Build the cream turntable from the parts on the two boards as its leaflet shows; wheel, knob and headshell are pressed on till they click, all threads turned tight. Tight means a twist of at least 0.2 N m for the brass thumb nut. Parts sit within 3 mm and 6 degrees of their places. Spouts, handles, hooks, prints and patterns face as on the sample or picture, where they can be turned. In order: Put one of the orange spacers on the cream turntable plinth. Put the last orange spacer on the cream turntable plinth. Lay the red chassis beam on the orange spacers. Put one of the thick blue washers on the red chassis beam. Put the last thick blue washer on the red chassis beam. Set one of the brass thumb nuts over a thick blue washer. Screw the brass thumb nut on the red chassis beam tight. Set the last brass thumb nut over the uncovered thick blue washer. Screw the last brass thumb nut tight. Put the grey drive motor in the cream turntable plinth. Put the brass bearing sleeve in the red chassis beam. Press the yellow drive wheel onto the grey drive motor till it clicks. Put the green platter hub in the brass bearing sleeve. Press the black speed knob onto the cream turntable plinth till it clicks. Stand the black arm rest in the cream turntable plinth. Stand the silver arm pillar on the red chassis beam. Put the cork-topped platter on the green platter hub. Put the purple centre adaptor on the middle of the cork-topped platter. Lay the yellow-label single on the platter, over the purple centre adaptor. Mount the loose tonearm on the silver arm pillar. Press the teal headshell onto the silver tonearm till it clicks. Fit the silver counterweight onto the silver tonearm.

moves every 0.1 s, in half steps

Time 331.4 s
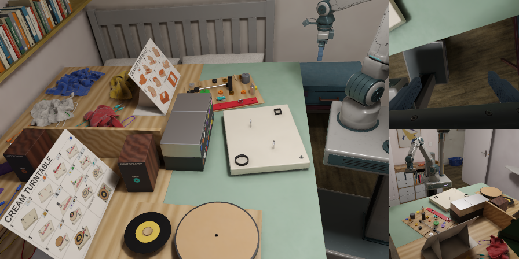C540 R632716625500600501536500593110e680622560

hold
R500498500
R497490503502500499500
R494476508506502500500
R490460515512504499500
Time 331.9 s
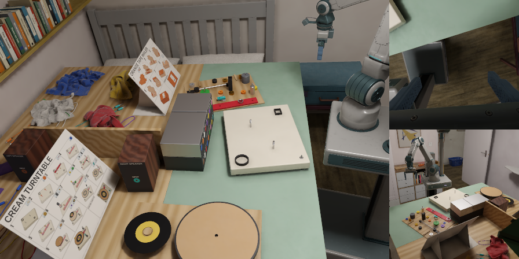C540 R631714625500600502537498593110e679621558

R487444518516506499500
R480430523518506499500e464476456
R471420523520504498500e452474451
R461412522524504495500e439472449
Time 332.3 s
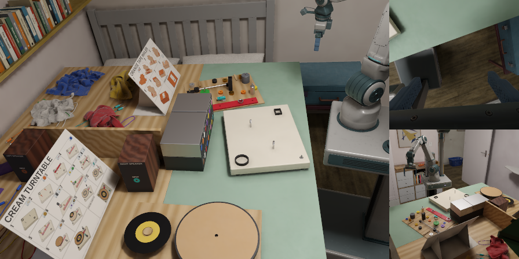C540 R628700629501599514540486591110e673617550

R447410520524504495500e429474448
R436414517524504495500e417476451
R421424515523502493500e405482459
R408440512520500490500e395488468
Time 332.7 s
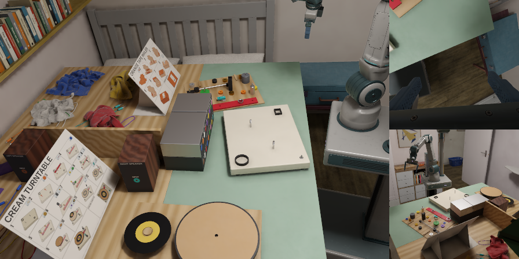C540 R616683633505595531542470586110e657612541

R395460512516498489500
R385484513510496491500e383504499
R379510514504494493500e383512513
R380538516498494492500e386520531
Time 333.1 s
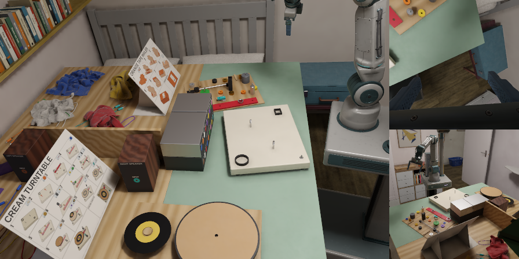C540 R593678635511592538537461584110e633613540

R380562516494494493500e394528545
R388582516489494497500e405536559
R398598515484496501500e418542568
R410606514480496504500e431546576
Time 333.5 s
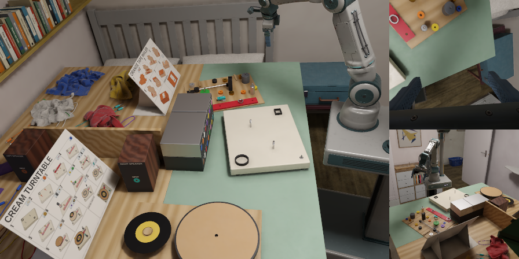C540 R571693639513594532533466588110e613620551

R420610511476498505500e444548581
R431606508475500507500e456550579
R441598505476500511500e470548575
R452586501478502511500e483544570
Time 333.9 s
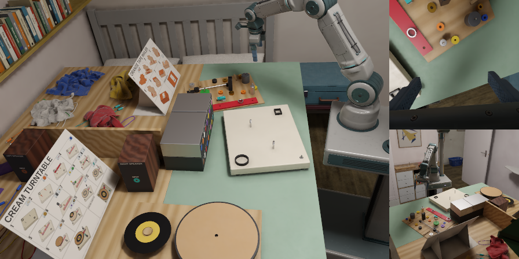C540 R556715641509598516533482593110e604630567

R463572500481502512500e489540564
R469558501482504511500e495534554
R475546499484502509500e498528542
R483530499490502507500e499520532
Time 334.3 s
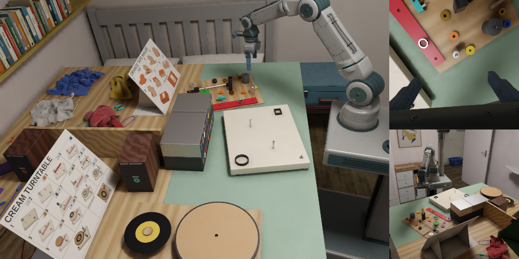C540 R550726641503600504536495593110e602637578

R491518498493502504500
R496506499
hold
hold
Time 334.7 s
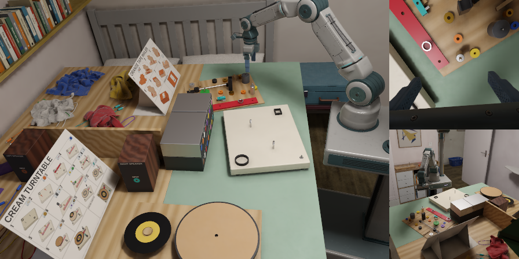C540 R548730641500600500537500593110e602639580

hold
R495506506500500500488
R487512512501500502460
R471526523502500501463
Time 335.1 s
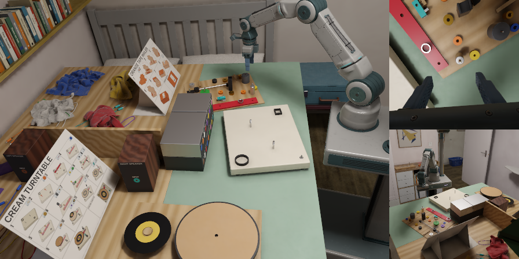C540 R546731642500600500537500593061e601640581

R459534531502500501474
R461552530
R470558525
R483548513
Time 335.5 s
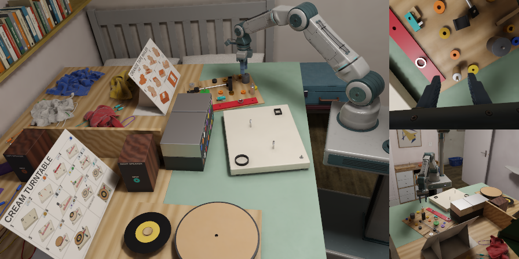C540 R539741648500600500537500593044e595649586

R491532505
hold
hold
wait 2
R500502500
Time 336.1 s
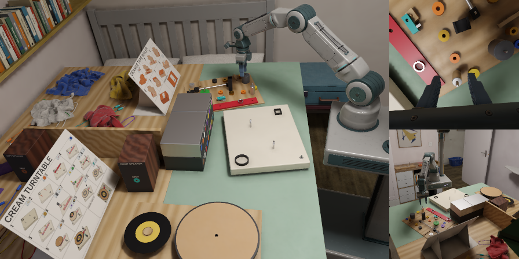C540 R538744648499600501537500593044e594652588

R500510500e500508500
R500524500e500522500
R502540499e500536500
R500554500e499546502
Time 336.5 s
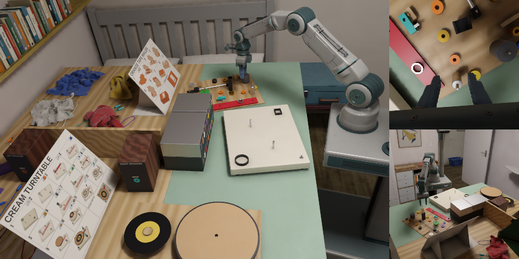C540 R539748648499600501537500593044e593656588

R500552500e501546502
R500544500e500542500
R500536500e501538498
R500538500e501540498
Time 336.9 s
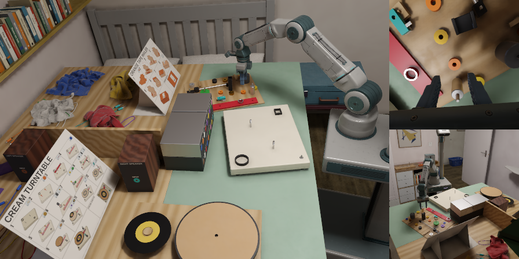C540 R539758648499600501537500593044e593664588

R500542500e502542499
R500542500e502542499
R500532500e501538498
R500518500e503526497
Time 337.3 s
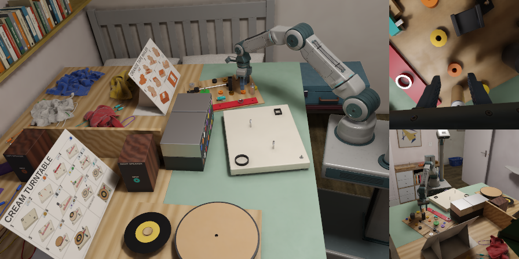C540 R539765648499600501537499593044e593673588

hold
hold
hold
hold
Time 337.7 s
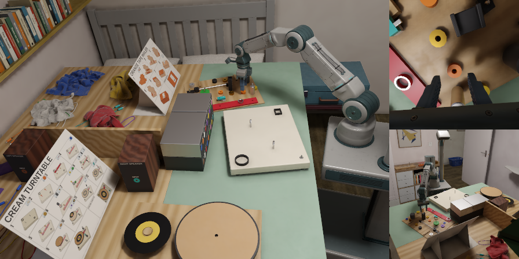C540 R539766648499600501537499593044e594674588

hold
R498510501
R497520503
R497530503
R499532502
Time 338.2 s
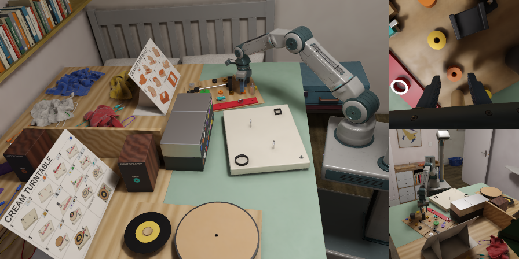C540 R538770648499600501537500593044e593676589

R500530500
R500526500
R500516500
hold
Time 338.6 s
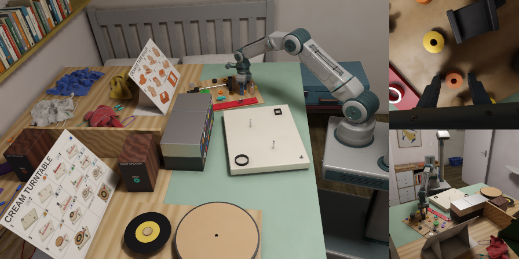C540 R538775649499600501537500593044e592678590

hold
R500500500502500499477
hold
R500500500500500500500
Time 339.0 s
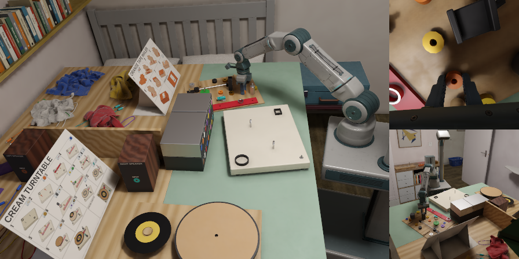C540 R538775649500600502537499593027e592678590

hold
R500500500500500500493
R499500498500500500504
hold
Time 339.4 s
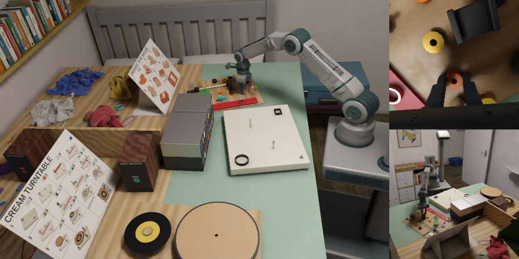C540 R538775649499600501537499593027e592678590

R500500500
hold
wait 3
R500488500
R502474499
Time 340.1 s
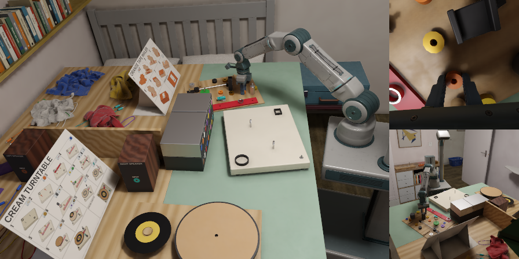C540 R538775649499600501537499593027e592678590

R501448496
R503426489
R503406474
R507398458
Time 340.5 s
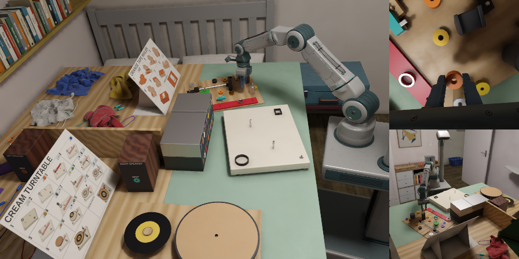C540 R539761646499600501537499593027e595671586

R510406435
R513422415
R516448397
R517468387
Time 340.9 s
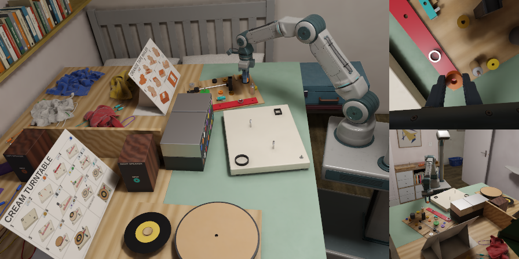C540 R541745631499600502537499593027e601657573

R520488382
R519496380
R517500380
R518500382
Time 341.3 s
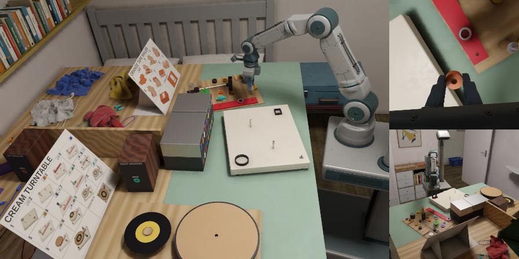C540 R544744607499600501537499593027e608647559

R520500382
R520500382
R520500382
R520500382
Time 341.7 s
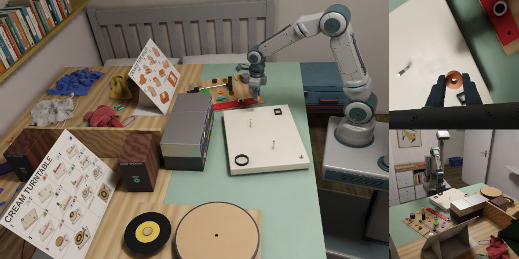C540 R548744583499600501537499593027e616641548

R520500382
R518498382
R517500380
R520500382
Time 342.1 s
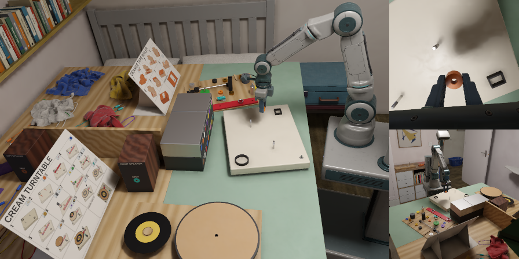C540 R551744559499600501537500593027e623637539

R520502382
R518502382
R518506382
R518510384
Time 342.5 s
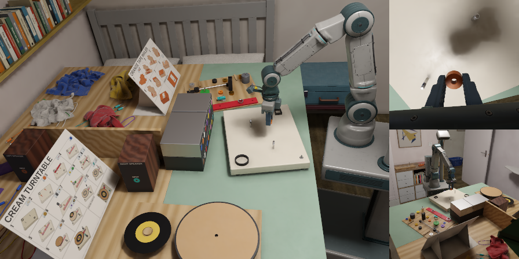C540 R555745536498600501537500593027e627636533

R516520399
R514528419
R507532452
R504528478
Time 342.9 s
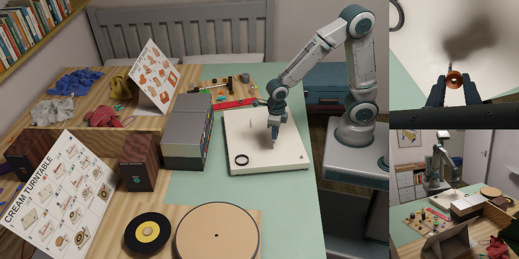C540 R557750519498600500537500593027e625636530

R501516496
R500506500
hold
hold
R498502501
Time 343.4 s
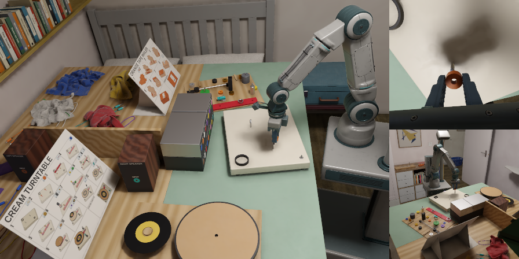C540 R557752518498600500537500593027e624636530

R498506501
R498510499
R498510501
R500512500
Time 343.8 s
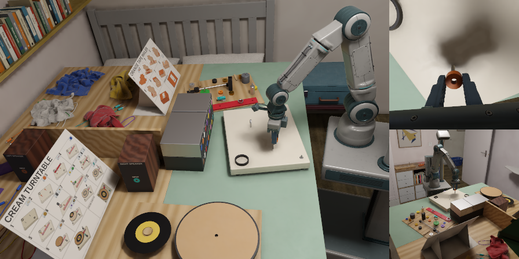C540 R557754518499600500537500593027e622637531

R500512500
R500516500
R500500500
hold
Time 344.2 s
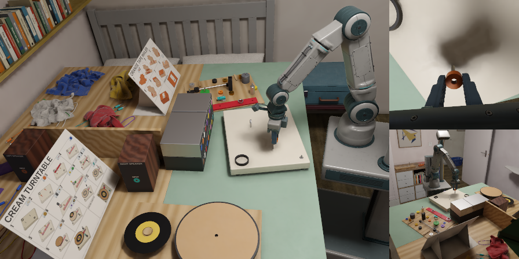C540 R557754518498600500537501593027e622637531

hold
hold
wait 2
R500496500
R500492500
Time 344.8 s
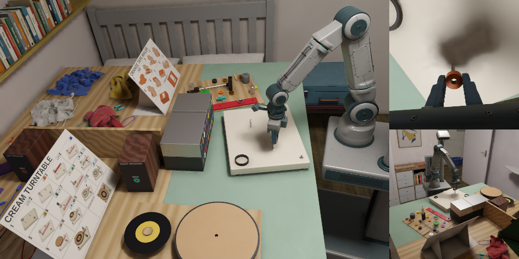C540 R557753518499600500537500593027e622637531

R500490500
R500490500
hold
R501496502
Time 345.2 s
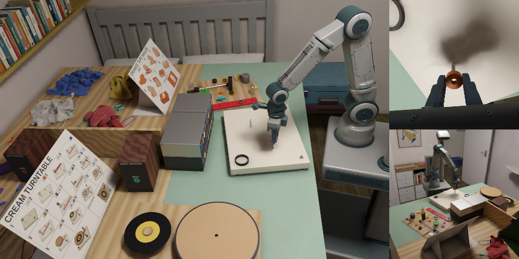C540 R557752518498600500537501593027e623636530

hold
hold
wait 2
R500504500499500498500
R502510499
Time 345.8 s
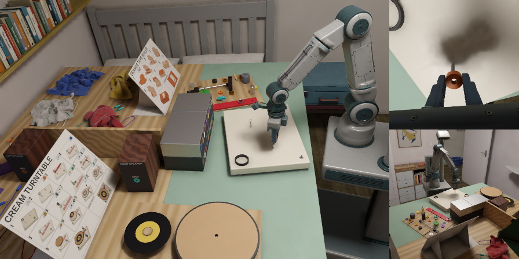C540 R557752518499600500537500593027e623636531

R500512500
R500512500
R500512500
R500514500
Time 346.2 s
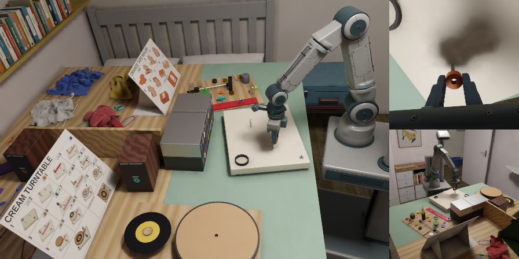C540 R557754518499600500537500593027e622637531

R500500500
hold
hold
hold
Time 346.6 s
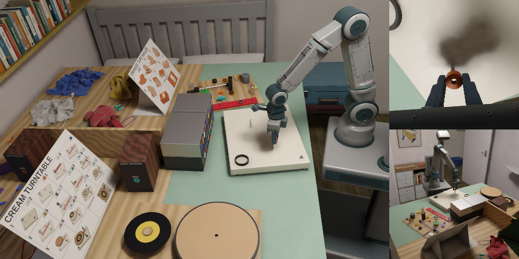C540 R557754518499600500537500593027e622637531

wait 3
R498496499
R498492499
R498494499
hold
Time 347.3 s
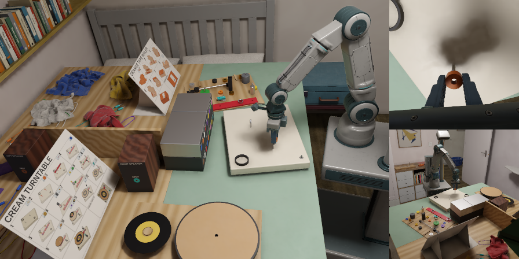C540 R557753518499600500537500593027e622637531

hold
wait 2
R500502500
R498506501
R498510501502500499500
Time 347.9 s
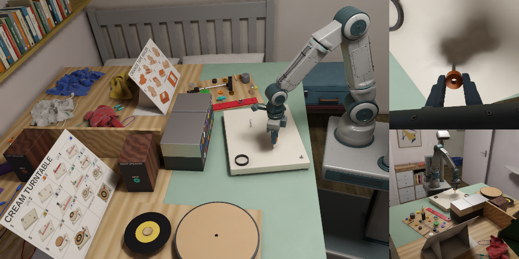C540 R556753518499600500537500593027e622637531

R498512501
R500512500
R500512500
R500512500
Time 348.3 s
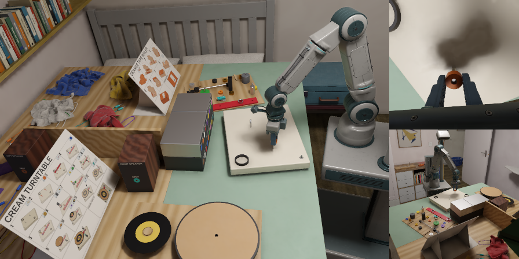C540 R556756518499600501537500593027e620638531

R500512500
R500512500
R500512500
R500512500
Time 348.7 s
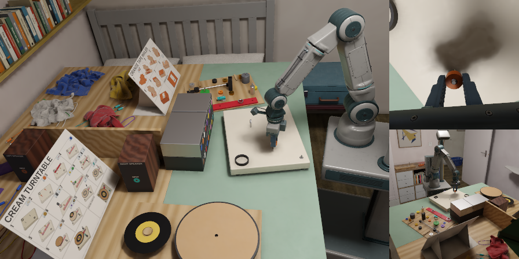C540 R556758518500600501537500593027e618638531

R500512500
R500512500
R500512500
R500512500
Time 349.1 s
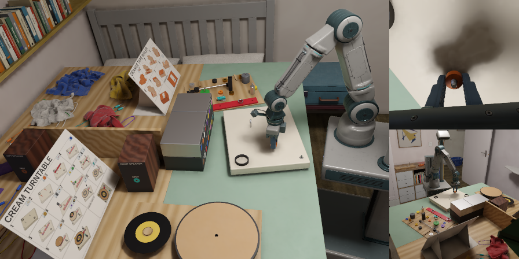C540 R556761518499600501537500593027e616639531

R500512500
R500512500
R500512500
R500512500
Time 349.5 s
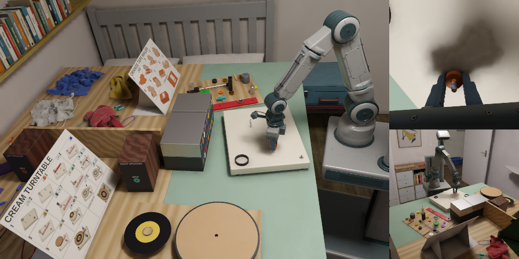C540 R556763518500600501537500593027e614640531

R501512502
R501510502
hold
hold
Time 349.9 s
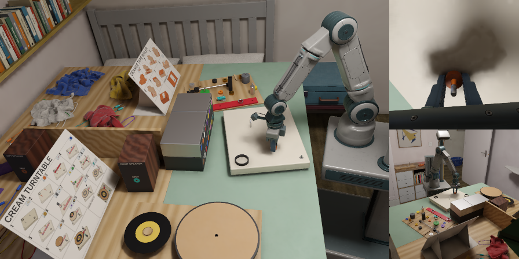C540 R556765518500600501537500593026e612640531

R500500500500500500510
hold
hold
hold
R500498500
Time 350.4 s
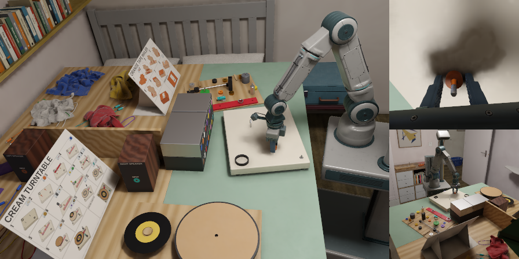C540 R556765518500600501537500593036e612640531

R500488500
R500474500
R501448502502502501500
R501424504503506503500
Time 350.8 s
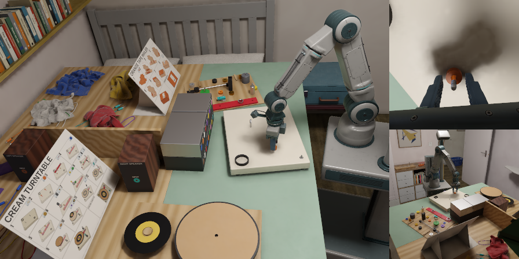C540 R556760518499600501537499593036e616639531

R501400510504510505500
R502390520504512507504
R506388534507514508500
R510392549507516508500
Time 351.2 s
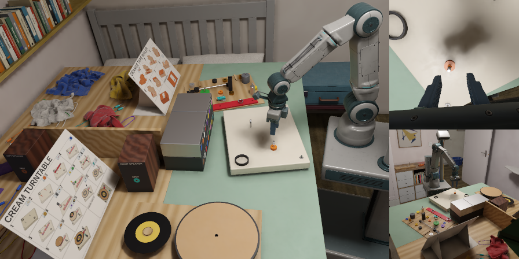C540 R557739522495600504544498590040e634634530

R514406571507516508500
R516424589507516508503
R520452605507514508500
R522472612504514507500
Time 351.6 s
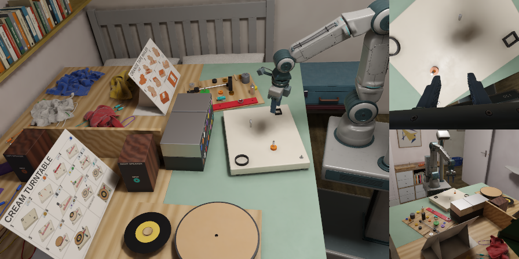C540 R560723538489599509554498584043e648633529

R526490617504514507500
R525496620506512507500
R527500621506512507500
R525500620506512507507
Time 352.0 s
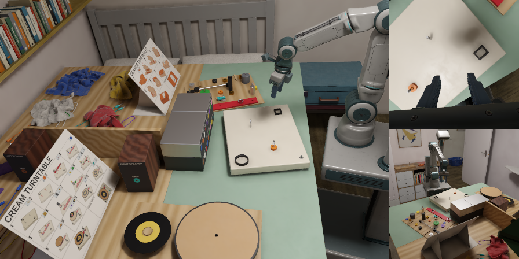C540 R565722562485598513561498579043e652634529

R525500620504512507500
R525498620506512507500
R525498620506512507500
R524500618506512507500
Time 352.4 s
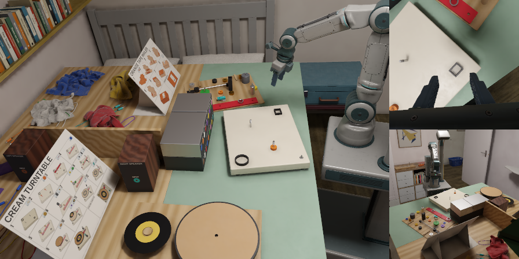C540 R571721586482597518568499574050e650634531

R523500608504510507500
R521500592504510505500
R515500564
R507502540502504501500
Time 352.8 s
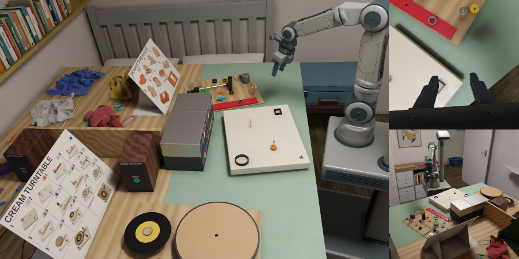C540 R575721604480596521572500569050e645634535

R503502518502502501500
hold
R500500500
hold
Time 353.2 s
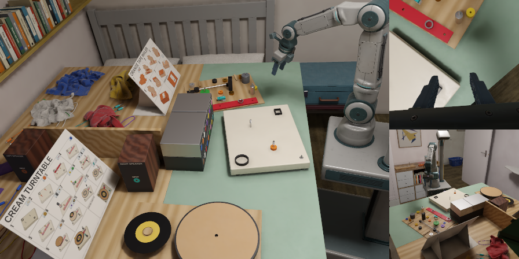C540 R576722607480595522573499569050e644634535

hold
B496500500
B486500500
B470500500
B454500500
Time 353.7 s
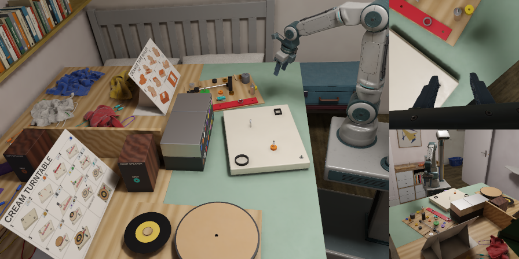C540 R580722605480595522573499569050e649634533

B443500500
B438500500
B438500500
B443500500
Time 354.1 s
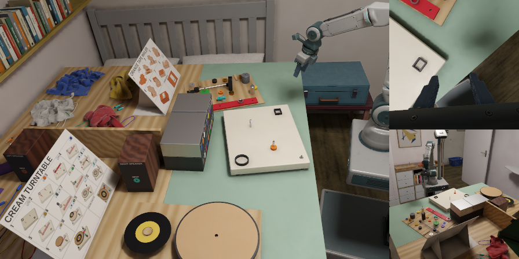C540 R602722596480595522573499569050e671634525

B453500500
B467500500
B484500500
B496500495
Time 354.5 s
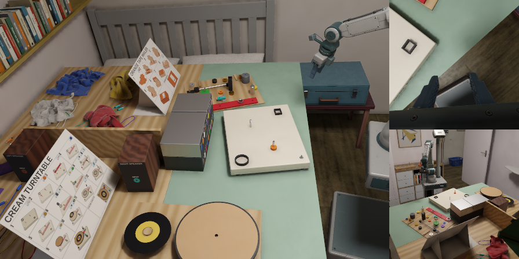C540 R616722591480595522573499569050e685634520

B501500483
B501500466
B500500450
R502500501 B500500438
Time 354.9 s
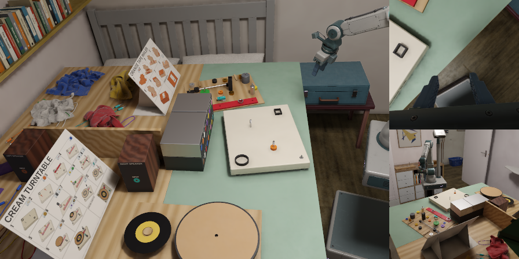C540 R622722597482595524578499563050e685634521

B500500429
R502500501 B500500422
R501500502 B500500419
B500500419
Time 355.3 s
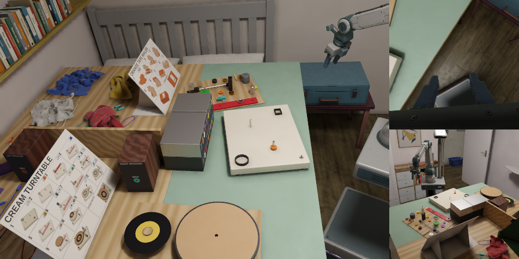C540 R642722612487595527589499546050e688634524

B500500423
B500500429
B500500438
B500500450
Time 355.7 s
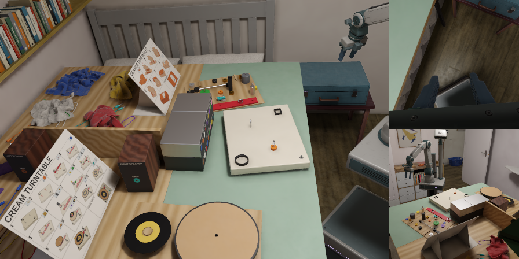C540 R664722622492595529596499527050e691634526

B500500465
B500500481
R498500499 B504500494
B517500501
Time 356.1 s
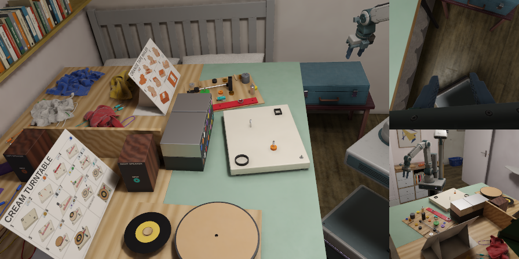C540 R671722624494595530598500520050e692634527

B532500502
B542500501
R497502503 B539500500
B526500500
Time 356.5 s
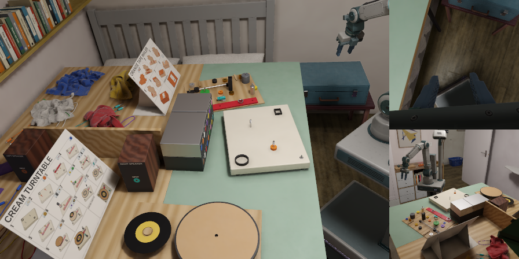C540 R662722636494595529598499521050e683634538

hold
hold
B499500500
B502500500
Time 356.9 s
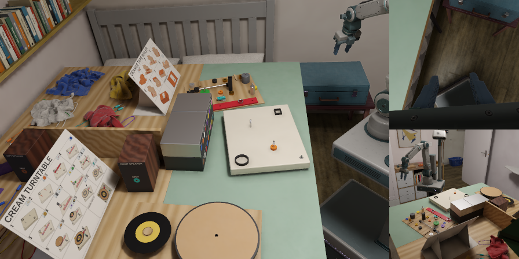C540 R661722637494595530598499521050e682634540

B505500500
B506500500
B506500500
B506500500
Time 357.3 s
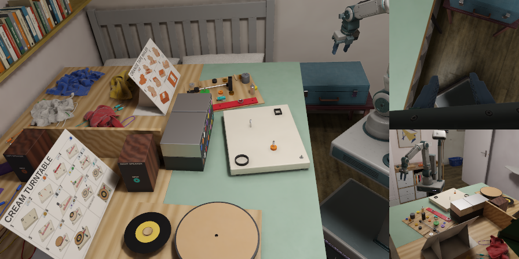C540 R659722639494595530598499521050e681634542

B507500500
B509500500
B510500500
B510500500
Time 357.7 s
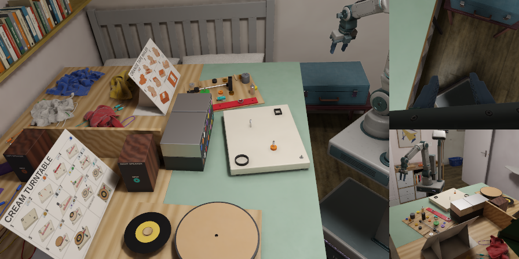C540 R657722641494595530598499521050e679634545

B510500499
B510500499
B511500500
B511500500
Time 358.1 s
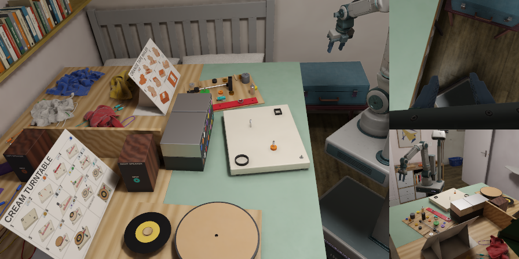C540 R655722645494595530598499521050e676634548

B512500500
B512500500
B512500500
B512500500
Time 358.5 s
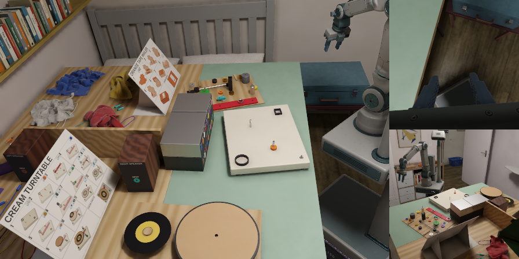C540 R652722648494595530598499521050e673634552

B511500500
B511500500
B511500500
B511500500
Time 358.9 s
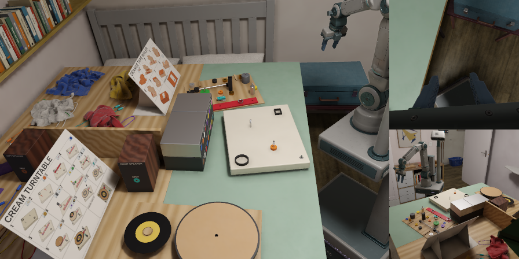C540 R649722652494595530598499521050e670634555

B510500500
B510500500
B509500500
B508500500
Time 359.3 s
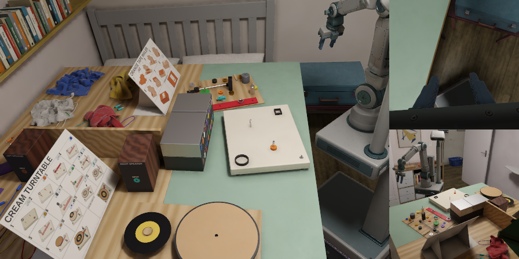C540 R647722655494595530598499521050e668634558

B507500500
B507500500
B506500500
B505500500
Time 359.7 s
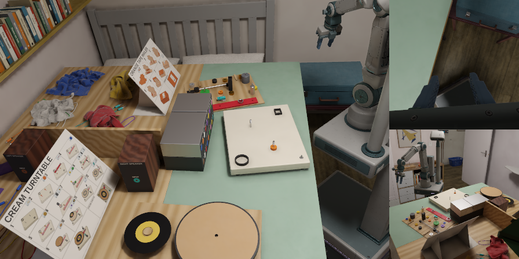C540 R645722657494595529598499521050e666634560

B504500500
hold
B502500500
hold
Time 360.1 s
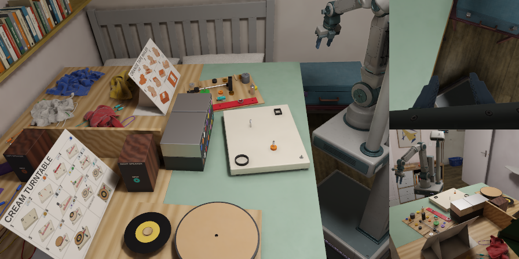C540 R644722658494595529598499521050e666634561

hold
hold
hold
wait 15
B500500503
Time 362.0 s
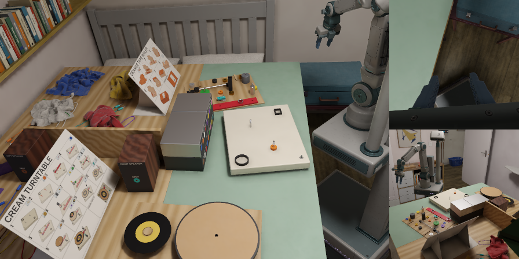C540 R644722658494595530598499521050e666634561

B500500515
B500500534
R498500499 B500500553
B500500566
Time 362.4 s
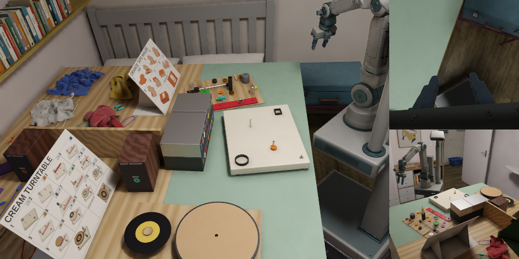C540 R636722656492595529596499528050e664634561

B500500571
B500500571
B500500564
B500500552
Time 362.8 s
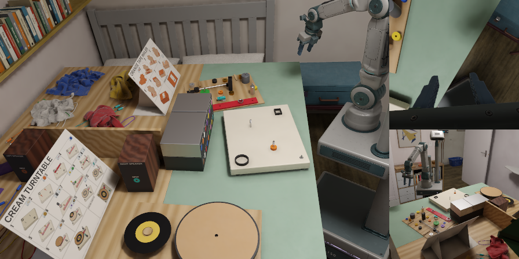C540 R615722646487595527589499546050e661634558

B500500535
B500500516
R501500502 B503500511
R502500501 B508500520
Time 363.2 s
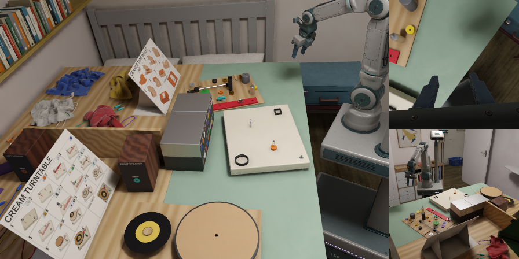C540 R608722642485595526586499552050e660634558

B515501541
R498500499 B520501558
R496500499 B524502570
B527502574
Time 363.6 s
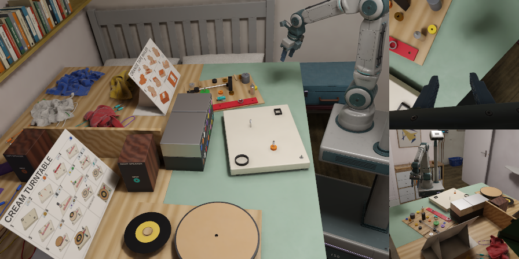C540 R589722635481595524578499563050e652634559

B527502576
B526502571
B523501564
B519501551
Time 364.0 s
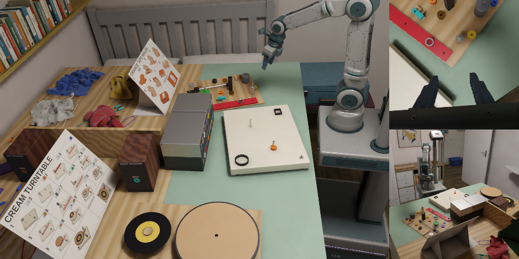C540 R563722621477595520563499577050e640634559

B513501536
B506500519
R502498501
R503500503
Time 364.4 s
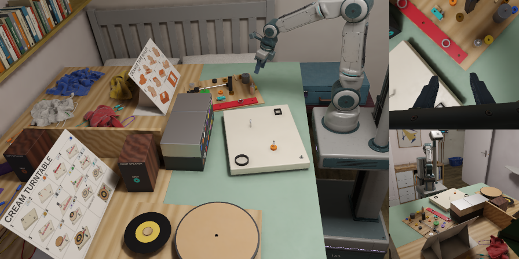C540 R555722615476595518558499582050e636634559

hold
hold
hold
R499488502
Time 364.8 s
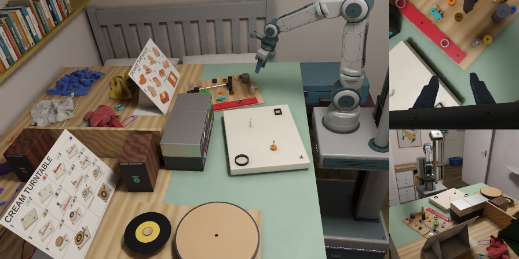C540 R556722616476595518558499581050e637634559

R493478506497500497500
R473468520496500493500
R450468537493500490500
R424474555493500490500
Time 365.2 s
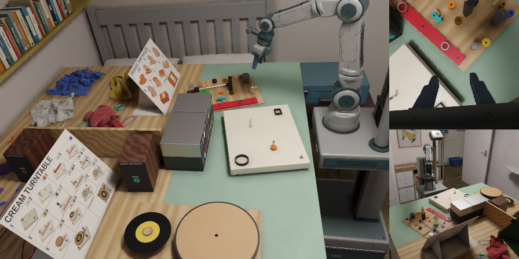C540 R551716619480597515558499581050e630634561

R413484565490500488494
R406492571490500488500
R404498572490500488500
R406506571493500490500
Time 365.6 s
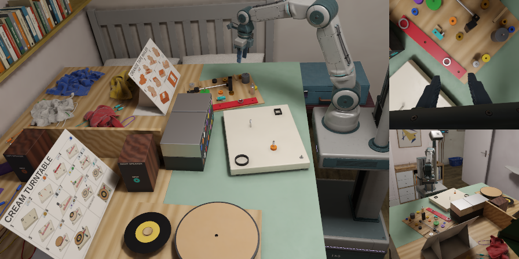C540 R533714633488599509558500581044e606642572

R408516569492500488500
R415540564490500488500
R423564558490500486500
R439588547493500492500
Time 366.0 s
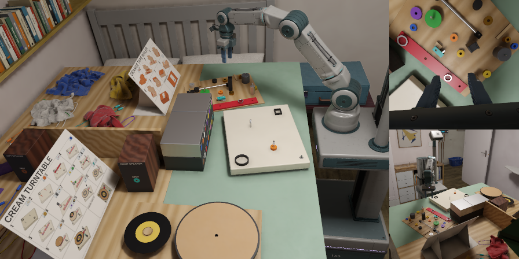C540 R516721646498600502558500581044e583659587

R450602537
R466610527
R475614520
R481618514
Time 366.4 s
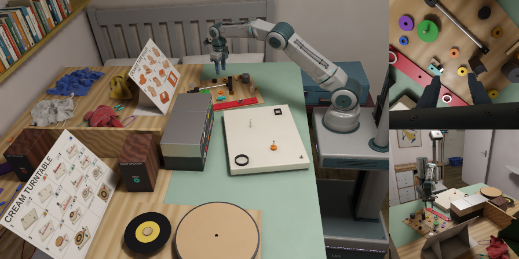C540 R508743652499600501558500581044e574673594

R486618510
R493608506
R497592503
R498564501
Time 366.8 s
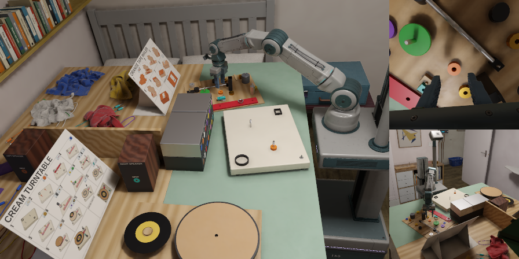C540 R506764653499600501558500582044e569681597

R500540500
R500518500
hold
R500500500
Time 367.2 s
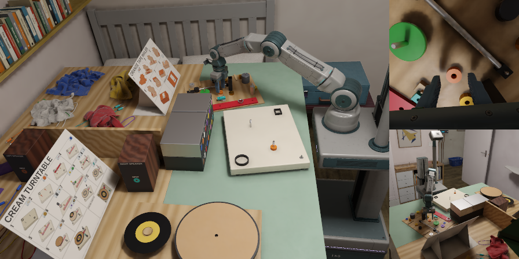C540 R506770653499600501558500582044e568683597

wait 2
R500510500
R500520500
R501526498
R500522500
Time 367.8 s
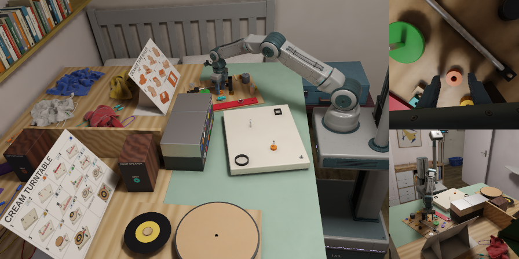C540 R506773653499600501558500582044e568684598

R500514500
R500506500
hold
R500498500500500500477
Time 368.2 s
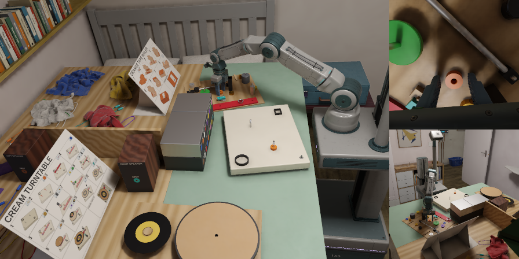C540 R506775653499600501558500582044e568685598

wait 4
R500500500500500500494
hold
hold
R500488500
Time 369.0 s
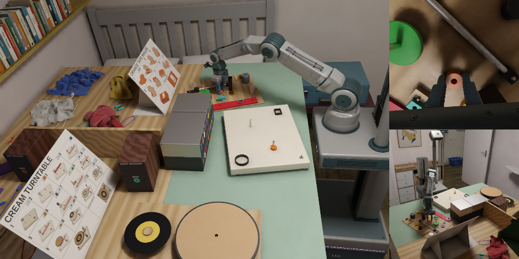C540 R506775653499600501558500582026e568685598

R501474498
R503444495
R503422489
R507400475
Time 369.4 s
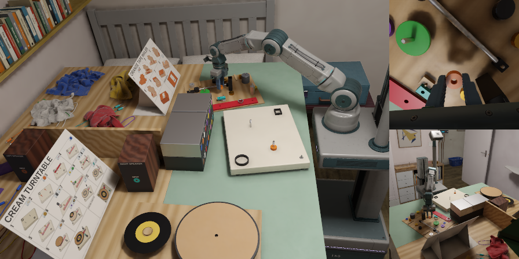C540 R506763652499600501558500581026e570680596

R514396456
R522404433
R529424412
R534450396
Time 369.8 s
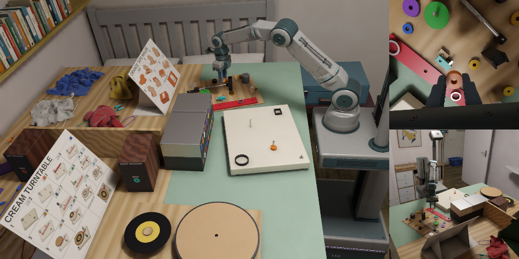C540 R511745638499600501558500581026e577665586

R536472387
R539488384
R539498382
R541500382
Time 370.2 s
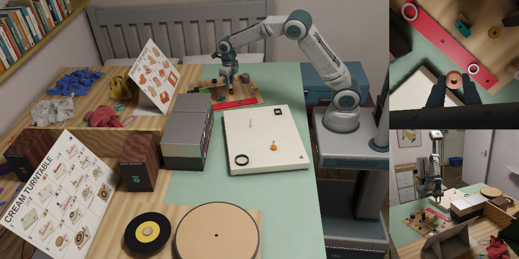C540 R518743617498600501558500581026e587652573

R539500382
R539498382
R539500382
R539500382
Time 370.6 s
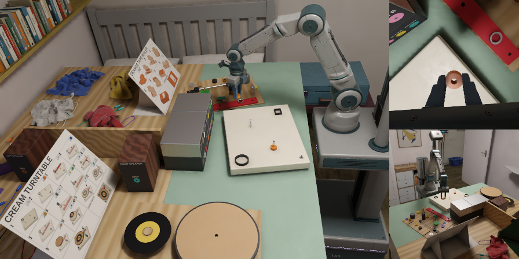C540 R526743591498600501558500581026e597644562

R539502382
R539504382
R539510384
R535518400
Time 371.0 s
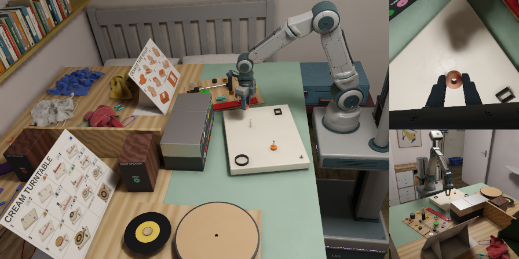C540 R533745568498600501558500581026e607640555

R528528417
R516532449
R506528477
R501518496
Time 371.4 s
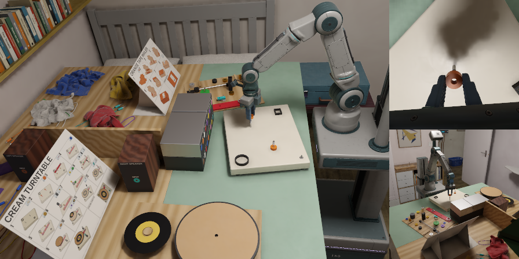C540 R536750559498600501558501581026e608639552

hold
hold
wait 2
R500504500
R500508500
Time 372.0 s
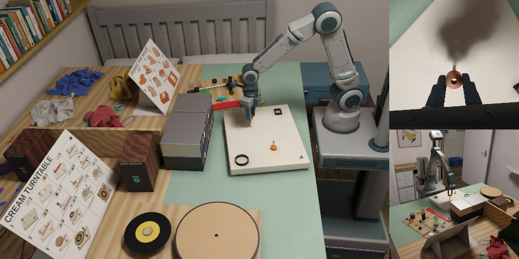C540 R536751558498600500558501581026e607640552

R500510500
R500510500
R500512500
R500512500
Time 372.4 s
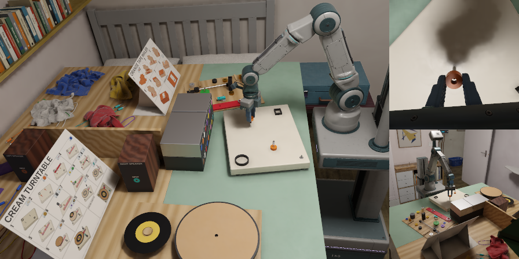C540 R536753558498600500558501581026e605640552

R501512502
R501510502
R500510500
R500510500
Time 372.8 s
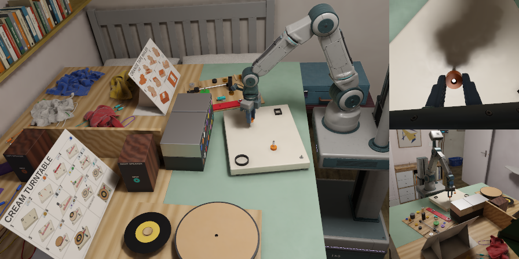C540 R536756558498600500558501581026e604641552

R500512500
R500512500
R500512500
R500512500
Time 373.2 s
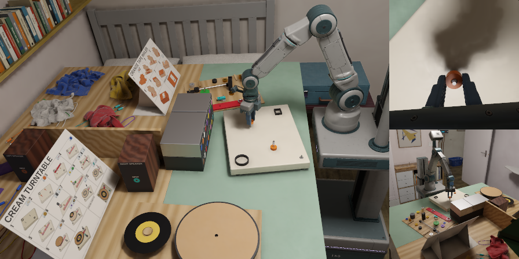C540 R536758558498600500558501581026e603641552

R500512500
R500512500
R502510499
R501510502
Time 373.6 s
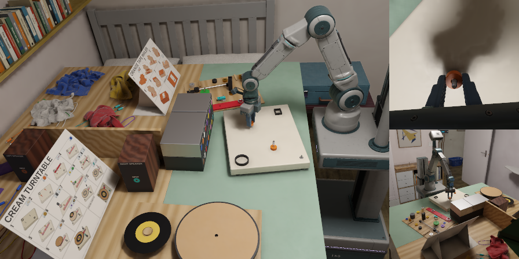C540 R536760558498600500558501581026e601642552

R500512500
R500512500
R500512500
R500510500
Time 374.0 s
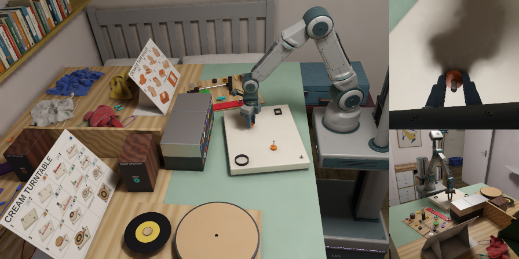C540 R536763558498600500558501581026e599643552

R500510500
R500510500
hold
hold
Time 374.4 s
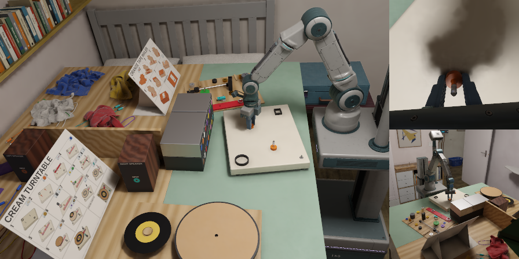C540 R536765558498600500558501581026e598643552

hold
R500502500500500500510
hold
hold
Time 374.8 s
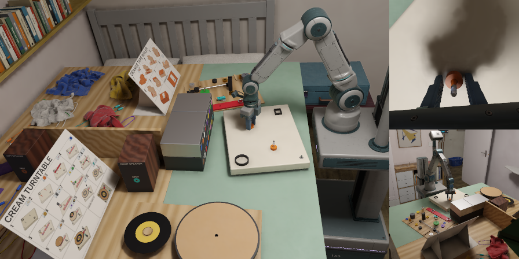C540 R536765558498600500558501581036e598643552

hold
R500494500
R500484500
R501464502500496500500
R499442504500490500500
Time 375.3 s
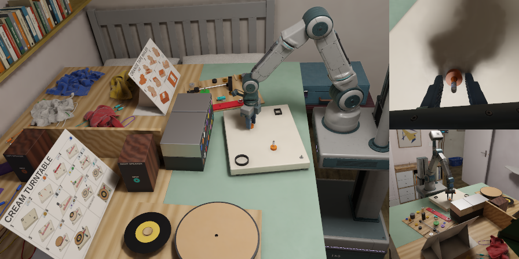C540 R536762558498600500557501582036e600642552

R494424516500480500508
R487412535500470500500
R476420559500464500512
R468440582500464500500
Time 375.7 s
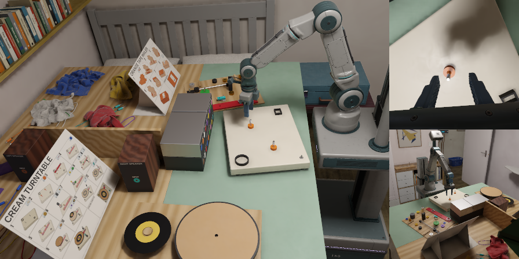C540 R534746565498600500542501591048e608639555

R462466597500466500504
R459484604499468498500
R458494606502470499504e450522529
R459500608502472499500e449526532
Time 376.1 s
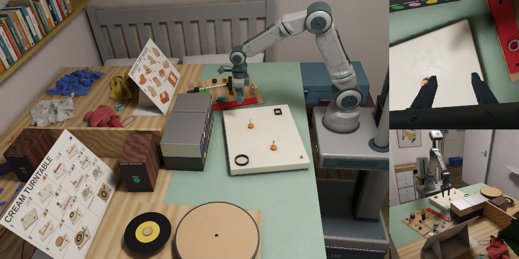C540 R526741585499600500520500598056e601642561

R459502608501472502504
R459504608500470500500
R460516605500468500504
R462536597500466500500
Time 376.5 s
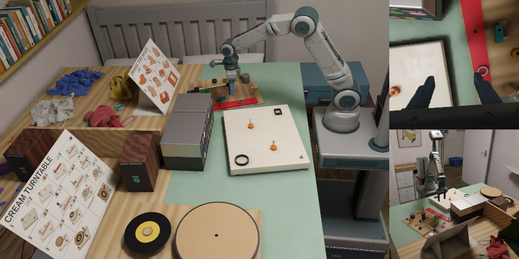C540 R519742606499600500499500600064e591649570

R468562582501474502500
R475584564502486501500
R485592540
R492588521
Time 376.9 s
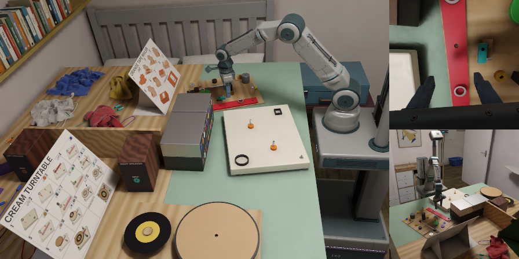C540 R513757620499600501487499599064e581658579

R496570509
R499548502
R500524500
hold
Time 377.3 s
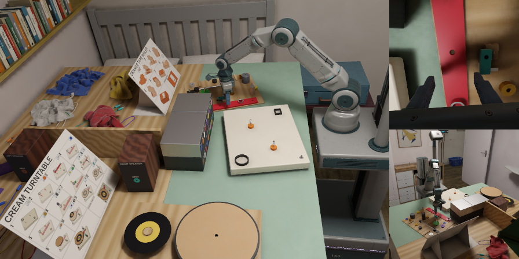C540 R513767621499600501487499599064e577663581

R500502500
R500500500
hold
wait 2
R501508502
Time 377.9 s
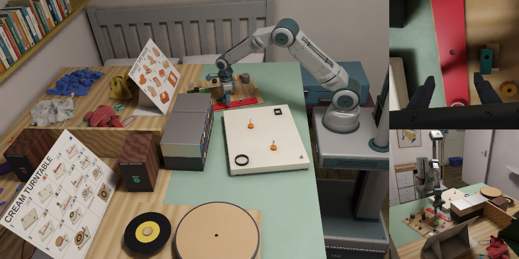C540 R513768621499600501487499599064e577663581

R501518502
R500528500
R500530500
R500526500
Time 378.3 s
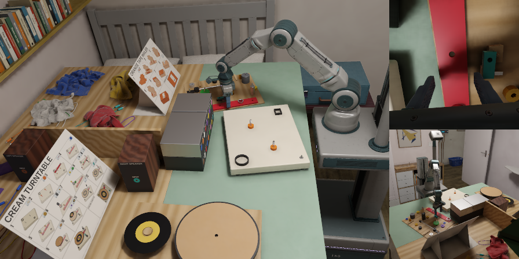C540 R513772621499600501487499599064e575665582

R500522500
R500512500
R500504500
hold
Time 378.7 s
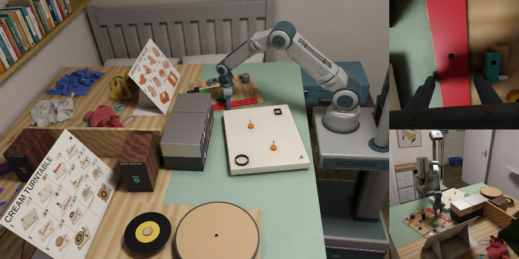C540 R513775621499600501487499599064e574666583

R500500500500500500473
R500500500
hold
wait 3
R500490500500504500500
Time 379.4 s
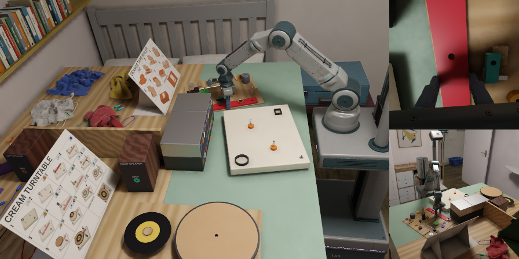C540 R513775621499600501487499599047e574666583

R500476500500508500500
R500450500500518500500
R501428498500526500500
R504410493500534500500
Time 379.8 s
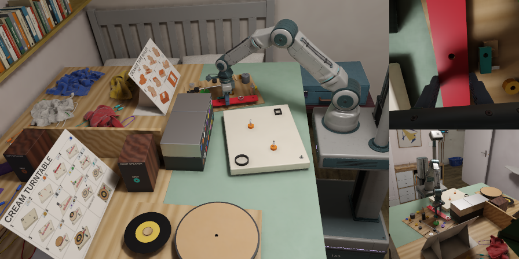C540 R513767621499600501499499600047e577663581

R507404488500538500500
R510406483500542500500
R516416477500542500500
R526436459498540501500
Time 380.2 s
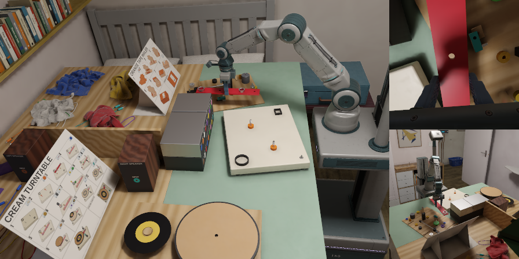C540 R515749618499600501527499596047e583655574

R538456443498540501500
R547476424500542500500
R551490412500542500500
R553498403500540500500
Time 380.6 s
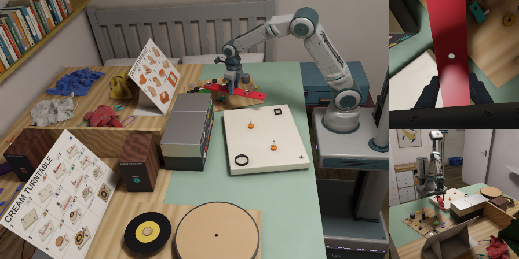C540 R523744604499600501553500585047e593647565

R551498402499540498500
R546496399499538498500
R542498394499536498500
R540498388500532500500
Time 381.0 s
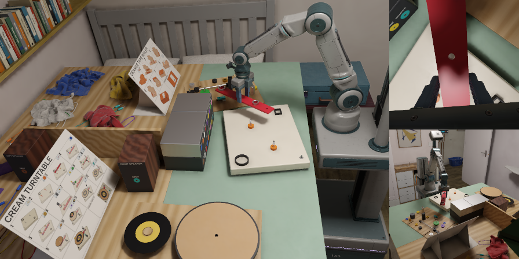C540 R532744584499600501574500567047e604641556

R537498385498530501500
R532496382498528501500
R527500384499526498500
R520516398499522498500
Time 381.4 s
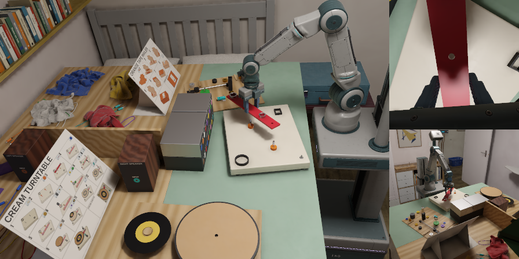C540 R539744560499600500586501551047e612638551

R514532421500518500500
R510536455
R503528482500504500500
R501516498
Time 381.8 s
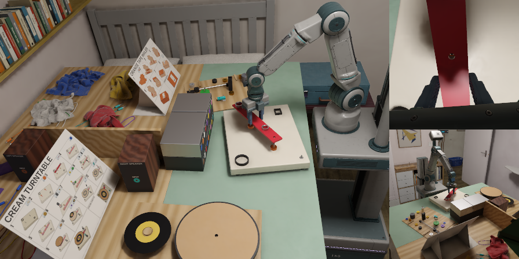C540 R541750549499600500590501544047e611638548

hold
R500498500
hold
hold
hold
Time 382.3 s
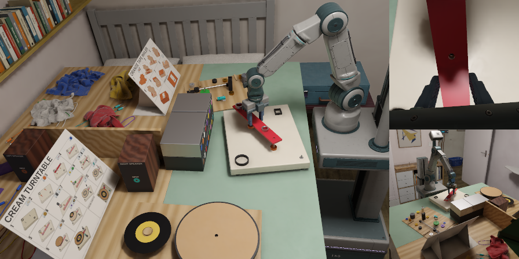C540 R541751549499600500590501544047e610639548

hold
R501502502
R501506502
R500510500
R500510500
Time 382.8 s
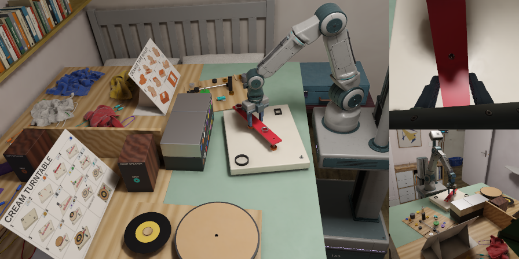C540 R540753549499600500590501544047e609639547

R500510500
R500508500
R500508500
R502510499
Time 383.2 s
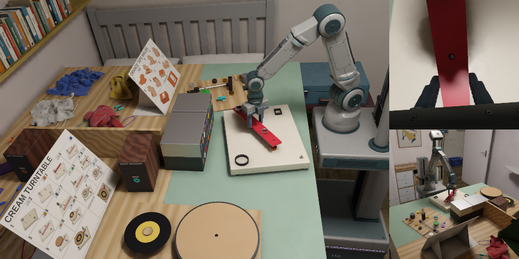C540 R540755549499600500590501543047e608640547

R502510501
R501510502
R500510500
R500510500
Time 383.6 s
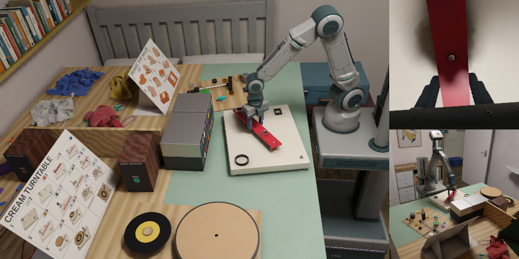C540 R541758549499600500590501544047e606640547

R500510500
R500508500
R500510500
R500512500
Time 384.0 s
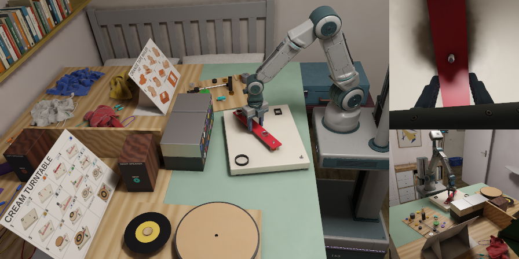C540 R541760549500600499590501544047e605641547

R500512500
R500510500
R500506500
hold
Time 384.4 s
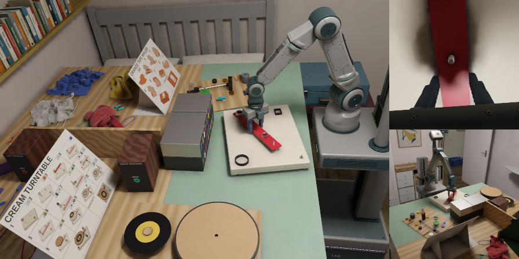C540 R540761549499600501590501543047e604641546

hold
hold
R500498500500500500500
hold
hold
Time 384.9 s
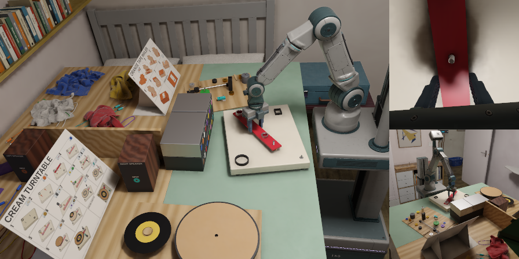C540 R540761549499600501590501544047e604641546

hold
R500500500500500500510
R500500500500500500509
hold
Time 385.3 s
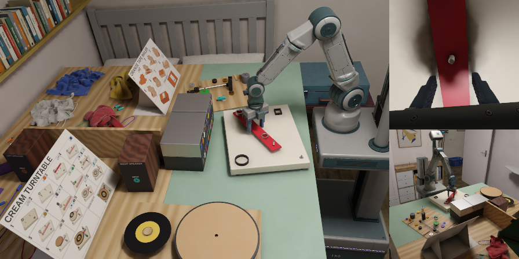C540 R540761549498600501590501544056e604641546

R501494502
R501484502
R500464506500496500500
R498442513502492501500
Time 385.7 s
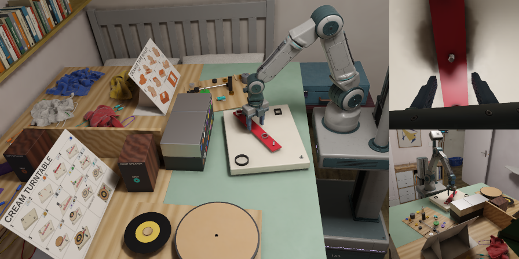C540 R540757550498600502589501545056e606640546

R493434542502488501500
R490440574503484503495
R484462601503482503500
R481482612503482503500
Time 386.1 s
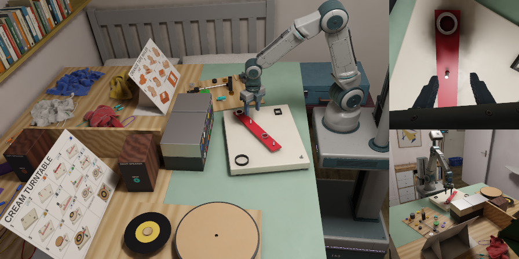C540 R538746565496600503584502555051e612638551

R475496614504484501500
R468500613504484501497
R460500612503484503500
R453500610503484503500
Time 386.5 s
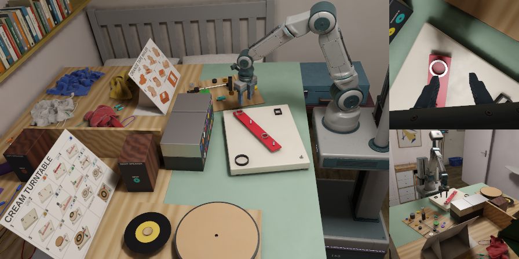C540 R532746588494600505577501564048e605640556

R443500604505482503500
R435502598505482503497
R427500592504480505500
R419500588504480505500
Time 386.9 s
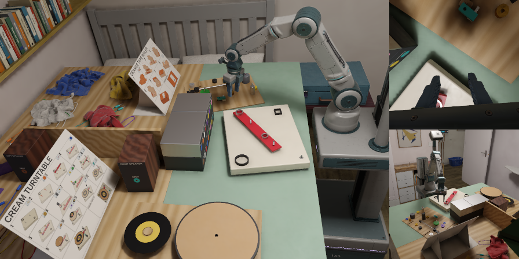C540 R519746608492599507568501573045e593647564

R413500580504480505500
R406500571504480505495
R400500563504480505500
R396500557504480505500
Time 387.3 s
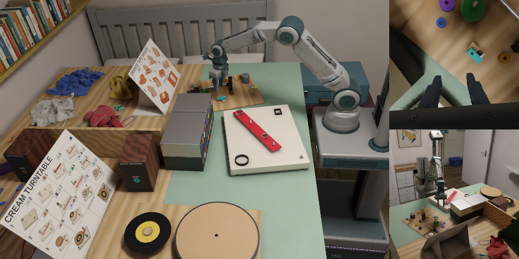C540 R502746620489599508559500581040e580658573

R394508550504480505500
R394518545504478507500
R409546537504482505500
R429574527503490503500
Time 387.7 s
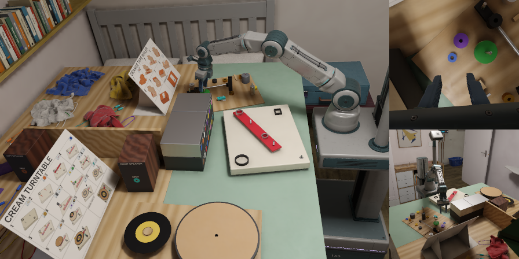C540 R481752630485598509546499589040e567675582

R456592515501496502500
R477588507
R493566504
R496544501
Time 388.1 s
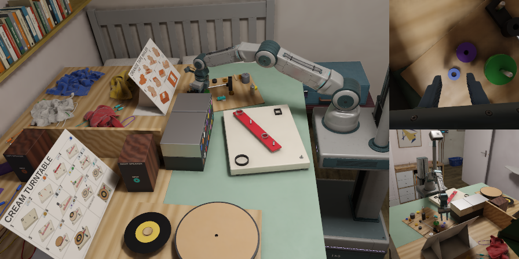C540 R476767632484598509545500589040e560687586

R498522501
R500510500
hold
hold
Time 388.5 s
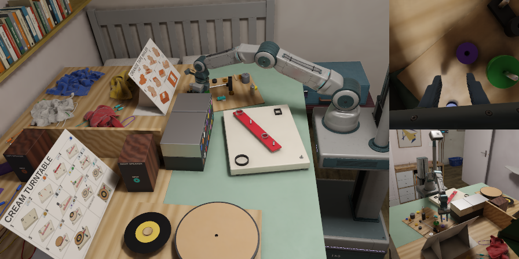C540 R476770632484598509545500589040e560689586

hold
R502488499499498498500
R509478495498496494500
R527470480494494487500
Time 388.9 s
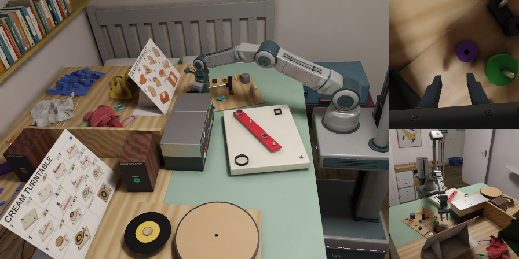C540 R477767631486599508544499590040e560688586

R550476463491490482500
R562494455490490480500
R560514457493490483500
R540528472497494488500
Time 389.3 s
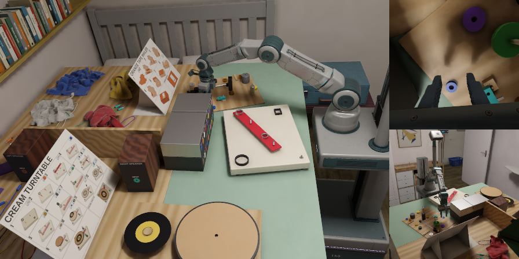C540 R488767623498600501537499593040e563681583

R516528485
R503518497
hold
hold
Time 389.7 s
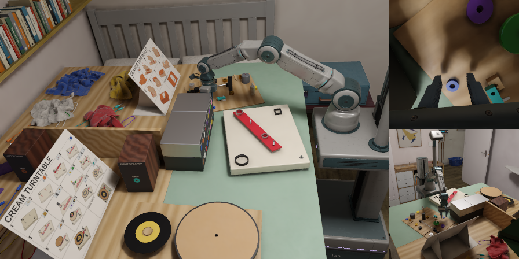C540 R489770622499600501537499593040e563681583

hold
hold
R502492499
R505486496
R517486487
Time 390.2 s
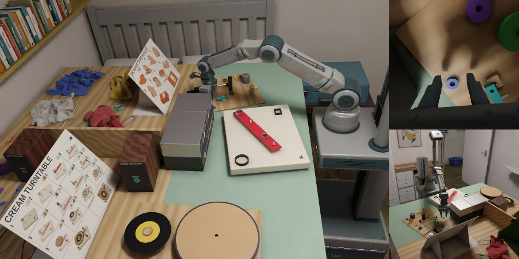C540 R490768622499600501537499593040e563680582

R529496479
R527506484
R513514494
R502512499
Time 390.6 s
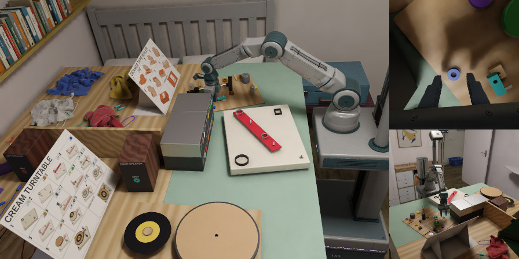C540 R494770619499600501537499593040e566675580

hold
hold
R500500500
hold
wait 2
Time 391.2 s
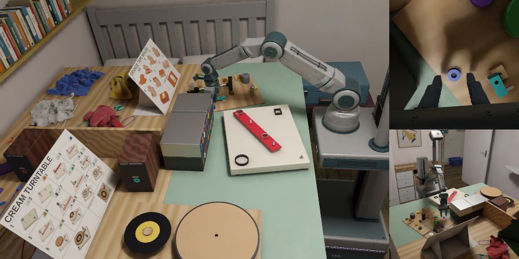C540 R494770619499600501537499593040e565676580

R500510500
R500518500
R500526500
R500524500
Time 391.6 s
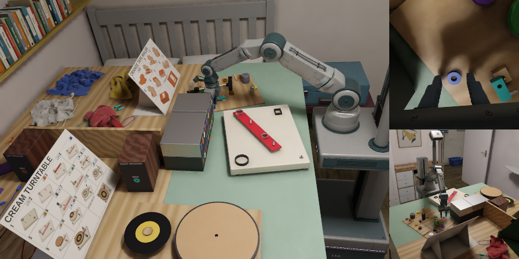C540 R494773619499600501537499593040e565677581

R500516500
hold
hold
R500500500500500500477
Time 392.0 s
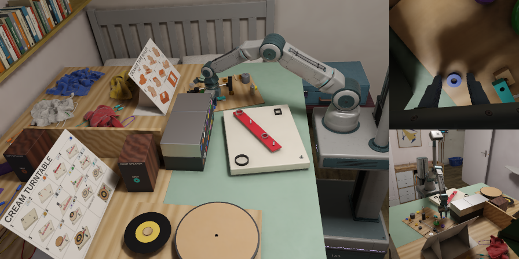C540 R494775619499600501537499593039e564678581

R500500500
hold
hold
hold
R500500500500500500493
R500500500500500500504
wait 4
R500488500
R500476500
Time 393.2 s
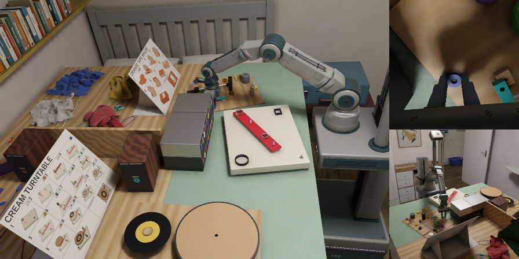C540 R494775619499600501537499593022e564678581

R502450499
R505432496500498500500
R510408491500496500500
R518398484500496500500
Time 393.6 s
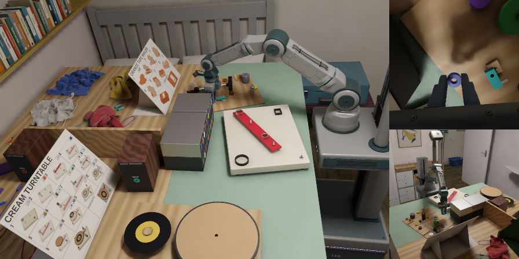C540 R495762618499600501536499593022e568672579

R533398470500496500500e545436468
R550412456500496500500e555430459
R566442439499496498500
R577470430499496498500
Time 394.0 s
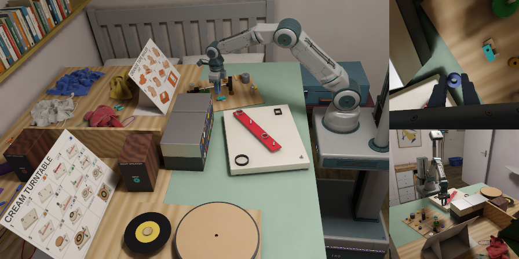C540 R504745610498600501534499594022e579658572

R583492422
R582498416498496501500
R579500414
R577500413499496498500
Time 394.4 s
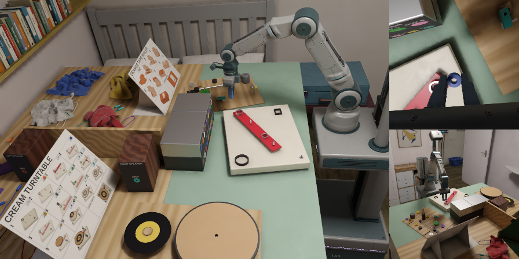C540 R520744594498600501531500595022e594646564

R574498410
R569498407499496498500
R564500404
R561500403500496500500
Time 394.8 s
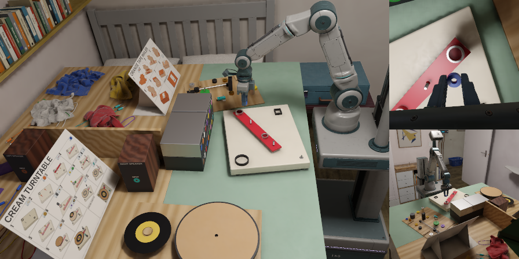C540 R533744575498600501529500596022e607640557

R558500398500496500500
R554500399500494500500
R549500396
R544500395499496498500
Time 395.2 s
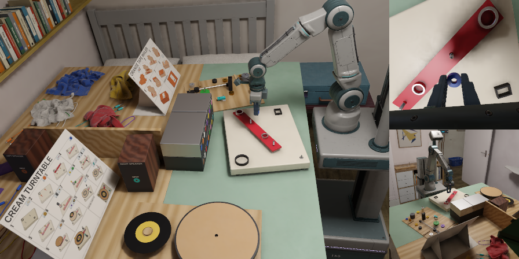C540 R544744555498600501526500596022e618636553

R540498393499494498500
R537500391
R533504390498496501500
R531508393498496501500
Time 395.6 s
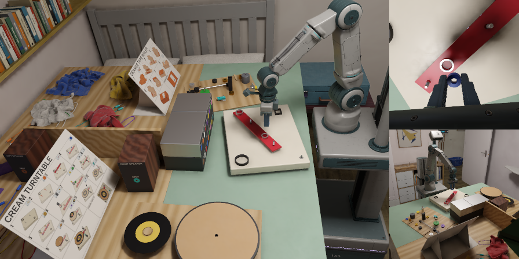C540 R552744533498600501523500597022e622635550

R526520409500494500500
R519532430
R511534459
R504528484
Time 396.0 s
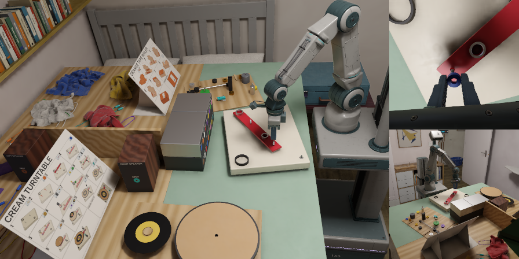C540 R555749518498600501521500598022e619636546

R501516498
hold
hold
hold
R498502501
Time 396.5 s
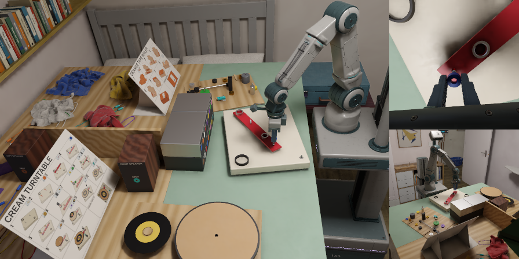C540 R556751518498600500521500598022e618637546

R498506501
R500508500
R501510502
R501512502
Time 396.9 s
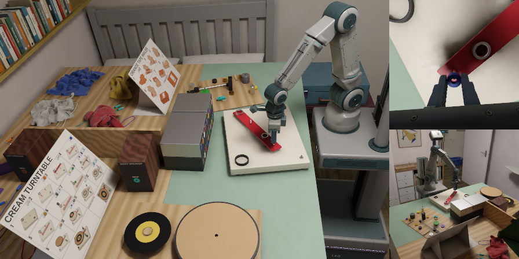C540 R555753518498600500521500598022e617637545

R501512502
R500512500
R500510500
R500510500
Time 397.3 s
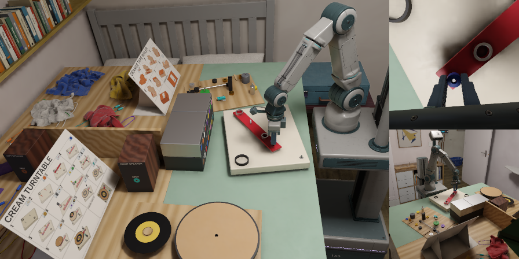C540 R555755518498600500521500598022e615637545

R500510500
R502512499
R500512500
R500512500
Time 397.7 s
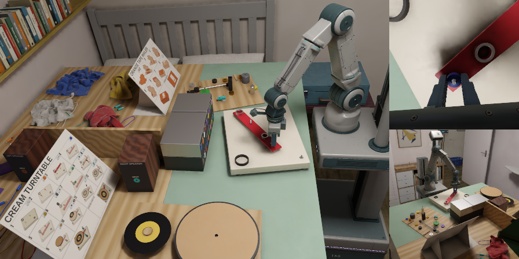C540 R555757518498600500521500598022e614638544

R500510500
R500510500
R500510500
R500508500
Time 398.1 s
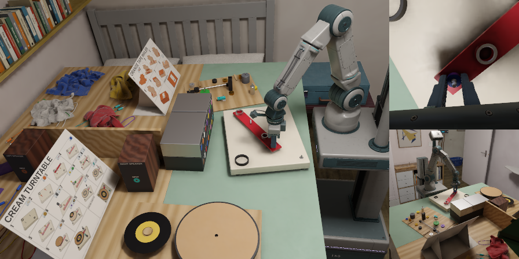C540 R555760518498600500521500598022e612639543

hold
hold
R500500500500500500510
hold
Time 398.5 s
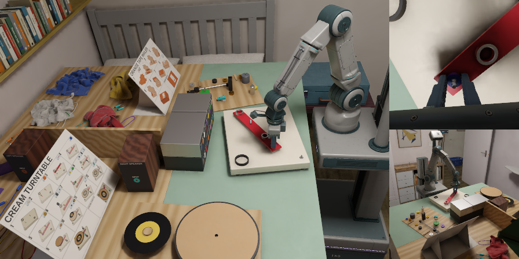C540 R555760518498600500521500598032e612639543

hold
hold
R500494500
R500484500
R499466511500504500500
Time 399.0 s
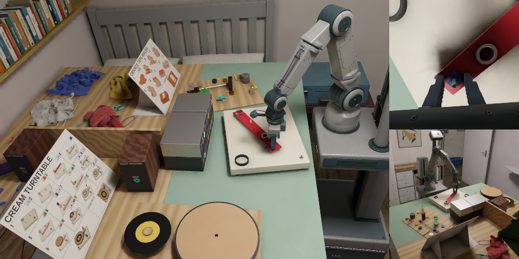C540 R555759518498600500521500598032e613638544

R498446528500510500500
R498442557500518500500
R496454587500522500500
R495472610500522500500
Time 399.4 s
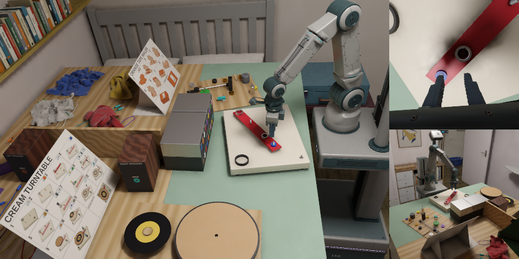C540 R555750525498600500529500596032e622636549

R493486619500522500500
R495494620500522500500
R495498620500520500500
R494498621500520500500
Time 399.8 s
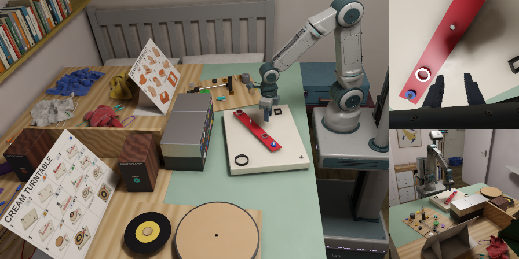C540 R554747552498600500544501590032e625635553

R494500621502520499500
R494500621502520499503
R494500621502520499500
R494500621500520500500
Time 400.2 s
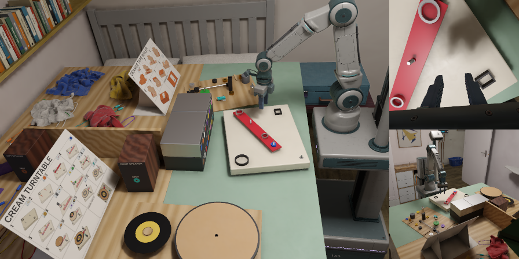C540 R553747576498600501556500583035e622635557

R494500621500520500500
R494500621500520500500
R494500621502520499500
R494500621502520499505
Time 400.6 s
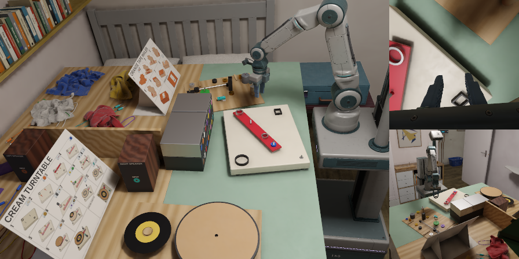C540 R552747600499600501567500574035e614638562

R494500621500518500500
R492500621500520500500
R494502623500520500500
R494502621502520501500
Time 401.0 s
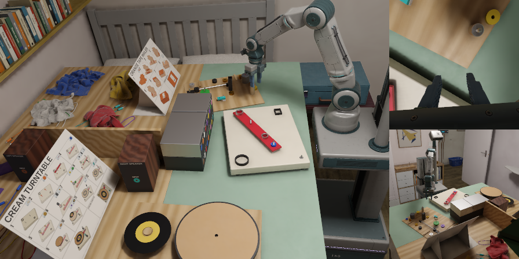C540 R551747624500600500577500564040e604642571

R494500621501520502500
R494500621500520500500
R494500623500520500500e451544560
R494502623502520499500
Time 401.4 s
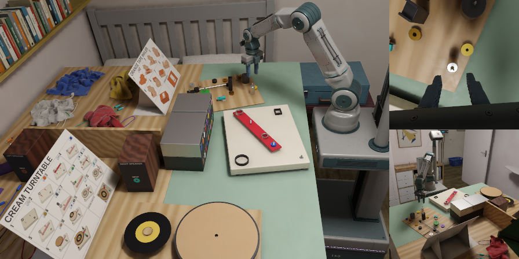C540 R550747646500600500584500554040e595650583

R494500621502520499500
R494506621500520500500
R494512621501522502500
R496530616502520501500
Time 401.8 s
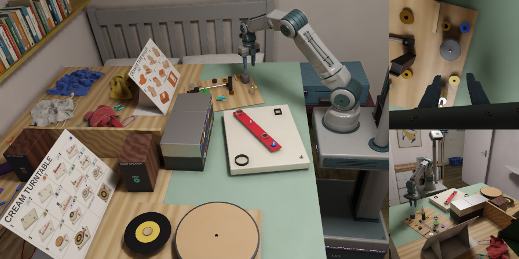C540 R549747673500600500592500540040e588662598

R495550606502518501500
R497570582500514500500
R497580553
R498572528
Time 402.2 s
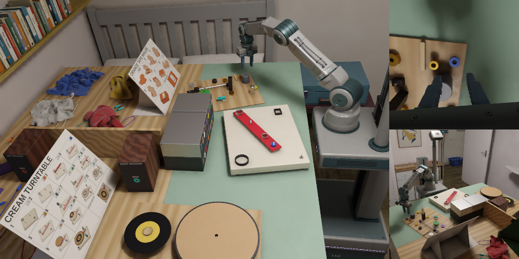C540 R549760690500600500595500531040e584678613

R498550509
R499528502
hold
hold
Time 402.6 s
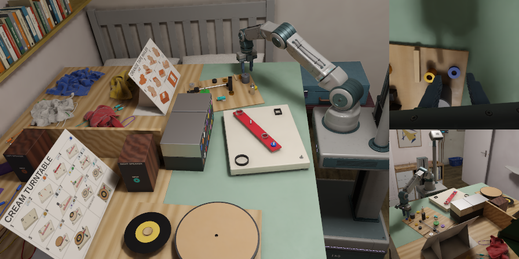C540 R548767691500600501595500531040e583682615

hold
hold
hold
R502510499
R501518498
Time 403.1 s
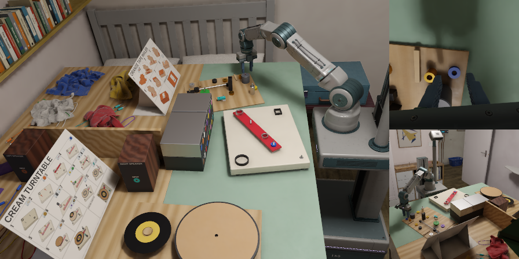C540 R548767691500600501595500531040e583682615

R501528498
R500530500
R500530500
R500524500
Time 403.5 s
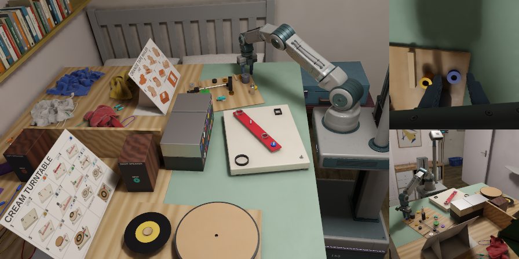C540 R548773691500600501595500531040e582684616

R500514500
hold
hold
R500500500500500500477
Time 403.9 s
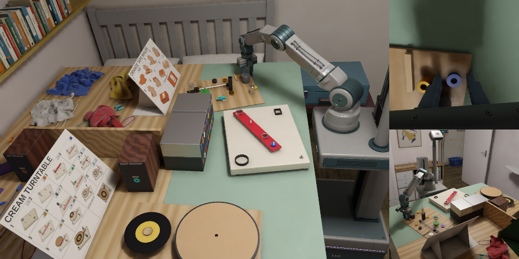C540 R548775691500600501595500531040e582685616

hold
hold
hold
R500500500500500500493
R500500500500500500504
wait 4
R500488500
R500474500500498500500
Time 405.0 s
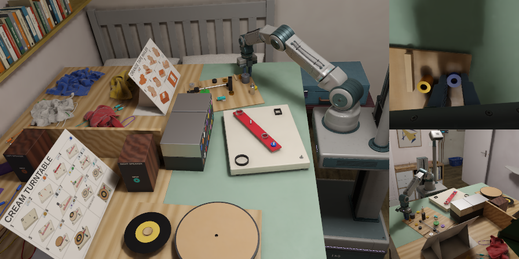C540 R548775691500600501595500531022e582684616

R499446496500494500500
R499424490500490500500
R497404474500486500500
R498398457500484500500
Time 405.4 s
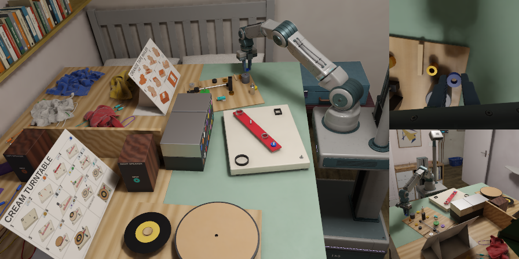C540 R548761689500600501593500537022e584677612

R495406433500484500500
R493422412498484501500
R490448395498484501500
R489470384498484499500
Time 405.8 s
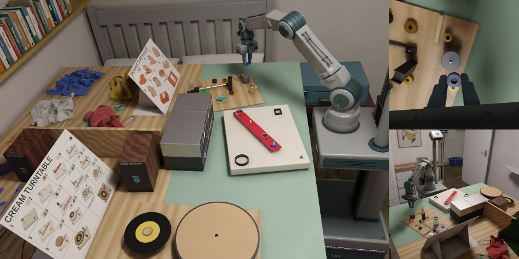C540 R547745673499600501588501547022e589662599

R490488380499486498500
R489496378500486500500
R489498378500486500500
R489498378500486500500
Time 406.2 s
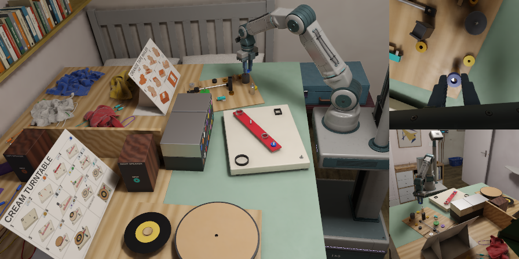C540 R545744649499600501583501556022e593651584

R489500378499488498500
R490500380498488499500
R492500379498488501500
R490500380500486500500
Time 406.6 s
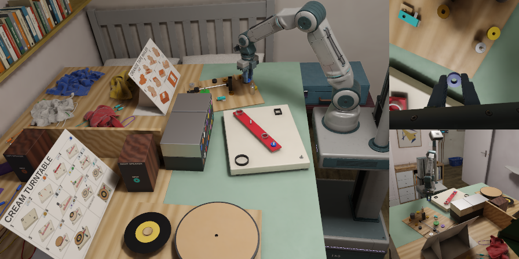C540 R542744625499600500578501563022e600644572

R491498378500486500500
R490500380499488498500
R491500382498488501500
R490500380498486501500
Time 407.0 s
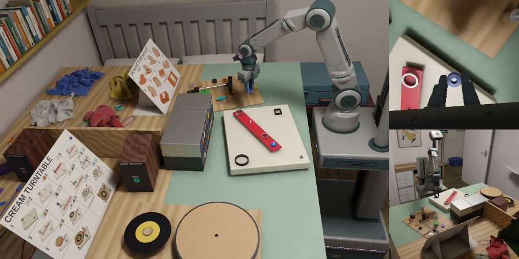C540 R540744601499600500572500569022e606640563

R490500380500486500500
R490502380499488498500
R490504380500488500500
R491510382500486500500
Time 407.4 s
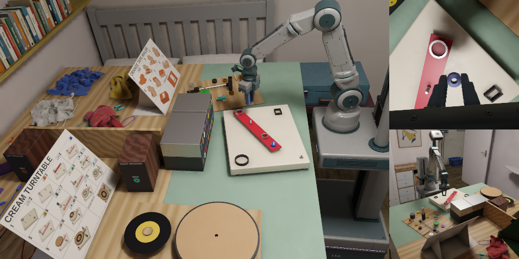C540 R538744577499600500565500576022e610638557

R493520396500488500500
R492528417498492501500
R496532449498496501500
R498528478
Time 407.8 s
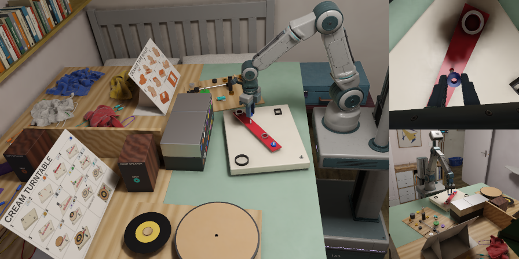C540 R536749559499600500560501580022e608639552

R498518494
R500506500
hold
hold
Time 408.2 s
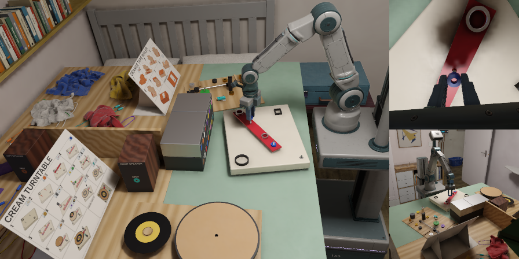C540 R536751558499600500560501580022e607640552

hold
hold
R500504500
R500508500
R500512500
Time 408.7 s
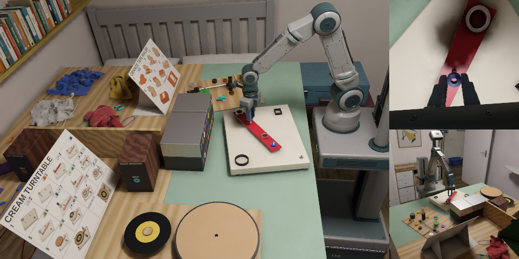C540 R536752558499600500560501580022e606640552

R500512500
R500510500
R500510500e493504492
R500510500
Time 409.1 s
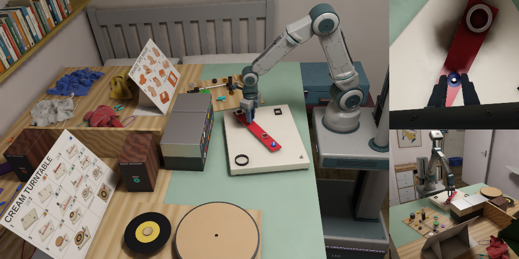C540 R536755559499600500560501580022e605640552

R500512500
R500512500
R501512502
R500510500
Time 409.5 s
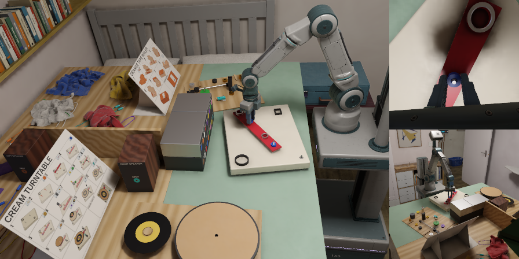C540 R536757559499600500560501580022e603641551

R500510500
R500510500
R500512500
R500510500
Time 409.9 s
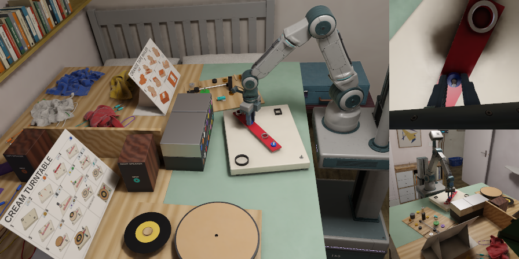C540 R536759558499600500560501580022e602642551

R500510500
hold
hold
hold
R500502500500500500510
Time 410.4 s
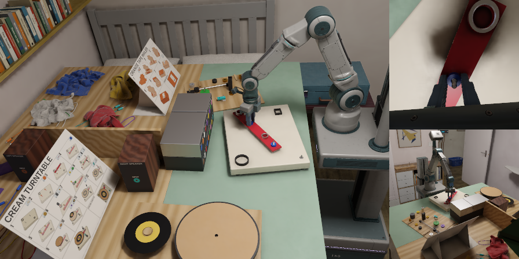C540 R536760558499600500560501580022e601642551

hold
hold
hold
R500494500
R500484500
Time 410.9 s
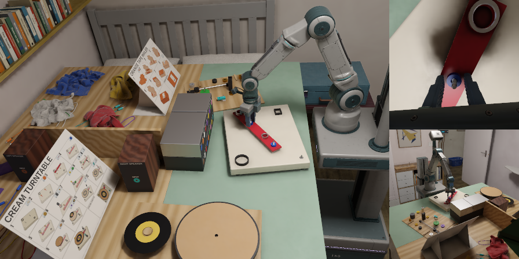C540 R536760558499600500560501580032e601642551

R498468509
R496450522501500502500
R491444548503500503500
R485452577503500503500
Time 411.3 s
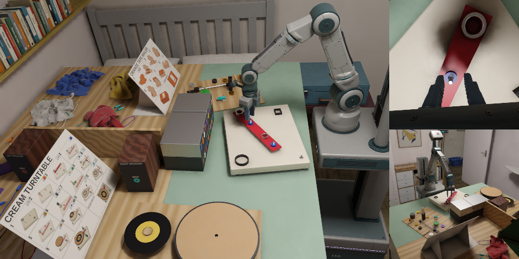C540 R535751563497600501560501580032e606640552

R482468601503500503504
R479482614503500503500
R479492614503500503500
R479498614503500503500
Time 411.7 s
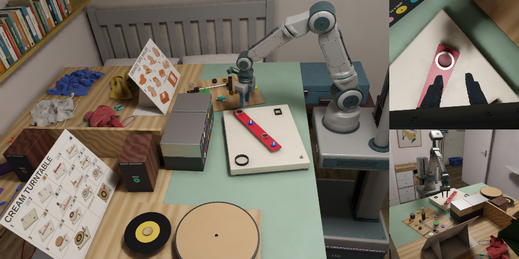C540 R532747581496600502560501580036e604641558

R477500615503500503500
R480500616503500503500
R480500616503500503503
R479500614504500505500
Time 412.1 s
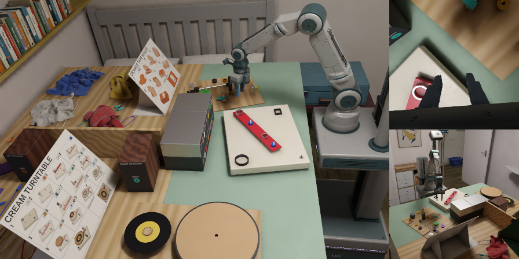C540 R528747607494600504560500580039e597645566

R477500615504500505500
R479500614504500505500
R479500614
R479500614503500503500
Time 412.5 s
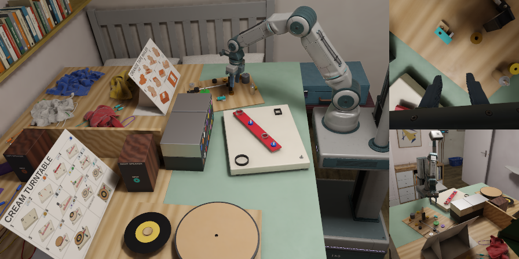C540 R524747630491599506560500580039e590651576

R479500614503500503507
R480500616506500505500
R480500616
R479502614504500505500
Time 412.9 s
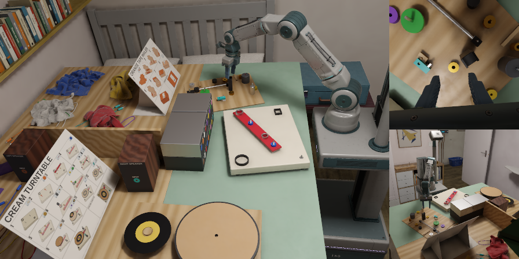C540 R520746653489599509560499580046e584660589

R477510615504500505500
R479522612504500505500
R482542601503500503500
R484566588503500503500
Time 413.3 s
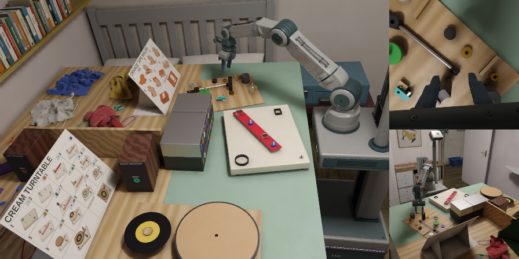C540 R516751675487599510560500580046e579674604

R488580566
R493582540
R497568518
R499546504
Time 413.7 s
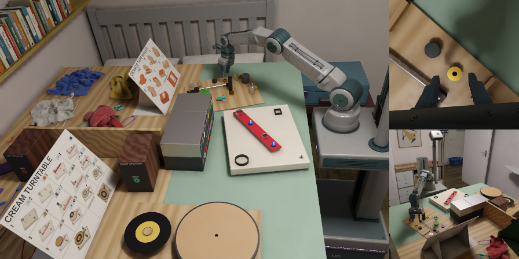C540 R514766685486598511560499580046e576687612

R500526500
hold
R500502500
hold
R500500500
hold
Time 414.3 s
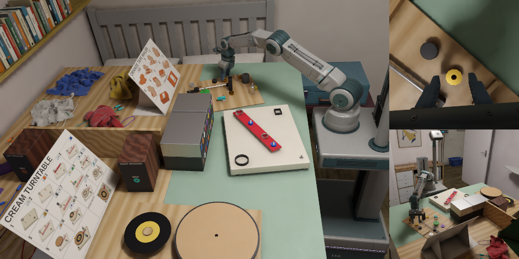C540 R514769685486598512560499580046e576689612

hold
R500508500
R500518500
R500526500
R500524500
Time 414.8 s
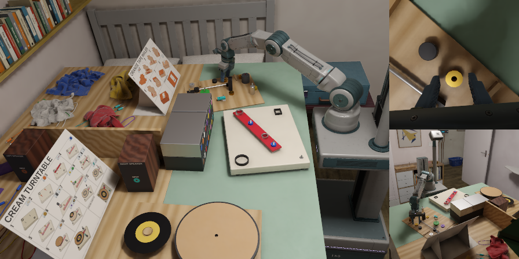C540 R514772685486598512560499580046e575690613

R502516499
hold
R500500500
R500500500500502500473
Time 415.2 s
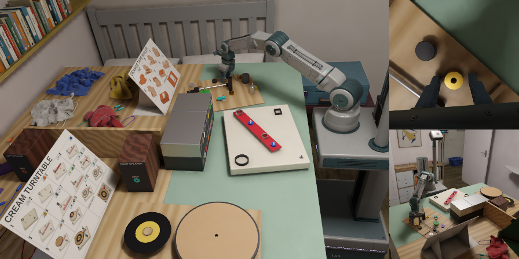C540 R514774685486598512560499580046e575690613

R500500500
R500500500500500500500
hold
hold
hold
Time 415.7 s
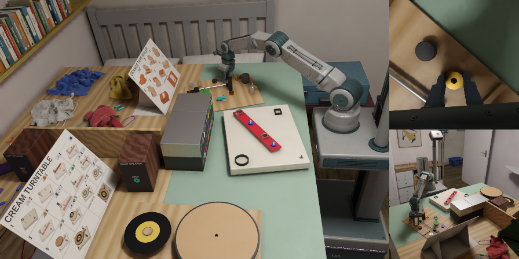C540 R514774685486598512560499580028e575691613

R500488500500498500500
R499472498500494500500
R501444496500484500500
R503422489500476500500
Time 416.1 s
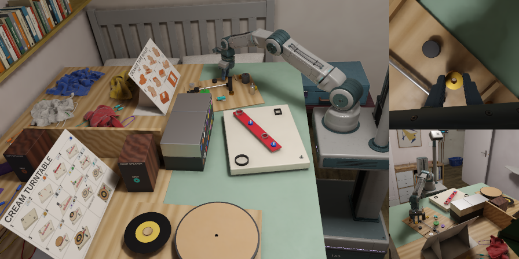C540 R514767685485598511554499584028e576688613

R505402476500466500500
R509400458500460500500
R515408437500458500500
R519426422500458500500
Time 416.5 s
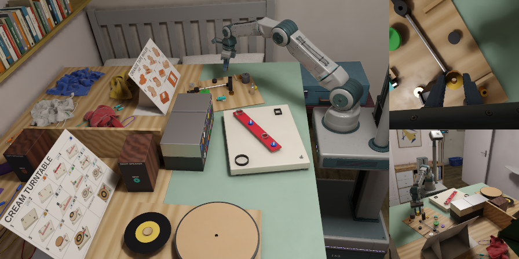C540 R517749675483598507530499595028e582675608

R523448402498458501500e536414439
R526466388498460501500e539420434
R528482381500462500500e544426435
R531492378499464498500
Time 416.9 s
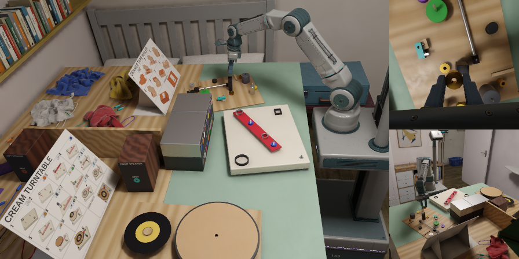C540 R522743653481598502503498600028e591659595

R531498378499466498500
R532500380499466498500
R529500379500466500500
R529500379498466501500
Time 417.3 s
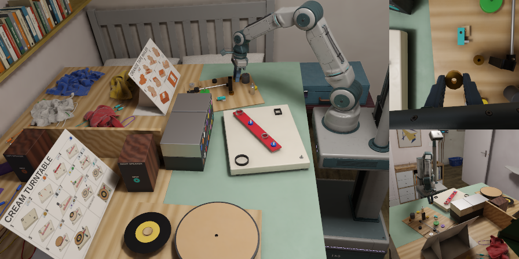C540 R528743629482598498480498598028e600648584

R531500378498466501500
R531498378499464498500
R532498380500466500500
R531498378500466500500
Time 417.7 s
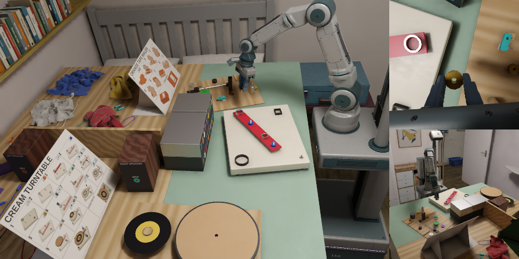C540 R534743605483598494457498590028e609641574

R532500380500466500500
R532500380499464498500
R530500381499466498500
R532498380498466499500
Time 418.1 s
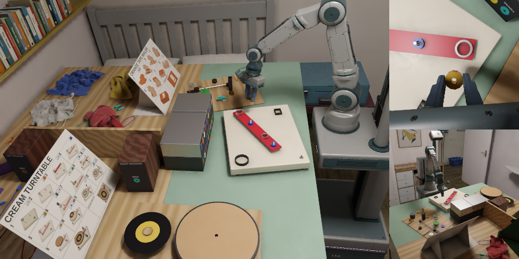C540 R539743581486598490437498578028e617637565

R531498378498466501500
R532500380500464500500
R532500380500466500500
R532500380499466498500
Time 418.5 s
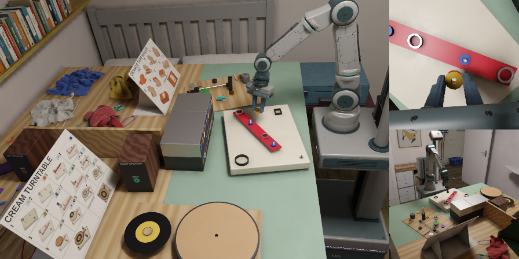C540 R546743556488598487420498560028e623635559

R532500382498466499500
R532502382500464500500
R532504382500464500500
R530508383500464500500
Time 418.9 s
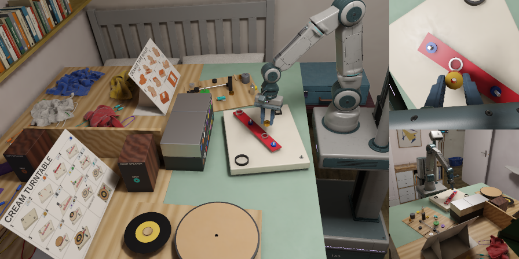C540 R552744532492599485408499539028e627635554

R526520397498470499500
R522528417498476499500
R515530450498486501500
R506528477
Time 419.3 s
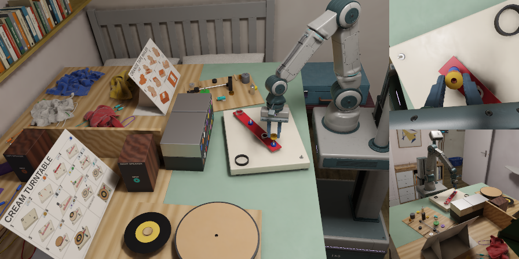C540 R556749518495598483403499525028e622635553

R501516496
hold
R500500500
hold
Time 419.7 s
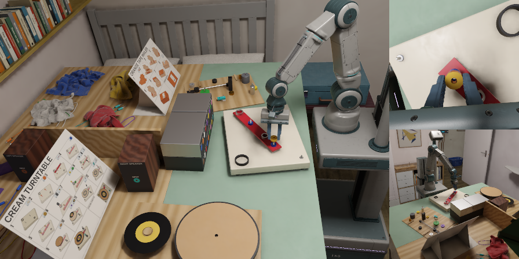C540 R556751517494598483403499525028e620636553

hold
R501502502
R501504502
R501508502
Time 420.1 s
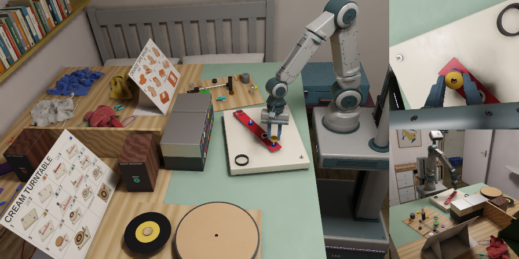C540 R556752518494598483403499525028e620636553

R498510501
R500510500
R500510500
R500510500
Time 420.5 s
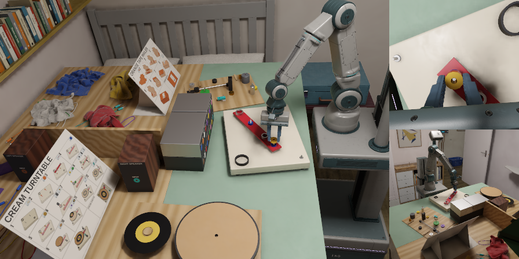C540 R556754518494598483403499525028e618636553

R500510500
R500510500
R500510500
R500510500
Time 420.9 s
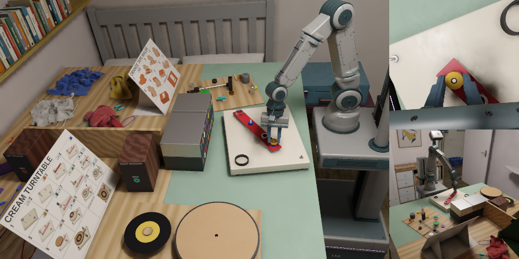C540 R555756518494598483403499525028e616637553

R500510500
R500500500
hold
hold
hold
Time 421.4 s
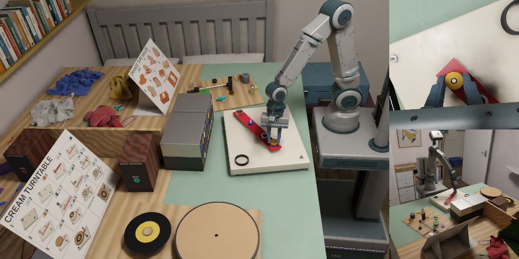C540 R555756518494598483403499525028e616637553

hold
hold
R500500500500500500510
hold
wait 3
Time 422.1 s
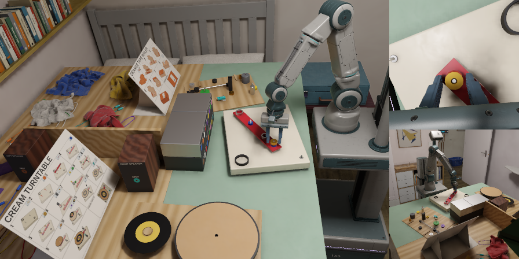C540 R555756518494598483403499525038e616637553

R500500500502500499500
R500500500504500499500
R499500498510500497500
R500500500513500496500
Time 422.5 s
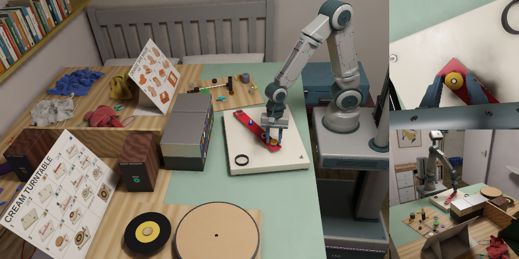C540 R555756517496599487403499525038e615637552

R499500498517500495500
R500502500519500494500
R500502500516500497500
R501502502510500499500
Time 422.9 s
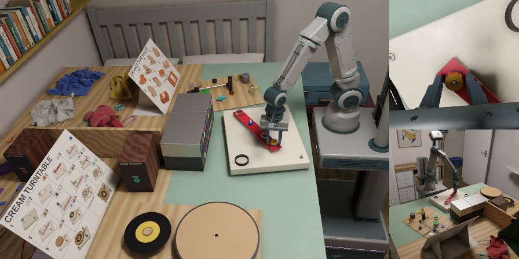C540 R555757517498600498403499525038e612638550

R501500502506500498500
hold
hold
R500500500500500500481
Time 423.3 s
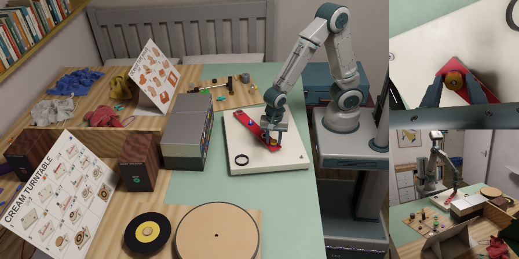C540 R555757517499600500403499525038e612638549

hold
R500500500
hold
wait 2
R500500500500544500500
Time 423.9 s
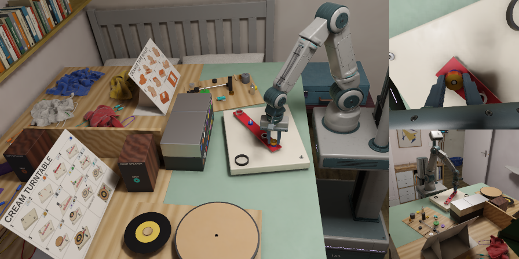C540 R555757517499600500404499526028e612638549

R500502500500590500500
R500502500500616500500
R500502500500618500500
R500502500500618500500
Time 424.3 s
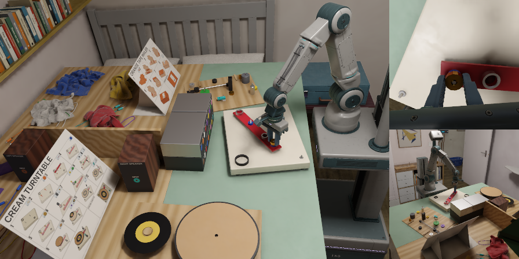C540 R555757518499600500450500587028e612638548

R500502500500620500500
R500502500500618500500
R500502500500618500500
R500502500500618500500
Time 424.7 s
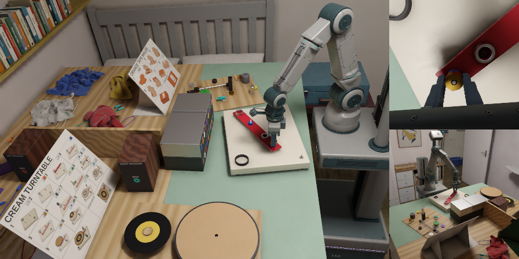C540 R555757518499600500528501596028e613638546

R500502500500620500500
R500502500500620500500
R499502498500618500500
R499502498502618499500
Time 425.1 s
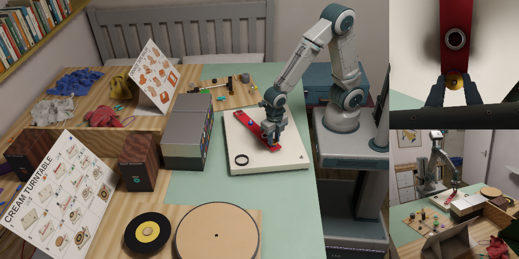C540 R555757518499600500589501545028e614638544

R499502498500618500500
R499502498500618500500
R499502498500618500500
R499502498500618500500
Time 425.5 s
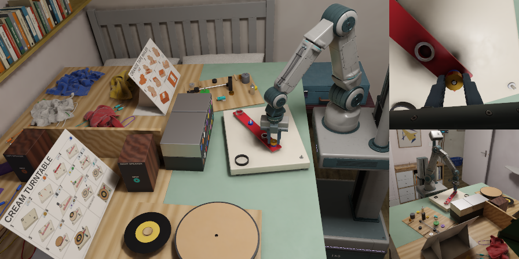C540 R556757518499600500594501466028e615638542

R499502498500612500500
R499502498500574500500
R499502498500532500500
hold
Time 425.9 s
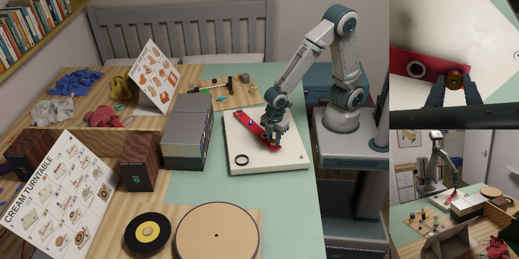C540 R556757518499600500571501429028e616638541

hold
R500500500500500500500
hold
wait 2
R500500500500500500510
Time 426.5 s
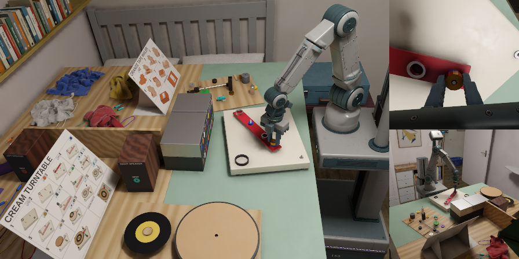C540 R556757518499600500571501429034e616638541

hold
R500500500500496500500
R500500500500462500500
R498500499500420500500
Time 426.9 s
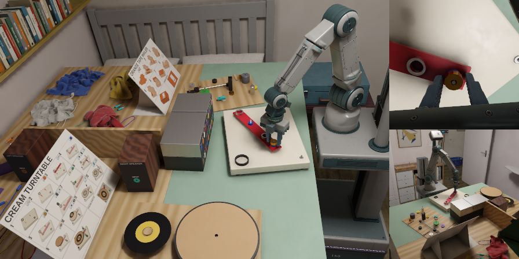C540 R556757518499600500581501441038e616638541

R498500499500390500500
R500502500500384500500
R502502499500384500500
R500500500500384500500
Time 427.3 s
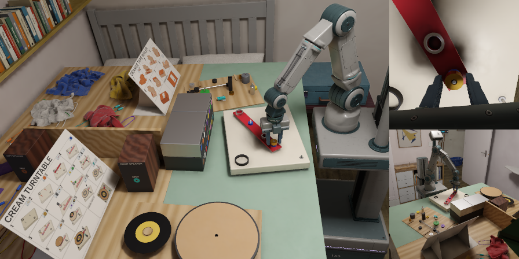C540 R555757517499600500599501516038e615638542

R500498500500382500500
R501498502499382498500
R501500502499382498500
R500500500500384500500
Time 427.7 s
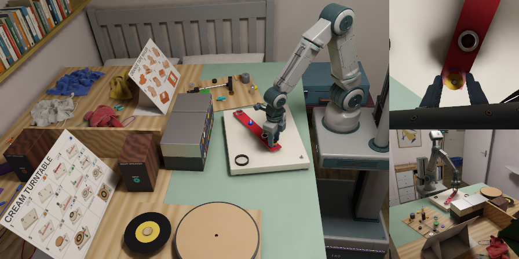C540 R555757518499600500556500583038e614638544

R500500500500384500500
R500500500500384500500
R500500500500382500500
R500500500500382500500
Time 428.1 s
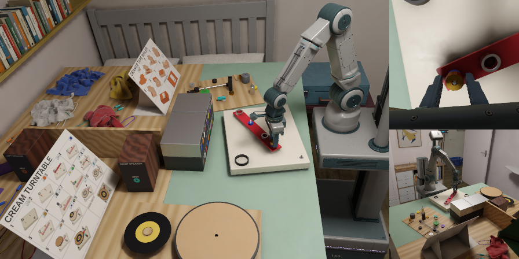C540 R555757517499600500480500598038e613638546

R500500500500384500500
R500500500500384500500
R500500500500384500500
R500500500500384500500
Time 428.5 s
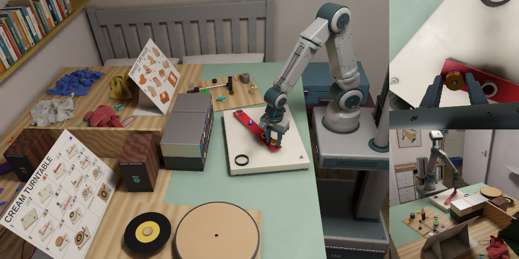C540 R555757517499600500416499554038e612638548

R500500500500384500500
R500500500500382500500
R501500502500382500500
R501500502500384500500
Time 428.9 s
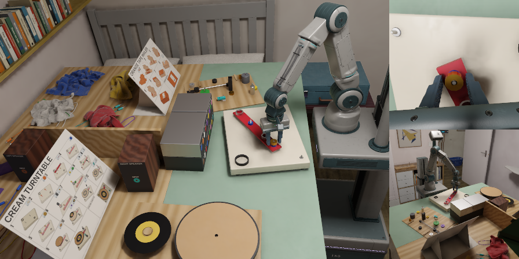C540 R555757518499600500403499476038e611638551

R500500500500384500500
R500498500500384500500
R500500500500382500500
R500500500500382500500
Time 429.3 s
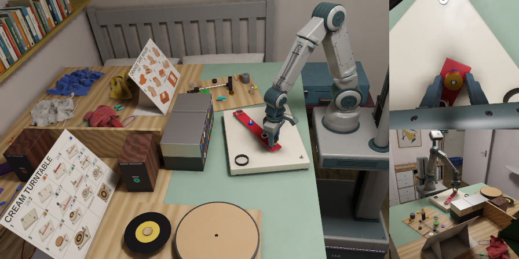C540 R555757517499600500450499414038e610639553

R500500500500384500500
R500498500500388500500
R500500500500420500500
R500500500500462500500
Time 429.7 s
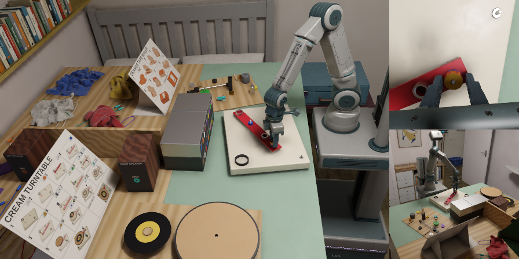C540 R555757517499600500512500401038e608639557

hold
R500500500500500500481
hold
hold
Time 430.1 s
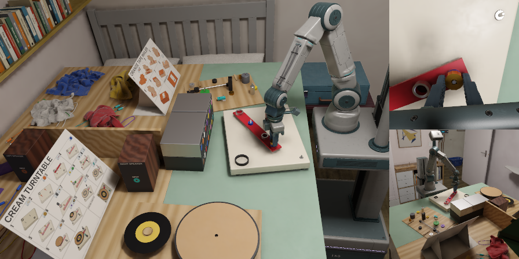C540 R555757518499600500513501401028e608639557

hold
R499500498498502501500
R499500498498536501500
R499500498500582500500
R499500498500612500500
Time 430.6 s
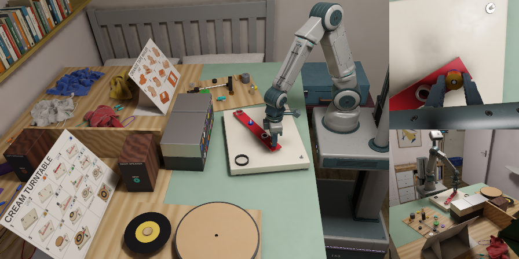C540 R555757518499600500488500401028e609639556

R499500498500620500500
R499500498500622500500
R499500498500622500500
R499500498500622500500
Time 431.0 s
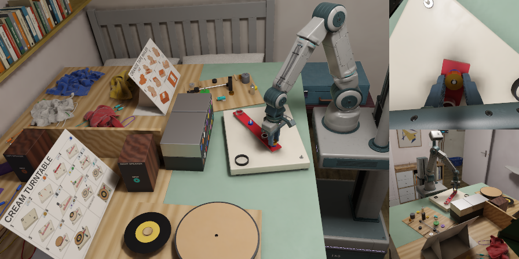C540 R555757518499600500419499441028e610639552

R499500498500622500500
R499500498500622500500
R499500498500622500500
R499500498500622500500
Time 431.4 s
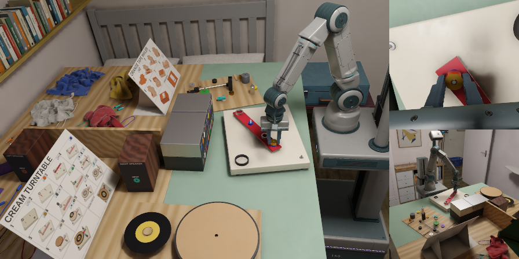C540 R555757518499600500402499520028e611638550

R499502498500620500500
R499502498500620500500
R499502498500622500500
R499502498500622500500
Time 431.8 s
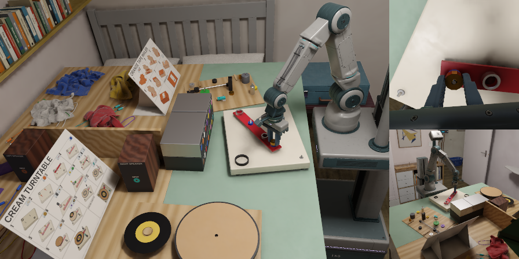C540 R556757518499600500448500585028e613638547

R499502498500622500500
R499502498500622500500
R499502498500622500500
R499502498500622500500
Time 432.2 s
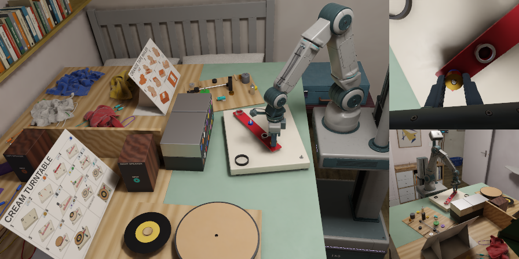C540 R556757518499600500528501596028e614638545

R499502498500622500500
R499502498500622500500
R500502500500620500500
R500502500500620500500
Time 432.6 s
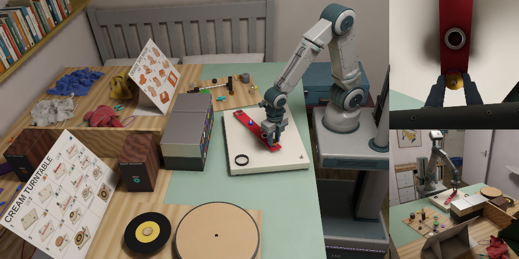C540 R556757518499600500590501544028e614638543

R500502500500620500500
R500502500500622500500
R500502500500622500500
R500502500500620500500
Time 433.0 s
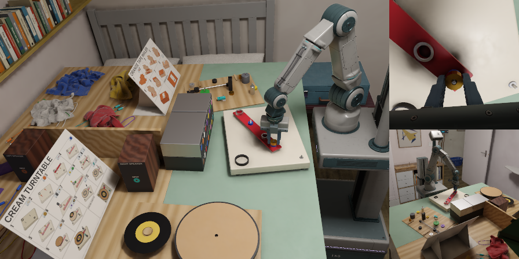C540 R555757518498600500593501464028e615638541

R500502500500618500500
R500502500500584500500
R500502500500540500500
hold
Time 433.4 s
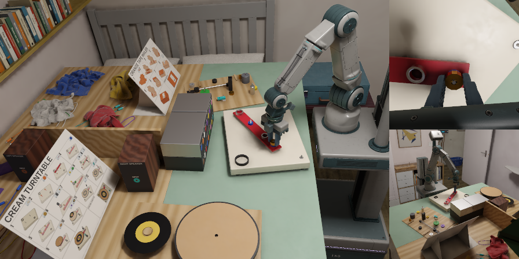C540 R555757518499600500558501419028e616638540

hold
R500502500500498500510
hold
hold
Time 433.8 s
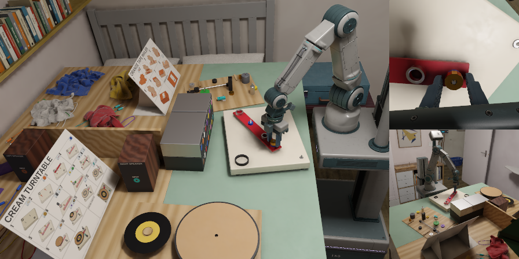C540 R555757517499600500558501419038e616638540

hold
R500498500500498500500
R500498500499464498500
R500500500499418498500
R500500500500388500500
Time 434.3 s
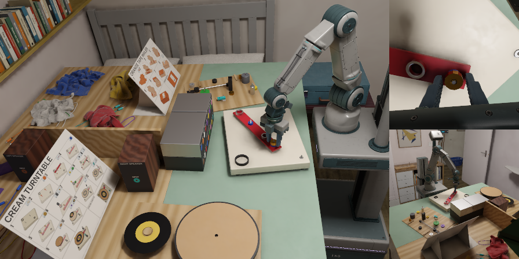C540 R555757517499600500576500436038e615638541

R500500500500380500500
R500500500500380500500
R500500500500380500500
R500500500498380501500
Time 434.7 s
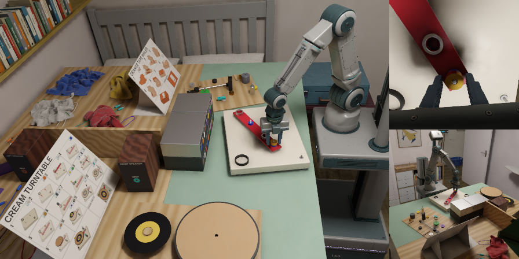C540 R555757517499600500600501502038e614638542

R500500500500380500500
R501500502500380500500
R500500500500380500500
R501500502499380498500
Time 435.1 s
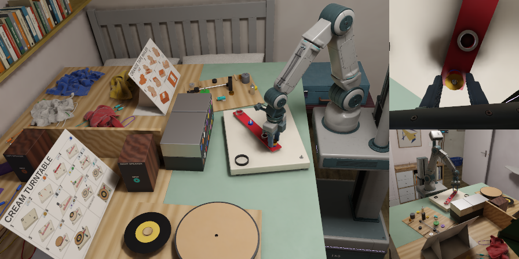C540 R556757517498600500558501581038e614638545

R500500500500380500500
R500500500500380500500
R500498500500380500500
R500500500500380500500
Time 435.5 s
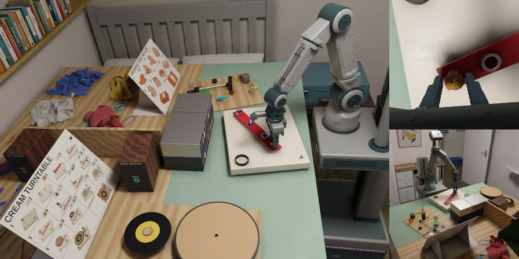C540 R556757517499600500490500599038e613638546

R498500501500380500500
R501500502500380500500
R500500500500380500500
R500500500500378500500
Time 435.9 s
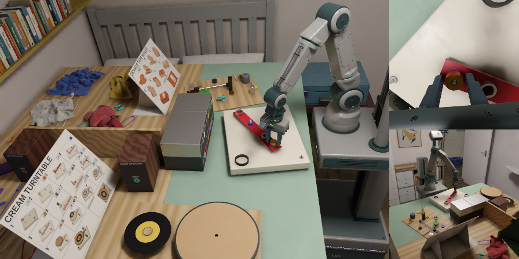C540 R555757517499600500414499552038e612638549

R500500500500378500500
R500498500500380500500
R500500500500380500500
R500500500500380500500
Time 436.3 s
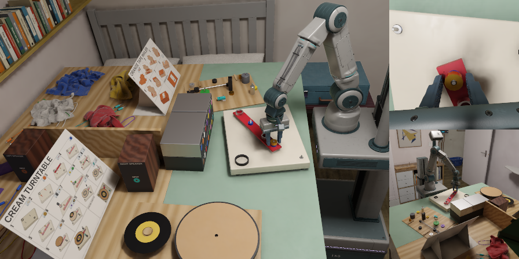C540 R555757517499600500404499471038e610638551

R500500500500380500500
R500500500500380500500
R500500500500380500500
R500500500500380500500
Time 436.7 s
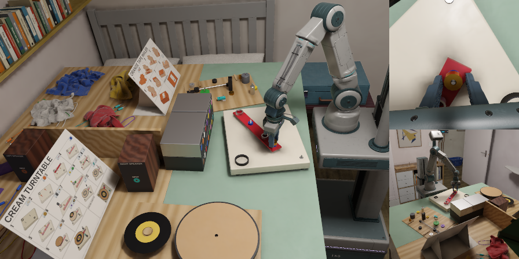C540 R555757517499600500456500410038e609639554

R501498502498384501500
R501500502498418501500
R500500500500460500500
hold
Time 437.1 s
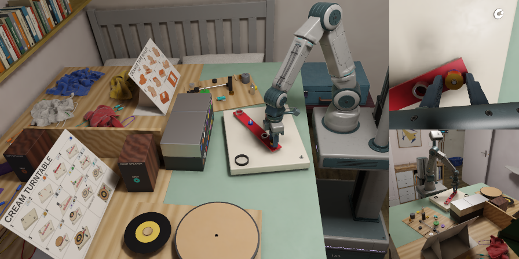C540 R555757518499600500512500401038e608639557

R500500500500500500481
R501500502
hold
hold
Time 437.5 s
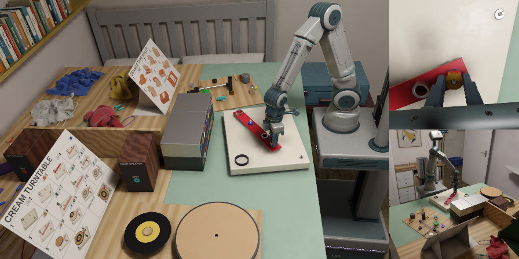C540 R555757518499600500512500401028e608639557

R502500499500504500500
R502500499500538500500
R502500499499582498500
R501500498499610498500
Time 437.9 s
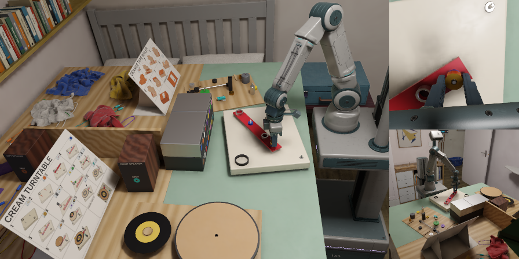C540 R555757518499600500487500401028e608639556

R501500498500618500500
R499500498500620500500
R499500498500622500500
R499500498500622500500
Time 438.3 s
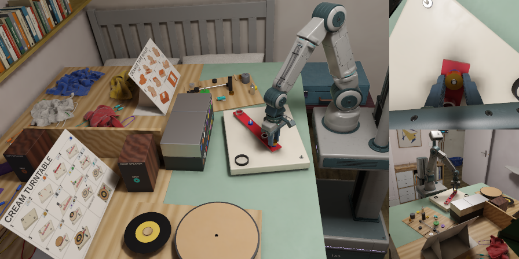C540 R555757518499600500419499442028e610639552

R499500498500620500500
R499500498500620500500
R499500498500620500500
R499500498500622500500
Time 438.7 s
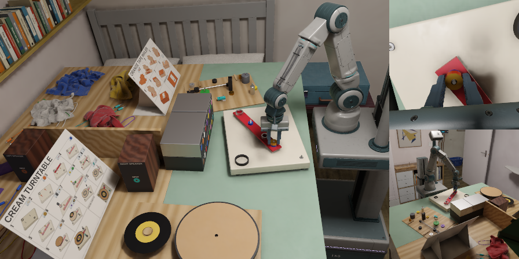C540 R555757518499600500402499520028e611638550

R499500498500620500500
R499500498500620500500
R499500498500620500500
R499500498500622500500
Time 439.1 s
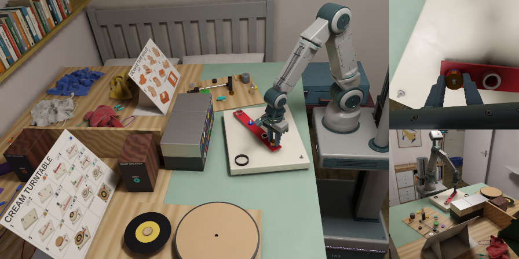C540 R556757518499600500449499586028e612638547

R499500498500622500500
R499500498500620500500
R499500498500620500500
R498500499500620500500
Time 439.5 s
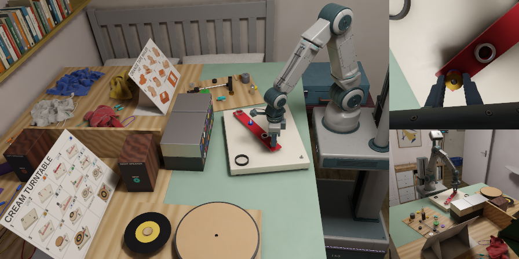C540 R556757518499600500519500598028e613638545

R498500499500620500500
R498502501500620500500
R500502500500620500500
R500502500500620500500
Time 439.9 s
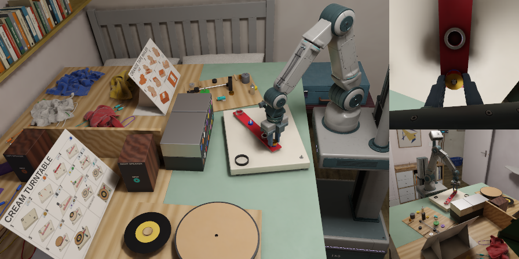C540 R556757517499600500590501544028e614638543

R500502500500622500500
R500502500500622500500
R500502500500620500500
R500502500502620499500
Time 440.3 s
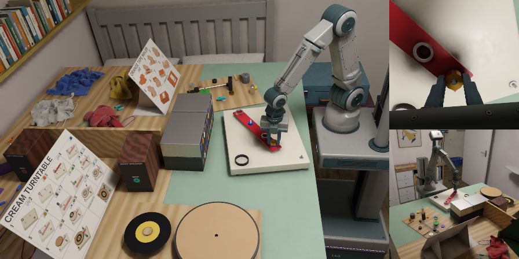C540 R555757517499600499593501463028e615638541

R500502500502618499500
R500500500500584500500
R500500500500540500500
hold
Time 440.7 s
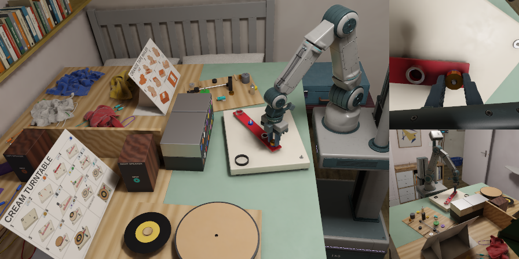C540 R555757517499600500557501418028e616638540

hold
R500500500500498500510
hold
hold
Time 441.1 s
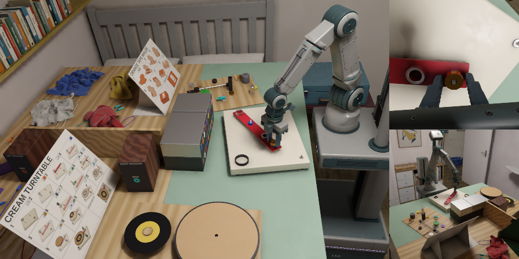C540 R555757517499600500558501418038e615638540

hold
R500500500500498500500
R500500500500464500500
R500500500500418500500
R500500500500388500500
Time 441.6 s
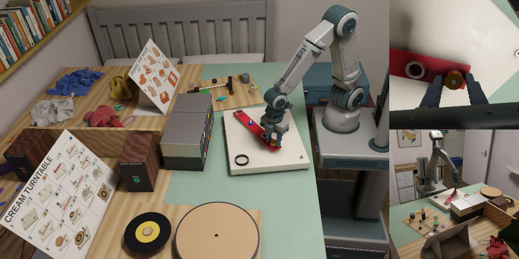C540 R555757517499600500576501435038e615638540

R500500500500380500500
R500500500500380500500
R501500502500380500500
R501500502500380500500
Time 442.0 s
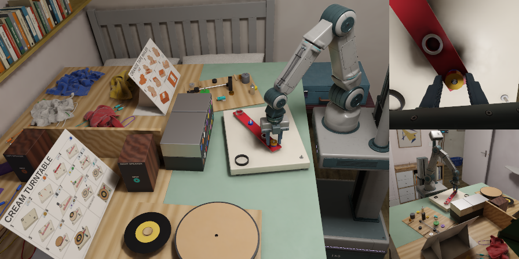C540 R555757517499600500599501512038e614638542

R500500500499380498500
R500500500499380498500
R500500500500380500500
R500500500500380500500
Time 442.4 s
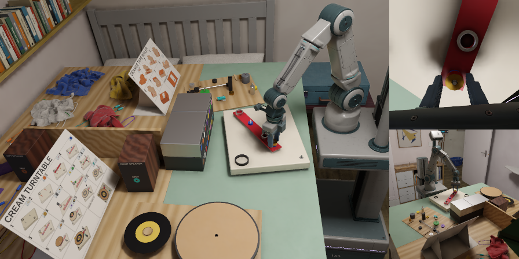C540 R555757517499600500559501581038e613638544

R500500500500380500500
R500500500500380500500
R501500502500380500500
R500498500500380500500
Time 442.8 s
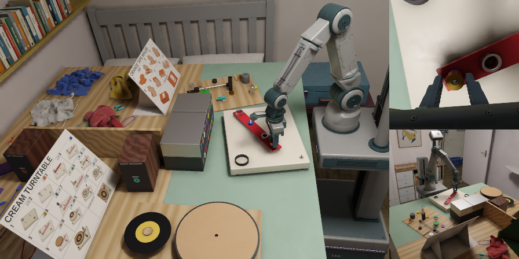C540 R555757517499600500491500600038e613638546

R500500500499380498500
R500500500499380498500
R500500500500380500500
R500500500500380500500
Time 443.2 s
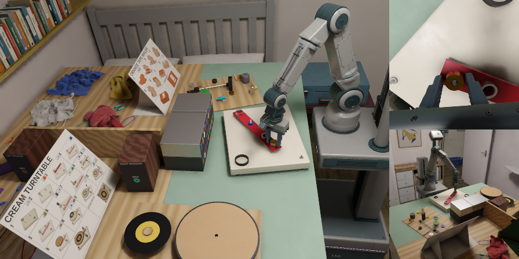C540 R555757517499600500415499552038e611638549

R500500500500378500500
R500500500498378501500
R500500500498380501500
R500500500500380500500
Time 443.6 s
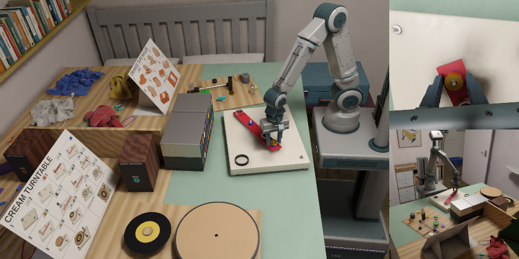C540 R555757517499600500404499472038e610639551

R500500500500380500500
R500500500500380500500
R501498502500380500500
R500498500500380500500
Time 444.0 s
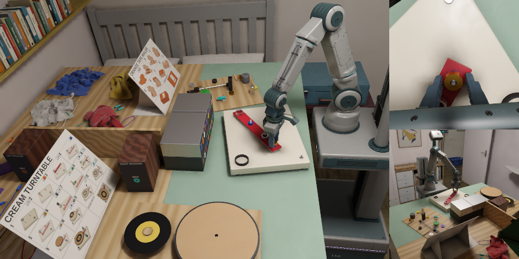C540 R555757517499600500455500410038e608639554

R500500500498384501500
R500500500498418501500
R501500502500460500500
hold
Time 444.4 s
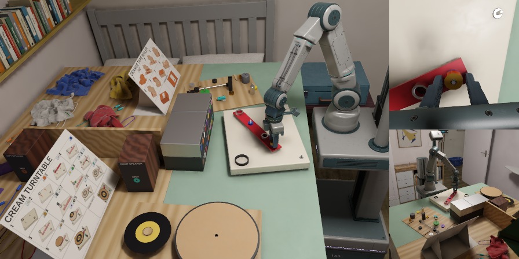C540 R555757517499600500512500401038e607640557

R500500500500500500481
hold
hold
hold
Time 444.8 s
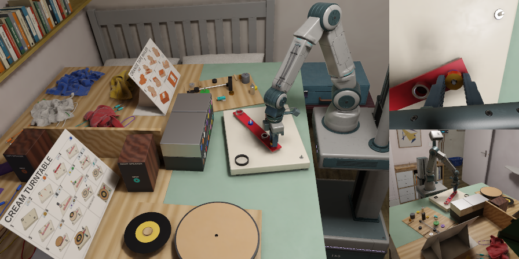C540 R555757518499600500512500401029e607640557

R499500498500504500500
R499500498500538500500
R499500498500582500500
R499500498500610500500
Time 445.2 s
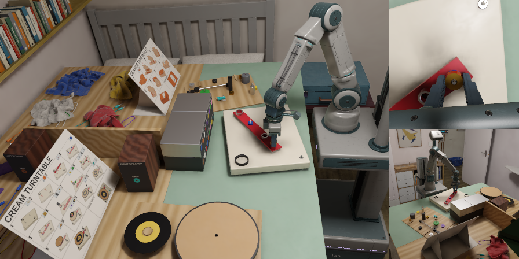C540 R555757518499600500477500403029e608639556

R499500498500620500500
R499500498500622500500
R499500498500622500500
R499500498500622500500
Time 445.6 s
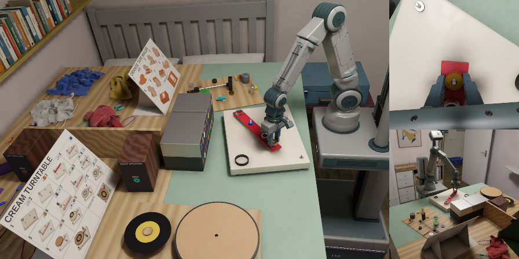C540 R555757518499600500413499451029e610639552

R499500498500622500500
R499500498500622500500
R499500498500620500500
R499500498500622500500
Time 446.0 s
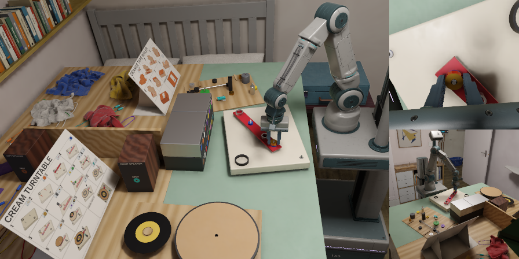C540 R555757518499600500405499531029e611638550

R499500498500622500500
R499502498500622500500
R499502498500622500500
R499502498500622500500
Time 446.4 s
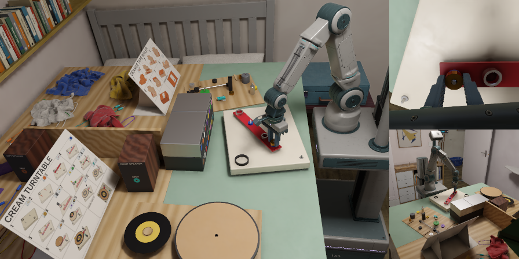C540 R556757518499600500449499586029e612638547

R499502498500622500500
R499502498500620500500
R499502498500622500500
R499502498500622500500
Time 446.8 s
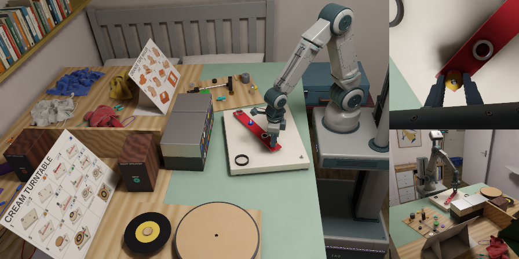C540 R556757518499600500539500592029e613638545

R499502498500622500500
R500502500500622500500
R500502500500622500500
R500502500500620500500
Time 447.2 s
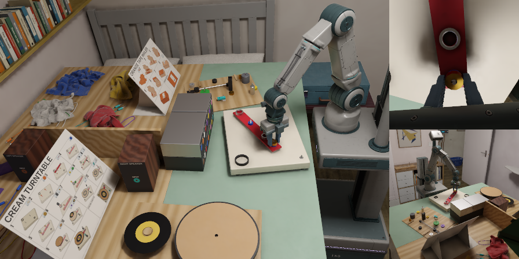C540 R556757517499600500594501533029e614638543

R500502500500620500500
R500502500500620500500
R500502500500622500500
R500502500500622500500
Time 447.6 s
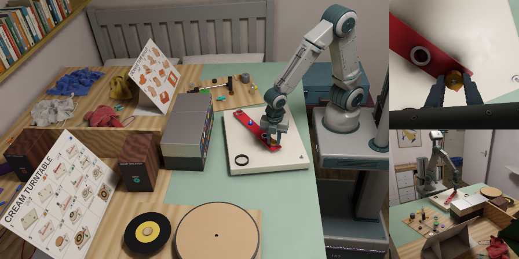C540 R555758517499600500588501453029e615638541

R500502500500618500500
R500502500500582500500
R500502500500538500500
hold
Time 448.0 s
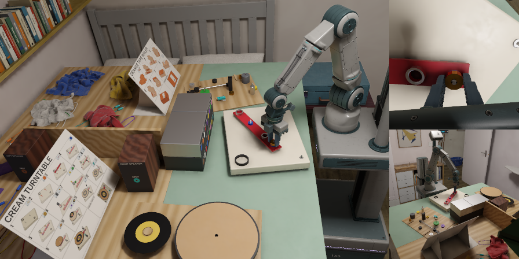C540 R555758517499600500557500418028e615638540

hold
R500502500500500500510
hold
hold
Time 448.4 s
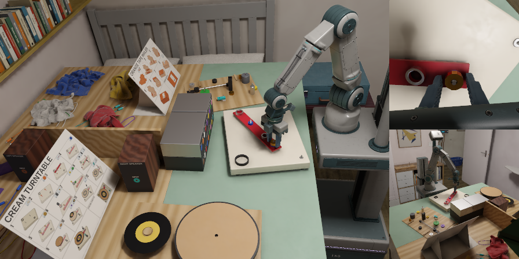C540 R555758517499600500556500417038e615638540

hold
R500498500500496500500
R500498500500462500500
R500500500500418500500
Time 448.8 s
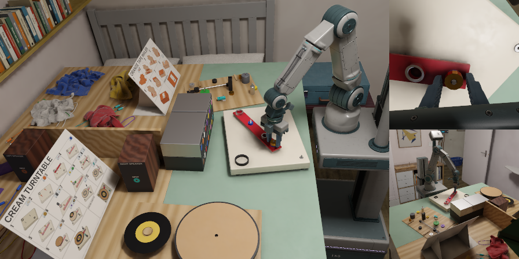C540 R555758517499600500569501428038e615638540

R500500500500388500500
R500500500500380500500
R500500500500380500500
R500500500500380500500
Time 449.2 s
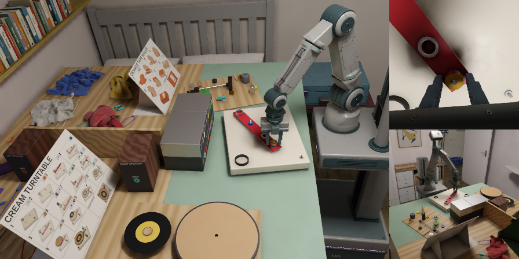C540 R555758517499600500600501501038e614638542

R500500500500380500500
R500500500499380498500
R501500502499380498500
R501500502500380500500
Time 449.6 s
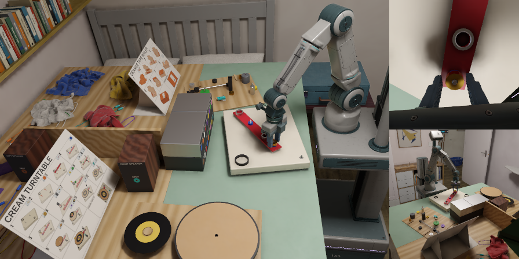C540 R555758517499600500567500574038e613638544

R500500500500380500500
R500500500500380500500
R498500501500380500500
R501500502500380500500
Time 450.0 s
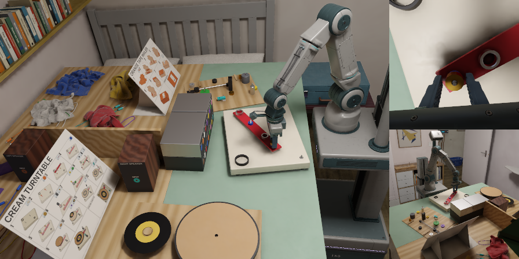C540 R555758517499600500491500600038e612638546

R502498499500380500500
R500500500499380498500
R500500500499380498500
R500500500500380500500
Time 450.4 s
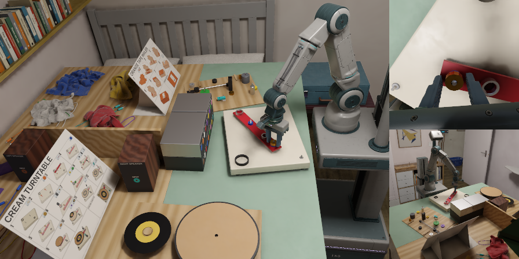C540 R555758517499600500421499561038e611638548

R500500500498380501500
R500500500498380501500
R500500500500380500500
R500498500500380500500
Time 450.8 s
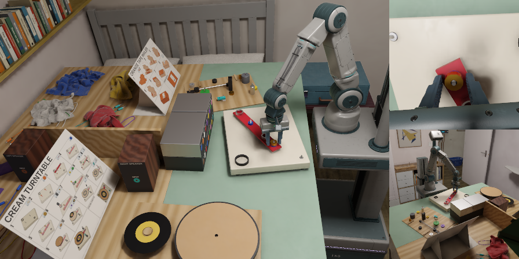C540 R556758517499600500401499483038e610639551

R500500500500380500500
R498500501500380500500
R500500500500380500500
R500498500498380501500
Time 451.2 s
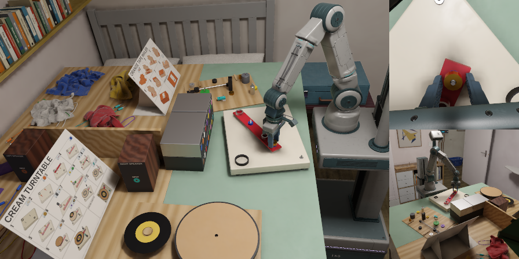C540 R555758517499600500445500416038e609639553

R501500502498380501500
R501500502500382500500e495502512
R502500499500416500500
R501500498500460500500
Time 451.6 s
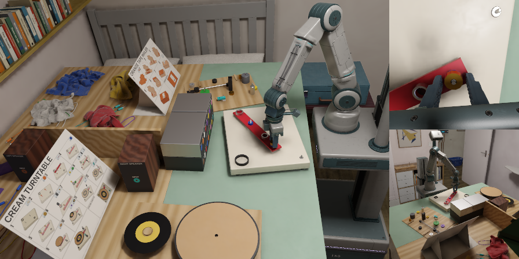C540 R555758517499600500507500400038e608640556

hold
R500500500500500500481
hold
hold
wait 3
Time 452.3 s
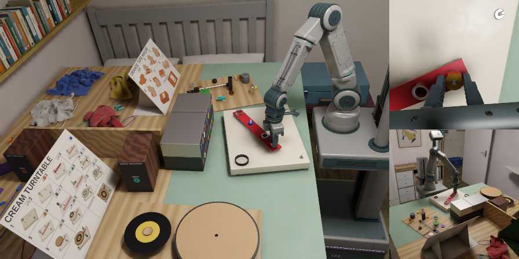C540 R555758518499600500511500401029e607640556

R499500498500546500500
R499500498500590500500
R499500498500614500500
R499500498500614500500
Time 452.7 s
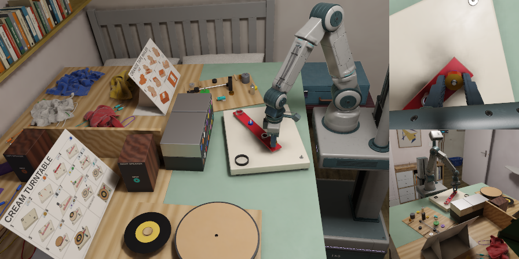C540 R555758518499600500464500407029e608639554

R499500498500614500500
R499500498500616500500
R499500498500616500500
R499500498500616500500
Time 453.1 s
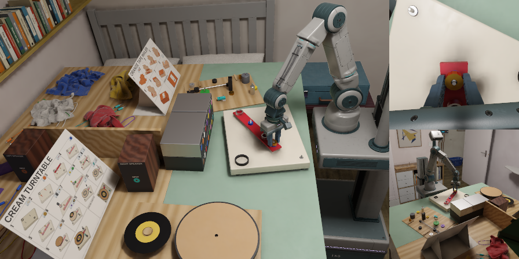C540 R555758518499600500409499460029e610639551

R499500498500614500500
R499500498500614500500
R499500498502614499500
R499500498502616499500
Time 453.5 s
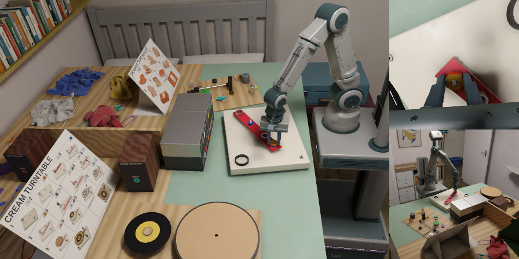C540 R555758518499600500407499536029e611638549

R499500498500616500500
R499500498500614500500
R499500498500614500500
R499500498500614500500
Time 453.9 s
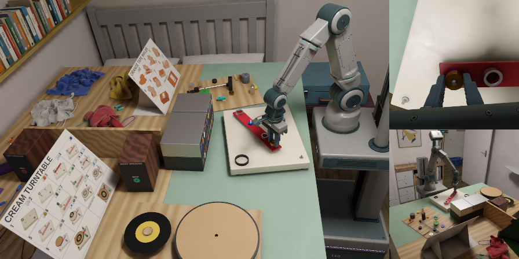C540 R555758518499600500460500592029e612638546

R499500498500616500500
R499500498500616500500
R499500498500614500500
R499500498500614500500
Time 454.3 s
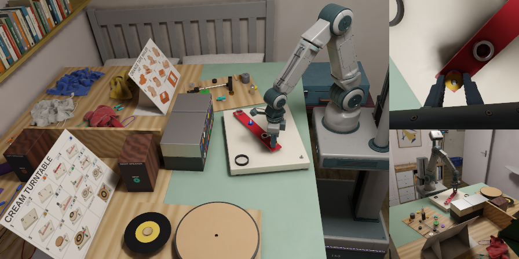C540 R555758518499600500537501593029e613638544

R499500498500614500500
R500500500502616499500
R500500500502616499500
R500500500500612500500
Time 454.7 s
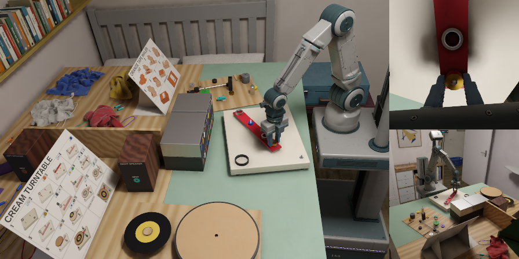C540 R555758518499600500592501539029e614638543

R499500498500592500500
R499500498500570500500
R499500498500558500500
R499500498500556500500
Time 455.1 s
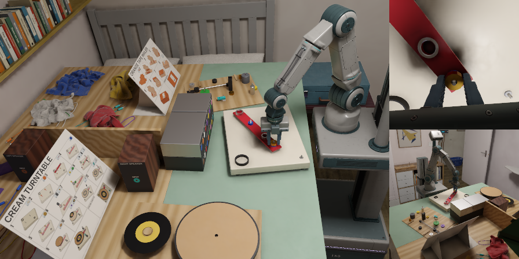C540 R555758518499600500599501486029e615638541

R499500498500556500500
R500500500500556500500
R500500500500554500500
R500500500500554500500
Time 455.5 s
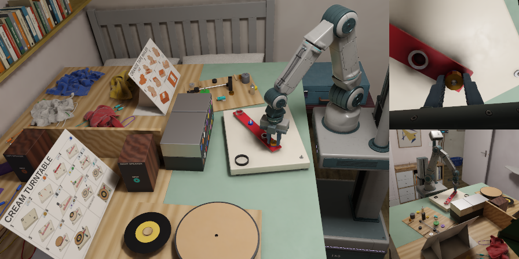C540 R555758518499600500586501450029e615638540

R500500500500556500500
R499500498500552500500
R499500498500534500500
hold
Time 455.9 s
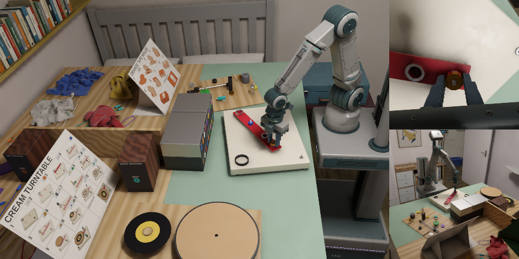C540 R556758518499600500565501424029e615638539

hold
hold
R500500500500500500510
R500500500500500500509
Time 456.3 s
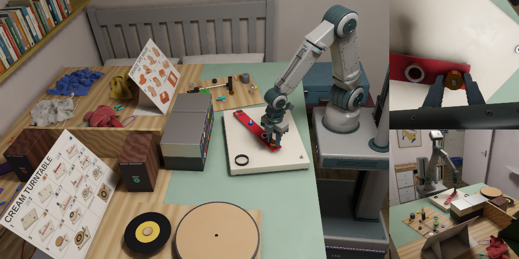C540 R555758517499600500564501423039e616638539

R500500500
hold
R500500500500476500500
R500500500500432500500
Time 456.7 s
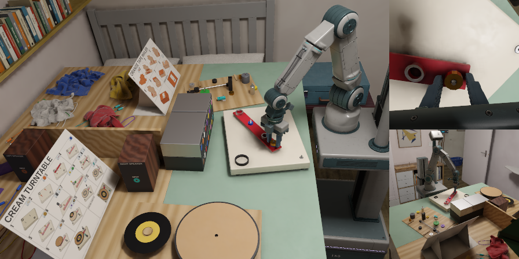C540 R555758517499600500568501426038e615638539

R500500500500398500500
R500500500500386500500
R500500500500384500500
R500500500500384500500
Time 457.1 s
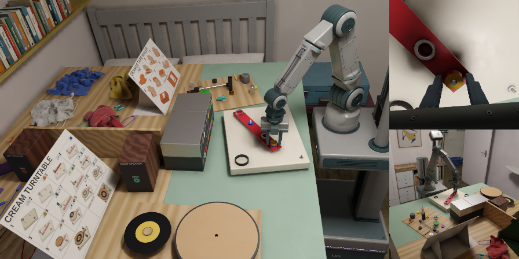C540 R555758517499600500600501491038e615638541

R500500500500384500500
R500500500500384500500
R501500502500384500500
R501500502500384500500
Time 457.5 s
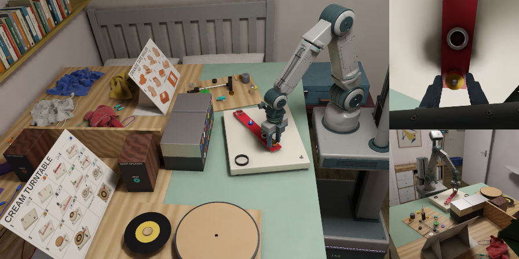C540 R555758517499600500576501565038e614638543

R500500500500384500500
R500500500500384500500
R500500500500384500500
R501498502500384500500
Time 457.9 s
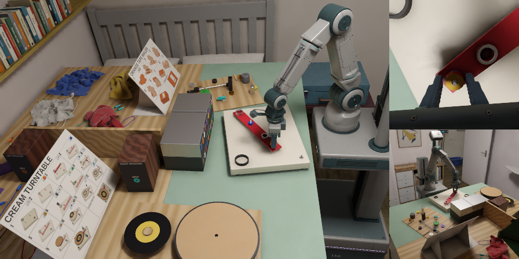C540 R555758517499600499507501600038e613638545

R500498500500384500500
R500500500500384500500
R500500500500382500500
R500500500500382500500
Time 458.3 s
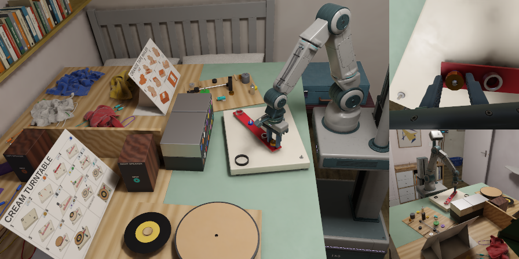C540 R555758517499600500433500574038e612638547

R500500500500384500500
R500500500500384500500
R500500500500408500500
R500500500500450500500
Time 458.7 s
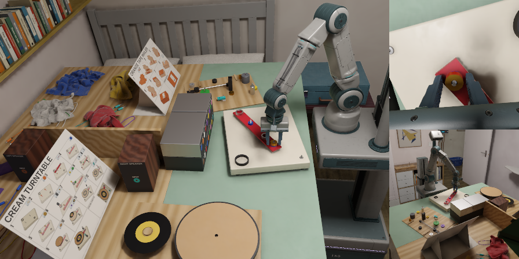C540 R555758517499600500400499508038e611639550

R500500500
hold
R501500502500502500481
hold
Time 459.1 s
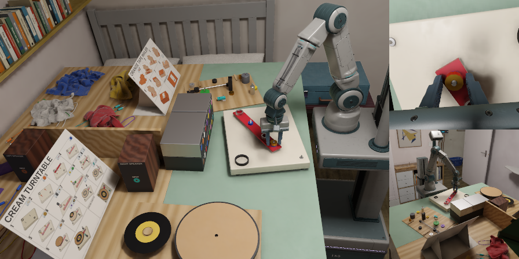C540 R555758517499600500400499502029e610639550

R500500500500500500500
hold
hold
hold
R500500500500522500500
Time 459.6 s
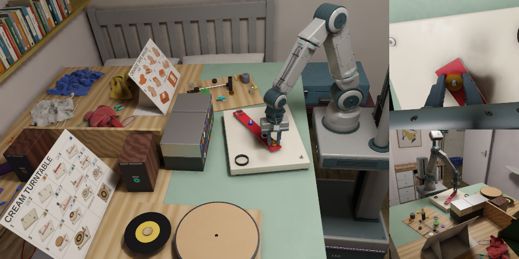C540 R555758517499600500400499502028e610639550

R500500500500542500500
R500500500500554500500
R500500500500556500500
R500500500500556500500
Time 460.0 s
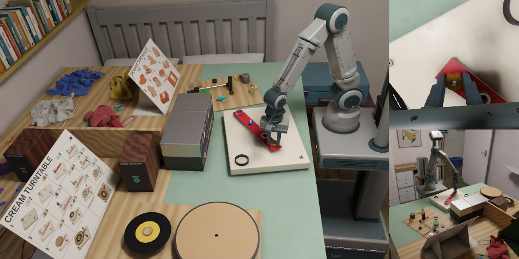C540 R555758517499600500408499538028e611639549

R500500500500556500500
R500500500500556500500
R500500500500556500500
R500500500500556500500
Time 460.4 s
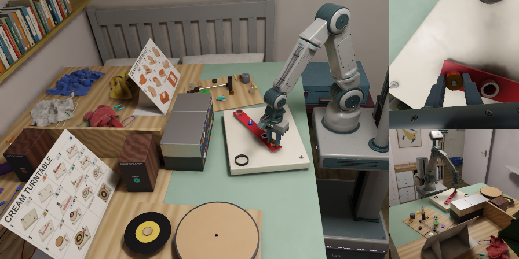C540 R555758517499600500428500569028e611638548

R500500500500492500500
hold
hold
hold
hold
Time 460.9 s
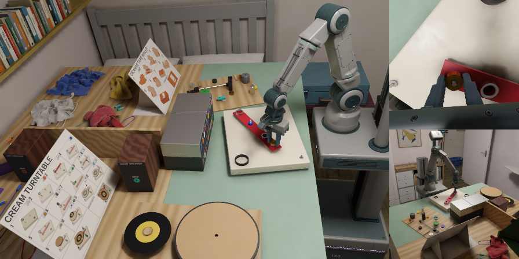C540 R555758517499600500423499564028e611638548

R500500500500504500500
R500500500500508500500
R500500500500510500500
hold
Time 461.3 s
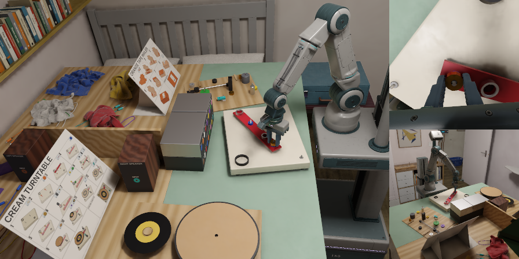C540 R555758517499600500425499566028e611638548

hold
R500500500500502500510
hold
hold
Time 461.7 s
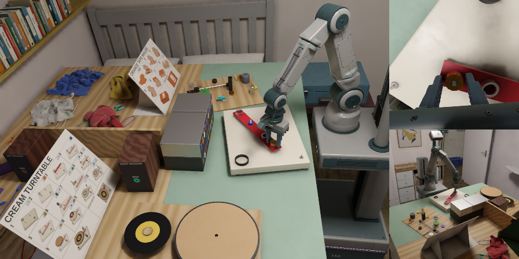C540 R555758517499600500426499567038e611638548

hold
R500498500
R500488500
R499474504500498500500
R495458520
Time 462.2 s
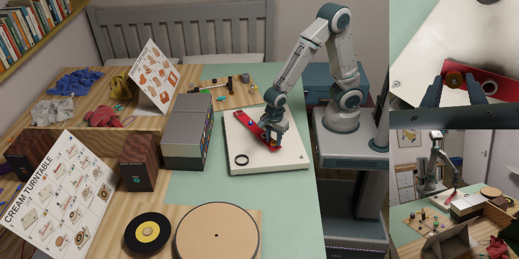C540 R555756518499600500425499567038e613638548

R490448543
R480454575
R473470600
R469486615
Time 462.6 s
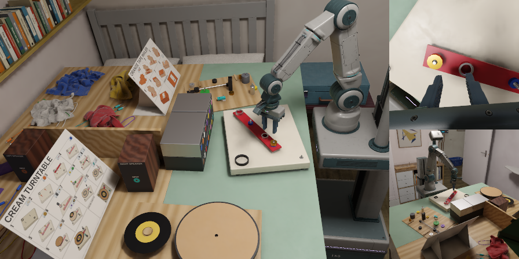C540 R552747531499600500425499566038e620636552

R468494618
R468498618
R467500616500500500504
R466500618
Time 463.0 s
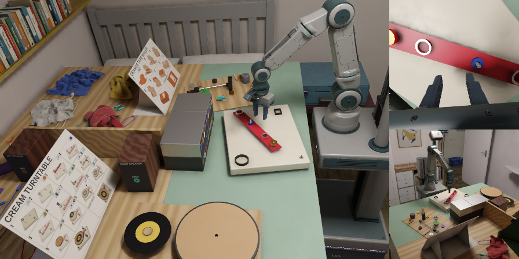C540 R546746554499600500425500566042e617636556

R468500618
R468500618
R468500618502500501504
R468500618
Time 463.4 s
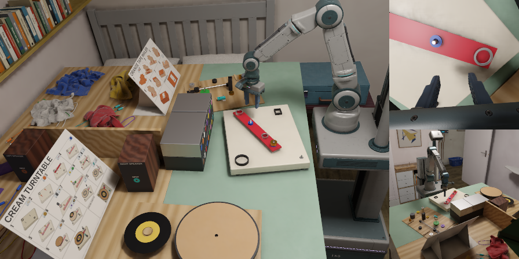C540 R539746578499600500425499566046e611639563

R468500618
R468500618500500500500
R468500618
R468500618
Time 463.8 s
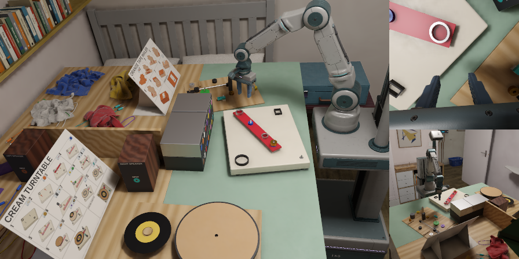C540 R533746602499600500425499566046e603643572

R467500616
R468502618
R468502618
R466506618
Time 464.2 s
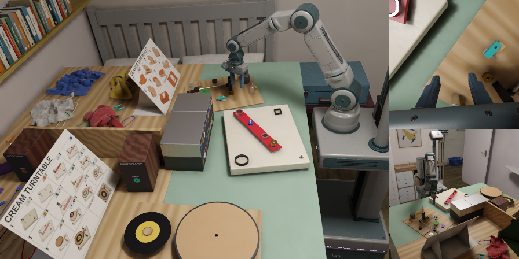C540 R527746625500600500425500566046e595650583

R467510614
R471520602
R478528583
R485532550
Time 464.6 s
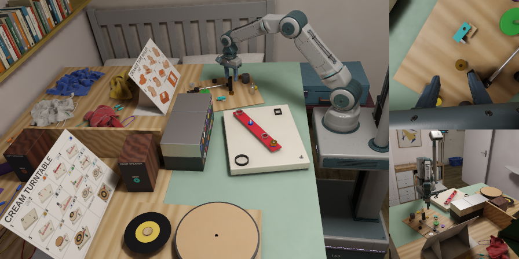C540 R522750646500600500425500566046e587661595

R492528523
R497516505
hold
hold
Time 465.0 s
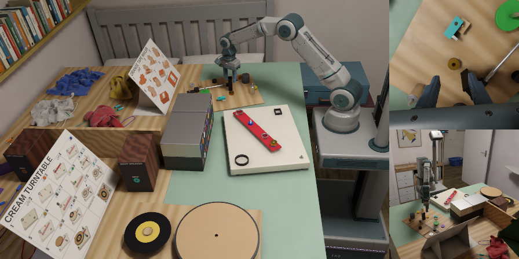C540 R521753649500600501425499566046e585664598

R501500498
hold
hold
hold
R501510502
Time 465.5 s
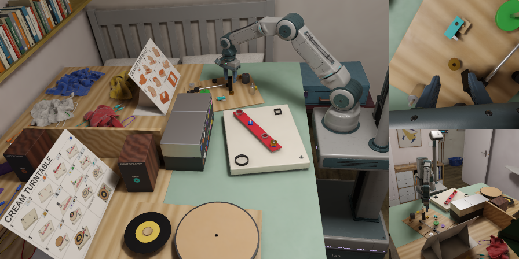C540 R521754649500600501425499566046e585664597

R501522502
R501534502
R500536500
R502540499
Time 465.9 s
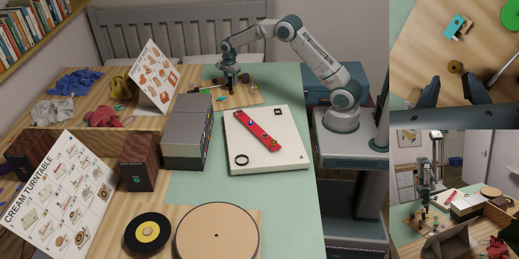C540 R521760649500600501425499566046e584666598

R500540500
R500540500
R500540500
R502540499
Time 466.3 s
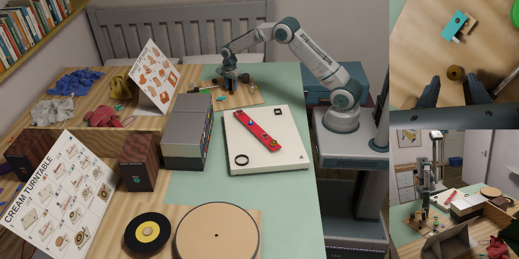C540 R521768649500600501425499566046e582669600

R500538500
R500534500
R500530500
R500516500
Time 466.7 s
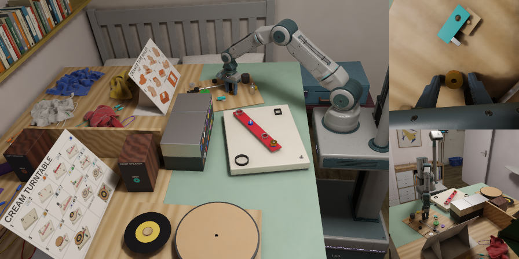C540 R521775649500600501425499566046e580671602

hold
hold
R500500500501500502473
hold
R500500500500500500500
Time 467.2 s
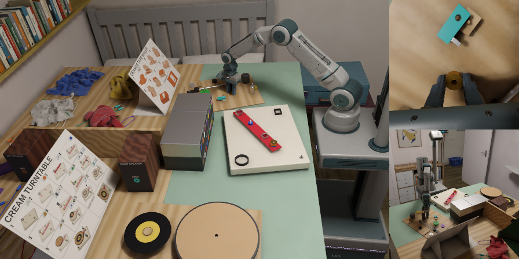C540 R521775649499600501425498566028e581671602

hold
hold
hold
R500490500
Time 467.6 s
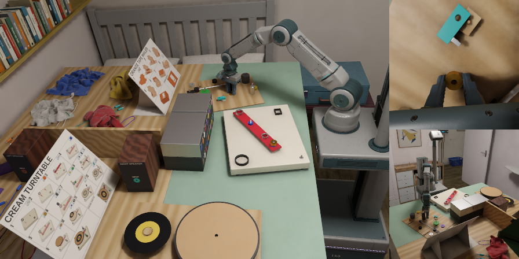C540 R521775649499600501425499566028e580672602

R500476500500498500500
R499450496500496500500
R502428491500494500500
R504406478500494500500
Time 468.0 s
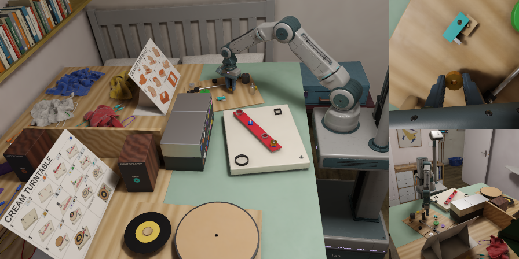C540 R521764648499600501423499564028e583668600

R508398462500492500500
R510404441500490500500
R514420421500490500500
R518444403499490498500
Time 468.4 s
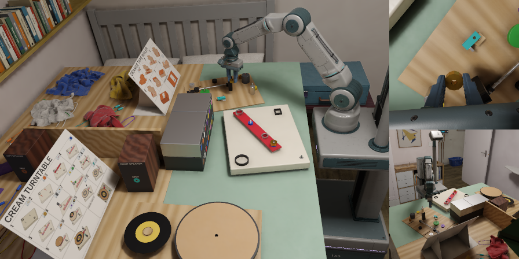C540 R523747635499600501419498559028e590656591

R521464392499492498500
R519484386498492499500
R521494386498492501500
R521500386500492500500
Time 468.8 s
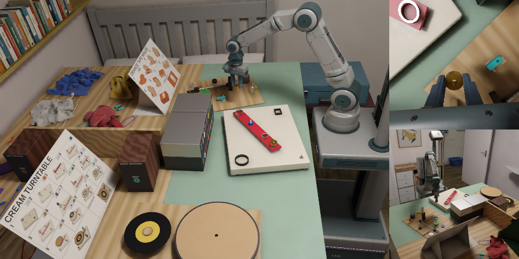C540 R527744613499600501416499554028e598647579

R520500384500494500500
R520500384500494500500
R523500385499492498500
R523500385499492498500
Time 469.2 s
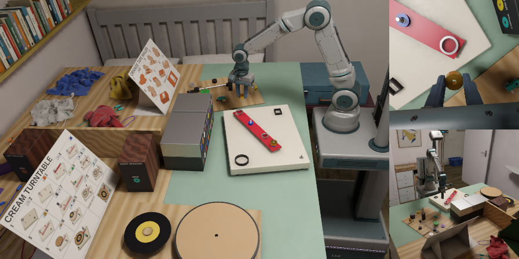C540 R531744590499600501414499550028e604642570

R521502386499492498500
R521504386498492501500
R519510388498492501500
R518520403
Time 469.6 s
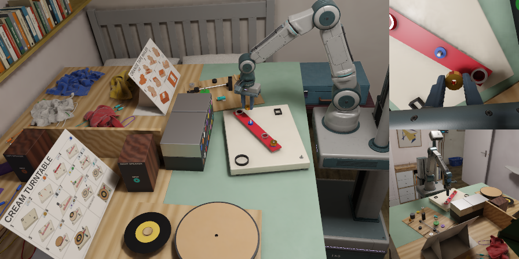C540 R535745567499600500411499546028e609639562

R513528423500496500500
R509530454
R504526478
R501516496
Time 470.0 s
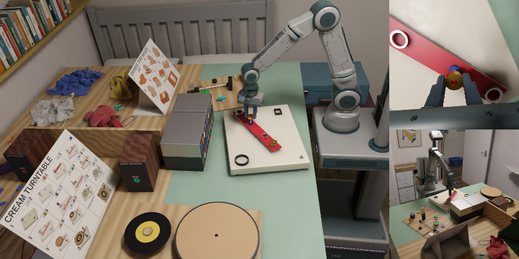C540 R536751558499600500410499545028e608640560

hold
hold
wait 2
R501502502
R500506500
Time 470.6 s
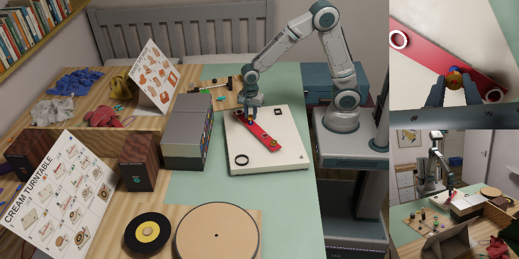C540 R536752558499600500410499545028e607640560

R498510501
R498510501
R500510500
R500510500
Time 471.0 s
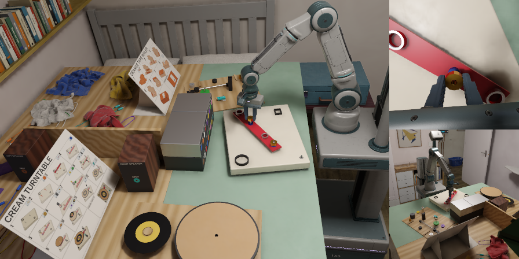C540 R536754558499600500411499545028e606640560

R500510500
R501510502
R500510500
R500510500
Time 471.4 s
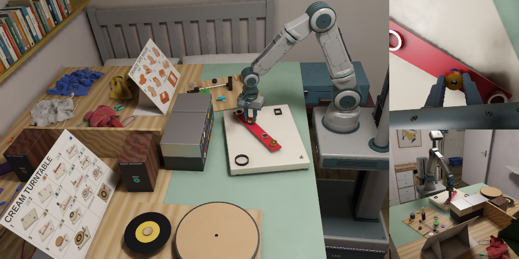C540 R536756558499600500410499545028e604641560

R500508500
R500504500
R500500500
hold
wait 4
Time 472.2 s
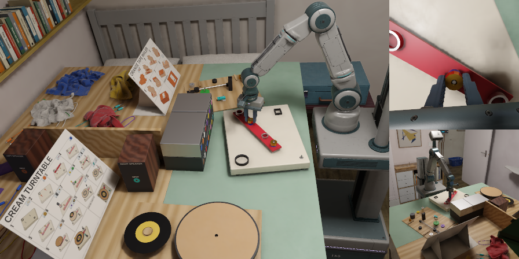C540 R536756559499600500410499545028e604641561

R500500500500544500500
R500500500500588500500
R500500500500614500500
R500500500500614500500
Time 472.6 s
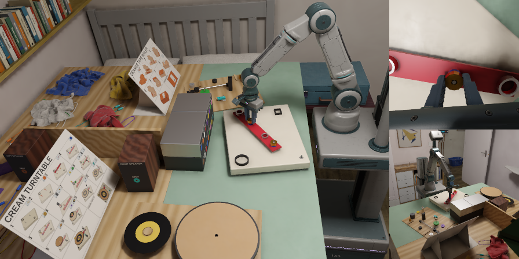C540 R536757559499600500441499581028e604641558

R500500500500614500500
R500500500500614500500
R500500500500616500500
R500500500500616500500
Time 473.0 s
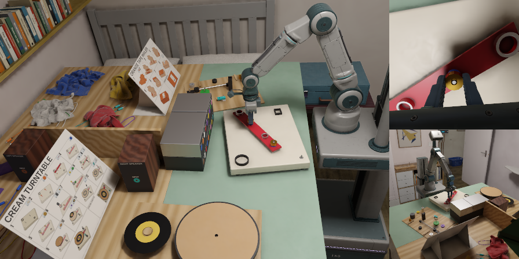C540 R536757559498600501505500600028e604641555

R500500500500616500500
R500500500500614500500
R500500500500614500500
R500500500498614501500
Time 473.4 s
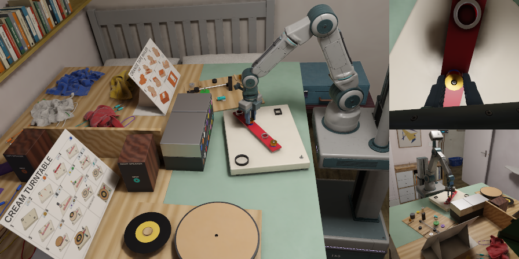C540 R536757559499600501581501559028e603641552

R500500500498616501500
R500500500498616501500
R500500500500616500500
R500500500500616500500
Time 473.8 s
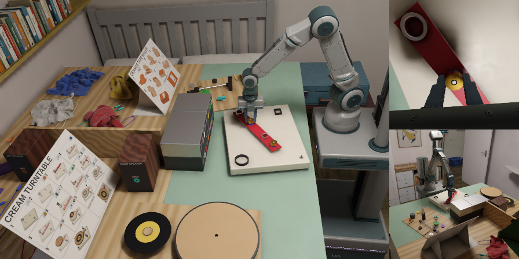C540 R536757559499600500599501483028e603641548

R500500500500614500500
R500500500500614500500
R500500500500614500500
R498500501500608500500
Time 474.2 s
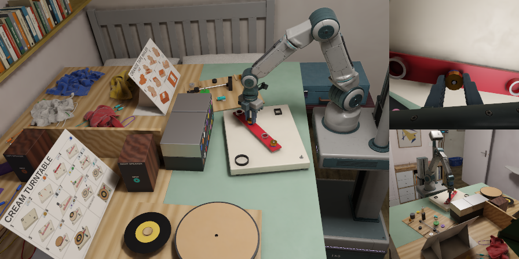C540 R536757559499600500558501418028e603642544

R498500501500572500500
hold
hold
R498500501500500500500
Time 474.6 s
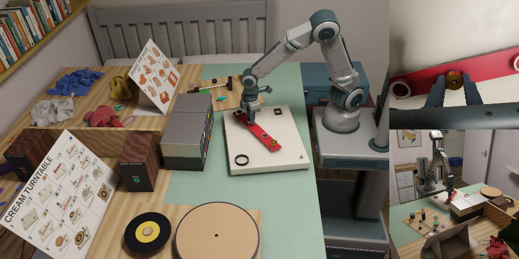C540 R536757559499600500529501404028e603642542

hold
hold
R498500501500498500510
hold
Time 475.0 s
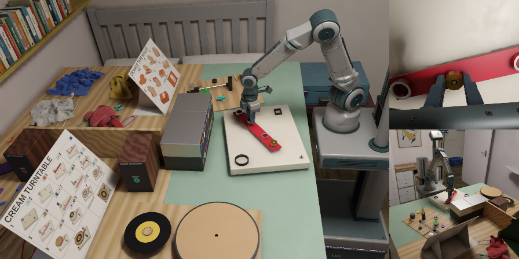C540 R536757559499600500528501404038e603642542

hold
hold
R502500499500476500500
R502500499500436500500
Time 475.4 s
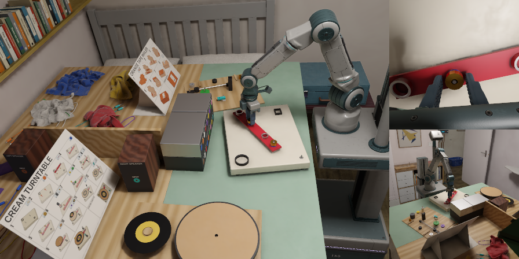C540 R536757559499600501529501404038e603642542

R500500500500402500500
R500500500500388500500
R500500500500386500500
R500500500500386500500
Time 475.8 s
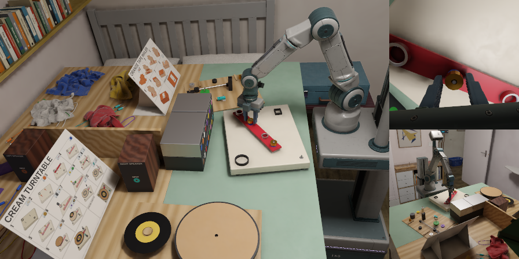C540 R536757558499600501587501450038e603642546

R500500500500386500500
R500500500500386500500
R500500500500386500500
R500500500500386500500
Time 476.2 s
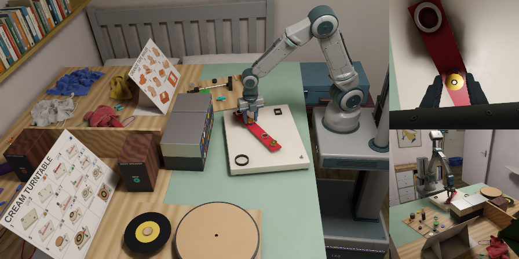C540 R536757558498600501596501526038e603641550

R500500500500386500500
R500500500500386500500
R500500500500388500500
R500500500500388500500
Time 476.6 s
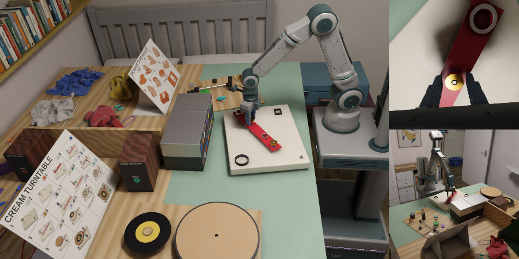C540 R536757558498600500550501587038e603641554

R500500500500386500500
R500500500500386500500
R500500500500386500500
R500500500500386500500
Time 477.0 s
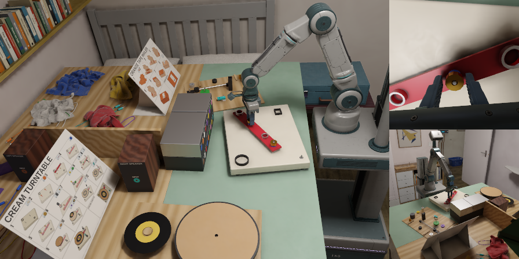C540 R536757558498600500474500597038e604641557

R501500502500386500500
R500500500500386500500
R500500500500386500500
R500498500501386502500
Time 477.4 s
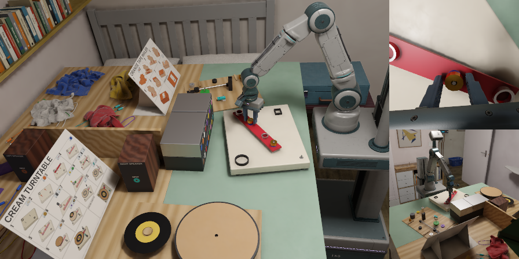C540 R536757558499600500414499550038e603641561

R500498500501388502500
R502500499501388502500
R502500499500386500500
R500500500500386500500
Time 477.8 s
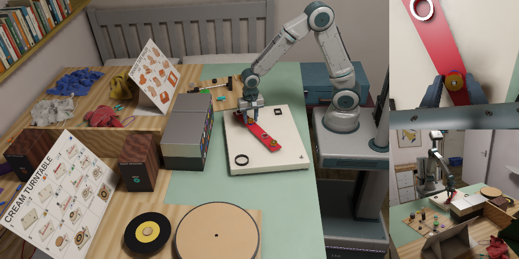C540 R536757558499600500403499475038e604642565

R500498500500386500500
R500500500501386502500
R500500500501410502500
R500500500500452500500
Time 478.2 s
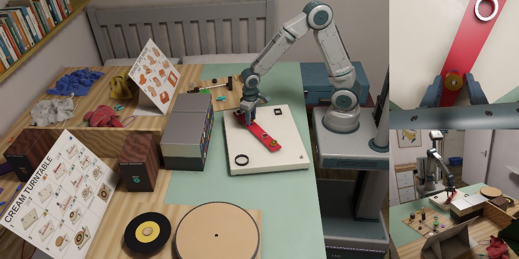C540 R536757558498600500445499416038e604642569

hold
hold
R501500502500500500481
hold
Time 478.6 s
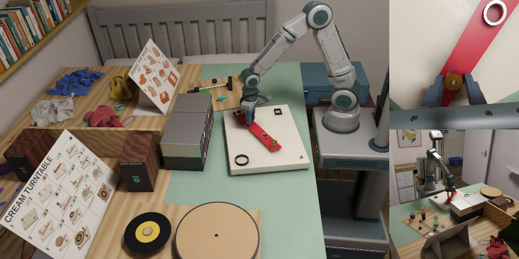C540 R536757559499600500451500413029e604642569

hold
hold
R498500499500526500500
R498500499500570500500
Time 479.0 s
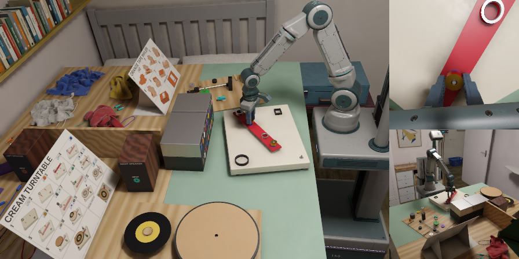C540 R536757559499600500442500419029e604642569

R498500501500604500500
R498500501500618500500
R498502501500622500500
R500502500500622500500
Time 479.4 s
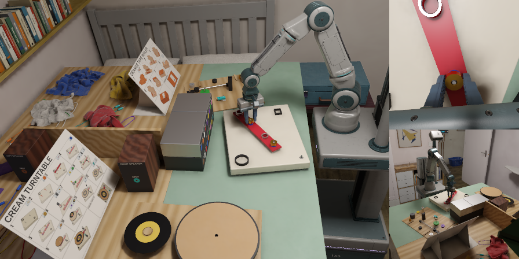C540 R536757558499600500401499485029e604642565

R500502500500622500500
R500502500500620500500
R500502500500620500500
R500502500499620498500
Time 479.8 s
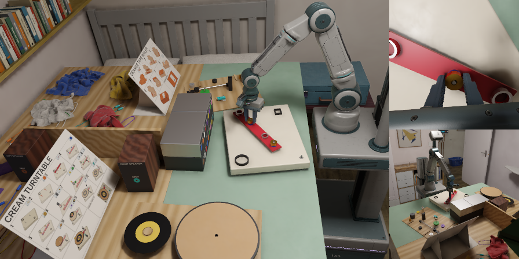C540 R536757558498600500422498563029e604641561

R500502500499622498500
R500502500500620500500
R500502500500620500500
R500502500500620500500
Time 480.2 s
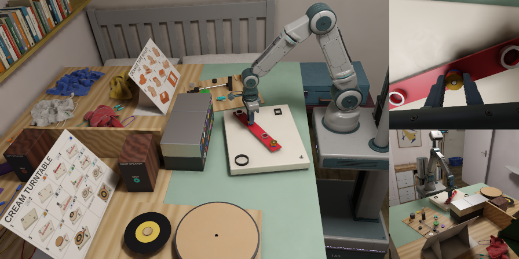C540 R536757559498600501483499599029e603641557

R500502500498622501500
R500502500498620501500
R500502500500620500500
R499502498498620501500
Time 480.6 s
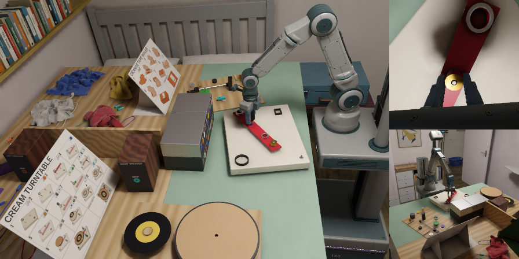C540 R536757559499600501569500572029e603641553

R499502498498620501500
R499502498498620501500
R499502498498620501500
R499502498498622501500
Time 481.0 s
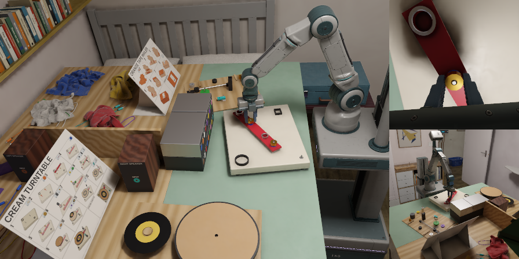C540 R536757559499600500600501498028e603641550

R499502498500620500500
R499502498500620500500
R499502498500620500500
R498502499500622500500
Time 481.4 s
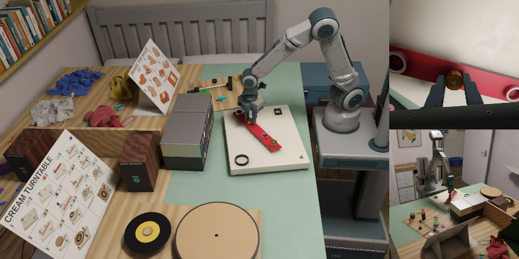C540 R536757559499600500566501425028e603642545

R498502499500620500500
R498502499501620502500
R498502499501596502500
R498502499500552500500
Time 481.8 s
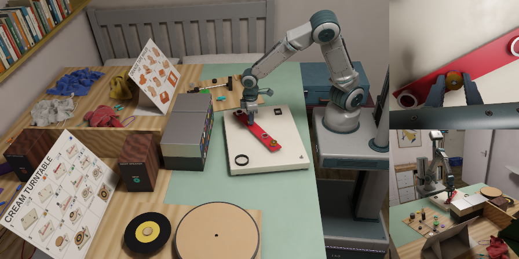C540 R536757558499600500500500400028e603643541

R498502501500516500500
hold
hold
R498502499500498500510
hold
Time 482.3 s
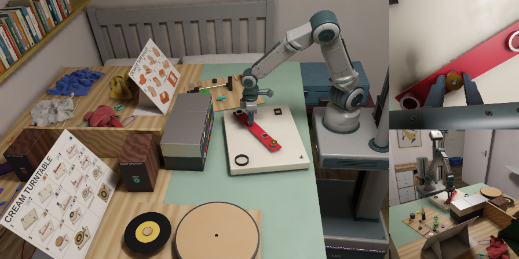C540 R536757558499600500497500400037e602643540

hold
hold
R501498502501476502500
R501500502500432500500
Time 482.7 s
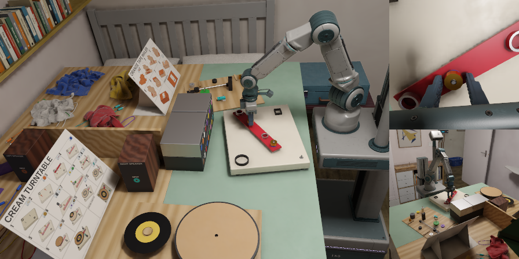C540 R536757558499600500502500400038e602643540

R501500502500396500500
R500500500500382500500
R500498500500380500500
R500500500500380500500
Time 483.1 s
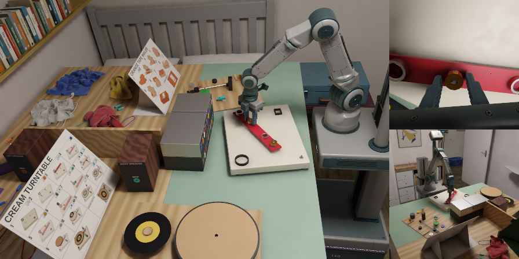C540 R536757558499600501570501428038e603642545

R500500500500380500500
R500500500500380500500
R502498499500380500500
R500500500500380500500
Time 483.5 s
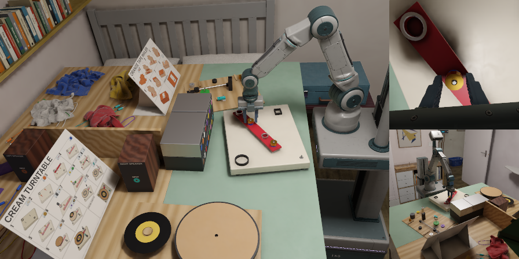C540 R536757558498600501600502503038e603641549

R500500500500380500500
R500500500500380500500
R500500500500380500500
R500500500500380500500
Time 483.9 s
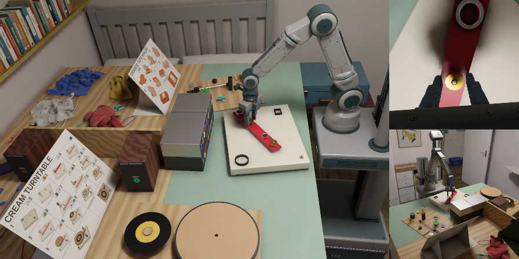C540 R536757558498600500566501575038e603641553

R500500500500380500500
R500500500500380500500
R500500500500380500500
R500500500500382500500
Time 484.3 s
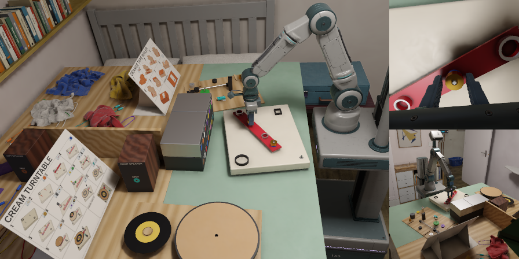C540 R536757558498600500489500599038e603641557

R500500500500382500500
R500500500500380500500
R500500500500380500500
R500500500501380502500
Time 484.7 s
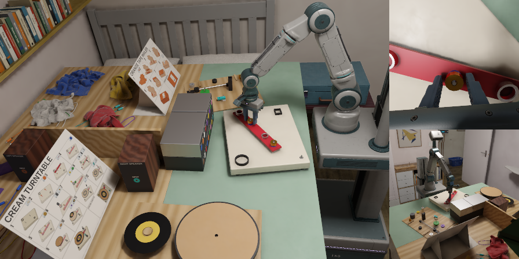C540 R536757558499600500426499568038e603641561

R500500500501380502500
R500500500500380500500
R500500500500380500500e500502513
R501500502500380500500
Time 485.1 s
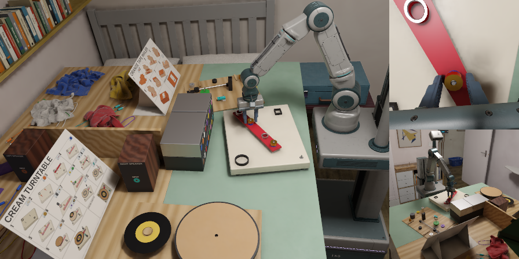C540 R536757558499600500402499482038e603642564

R502498499501380502500
R500498500501380502500
R500500500500406500500
R500500500500450500500
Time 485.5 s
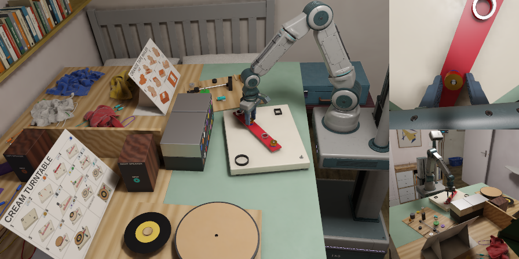C540 R536757558499600500443499418038e603642568

R500500500500484500500
hold
R500500500500500500481
hold
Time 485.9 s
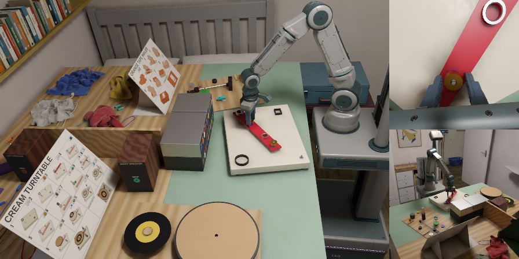C540 R536757559499600500449500414028e604642568

hold
hold
R498500501500526500500
R498500501500570500500
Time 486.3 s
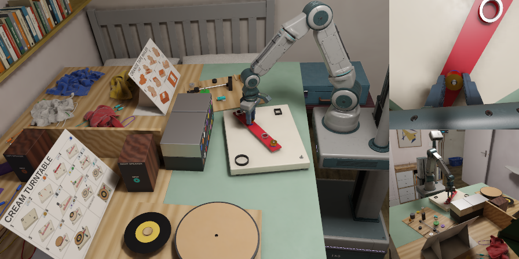C540 R536757559499600500440500420028e603642568

R498500501500606500500
R498500501500620500500
R498502501500620500500
R500502500500620500500
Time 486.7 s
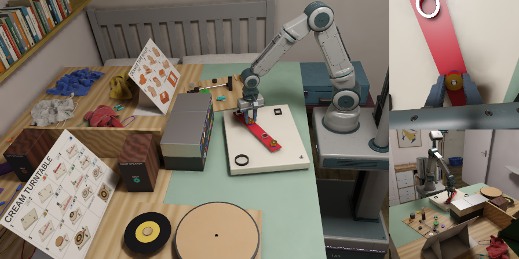C540 R536757558499600500401499487028e603642564

R500502500500622500500
R500502500500622500500
R500502500500622500500
R500502500500620500500
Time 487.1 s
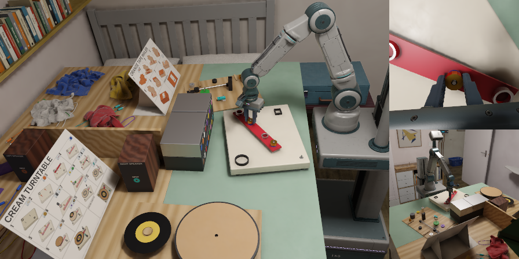C540 R536757558498600501424498565028e604641560

R500502500500620500500
R500502500500620500500
R500502500498622501500
R500502500498622501500
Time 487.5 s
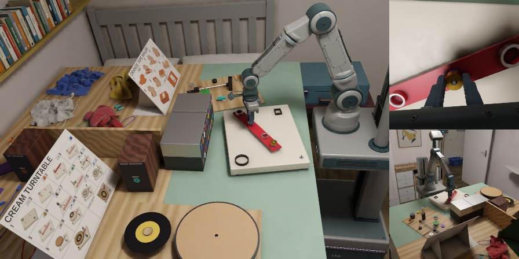C540 R536757559498600501497499600028e603641556

R500502500500620500500
R500502500499620498500
R500502500498620501500
R499502498498620501500
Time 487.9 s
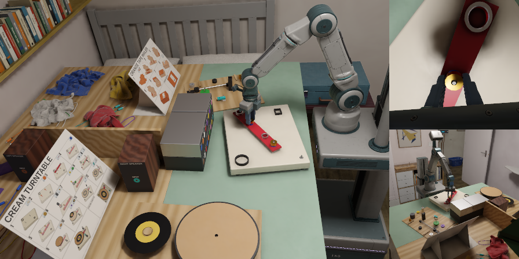C540 R536757559499600501571501570028e603641553

R499502498500620500500
R499502498500622500500
R499502498498622501500
R499502498498620501500
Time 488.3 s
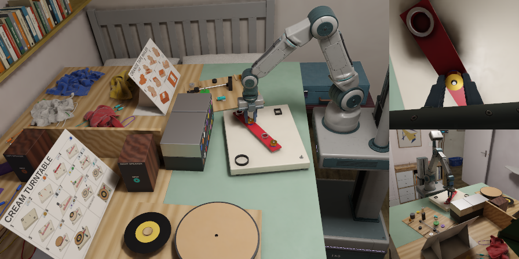C540 R536757559499600500600501495028e603642549

R499502498498620501500
R499502498500620500500
R499502498500620500500
R498502499500620500500
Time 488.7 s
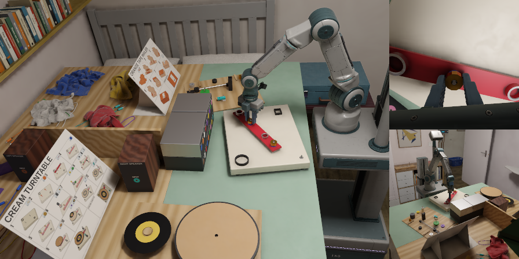C540 R536757559499600500564501423028e603642545

R498502499500620500500
R498502499500622500500
R498502499500596500500
R498502499500552500500
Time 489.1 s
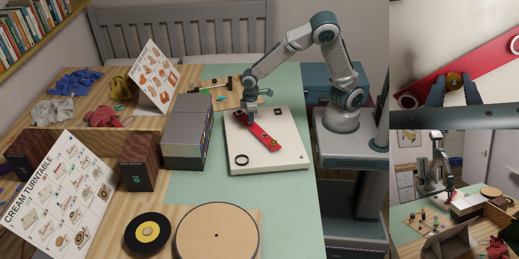C540 R536757558499600500497500400028e602643540

hold
hold
hold
R500500500500500500500
hold
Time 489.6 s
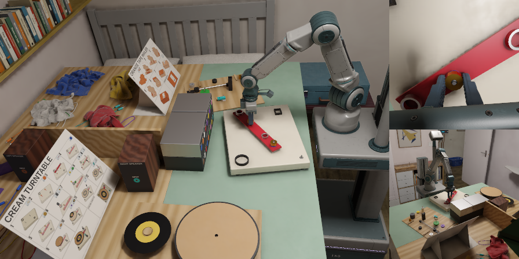C540 R536757558499600500494500400028e602643539

hold
hold
R500500500500500500510
hold
hold
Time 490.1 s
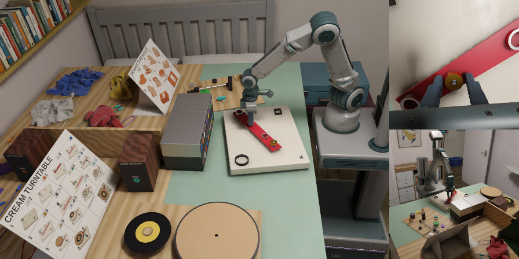C540 R536757558499600500494500400038e602643539

hold
R500500500500482500500
R498500501500438500500
R498500501500400500500
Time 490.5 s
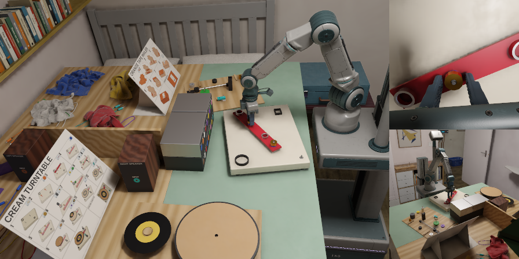C540 R536757558499600500520501402038e602643540

R498500501500382500500
R500500500500380500500
R500500500498380501500
R500500500498380501500
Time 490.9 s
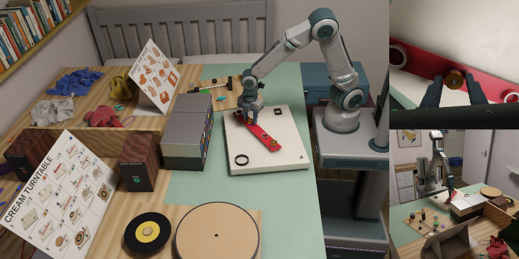C540 R536757558499600500585501448038e602642545

R500500500500380500500
R500500500500380500500
R500500500500382500500
R501500502500382500500
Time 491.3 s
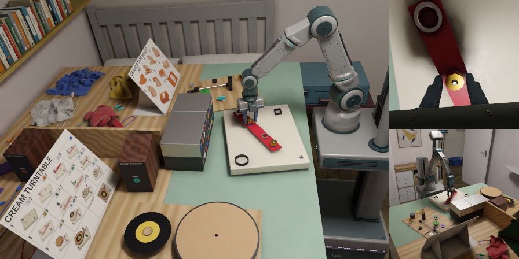C540 R536757558499600500596501527038e603642550

R502500499500380500500
R500500500500380500500
R500500500500380500500
R500500500500380500500
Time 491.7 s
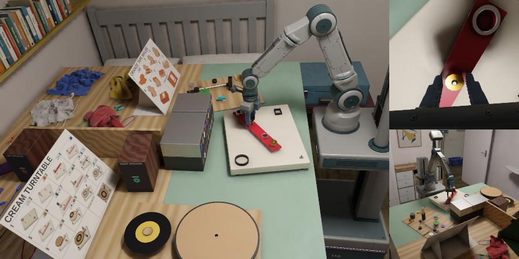C540 R536757558499600501546500589038e603641553

R500500500500380500500
R500500500500380500500
R500500500500380500500
R500500500500380500500
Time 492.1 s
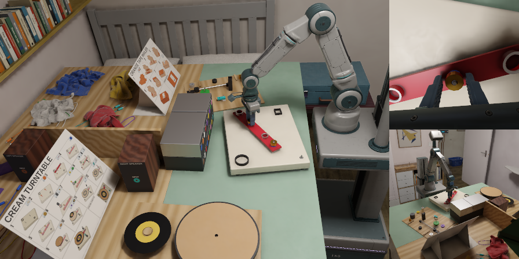C540 R536757558499600501465499594038e603641557

R500500500500380500500
R500500500500380500500
R500500500500380500500
R500500500500380500500
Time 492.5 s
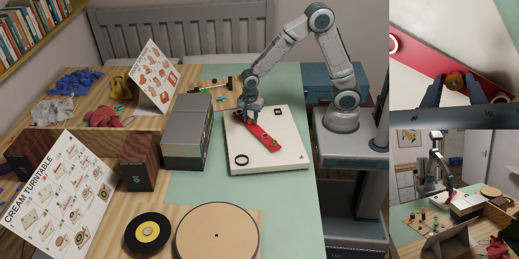C540 R536757558499600500408499538038e603642561

R500498500500380500500
R500498500500380500500
R501500502500380500500
R500500500500380500500
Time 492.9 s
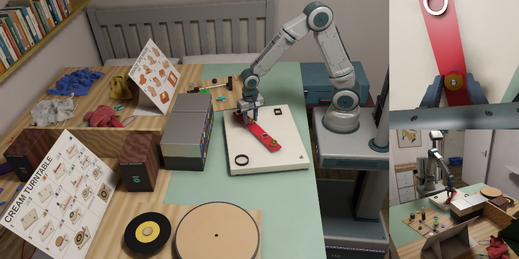C540 R536757559499600501409499458038e603642565

R500500500500380500500
R500500500499398502500
R500500500498440501500
R500500500500478500500
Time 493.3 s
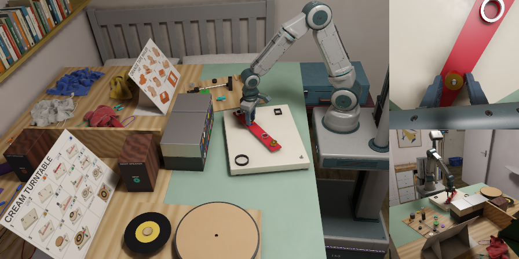C540 R536757559499600500447499415038e603642569

hold
R500500500500500500481
hold
hold
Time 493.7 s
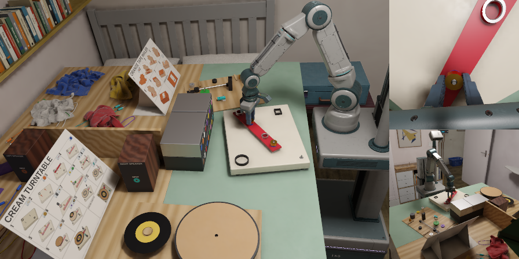C540 R536757559499600500447500415028e603643569

hold
R499500498500518500500
R499500498500560500500
R499500498500600500500
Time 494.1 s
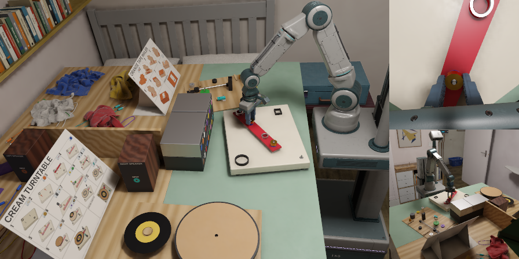C540 R536757559499600500428500431028e603642568

R499500498500618500500
R499500498500620500500
R499500498500622500500
R499500498500622500500
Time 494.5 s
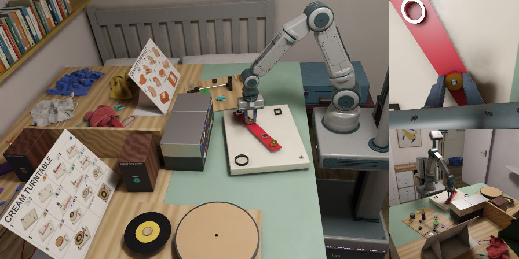C540 R536757559499600500400499506028e603642564

R499500498500622500500
R500500500500620500500
R500500500500622500500
R500500500500622500500
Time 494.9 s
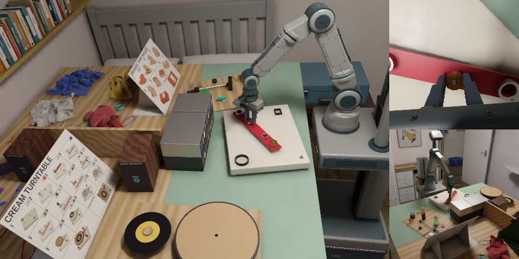C540 R536757559499600500437499578028e603641560

R499500498500620500500
R499500498500620500500
R499500498500620500500
R499500498500620500500
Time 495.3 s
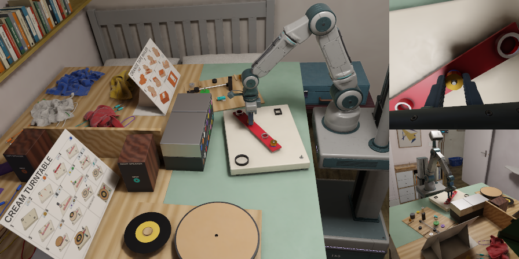C540 R536757559499600501515500599028e603641556

R500500500500620500500
R500500500500622500500
R500500500500622500500
R500500500500620500500
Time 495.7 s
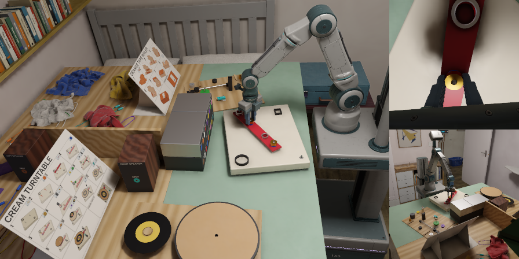C540 R536757559499600501583501556028e603641552

R500500500500620500500
R500500500500620500500
R500500500500620500500
R500500500500620500500
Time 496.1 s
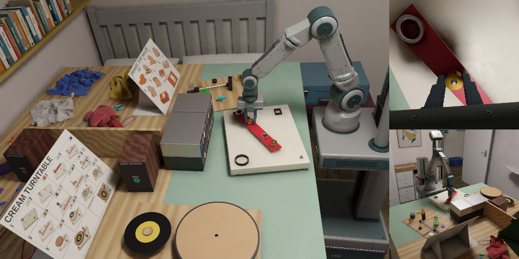C540 R536757559499600500597501477028e603642548

R500500500500620500500
R500500500500620500500
R500500500500620500500
R500500500500622500500
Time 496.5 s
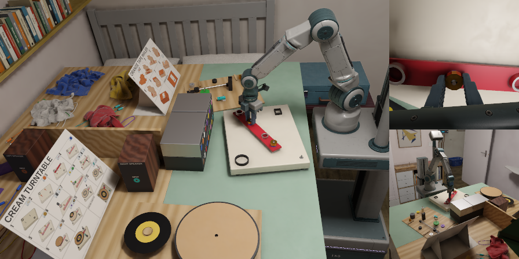C540 R536758559499600500549501413028e602642544

R500500500500622500500
R498500501500604500500
R498500501500560500500
hold
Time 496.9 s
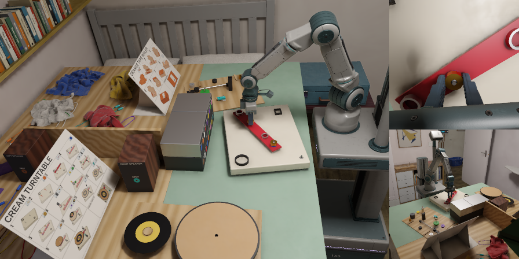C540 R536758558499600500493500400028e602643540

hold
R500500500500500500510
hold
hold
R500500500
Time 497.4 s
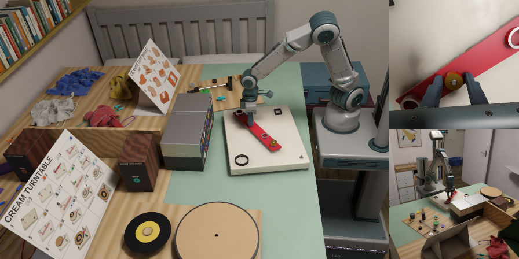C540 R536758558499600500492500400038e602643540

R500500500500496500500
R500500500500462500500
R500500500500418500500
R500500500500388500500
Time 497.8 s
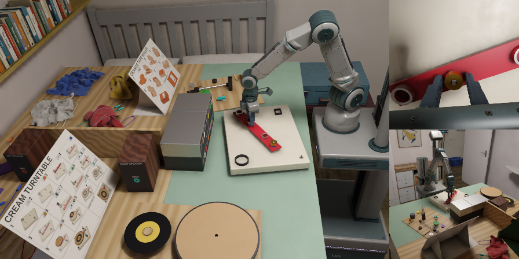C540 R536758558499600500528501404038e602643541

R500500500500380500500
R500500500500380500500
R500500500500380500500
R500500500500380500500
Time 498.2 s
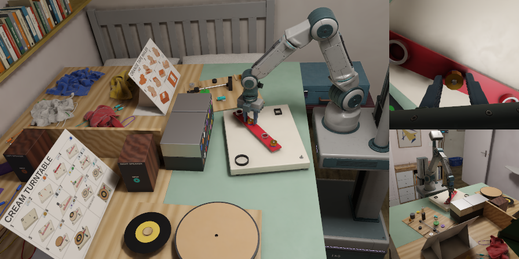C540 R536758558499600501589501455038e602642546

R500500500500378500500
R500500500498380501500
R501498502500380500500
R500498500500380500500
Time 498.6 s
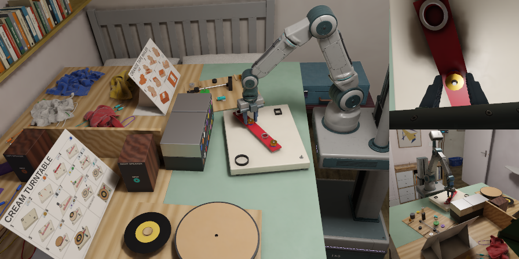C540 R536758559499600501593501536038e603642551

R500500500500378500500
R500500500500380500500
R500500500500380500500
R500500500500380500500
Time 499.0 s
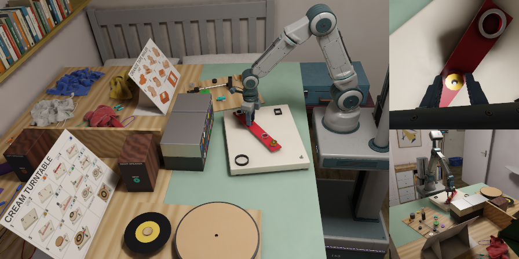C540 R536758558499600500537500593038e603641554

R500500500500380500500
R500500500500380500500
R500500500500380500500
R500500500500380500500
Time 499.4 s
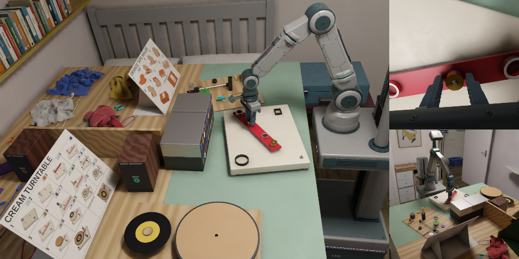C540 R536758558499600500457499590038e603641558

R500500500500380500500
R500500500500380500500
R501500502500378500500
R500500500500380500500
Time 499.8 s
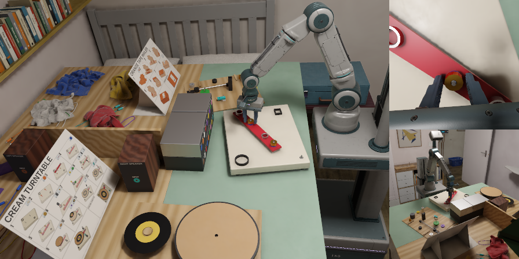C540 R536758559499600500404499528038e603642562

R502498499501380502500
R500500500501380502500
R500500500500380500500e500502515
R500500500500380500500
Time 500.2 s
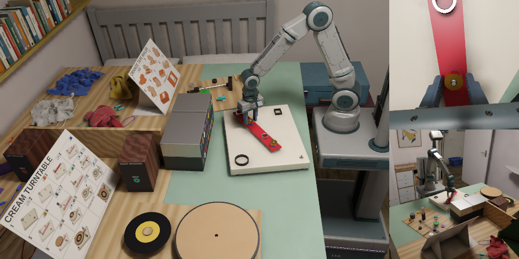C540 R536758558499600500414499449038e603642566

R500500500500382500500
R501500502500416500500
R500500500500460500500
hold
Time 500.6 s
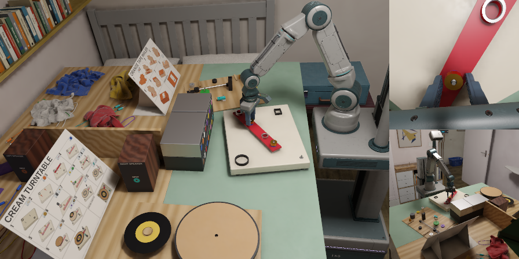C540 R536758558499600500448500415038e603643569

R500498500500500500481
hold
hold
hold
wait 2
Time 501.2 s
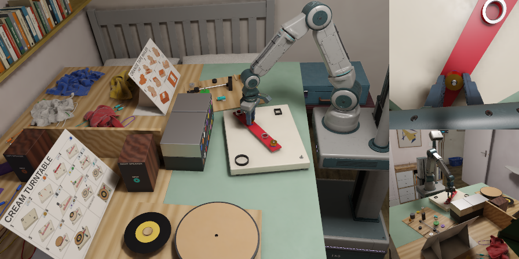C540 R536758559499600501447500415028e603643569

R498500499498546501500
R498500499498590501500
R498500501500616500500
R498500501500616500500
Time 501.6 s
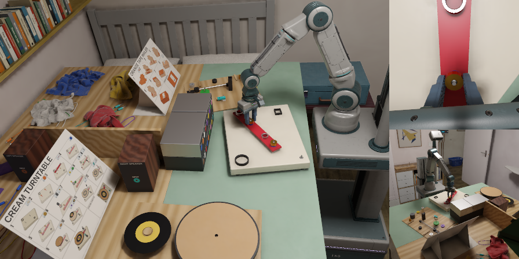C540 R536758559499600500409499458028e603642566

R498500501500616500500
R500500500500618500500
R500500500500618500500
R500500500500618500500
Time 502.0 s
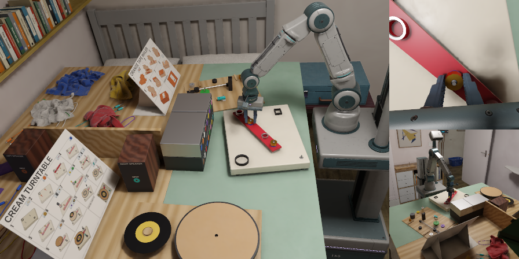C540 R536758558499600500407499536028e603642562

R500500500500616500500
R500500500500616500500
R500500500500616500500
R500500500500616500500
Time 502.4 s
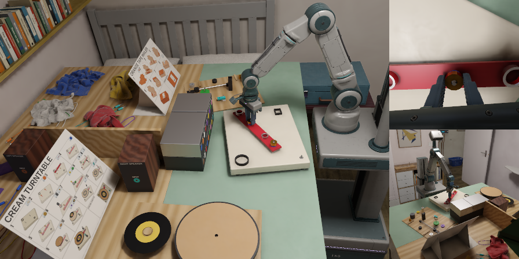C540 R536758559499600500461499592028e603641558

R500500500500616500500
R500500500500616500500
R500500500500616500500
R500500500500618500500
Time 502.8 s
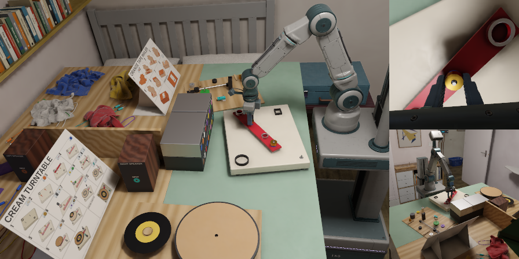C540 R536758559498600500538500592028e603641555

R500500500500618500500
R500500500500616500500
R499500498500616500500
R499500498498616501500
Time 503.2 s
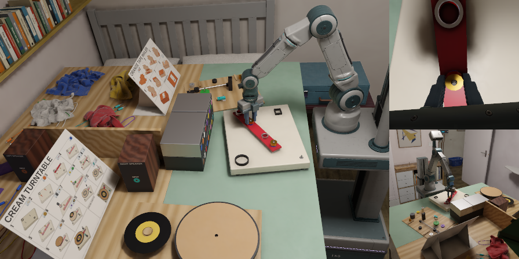C540 R536758559499600501593501536028e603642551

R499500498498616501500
R499500498498616501500
R499500498500616500500
R499500498500616500500
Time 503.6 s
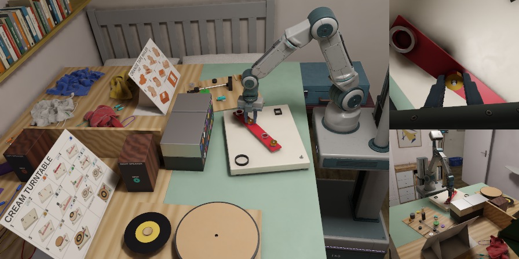C540 R536758559499600501595501468028e603642547

R499500498500616500500
R498500499498614501500
R498500499498594501500
R498500499500572500500
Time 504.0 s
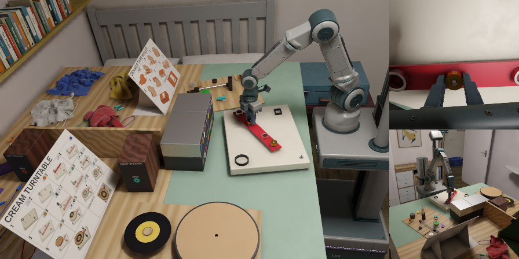C540 R536758559499600500542501409028e602643543

R498500499500558500500
R498500499500556500500
R498500501500556500500
R498500501500552500500
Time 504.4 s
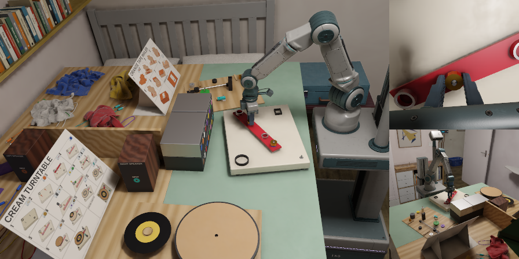C540 R536758559499600500505500400028e602643540

R498500501500534500500
hold
hold
hold
R498500499501498502510
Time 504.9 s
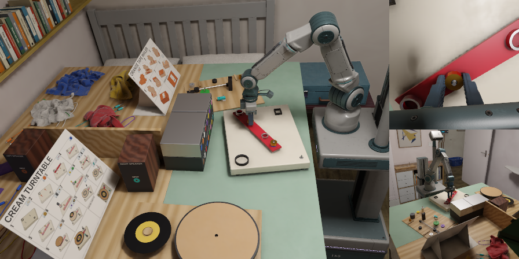C540 R536758558499600500494500400028e602643539

hold
hold
hold
R501500502499476498500
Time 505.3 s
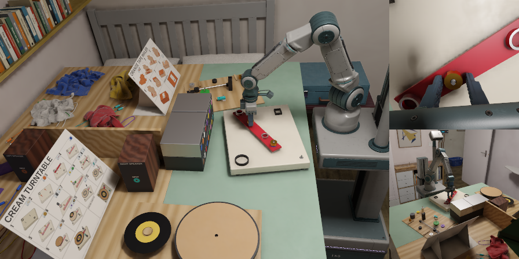C540 R536758558498600501495501400038e602643539

R501500502499434498500
R501500502500400500500
R500500500500388500500
R500500500500386500500
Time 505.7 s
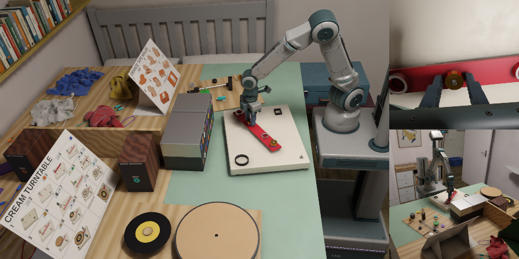C540 R536758559499600501541501409038e602643543

R500500500500386500500
R500500500498386501500
R502500499500386500500
R500500500500384500500
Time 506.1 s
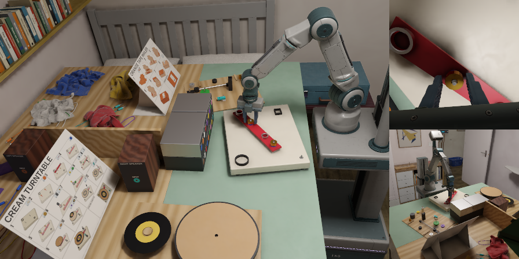C540 R536758558499600500596501474038e602642548

R500500500500384500500
R500500500500386500500
R500500500500386500500
R500498500500408500500
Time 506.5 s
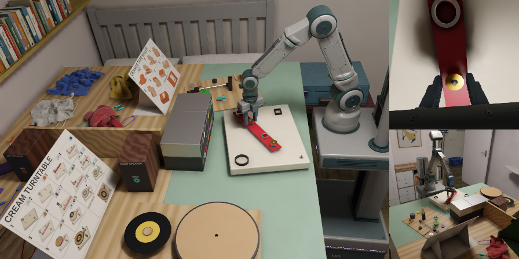C540 R536758558499600500587501550038e603642551

R501498502500450500500
R500500500
hold
R500500500500502500481
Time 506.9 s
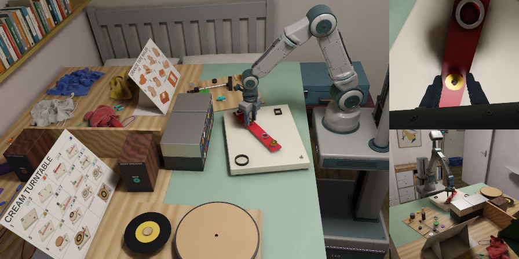C540 R536758558499600500573501568038e603642552

hold
hold
hold
R500500500500512500500
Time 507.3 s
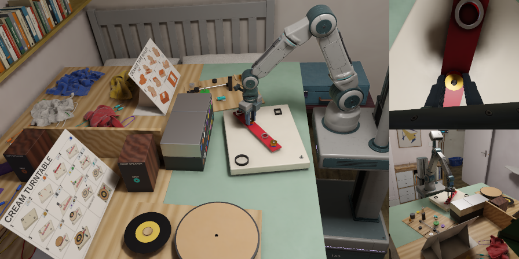C540 R536758559499600500574501568028e603642552

R500500500500532500500
R500500500500548500500
R500500500500554500500
R500500500500556500500
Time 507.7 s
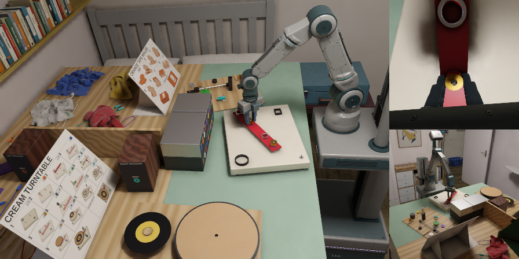C540 R536758559499600501589501545028e603642551

R500500500500556500500
R500500500500550500500
R500500500500484500500
hold
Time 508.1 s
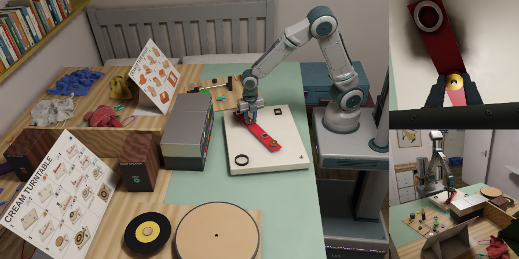C540 R536758558499600501597501524028e603642550

hold
hold
hold
R500500500500502500500
R500500500500508500500
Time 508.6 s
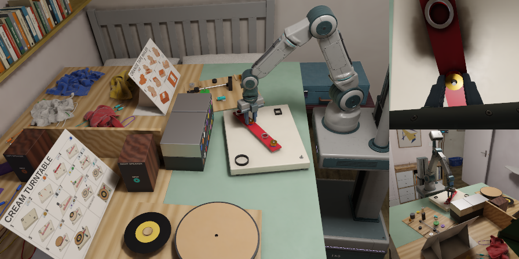C540 R536758558499600501594501534028e603642551

hold
hold
R500500500500504500500
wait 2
R500500500500504500510
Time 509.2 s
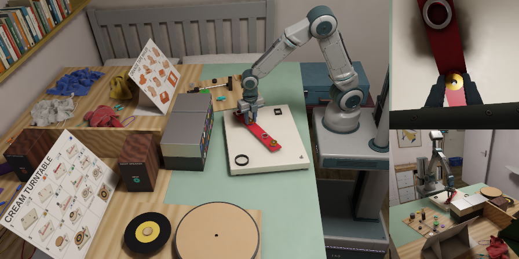C540 R536758558499600501595501531028e603642550

hold
hold
hold
R501494502500498500500
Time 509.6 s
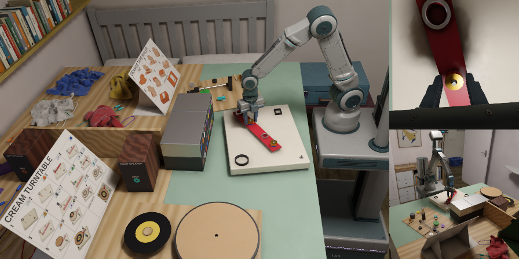C540 R536758558499600501595501530038e603642550

R501482502
R501466512500494500500
R502452529500492500500
R503450560500490500505
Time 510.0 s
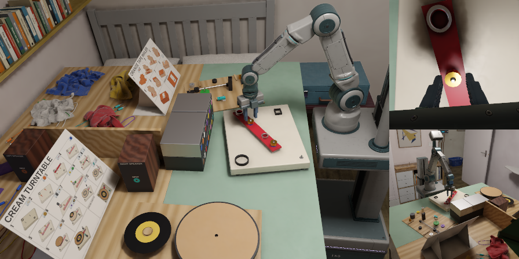C540 R536752561499600501594501533038e606640552

R504462593500490500500
R506478613500490500500
R506490621500490500500
R507496623500490500506
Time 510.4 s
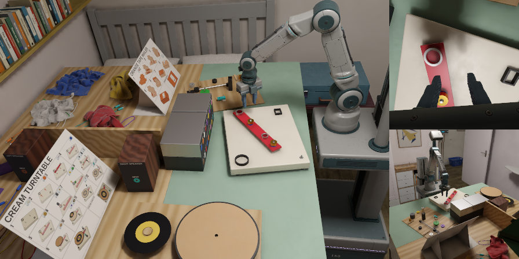C540 R538746581499600501592501540043e608640557

R506498621500490500500
R506500621500490500500
R506500621500490500500
R507500623500490500505
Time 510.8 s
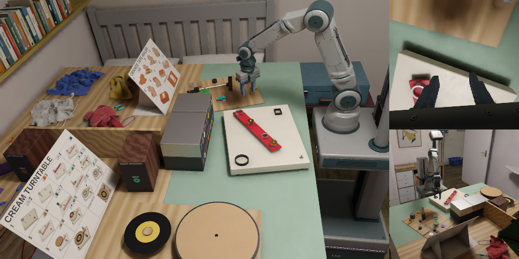C540 R539746606499600500589501546049e603642565

R507500623502490499500
R506500621502490499500
R506500621500492500500
R506500621501492502505
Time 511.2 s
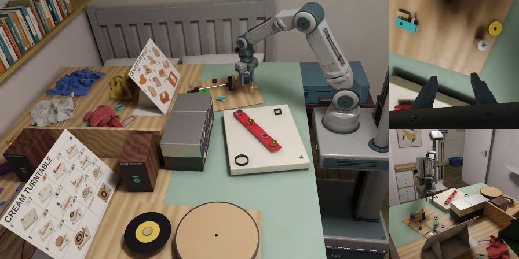C540 R541746630500600500585500552054e597647576

R507500623501490502500
R506502621502490499505
R506506621502490499500
R506514619500490500500
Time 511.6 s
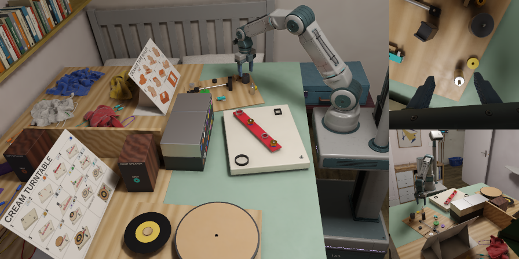C540 R542746654500600501582500558064e592655589

R508524619501488502500
R505542603
R503560576502496499500
R502560543500498500500
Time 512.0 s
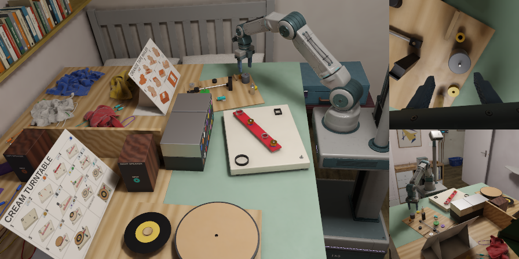C540 R544754675500600501578500562064e588667604

R499548519
R500526506
hold
R499502498
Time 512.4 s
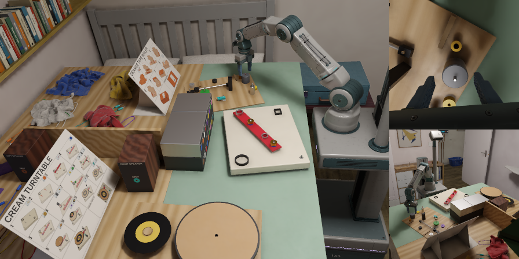C540 R544761677499600501578500563064e587670607

hold
hold
R502508499
R504518499
R504528499502502499500
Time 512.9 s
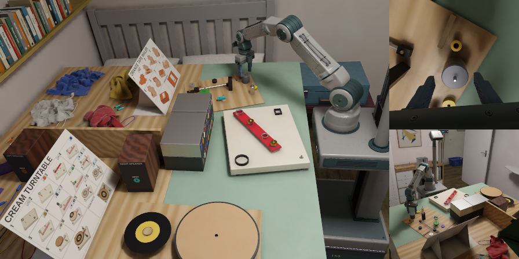C540 R544762677499600501578500563064e587671607

R502532499
R500530500500500500500
R500524500
R500514500
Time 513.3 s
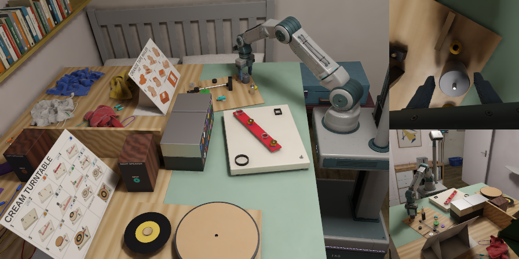C540 R544768677499600501578500562064e586673608

hold
hold
R500498500500500500473
hold
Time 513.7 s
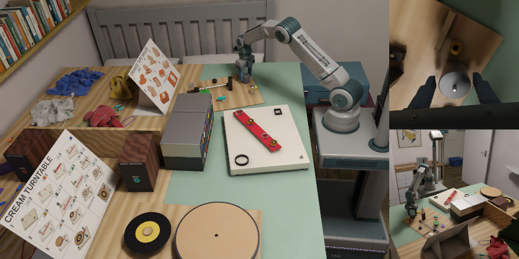C540 R544769677499600501578500562047e585673608

R500500500
hold
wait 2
R500488500
R499472498500498500500
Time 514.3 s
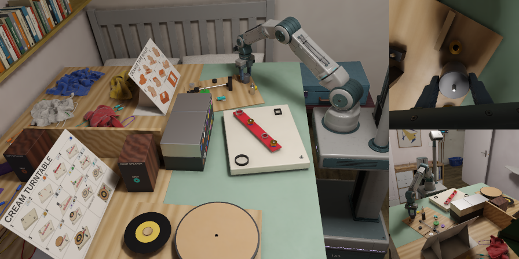C540 R544768677499600501578500562047e585673608

R498442492500494500500
R497420482500490500500
R493404462501486502500
R492404438500484500500
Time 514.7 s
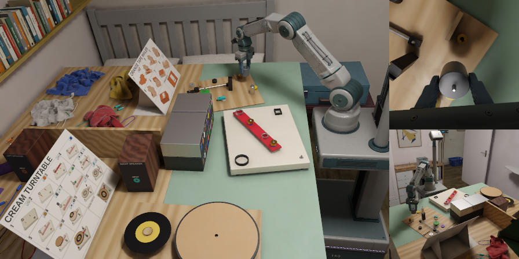C540 R543752672499600501573500568047e589666604

R489422412500484500500
R486446394500484500500
R484472382500486500500
R486486379499486498500
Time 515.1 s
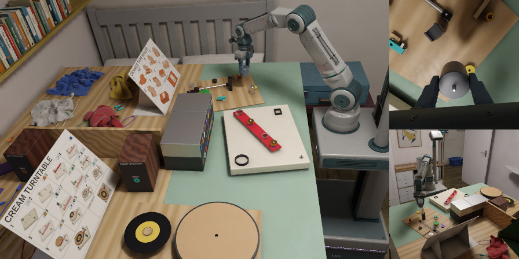C540 R540743651499600501566500575047e594654590

R485496377498488499500
R483498378498488501500
R485498377500488500500
R485496377500488500500
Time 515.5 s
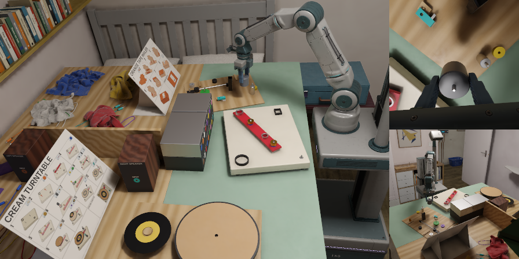C540 R537743630499600501560500580047e598647578

R485498377500488500500
R483498378500488500500
R483498378499488498500
R483498378499488498500
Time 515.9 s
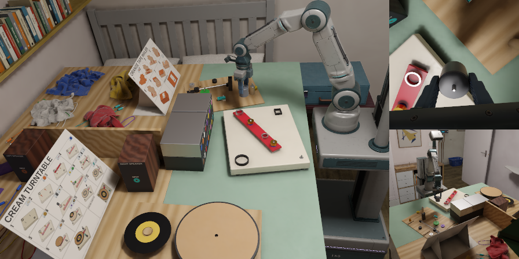C540 R533743602499600501552500585047e602643568

R485498377498488501500
R485498377498488501500
R485496377500488500500
R484498380500488500500
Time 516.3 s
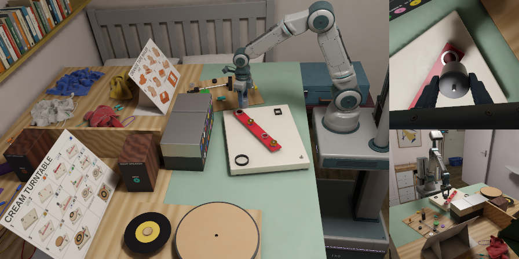C540 R530743578499600501545500589047e605641561

R483498378500486500500
R486498379498486501500
R483498378500488500500
R486498379500488500500
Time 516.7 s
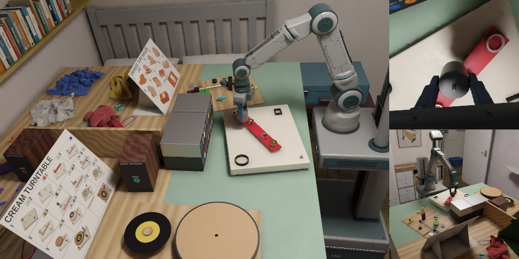C540 R527743553499600501537500593047e604641554

R483498378500488500500
R483500378498488501500
R483500378498488501500
R484500380500488500500
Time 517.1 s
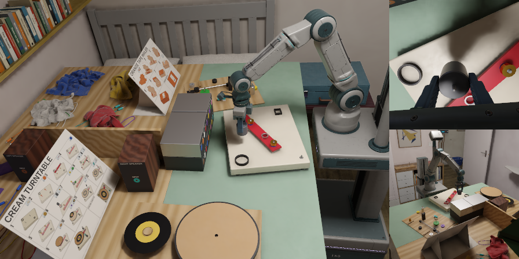C540 R523743529499600500529500596047e600643547

R484506380500486500500
R485514384500486500500
R487530400498490501500
R490540422498494501500
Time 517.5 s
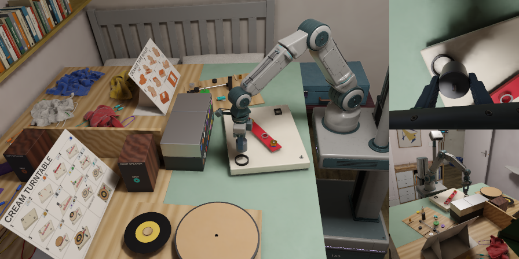C540 R520746509499600500522500598047e593648539

R493540456
R497530482500498500500
R499516498
hold
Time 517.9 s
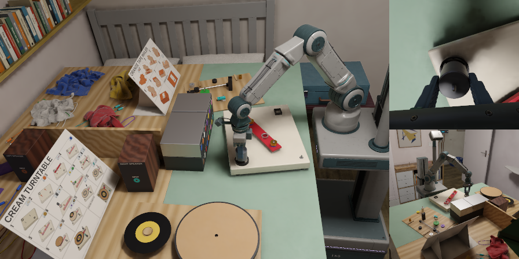C540 R519753503499600500520500598047e589651535

hold
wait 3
R502500499
R502502499
R502506499
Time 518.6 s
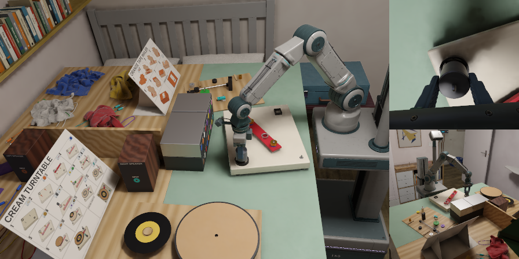C540 R519754503499600500520500598047e589651535

R501508502
R501510502
R501510502
R500510500
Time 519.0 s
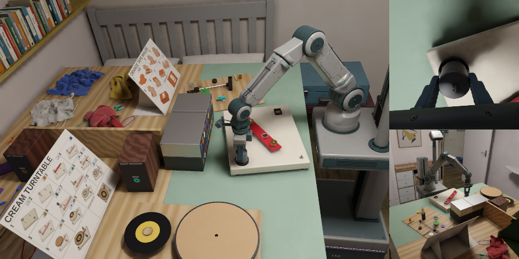C540 R520756503499600500520500598047e588652535

R500508500
R500508500
R500508500
R500506500
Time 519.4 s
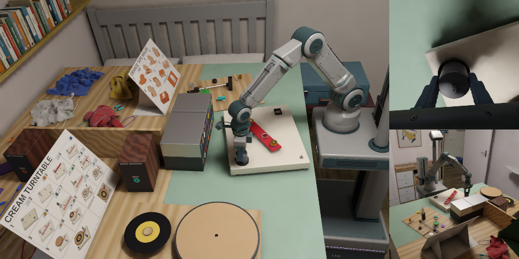C540 R520758503499600500520500598047e587653535

hold
hold
R500500500500500500510
R500500500500500500509
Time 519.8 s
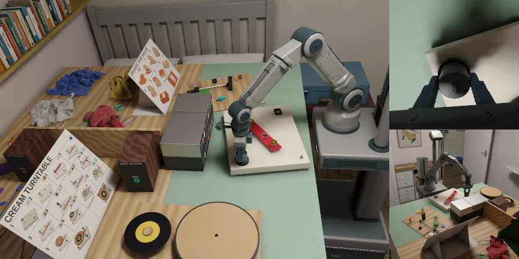C540 R519758503499600500520501598057e587653535

hold
hold
R501494502
R501484502
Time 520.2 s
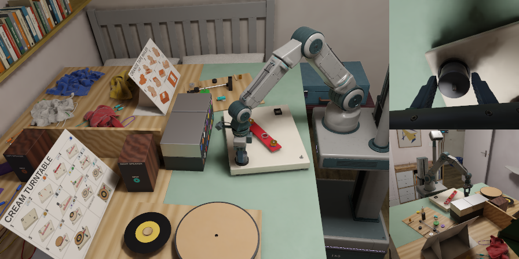C540 R519758503499600500520500598056e587653535

R501466502
R502448506
R505442530
R506450565
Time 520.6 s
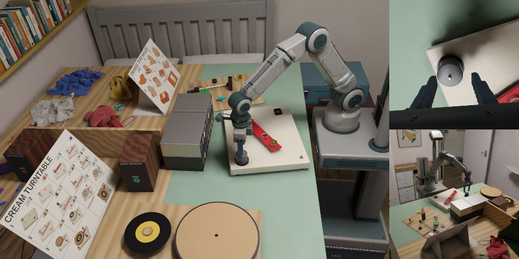C540 R520748506499600500520501598056e591649537

R510466597500500500497
R510480612
R511490618
R511496618
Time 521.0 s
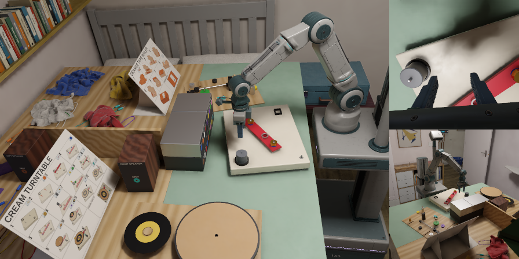C540 R522744525498600500520501598053e597644546

R511498618
R511498618
R509498618502500499496
R511500618
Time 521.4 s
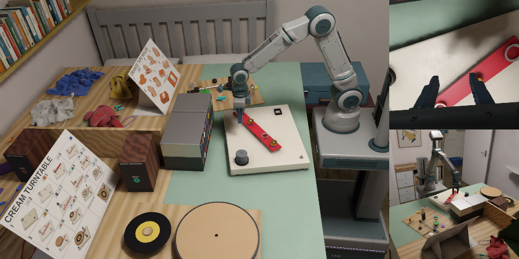C540 R525744552499600500520500598049e601642553

R509500616
R509500618500500500500
R509500618
R511500618
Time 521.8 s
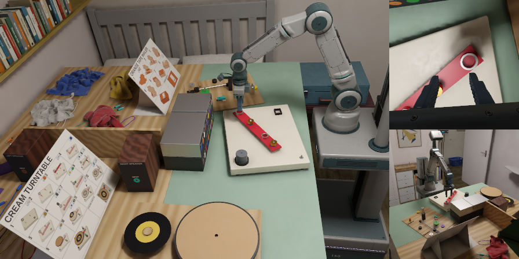C540 R527744576499600500520500598049e602642560

R511500618500500500497
R511500618
R509500618
R509500618
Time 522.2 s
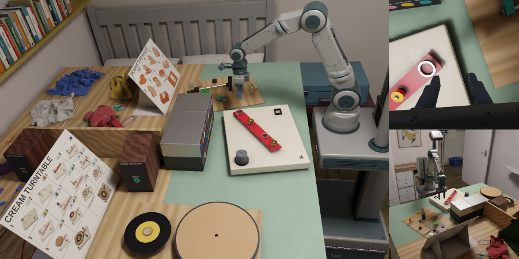C540 R529744599499600500520500598046e601643568

R509500618
R511500618
R509500618502500499496
R509500618
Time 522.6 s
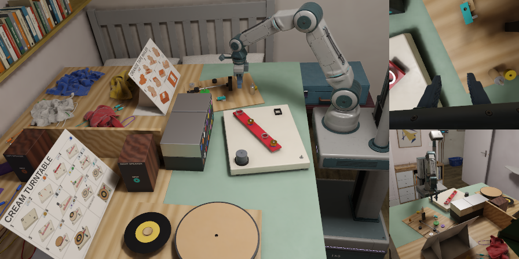C540 R531744623499600501520500598042e598647577

R509500618
R511500618
R511500616501500502494
R509500618
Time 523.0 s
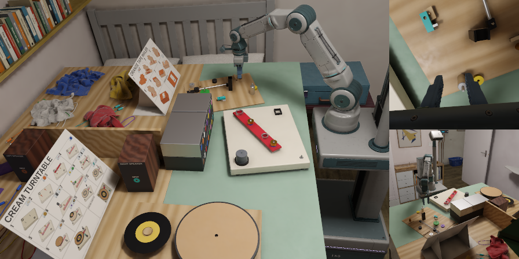C540 R534744646499600501520499598036e594653588

R509502618
R509504618
R511510616
R511520616
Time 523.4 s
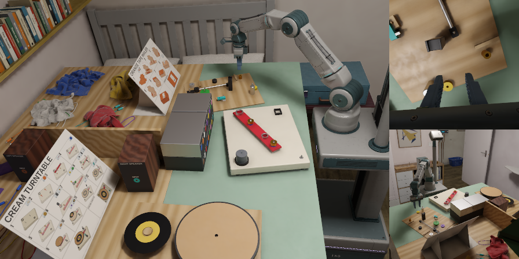C540 R536745670499600501520499598036e591663602

R510540607
R508564593
R506580569
R502584543
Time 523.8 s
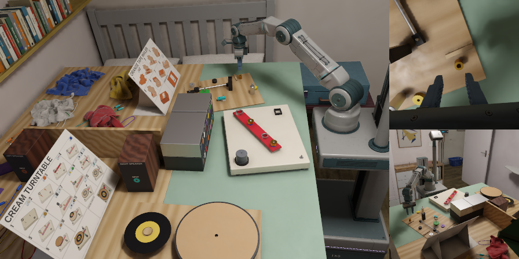C540 R538758687500600501520499598036e588678615

R499570519
R502548506
R501526502
R500512500
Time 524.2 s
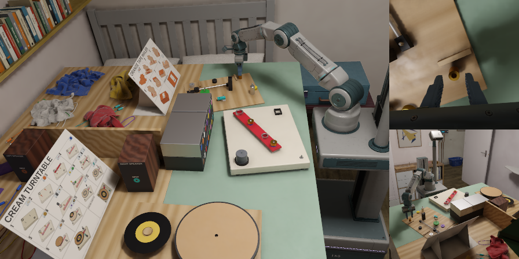C540 R538767688499600501520499598036e586683619

hold
hold
hold
hold
R500508500
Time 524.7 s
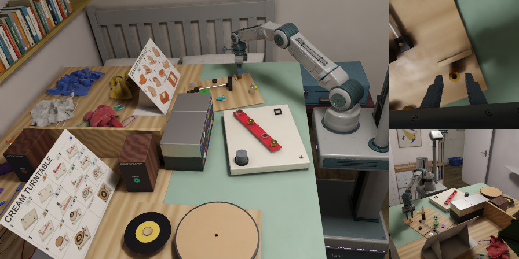C540 R538767688499600501520499598036e586683619

R502518499
R502526499
R500524500
R500516500
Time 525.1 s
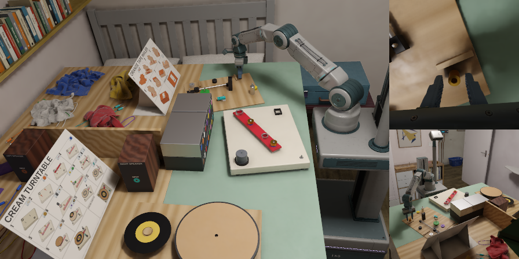C540 R538772688499600501520499598036e586685619

R500506500
hold
R500500500500500500474
R500500500
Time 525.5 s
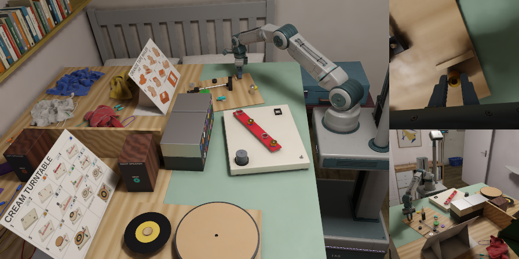C540 R538772688499600501520499598018e586685619

hold
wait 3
R500488500
R499474498
R501448496
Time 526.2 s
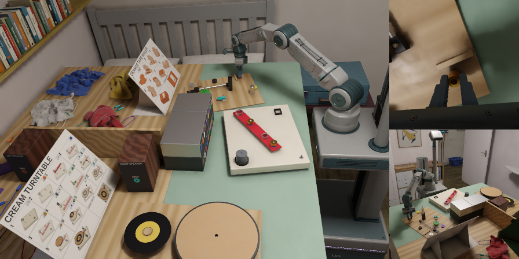C540 R538770688499600501520499598018e586684619

R500428487
R502408470
R504404449e513430450
R505414426e516420435
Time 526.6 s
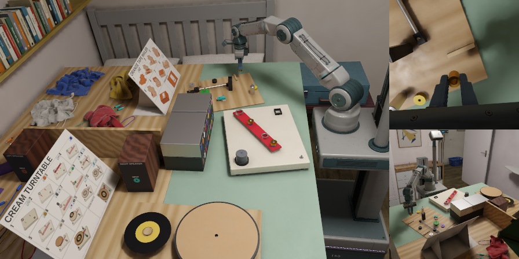C540 R538754683499600501520499598018e589674613

R506434407e520418425
R508460391
R510478383
R511492380
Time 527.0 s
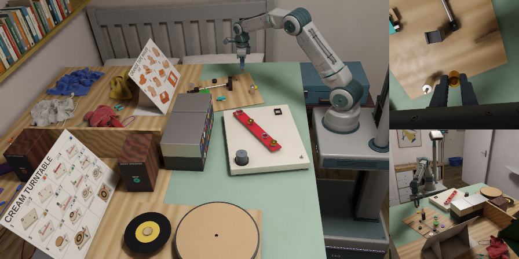C540 R539744662499600502520499598018e593658597

R511496380
R509498381
R509498381
R510500383
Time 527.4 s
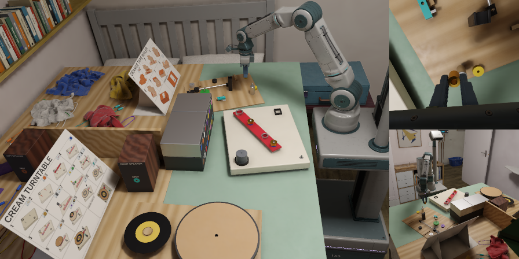C540 R541744638499600501520499598018e600648583

R510500383
R509500381
R509500381
R511498382
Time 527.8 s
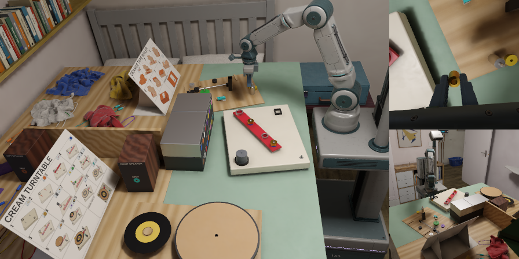C540 R543744615499600501520499598018e607642572

R510498383
R509500381
R509500381
R510500383
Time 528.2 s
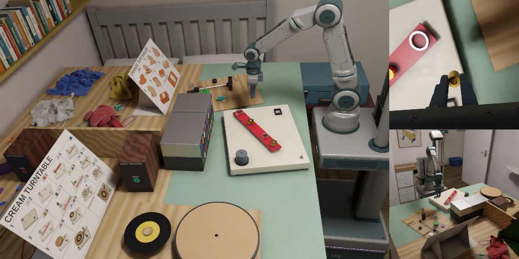C540 R544744591498600501520499598018e614638563

R512498384
R510500383
R510500383
R509502381
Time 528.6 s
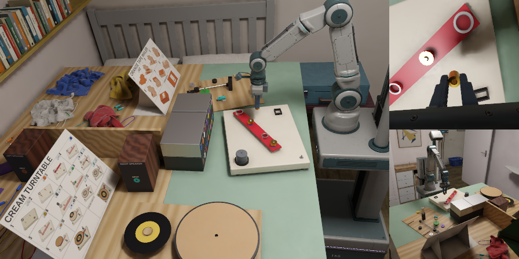C540 R546744567498600501520499598018e619636557

R510502383
R510504383
R509510387
R508520400
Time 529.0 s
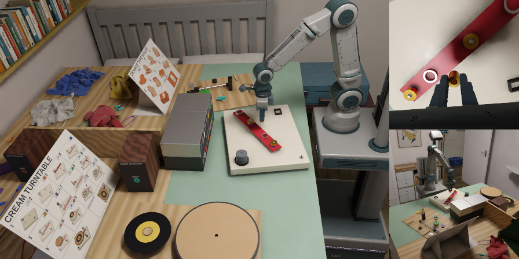C540 R548745544498600501520500598018e620636553

R506530419
R504532451
R502528479
hold
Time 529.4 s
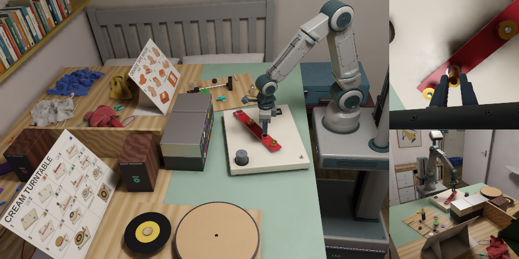C540 R549751532498600500520500598018e615637551

R500506500
R500500500
hold
hold
R500502500
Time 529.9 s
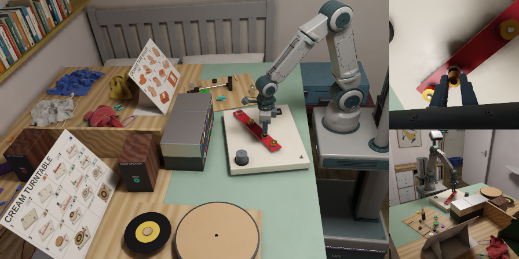C540 R549752532498600500520500598018e615637551

R501506502
R501510502
R501510502
R500510500
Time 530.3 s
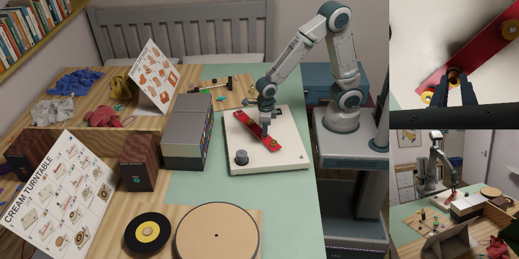C540 R549754532498600500520500598018e614638550

R500512500
R498512501
R498512501
R500512500
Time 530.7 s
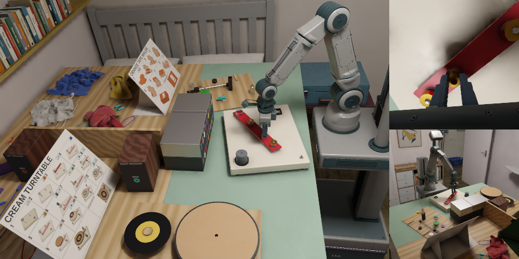C540 R548756532498600500520501598018e612638550

R500514500
R500512500
R500510500
hold
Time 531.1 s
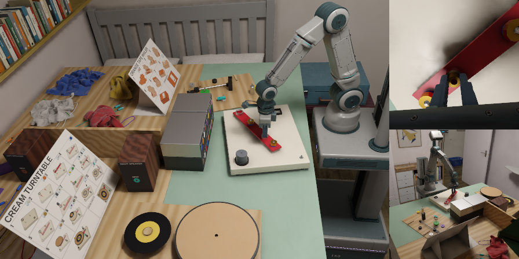C540 R548757532498600500520500598018e611639550

hold
hold
R500500500
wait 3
R500500500500500500510
hold
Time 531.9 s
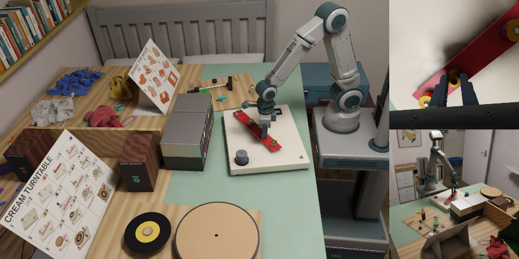C540 R549757532498600500520500598028e611639550

hold
hold
R500496500
R500490500
R500476506500498500500
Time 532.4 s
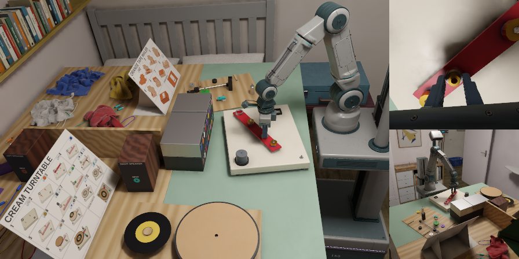C540 R549756532498600500520500598028e612638550

R500458521500496500500
R503450545500492500503
R503456576500490500500
R504472601500488500500
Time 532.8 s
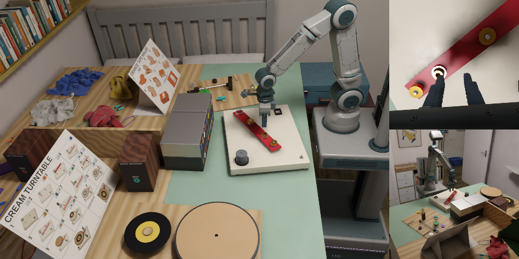C540 R549747543498600500514500599031e619636553

R504486615500488500500
R505494617499488498504
R505498617499488498500
R503500616502488499500
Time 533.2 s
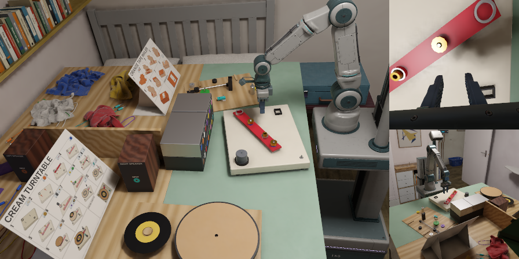C540 R550746567499600499506501600035e621636557

R505500617502488499500
R504500615502490499504
R504500615500490500500
R504500615501488502500
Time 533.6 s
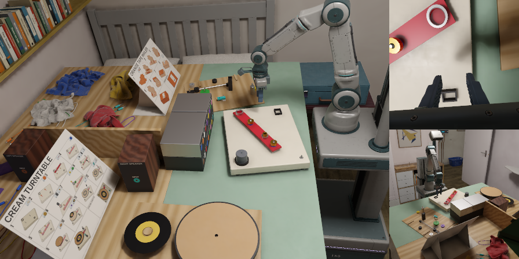C540 R551746590499600500498500600039e619637562

R505500617500488500500
R503500618502490499503
R503500616502490499500
R504500615502488501500
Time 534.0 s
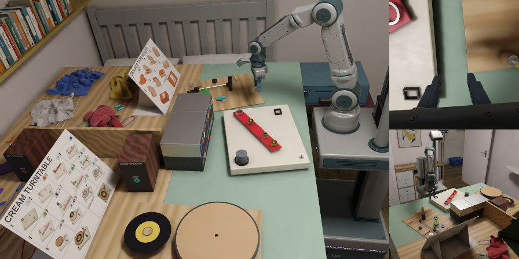C540 R552746613499600500490500600042e613639569

R505500617500488500500
R503502618500488500506
R503506618500490500500
R504514613502488501500
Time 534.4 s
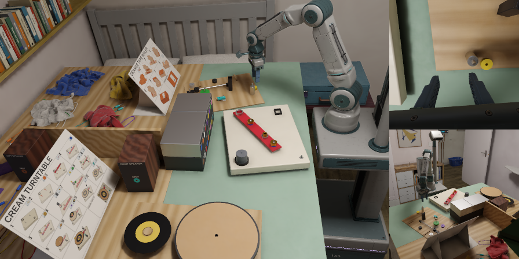C540 R553746637499600500482500598048e607643580

R505526611502488501500
R504542599502488499500
R503556574
R500558544
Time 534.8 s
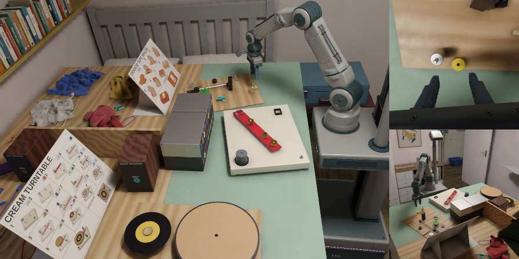C540 R554755655500600501476499597048e601651593

R499546519
R500530506
R500514500
hold
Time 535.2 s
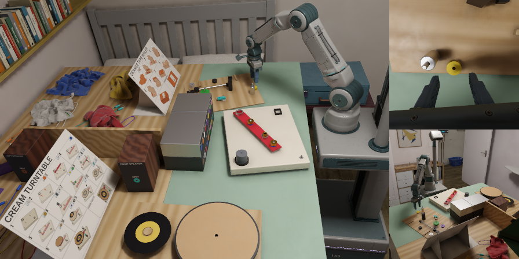C540 R554761656500600501476499597048e598654596

hold
hold
R500508500
R500518500
R500528500
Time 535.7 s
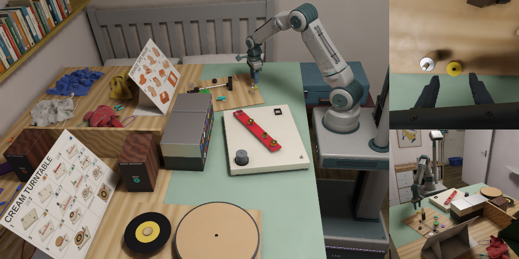C540 R554762656500600501476499597048e598655596

R500532500
R500534500
R500534500
R500534500
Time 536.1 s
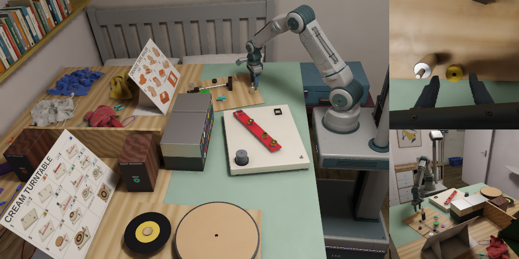C540 R554768656500600501476499597048e596657599

R502532499
R500528500
R500522500
R500514500
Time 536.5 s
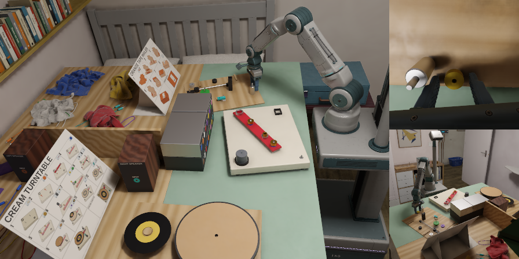C540 R554774656500600501476499597048e594660601

hold
hold
R500498500501500502473
hold
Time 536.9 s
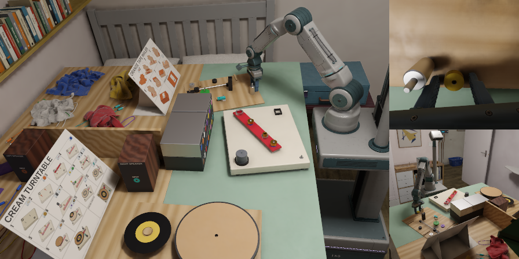C540 R554775656499600501476499597042e594660601

hold
hold
hold
hold
R500488500
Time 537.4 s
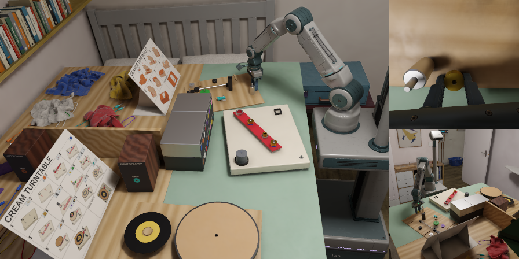C540 R554775656499600501476498597031e594660601

R500474500
R499446496
R498424492
R496400480
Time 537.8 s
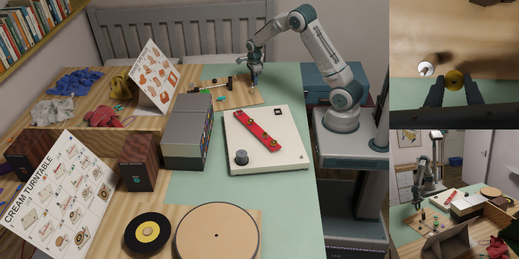C540 R554763655499600502476498597031e597656597

R494392466
R488396443
R482410424
R480436404
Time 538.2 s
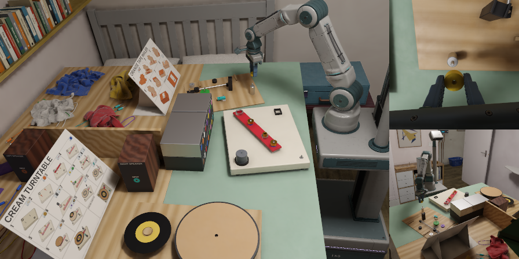C540 R551744643499600502476498597031e604647586

R477458392
R475480384
R474492381
R475500378
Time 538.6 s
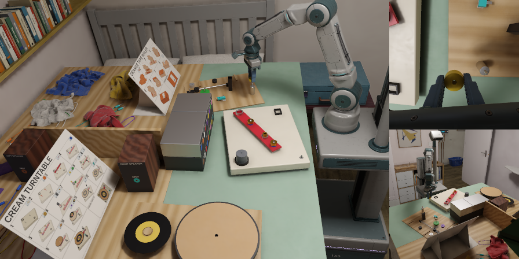C540 R546740620499600502476498597031e609641574

R475500378
R474500381
R474500381
R474500381
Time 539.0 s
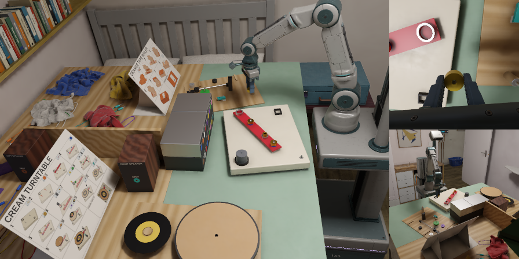C540 R541740596498600501476498597031e612639566

R475500380
R474498381
R474500381
R474500381
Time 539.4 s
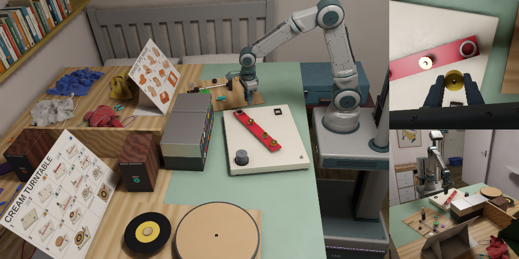C540 R535740572498600501476498597031e612638560

R474500381
R474500381
R474500381
R474500381
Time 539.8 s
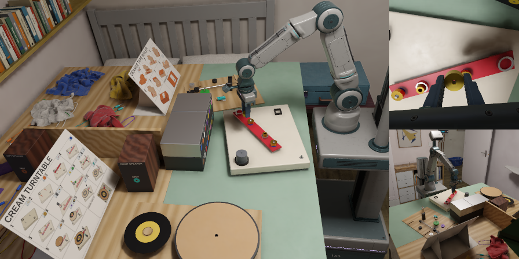C540 R530740548498600501476499597031e608639555

R474500381
R474500381
R474502381
R474506381
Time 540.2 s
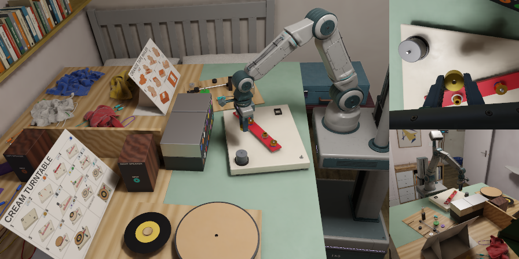C540 R524740524498600501476499597031e601642549

R474510383
R478520396
R482528416
R487532450
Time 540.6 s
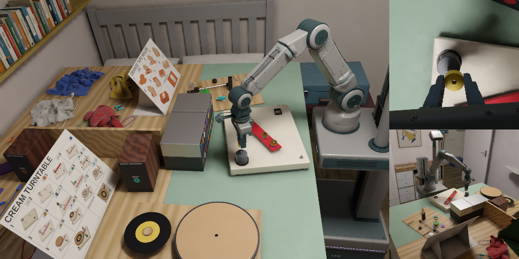C540 R520744504498600501476499597031e593648540

R493528477
R499516496
hold
R501500502
hold
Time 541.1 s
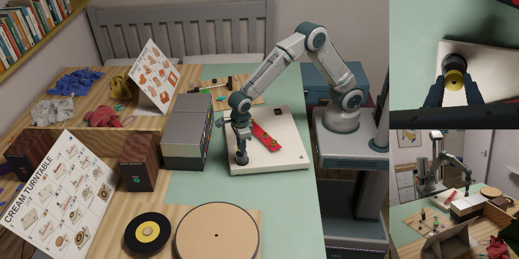C540 R520747503498600500476499597031e590650539

hold
R500502500
R500506500
R500508500
R500510500
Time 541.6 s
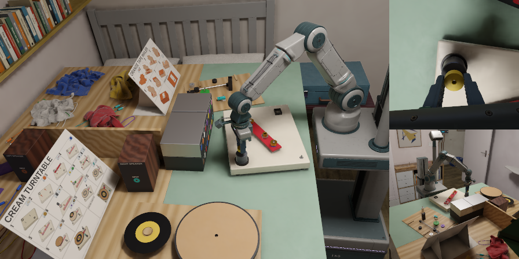C540 R519748503498600500476499597031e590650539

R500510500
R501510502
R501510502
R501510502
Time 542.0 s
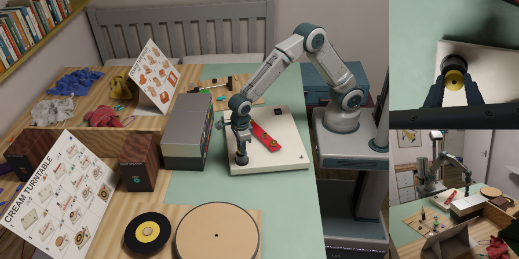C540 R520750503498600500476499597031e589650538

R500510500
R500508500
R500506500
hold
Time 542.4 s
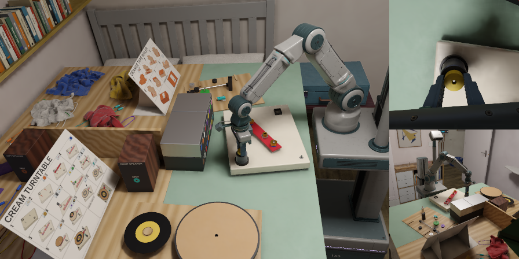C540 R519752503498600500476499597031e589651538

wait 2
R500504500
R500508500
R500512500
R500514500
R500518500
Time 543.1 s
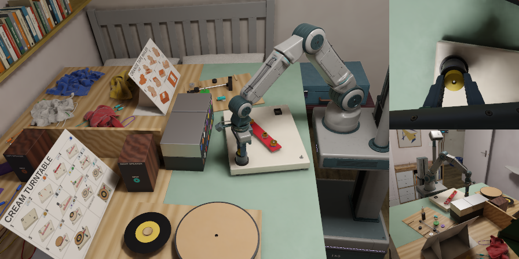C540 R519752503498600500476499597031e588651538

R500522500
hold
hold
hold
R500510500
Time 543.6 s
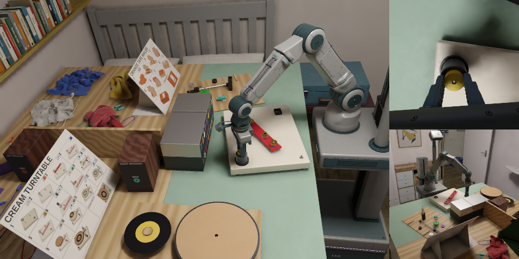C540 R519753503498600500476499597031e588651538

R500502500499500498510
R500500500
hold
hold
R500498500
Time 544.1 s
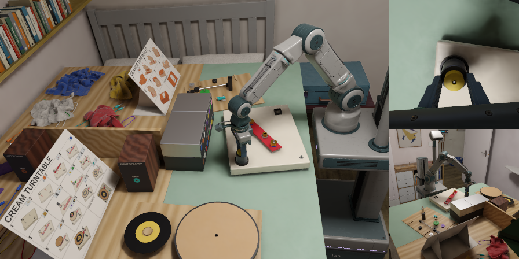C540 R519753503499600500476500597041e588651538

R501488502501500502500
R499476504
R497458520501502502500
R495448541499504504504
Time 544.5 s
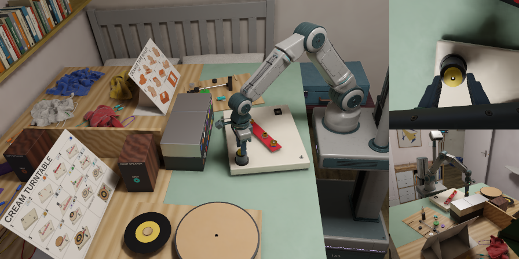C540 R519748504498600500477499597041e590650539

R493454575499504504500
R490468603499506504500
R487486618501506502500
R487494620499506504504
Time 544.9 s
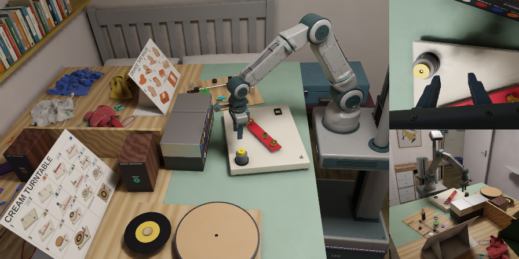C540 R518741522495600500480499598045e596645547

R489498620499506504500
R490498622
R488500622501504502500
R487500620499506504505
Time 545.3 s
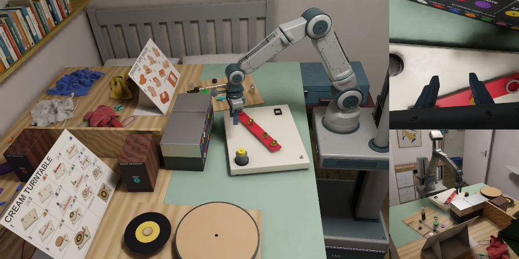C540 R515741546492600500483499599049e598644555

R487500618499506504500
R487500620499506504500
R485500619501506504500
R483500620501506504504
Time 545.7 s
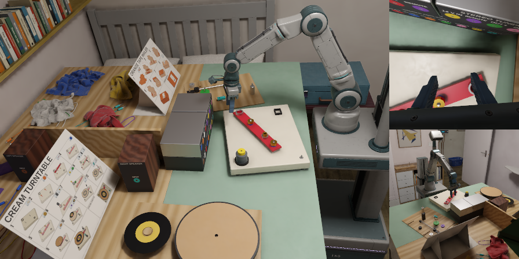C540 R513741567490599499487499599054e598644562

R483500620501506504500
R480500618499504504500
R478500619499504504500
R475500620499506504505
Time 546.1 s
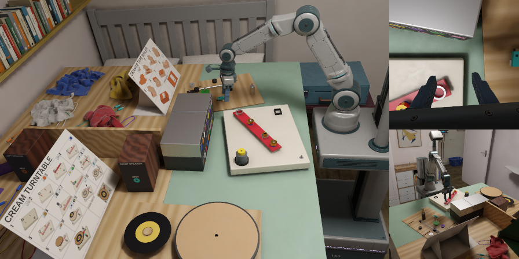C540 R509741594487599500491499600058e594648571

R472500619499506504500
R470500617499506504500
R465500616500508506500
R460500614500512508507
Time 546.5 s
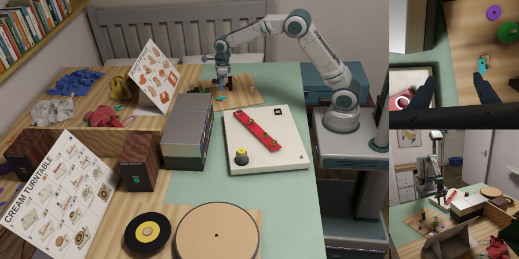C540 R504741618484599500495499600063e588655582

R451500612501516512500
R445500610502518514500
R435506604503520516500
R429518594501520516500
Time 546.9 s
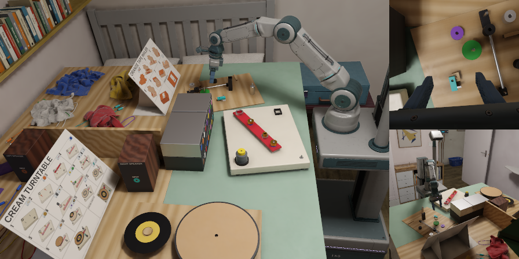C540 R493741640476597503507499600070e580666593

R440552567501516512500
R458586543500510508500
R476600519
R488590510
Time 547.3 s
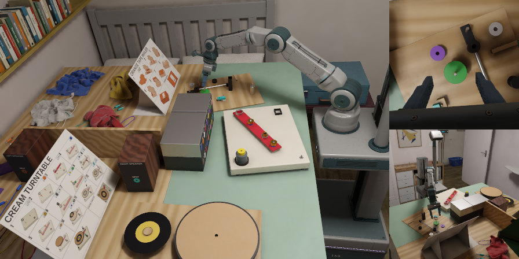C540 R484755650471596505515500599070e573680600

R497564503
R498540501
R499518498
hold
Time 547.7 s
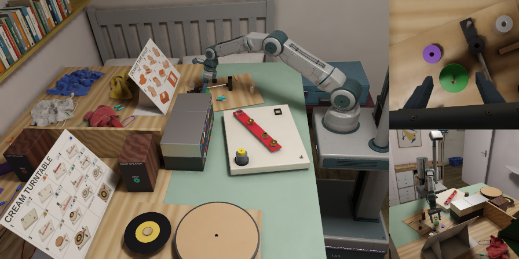C540 R483765651470595505515499599070e571683601

hold
hold
R500500500
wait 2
R500510500
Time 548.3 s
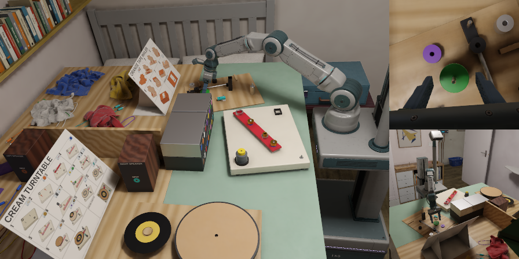C540 R483765651470595505515499599070e571683601

R500520500
R500526500
R500524500
hold
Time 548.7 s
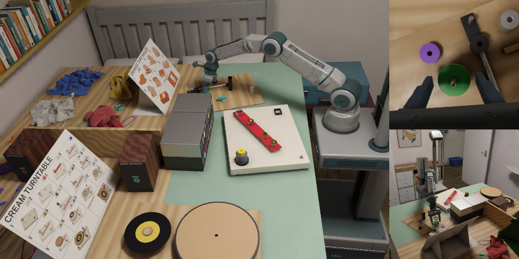C540 R483769651470595505515499599070e570685602

R500506500
hold
R500500500500502500474
hold
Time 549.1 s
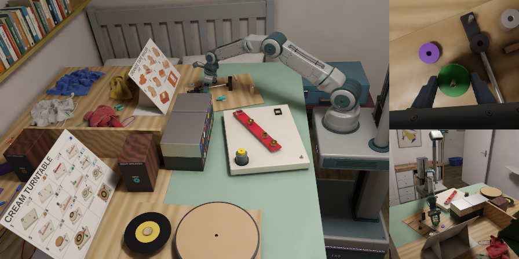C540 R483770651470595505515499599052e570685602

hold
R500500500
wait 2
R500488500
R500474500
R502448499
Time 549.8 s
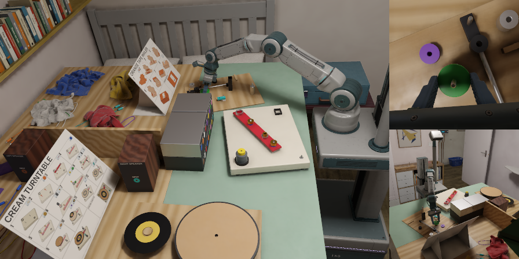C540 R483768651470595505516499599052e570684601

R503428495500498500500
R510404483
R519398465500496500500
R533404440500496500500
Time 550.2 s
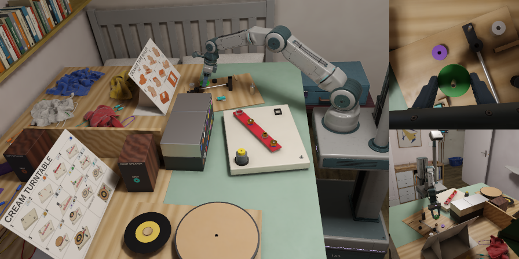C540 R485751648470595505514499599052e575675598

R544424421500496500500
R553450403499496498500
R559472395499496498500
R560488393
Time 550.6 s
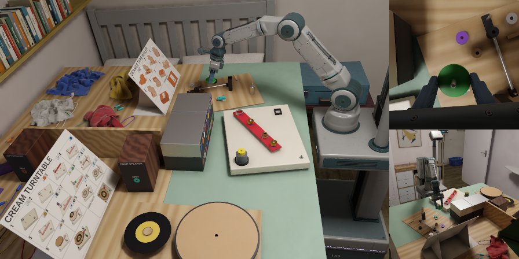C540 R495740630470595504512499599052e586658586

R560496393498496501500
R560498393
R560500393499496498500
R560500391
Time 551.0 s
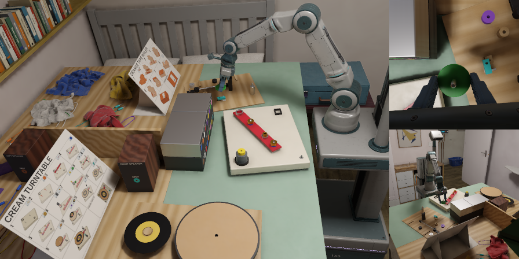C540 R507739608470595503510500600052e598646575

R560500391499496498500
R562500392
R562498392500496500500
R560498391
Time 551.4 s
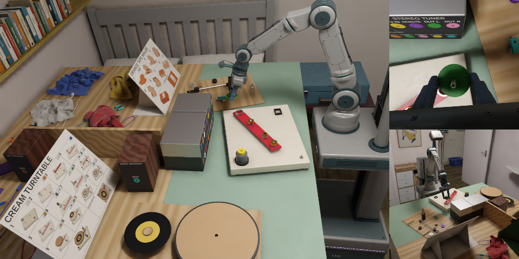C540 R519739586470595503507500600052e610639564

R560500393500496500500
R561500395
R561500395498496499500
R560500391
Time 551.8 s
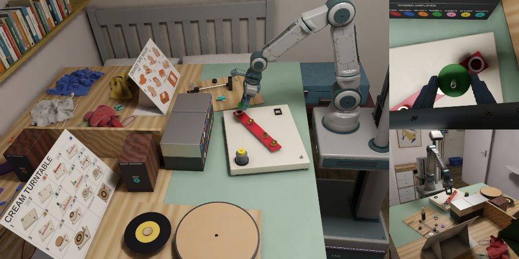C540 R531739565469595502505500600052e622636557

R560502393499496498500
R560504393
R559510395500496500500
R552520408
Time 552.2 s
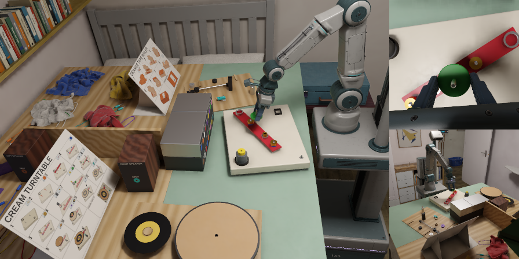C540 R542740543470595501503500600052e631634553

R543528425
R526530453
R512528478
R503518495
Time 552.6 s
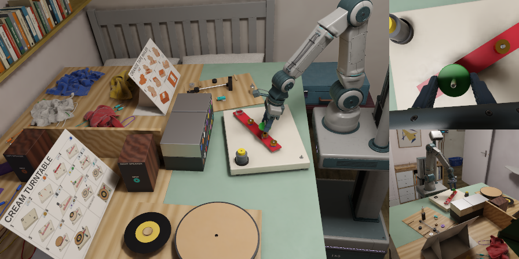C540 R548746532470595500502500600052e631634552

hold
hold
hold
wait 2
R498500501
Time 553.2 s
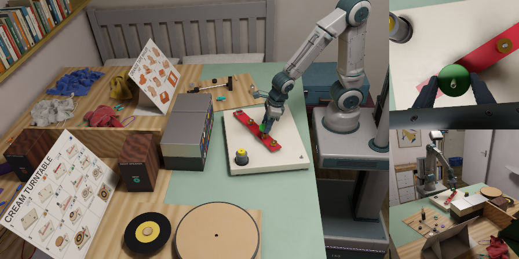C540 R548747532470595500502501600052e630634552

hold
hold
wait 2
R501502502
R501506502
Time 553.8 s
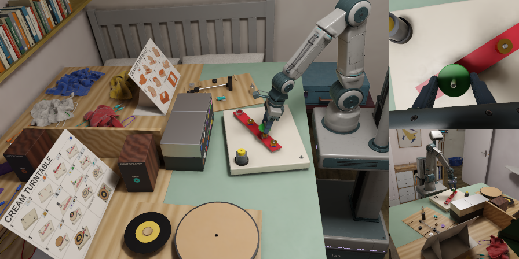C540 R548747532470595500502501600052e630634552

R500510500
R500512500
R500512500
R500512500
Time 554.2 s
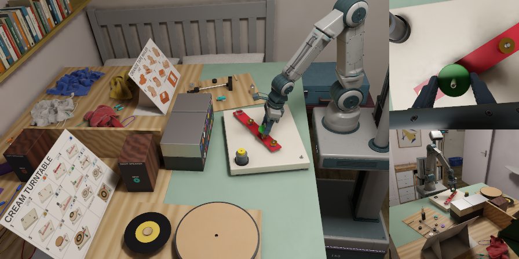C540 R548750532470595500502501600052e628635552

R502512499
R500512500
R501512502
R500510500
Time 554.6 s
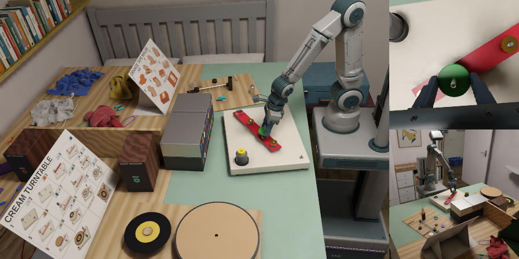C540 R548752532470595500502501600052e626635552

R500510500
R500510500
hold
hold
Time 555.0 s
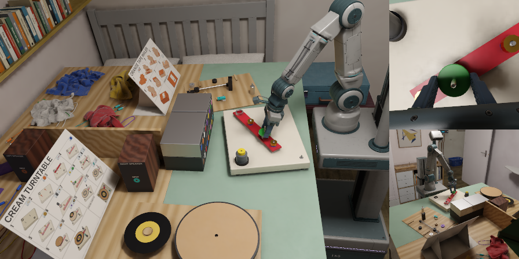C540 R548754532469595500502501600052e624635551

hold
hold
R500500500500500500510
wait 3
R500494500
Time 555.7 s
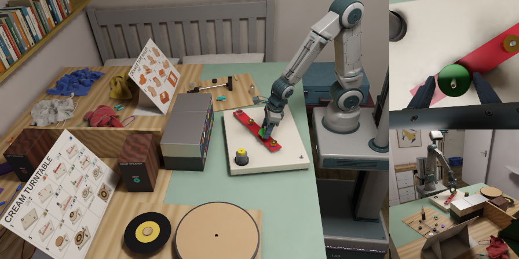C540 R548754532470595500502501600062e624635551

R501482502
R497462505500502500500
R495438512500506500500
R489426532500510500500
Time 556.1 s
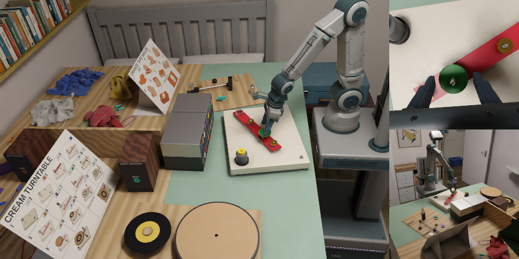C540 R548747533470595501504501600062e630634552

R479426564500514500500
R471444592500516500496
R463466609500516500500
R460484614502516499500
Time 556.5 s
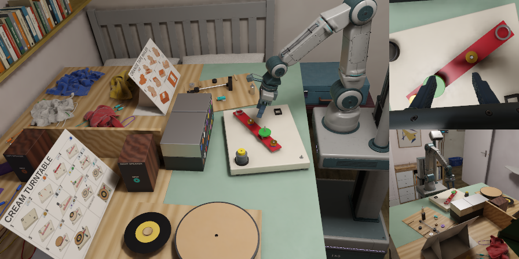C540 R543735549470595504514501599058e635634553

R461494616502514499500
R461500616500514500500
R461502618500514500500
R459500618500514500497
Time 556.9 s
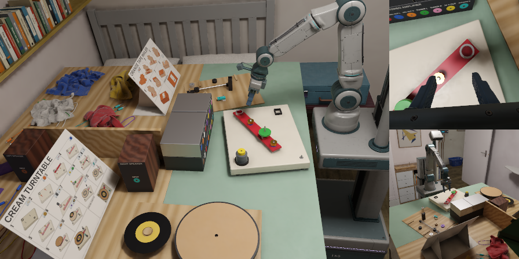C540 R535735573471595507524501597058e627635557

R459500616502512499500
R461500616502512501500
R461500616501514502500
R461498618501514502500
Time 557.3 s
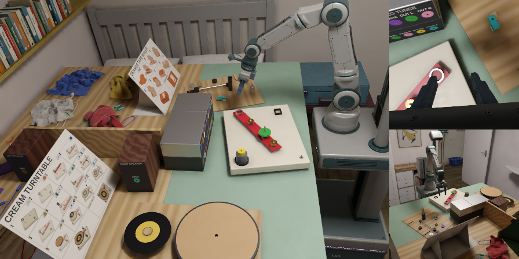C540 R527735596471595510532500595055e616637563

R461498618500514500500
R461500616500512500497
R459500616500514500500
R461500616502514499500
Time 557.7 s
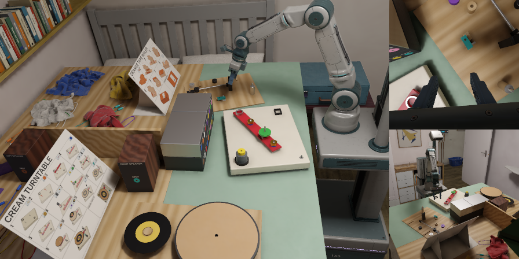C540 R520734620473595512541500591052e605642572

R461500616502514501500
R461500618501512502494
R461500618501512502500
R459502618500514500500
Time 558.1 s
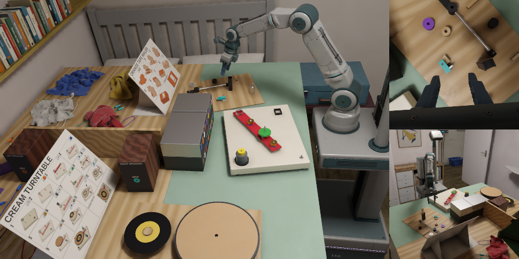C540 R512734643474595515549500587046e593651583

R461500616502514499500
R461504618502514501500
R461512618501514502500
R463532609501514502500
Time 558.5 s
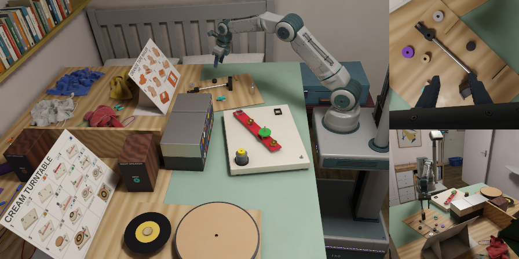C540 R505735666476595517557500582046e583666597

R466556597500514500500
R472580577502510501500
R481600558
R490604536
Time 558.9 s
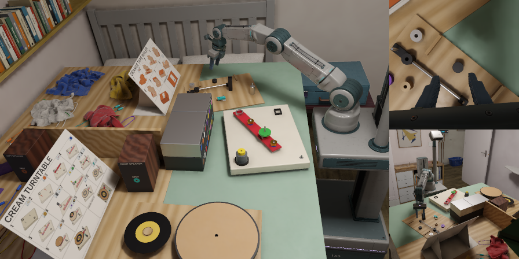C540 R499750683477595519563499578046e575686609

R494598521
R494578508
R499554502
R500528500
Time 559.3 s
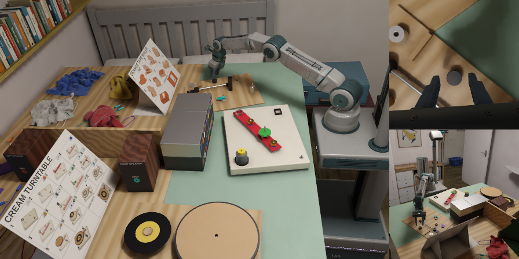C540 R498766685477595520562499578046e573694612

hold
hold
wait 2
R500500500
R500504500
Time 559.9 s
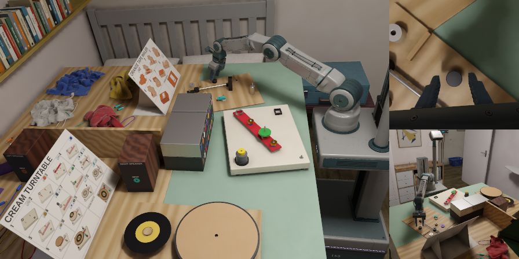C540 R498768685477595520562499578046e573695612

R500510500
R500518500
R502524499
R501524498
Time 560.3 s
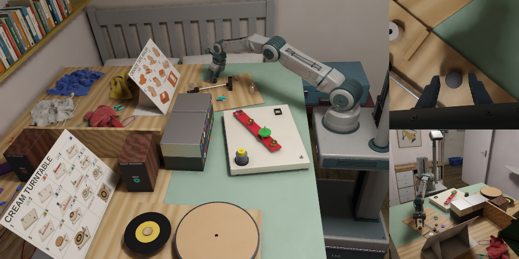C540 R498771685477595520562499578046e572696613

R500520500
R498514501
R500508500
hold
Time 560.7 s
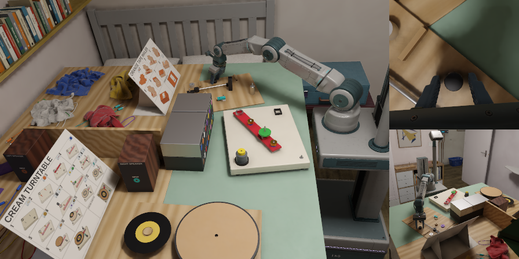C540 R498774685477595520562499578046e572697613

hold
R500500500500500500473
hold
hold
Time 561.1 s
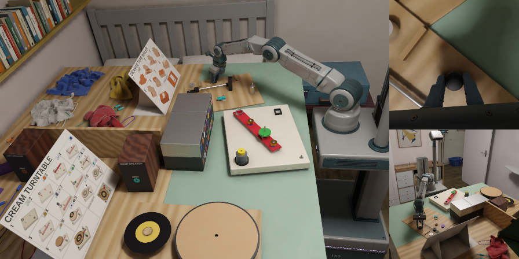C540 R498774685476595520562499578029e572697613

hold
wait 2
R500488500
R500472500
R501444498
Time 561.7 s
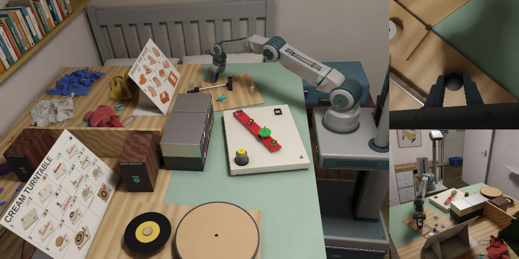C540 R498770685476595520562499578029e572696613

R505424490500498500500
R511404472
R518400453
R527412430499498498500
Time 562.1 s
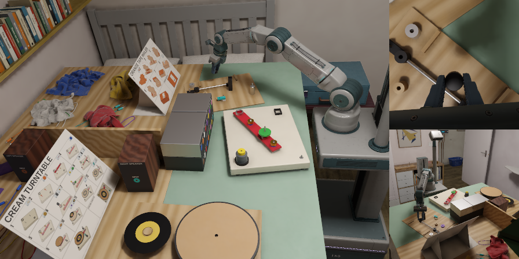C540 R500754681476595520562499579029e576683608

R537432412499496498500
R543460398
R547478388498498501500
R548494386498498499500
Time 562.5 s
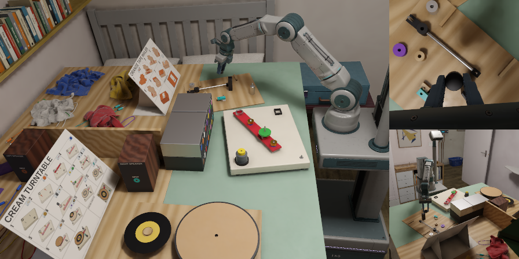C540 R509745658475595519560500580029e584663593

R548498386
R549502388499498498500
R549502388
R550500387500498500500
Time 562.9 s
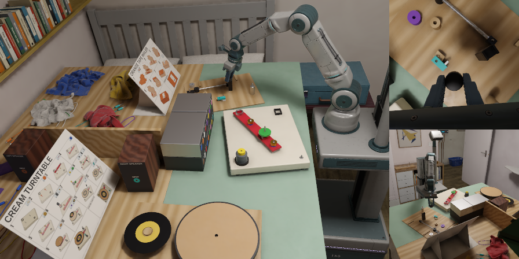C540 R519745636475595519559500581029e594650580

R548500386
R548500386499498498500
R549500388498498499500
R549500388498498499500
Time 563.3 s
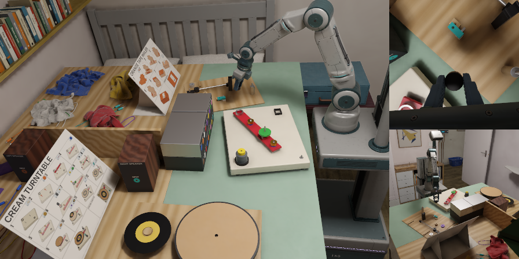C540 R528745613475595518558500581029e605642568

R549498388499498498500
R547500388
R547500388500498500500
R549500388
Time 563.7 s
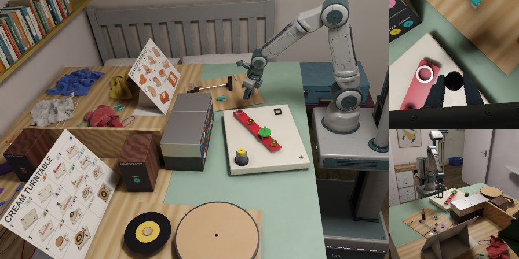C540 R537745591475595518557500582029e617637559

R549500388500496500500
R549500388
R547500388
R547500388498498499500
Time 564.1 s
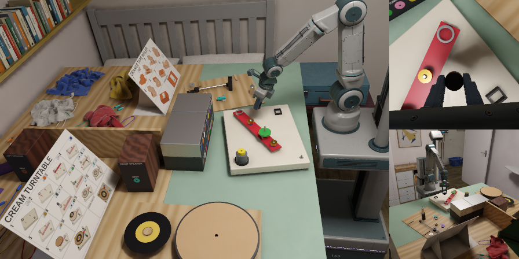C540 R547745568474595517556500583029e629635555

R547500388
R547500390
R549500388499498498500
R549500388
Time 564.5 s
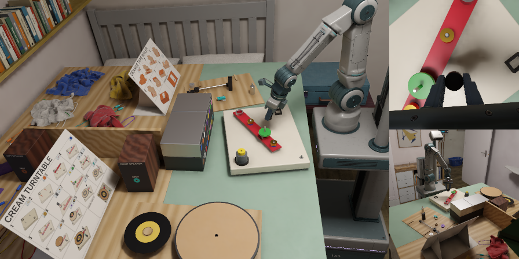C540 R556745545475595516554500584029e636634554

R547502388500498500500
R547500388
R547500388498498501500
R549500390
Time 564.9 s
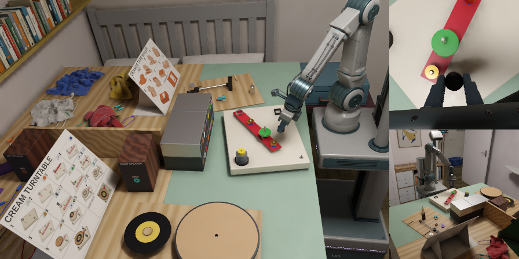C540 R566745523474595516554501584029e638634552

R554502393499498498500
R562508399499498498500
R567518410
R556540436498498501500
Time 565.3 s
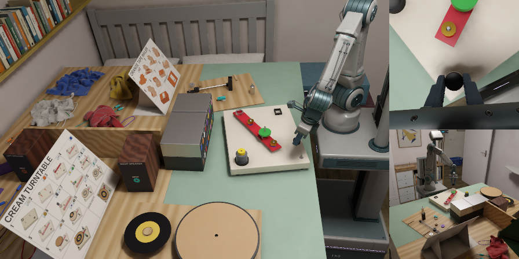C540 R578748503474595515553501585029e635634548

R536560460
R516560483
R505542494499500498500
R502520499
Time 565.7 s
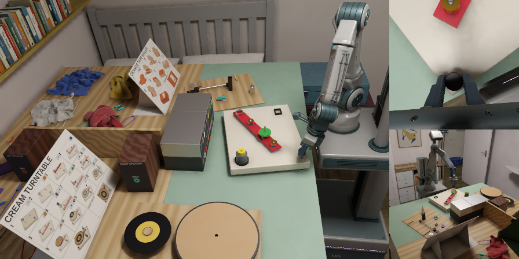C540 R581758500474595515552501585029e627636541

R501506502
hold
hold
R498502501
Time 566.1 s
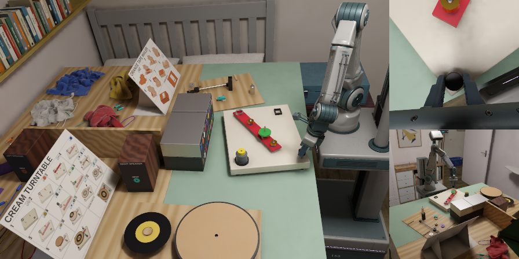C540 R581758500474596515552501585029e626636541

R498504501
R500508500
R500510500
R500510500
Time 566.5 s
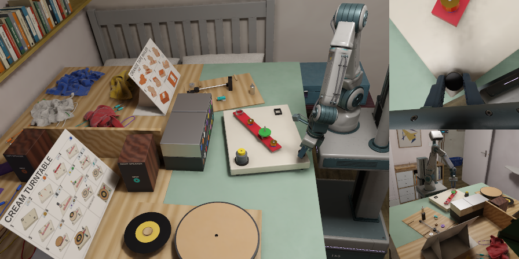C540 R581760500474596515552501585029e625636540

R500510500
R501510502
R501510502
R500510500
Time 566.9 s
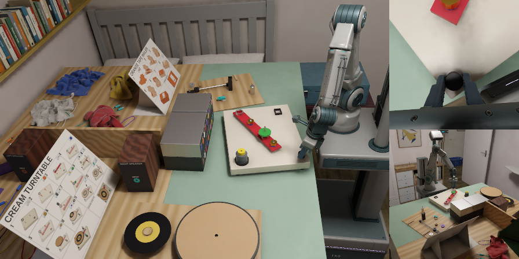C540 R581761500474596515552501585029e623637539

R501512502
hold
R501504502
hold
hold
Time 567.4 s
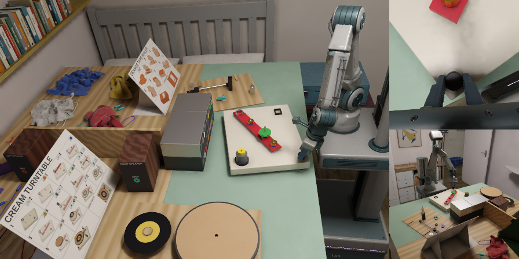C540 R581763500474596515552501585029e622637538

hold
R501504502
R499508502
R499510502
R499514502
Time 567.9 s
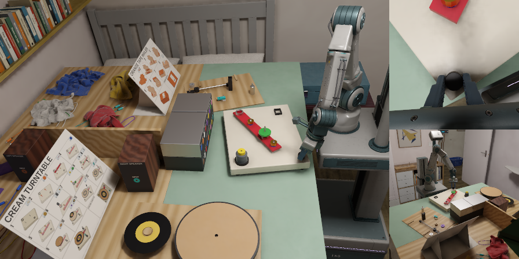C540 R581763500474595515552501585029e622637538

R499518502
R499520502
R499522502
hold
hold
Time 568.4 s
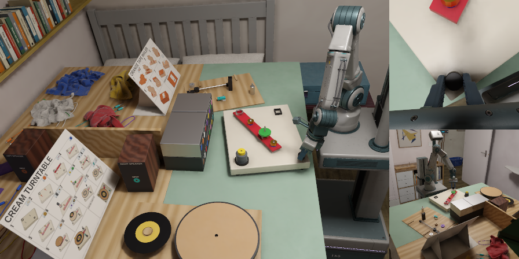C540 R581763500473595515552501585029e621637537

R497526503
R497528503
hold
hold
R499520502
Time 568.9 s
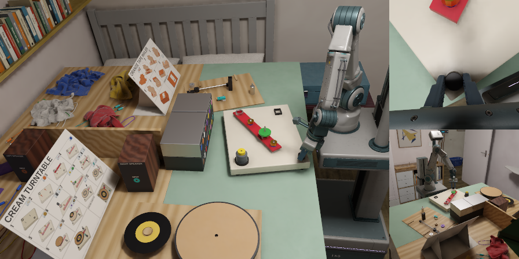C540 R581763500473595515552501585029e621637537

R499514502
R501506502
R501500502499500498510
hold
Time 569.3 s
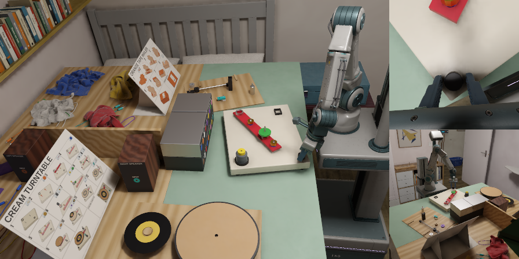C540 R581763500474595515552501585039e622637538

R500498500
hold
R499498498
R500490500
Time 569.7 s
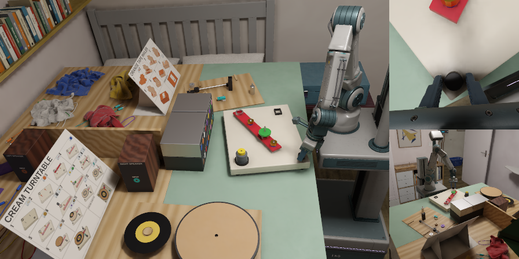C540 R581763500474595515552501585039e622637538

R500476500
R499452502500498500500
R492432507500496500500
R472426527499494496500
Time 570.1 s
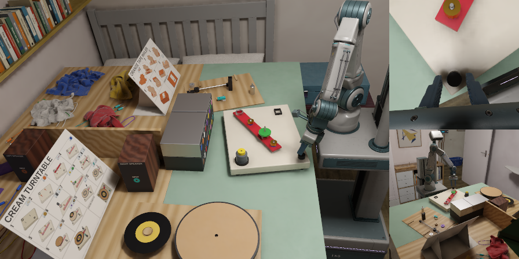C540 R580753501474595514551501586039e629635543

R454434549498492494500
R438460574498492492500
R437484591498490494500
R443500604498492494500
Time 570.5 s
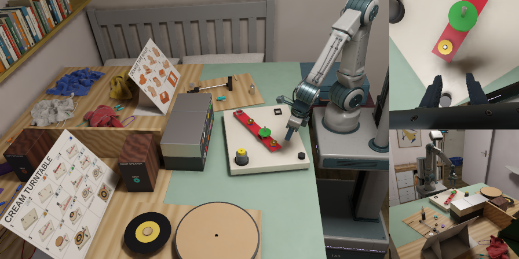C540 R569746516478597511545500589039e637634550

R452500608498492494500
R457500610498492494500
R460500612499490496503
R462500613499490496500
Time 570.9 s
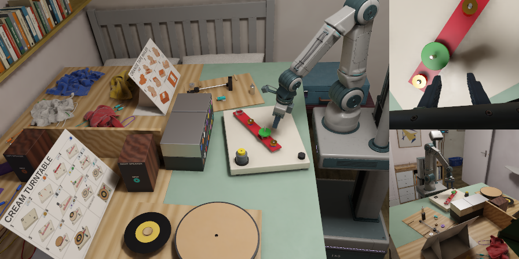C540 R560746539481598509540500592042e638634553

R464500613499492496500
R462500611500492494500
R460500612500492494500
R462500613498492494500
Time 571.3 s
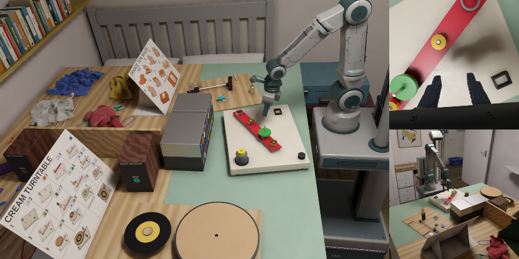C540 R553745561484599507535499594042e633634555

R464500613499492496504
R462500613499492496500
R460502612501492496500
R460502614498492494500
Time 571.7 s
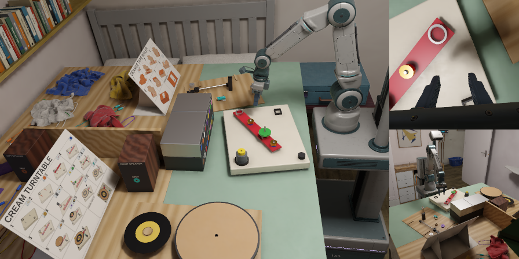C540 R545746584487599506530499595046e622636558

R462500613498492494500
R462500613499492496500
R462500613501492496500e430526533
R462502613499492496500
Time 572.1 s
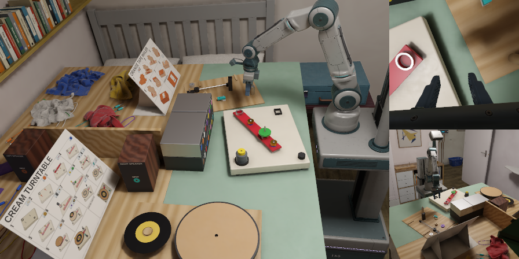C540 R538745607491600504525498597046e608640564

R462500613499492496500
R463502615499492496500
R462500613499492496500
R462502613498492494500
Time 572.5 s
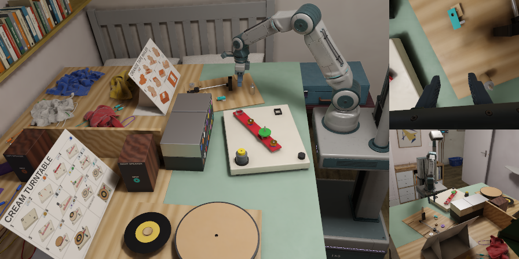C540 R531745630494600502519499598046e595648575

R462502613500492494500
R462506613501492496500
R462512611499492496500
R468520599499492496500
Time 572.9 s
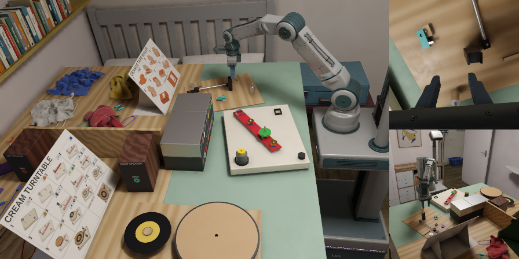C540 R524747652499600501514499599046e584660589

R474530581
R482530547
R492526521
R497516505
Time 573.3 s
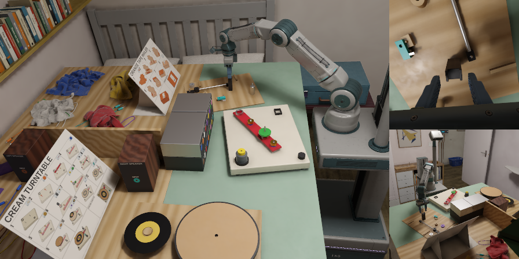C540 R521753661499600501512499599046e579671598

hold
hold
hold
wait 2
R502506499
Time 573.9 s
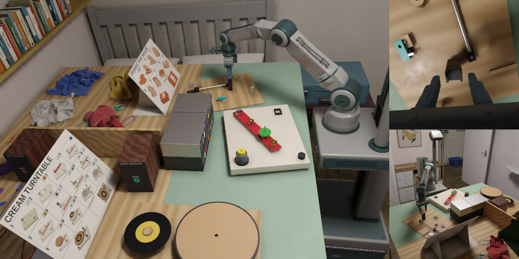C540 R521753661499600501512499599046e579671598

R502514499
R500522500
R500528500
R500530500
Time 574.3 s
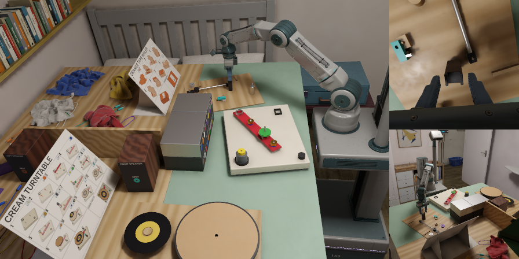C540 R521756661499600501512499599046e578672598

R500530500
R500526500
R500520500
R500510500
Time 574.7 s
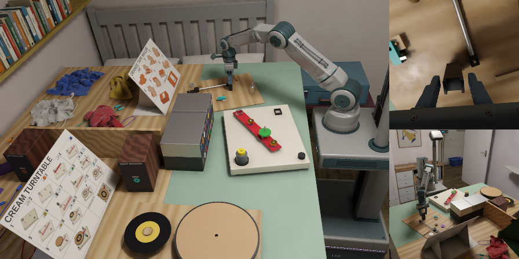C540 R521762661499600501512499599046e577673599

hold
hold
R500498500500500500474
hold
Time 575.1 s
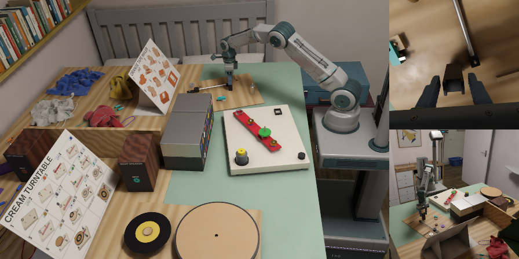C540 R521763661499600501512499599033e577674599

hold
hold
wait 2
R500490500
R500476500
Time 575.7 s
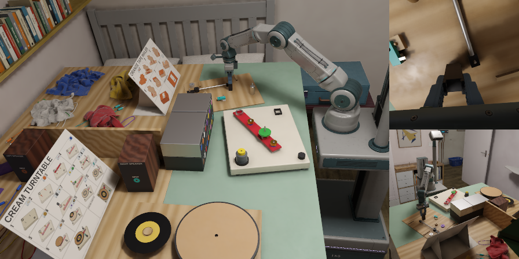C540 R521762661499600501512499599029e577673599

R503454497500498500500
R509434487
R520420469500496500500
R532416451500496500500
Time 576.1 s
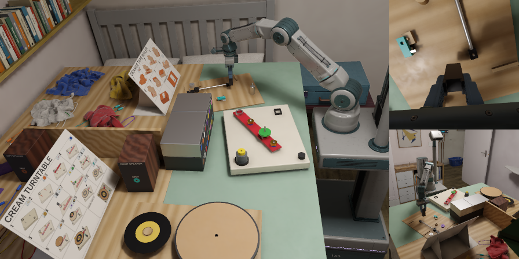C540 R523750658499600501511499599029e581667596

R546430430500494500500
R555450417
R560472407499496498500
R562486407498496499500
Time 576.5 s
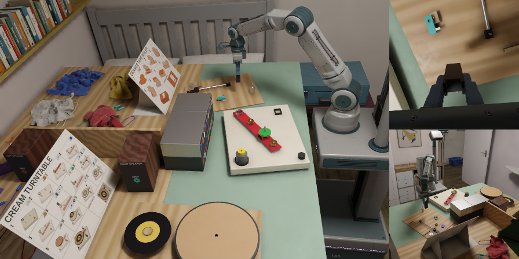C540 R533740643499600502508498600029e592652584

R564496406498494499500
R564498406
R564498404500496500500
R564500404
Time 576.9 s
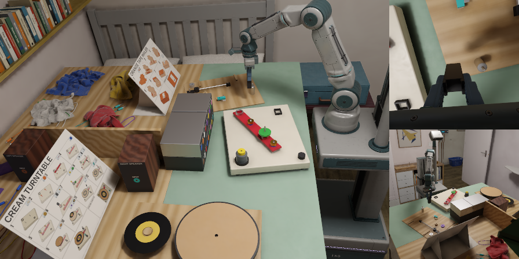C540 R544739626499600501505499600029e606642572

R564500404499496498500
R564500404499496498500
R562500405499496498500
R564500404500496500500
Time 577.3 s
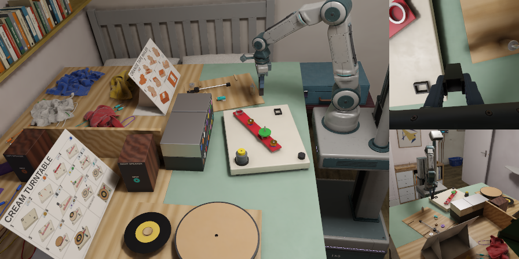C540 R558740605499600501502499600029e622636563

R562504407498496501500
R561512409498496501500
R552522422499496498500
R542528438
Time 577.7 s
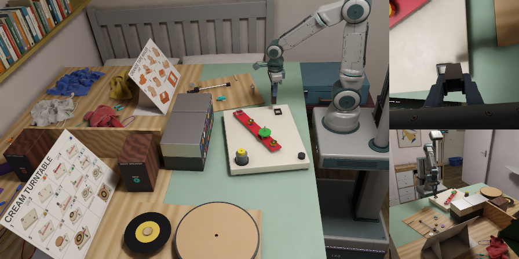C540 R569742587498600501499499600029e637634557

R525528464
R510524485
R501516498
hold
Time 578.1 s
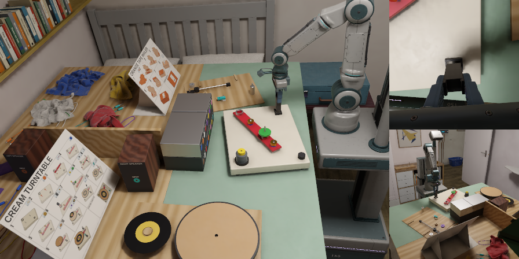C540 R572747582499600501499499600029e637634557

hold
hold
hold
R500502500
R500506500
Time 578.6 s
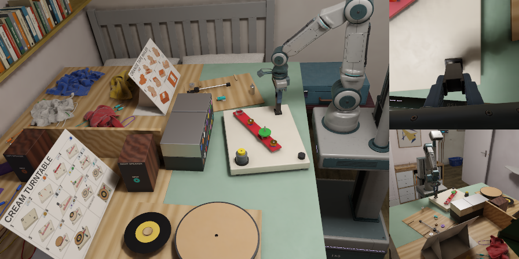C540 R572747582499600501499499600029e637634557

R500510500
R500510500
R500510500
R500512500
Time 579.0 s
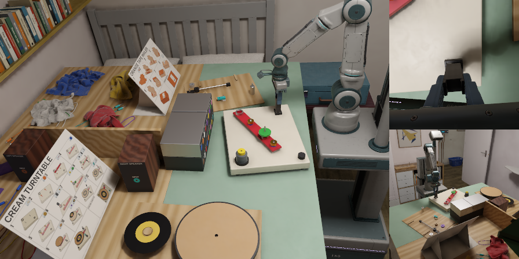C540 R572749582499600501499499600029e636634557

R500512500
R500512500
R500510500
R500510500
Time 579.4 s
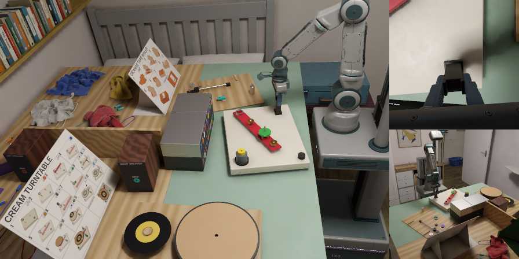C540 R572752582499600501499499600029e634634558

R500508500
hold
hold
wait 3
R499502498
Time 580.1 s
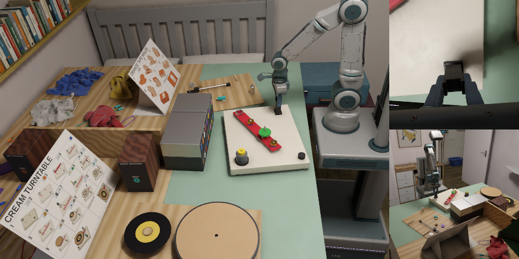C540 R572753582499600501499499600029e633634558

hold
hold
R500500500
hold
hold
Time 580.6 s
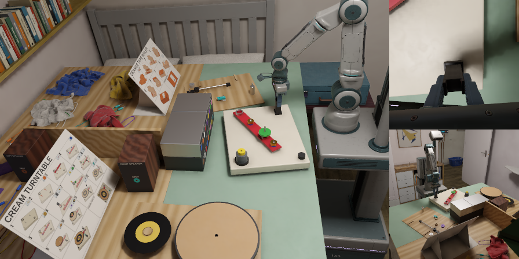C540 R572753582499600501499499600029e633634558

hold
R500500500500500500510
R500500500500500500509
hold
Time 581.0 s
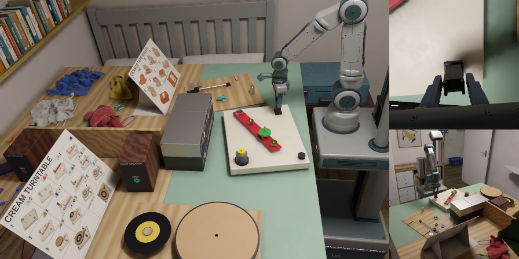C540 R572753582499600501499499600038e633634558

hold
R500496500
R500486500
R500472500
R500452500
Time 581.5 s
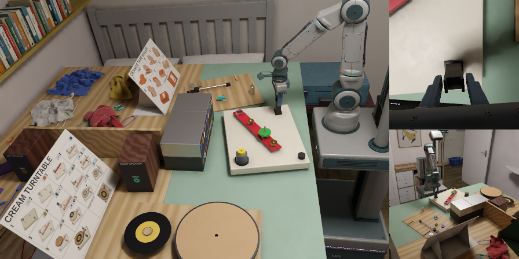C540 R573750582499600501499499600038e635634557

R495440512500504500504
R485440542500508500500
R473452572500512500500
R462470597500514500500
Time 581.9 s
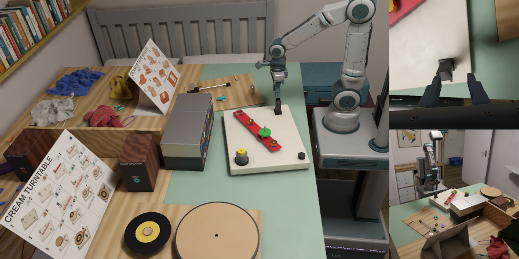C540 R570739589499600501503499600042e638634557

R459484608500514500500
R458494614500512500500
R458498614500512500500
R458502614500512500500
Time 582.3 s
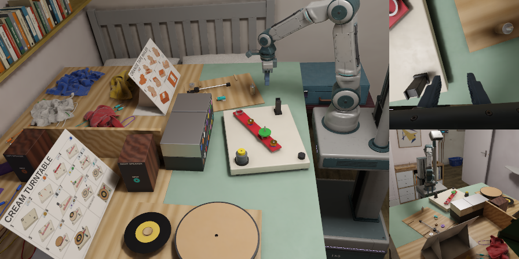C540 R562736611499600501512499599042e624636564

R456508613500514500500
R457520610500514500500
R459538604502514501500
R466562591502510501500
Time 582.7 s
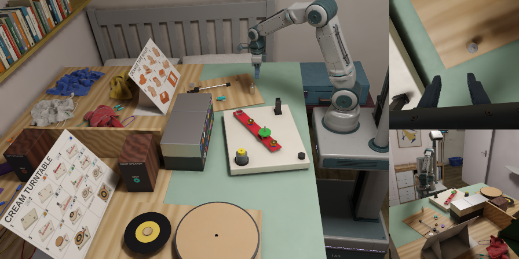C540 R554740633500600501522500598042e607642575

R475578572500508500500
R484586546500504500500
R492578521
R497558505
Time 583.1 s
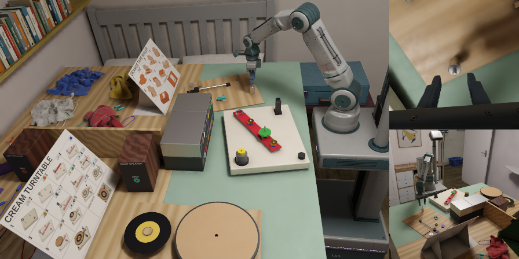C540 R550756644500600500525500597042e596650585

R498534501
hold
hold
hold
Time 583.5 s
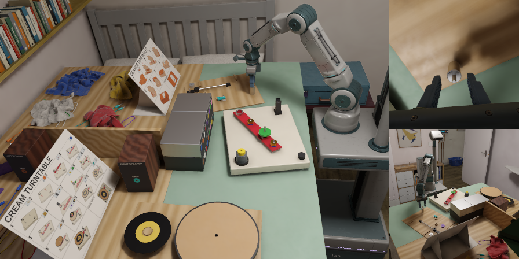C540 R550760644500600501525499597042e594652586

hold
R500508500
R500518500
R500528500
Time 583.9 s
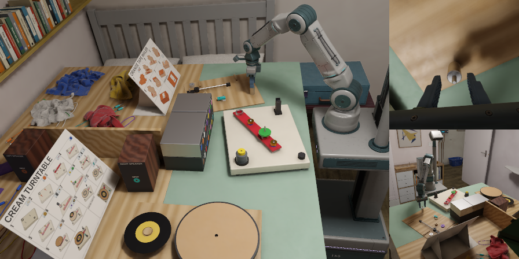C540 R550762644499600501525499597042e594652587

R500530500
R502528499
R502522499
R500512500
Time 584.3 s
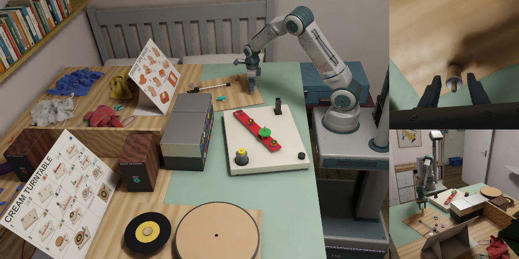C540 R550767644500600501525499597042e592654588

hold
hold
R500500500500500500473
hold
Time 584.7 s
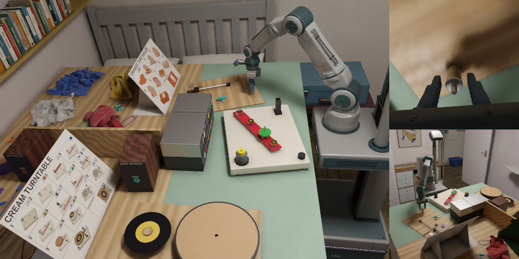C540 R550768644500600501525499597030e591655589

hold
hold
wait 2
R500490500
R499476498
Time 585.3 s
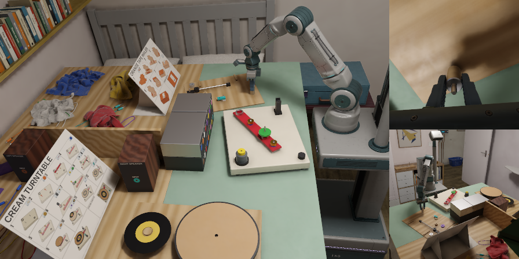C540 R550767644500600501525499597025e592655588

R499452496
R497434490
R491416478
R484408461
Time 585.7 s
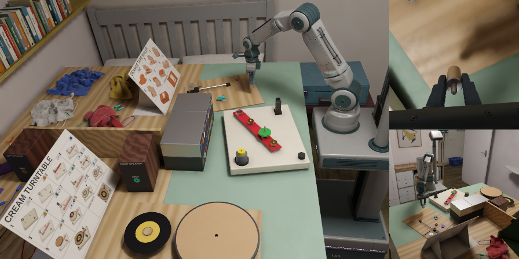C540 R549753641499600501525499597025e596650584

R478414438
R471430421
R464454406
R460472399
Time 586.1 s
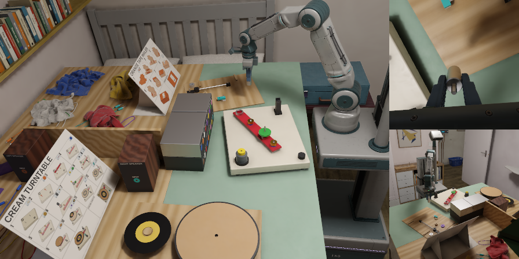C540 R543741625499600501525499597025e602644574

R461490395
R461496395
R461500395
R460502393
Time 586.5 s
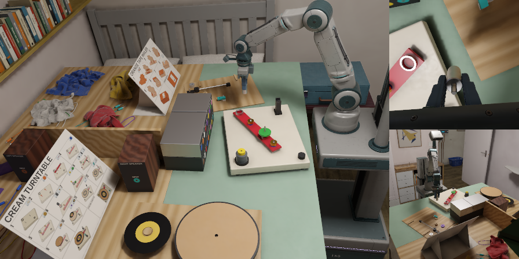C540 R535740604499600501525499597025e604642566

R461506395
R460512399
R467522414
R474528431
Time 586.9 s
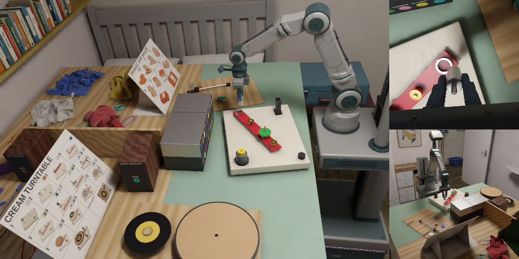C540 R527743585499600501525499597025e601642561

R486530458
R493526483
R499516498
hold
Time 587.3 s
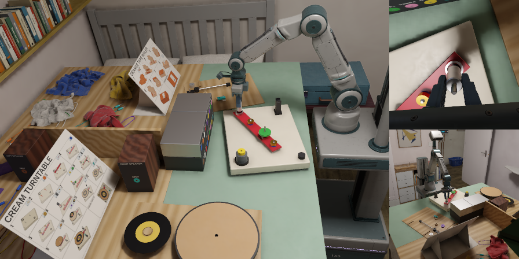C540 R526747581499600500525500597025e598644559

hold
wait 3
R500502500
R500508500
R500512500
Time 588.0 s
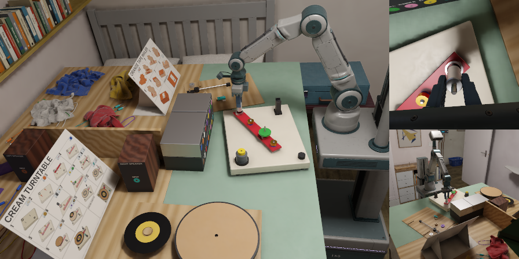C540 R526748581499600500525500597025e598644559

R500512500
R500510500
R500510500
R500510500
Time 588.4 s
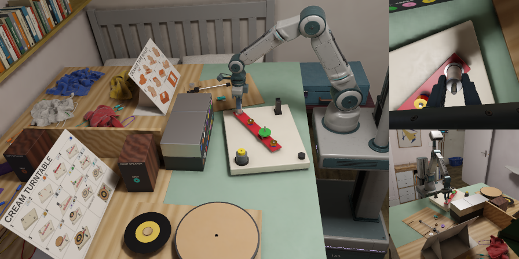C540 R526750581499600500525500597025e597644560

R500512500
R500514500
R500514500
hold
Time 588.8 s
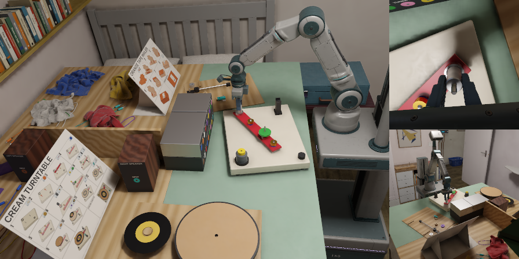C540 R526752581499600500525500597025e596645560

R500508500
hold
hold
hold
R500500500
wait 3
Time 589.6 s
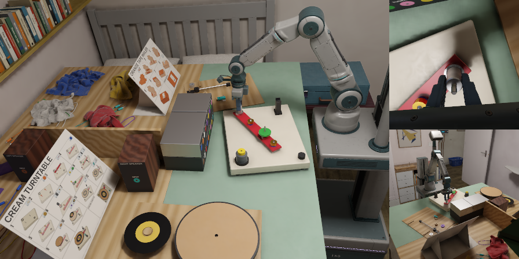C540 R525752581499600500525500597025e596645560

R500500500500500500510
hold
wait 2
R500496500
R500488500
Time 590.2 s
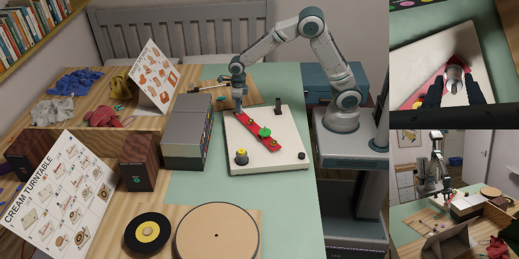C540 R525752581499600500525500597035e596645560

R500474500
R500454500
R501440496502498501500
R500438485508492506500
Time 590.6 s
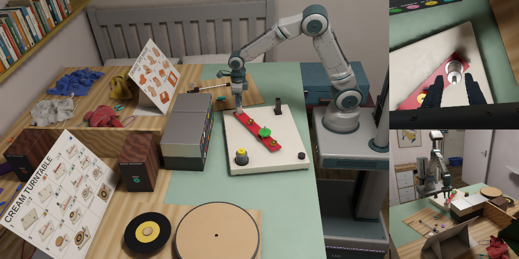C540 R525744581499600501525499597035e600643559

R501448468514484511503
R501464439519478515500
R503476416522474519500
R502488399525472520500
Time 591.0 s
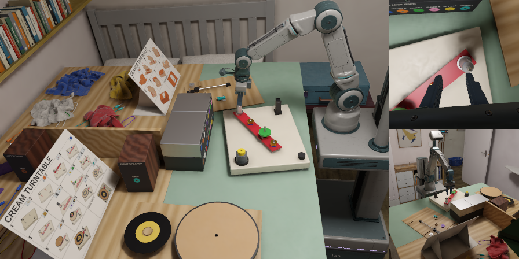C540 R526736570488599512512490599038e610639554

R502492393525472520504
R503498389525472520500
R502496387525472520500
R502498387524472518500
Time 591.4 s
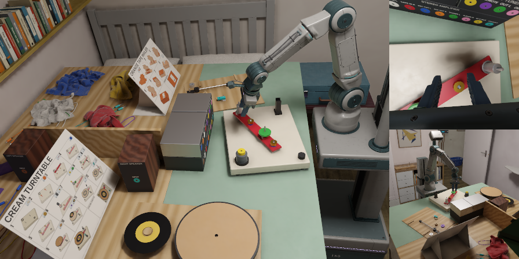C540 R526735548471593524495473596042e617637548

R502496387524472518504
R502496387525472520500
R502496387525472520500
R502496385525472520500
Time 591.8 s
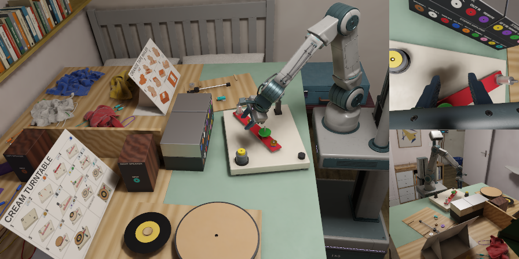C540 R526734525454583532482456588046e618638541

R499496384525474520504
R501494383525472520500
R502494385525472520500
R503494389525472520500
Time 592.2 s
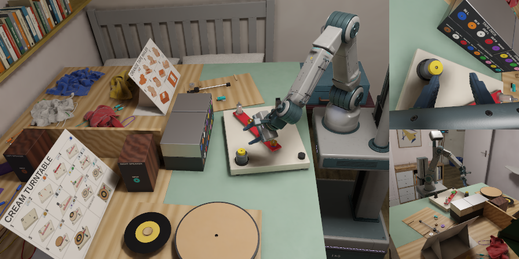C540 R527733502438570535474439575050e614641530

R502496391523472520504
R502496391525472520500
R502494391525472520500
R503494389525472520500
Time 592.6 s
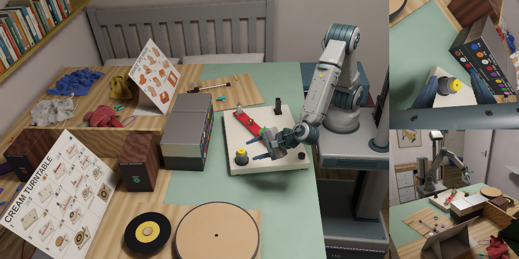C540 R527732482424556533471425560054e612646517

R503494389525472520503
R503494389525472520500
R503494389525472520500
R505494388523472520500
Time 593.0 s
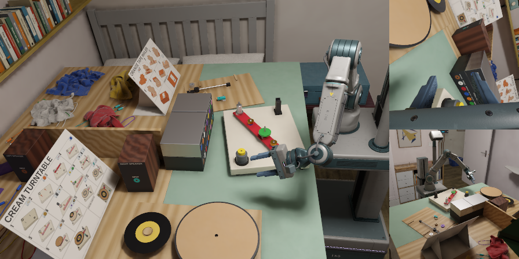C540 R527731460412540526472413540057e611654504

R505494388522472519507
R505494388524472518500
R504498393525472520500
R505510403525470520500
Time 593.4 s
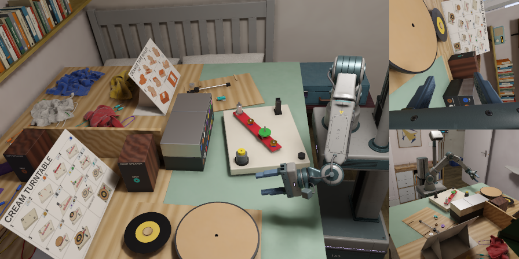C540 R529730435403523513480404518064e611663492

R504526415522472519500
R504546428520476517500
R503568439514482513500
R502592451508490506500
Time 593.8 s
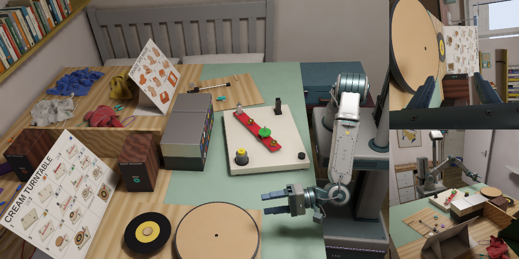C540 R529738419401511499489401502064e612674482

R501602466
R503602480
R502584491
R501558498
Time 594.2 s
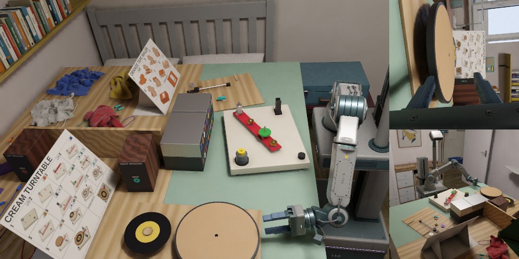C540 R530757414401510498490400500064e610689473

R500532500
R500514500
hold
R501500502
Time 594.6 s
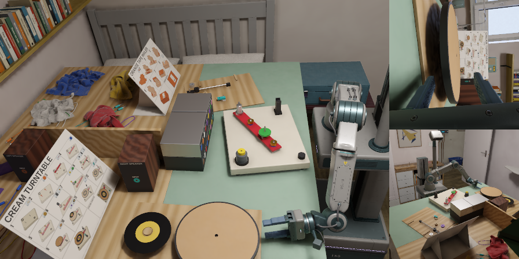C540 R530762414401510498490401500064e609693472

hold
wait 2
R490500501
R477498500
R460498499
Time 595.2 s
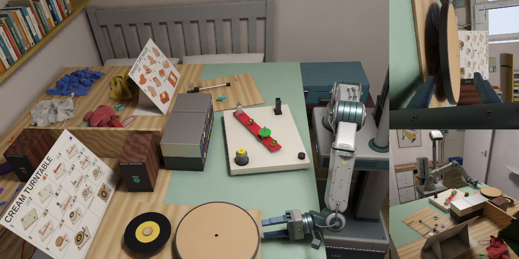C540 R528762414401510498490401500064e609693472

R451498498
R446500499
R446500499501500502500
R454498499
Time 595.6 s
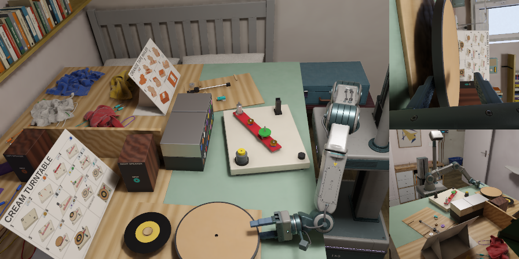C540 R519762414401510498490401500064e604696473

R466498499
R484498501
hold
hold
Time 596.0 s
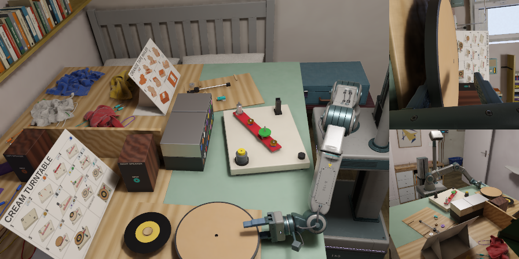C540 R513761414400509498491400500064e602698473

R500500500500500500482
hold
R500498500
hold
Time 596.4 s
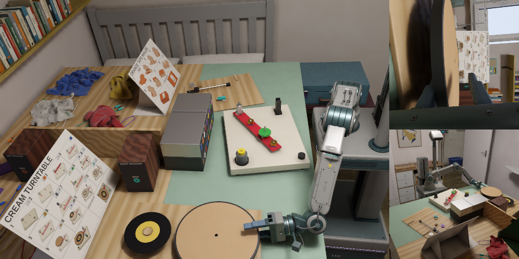C540 R513762414400509498491400500046e602698473

R501496502498500501482
hold
hold
hold
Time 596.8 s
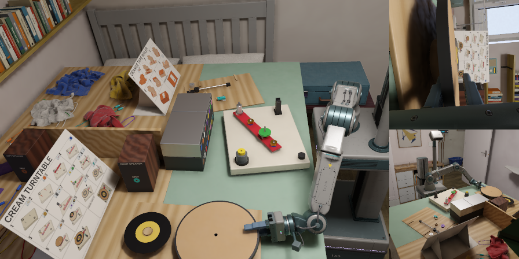C540 R513761414400509498491400501028e602698473

R500498500500500500472
hold
R500498500500500500500
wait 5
R501496502
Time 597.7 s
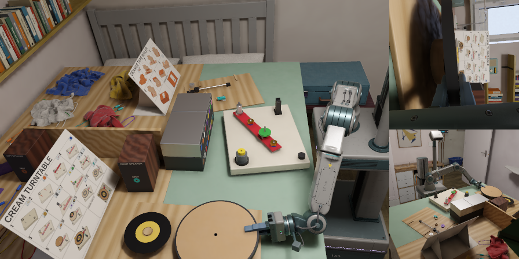C540 R513762414400509498491400500014e602698473

hold
hold
hold
R500486500
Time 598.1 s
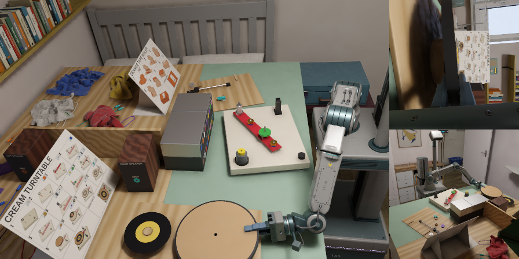C540 R513762414401510498490400500014e602697473

R500472500
R501456502
R501442504500502506500
R500422508500510513500
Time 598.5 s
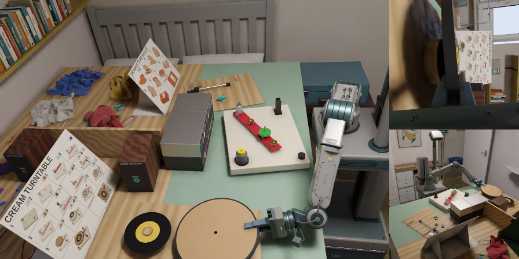C540 R513756414401514498486401500014e602692476

R504410513500518515500
R511398530500526515500
R521398552501532512500
R535422584501534512500
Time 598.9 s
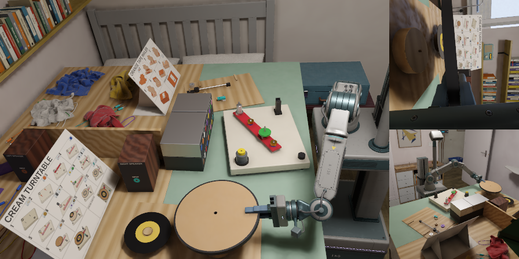C540 R515739420402512516488401502014e605685478

R547456605502532514500
R554484615503530512500
R554490620503530510500
R554494622503528510500
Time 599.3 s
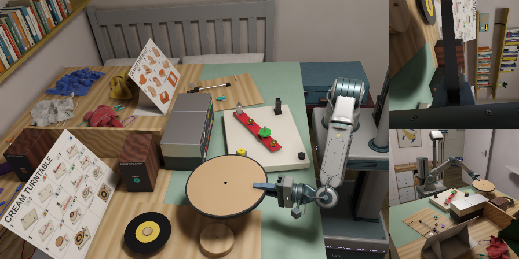C540 R525734441408510538491401504014e609675483

R554494622505528511500
R556494621505530511500
R558494621507534510500
R558494621507538510500
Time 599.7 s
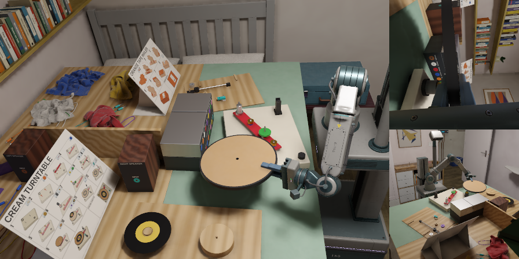C540 R536734465418509557493400506014e612667488

R558494619507540510500
R558496619507540510500
R558496621509538510500
R560496620509540510500
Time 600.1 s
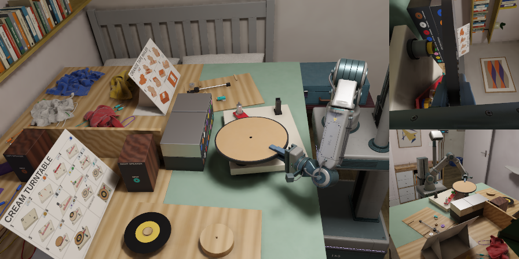C540 R548734488438507578496400506014e612663492

R558498614509538508500
R551508596509534508500
R538518574510524507500
R521526544510514505500e480520487
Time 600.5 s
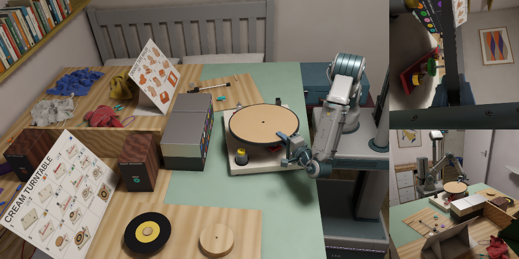C540 R558736506458506591500400507014e611661495

R510524520
R504514507
hold
hold
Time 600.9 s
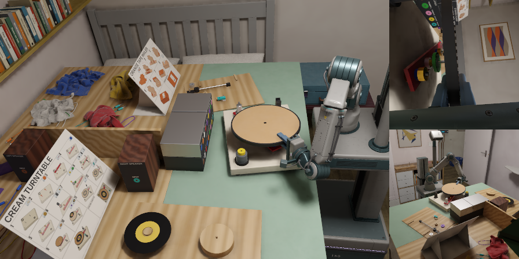C540 R559741509460506591500400506014e609663494

R501494502511500503500
R501494502514500504500
hold
hold
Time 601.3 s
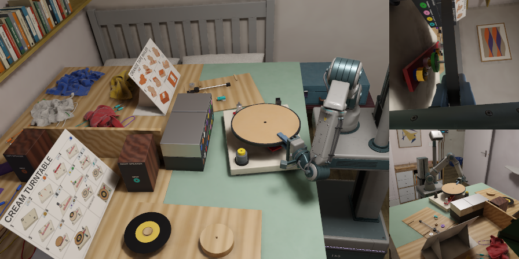C540 R559741509460503592500400503014e608664493

R501494502509500504500
hold
hold
R500498500
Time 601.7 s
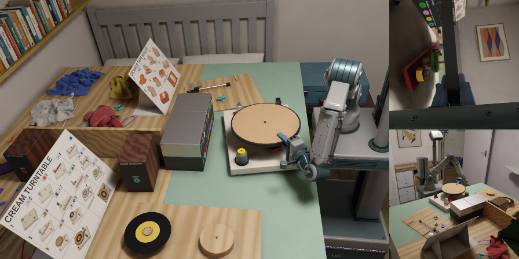C540 R559741509460502592500400503014e608664493

R500500500
R500504500509500504500
R501506502
R502506501
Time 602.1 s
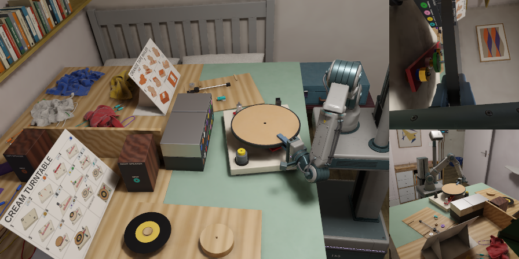C540 R559742509460502592500400502014e608665492

R502506501
R500506500
R500506500
R501506502
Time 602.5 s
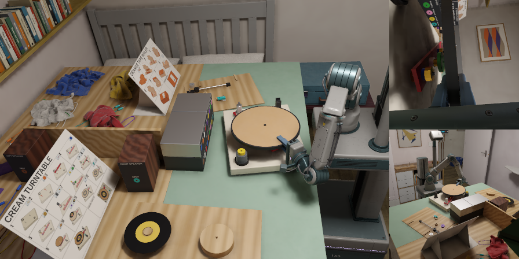C540 R559745509460502592500400502014e607667490

R502506501
R501506502
R500506500
R501506502
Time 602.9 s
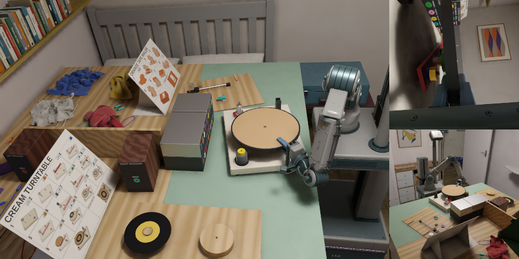C540 R559747509460502592500400502014e606669489

R502506501
R501506502
R501506502
R501504502
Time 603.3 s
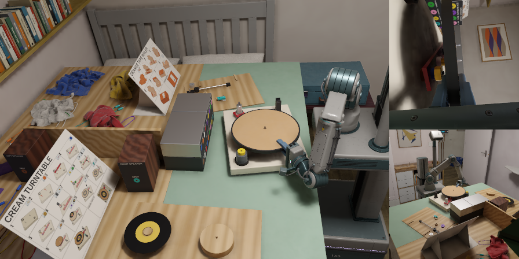C540 R559750509460502592500400502014e606670488

hold
hold
hold
hold
hold
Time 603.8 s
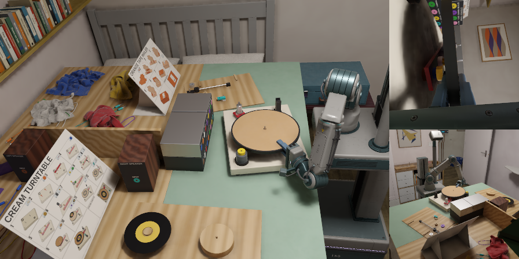C540 R559750509460502592500400502014e605671488

R502492501
hold
hold
hold
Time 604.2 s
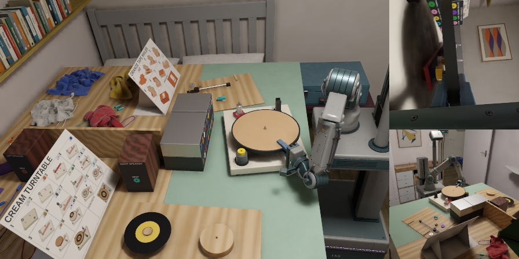C540 R559750509460502591500400502014e606671488

R501496502500500500516
hold
hold
hold
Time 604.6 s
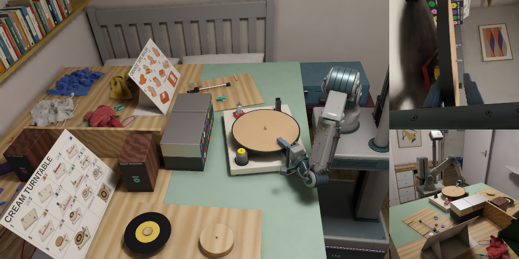C540 R559749509460503591500400503030e606670488

R501502498
R505500490
R510500478
R516500462
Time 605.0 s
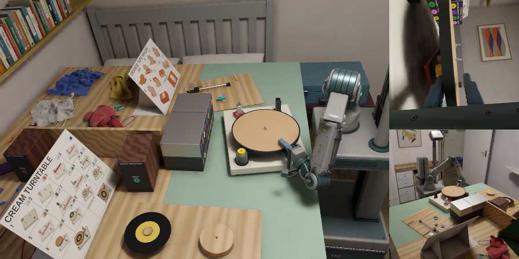C540 R560750506460502592500400502030e606671487

R521500452
R525496449
R524488453e528506483
R516460468496504499500e537482500
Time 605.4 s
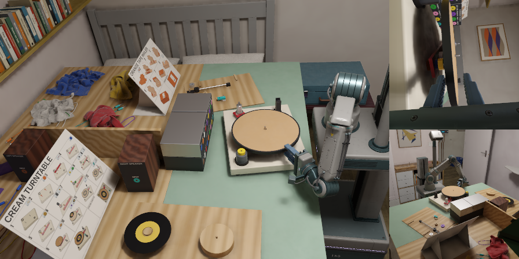C540 R565748497460502592500400502030e610673484

R508430485490510501500e533454528
R498404507480518502500
R492400523473524500505
R483406540471526500500
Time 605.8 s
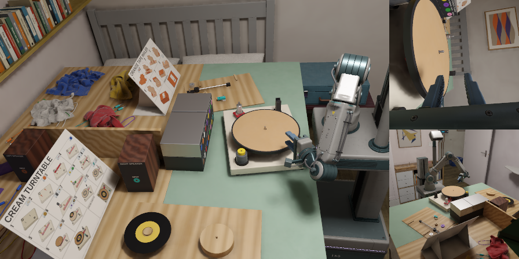C540 R565730498472516595501401517035e614661494

R473422556471528500500
R461446572471528500500
R450468585471528500500
R444488595473526500500
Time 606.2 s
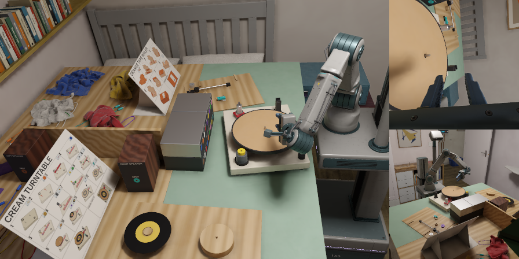C540 R556720513490535593507407536035e612650509

R443500598473524500504
R441504598475522501500
R441506598475522501500
R441506598475522501500
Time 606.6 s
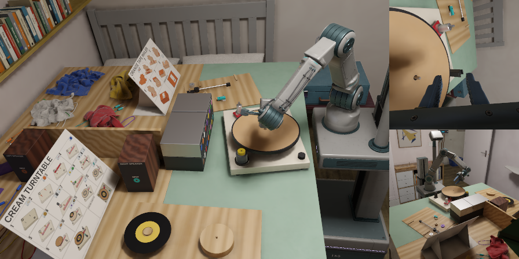C540 R545721533504551586513415550039e608647520

R441506598475522499500
R439504597475522501500
R438504595473522502504
R438504595473522502500
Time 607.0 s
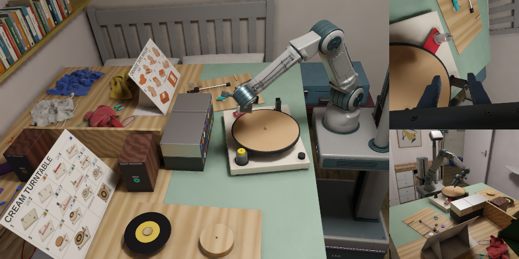C540 R533722553516565574522425562043e601646529

R439504597475522501500
R437504598476520503500
R436504596477516507500
R434504596479508514500
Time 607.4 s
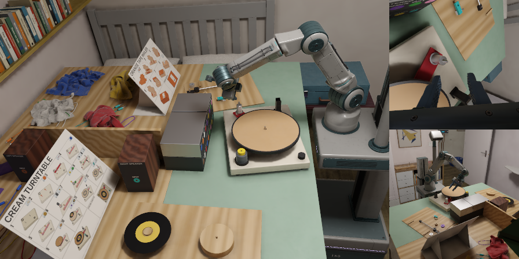C540 R522722570523576561532435569043e591650537

R432504597481502522504
R429504598483498526500
R429502598483496528500
R429504598483496528500
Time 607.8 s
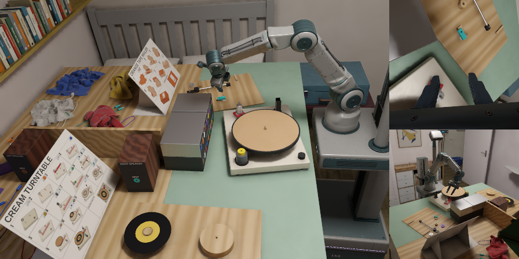C540 R506723592509586550542451577047e586652546

R428502596483496528500
R428502596483496526500
R426502597483496526507
R426502597483498528500
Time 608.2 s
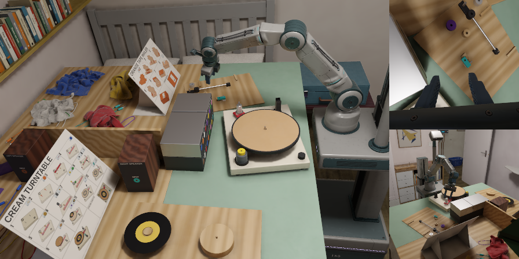C540 R492723611492592539547469582047e580656558

R426502597483498528500
R427508594481498528500
R429518594480496531500
R435542584480496531500
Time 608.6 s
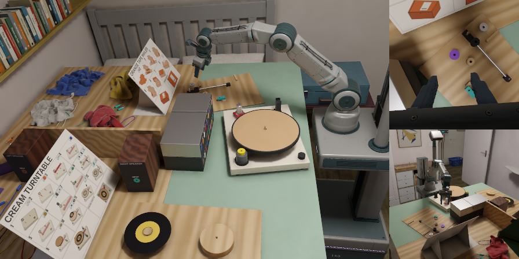C540 R479725631474593527550489586054e573665574

R445566568483498528500
R458594550489498518500
R469608536
R480618523
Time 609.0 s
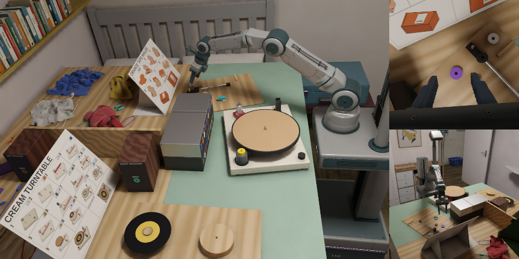C540 R471744641464591521549499587054e568675586

R485618513
R493608506
R497592505
R499564502
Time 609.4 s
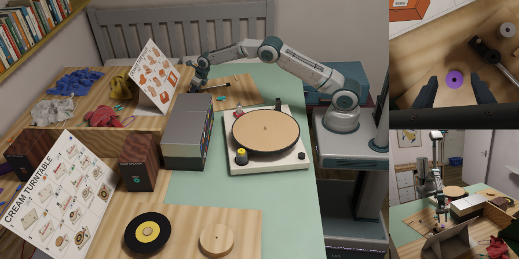C540 R469764643464591521549499587054e564684589

R500540500
R499518498
hold
R500500500
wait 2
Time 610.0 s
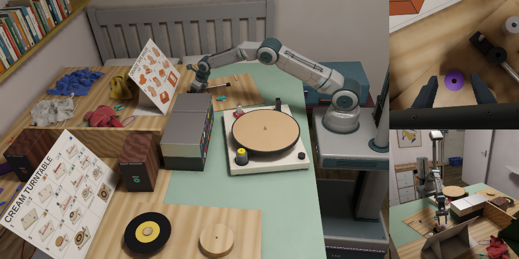C540 R469768643464591521549499587054e563687590

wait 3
R499500498
R499502498
hold
hold
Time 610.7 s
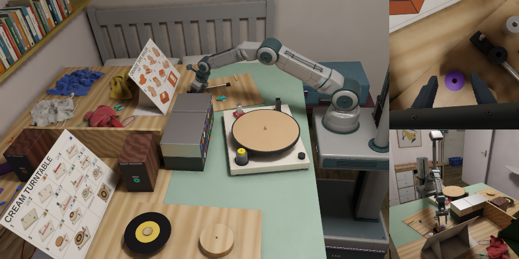C540 R469768643464591521549499587054e563687590

hold
R500508500
R500518500
R500526500
R500524500
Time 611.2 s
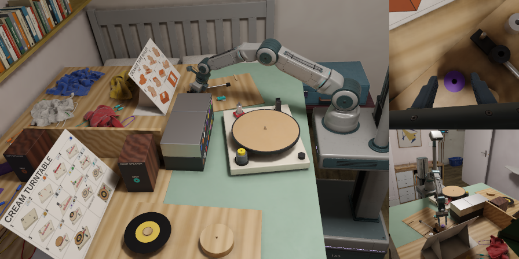C540 R469771643464591521549499587054e562688590

R500516500
hold
hold
R500498500500500500473
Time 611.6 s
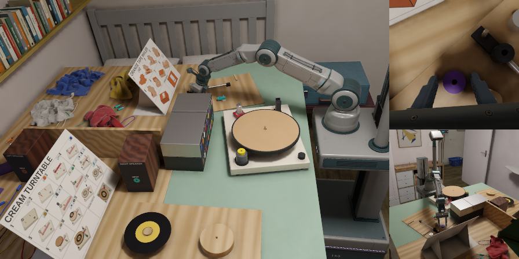C540 R469773643464591521549499587054e562689590

hold
hold
hold
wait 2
R500488500
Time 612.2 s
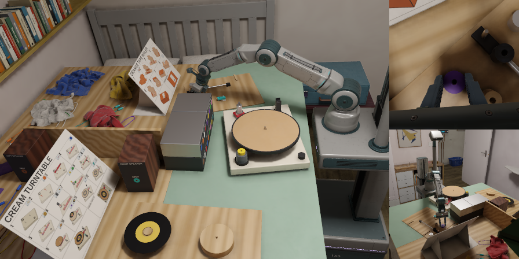C540 R469773643464591521549499587035e562689590

R502472499
R502444499
R503422497500498500500
R507396494
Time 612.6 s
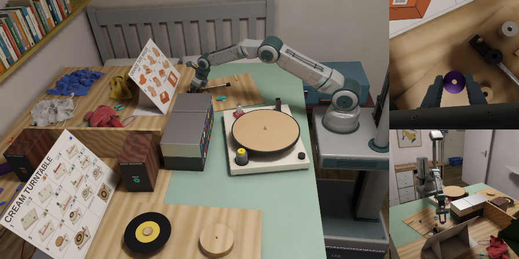C540 R469761642464591521549499587035e564684589

R514384490500498500500
R524380481500498500500
R533388472
R552406456499496498500
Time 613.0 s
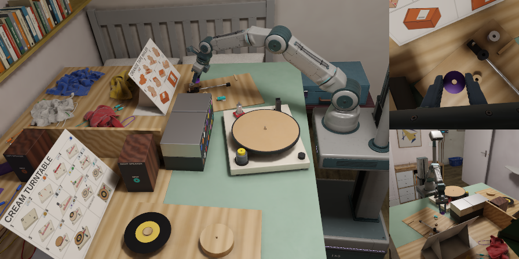C540 R475738638463591520548499588035e571672585

R571430442
R585460427
R592484421500498500500
R592500417
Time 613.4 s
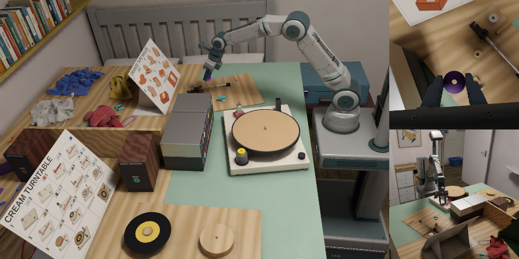C540 R491731624463591520546499589035e586654575

R590502415
R588502410499498498500
R586500408
R583500407499498498500
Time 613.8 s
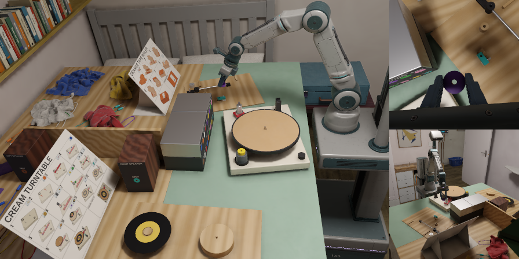C540 R509731606463591519545499589035e602643565

R578500404499498498500
R573500402499496498500
R571500400
R568500397498496501500
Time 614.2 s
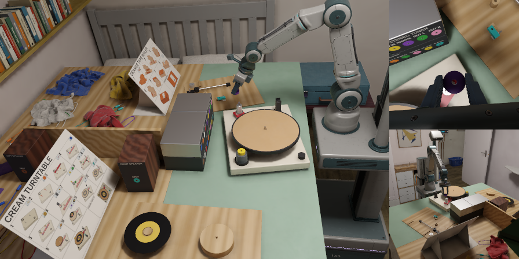C540 R523732586462591518543500590035e618637558

R565500396
R562500392499496498500
R558500391499496498500
R553500389
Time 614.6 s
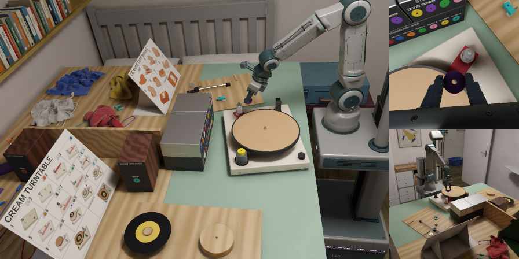C540 R535732564462591517541500591035e632634555

R550502387500498500500
R548504386500496500500
R545508389
R538518401498496499500
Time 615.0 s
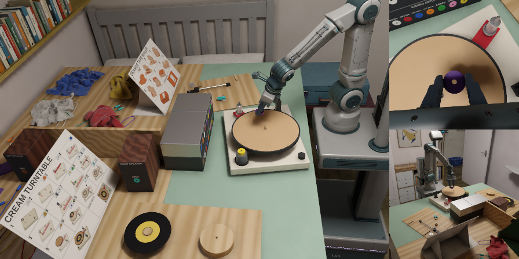C540 R544733542461591516539500592035e639634554

R531530420
R519536451
R508532479
R503518495
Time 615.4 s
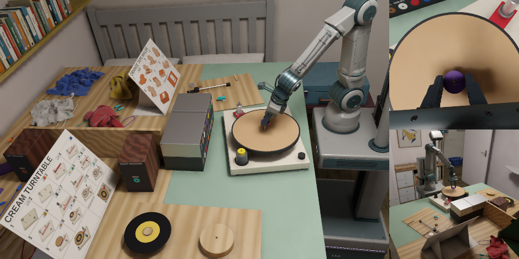C540 R548739533462591515538501592035e636634552

hold
hold
hold
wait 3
R498504501
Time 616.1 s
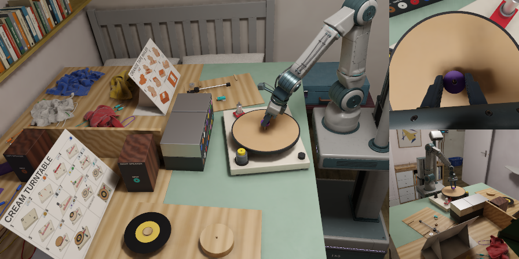C540 R548739533462591515538501593035e636634552

R498508501
R501510502
R501510502
R500510500
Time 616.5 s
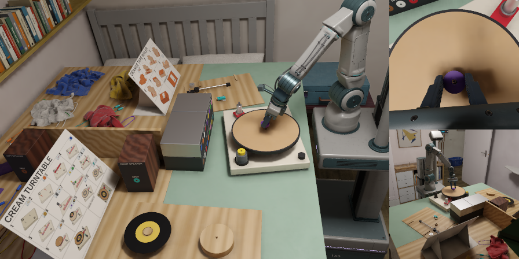C540 R548741533462591515538501592035e634634551

R500512500
R500512500
R500510500
R500510500
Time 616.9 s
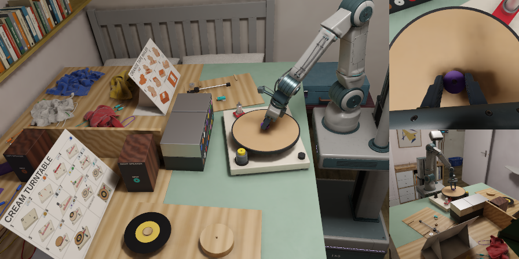C540 R548743533462591515538501592035e633634551

R500510500
R500510500
R500510500
R500510500
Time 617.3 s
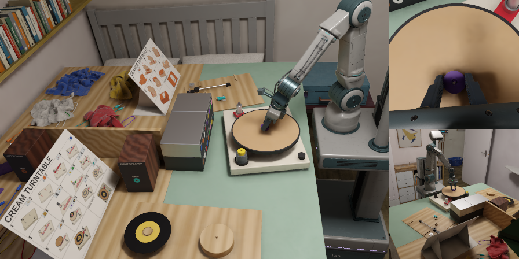C540 R548746533462591515538501593035e631635551

R500510500
hold
hold
hold
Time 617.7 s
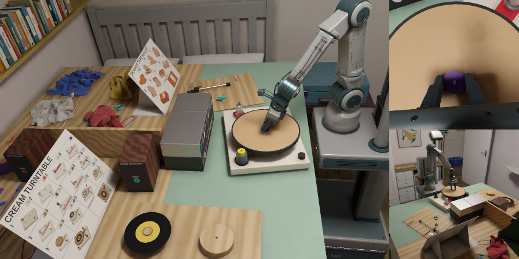C540 R547747533462591515538501593035e630635550

R501500502500500500510
hold
hold
hold
R500494500
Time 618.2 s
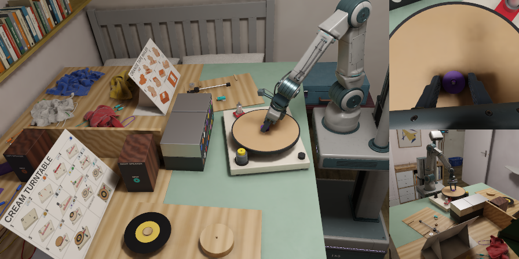C540 R548747533462591515538501593045e630635550

R500482500
R497468497502498501500
R492458494507492504500
R477456484515484508500
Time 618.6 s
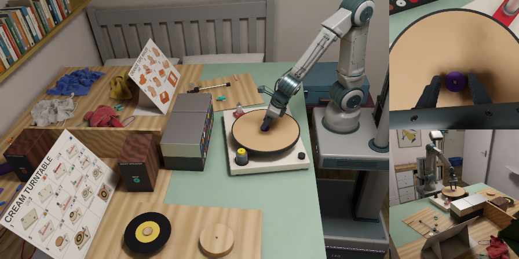C540 R547741532460590516536500593045e634634551

R461464474522476512500
R445474462527472515500
R437482456527472515500
R433486449527472515500
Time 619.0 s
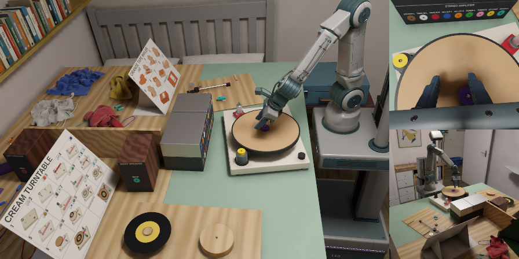C540 R537735526449583523520486597045e628635549

R430490447527472515500
R429494444527470515504
R427494444527470515500
R427496444527470515500
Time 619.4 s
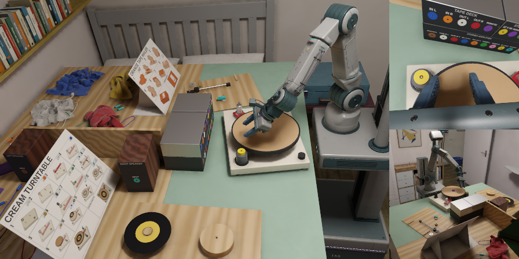C540 R523734515437573526503468595049e616638543

R427494442528470517500
R429496442528470517500
R430494439527470515500
R430494439527470515500
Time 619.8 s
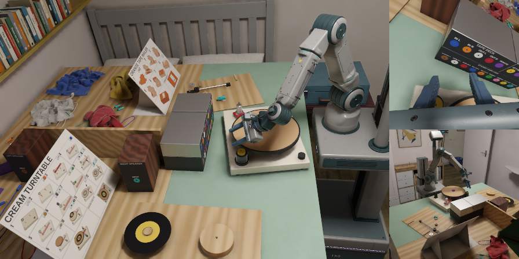C540 R509733503425561525489450586049e604643535

R430494439525470516500
R432496439525470516503
R432494439527472515500
R432494439527472515500
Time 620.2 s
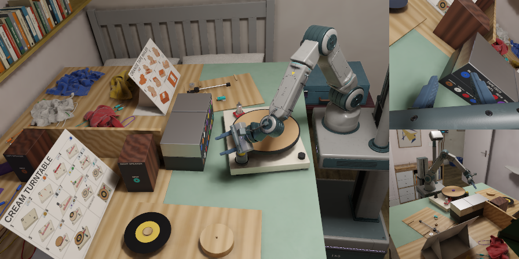C540 R495732491415548520479433572052e595650528

R433494436527470515500
R435496436527470515500
R437496433527470515500
R436496431525470516500
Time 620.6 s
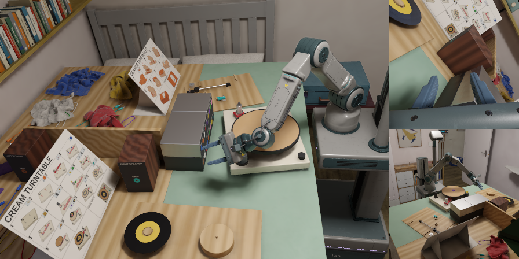C540 R482731478407536510474419552052e587658521

R439494432525470516500
R438494431527470515506
R436496425527470515500
R434496415527470515500
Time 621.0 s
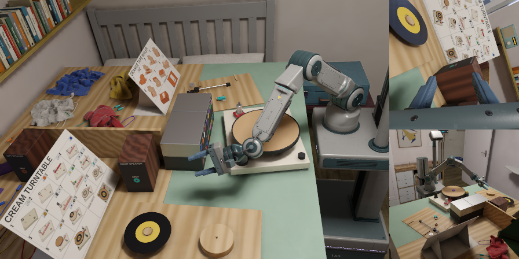C540 R469729463404526497474408530058e580667515

R431498408527470515500
R434498401527470515500
R439500397525470516500
R450518408523472514500
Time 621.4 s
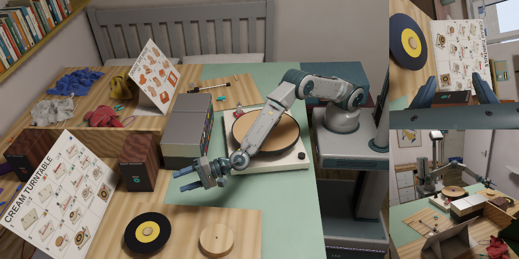C540 R456729444403518482480402507058e573681507

R467548428520476511500
R480584452512484507500
R487606470506492505500
R492614486
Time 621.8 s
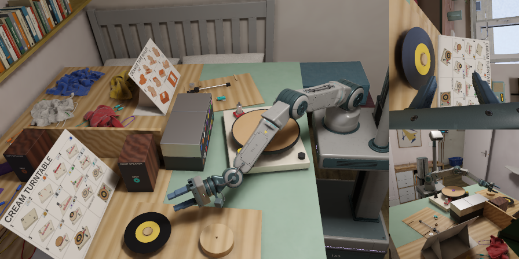C540 R451743433405515472486401495058e568698501

R496604493500500500500
R499580498
R500556500
R500530500
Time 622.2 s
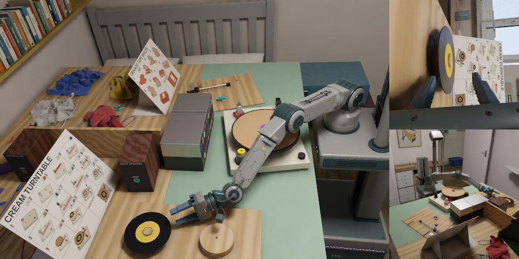C540 R450761432405515472486401495058e565711498

R500512500
hold
hold
R494500500
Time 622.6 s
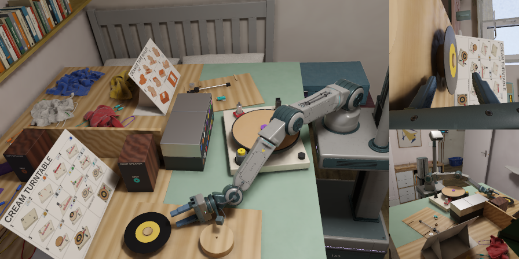C540 R450762432405515472486401495058e565712498

R484498496
R471500492
R464500490
R466500491
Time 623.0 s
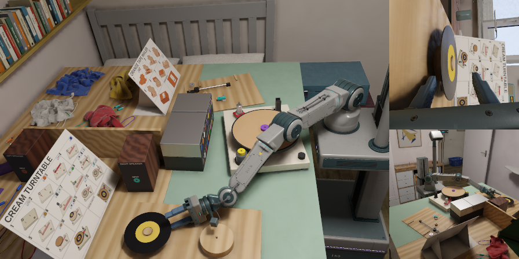C540 R444762430405515472486401495058e564720498

R475498493
hold
hold
hold
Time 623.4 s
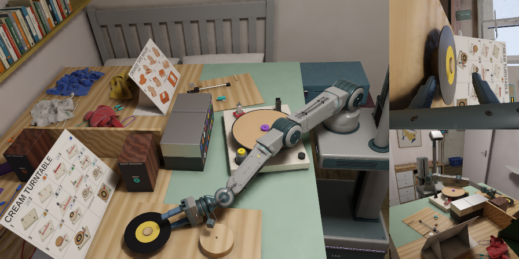C540 R442762429405515472486401495058e564727498

R500498500500500500482
hold
hold
R501500502
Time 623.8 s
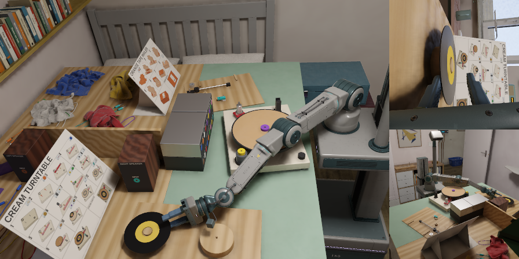C540 R442762429405515472485401495041e564727498

R501500502500500500482
hold
hold
hold
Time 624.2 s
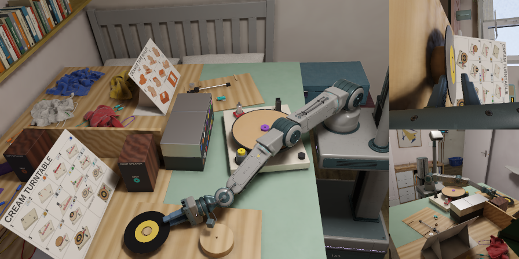C540 R442762429405515472485401495023e564727498

R500500500500500500478
hold
hold
R500498500
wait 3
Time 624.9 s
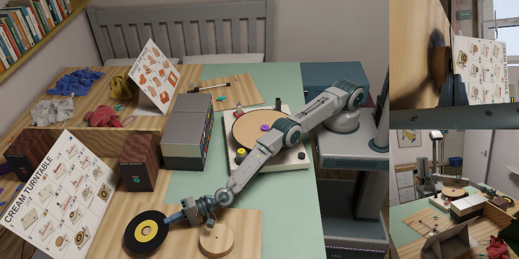C540 R442762429405516472485401495001e564727498

R501488502
R501476502
R499458502500502500500
R501450502500506500500
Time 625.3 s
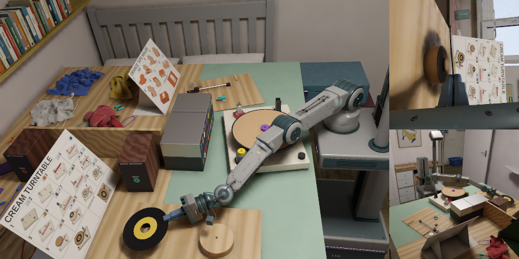C540 R442757430405516473485401495001e564723498

R501424504501514502500
R507406508501522502500
R513390515501528502500
R522390525500530500500
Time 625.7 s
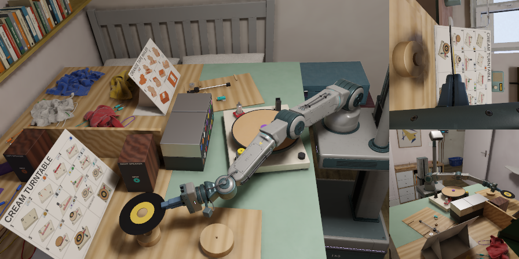C540 R444738432402515488486401497001e566716496

R538394539501534502500
R557408552501536502500
R579442562501536502500
R592472573501532502500e542386517
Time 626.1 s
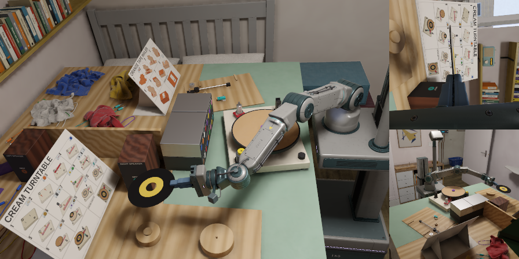C540 R456723442402514511486401501001e573697496

R598492580502530501500e544396521
R599498582501528502500e544412521
R600500579501528502500e544426516
R601502581501528502500
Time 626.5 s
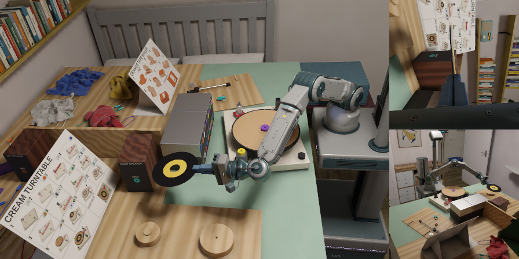C540 R476722458405513530487401503001e581678500

R600500579501530502500
R600502579501530502500
R602502579501532502500
R603500580501534502500
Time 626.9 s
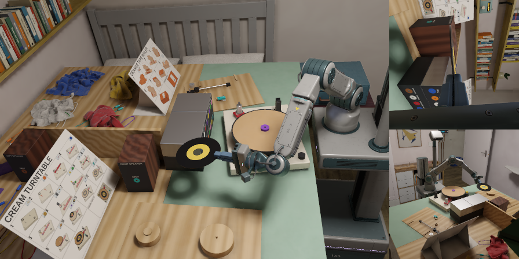C540 R496722473413512548489401505001e590667503

R603500580501538502500
R603502580501542502500
R605502582501544502500
R607502581501544502500
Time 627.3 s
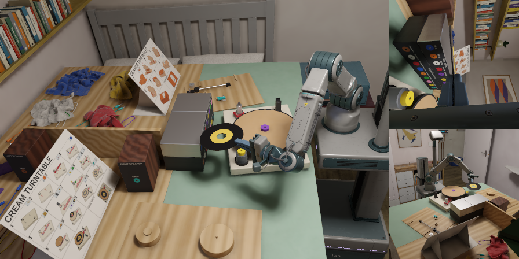C540 R517723489430511570492401508001e595662504

R606500579501542504500
R606500577501542504500
R606502577501542504500
R603506576501544502500e525484501
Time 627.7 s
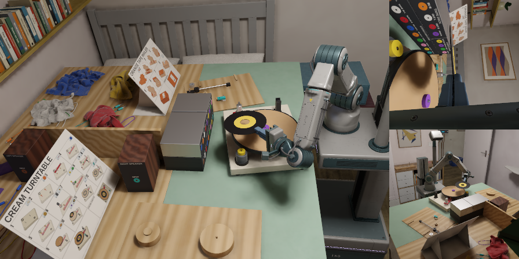C540 R538723504452510587495401509001e600657507

R595518568501544502500e529494485
R581534556501540502500e519506478
R557556540501526502500
R535568527
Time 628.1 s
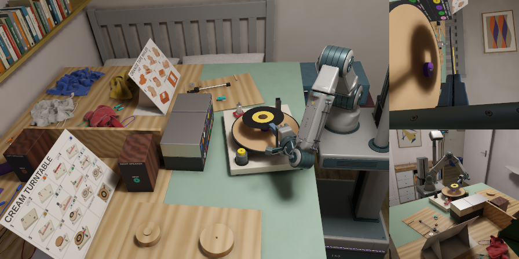C540 R552731514472510595498401510001e603657504

R517560516
R508540506
R501520502
hold
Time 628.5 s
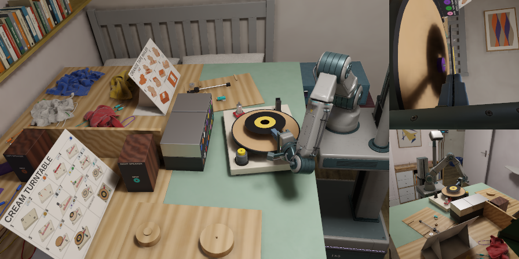C540 R554738515472510596498400510001e601661500

hold
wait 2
R502502499
R501504498
R501508498
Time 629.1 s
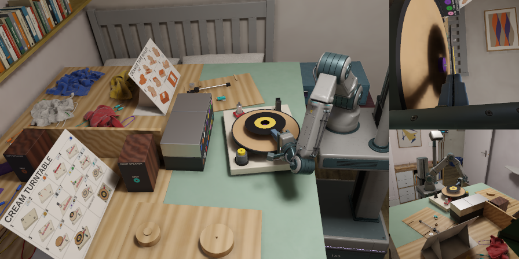C540 R554739515472510596498401510001e601662500

R499510498
R500512500
R500510500
R500510500
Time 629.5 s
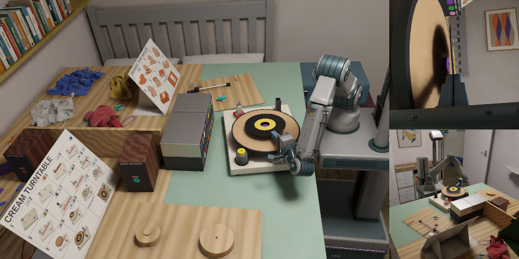C540 R554741515472510596498401510001e600663499

R500510500
R500512500
R500512500
R500510500
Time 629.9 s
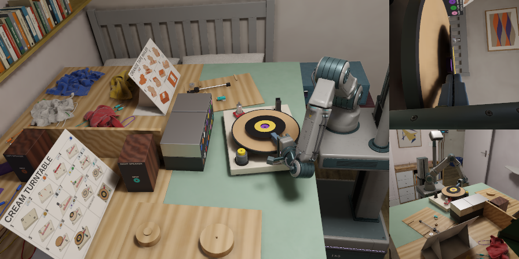C540 R554743515472510596498401510001e599665498

R500510500
R500508500
hold
hold
hold
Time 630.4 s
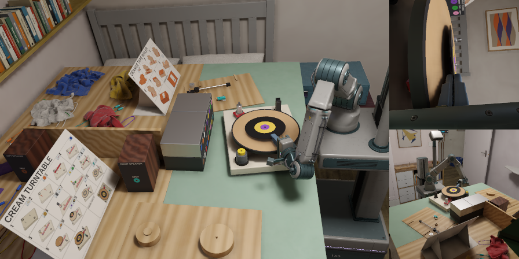C540 R554745515472510596498401510001e599666497

R500496500500500500510
R500492500500500500508
R502494493
R504498486
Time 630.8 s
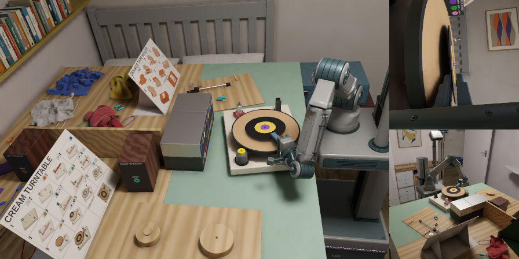C540 R554744514472510596498401510008e599665497

R506500479
R508498477
R508492479
R505484482
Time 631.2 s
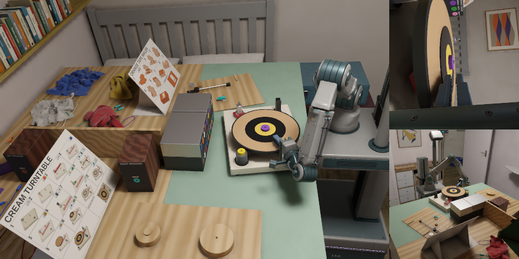C540 R555743509472510596498401510008e600666496

R499466496494506502500
R492454517488512501500
R476458553480520502500
R461474582474524503504
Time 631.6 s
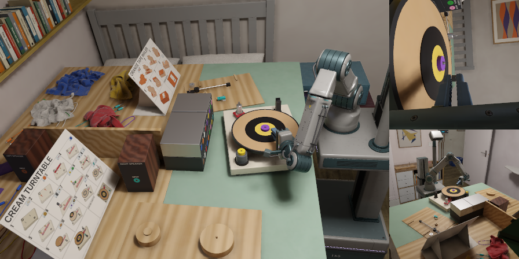C540 R553735515481519596501402520011e601660502

R450490600470528505500
R447500605470526505500
R447504605470526505500
R447506605472526504500
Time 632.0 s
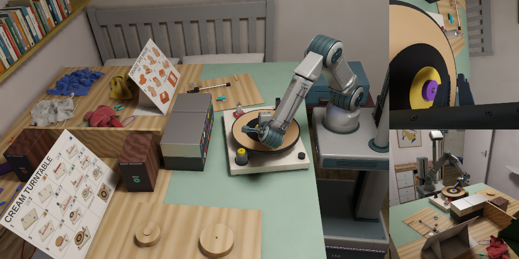C540 R542735536498538592509408538012e597653516

R447506605472526504500
R449506604472526504503
R449506604470526505500
R452506606470526505500
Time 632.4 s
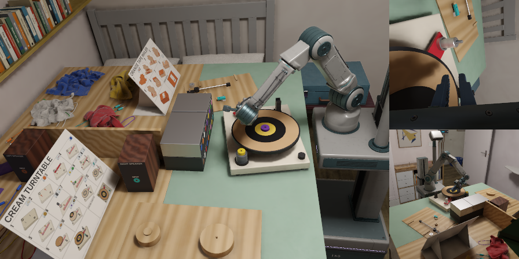C540 R532736557513556582520418553015e592651528

R452506606472524504500
R454504605472524504500
R454506605472526504500
R454506607470526505503
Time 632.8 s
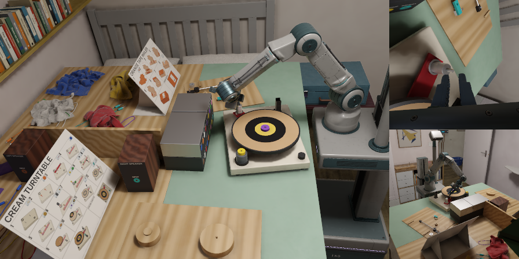C540 R523737578524571566532430563016e586652540

R456506607470526505500
R458504606471520506500
R457504604474502510500
R455504603475482514500
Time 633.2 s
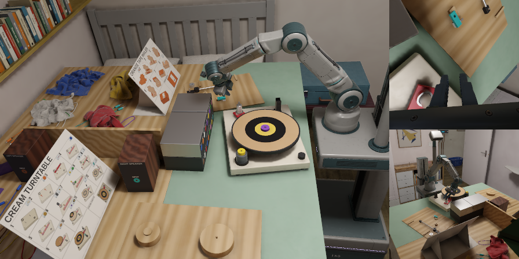C540 R514738600525583549541445573018e579656554

R457502602478470517500
R457502602478468517503
R459504602476468517500
R459502604476468517505
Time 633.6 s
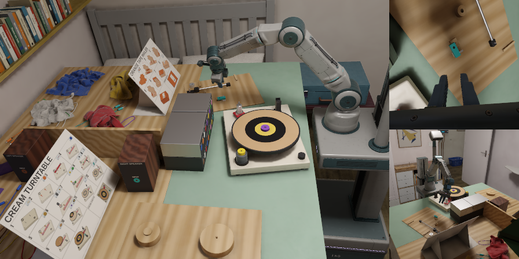C540 R506739620506592538528461588025e580656567

R461502603476468519500
R463502602476468519500
R467502601476468519500
R470502603476468517500
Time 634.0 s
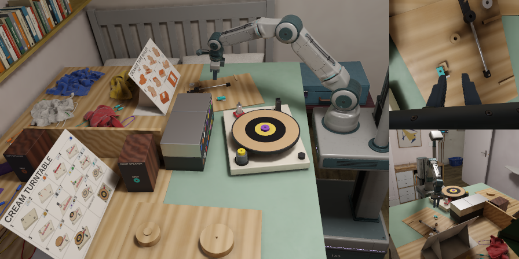C540 R499739641488597523512479597025e581661585

R471504600476468517500
R473512593476468517500
R477524580476468519500
R482542566478470519500
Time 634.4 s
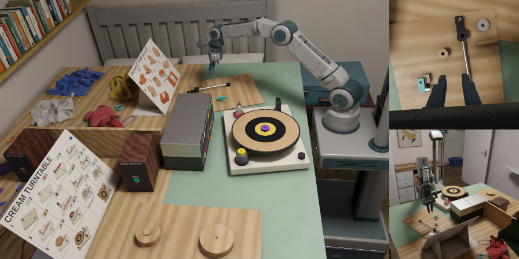C540 R495742659474597503492495600025e581674605

R485570556487480512500
R489594547
R492602531
R497592518500500500500
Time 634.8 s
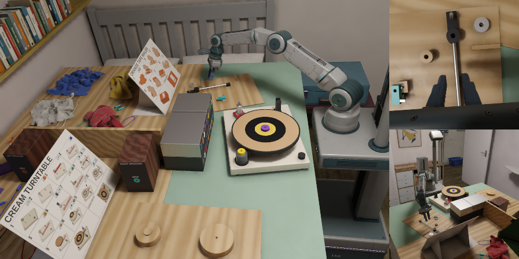C540 R493760667471596497485499599025e579689615

R500568508
R499544502
R499518498
hold
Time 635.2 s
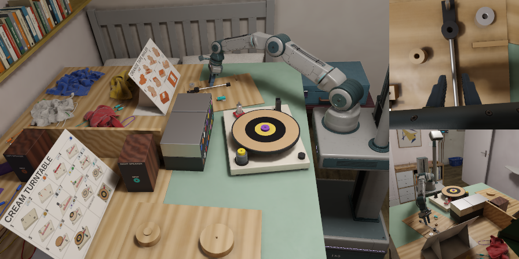C540 R493768668471596497485499599025e578694617

hold
R500500500
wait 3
R500506500
R500512500
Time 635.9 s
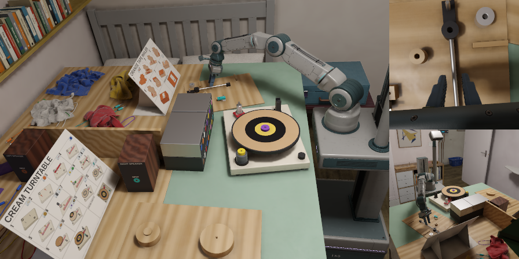C540 R492768668471596497485499599025e578694617

R500522500
R500524500
R500524500
R500516500
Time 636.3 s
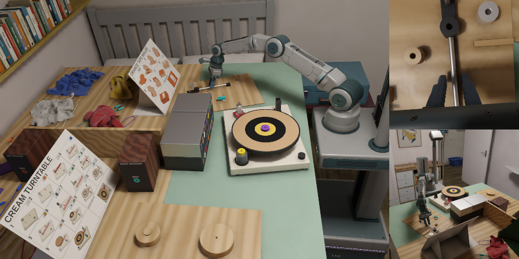C540 R492773668471596497485499599025e577696618

R500510500
hold
hold
R500498500500500500475
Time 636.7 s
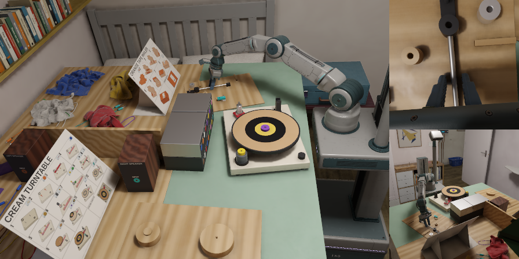C540 R492774668471596497485499599025e577696618

hold
hold
R500500500
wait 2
R500488500
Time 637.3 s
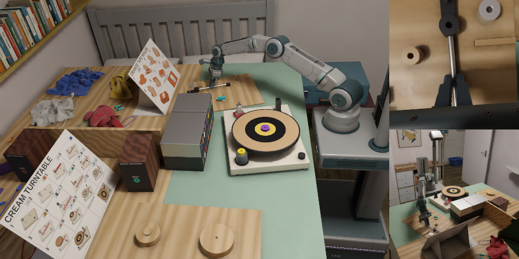C540 R492774668471596497485499599007e577696618

R500474500
R500448500
R502426499500502500500
R503400495
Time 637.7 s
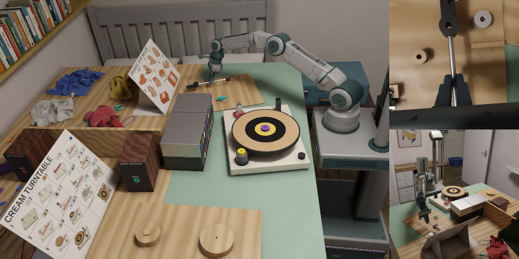C540 R493763668471596497486499599007e578693617

R508388491500502500500
R511382486500502500500
R519386478500504500500
R531398462
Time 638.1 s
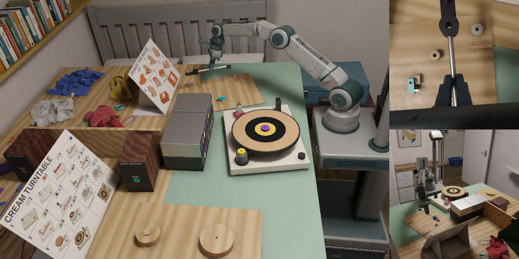C540 R495740664471596498488498599007e581682613

R546414445500502500500
R562446428500502500500
R572476417498504501500
R576498409
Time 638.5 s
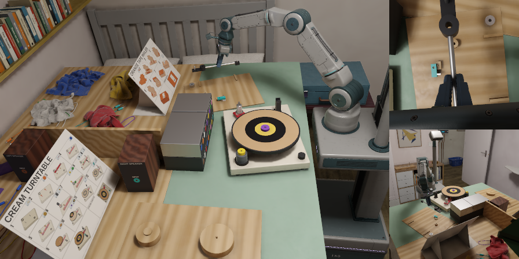C540 R508731650470595499490498600007e594661603

R574500405499502498500
R571500402499502498500
R569500401
R567502401500502500500
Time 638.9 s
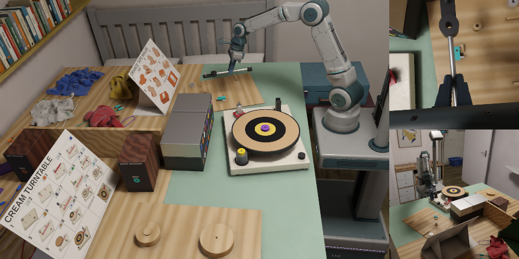C540 R521731630470595499492498600007e607647589

R565500400500504500500
R562500397499504498500
R559500395498504499500
R557500394498504499500
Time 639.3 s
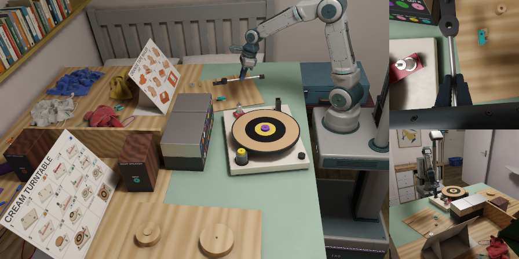C540 R533731610470595500495499600007e619638574

R555498394
R552500393500504500500
R549506396500504500500
R541520411
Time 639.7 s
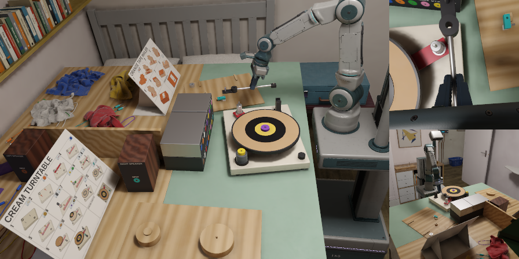C540 R543732589470595501498499600007e631635559

R532532430499502498500
R517536460
R508528483
R501516498
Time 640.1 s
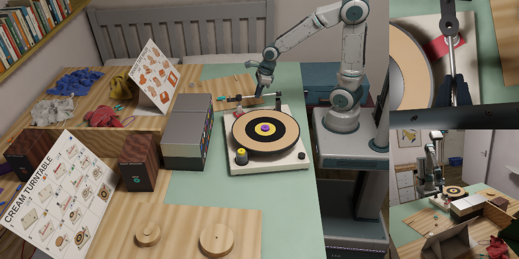C540 R547738581471596500498499600007e633634556

hold
hold
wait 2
R500502500
R500506500
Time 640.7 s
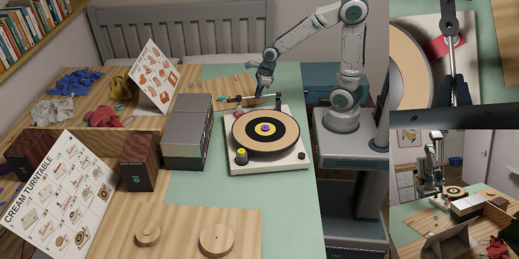C540 R547739581470596500498499600007e633634557

R500510500
R501512502
R502512499
R502510499
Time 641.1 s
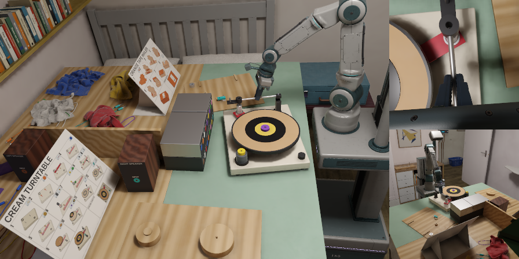C540 R547742581471596500498499600007e631634558

R500510500
R500512500
R500512500
R500512500
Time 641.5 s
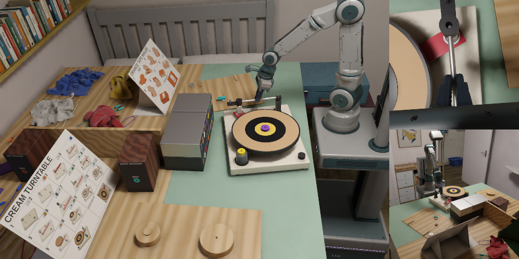C540 R547744581471596500498499600007e630635559

R500510500
R501510502
R500508500
hold
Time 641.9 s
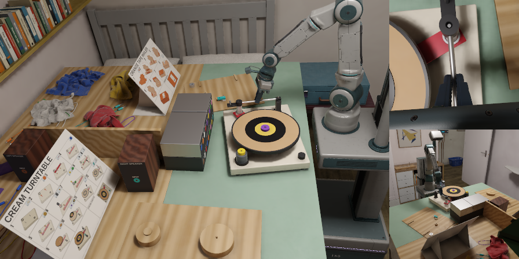C540 R547746582470595500498499600007e629635560

R500502500500502500500
hold
hold
R500502500500500500513
hold
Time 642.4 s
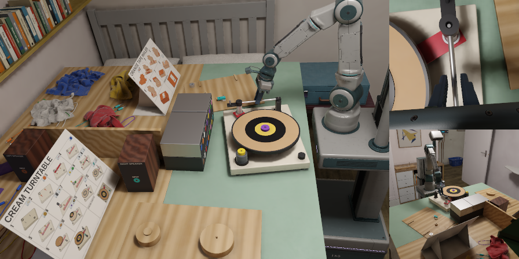C540 R546746581470595501499499600020e629635560

R500500500
hold
R500496500
R500488500
R499476502
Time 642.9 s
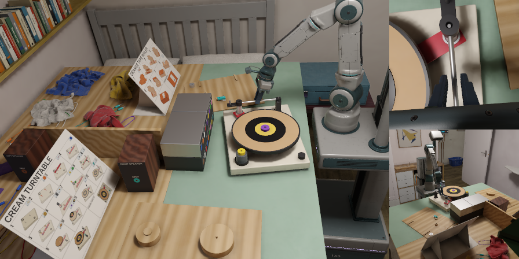C540 R547745581470595500499499600020e629635559

R488458516501500496500
R474448533500498492504
R451456560500496487500
R434472580500496485500
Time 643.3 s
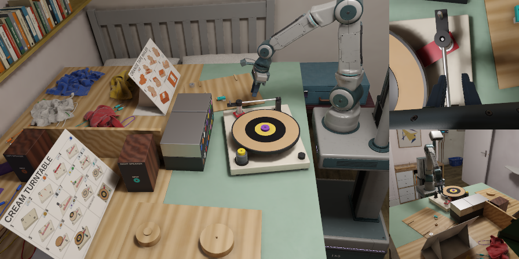C540 R542736587474597500497499600024e628635561

R423486593501496483500e418526584
R421494594502496485505
R423498593500498487500
R422502591500498487505
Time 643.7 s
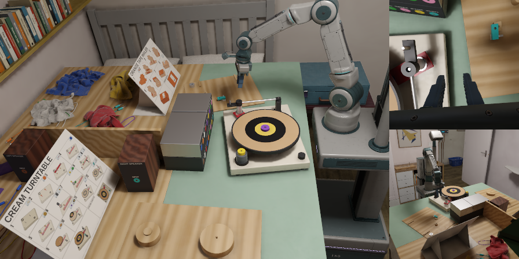C540 R527734606485599500495499600029e611642578

R423508593502496487500
R425520593502496485500
R429540585502496485500
R437564577500498487500
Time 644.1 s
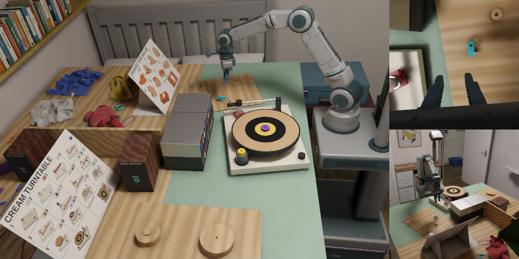C540 R512738624496600501493499600034e592656592

R448588559502498493500
R463602544
R478602523
R487592512
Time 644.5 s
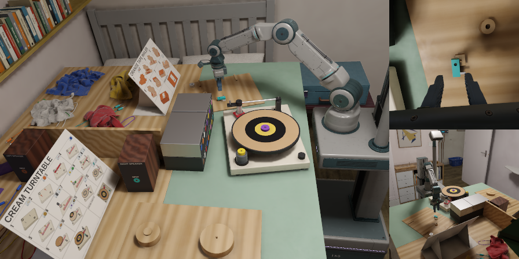C540 R504757634500600501492499600034e580670599

R495568504
R499542502
R500518500
hold
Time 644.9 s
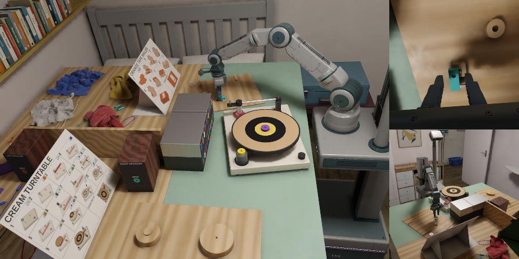C540 R503767635499600501492499600034e578674601

hold
hold
R500508500
R500518500
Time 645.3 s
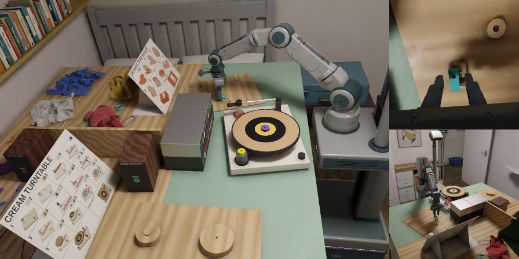C540 R503768635499600502492498600034e578674601

R500526500
R500524500
R502514499
hold
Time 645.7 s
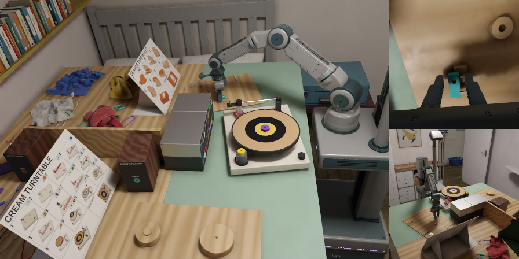C540 R503772634499600501492499600034e577676602

R500500500
R500500500500500500474
hold
hold
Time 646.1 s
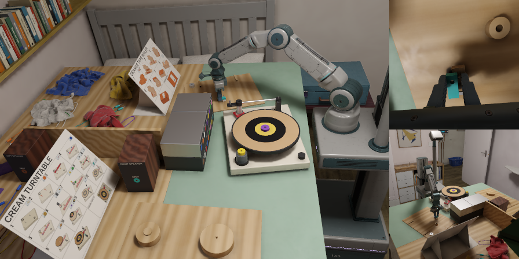C540 R504772635499600502492498600023e577676602

hold
hold
hold
hold
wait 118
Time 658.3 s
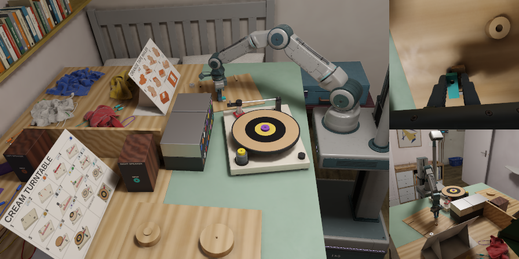C540 R504772635499600502492498600023e576676601

R500500500498500501511
hold
hold
hold
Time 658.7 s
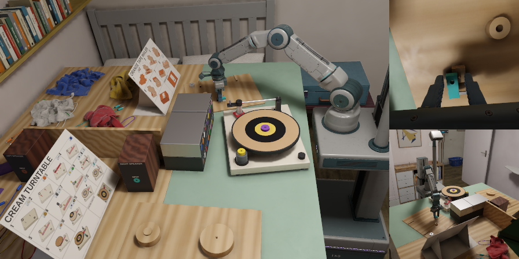C540 R503772635499600501492499600034e577676602

R500492500
R500482500502500499500
R500476500502506499500
R500482500500516500500
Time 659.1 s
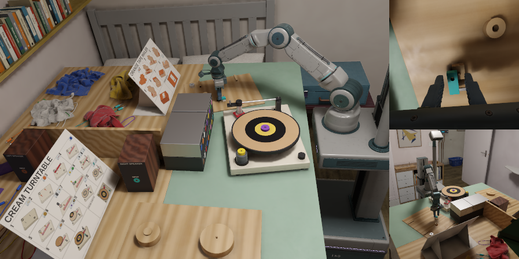C540 R503769634499600502494498600034e577675601

R501490502500528500504
R501494502500538500500
R502494499500542500500
R501494498500542500500
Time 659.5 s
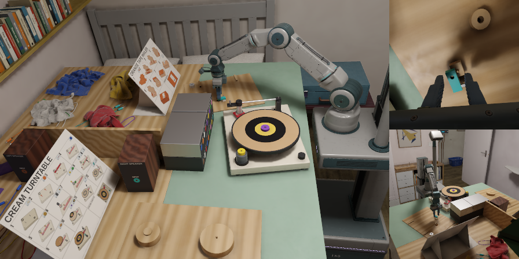C540 R504767635499600502520499598036e577674599

R500496500500542500509
R500496500500542500500
R500496500500542500500
R502496499500542500500
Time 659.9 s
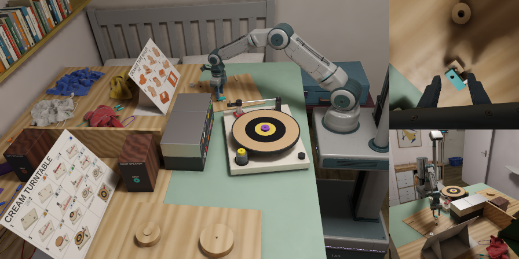C540 R504767635500600502547499588043e576673597

R502496499500542500505
R502496499500542500500
R502496499500542500500
R502496501500544500500e501496498
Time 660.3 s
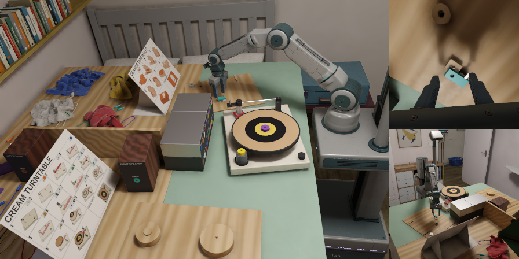C540 R504766635500600502571499571048e575673595

R502498499500542500505
R504498499500542500500
R503500497500542500500
R504500499500542500500
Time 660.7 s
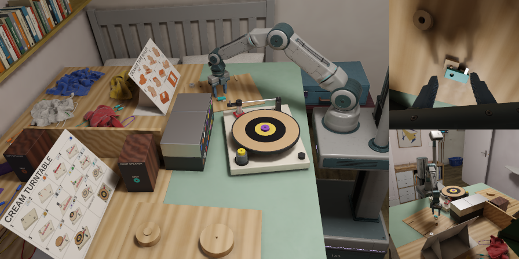C540 R505766634500600501588500547053e575672594

R504500501500542500507
R506500500500542500500
R506500498500540500500
R504500499500536500500
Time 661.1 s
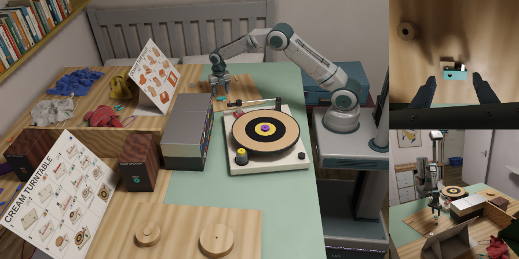C540 R506766634500600501597500523060e574671591

R502502499500528500500
R502506499500516500500
R502508499500508500500
hold
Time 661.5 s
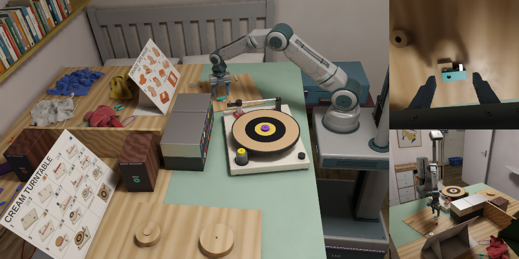C540 R506767634500600501600500509060e573671591

hold
hold
R500510500
R502520499
R502526499
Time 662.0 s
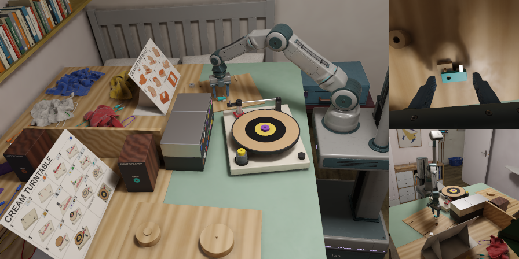C540 R506769634500600501600500509060e573672591

R500524500
hold
R500506500
hold
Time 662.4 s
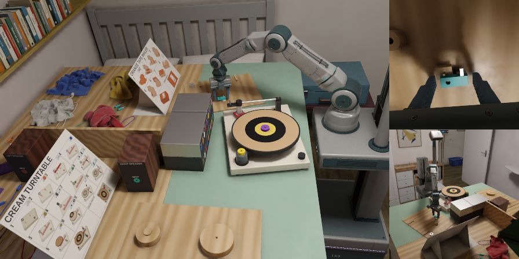C540 R506772634500600501600500509060e572673591

R500500500501498502473
hold
R500500500500500500500
hold
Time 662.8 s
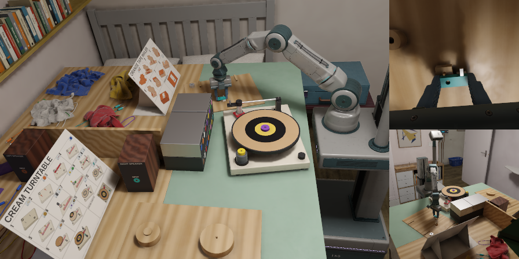C540 R506772634499600501599501510043e572673591

hold
hold
R500488500
R500474500
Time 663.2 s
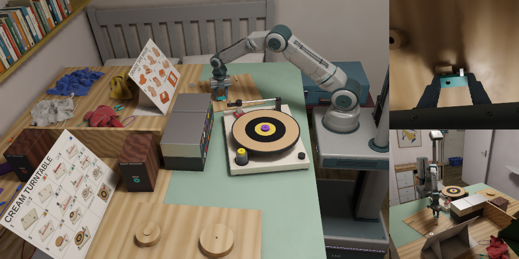C540 R506771634499600501600501510043e572673591

R502446499
R503426497
R508402493500502500500
R517392487
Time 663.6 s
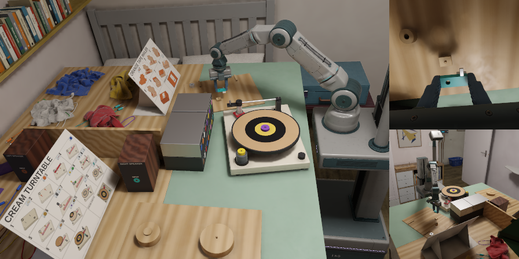C540 R507755633499600501600501509043e576667589

R529388479498504499500
R543394469
R558410456499504498500
R574428445
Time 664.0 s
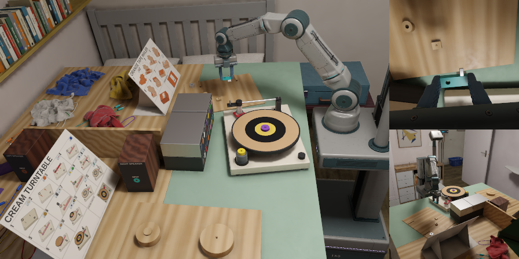C540 R517735626499600501600500506043e587655582

R585454436500504500500
R593476433
R596492430498502499500
R596498428498502499500
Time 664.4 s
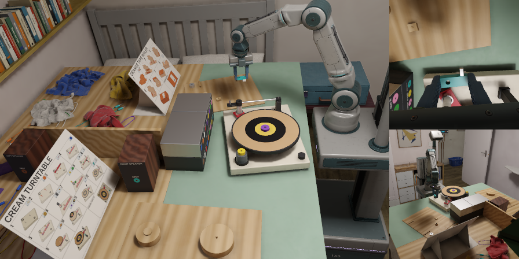C540 R533731614499600500600501505043e604643572

R596500428
R598500428499502498500
R598500428499502498500
R596502428
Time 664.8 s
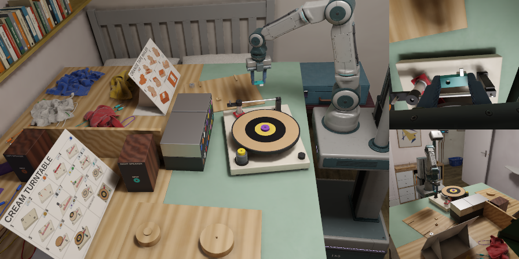C540 R554731598499600500600501503043e623636563

R596506428499502498500
R594510431499504498500
R582520439
R567528451
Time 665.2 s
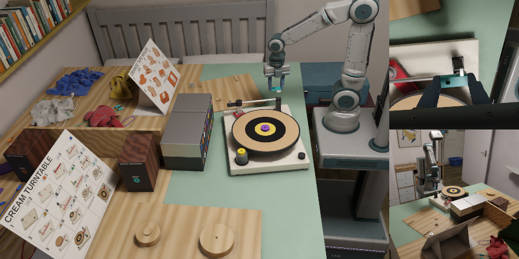C540 R572734585499600500600501501043e641634555

R539530470
R517526487
R503516497
hold
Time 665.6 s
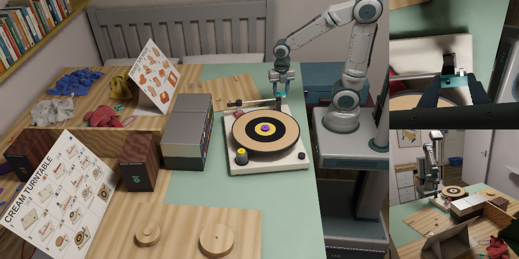C540 R575739582500600499600500501043e644634554

hold
hold
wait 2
R500502500
R500504500
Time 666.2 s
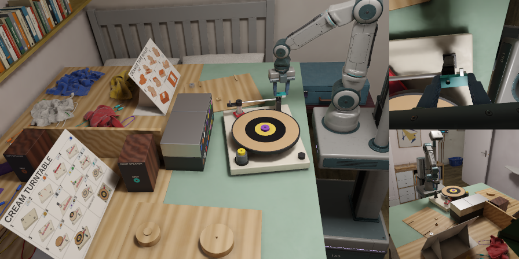C540 R575739582500600500600500501043e644634554

R500508500
R500510500500502500500
R500512500
R500510500
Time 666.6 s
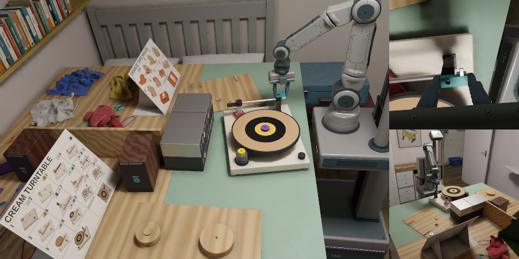C540 R575741582500600499600500501043e643634554

R500510500
R500510500
R500510500
hold
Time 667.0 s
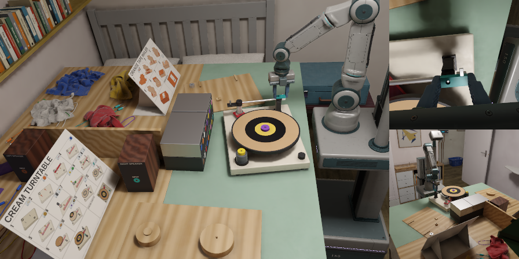C540 R575743582500600500600500501043e642634555

hold
R500506500
R500512500
R500516500
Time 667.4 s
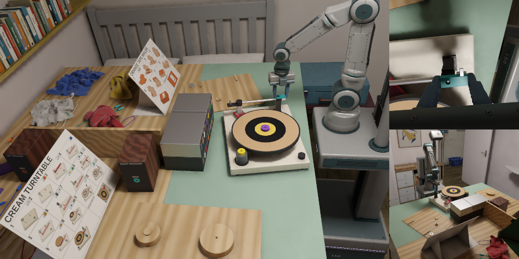C540 R575743582499600500600501501043e641634555

R500520500
hold
hold
R502522499
R502526499
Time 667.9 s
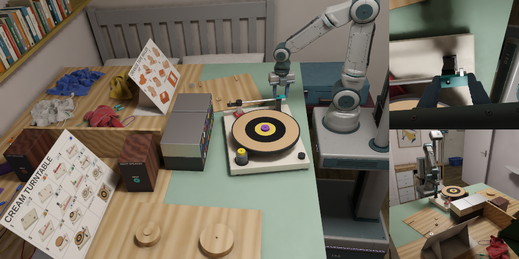C540 R575743582499600500600501501043e641634555

R502528499
R502532499
hold
hold
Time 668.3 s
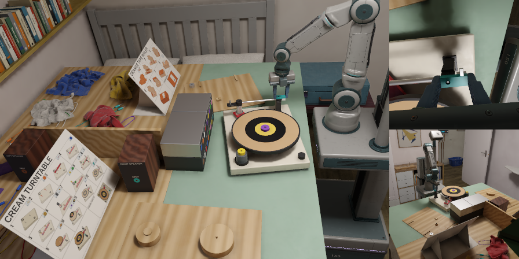C540 R575743582499600500600501501043e641634555

R502524499
R502516499
R500508500
R500502500499500498510
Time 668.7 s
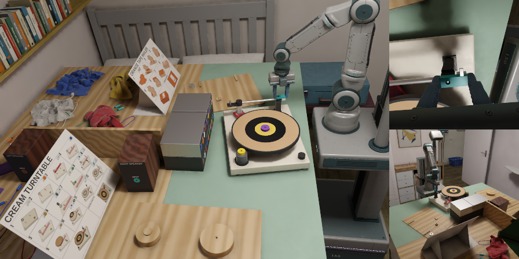C540 R575743582499600500600501501043e642634555

R500502500499500498509
hold
hold
R500496500
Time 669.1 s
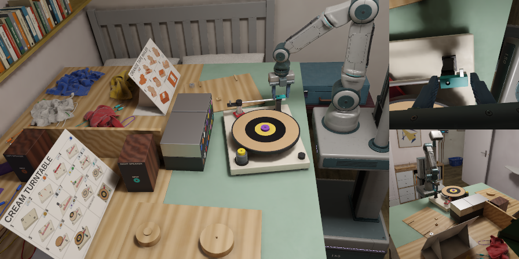C540 R575743582500600499600500501052e641634555

R500488500501500502500
R499478502501498504500
R486462515506492505500
R467452530510486507496
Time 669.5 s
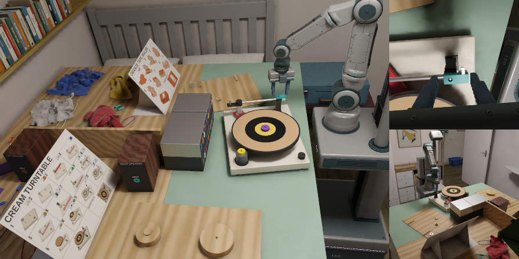C540 R573738584497600502600502504052e644634554

R442458550515480508500
R422472569515476510500
R409486581517476510500
R408492583517476510500
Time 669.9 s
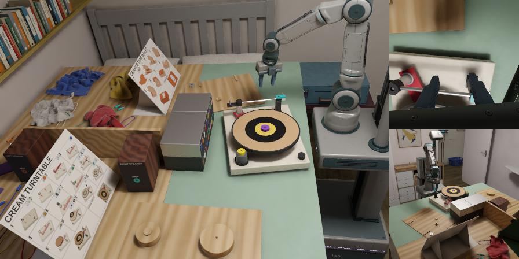C540 R558732597490599512598507520048e636634557

R409496581517476510500
R408498579515476510500
R407500581515478510500
R407500581515478510500
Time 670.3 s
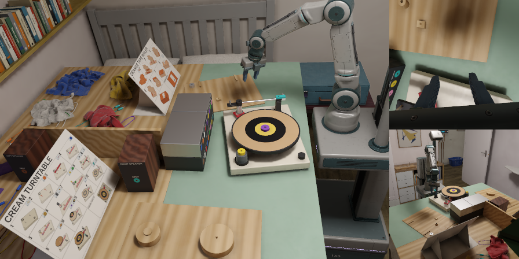C540 R542731611483597519593510534048e622636563

R407500581515478510500
R406500579515478510500
R406498579515478510500
R406498579515478510500
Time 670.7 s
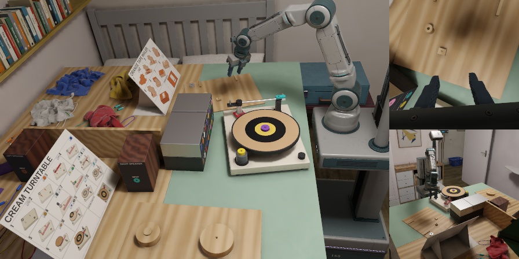C540 R522731629473593527585510551048e608641571

R407498581515478510500
R406498579517476510500
R406498579517476510500
R406498579515478510500e450550563
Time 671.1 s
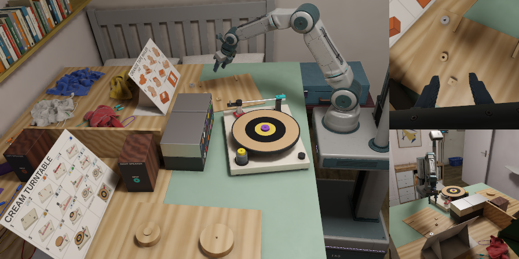C540 R504730645464588532576508565048e595649580

R405498580515478510500
R405498580515478510500
R406500577516476512500
R408504577516476512500
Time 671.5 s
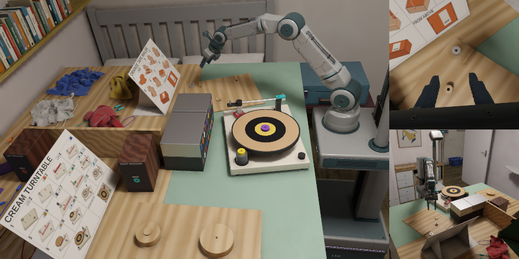C540 R485730661453582534564505577048e585661593

R410520576518474513500
R414540569518472511500
R426566559515478510500
R442584550510486507500
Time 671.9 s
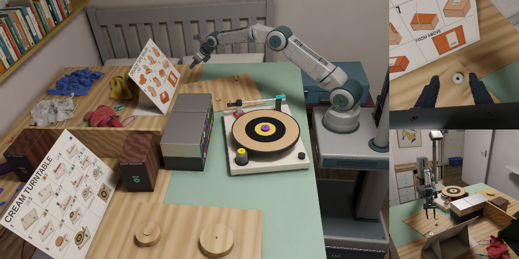C540 R469739675443575534551499586048e576680605

R456600534
R469606524
R483602513
R493588506
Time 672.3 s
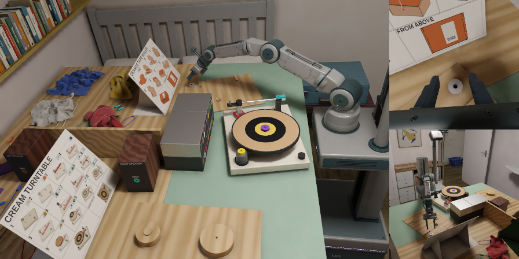C540 R464760679442574534549499587048e570697611

R498562501
R500538500
R500516500
R500506500
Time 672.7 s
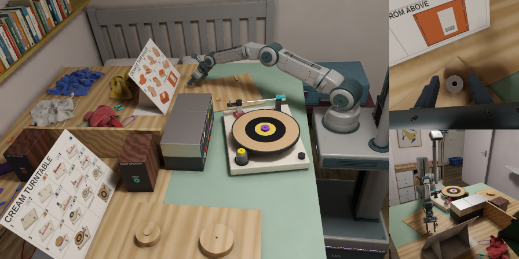C540 R464767679442574534549499587048e569702612

hold
hold
R499506498
R499512498
R500520500
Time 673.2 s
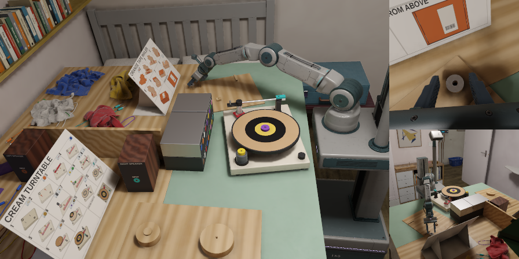C540 R464768679442574534549499587048e569702612

R500522500
R500522500
R500518500
hold
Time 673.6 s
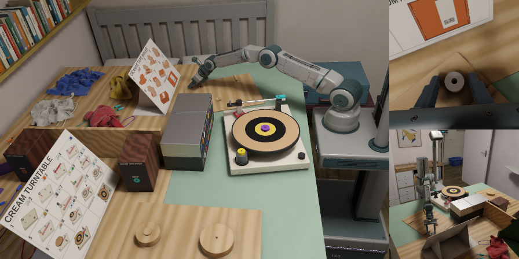C540 R464772679442574534549499587048e568705612

hold
hold
R499500498500500500473
hold
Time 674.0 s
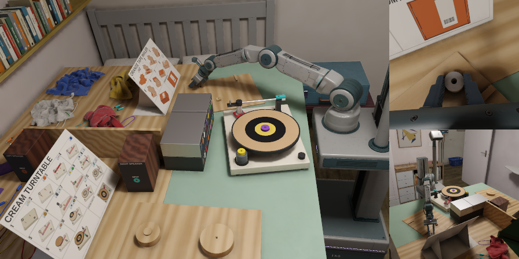C540 R464772679442574534549499587030e568705612

R500500500
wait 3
R500488500500498500500
R499474498500496500500
R499446496500490500500
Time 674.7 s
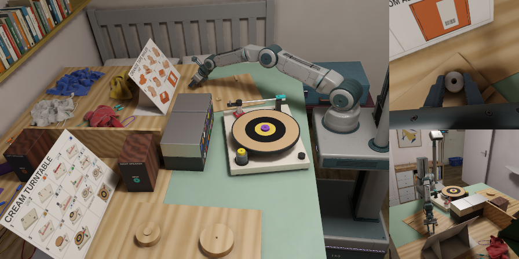C540 R463770679441574533548499588030e568704612

R502424493500482500500
R505400488500476500500
R507390481500472500500
R510384470500468500500
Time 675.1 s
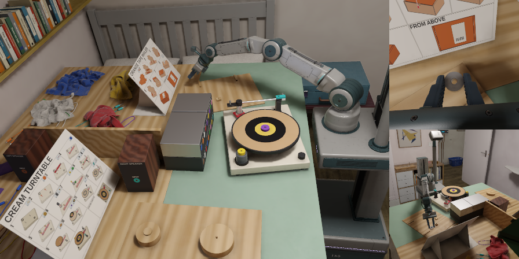C540 R464753677437574525535498594030e574696614

R517388460500466500500
R527396442499464502500
R537410427498462501500
R545434412500464500500
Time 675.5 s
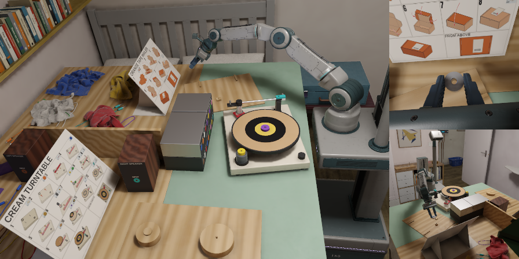C540 R469733666433574509512499599030e584683615

R552456399500466500500
R555480390500468500500
R557492390500470500500
R559502389499472498500
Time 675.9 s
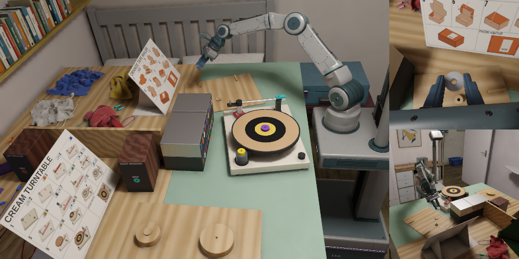C540 R480727645433574495490498599030e598667613

R559502389498474499500
R560502391498474499500e560462493
R560502391498472501500
R560502393500472500500
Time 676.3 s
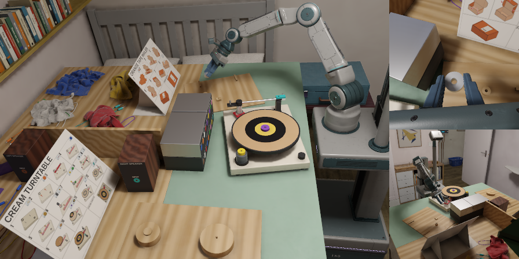C540 R491727624435574482472498596030e610658611

R560500391499472498500
R560500391499474498500
R560502391498474501500
R560508393498472501500
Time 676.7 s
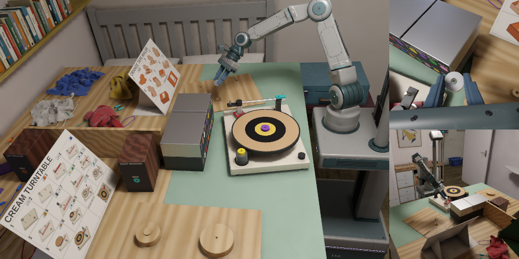C540 R503728602440574471455498589030e619652607

R559512395499472498500
R550522408499476498500
R541528426500482500500
R524532455498490501500
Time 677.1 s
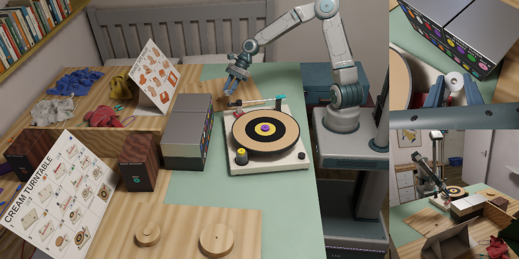C540 R513732583446575462441498580030e624650606

R511528480
R503516495
hold
hold
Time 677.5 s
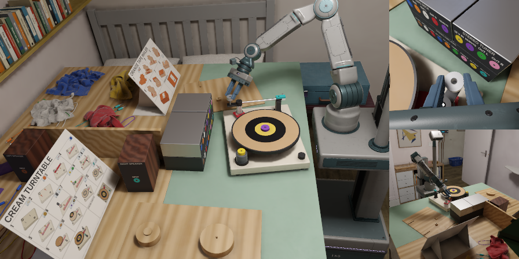C540 R514735580446574460439499579030e624652608

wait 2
R500500500
R500502500
R500506500
R501508502
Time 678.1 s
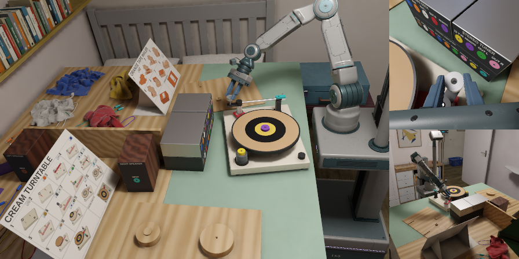C540 R514736581446574460439499579030e624652608

R501510502
R500512500
R500512500
R500510500
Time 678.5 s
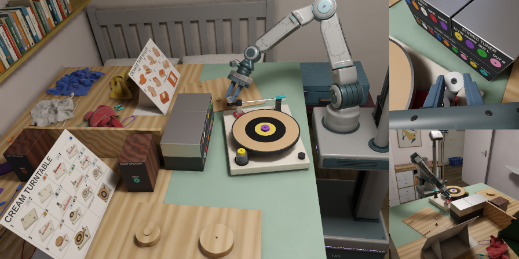C540 R514739581446574460439499579030e623653609

R500510500
R500512500
R500512500
R502510499
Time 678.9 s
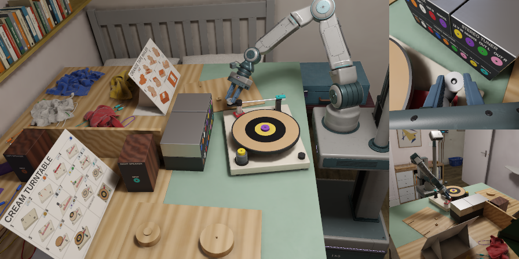C540 R514741581446574460439499579030e622654610

R502510499
R500510500
R500510500
R500508500
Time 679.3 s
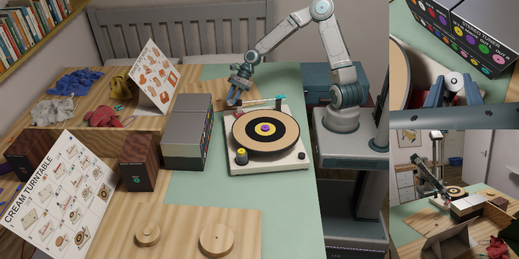C540 R514743581446574460439499579030e621655611

hold
hold
hold
R500500500500500500510
hold
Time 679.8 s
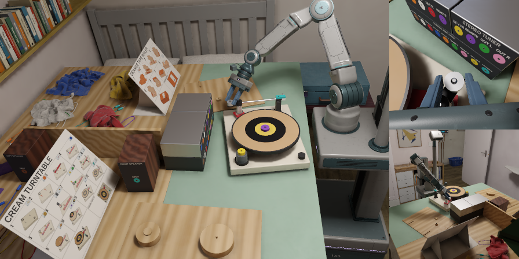C540 R514743581446574460439499579040e621655611

hold
R500490500
R500476500
R500454500501502498500
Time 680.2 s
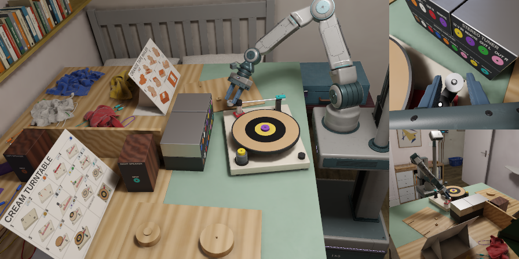C540 R514740581446574460439499579040e622654610

R502434501505502494510
R510414505509504487500
R522404517511508482508
R546416535515510479500
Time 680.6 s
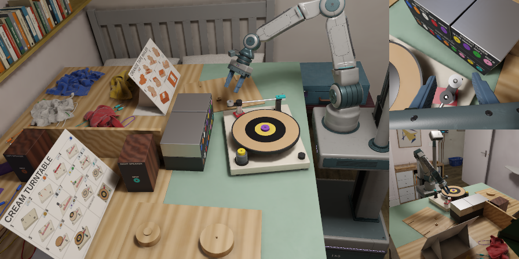C540 R517723583452581467443499582058e626645596

R572440554516510477506
R590470567514508477500
R596490572513508480506
R589502568510506483500
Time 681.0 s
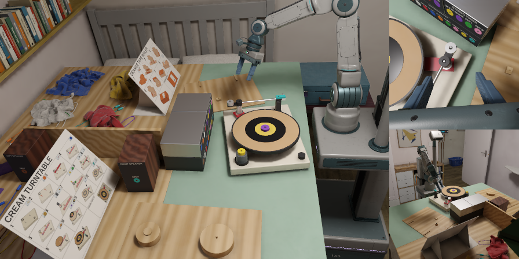C540 R535717596463590478448499585070e634637580

R578504559508506485500
R556504542507504490500
R536504525504502493500
R515502510
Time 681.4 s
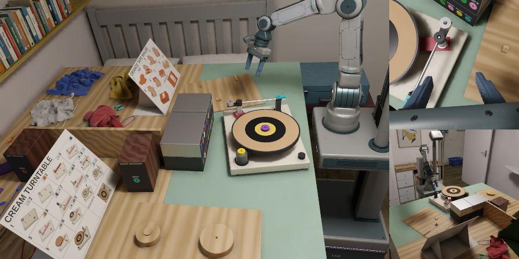C540 R545718603468593483450499586070e636635571

R506502507501500498500
hold
hold
hold
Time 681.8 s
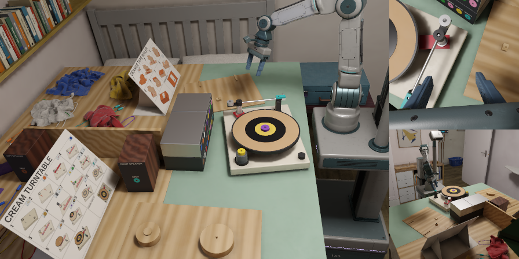C540 R545718603469594483450499586070e636635571

hold
hold
hold
hold
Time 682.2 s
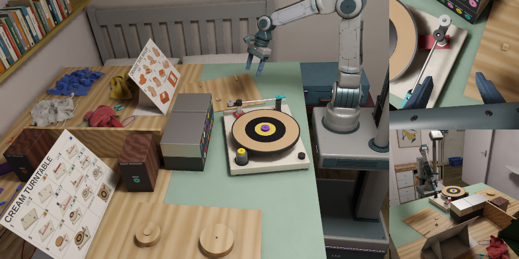C540 R545718603469594483450499586070e636635571

hold
hold
hold
hold
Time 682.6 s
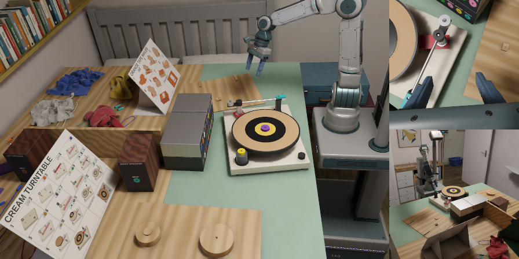C540 R545718603469594483450499586070e636635571

done
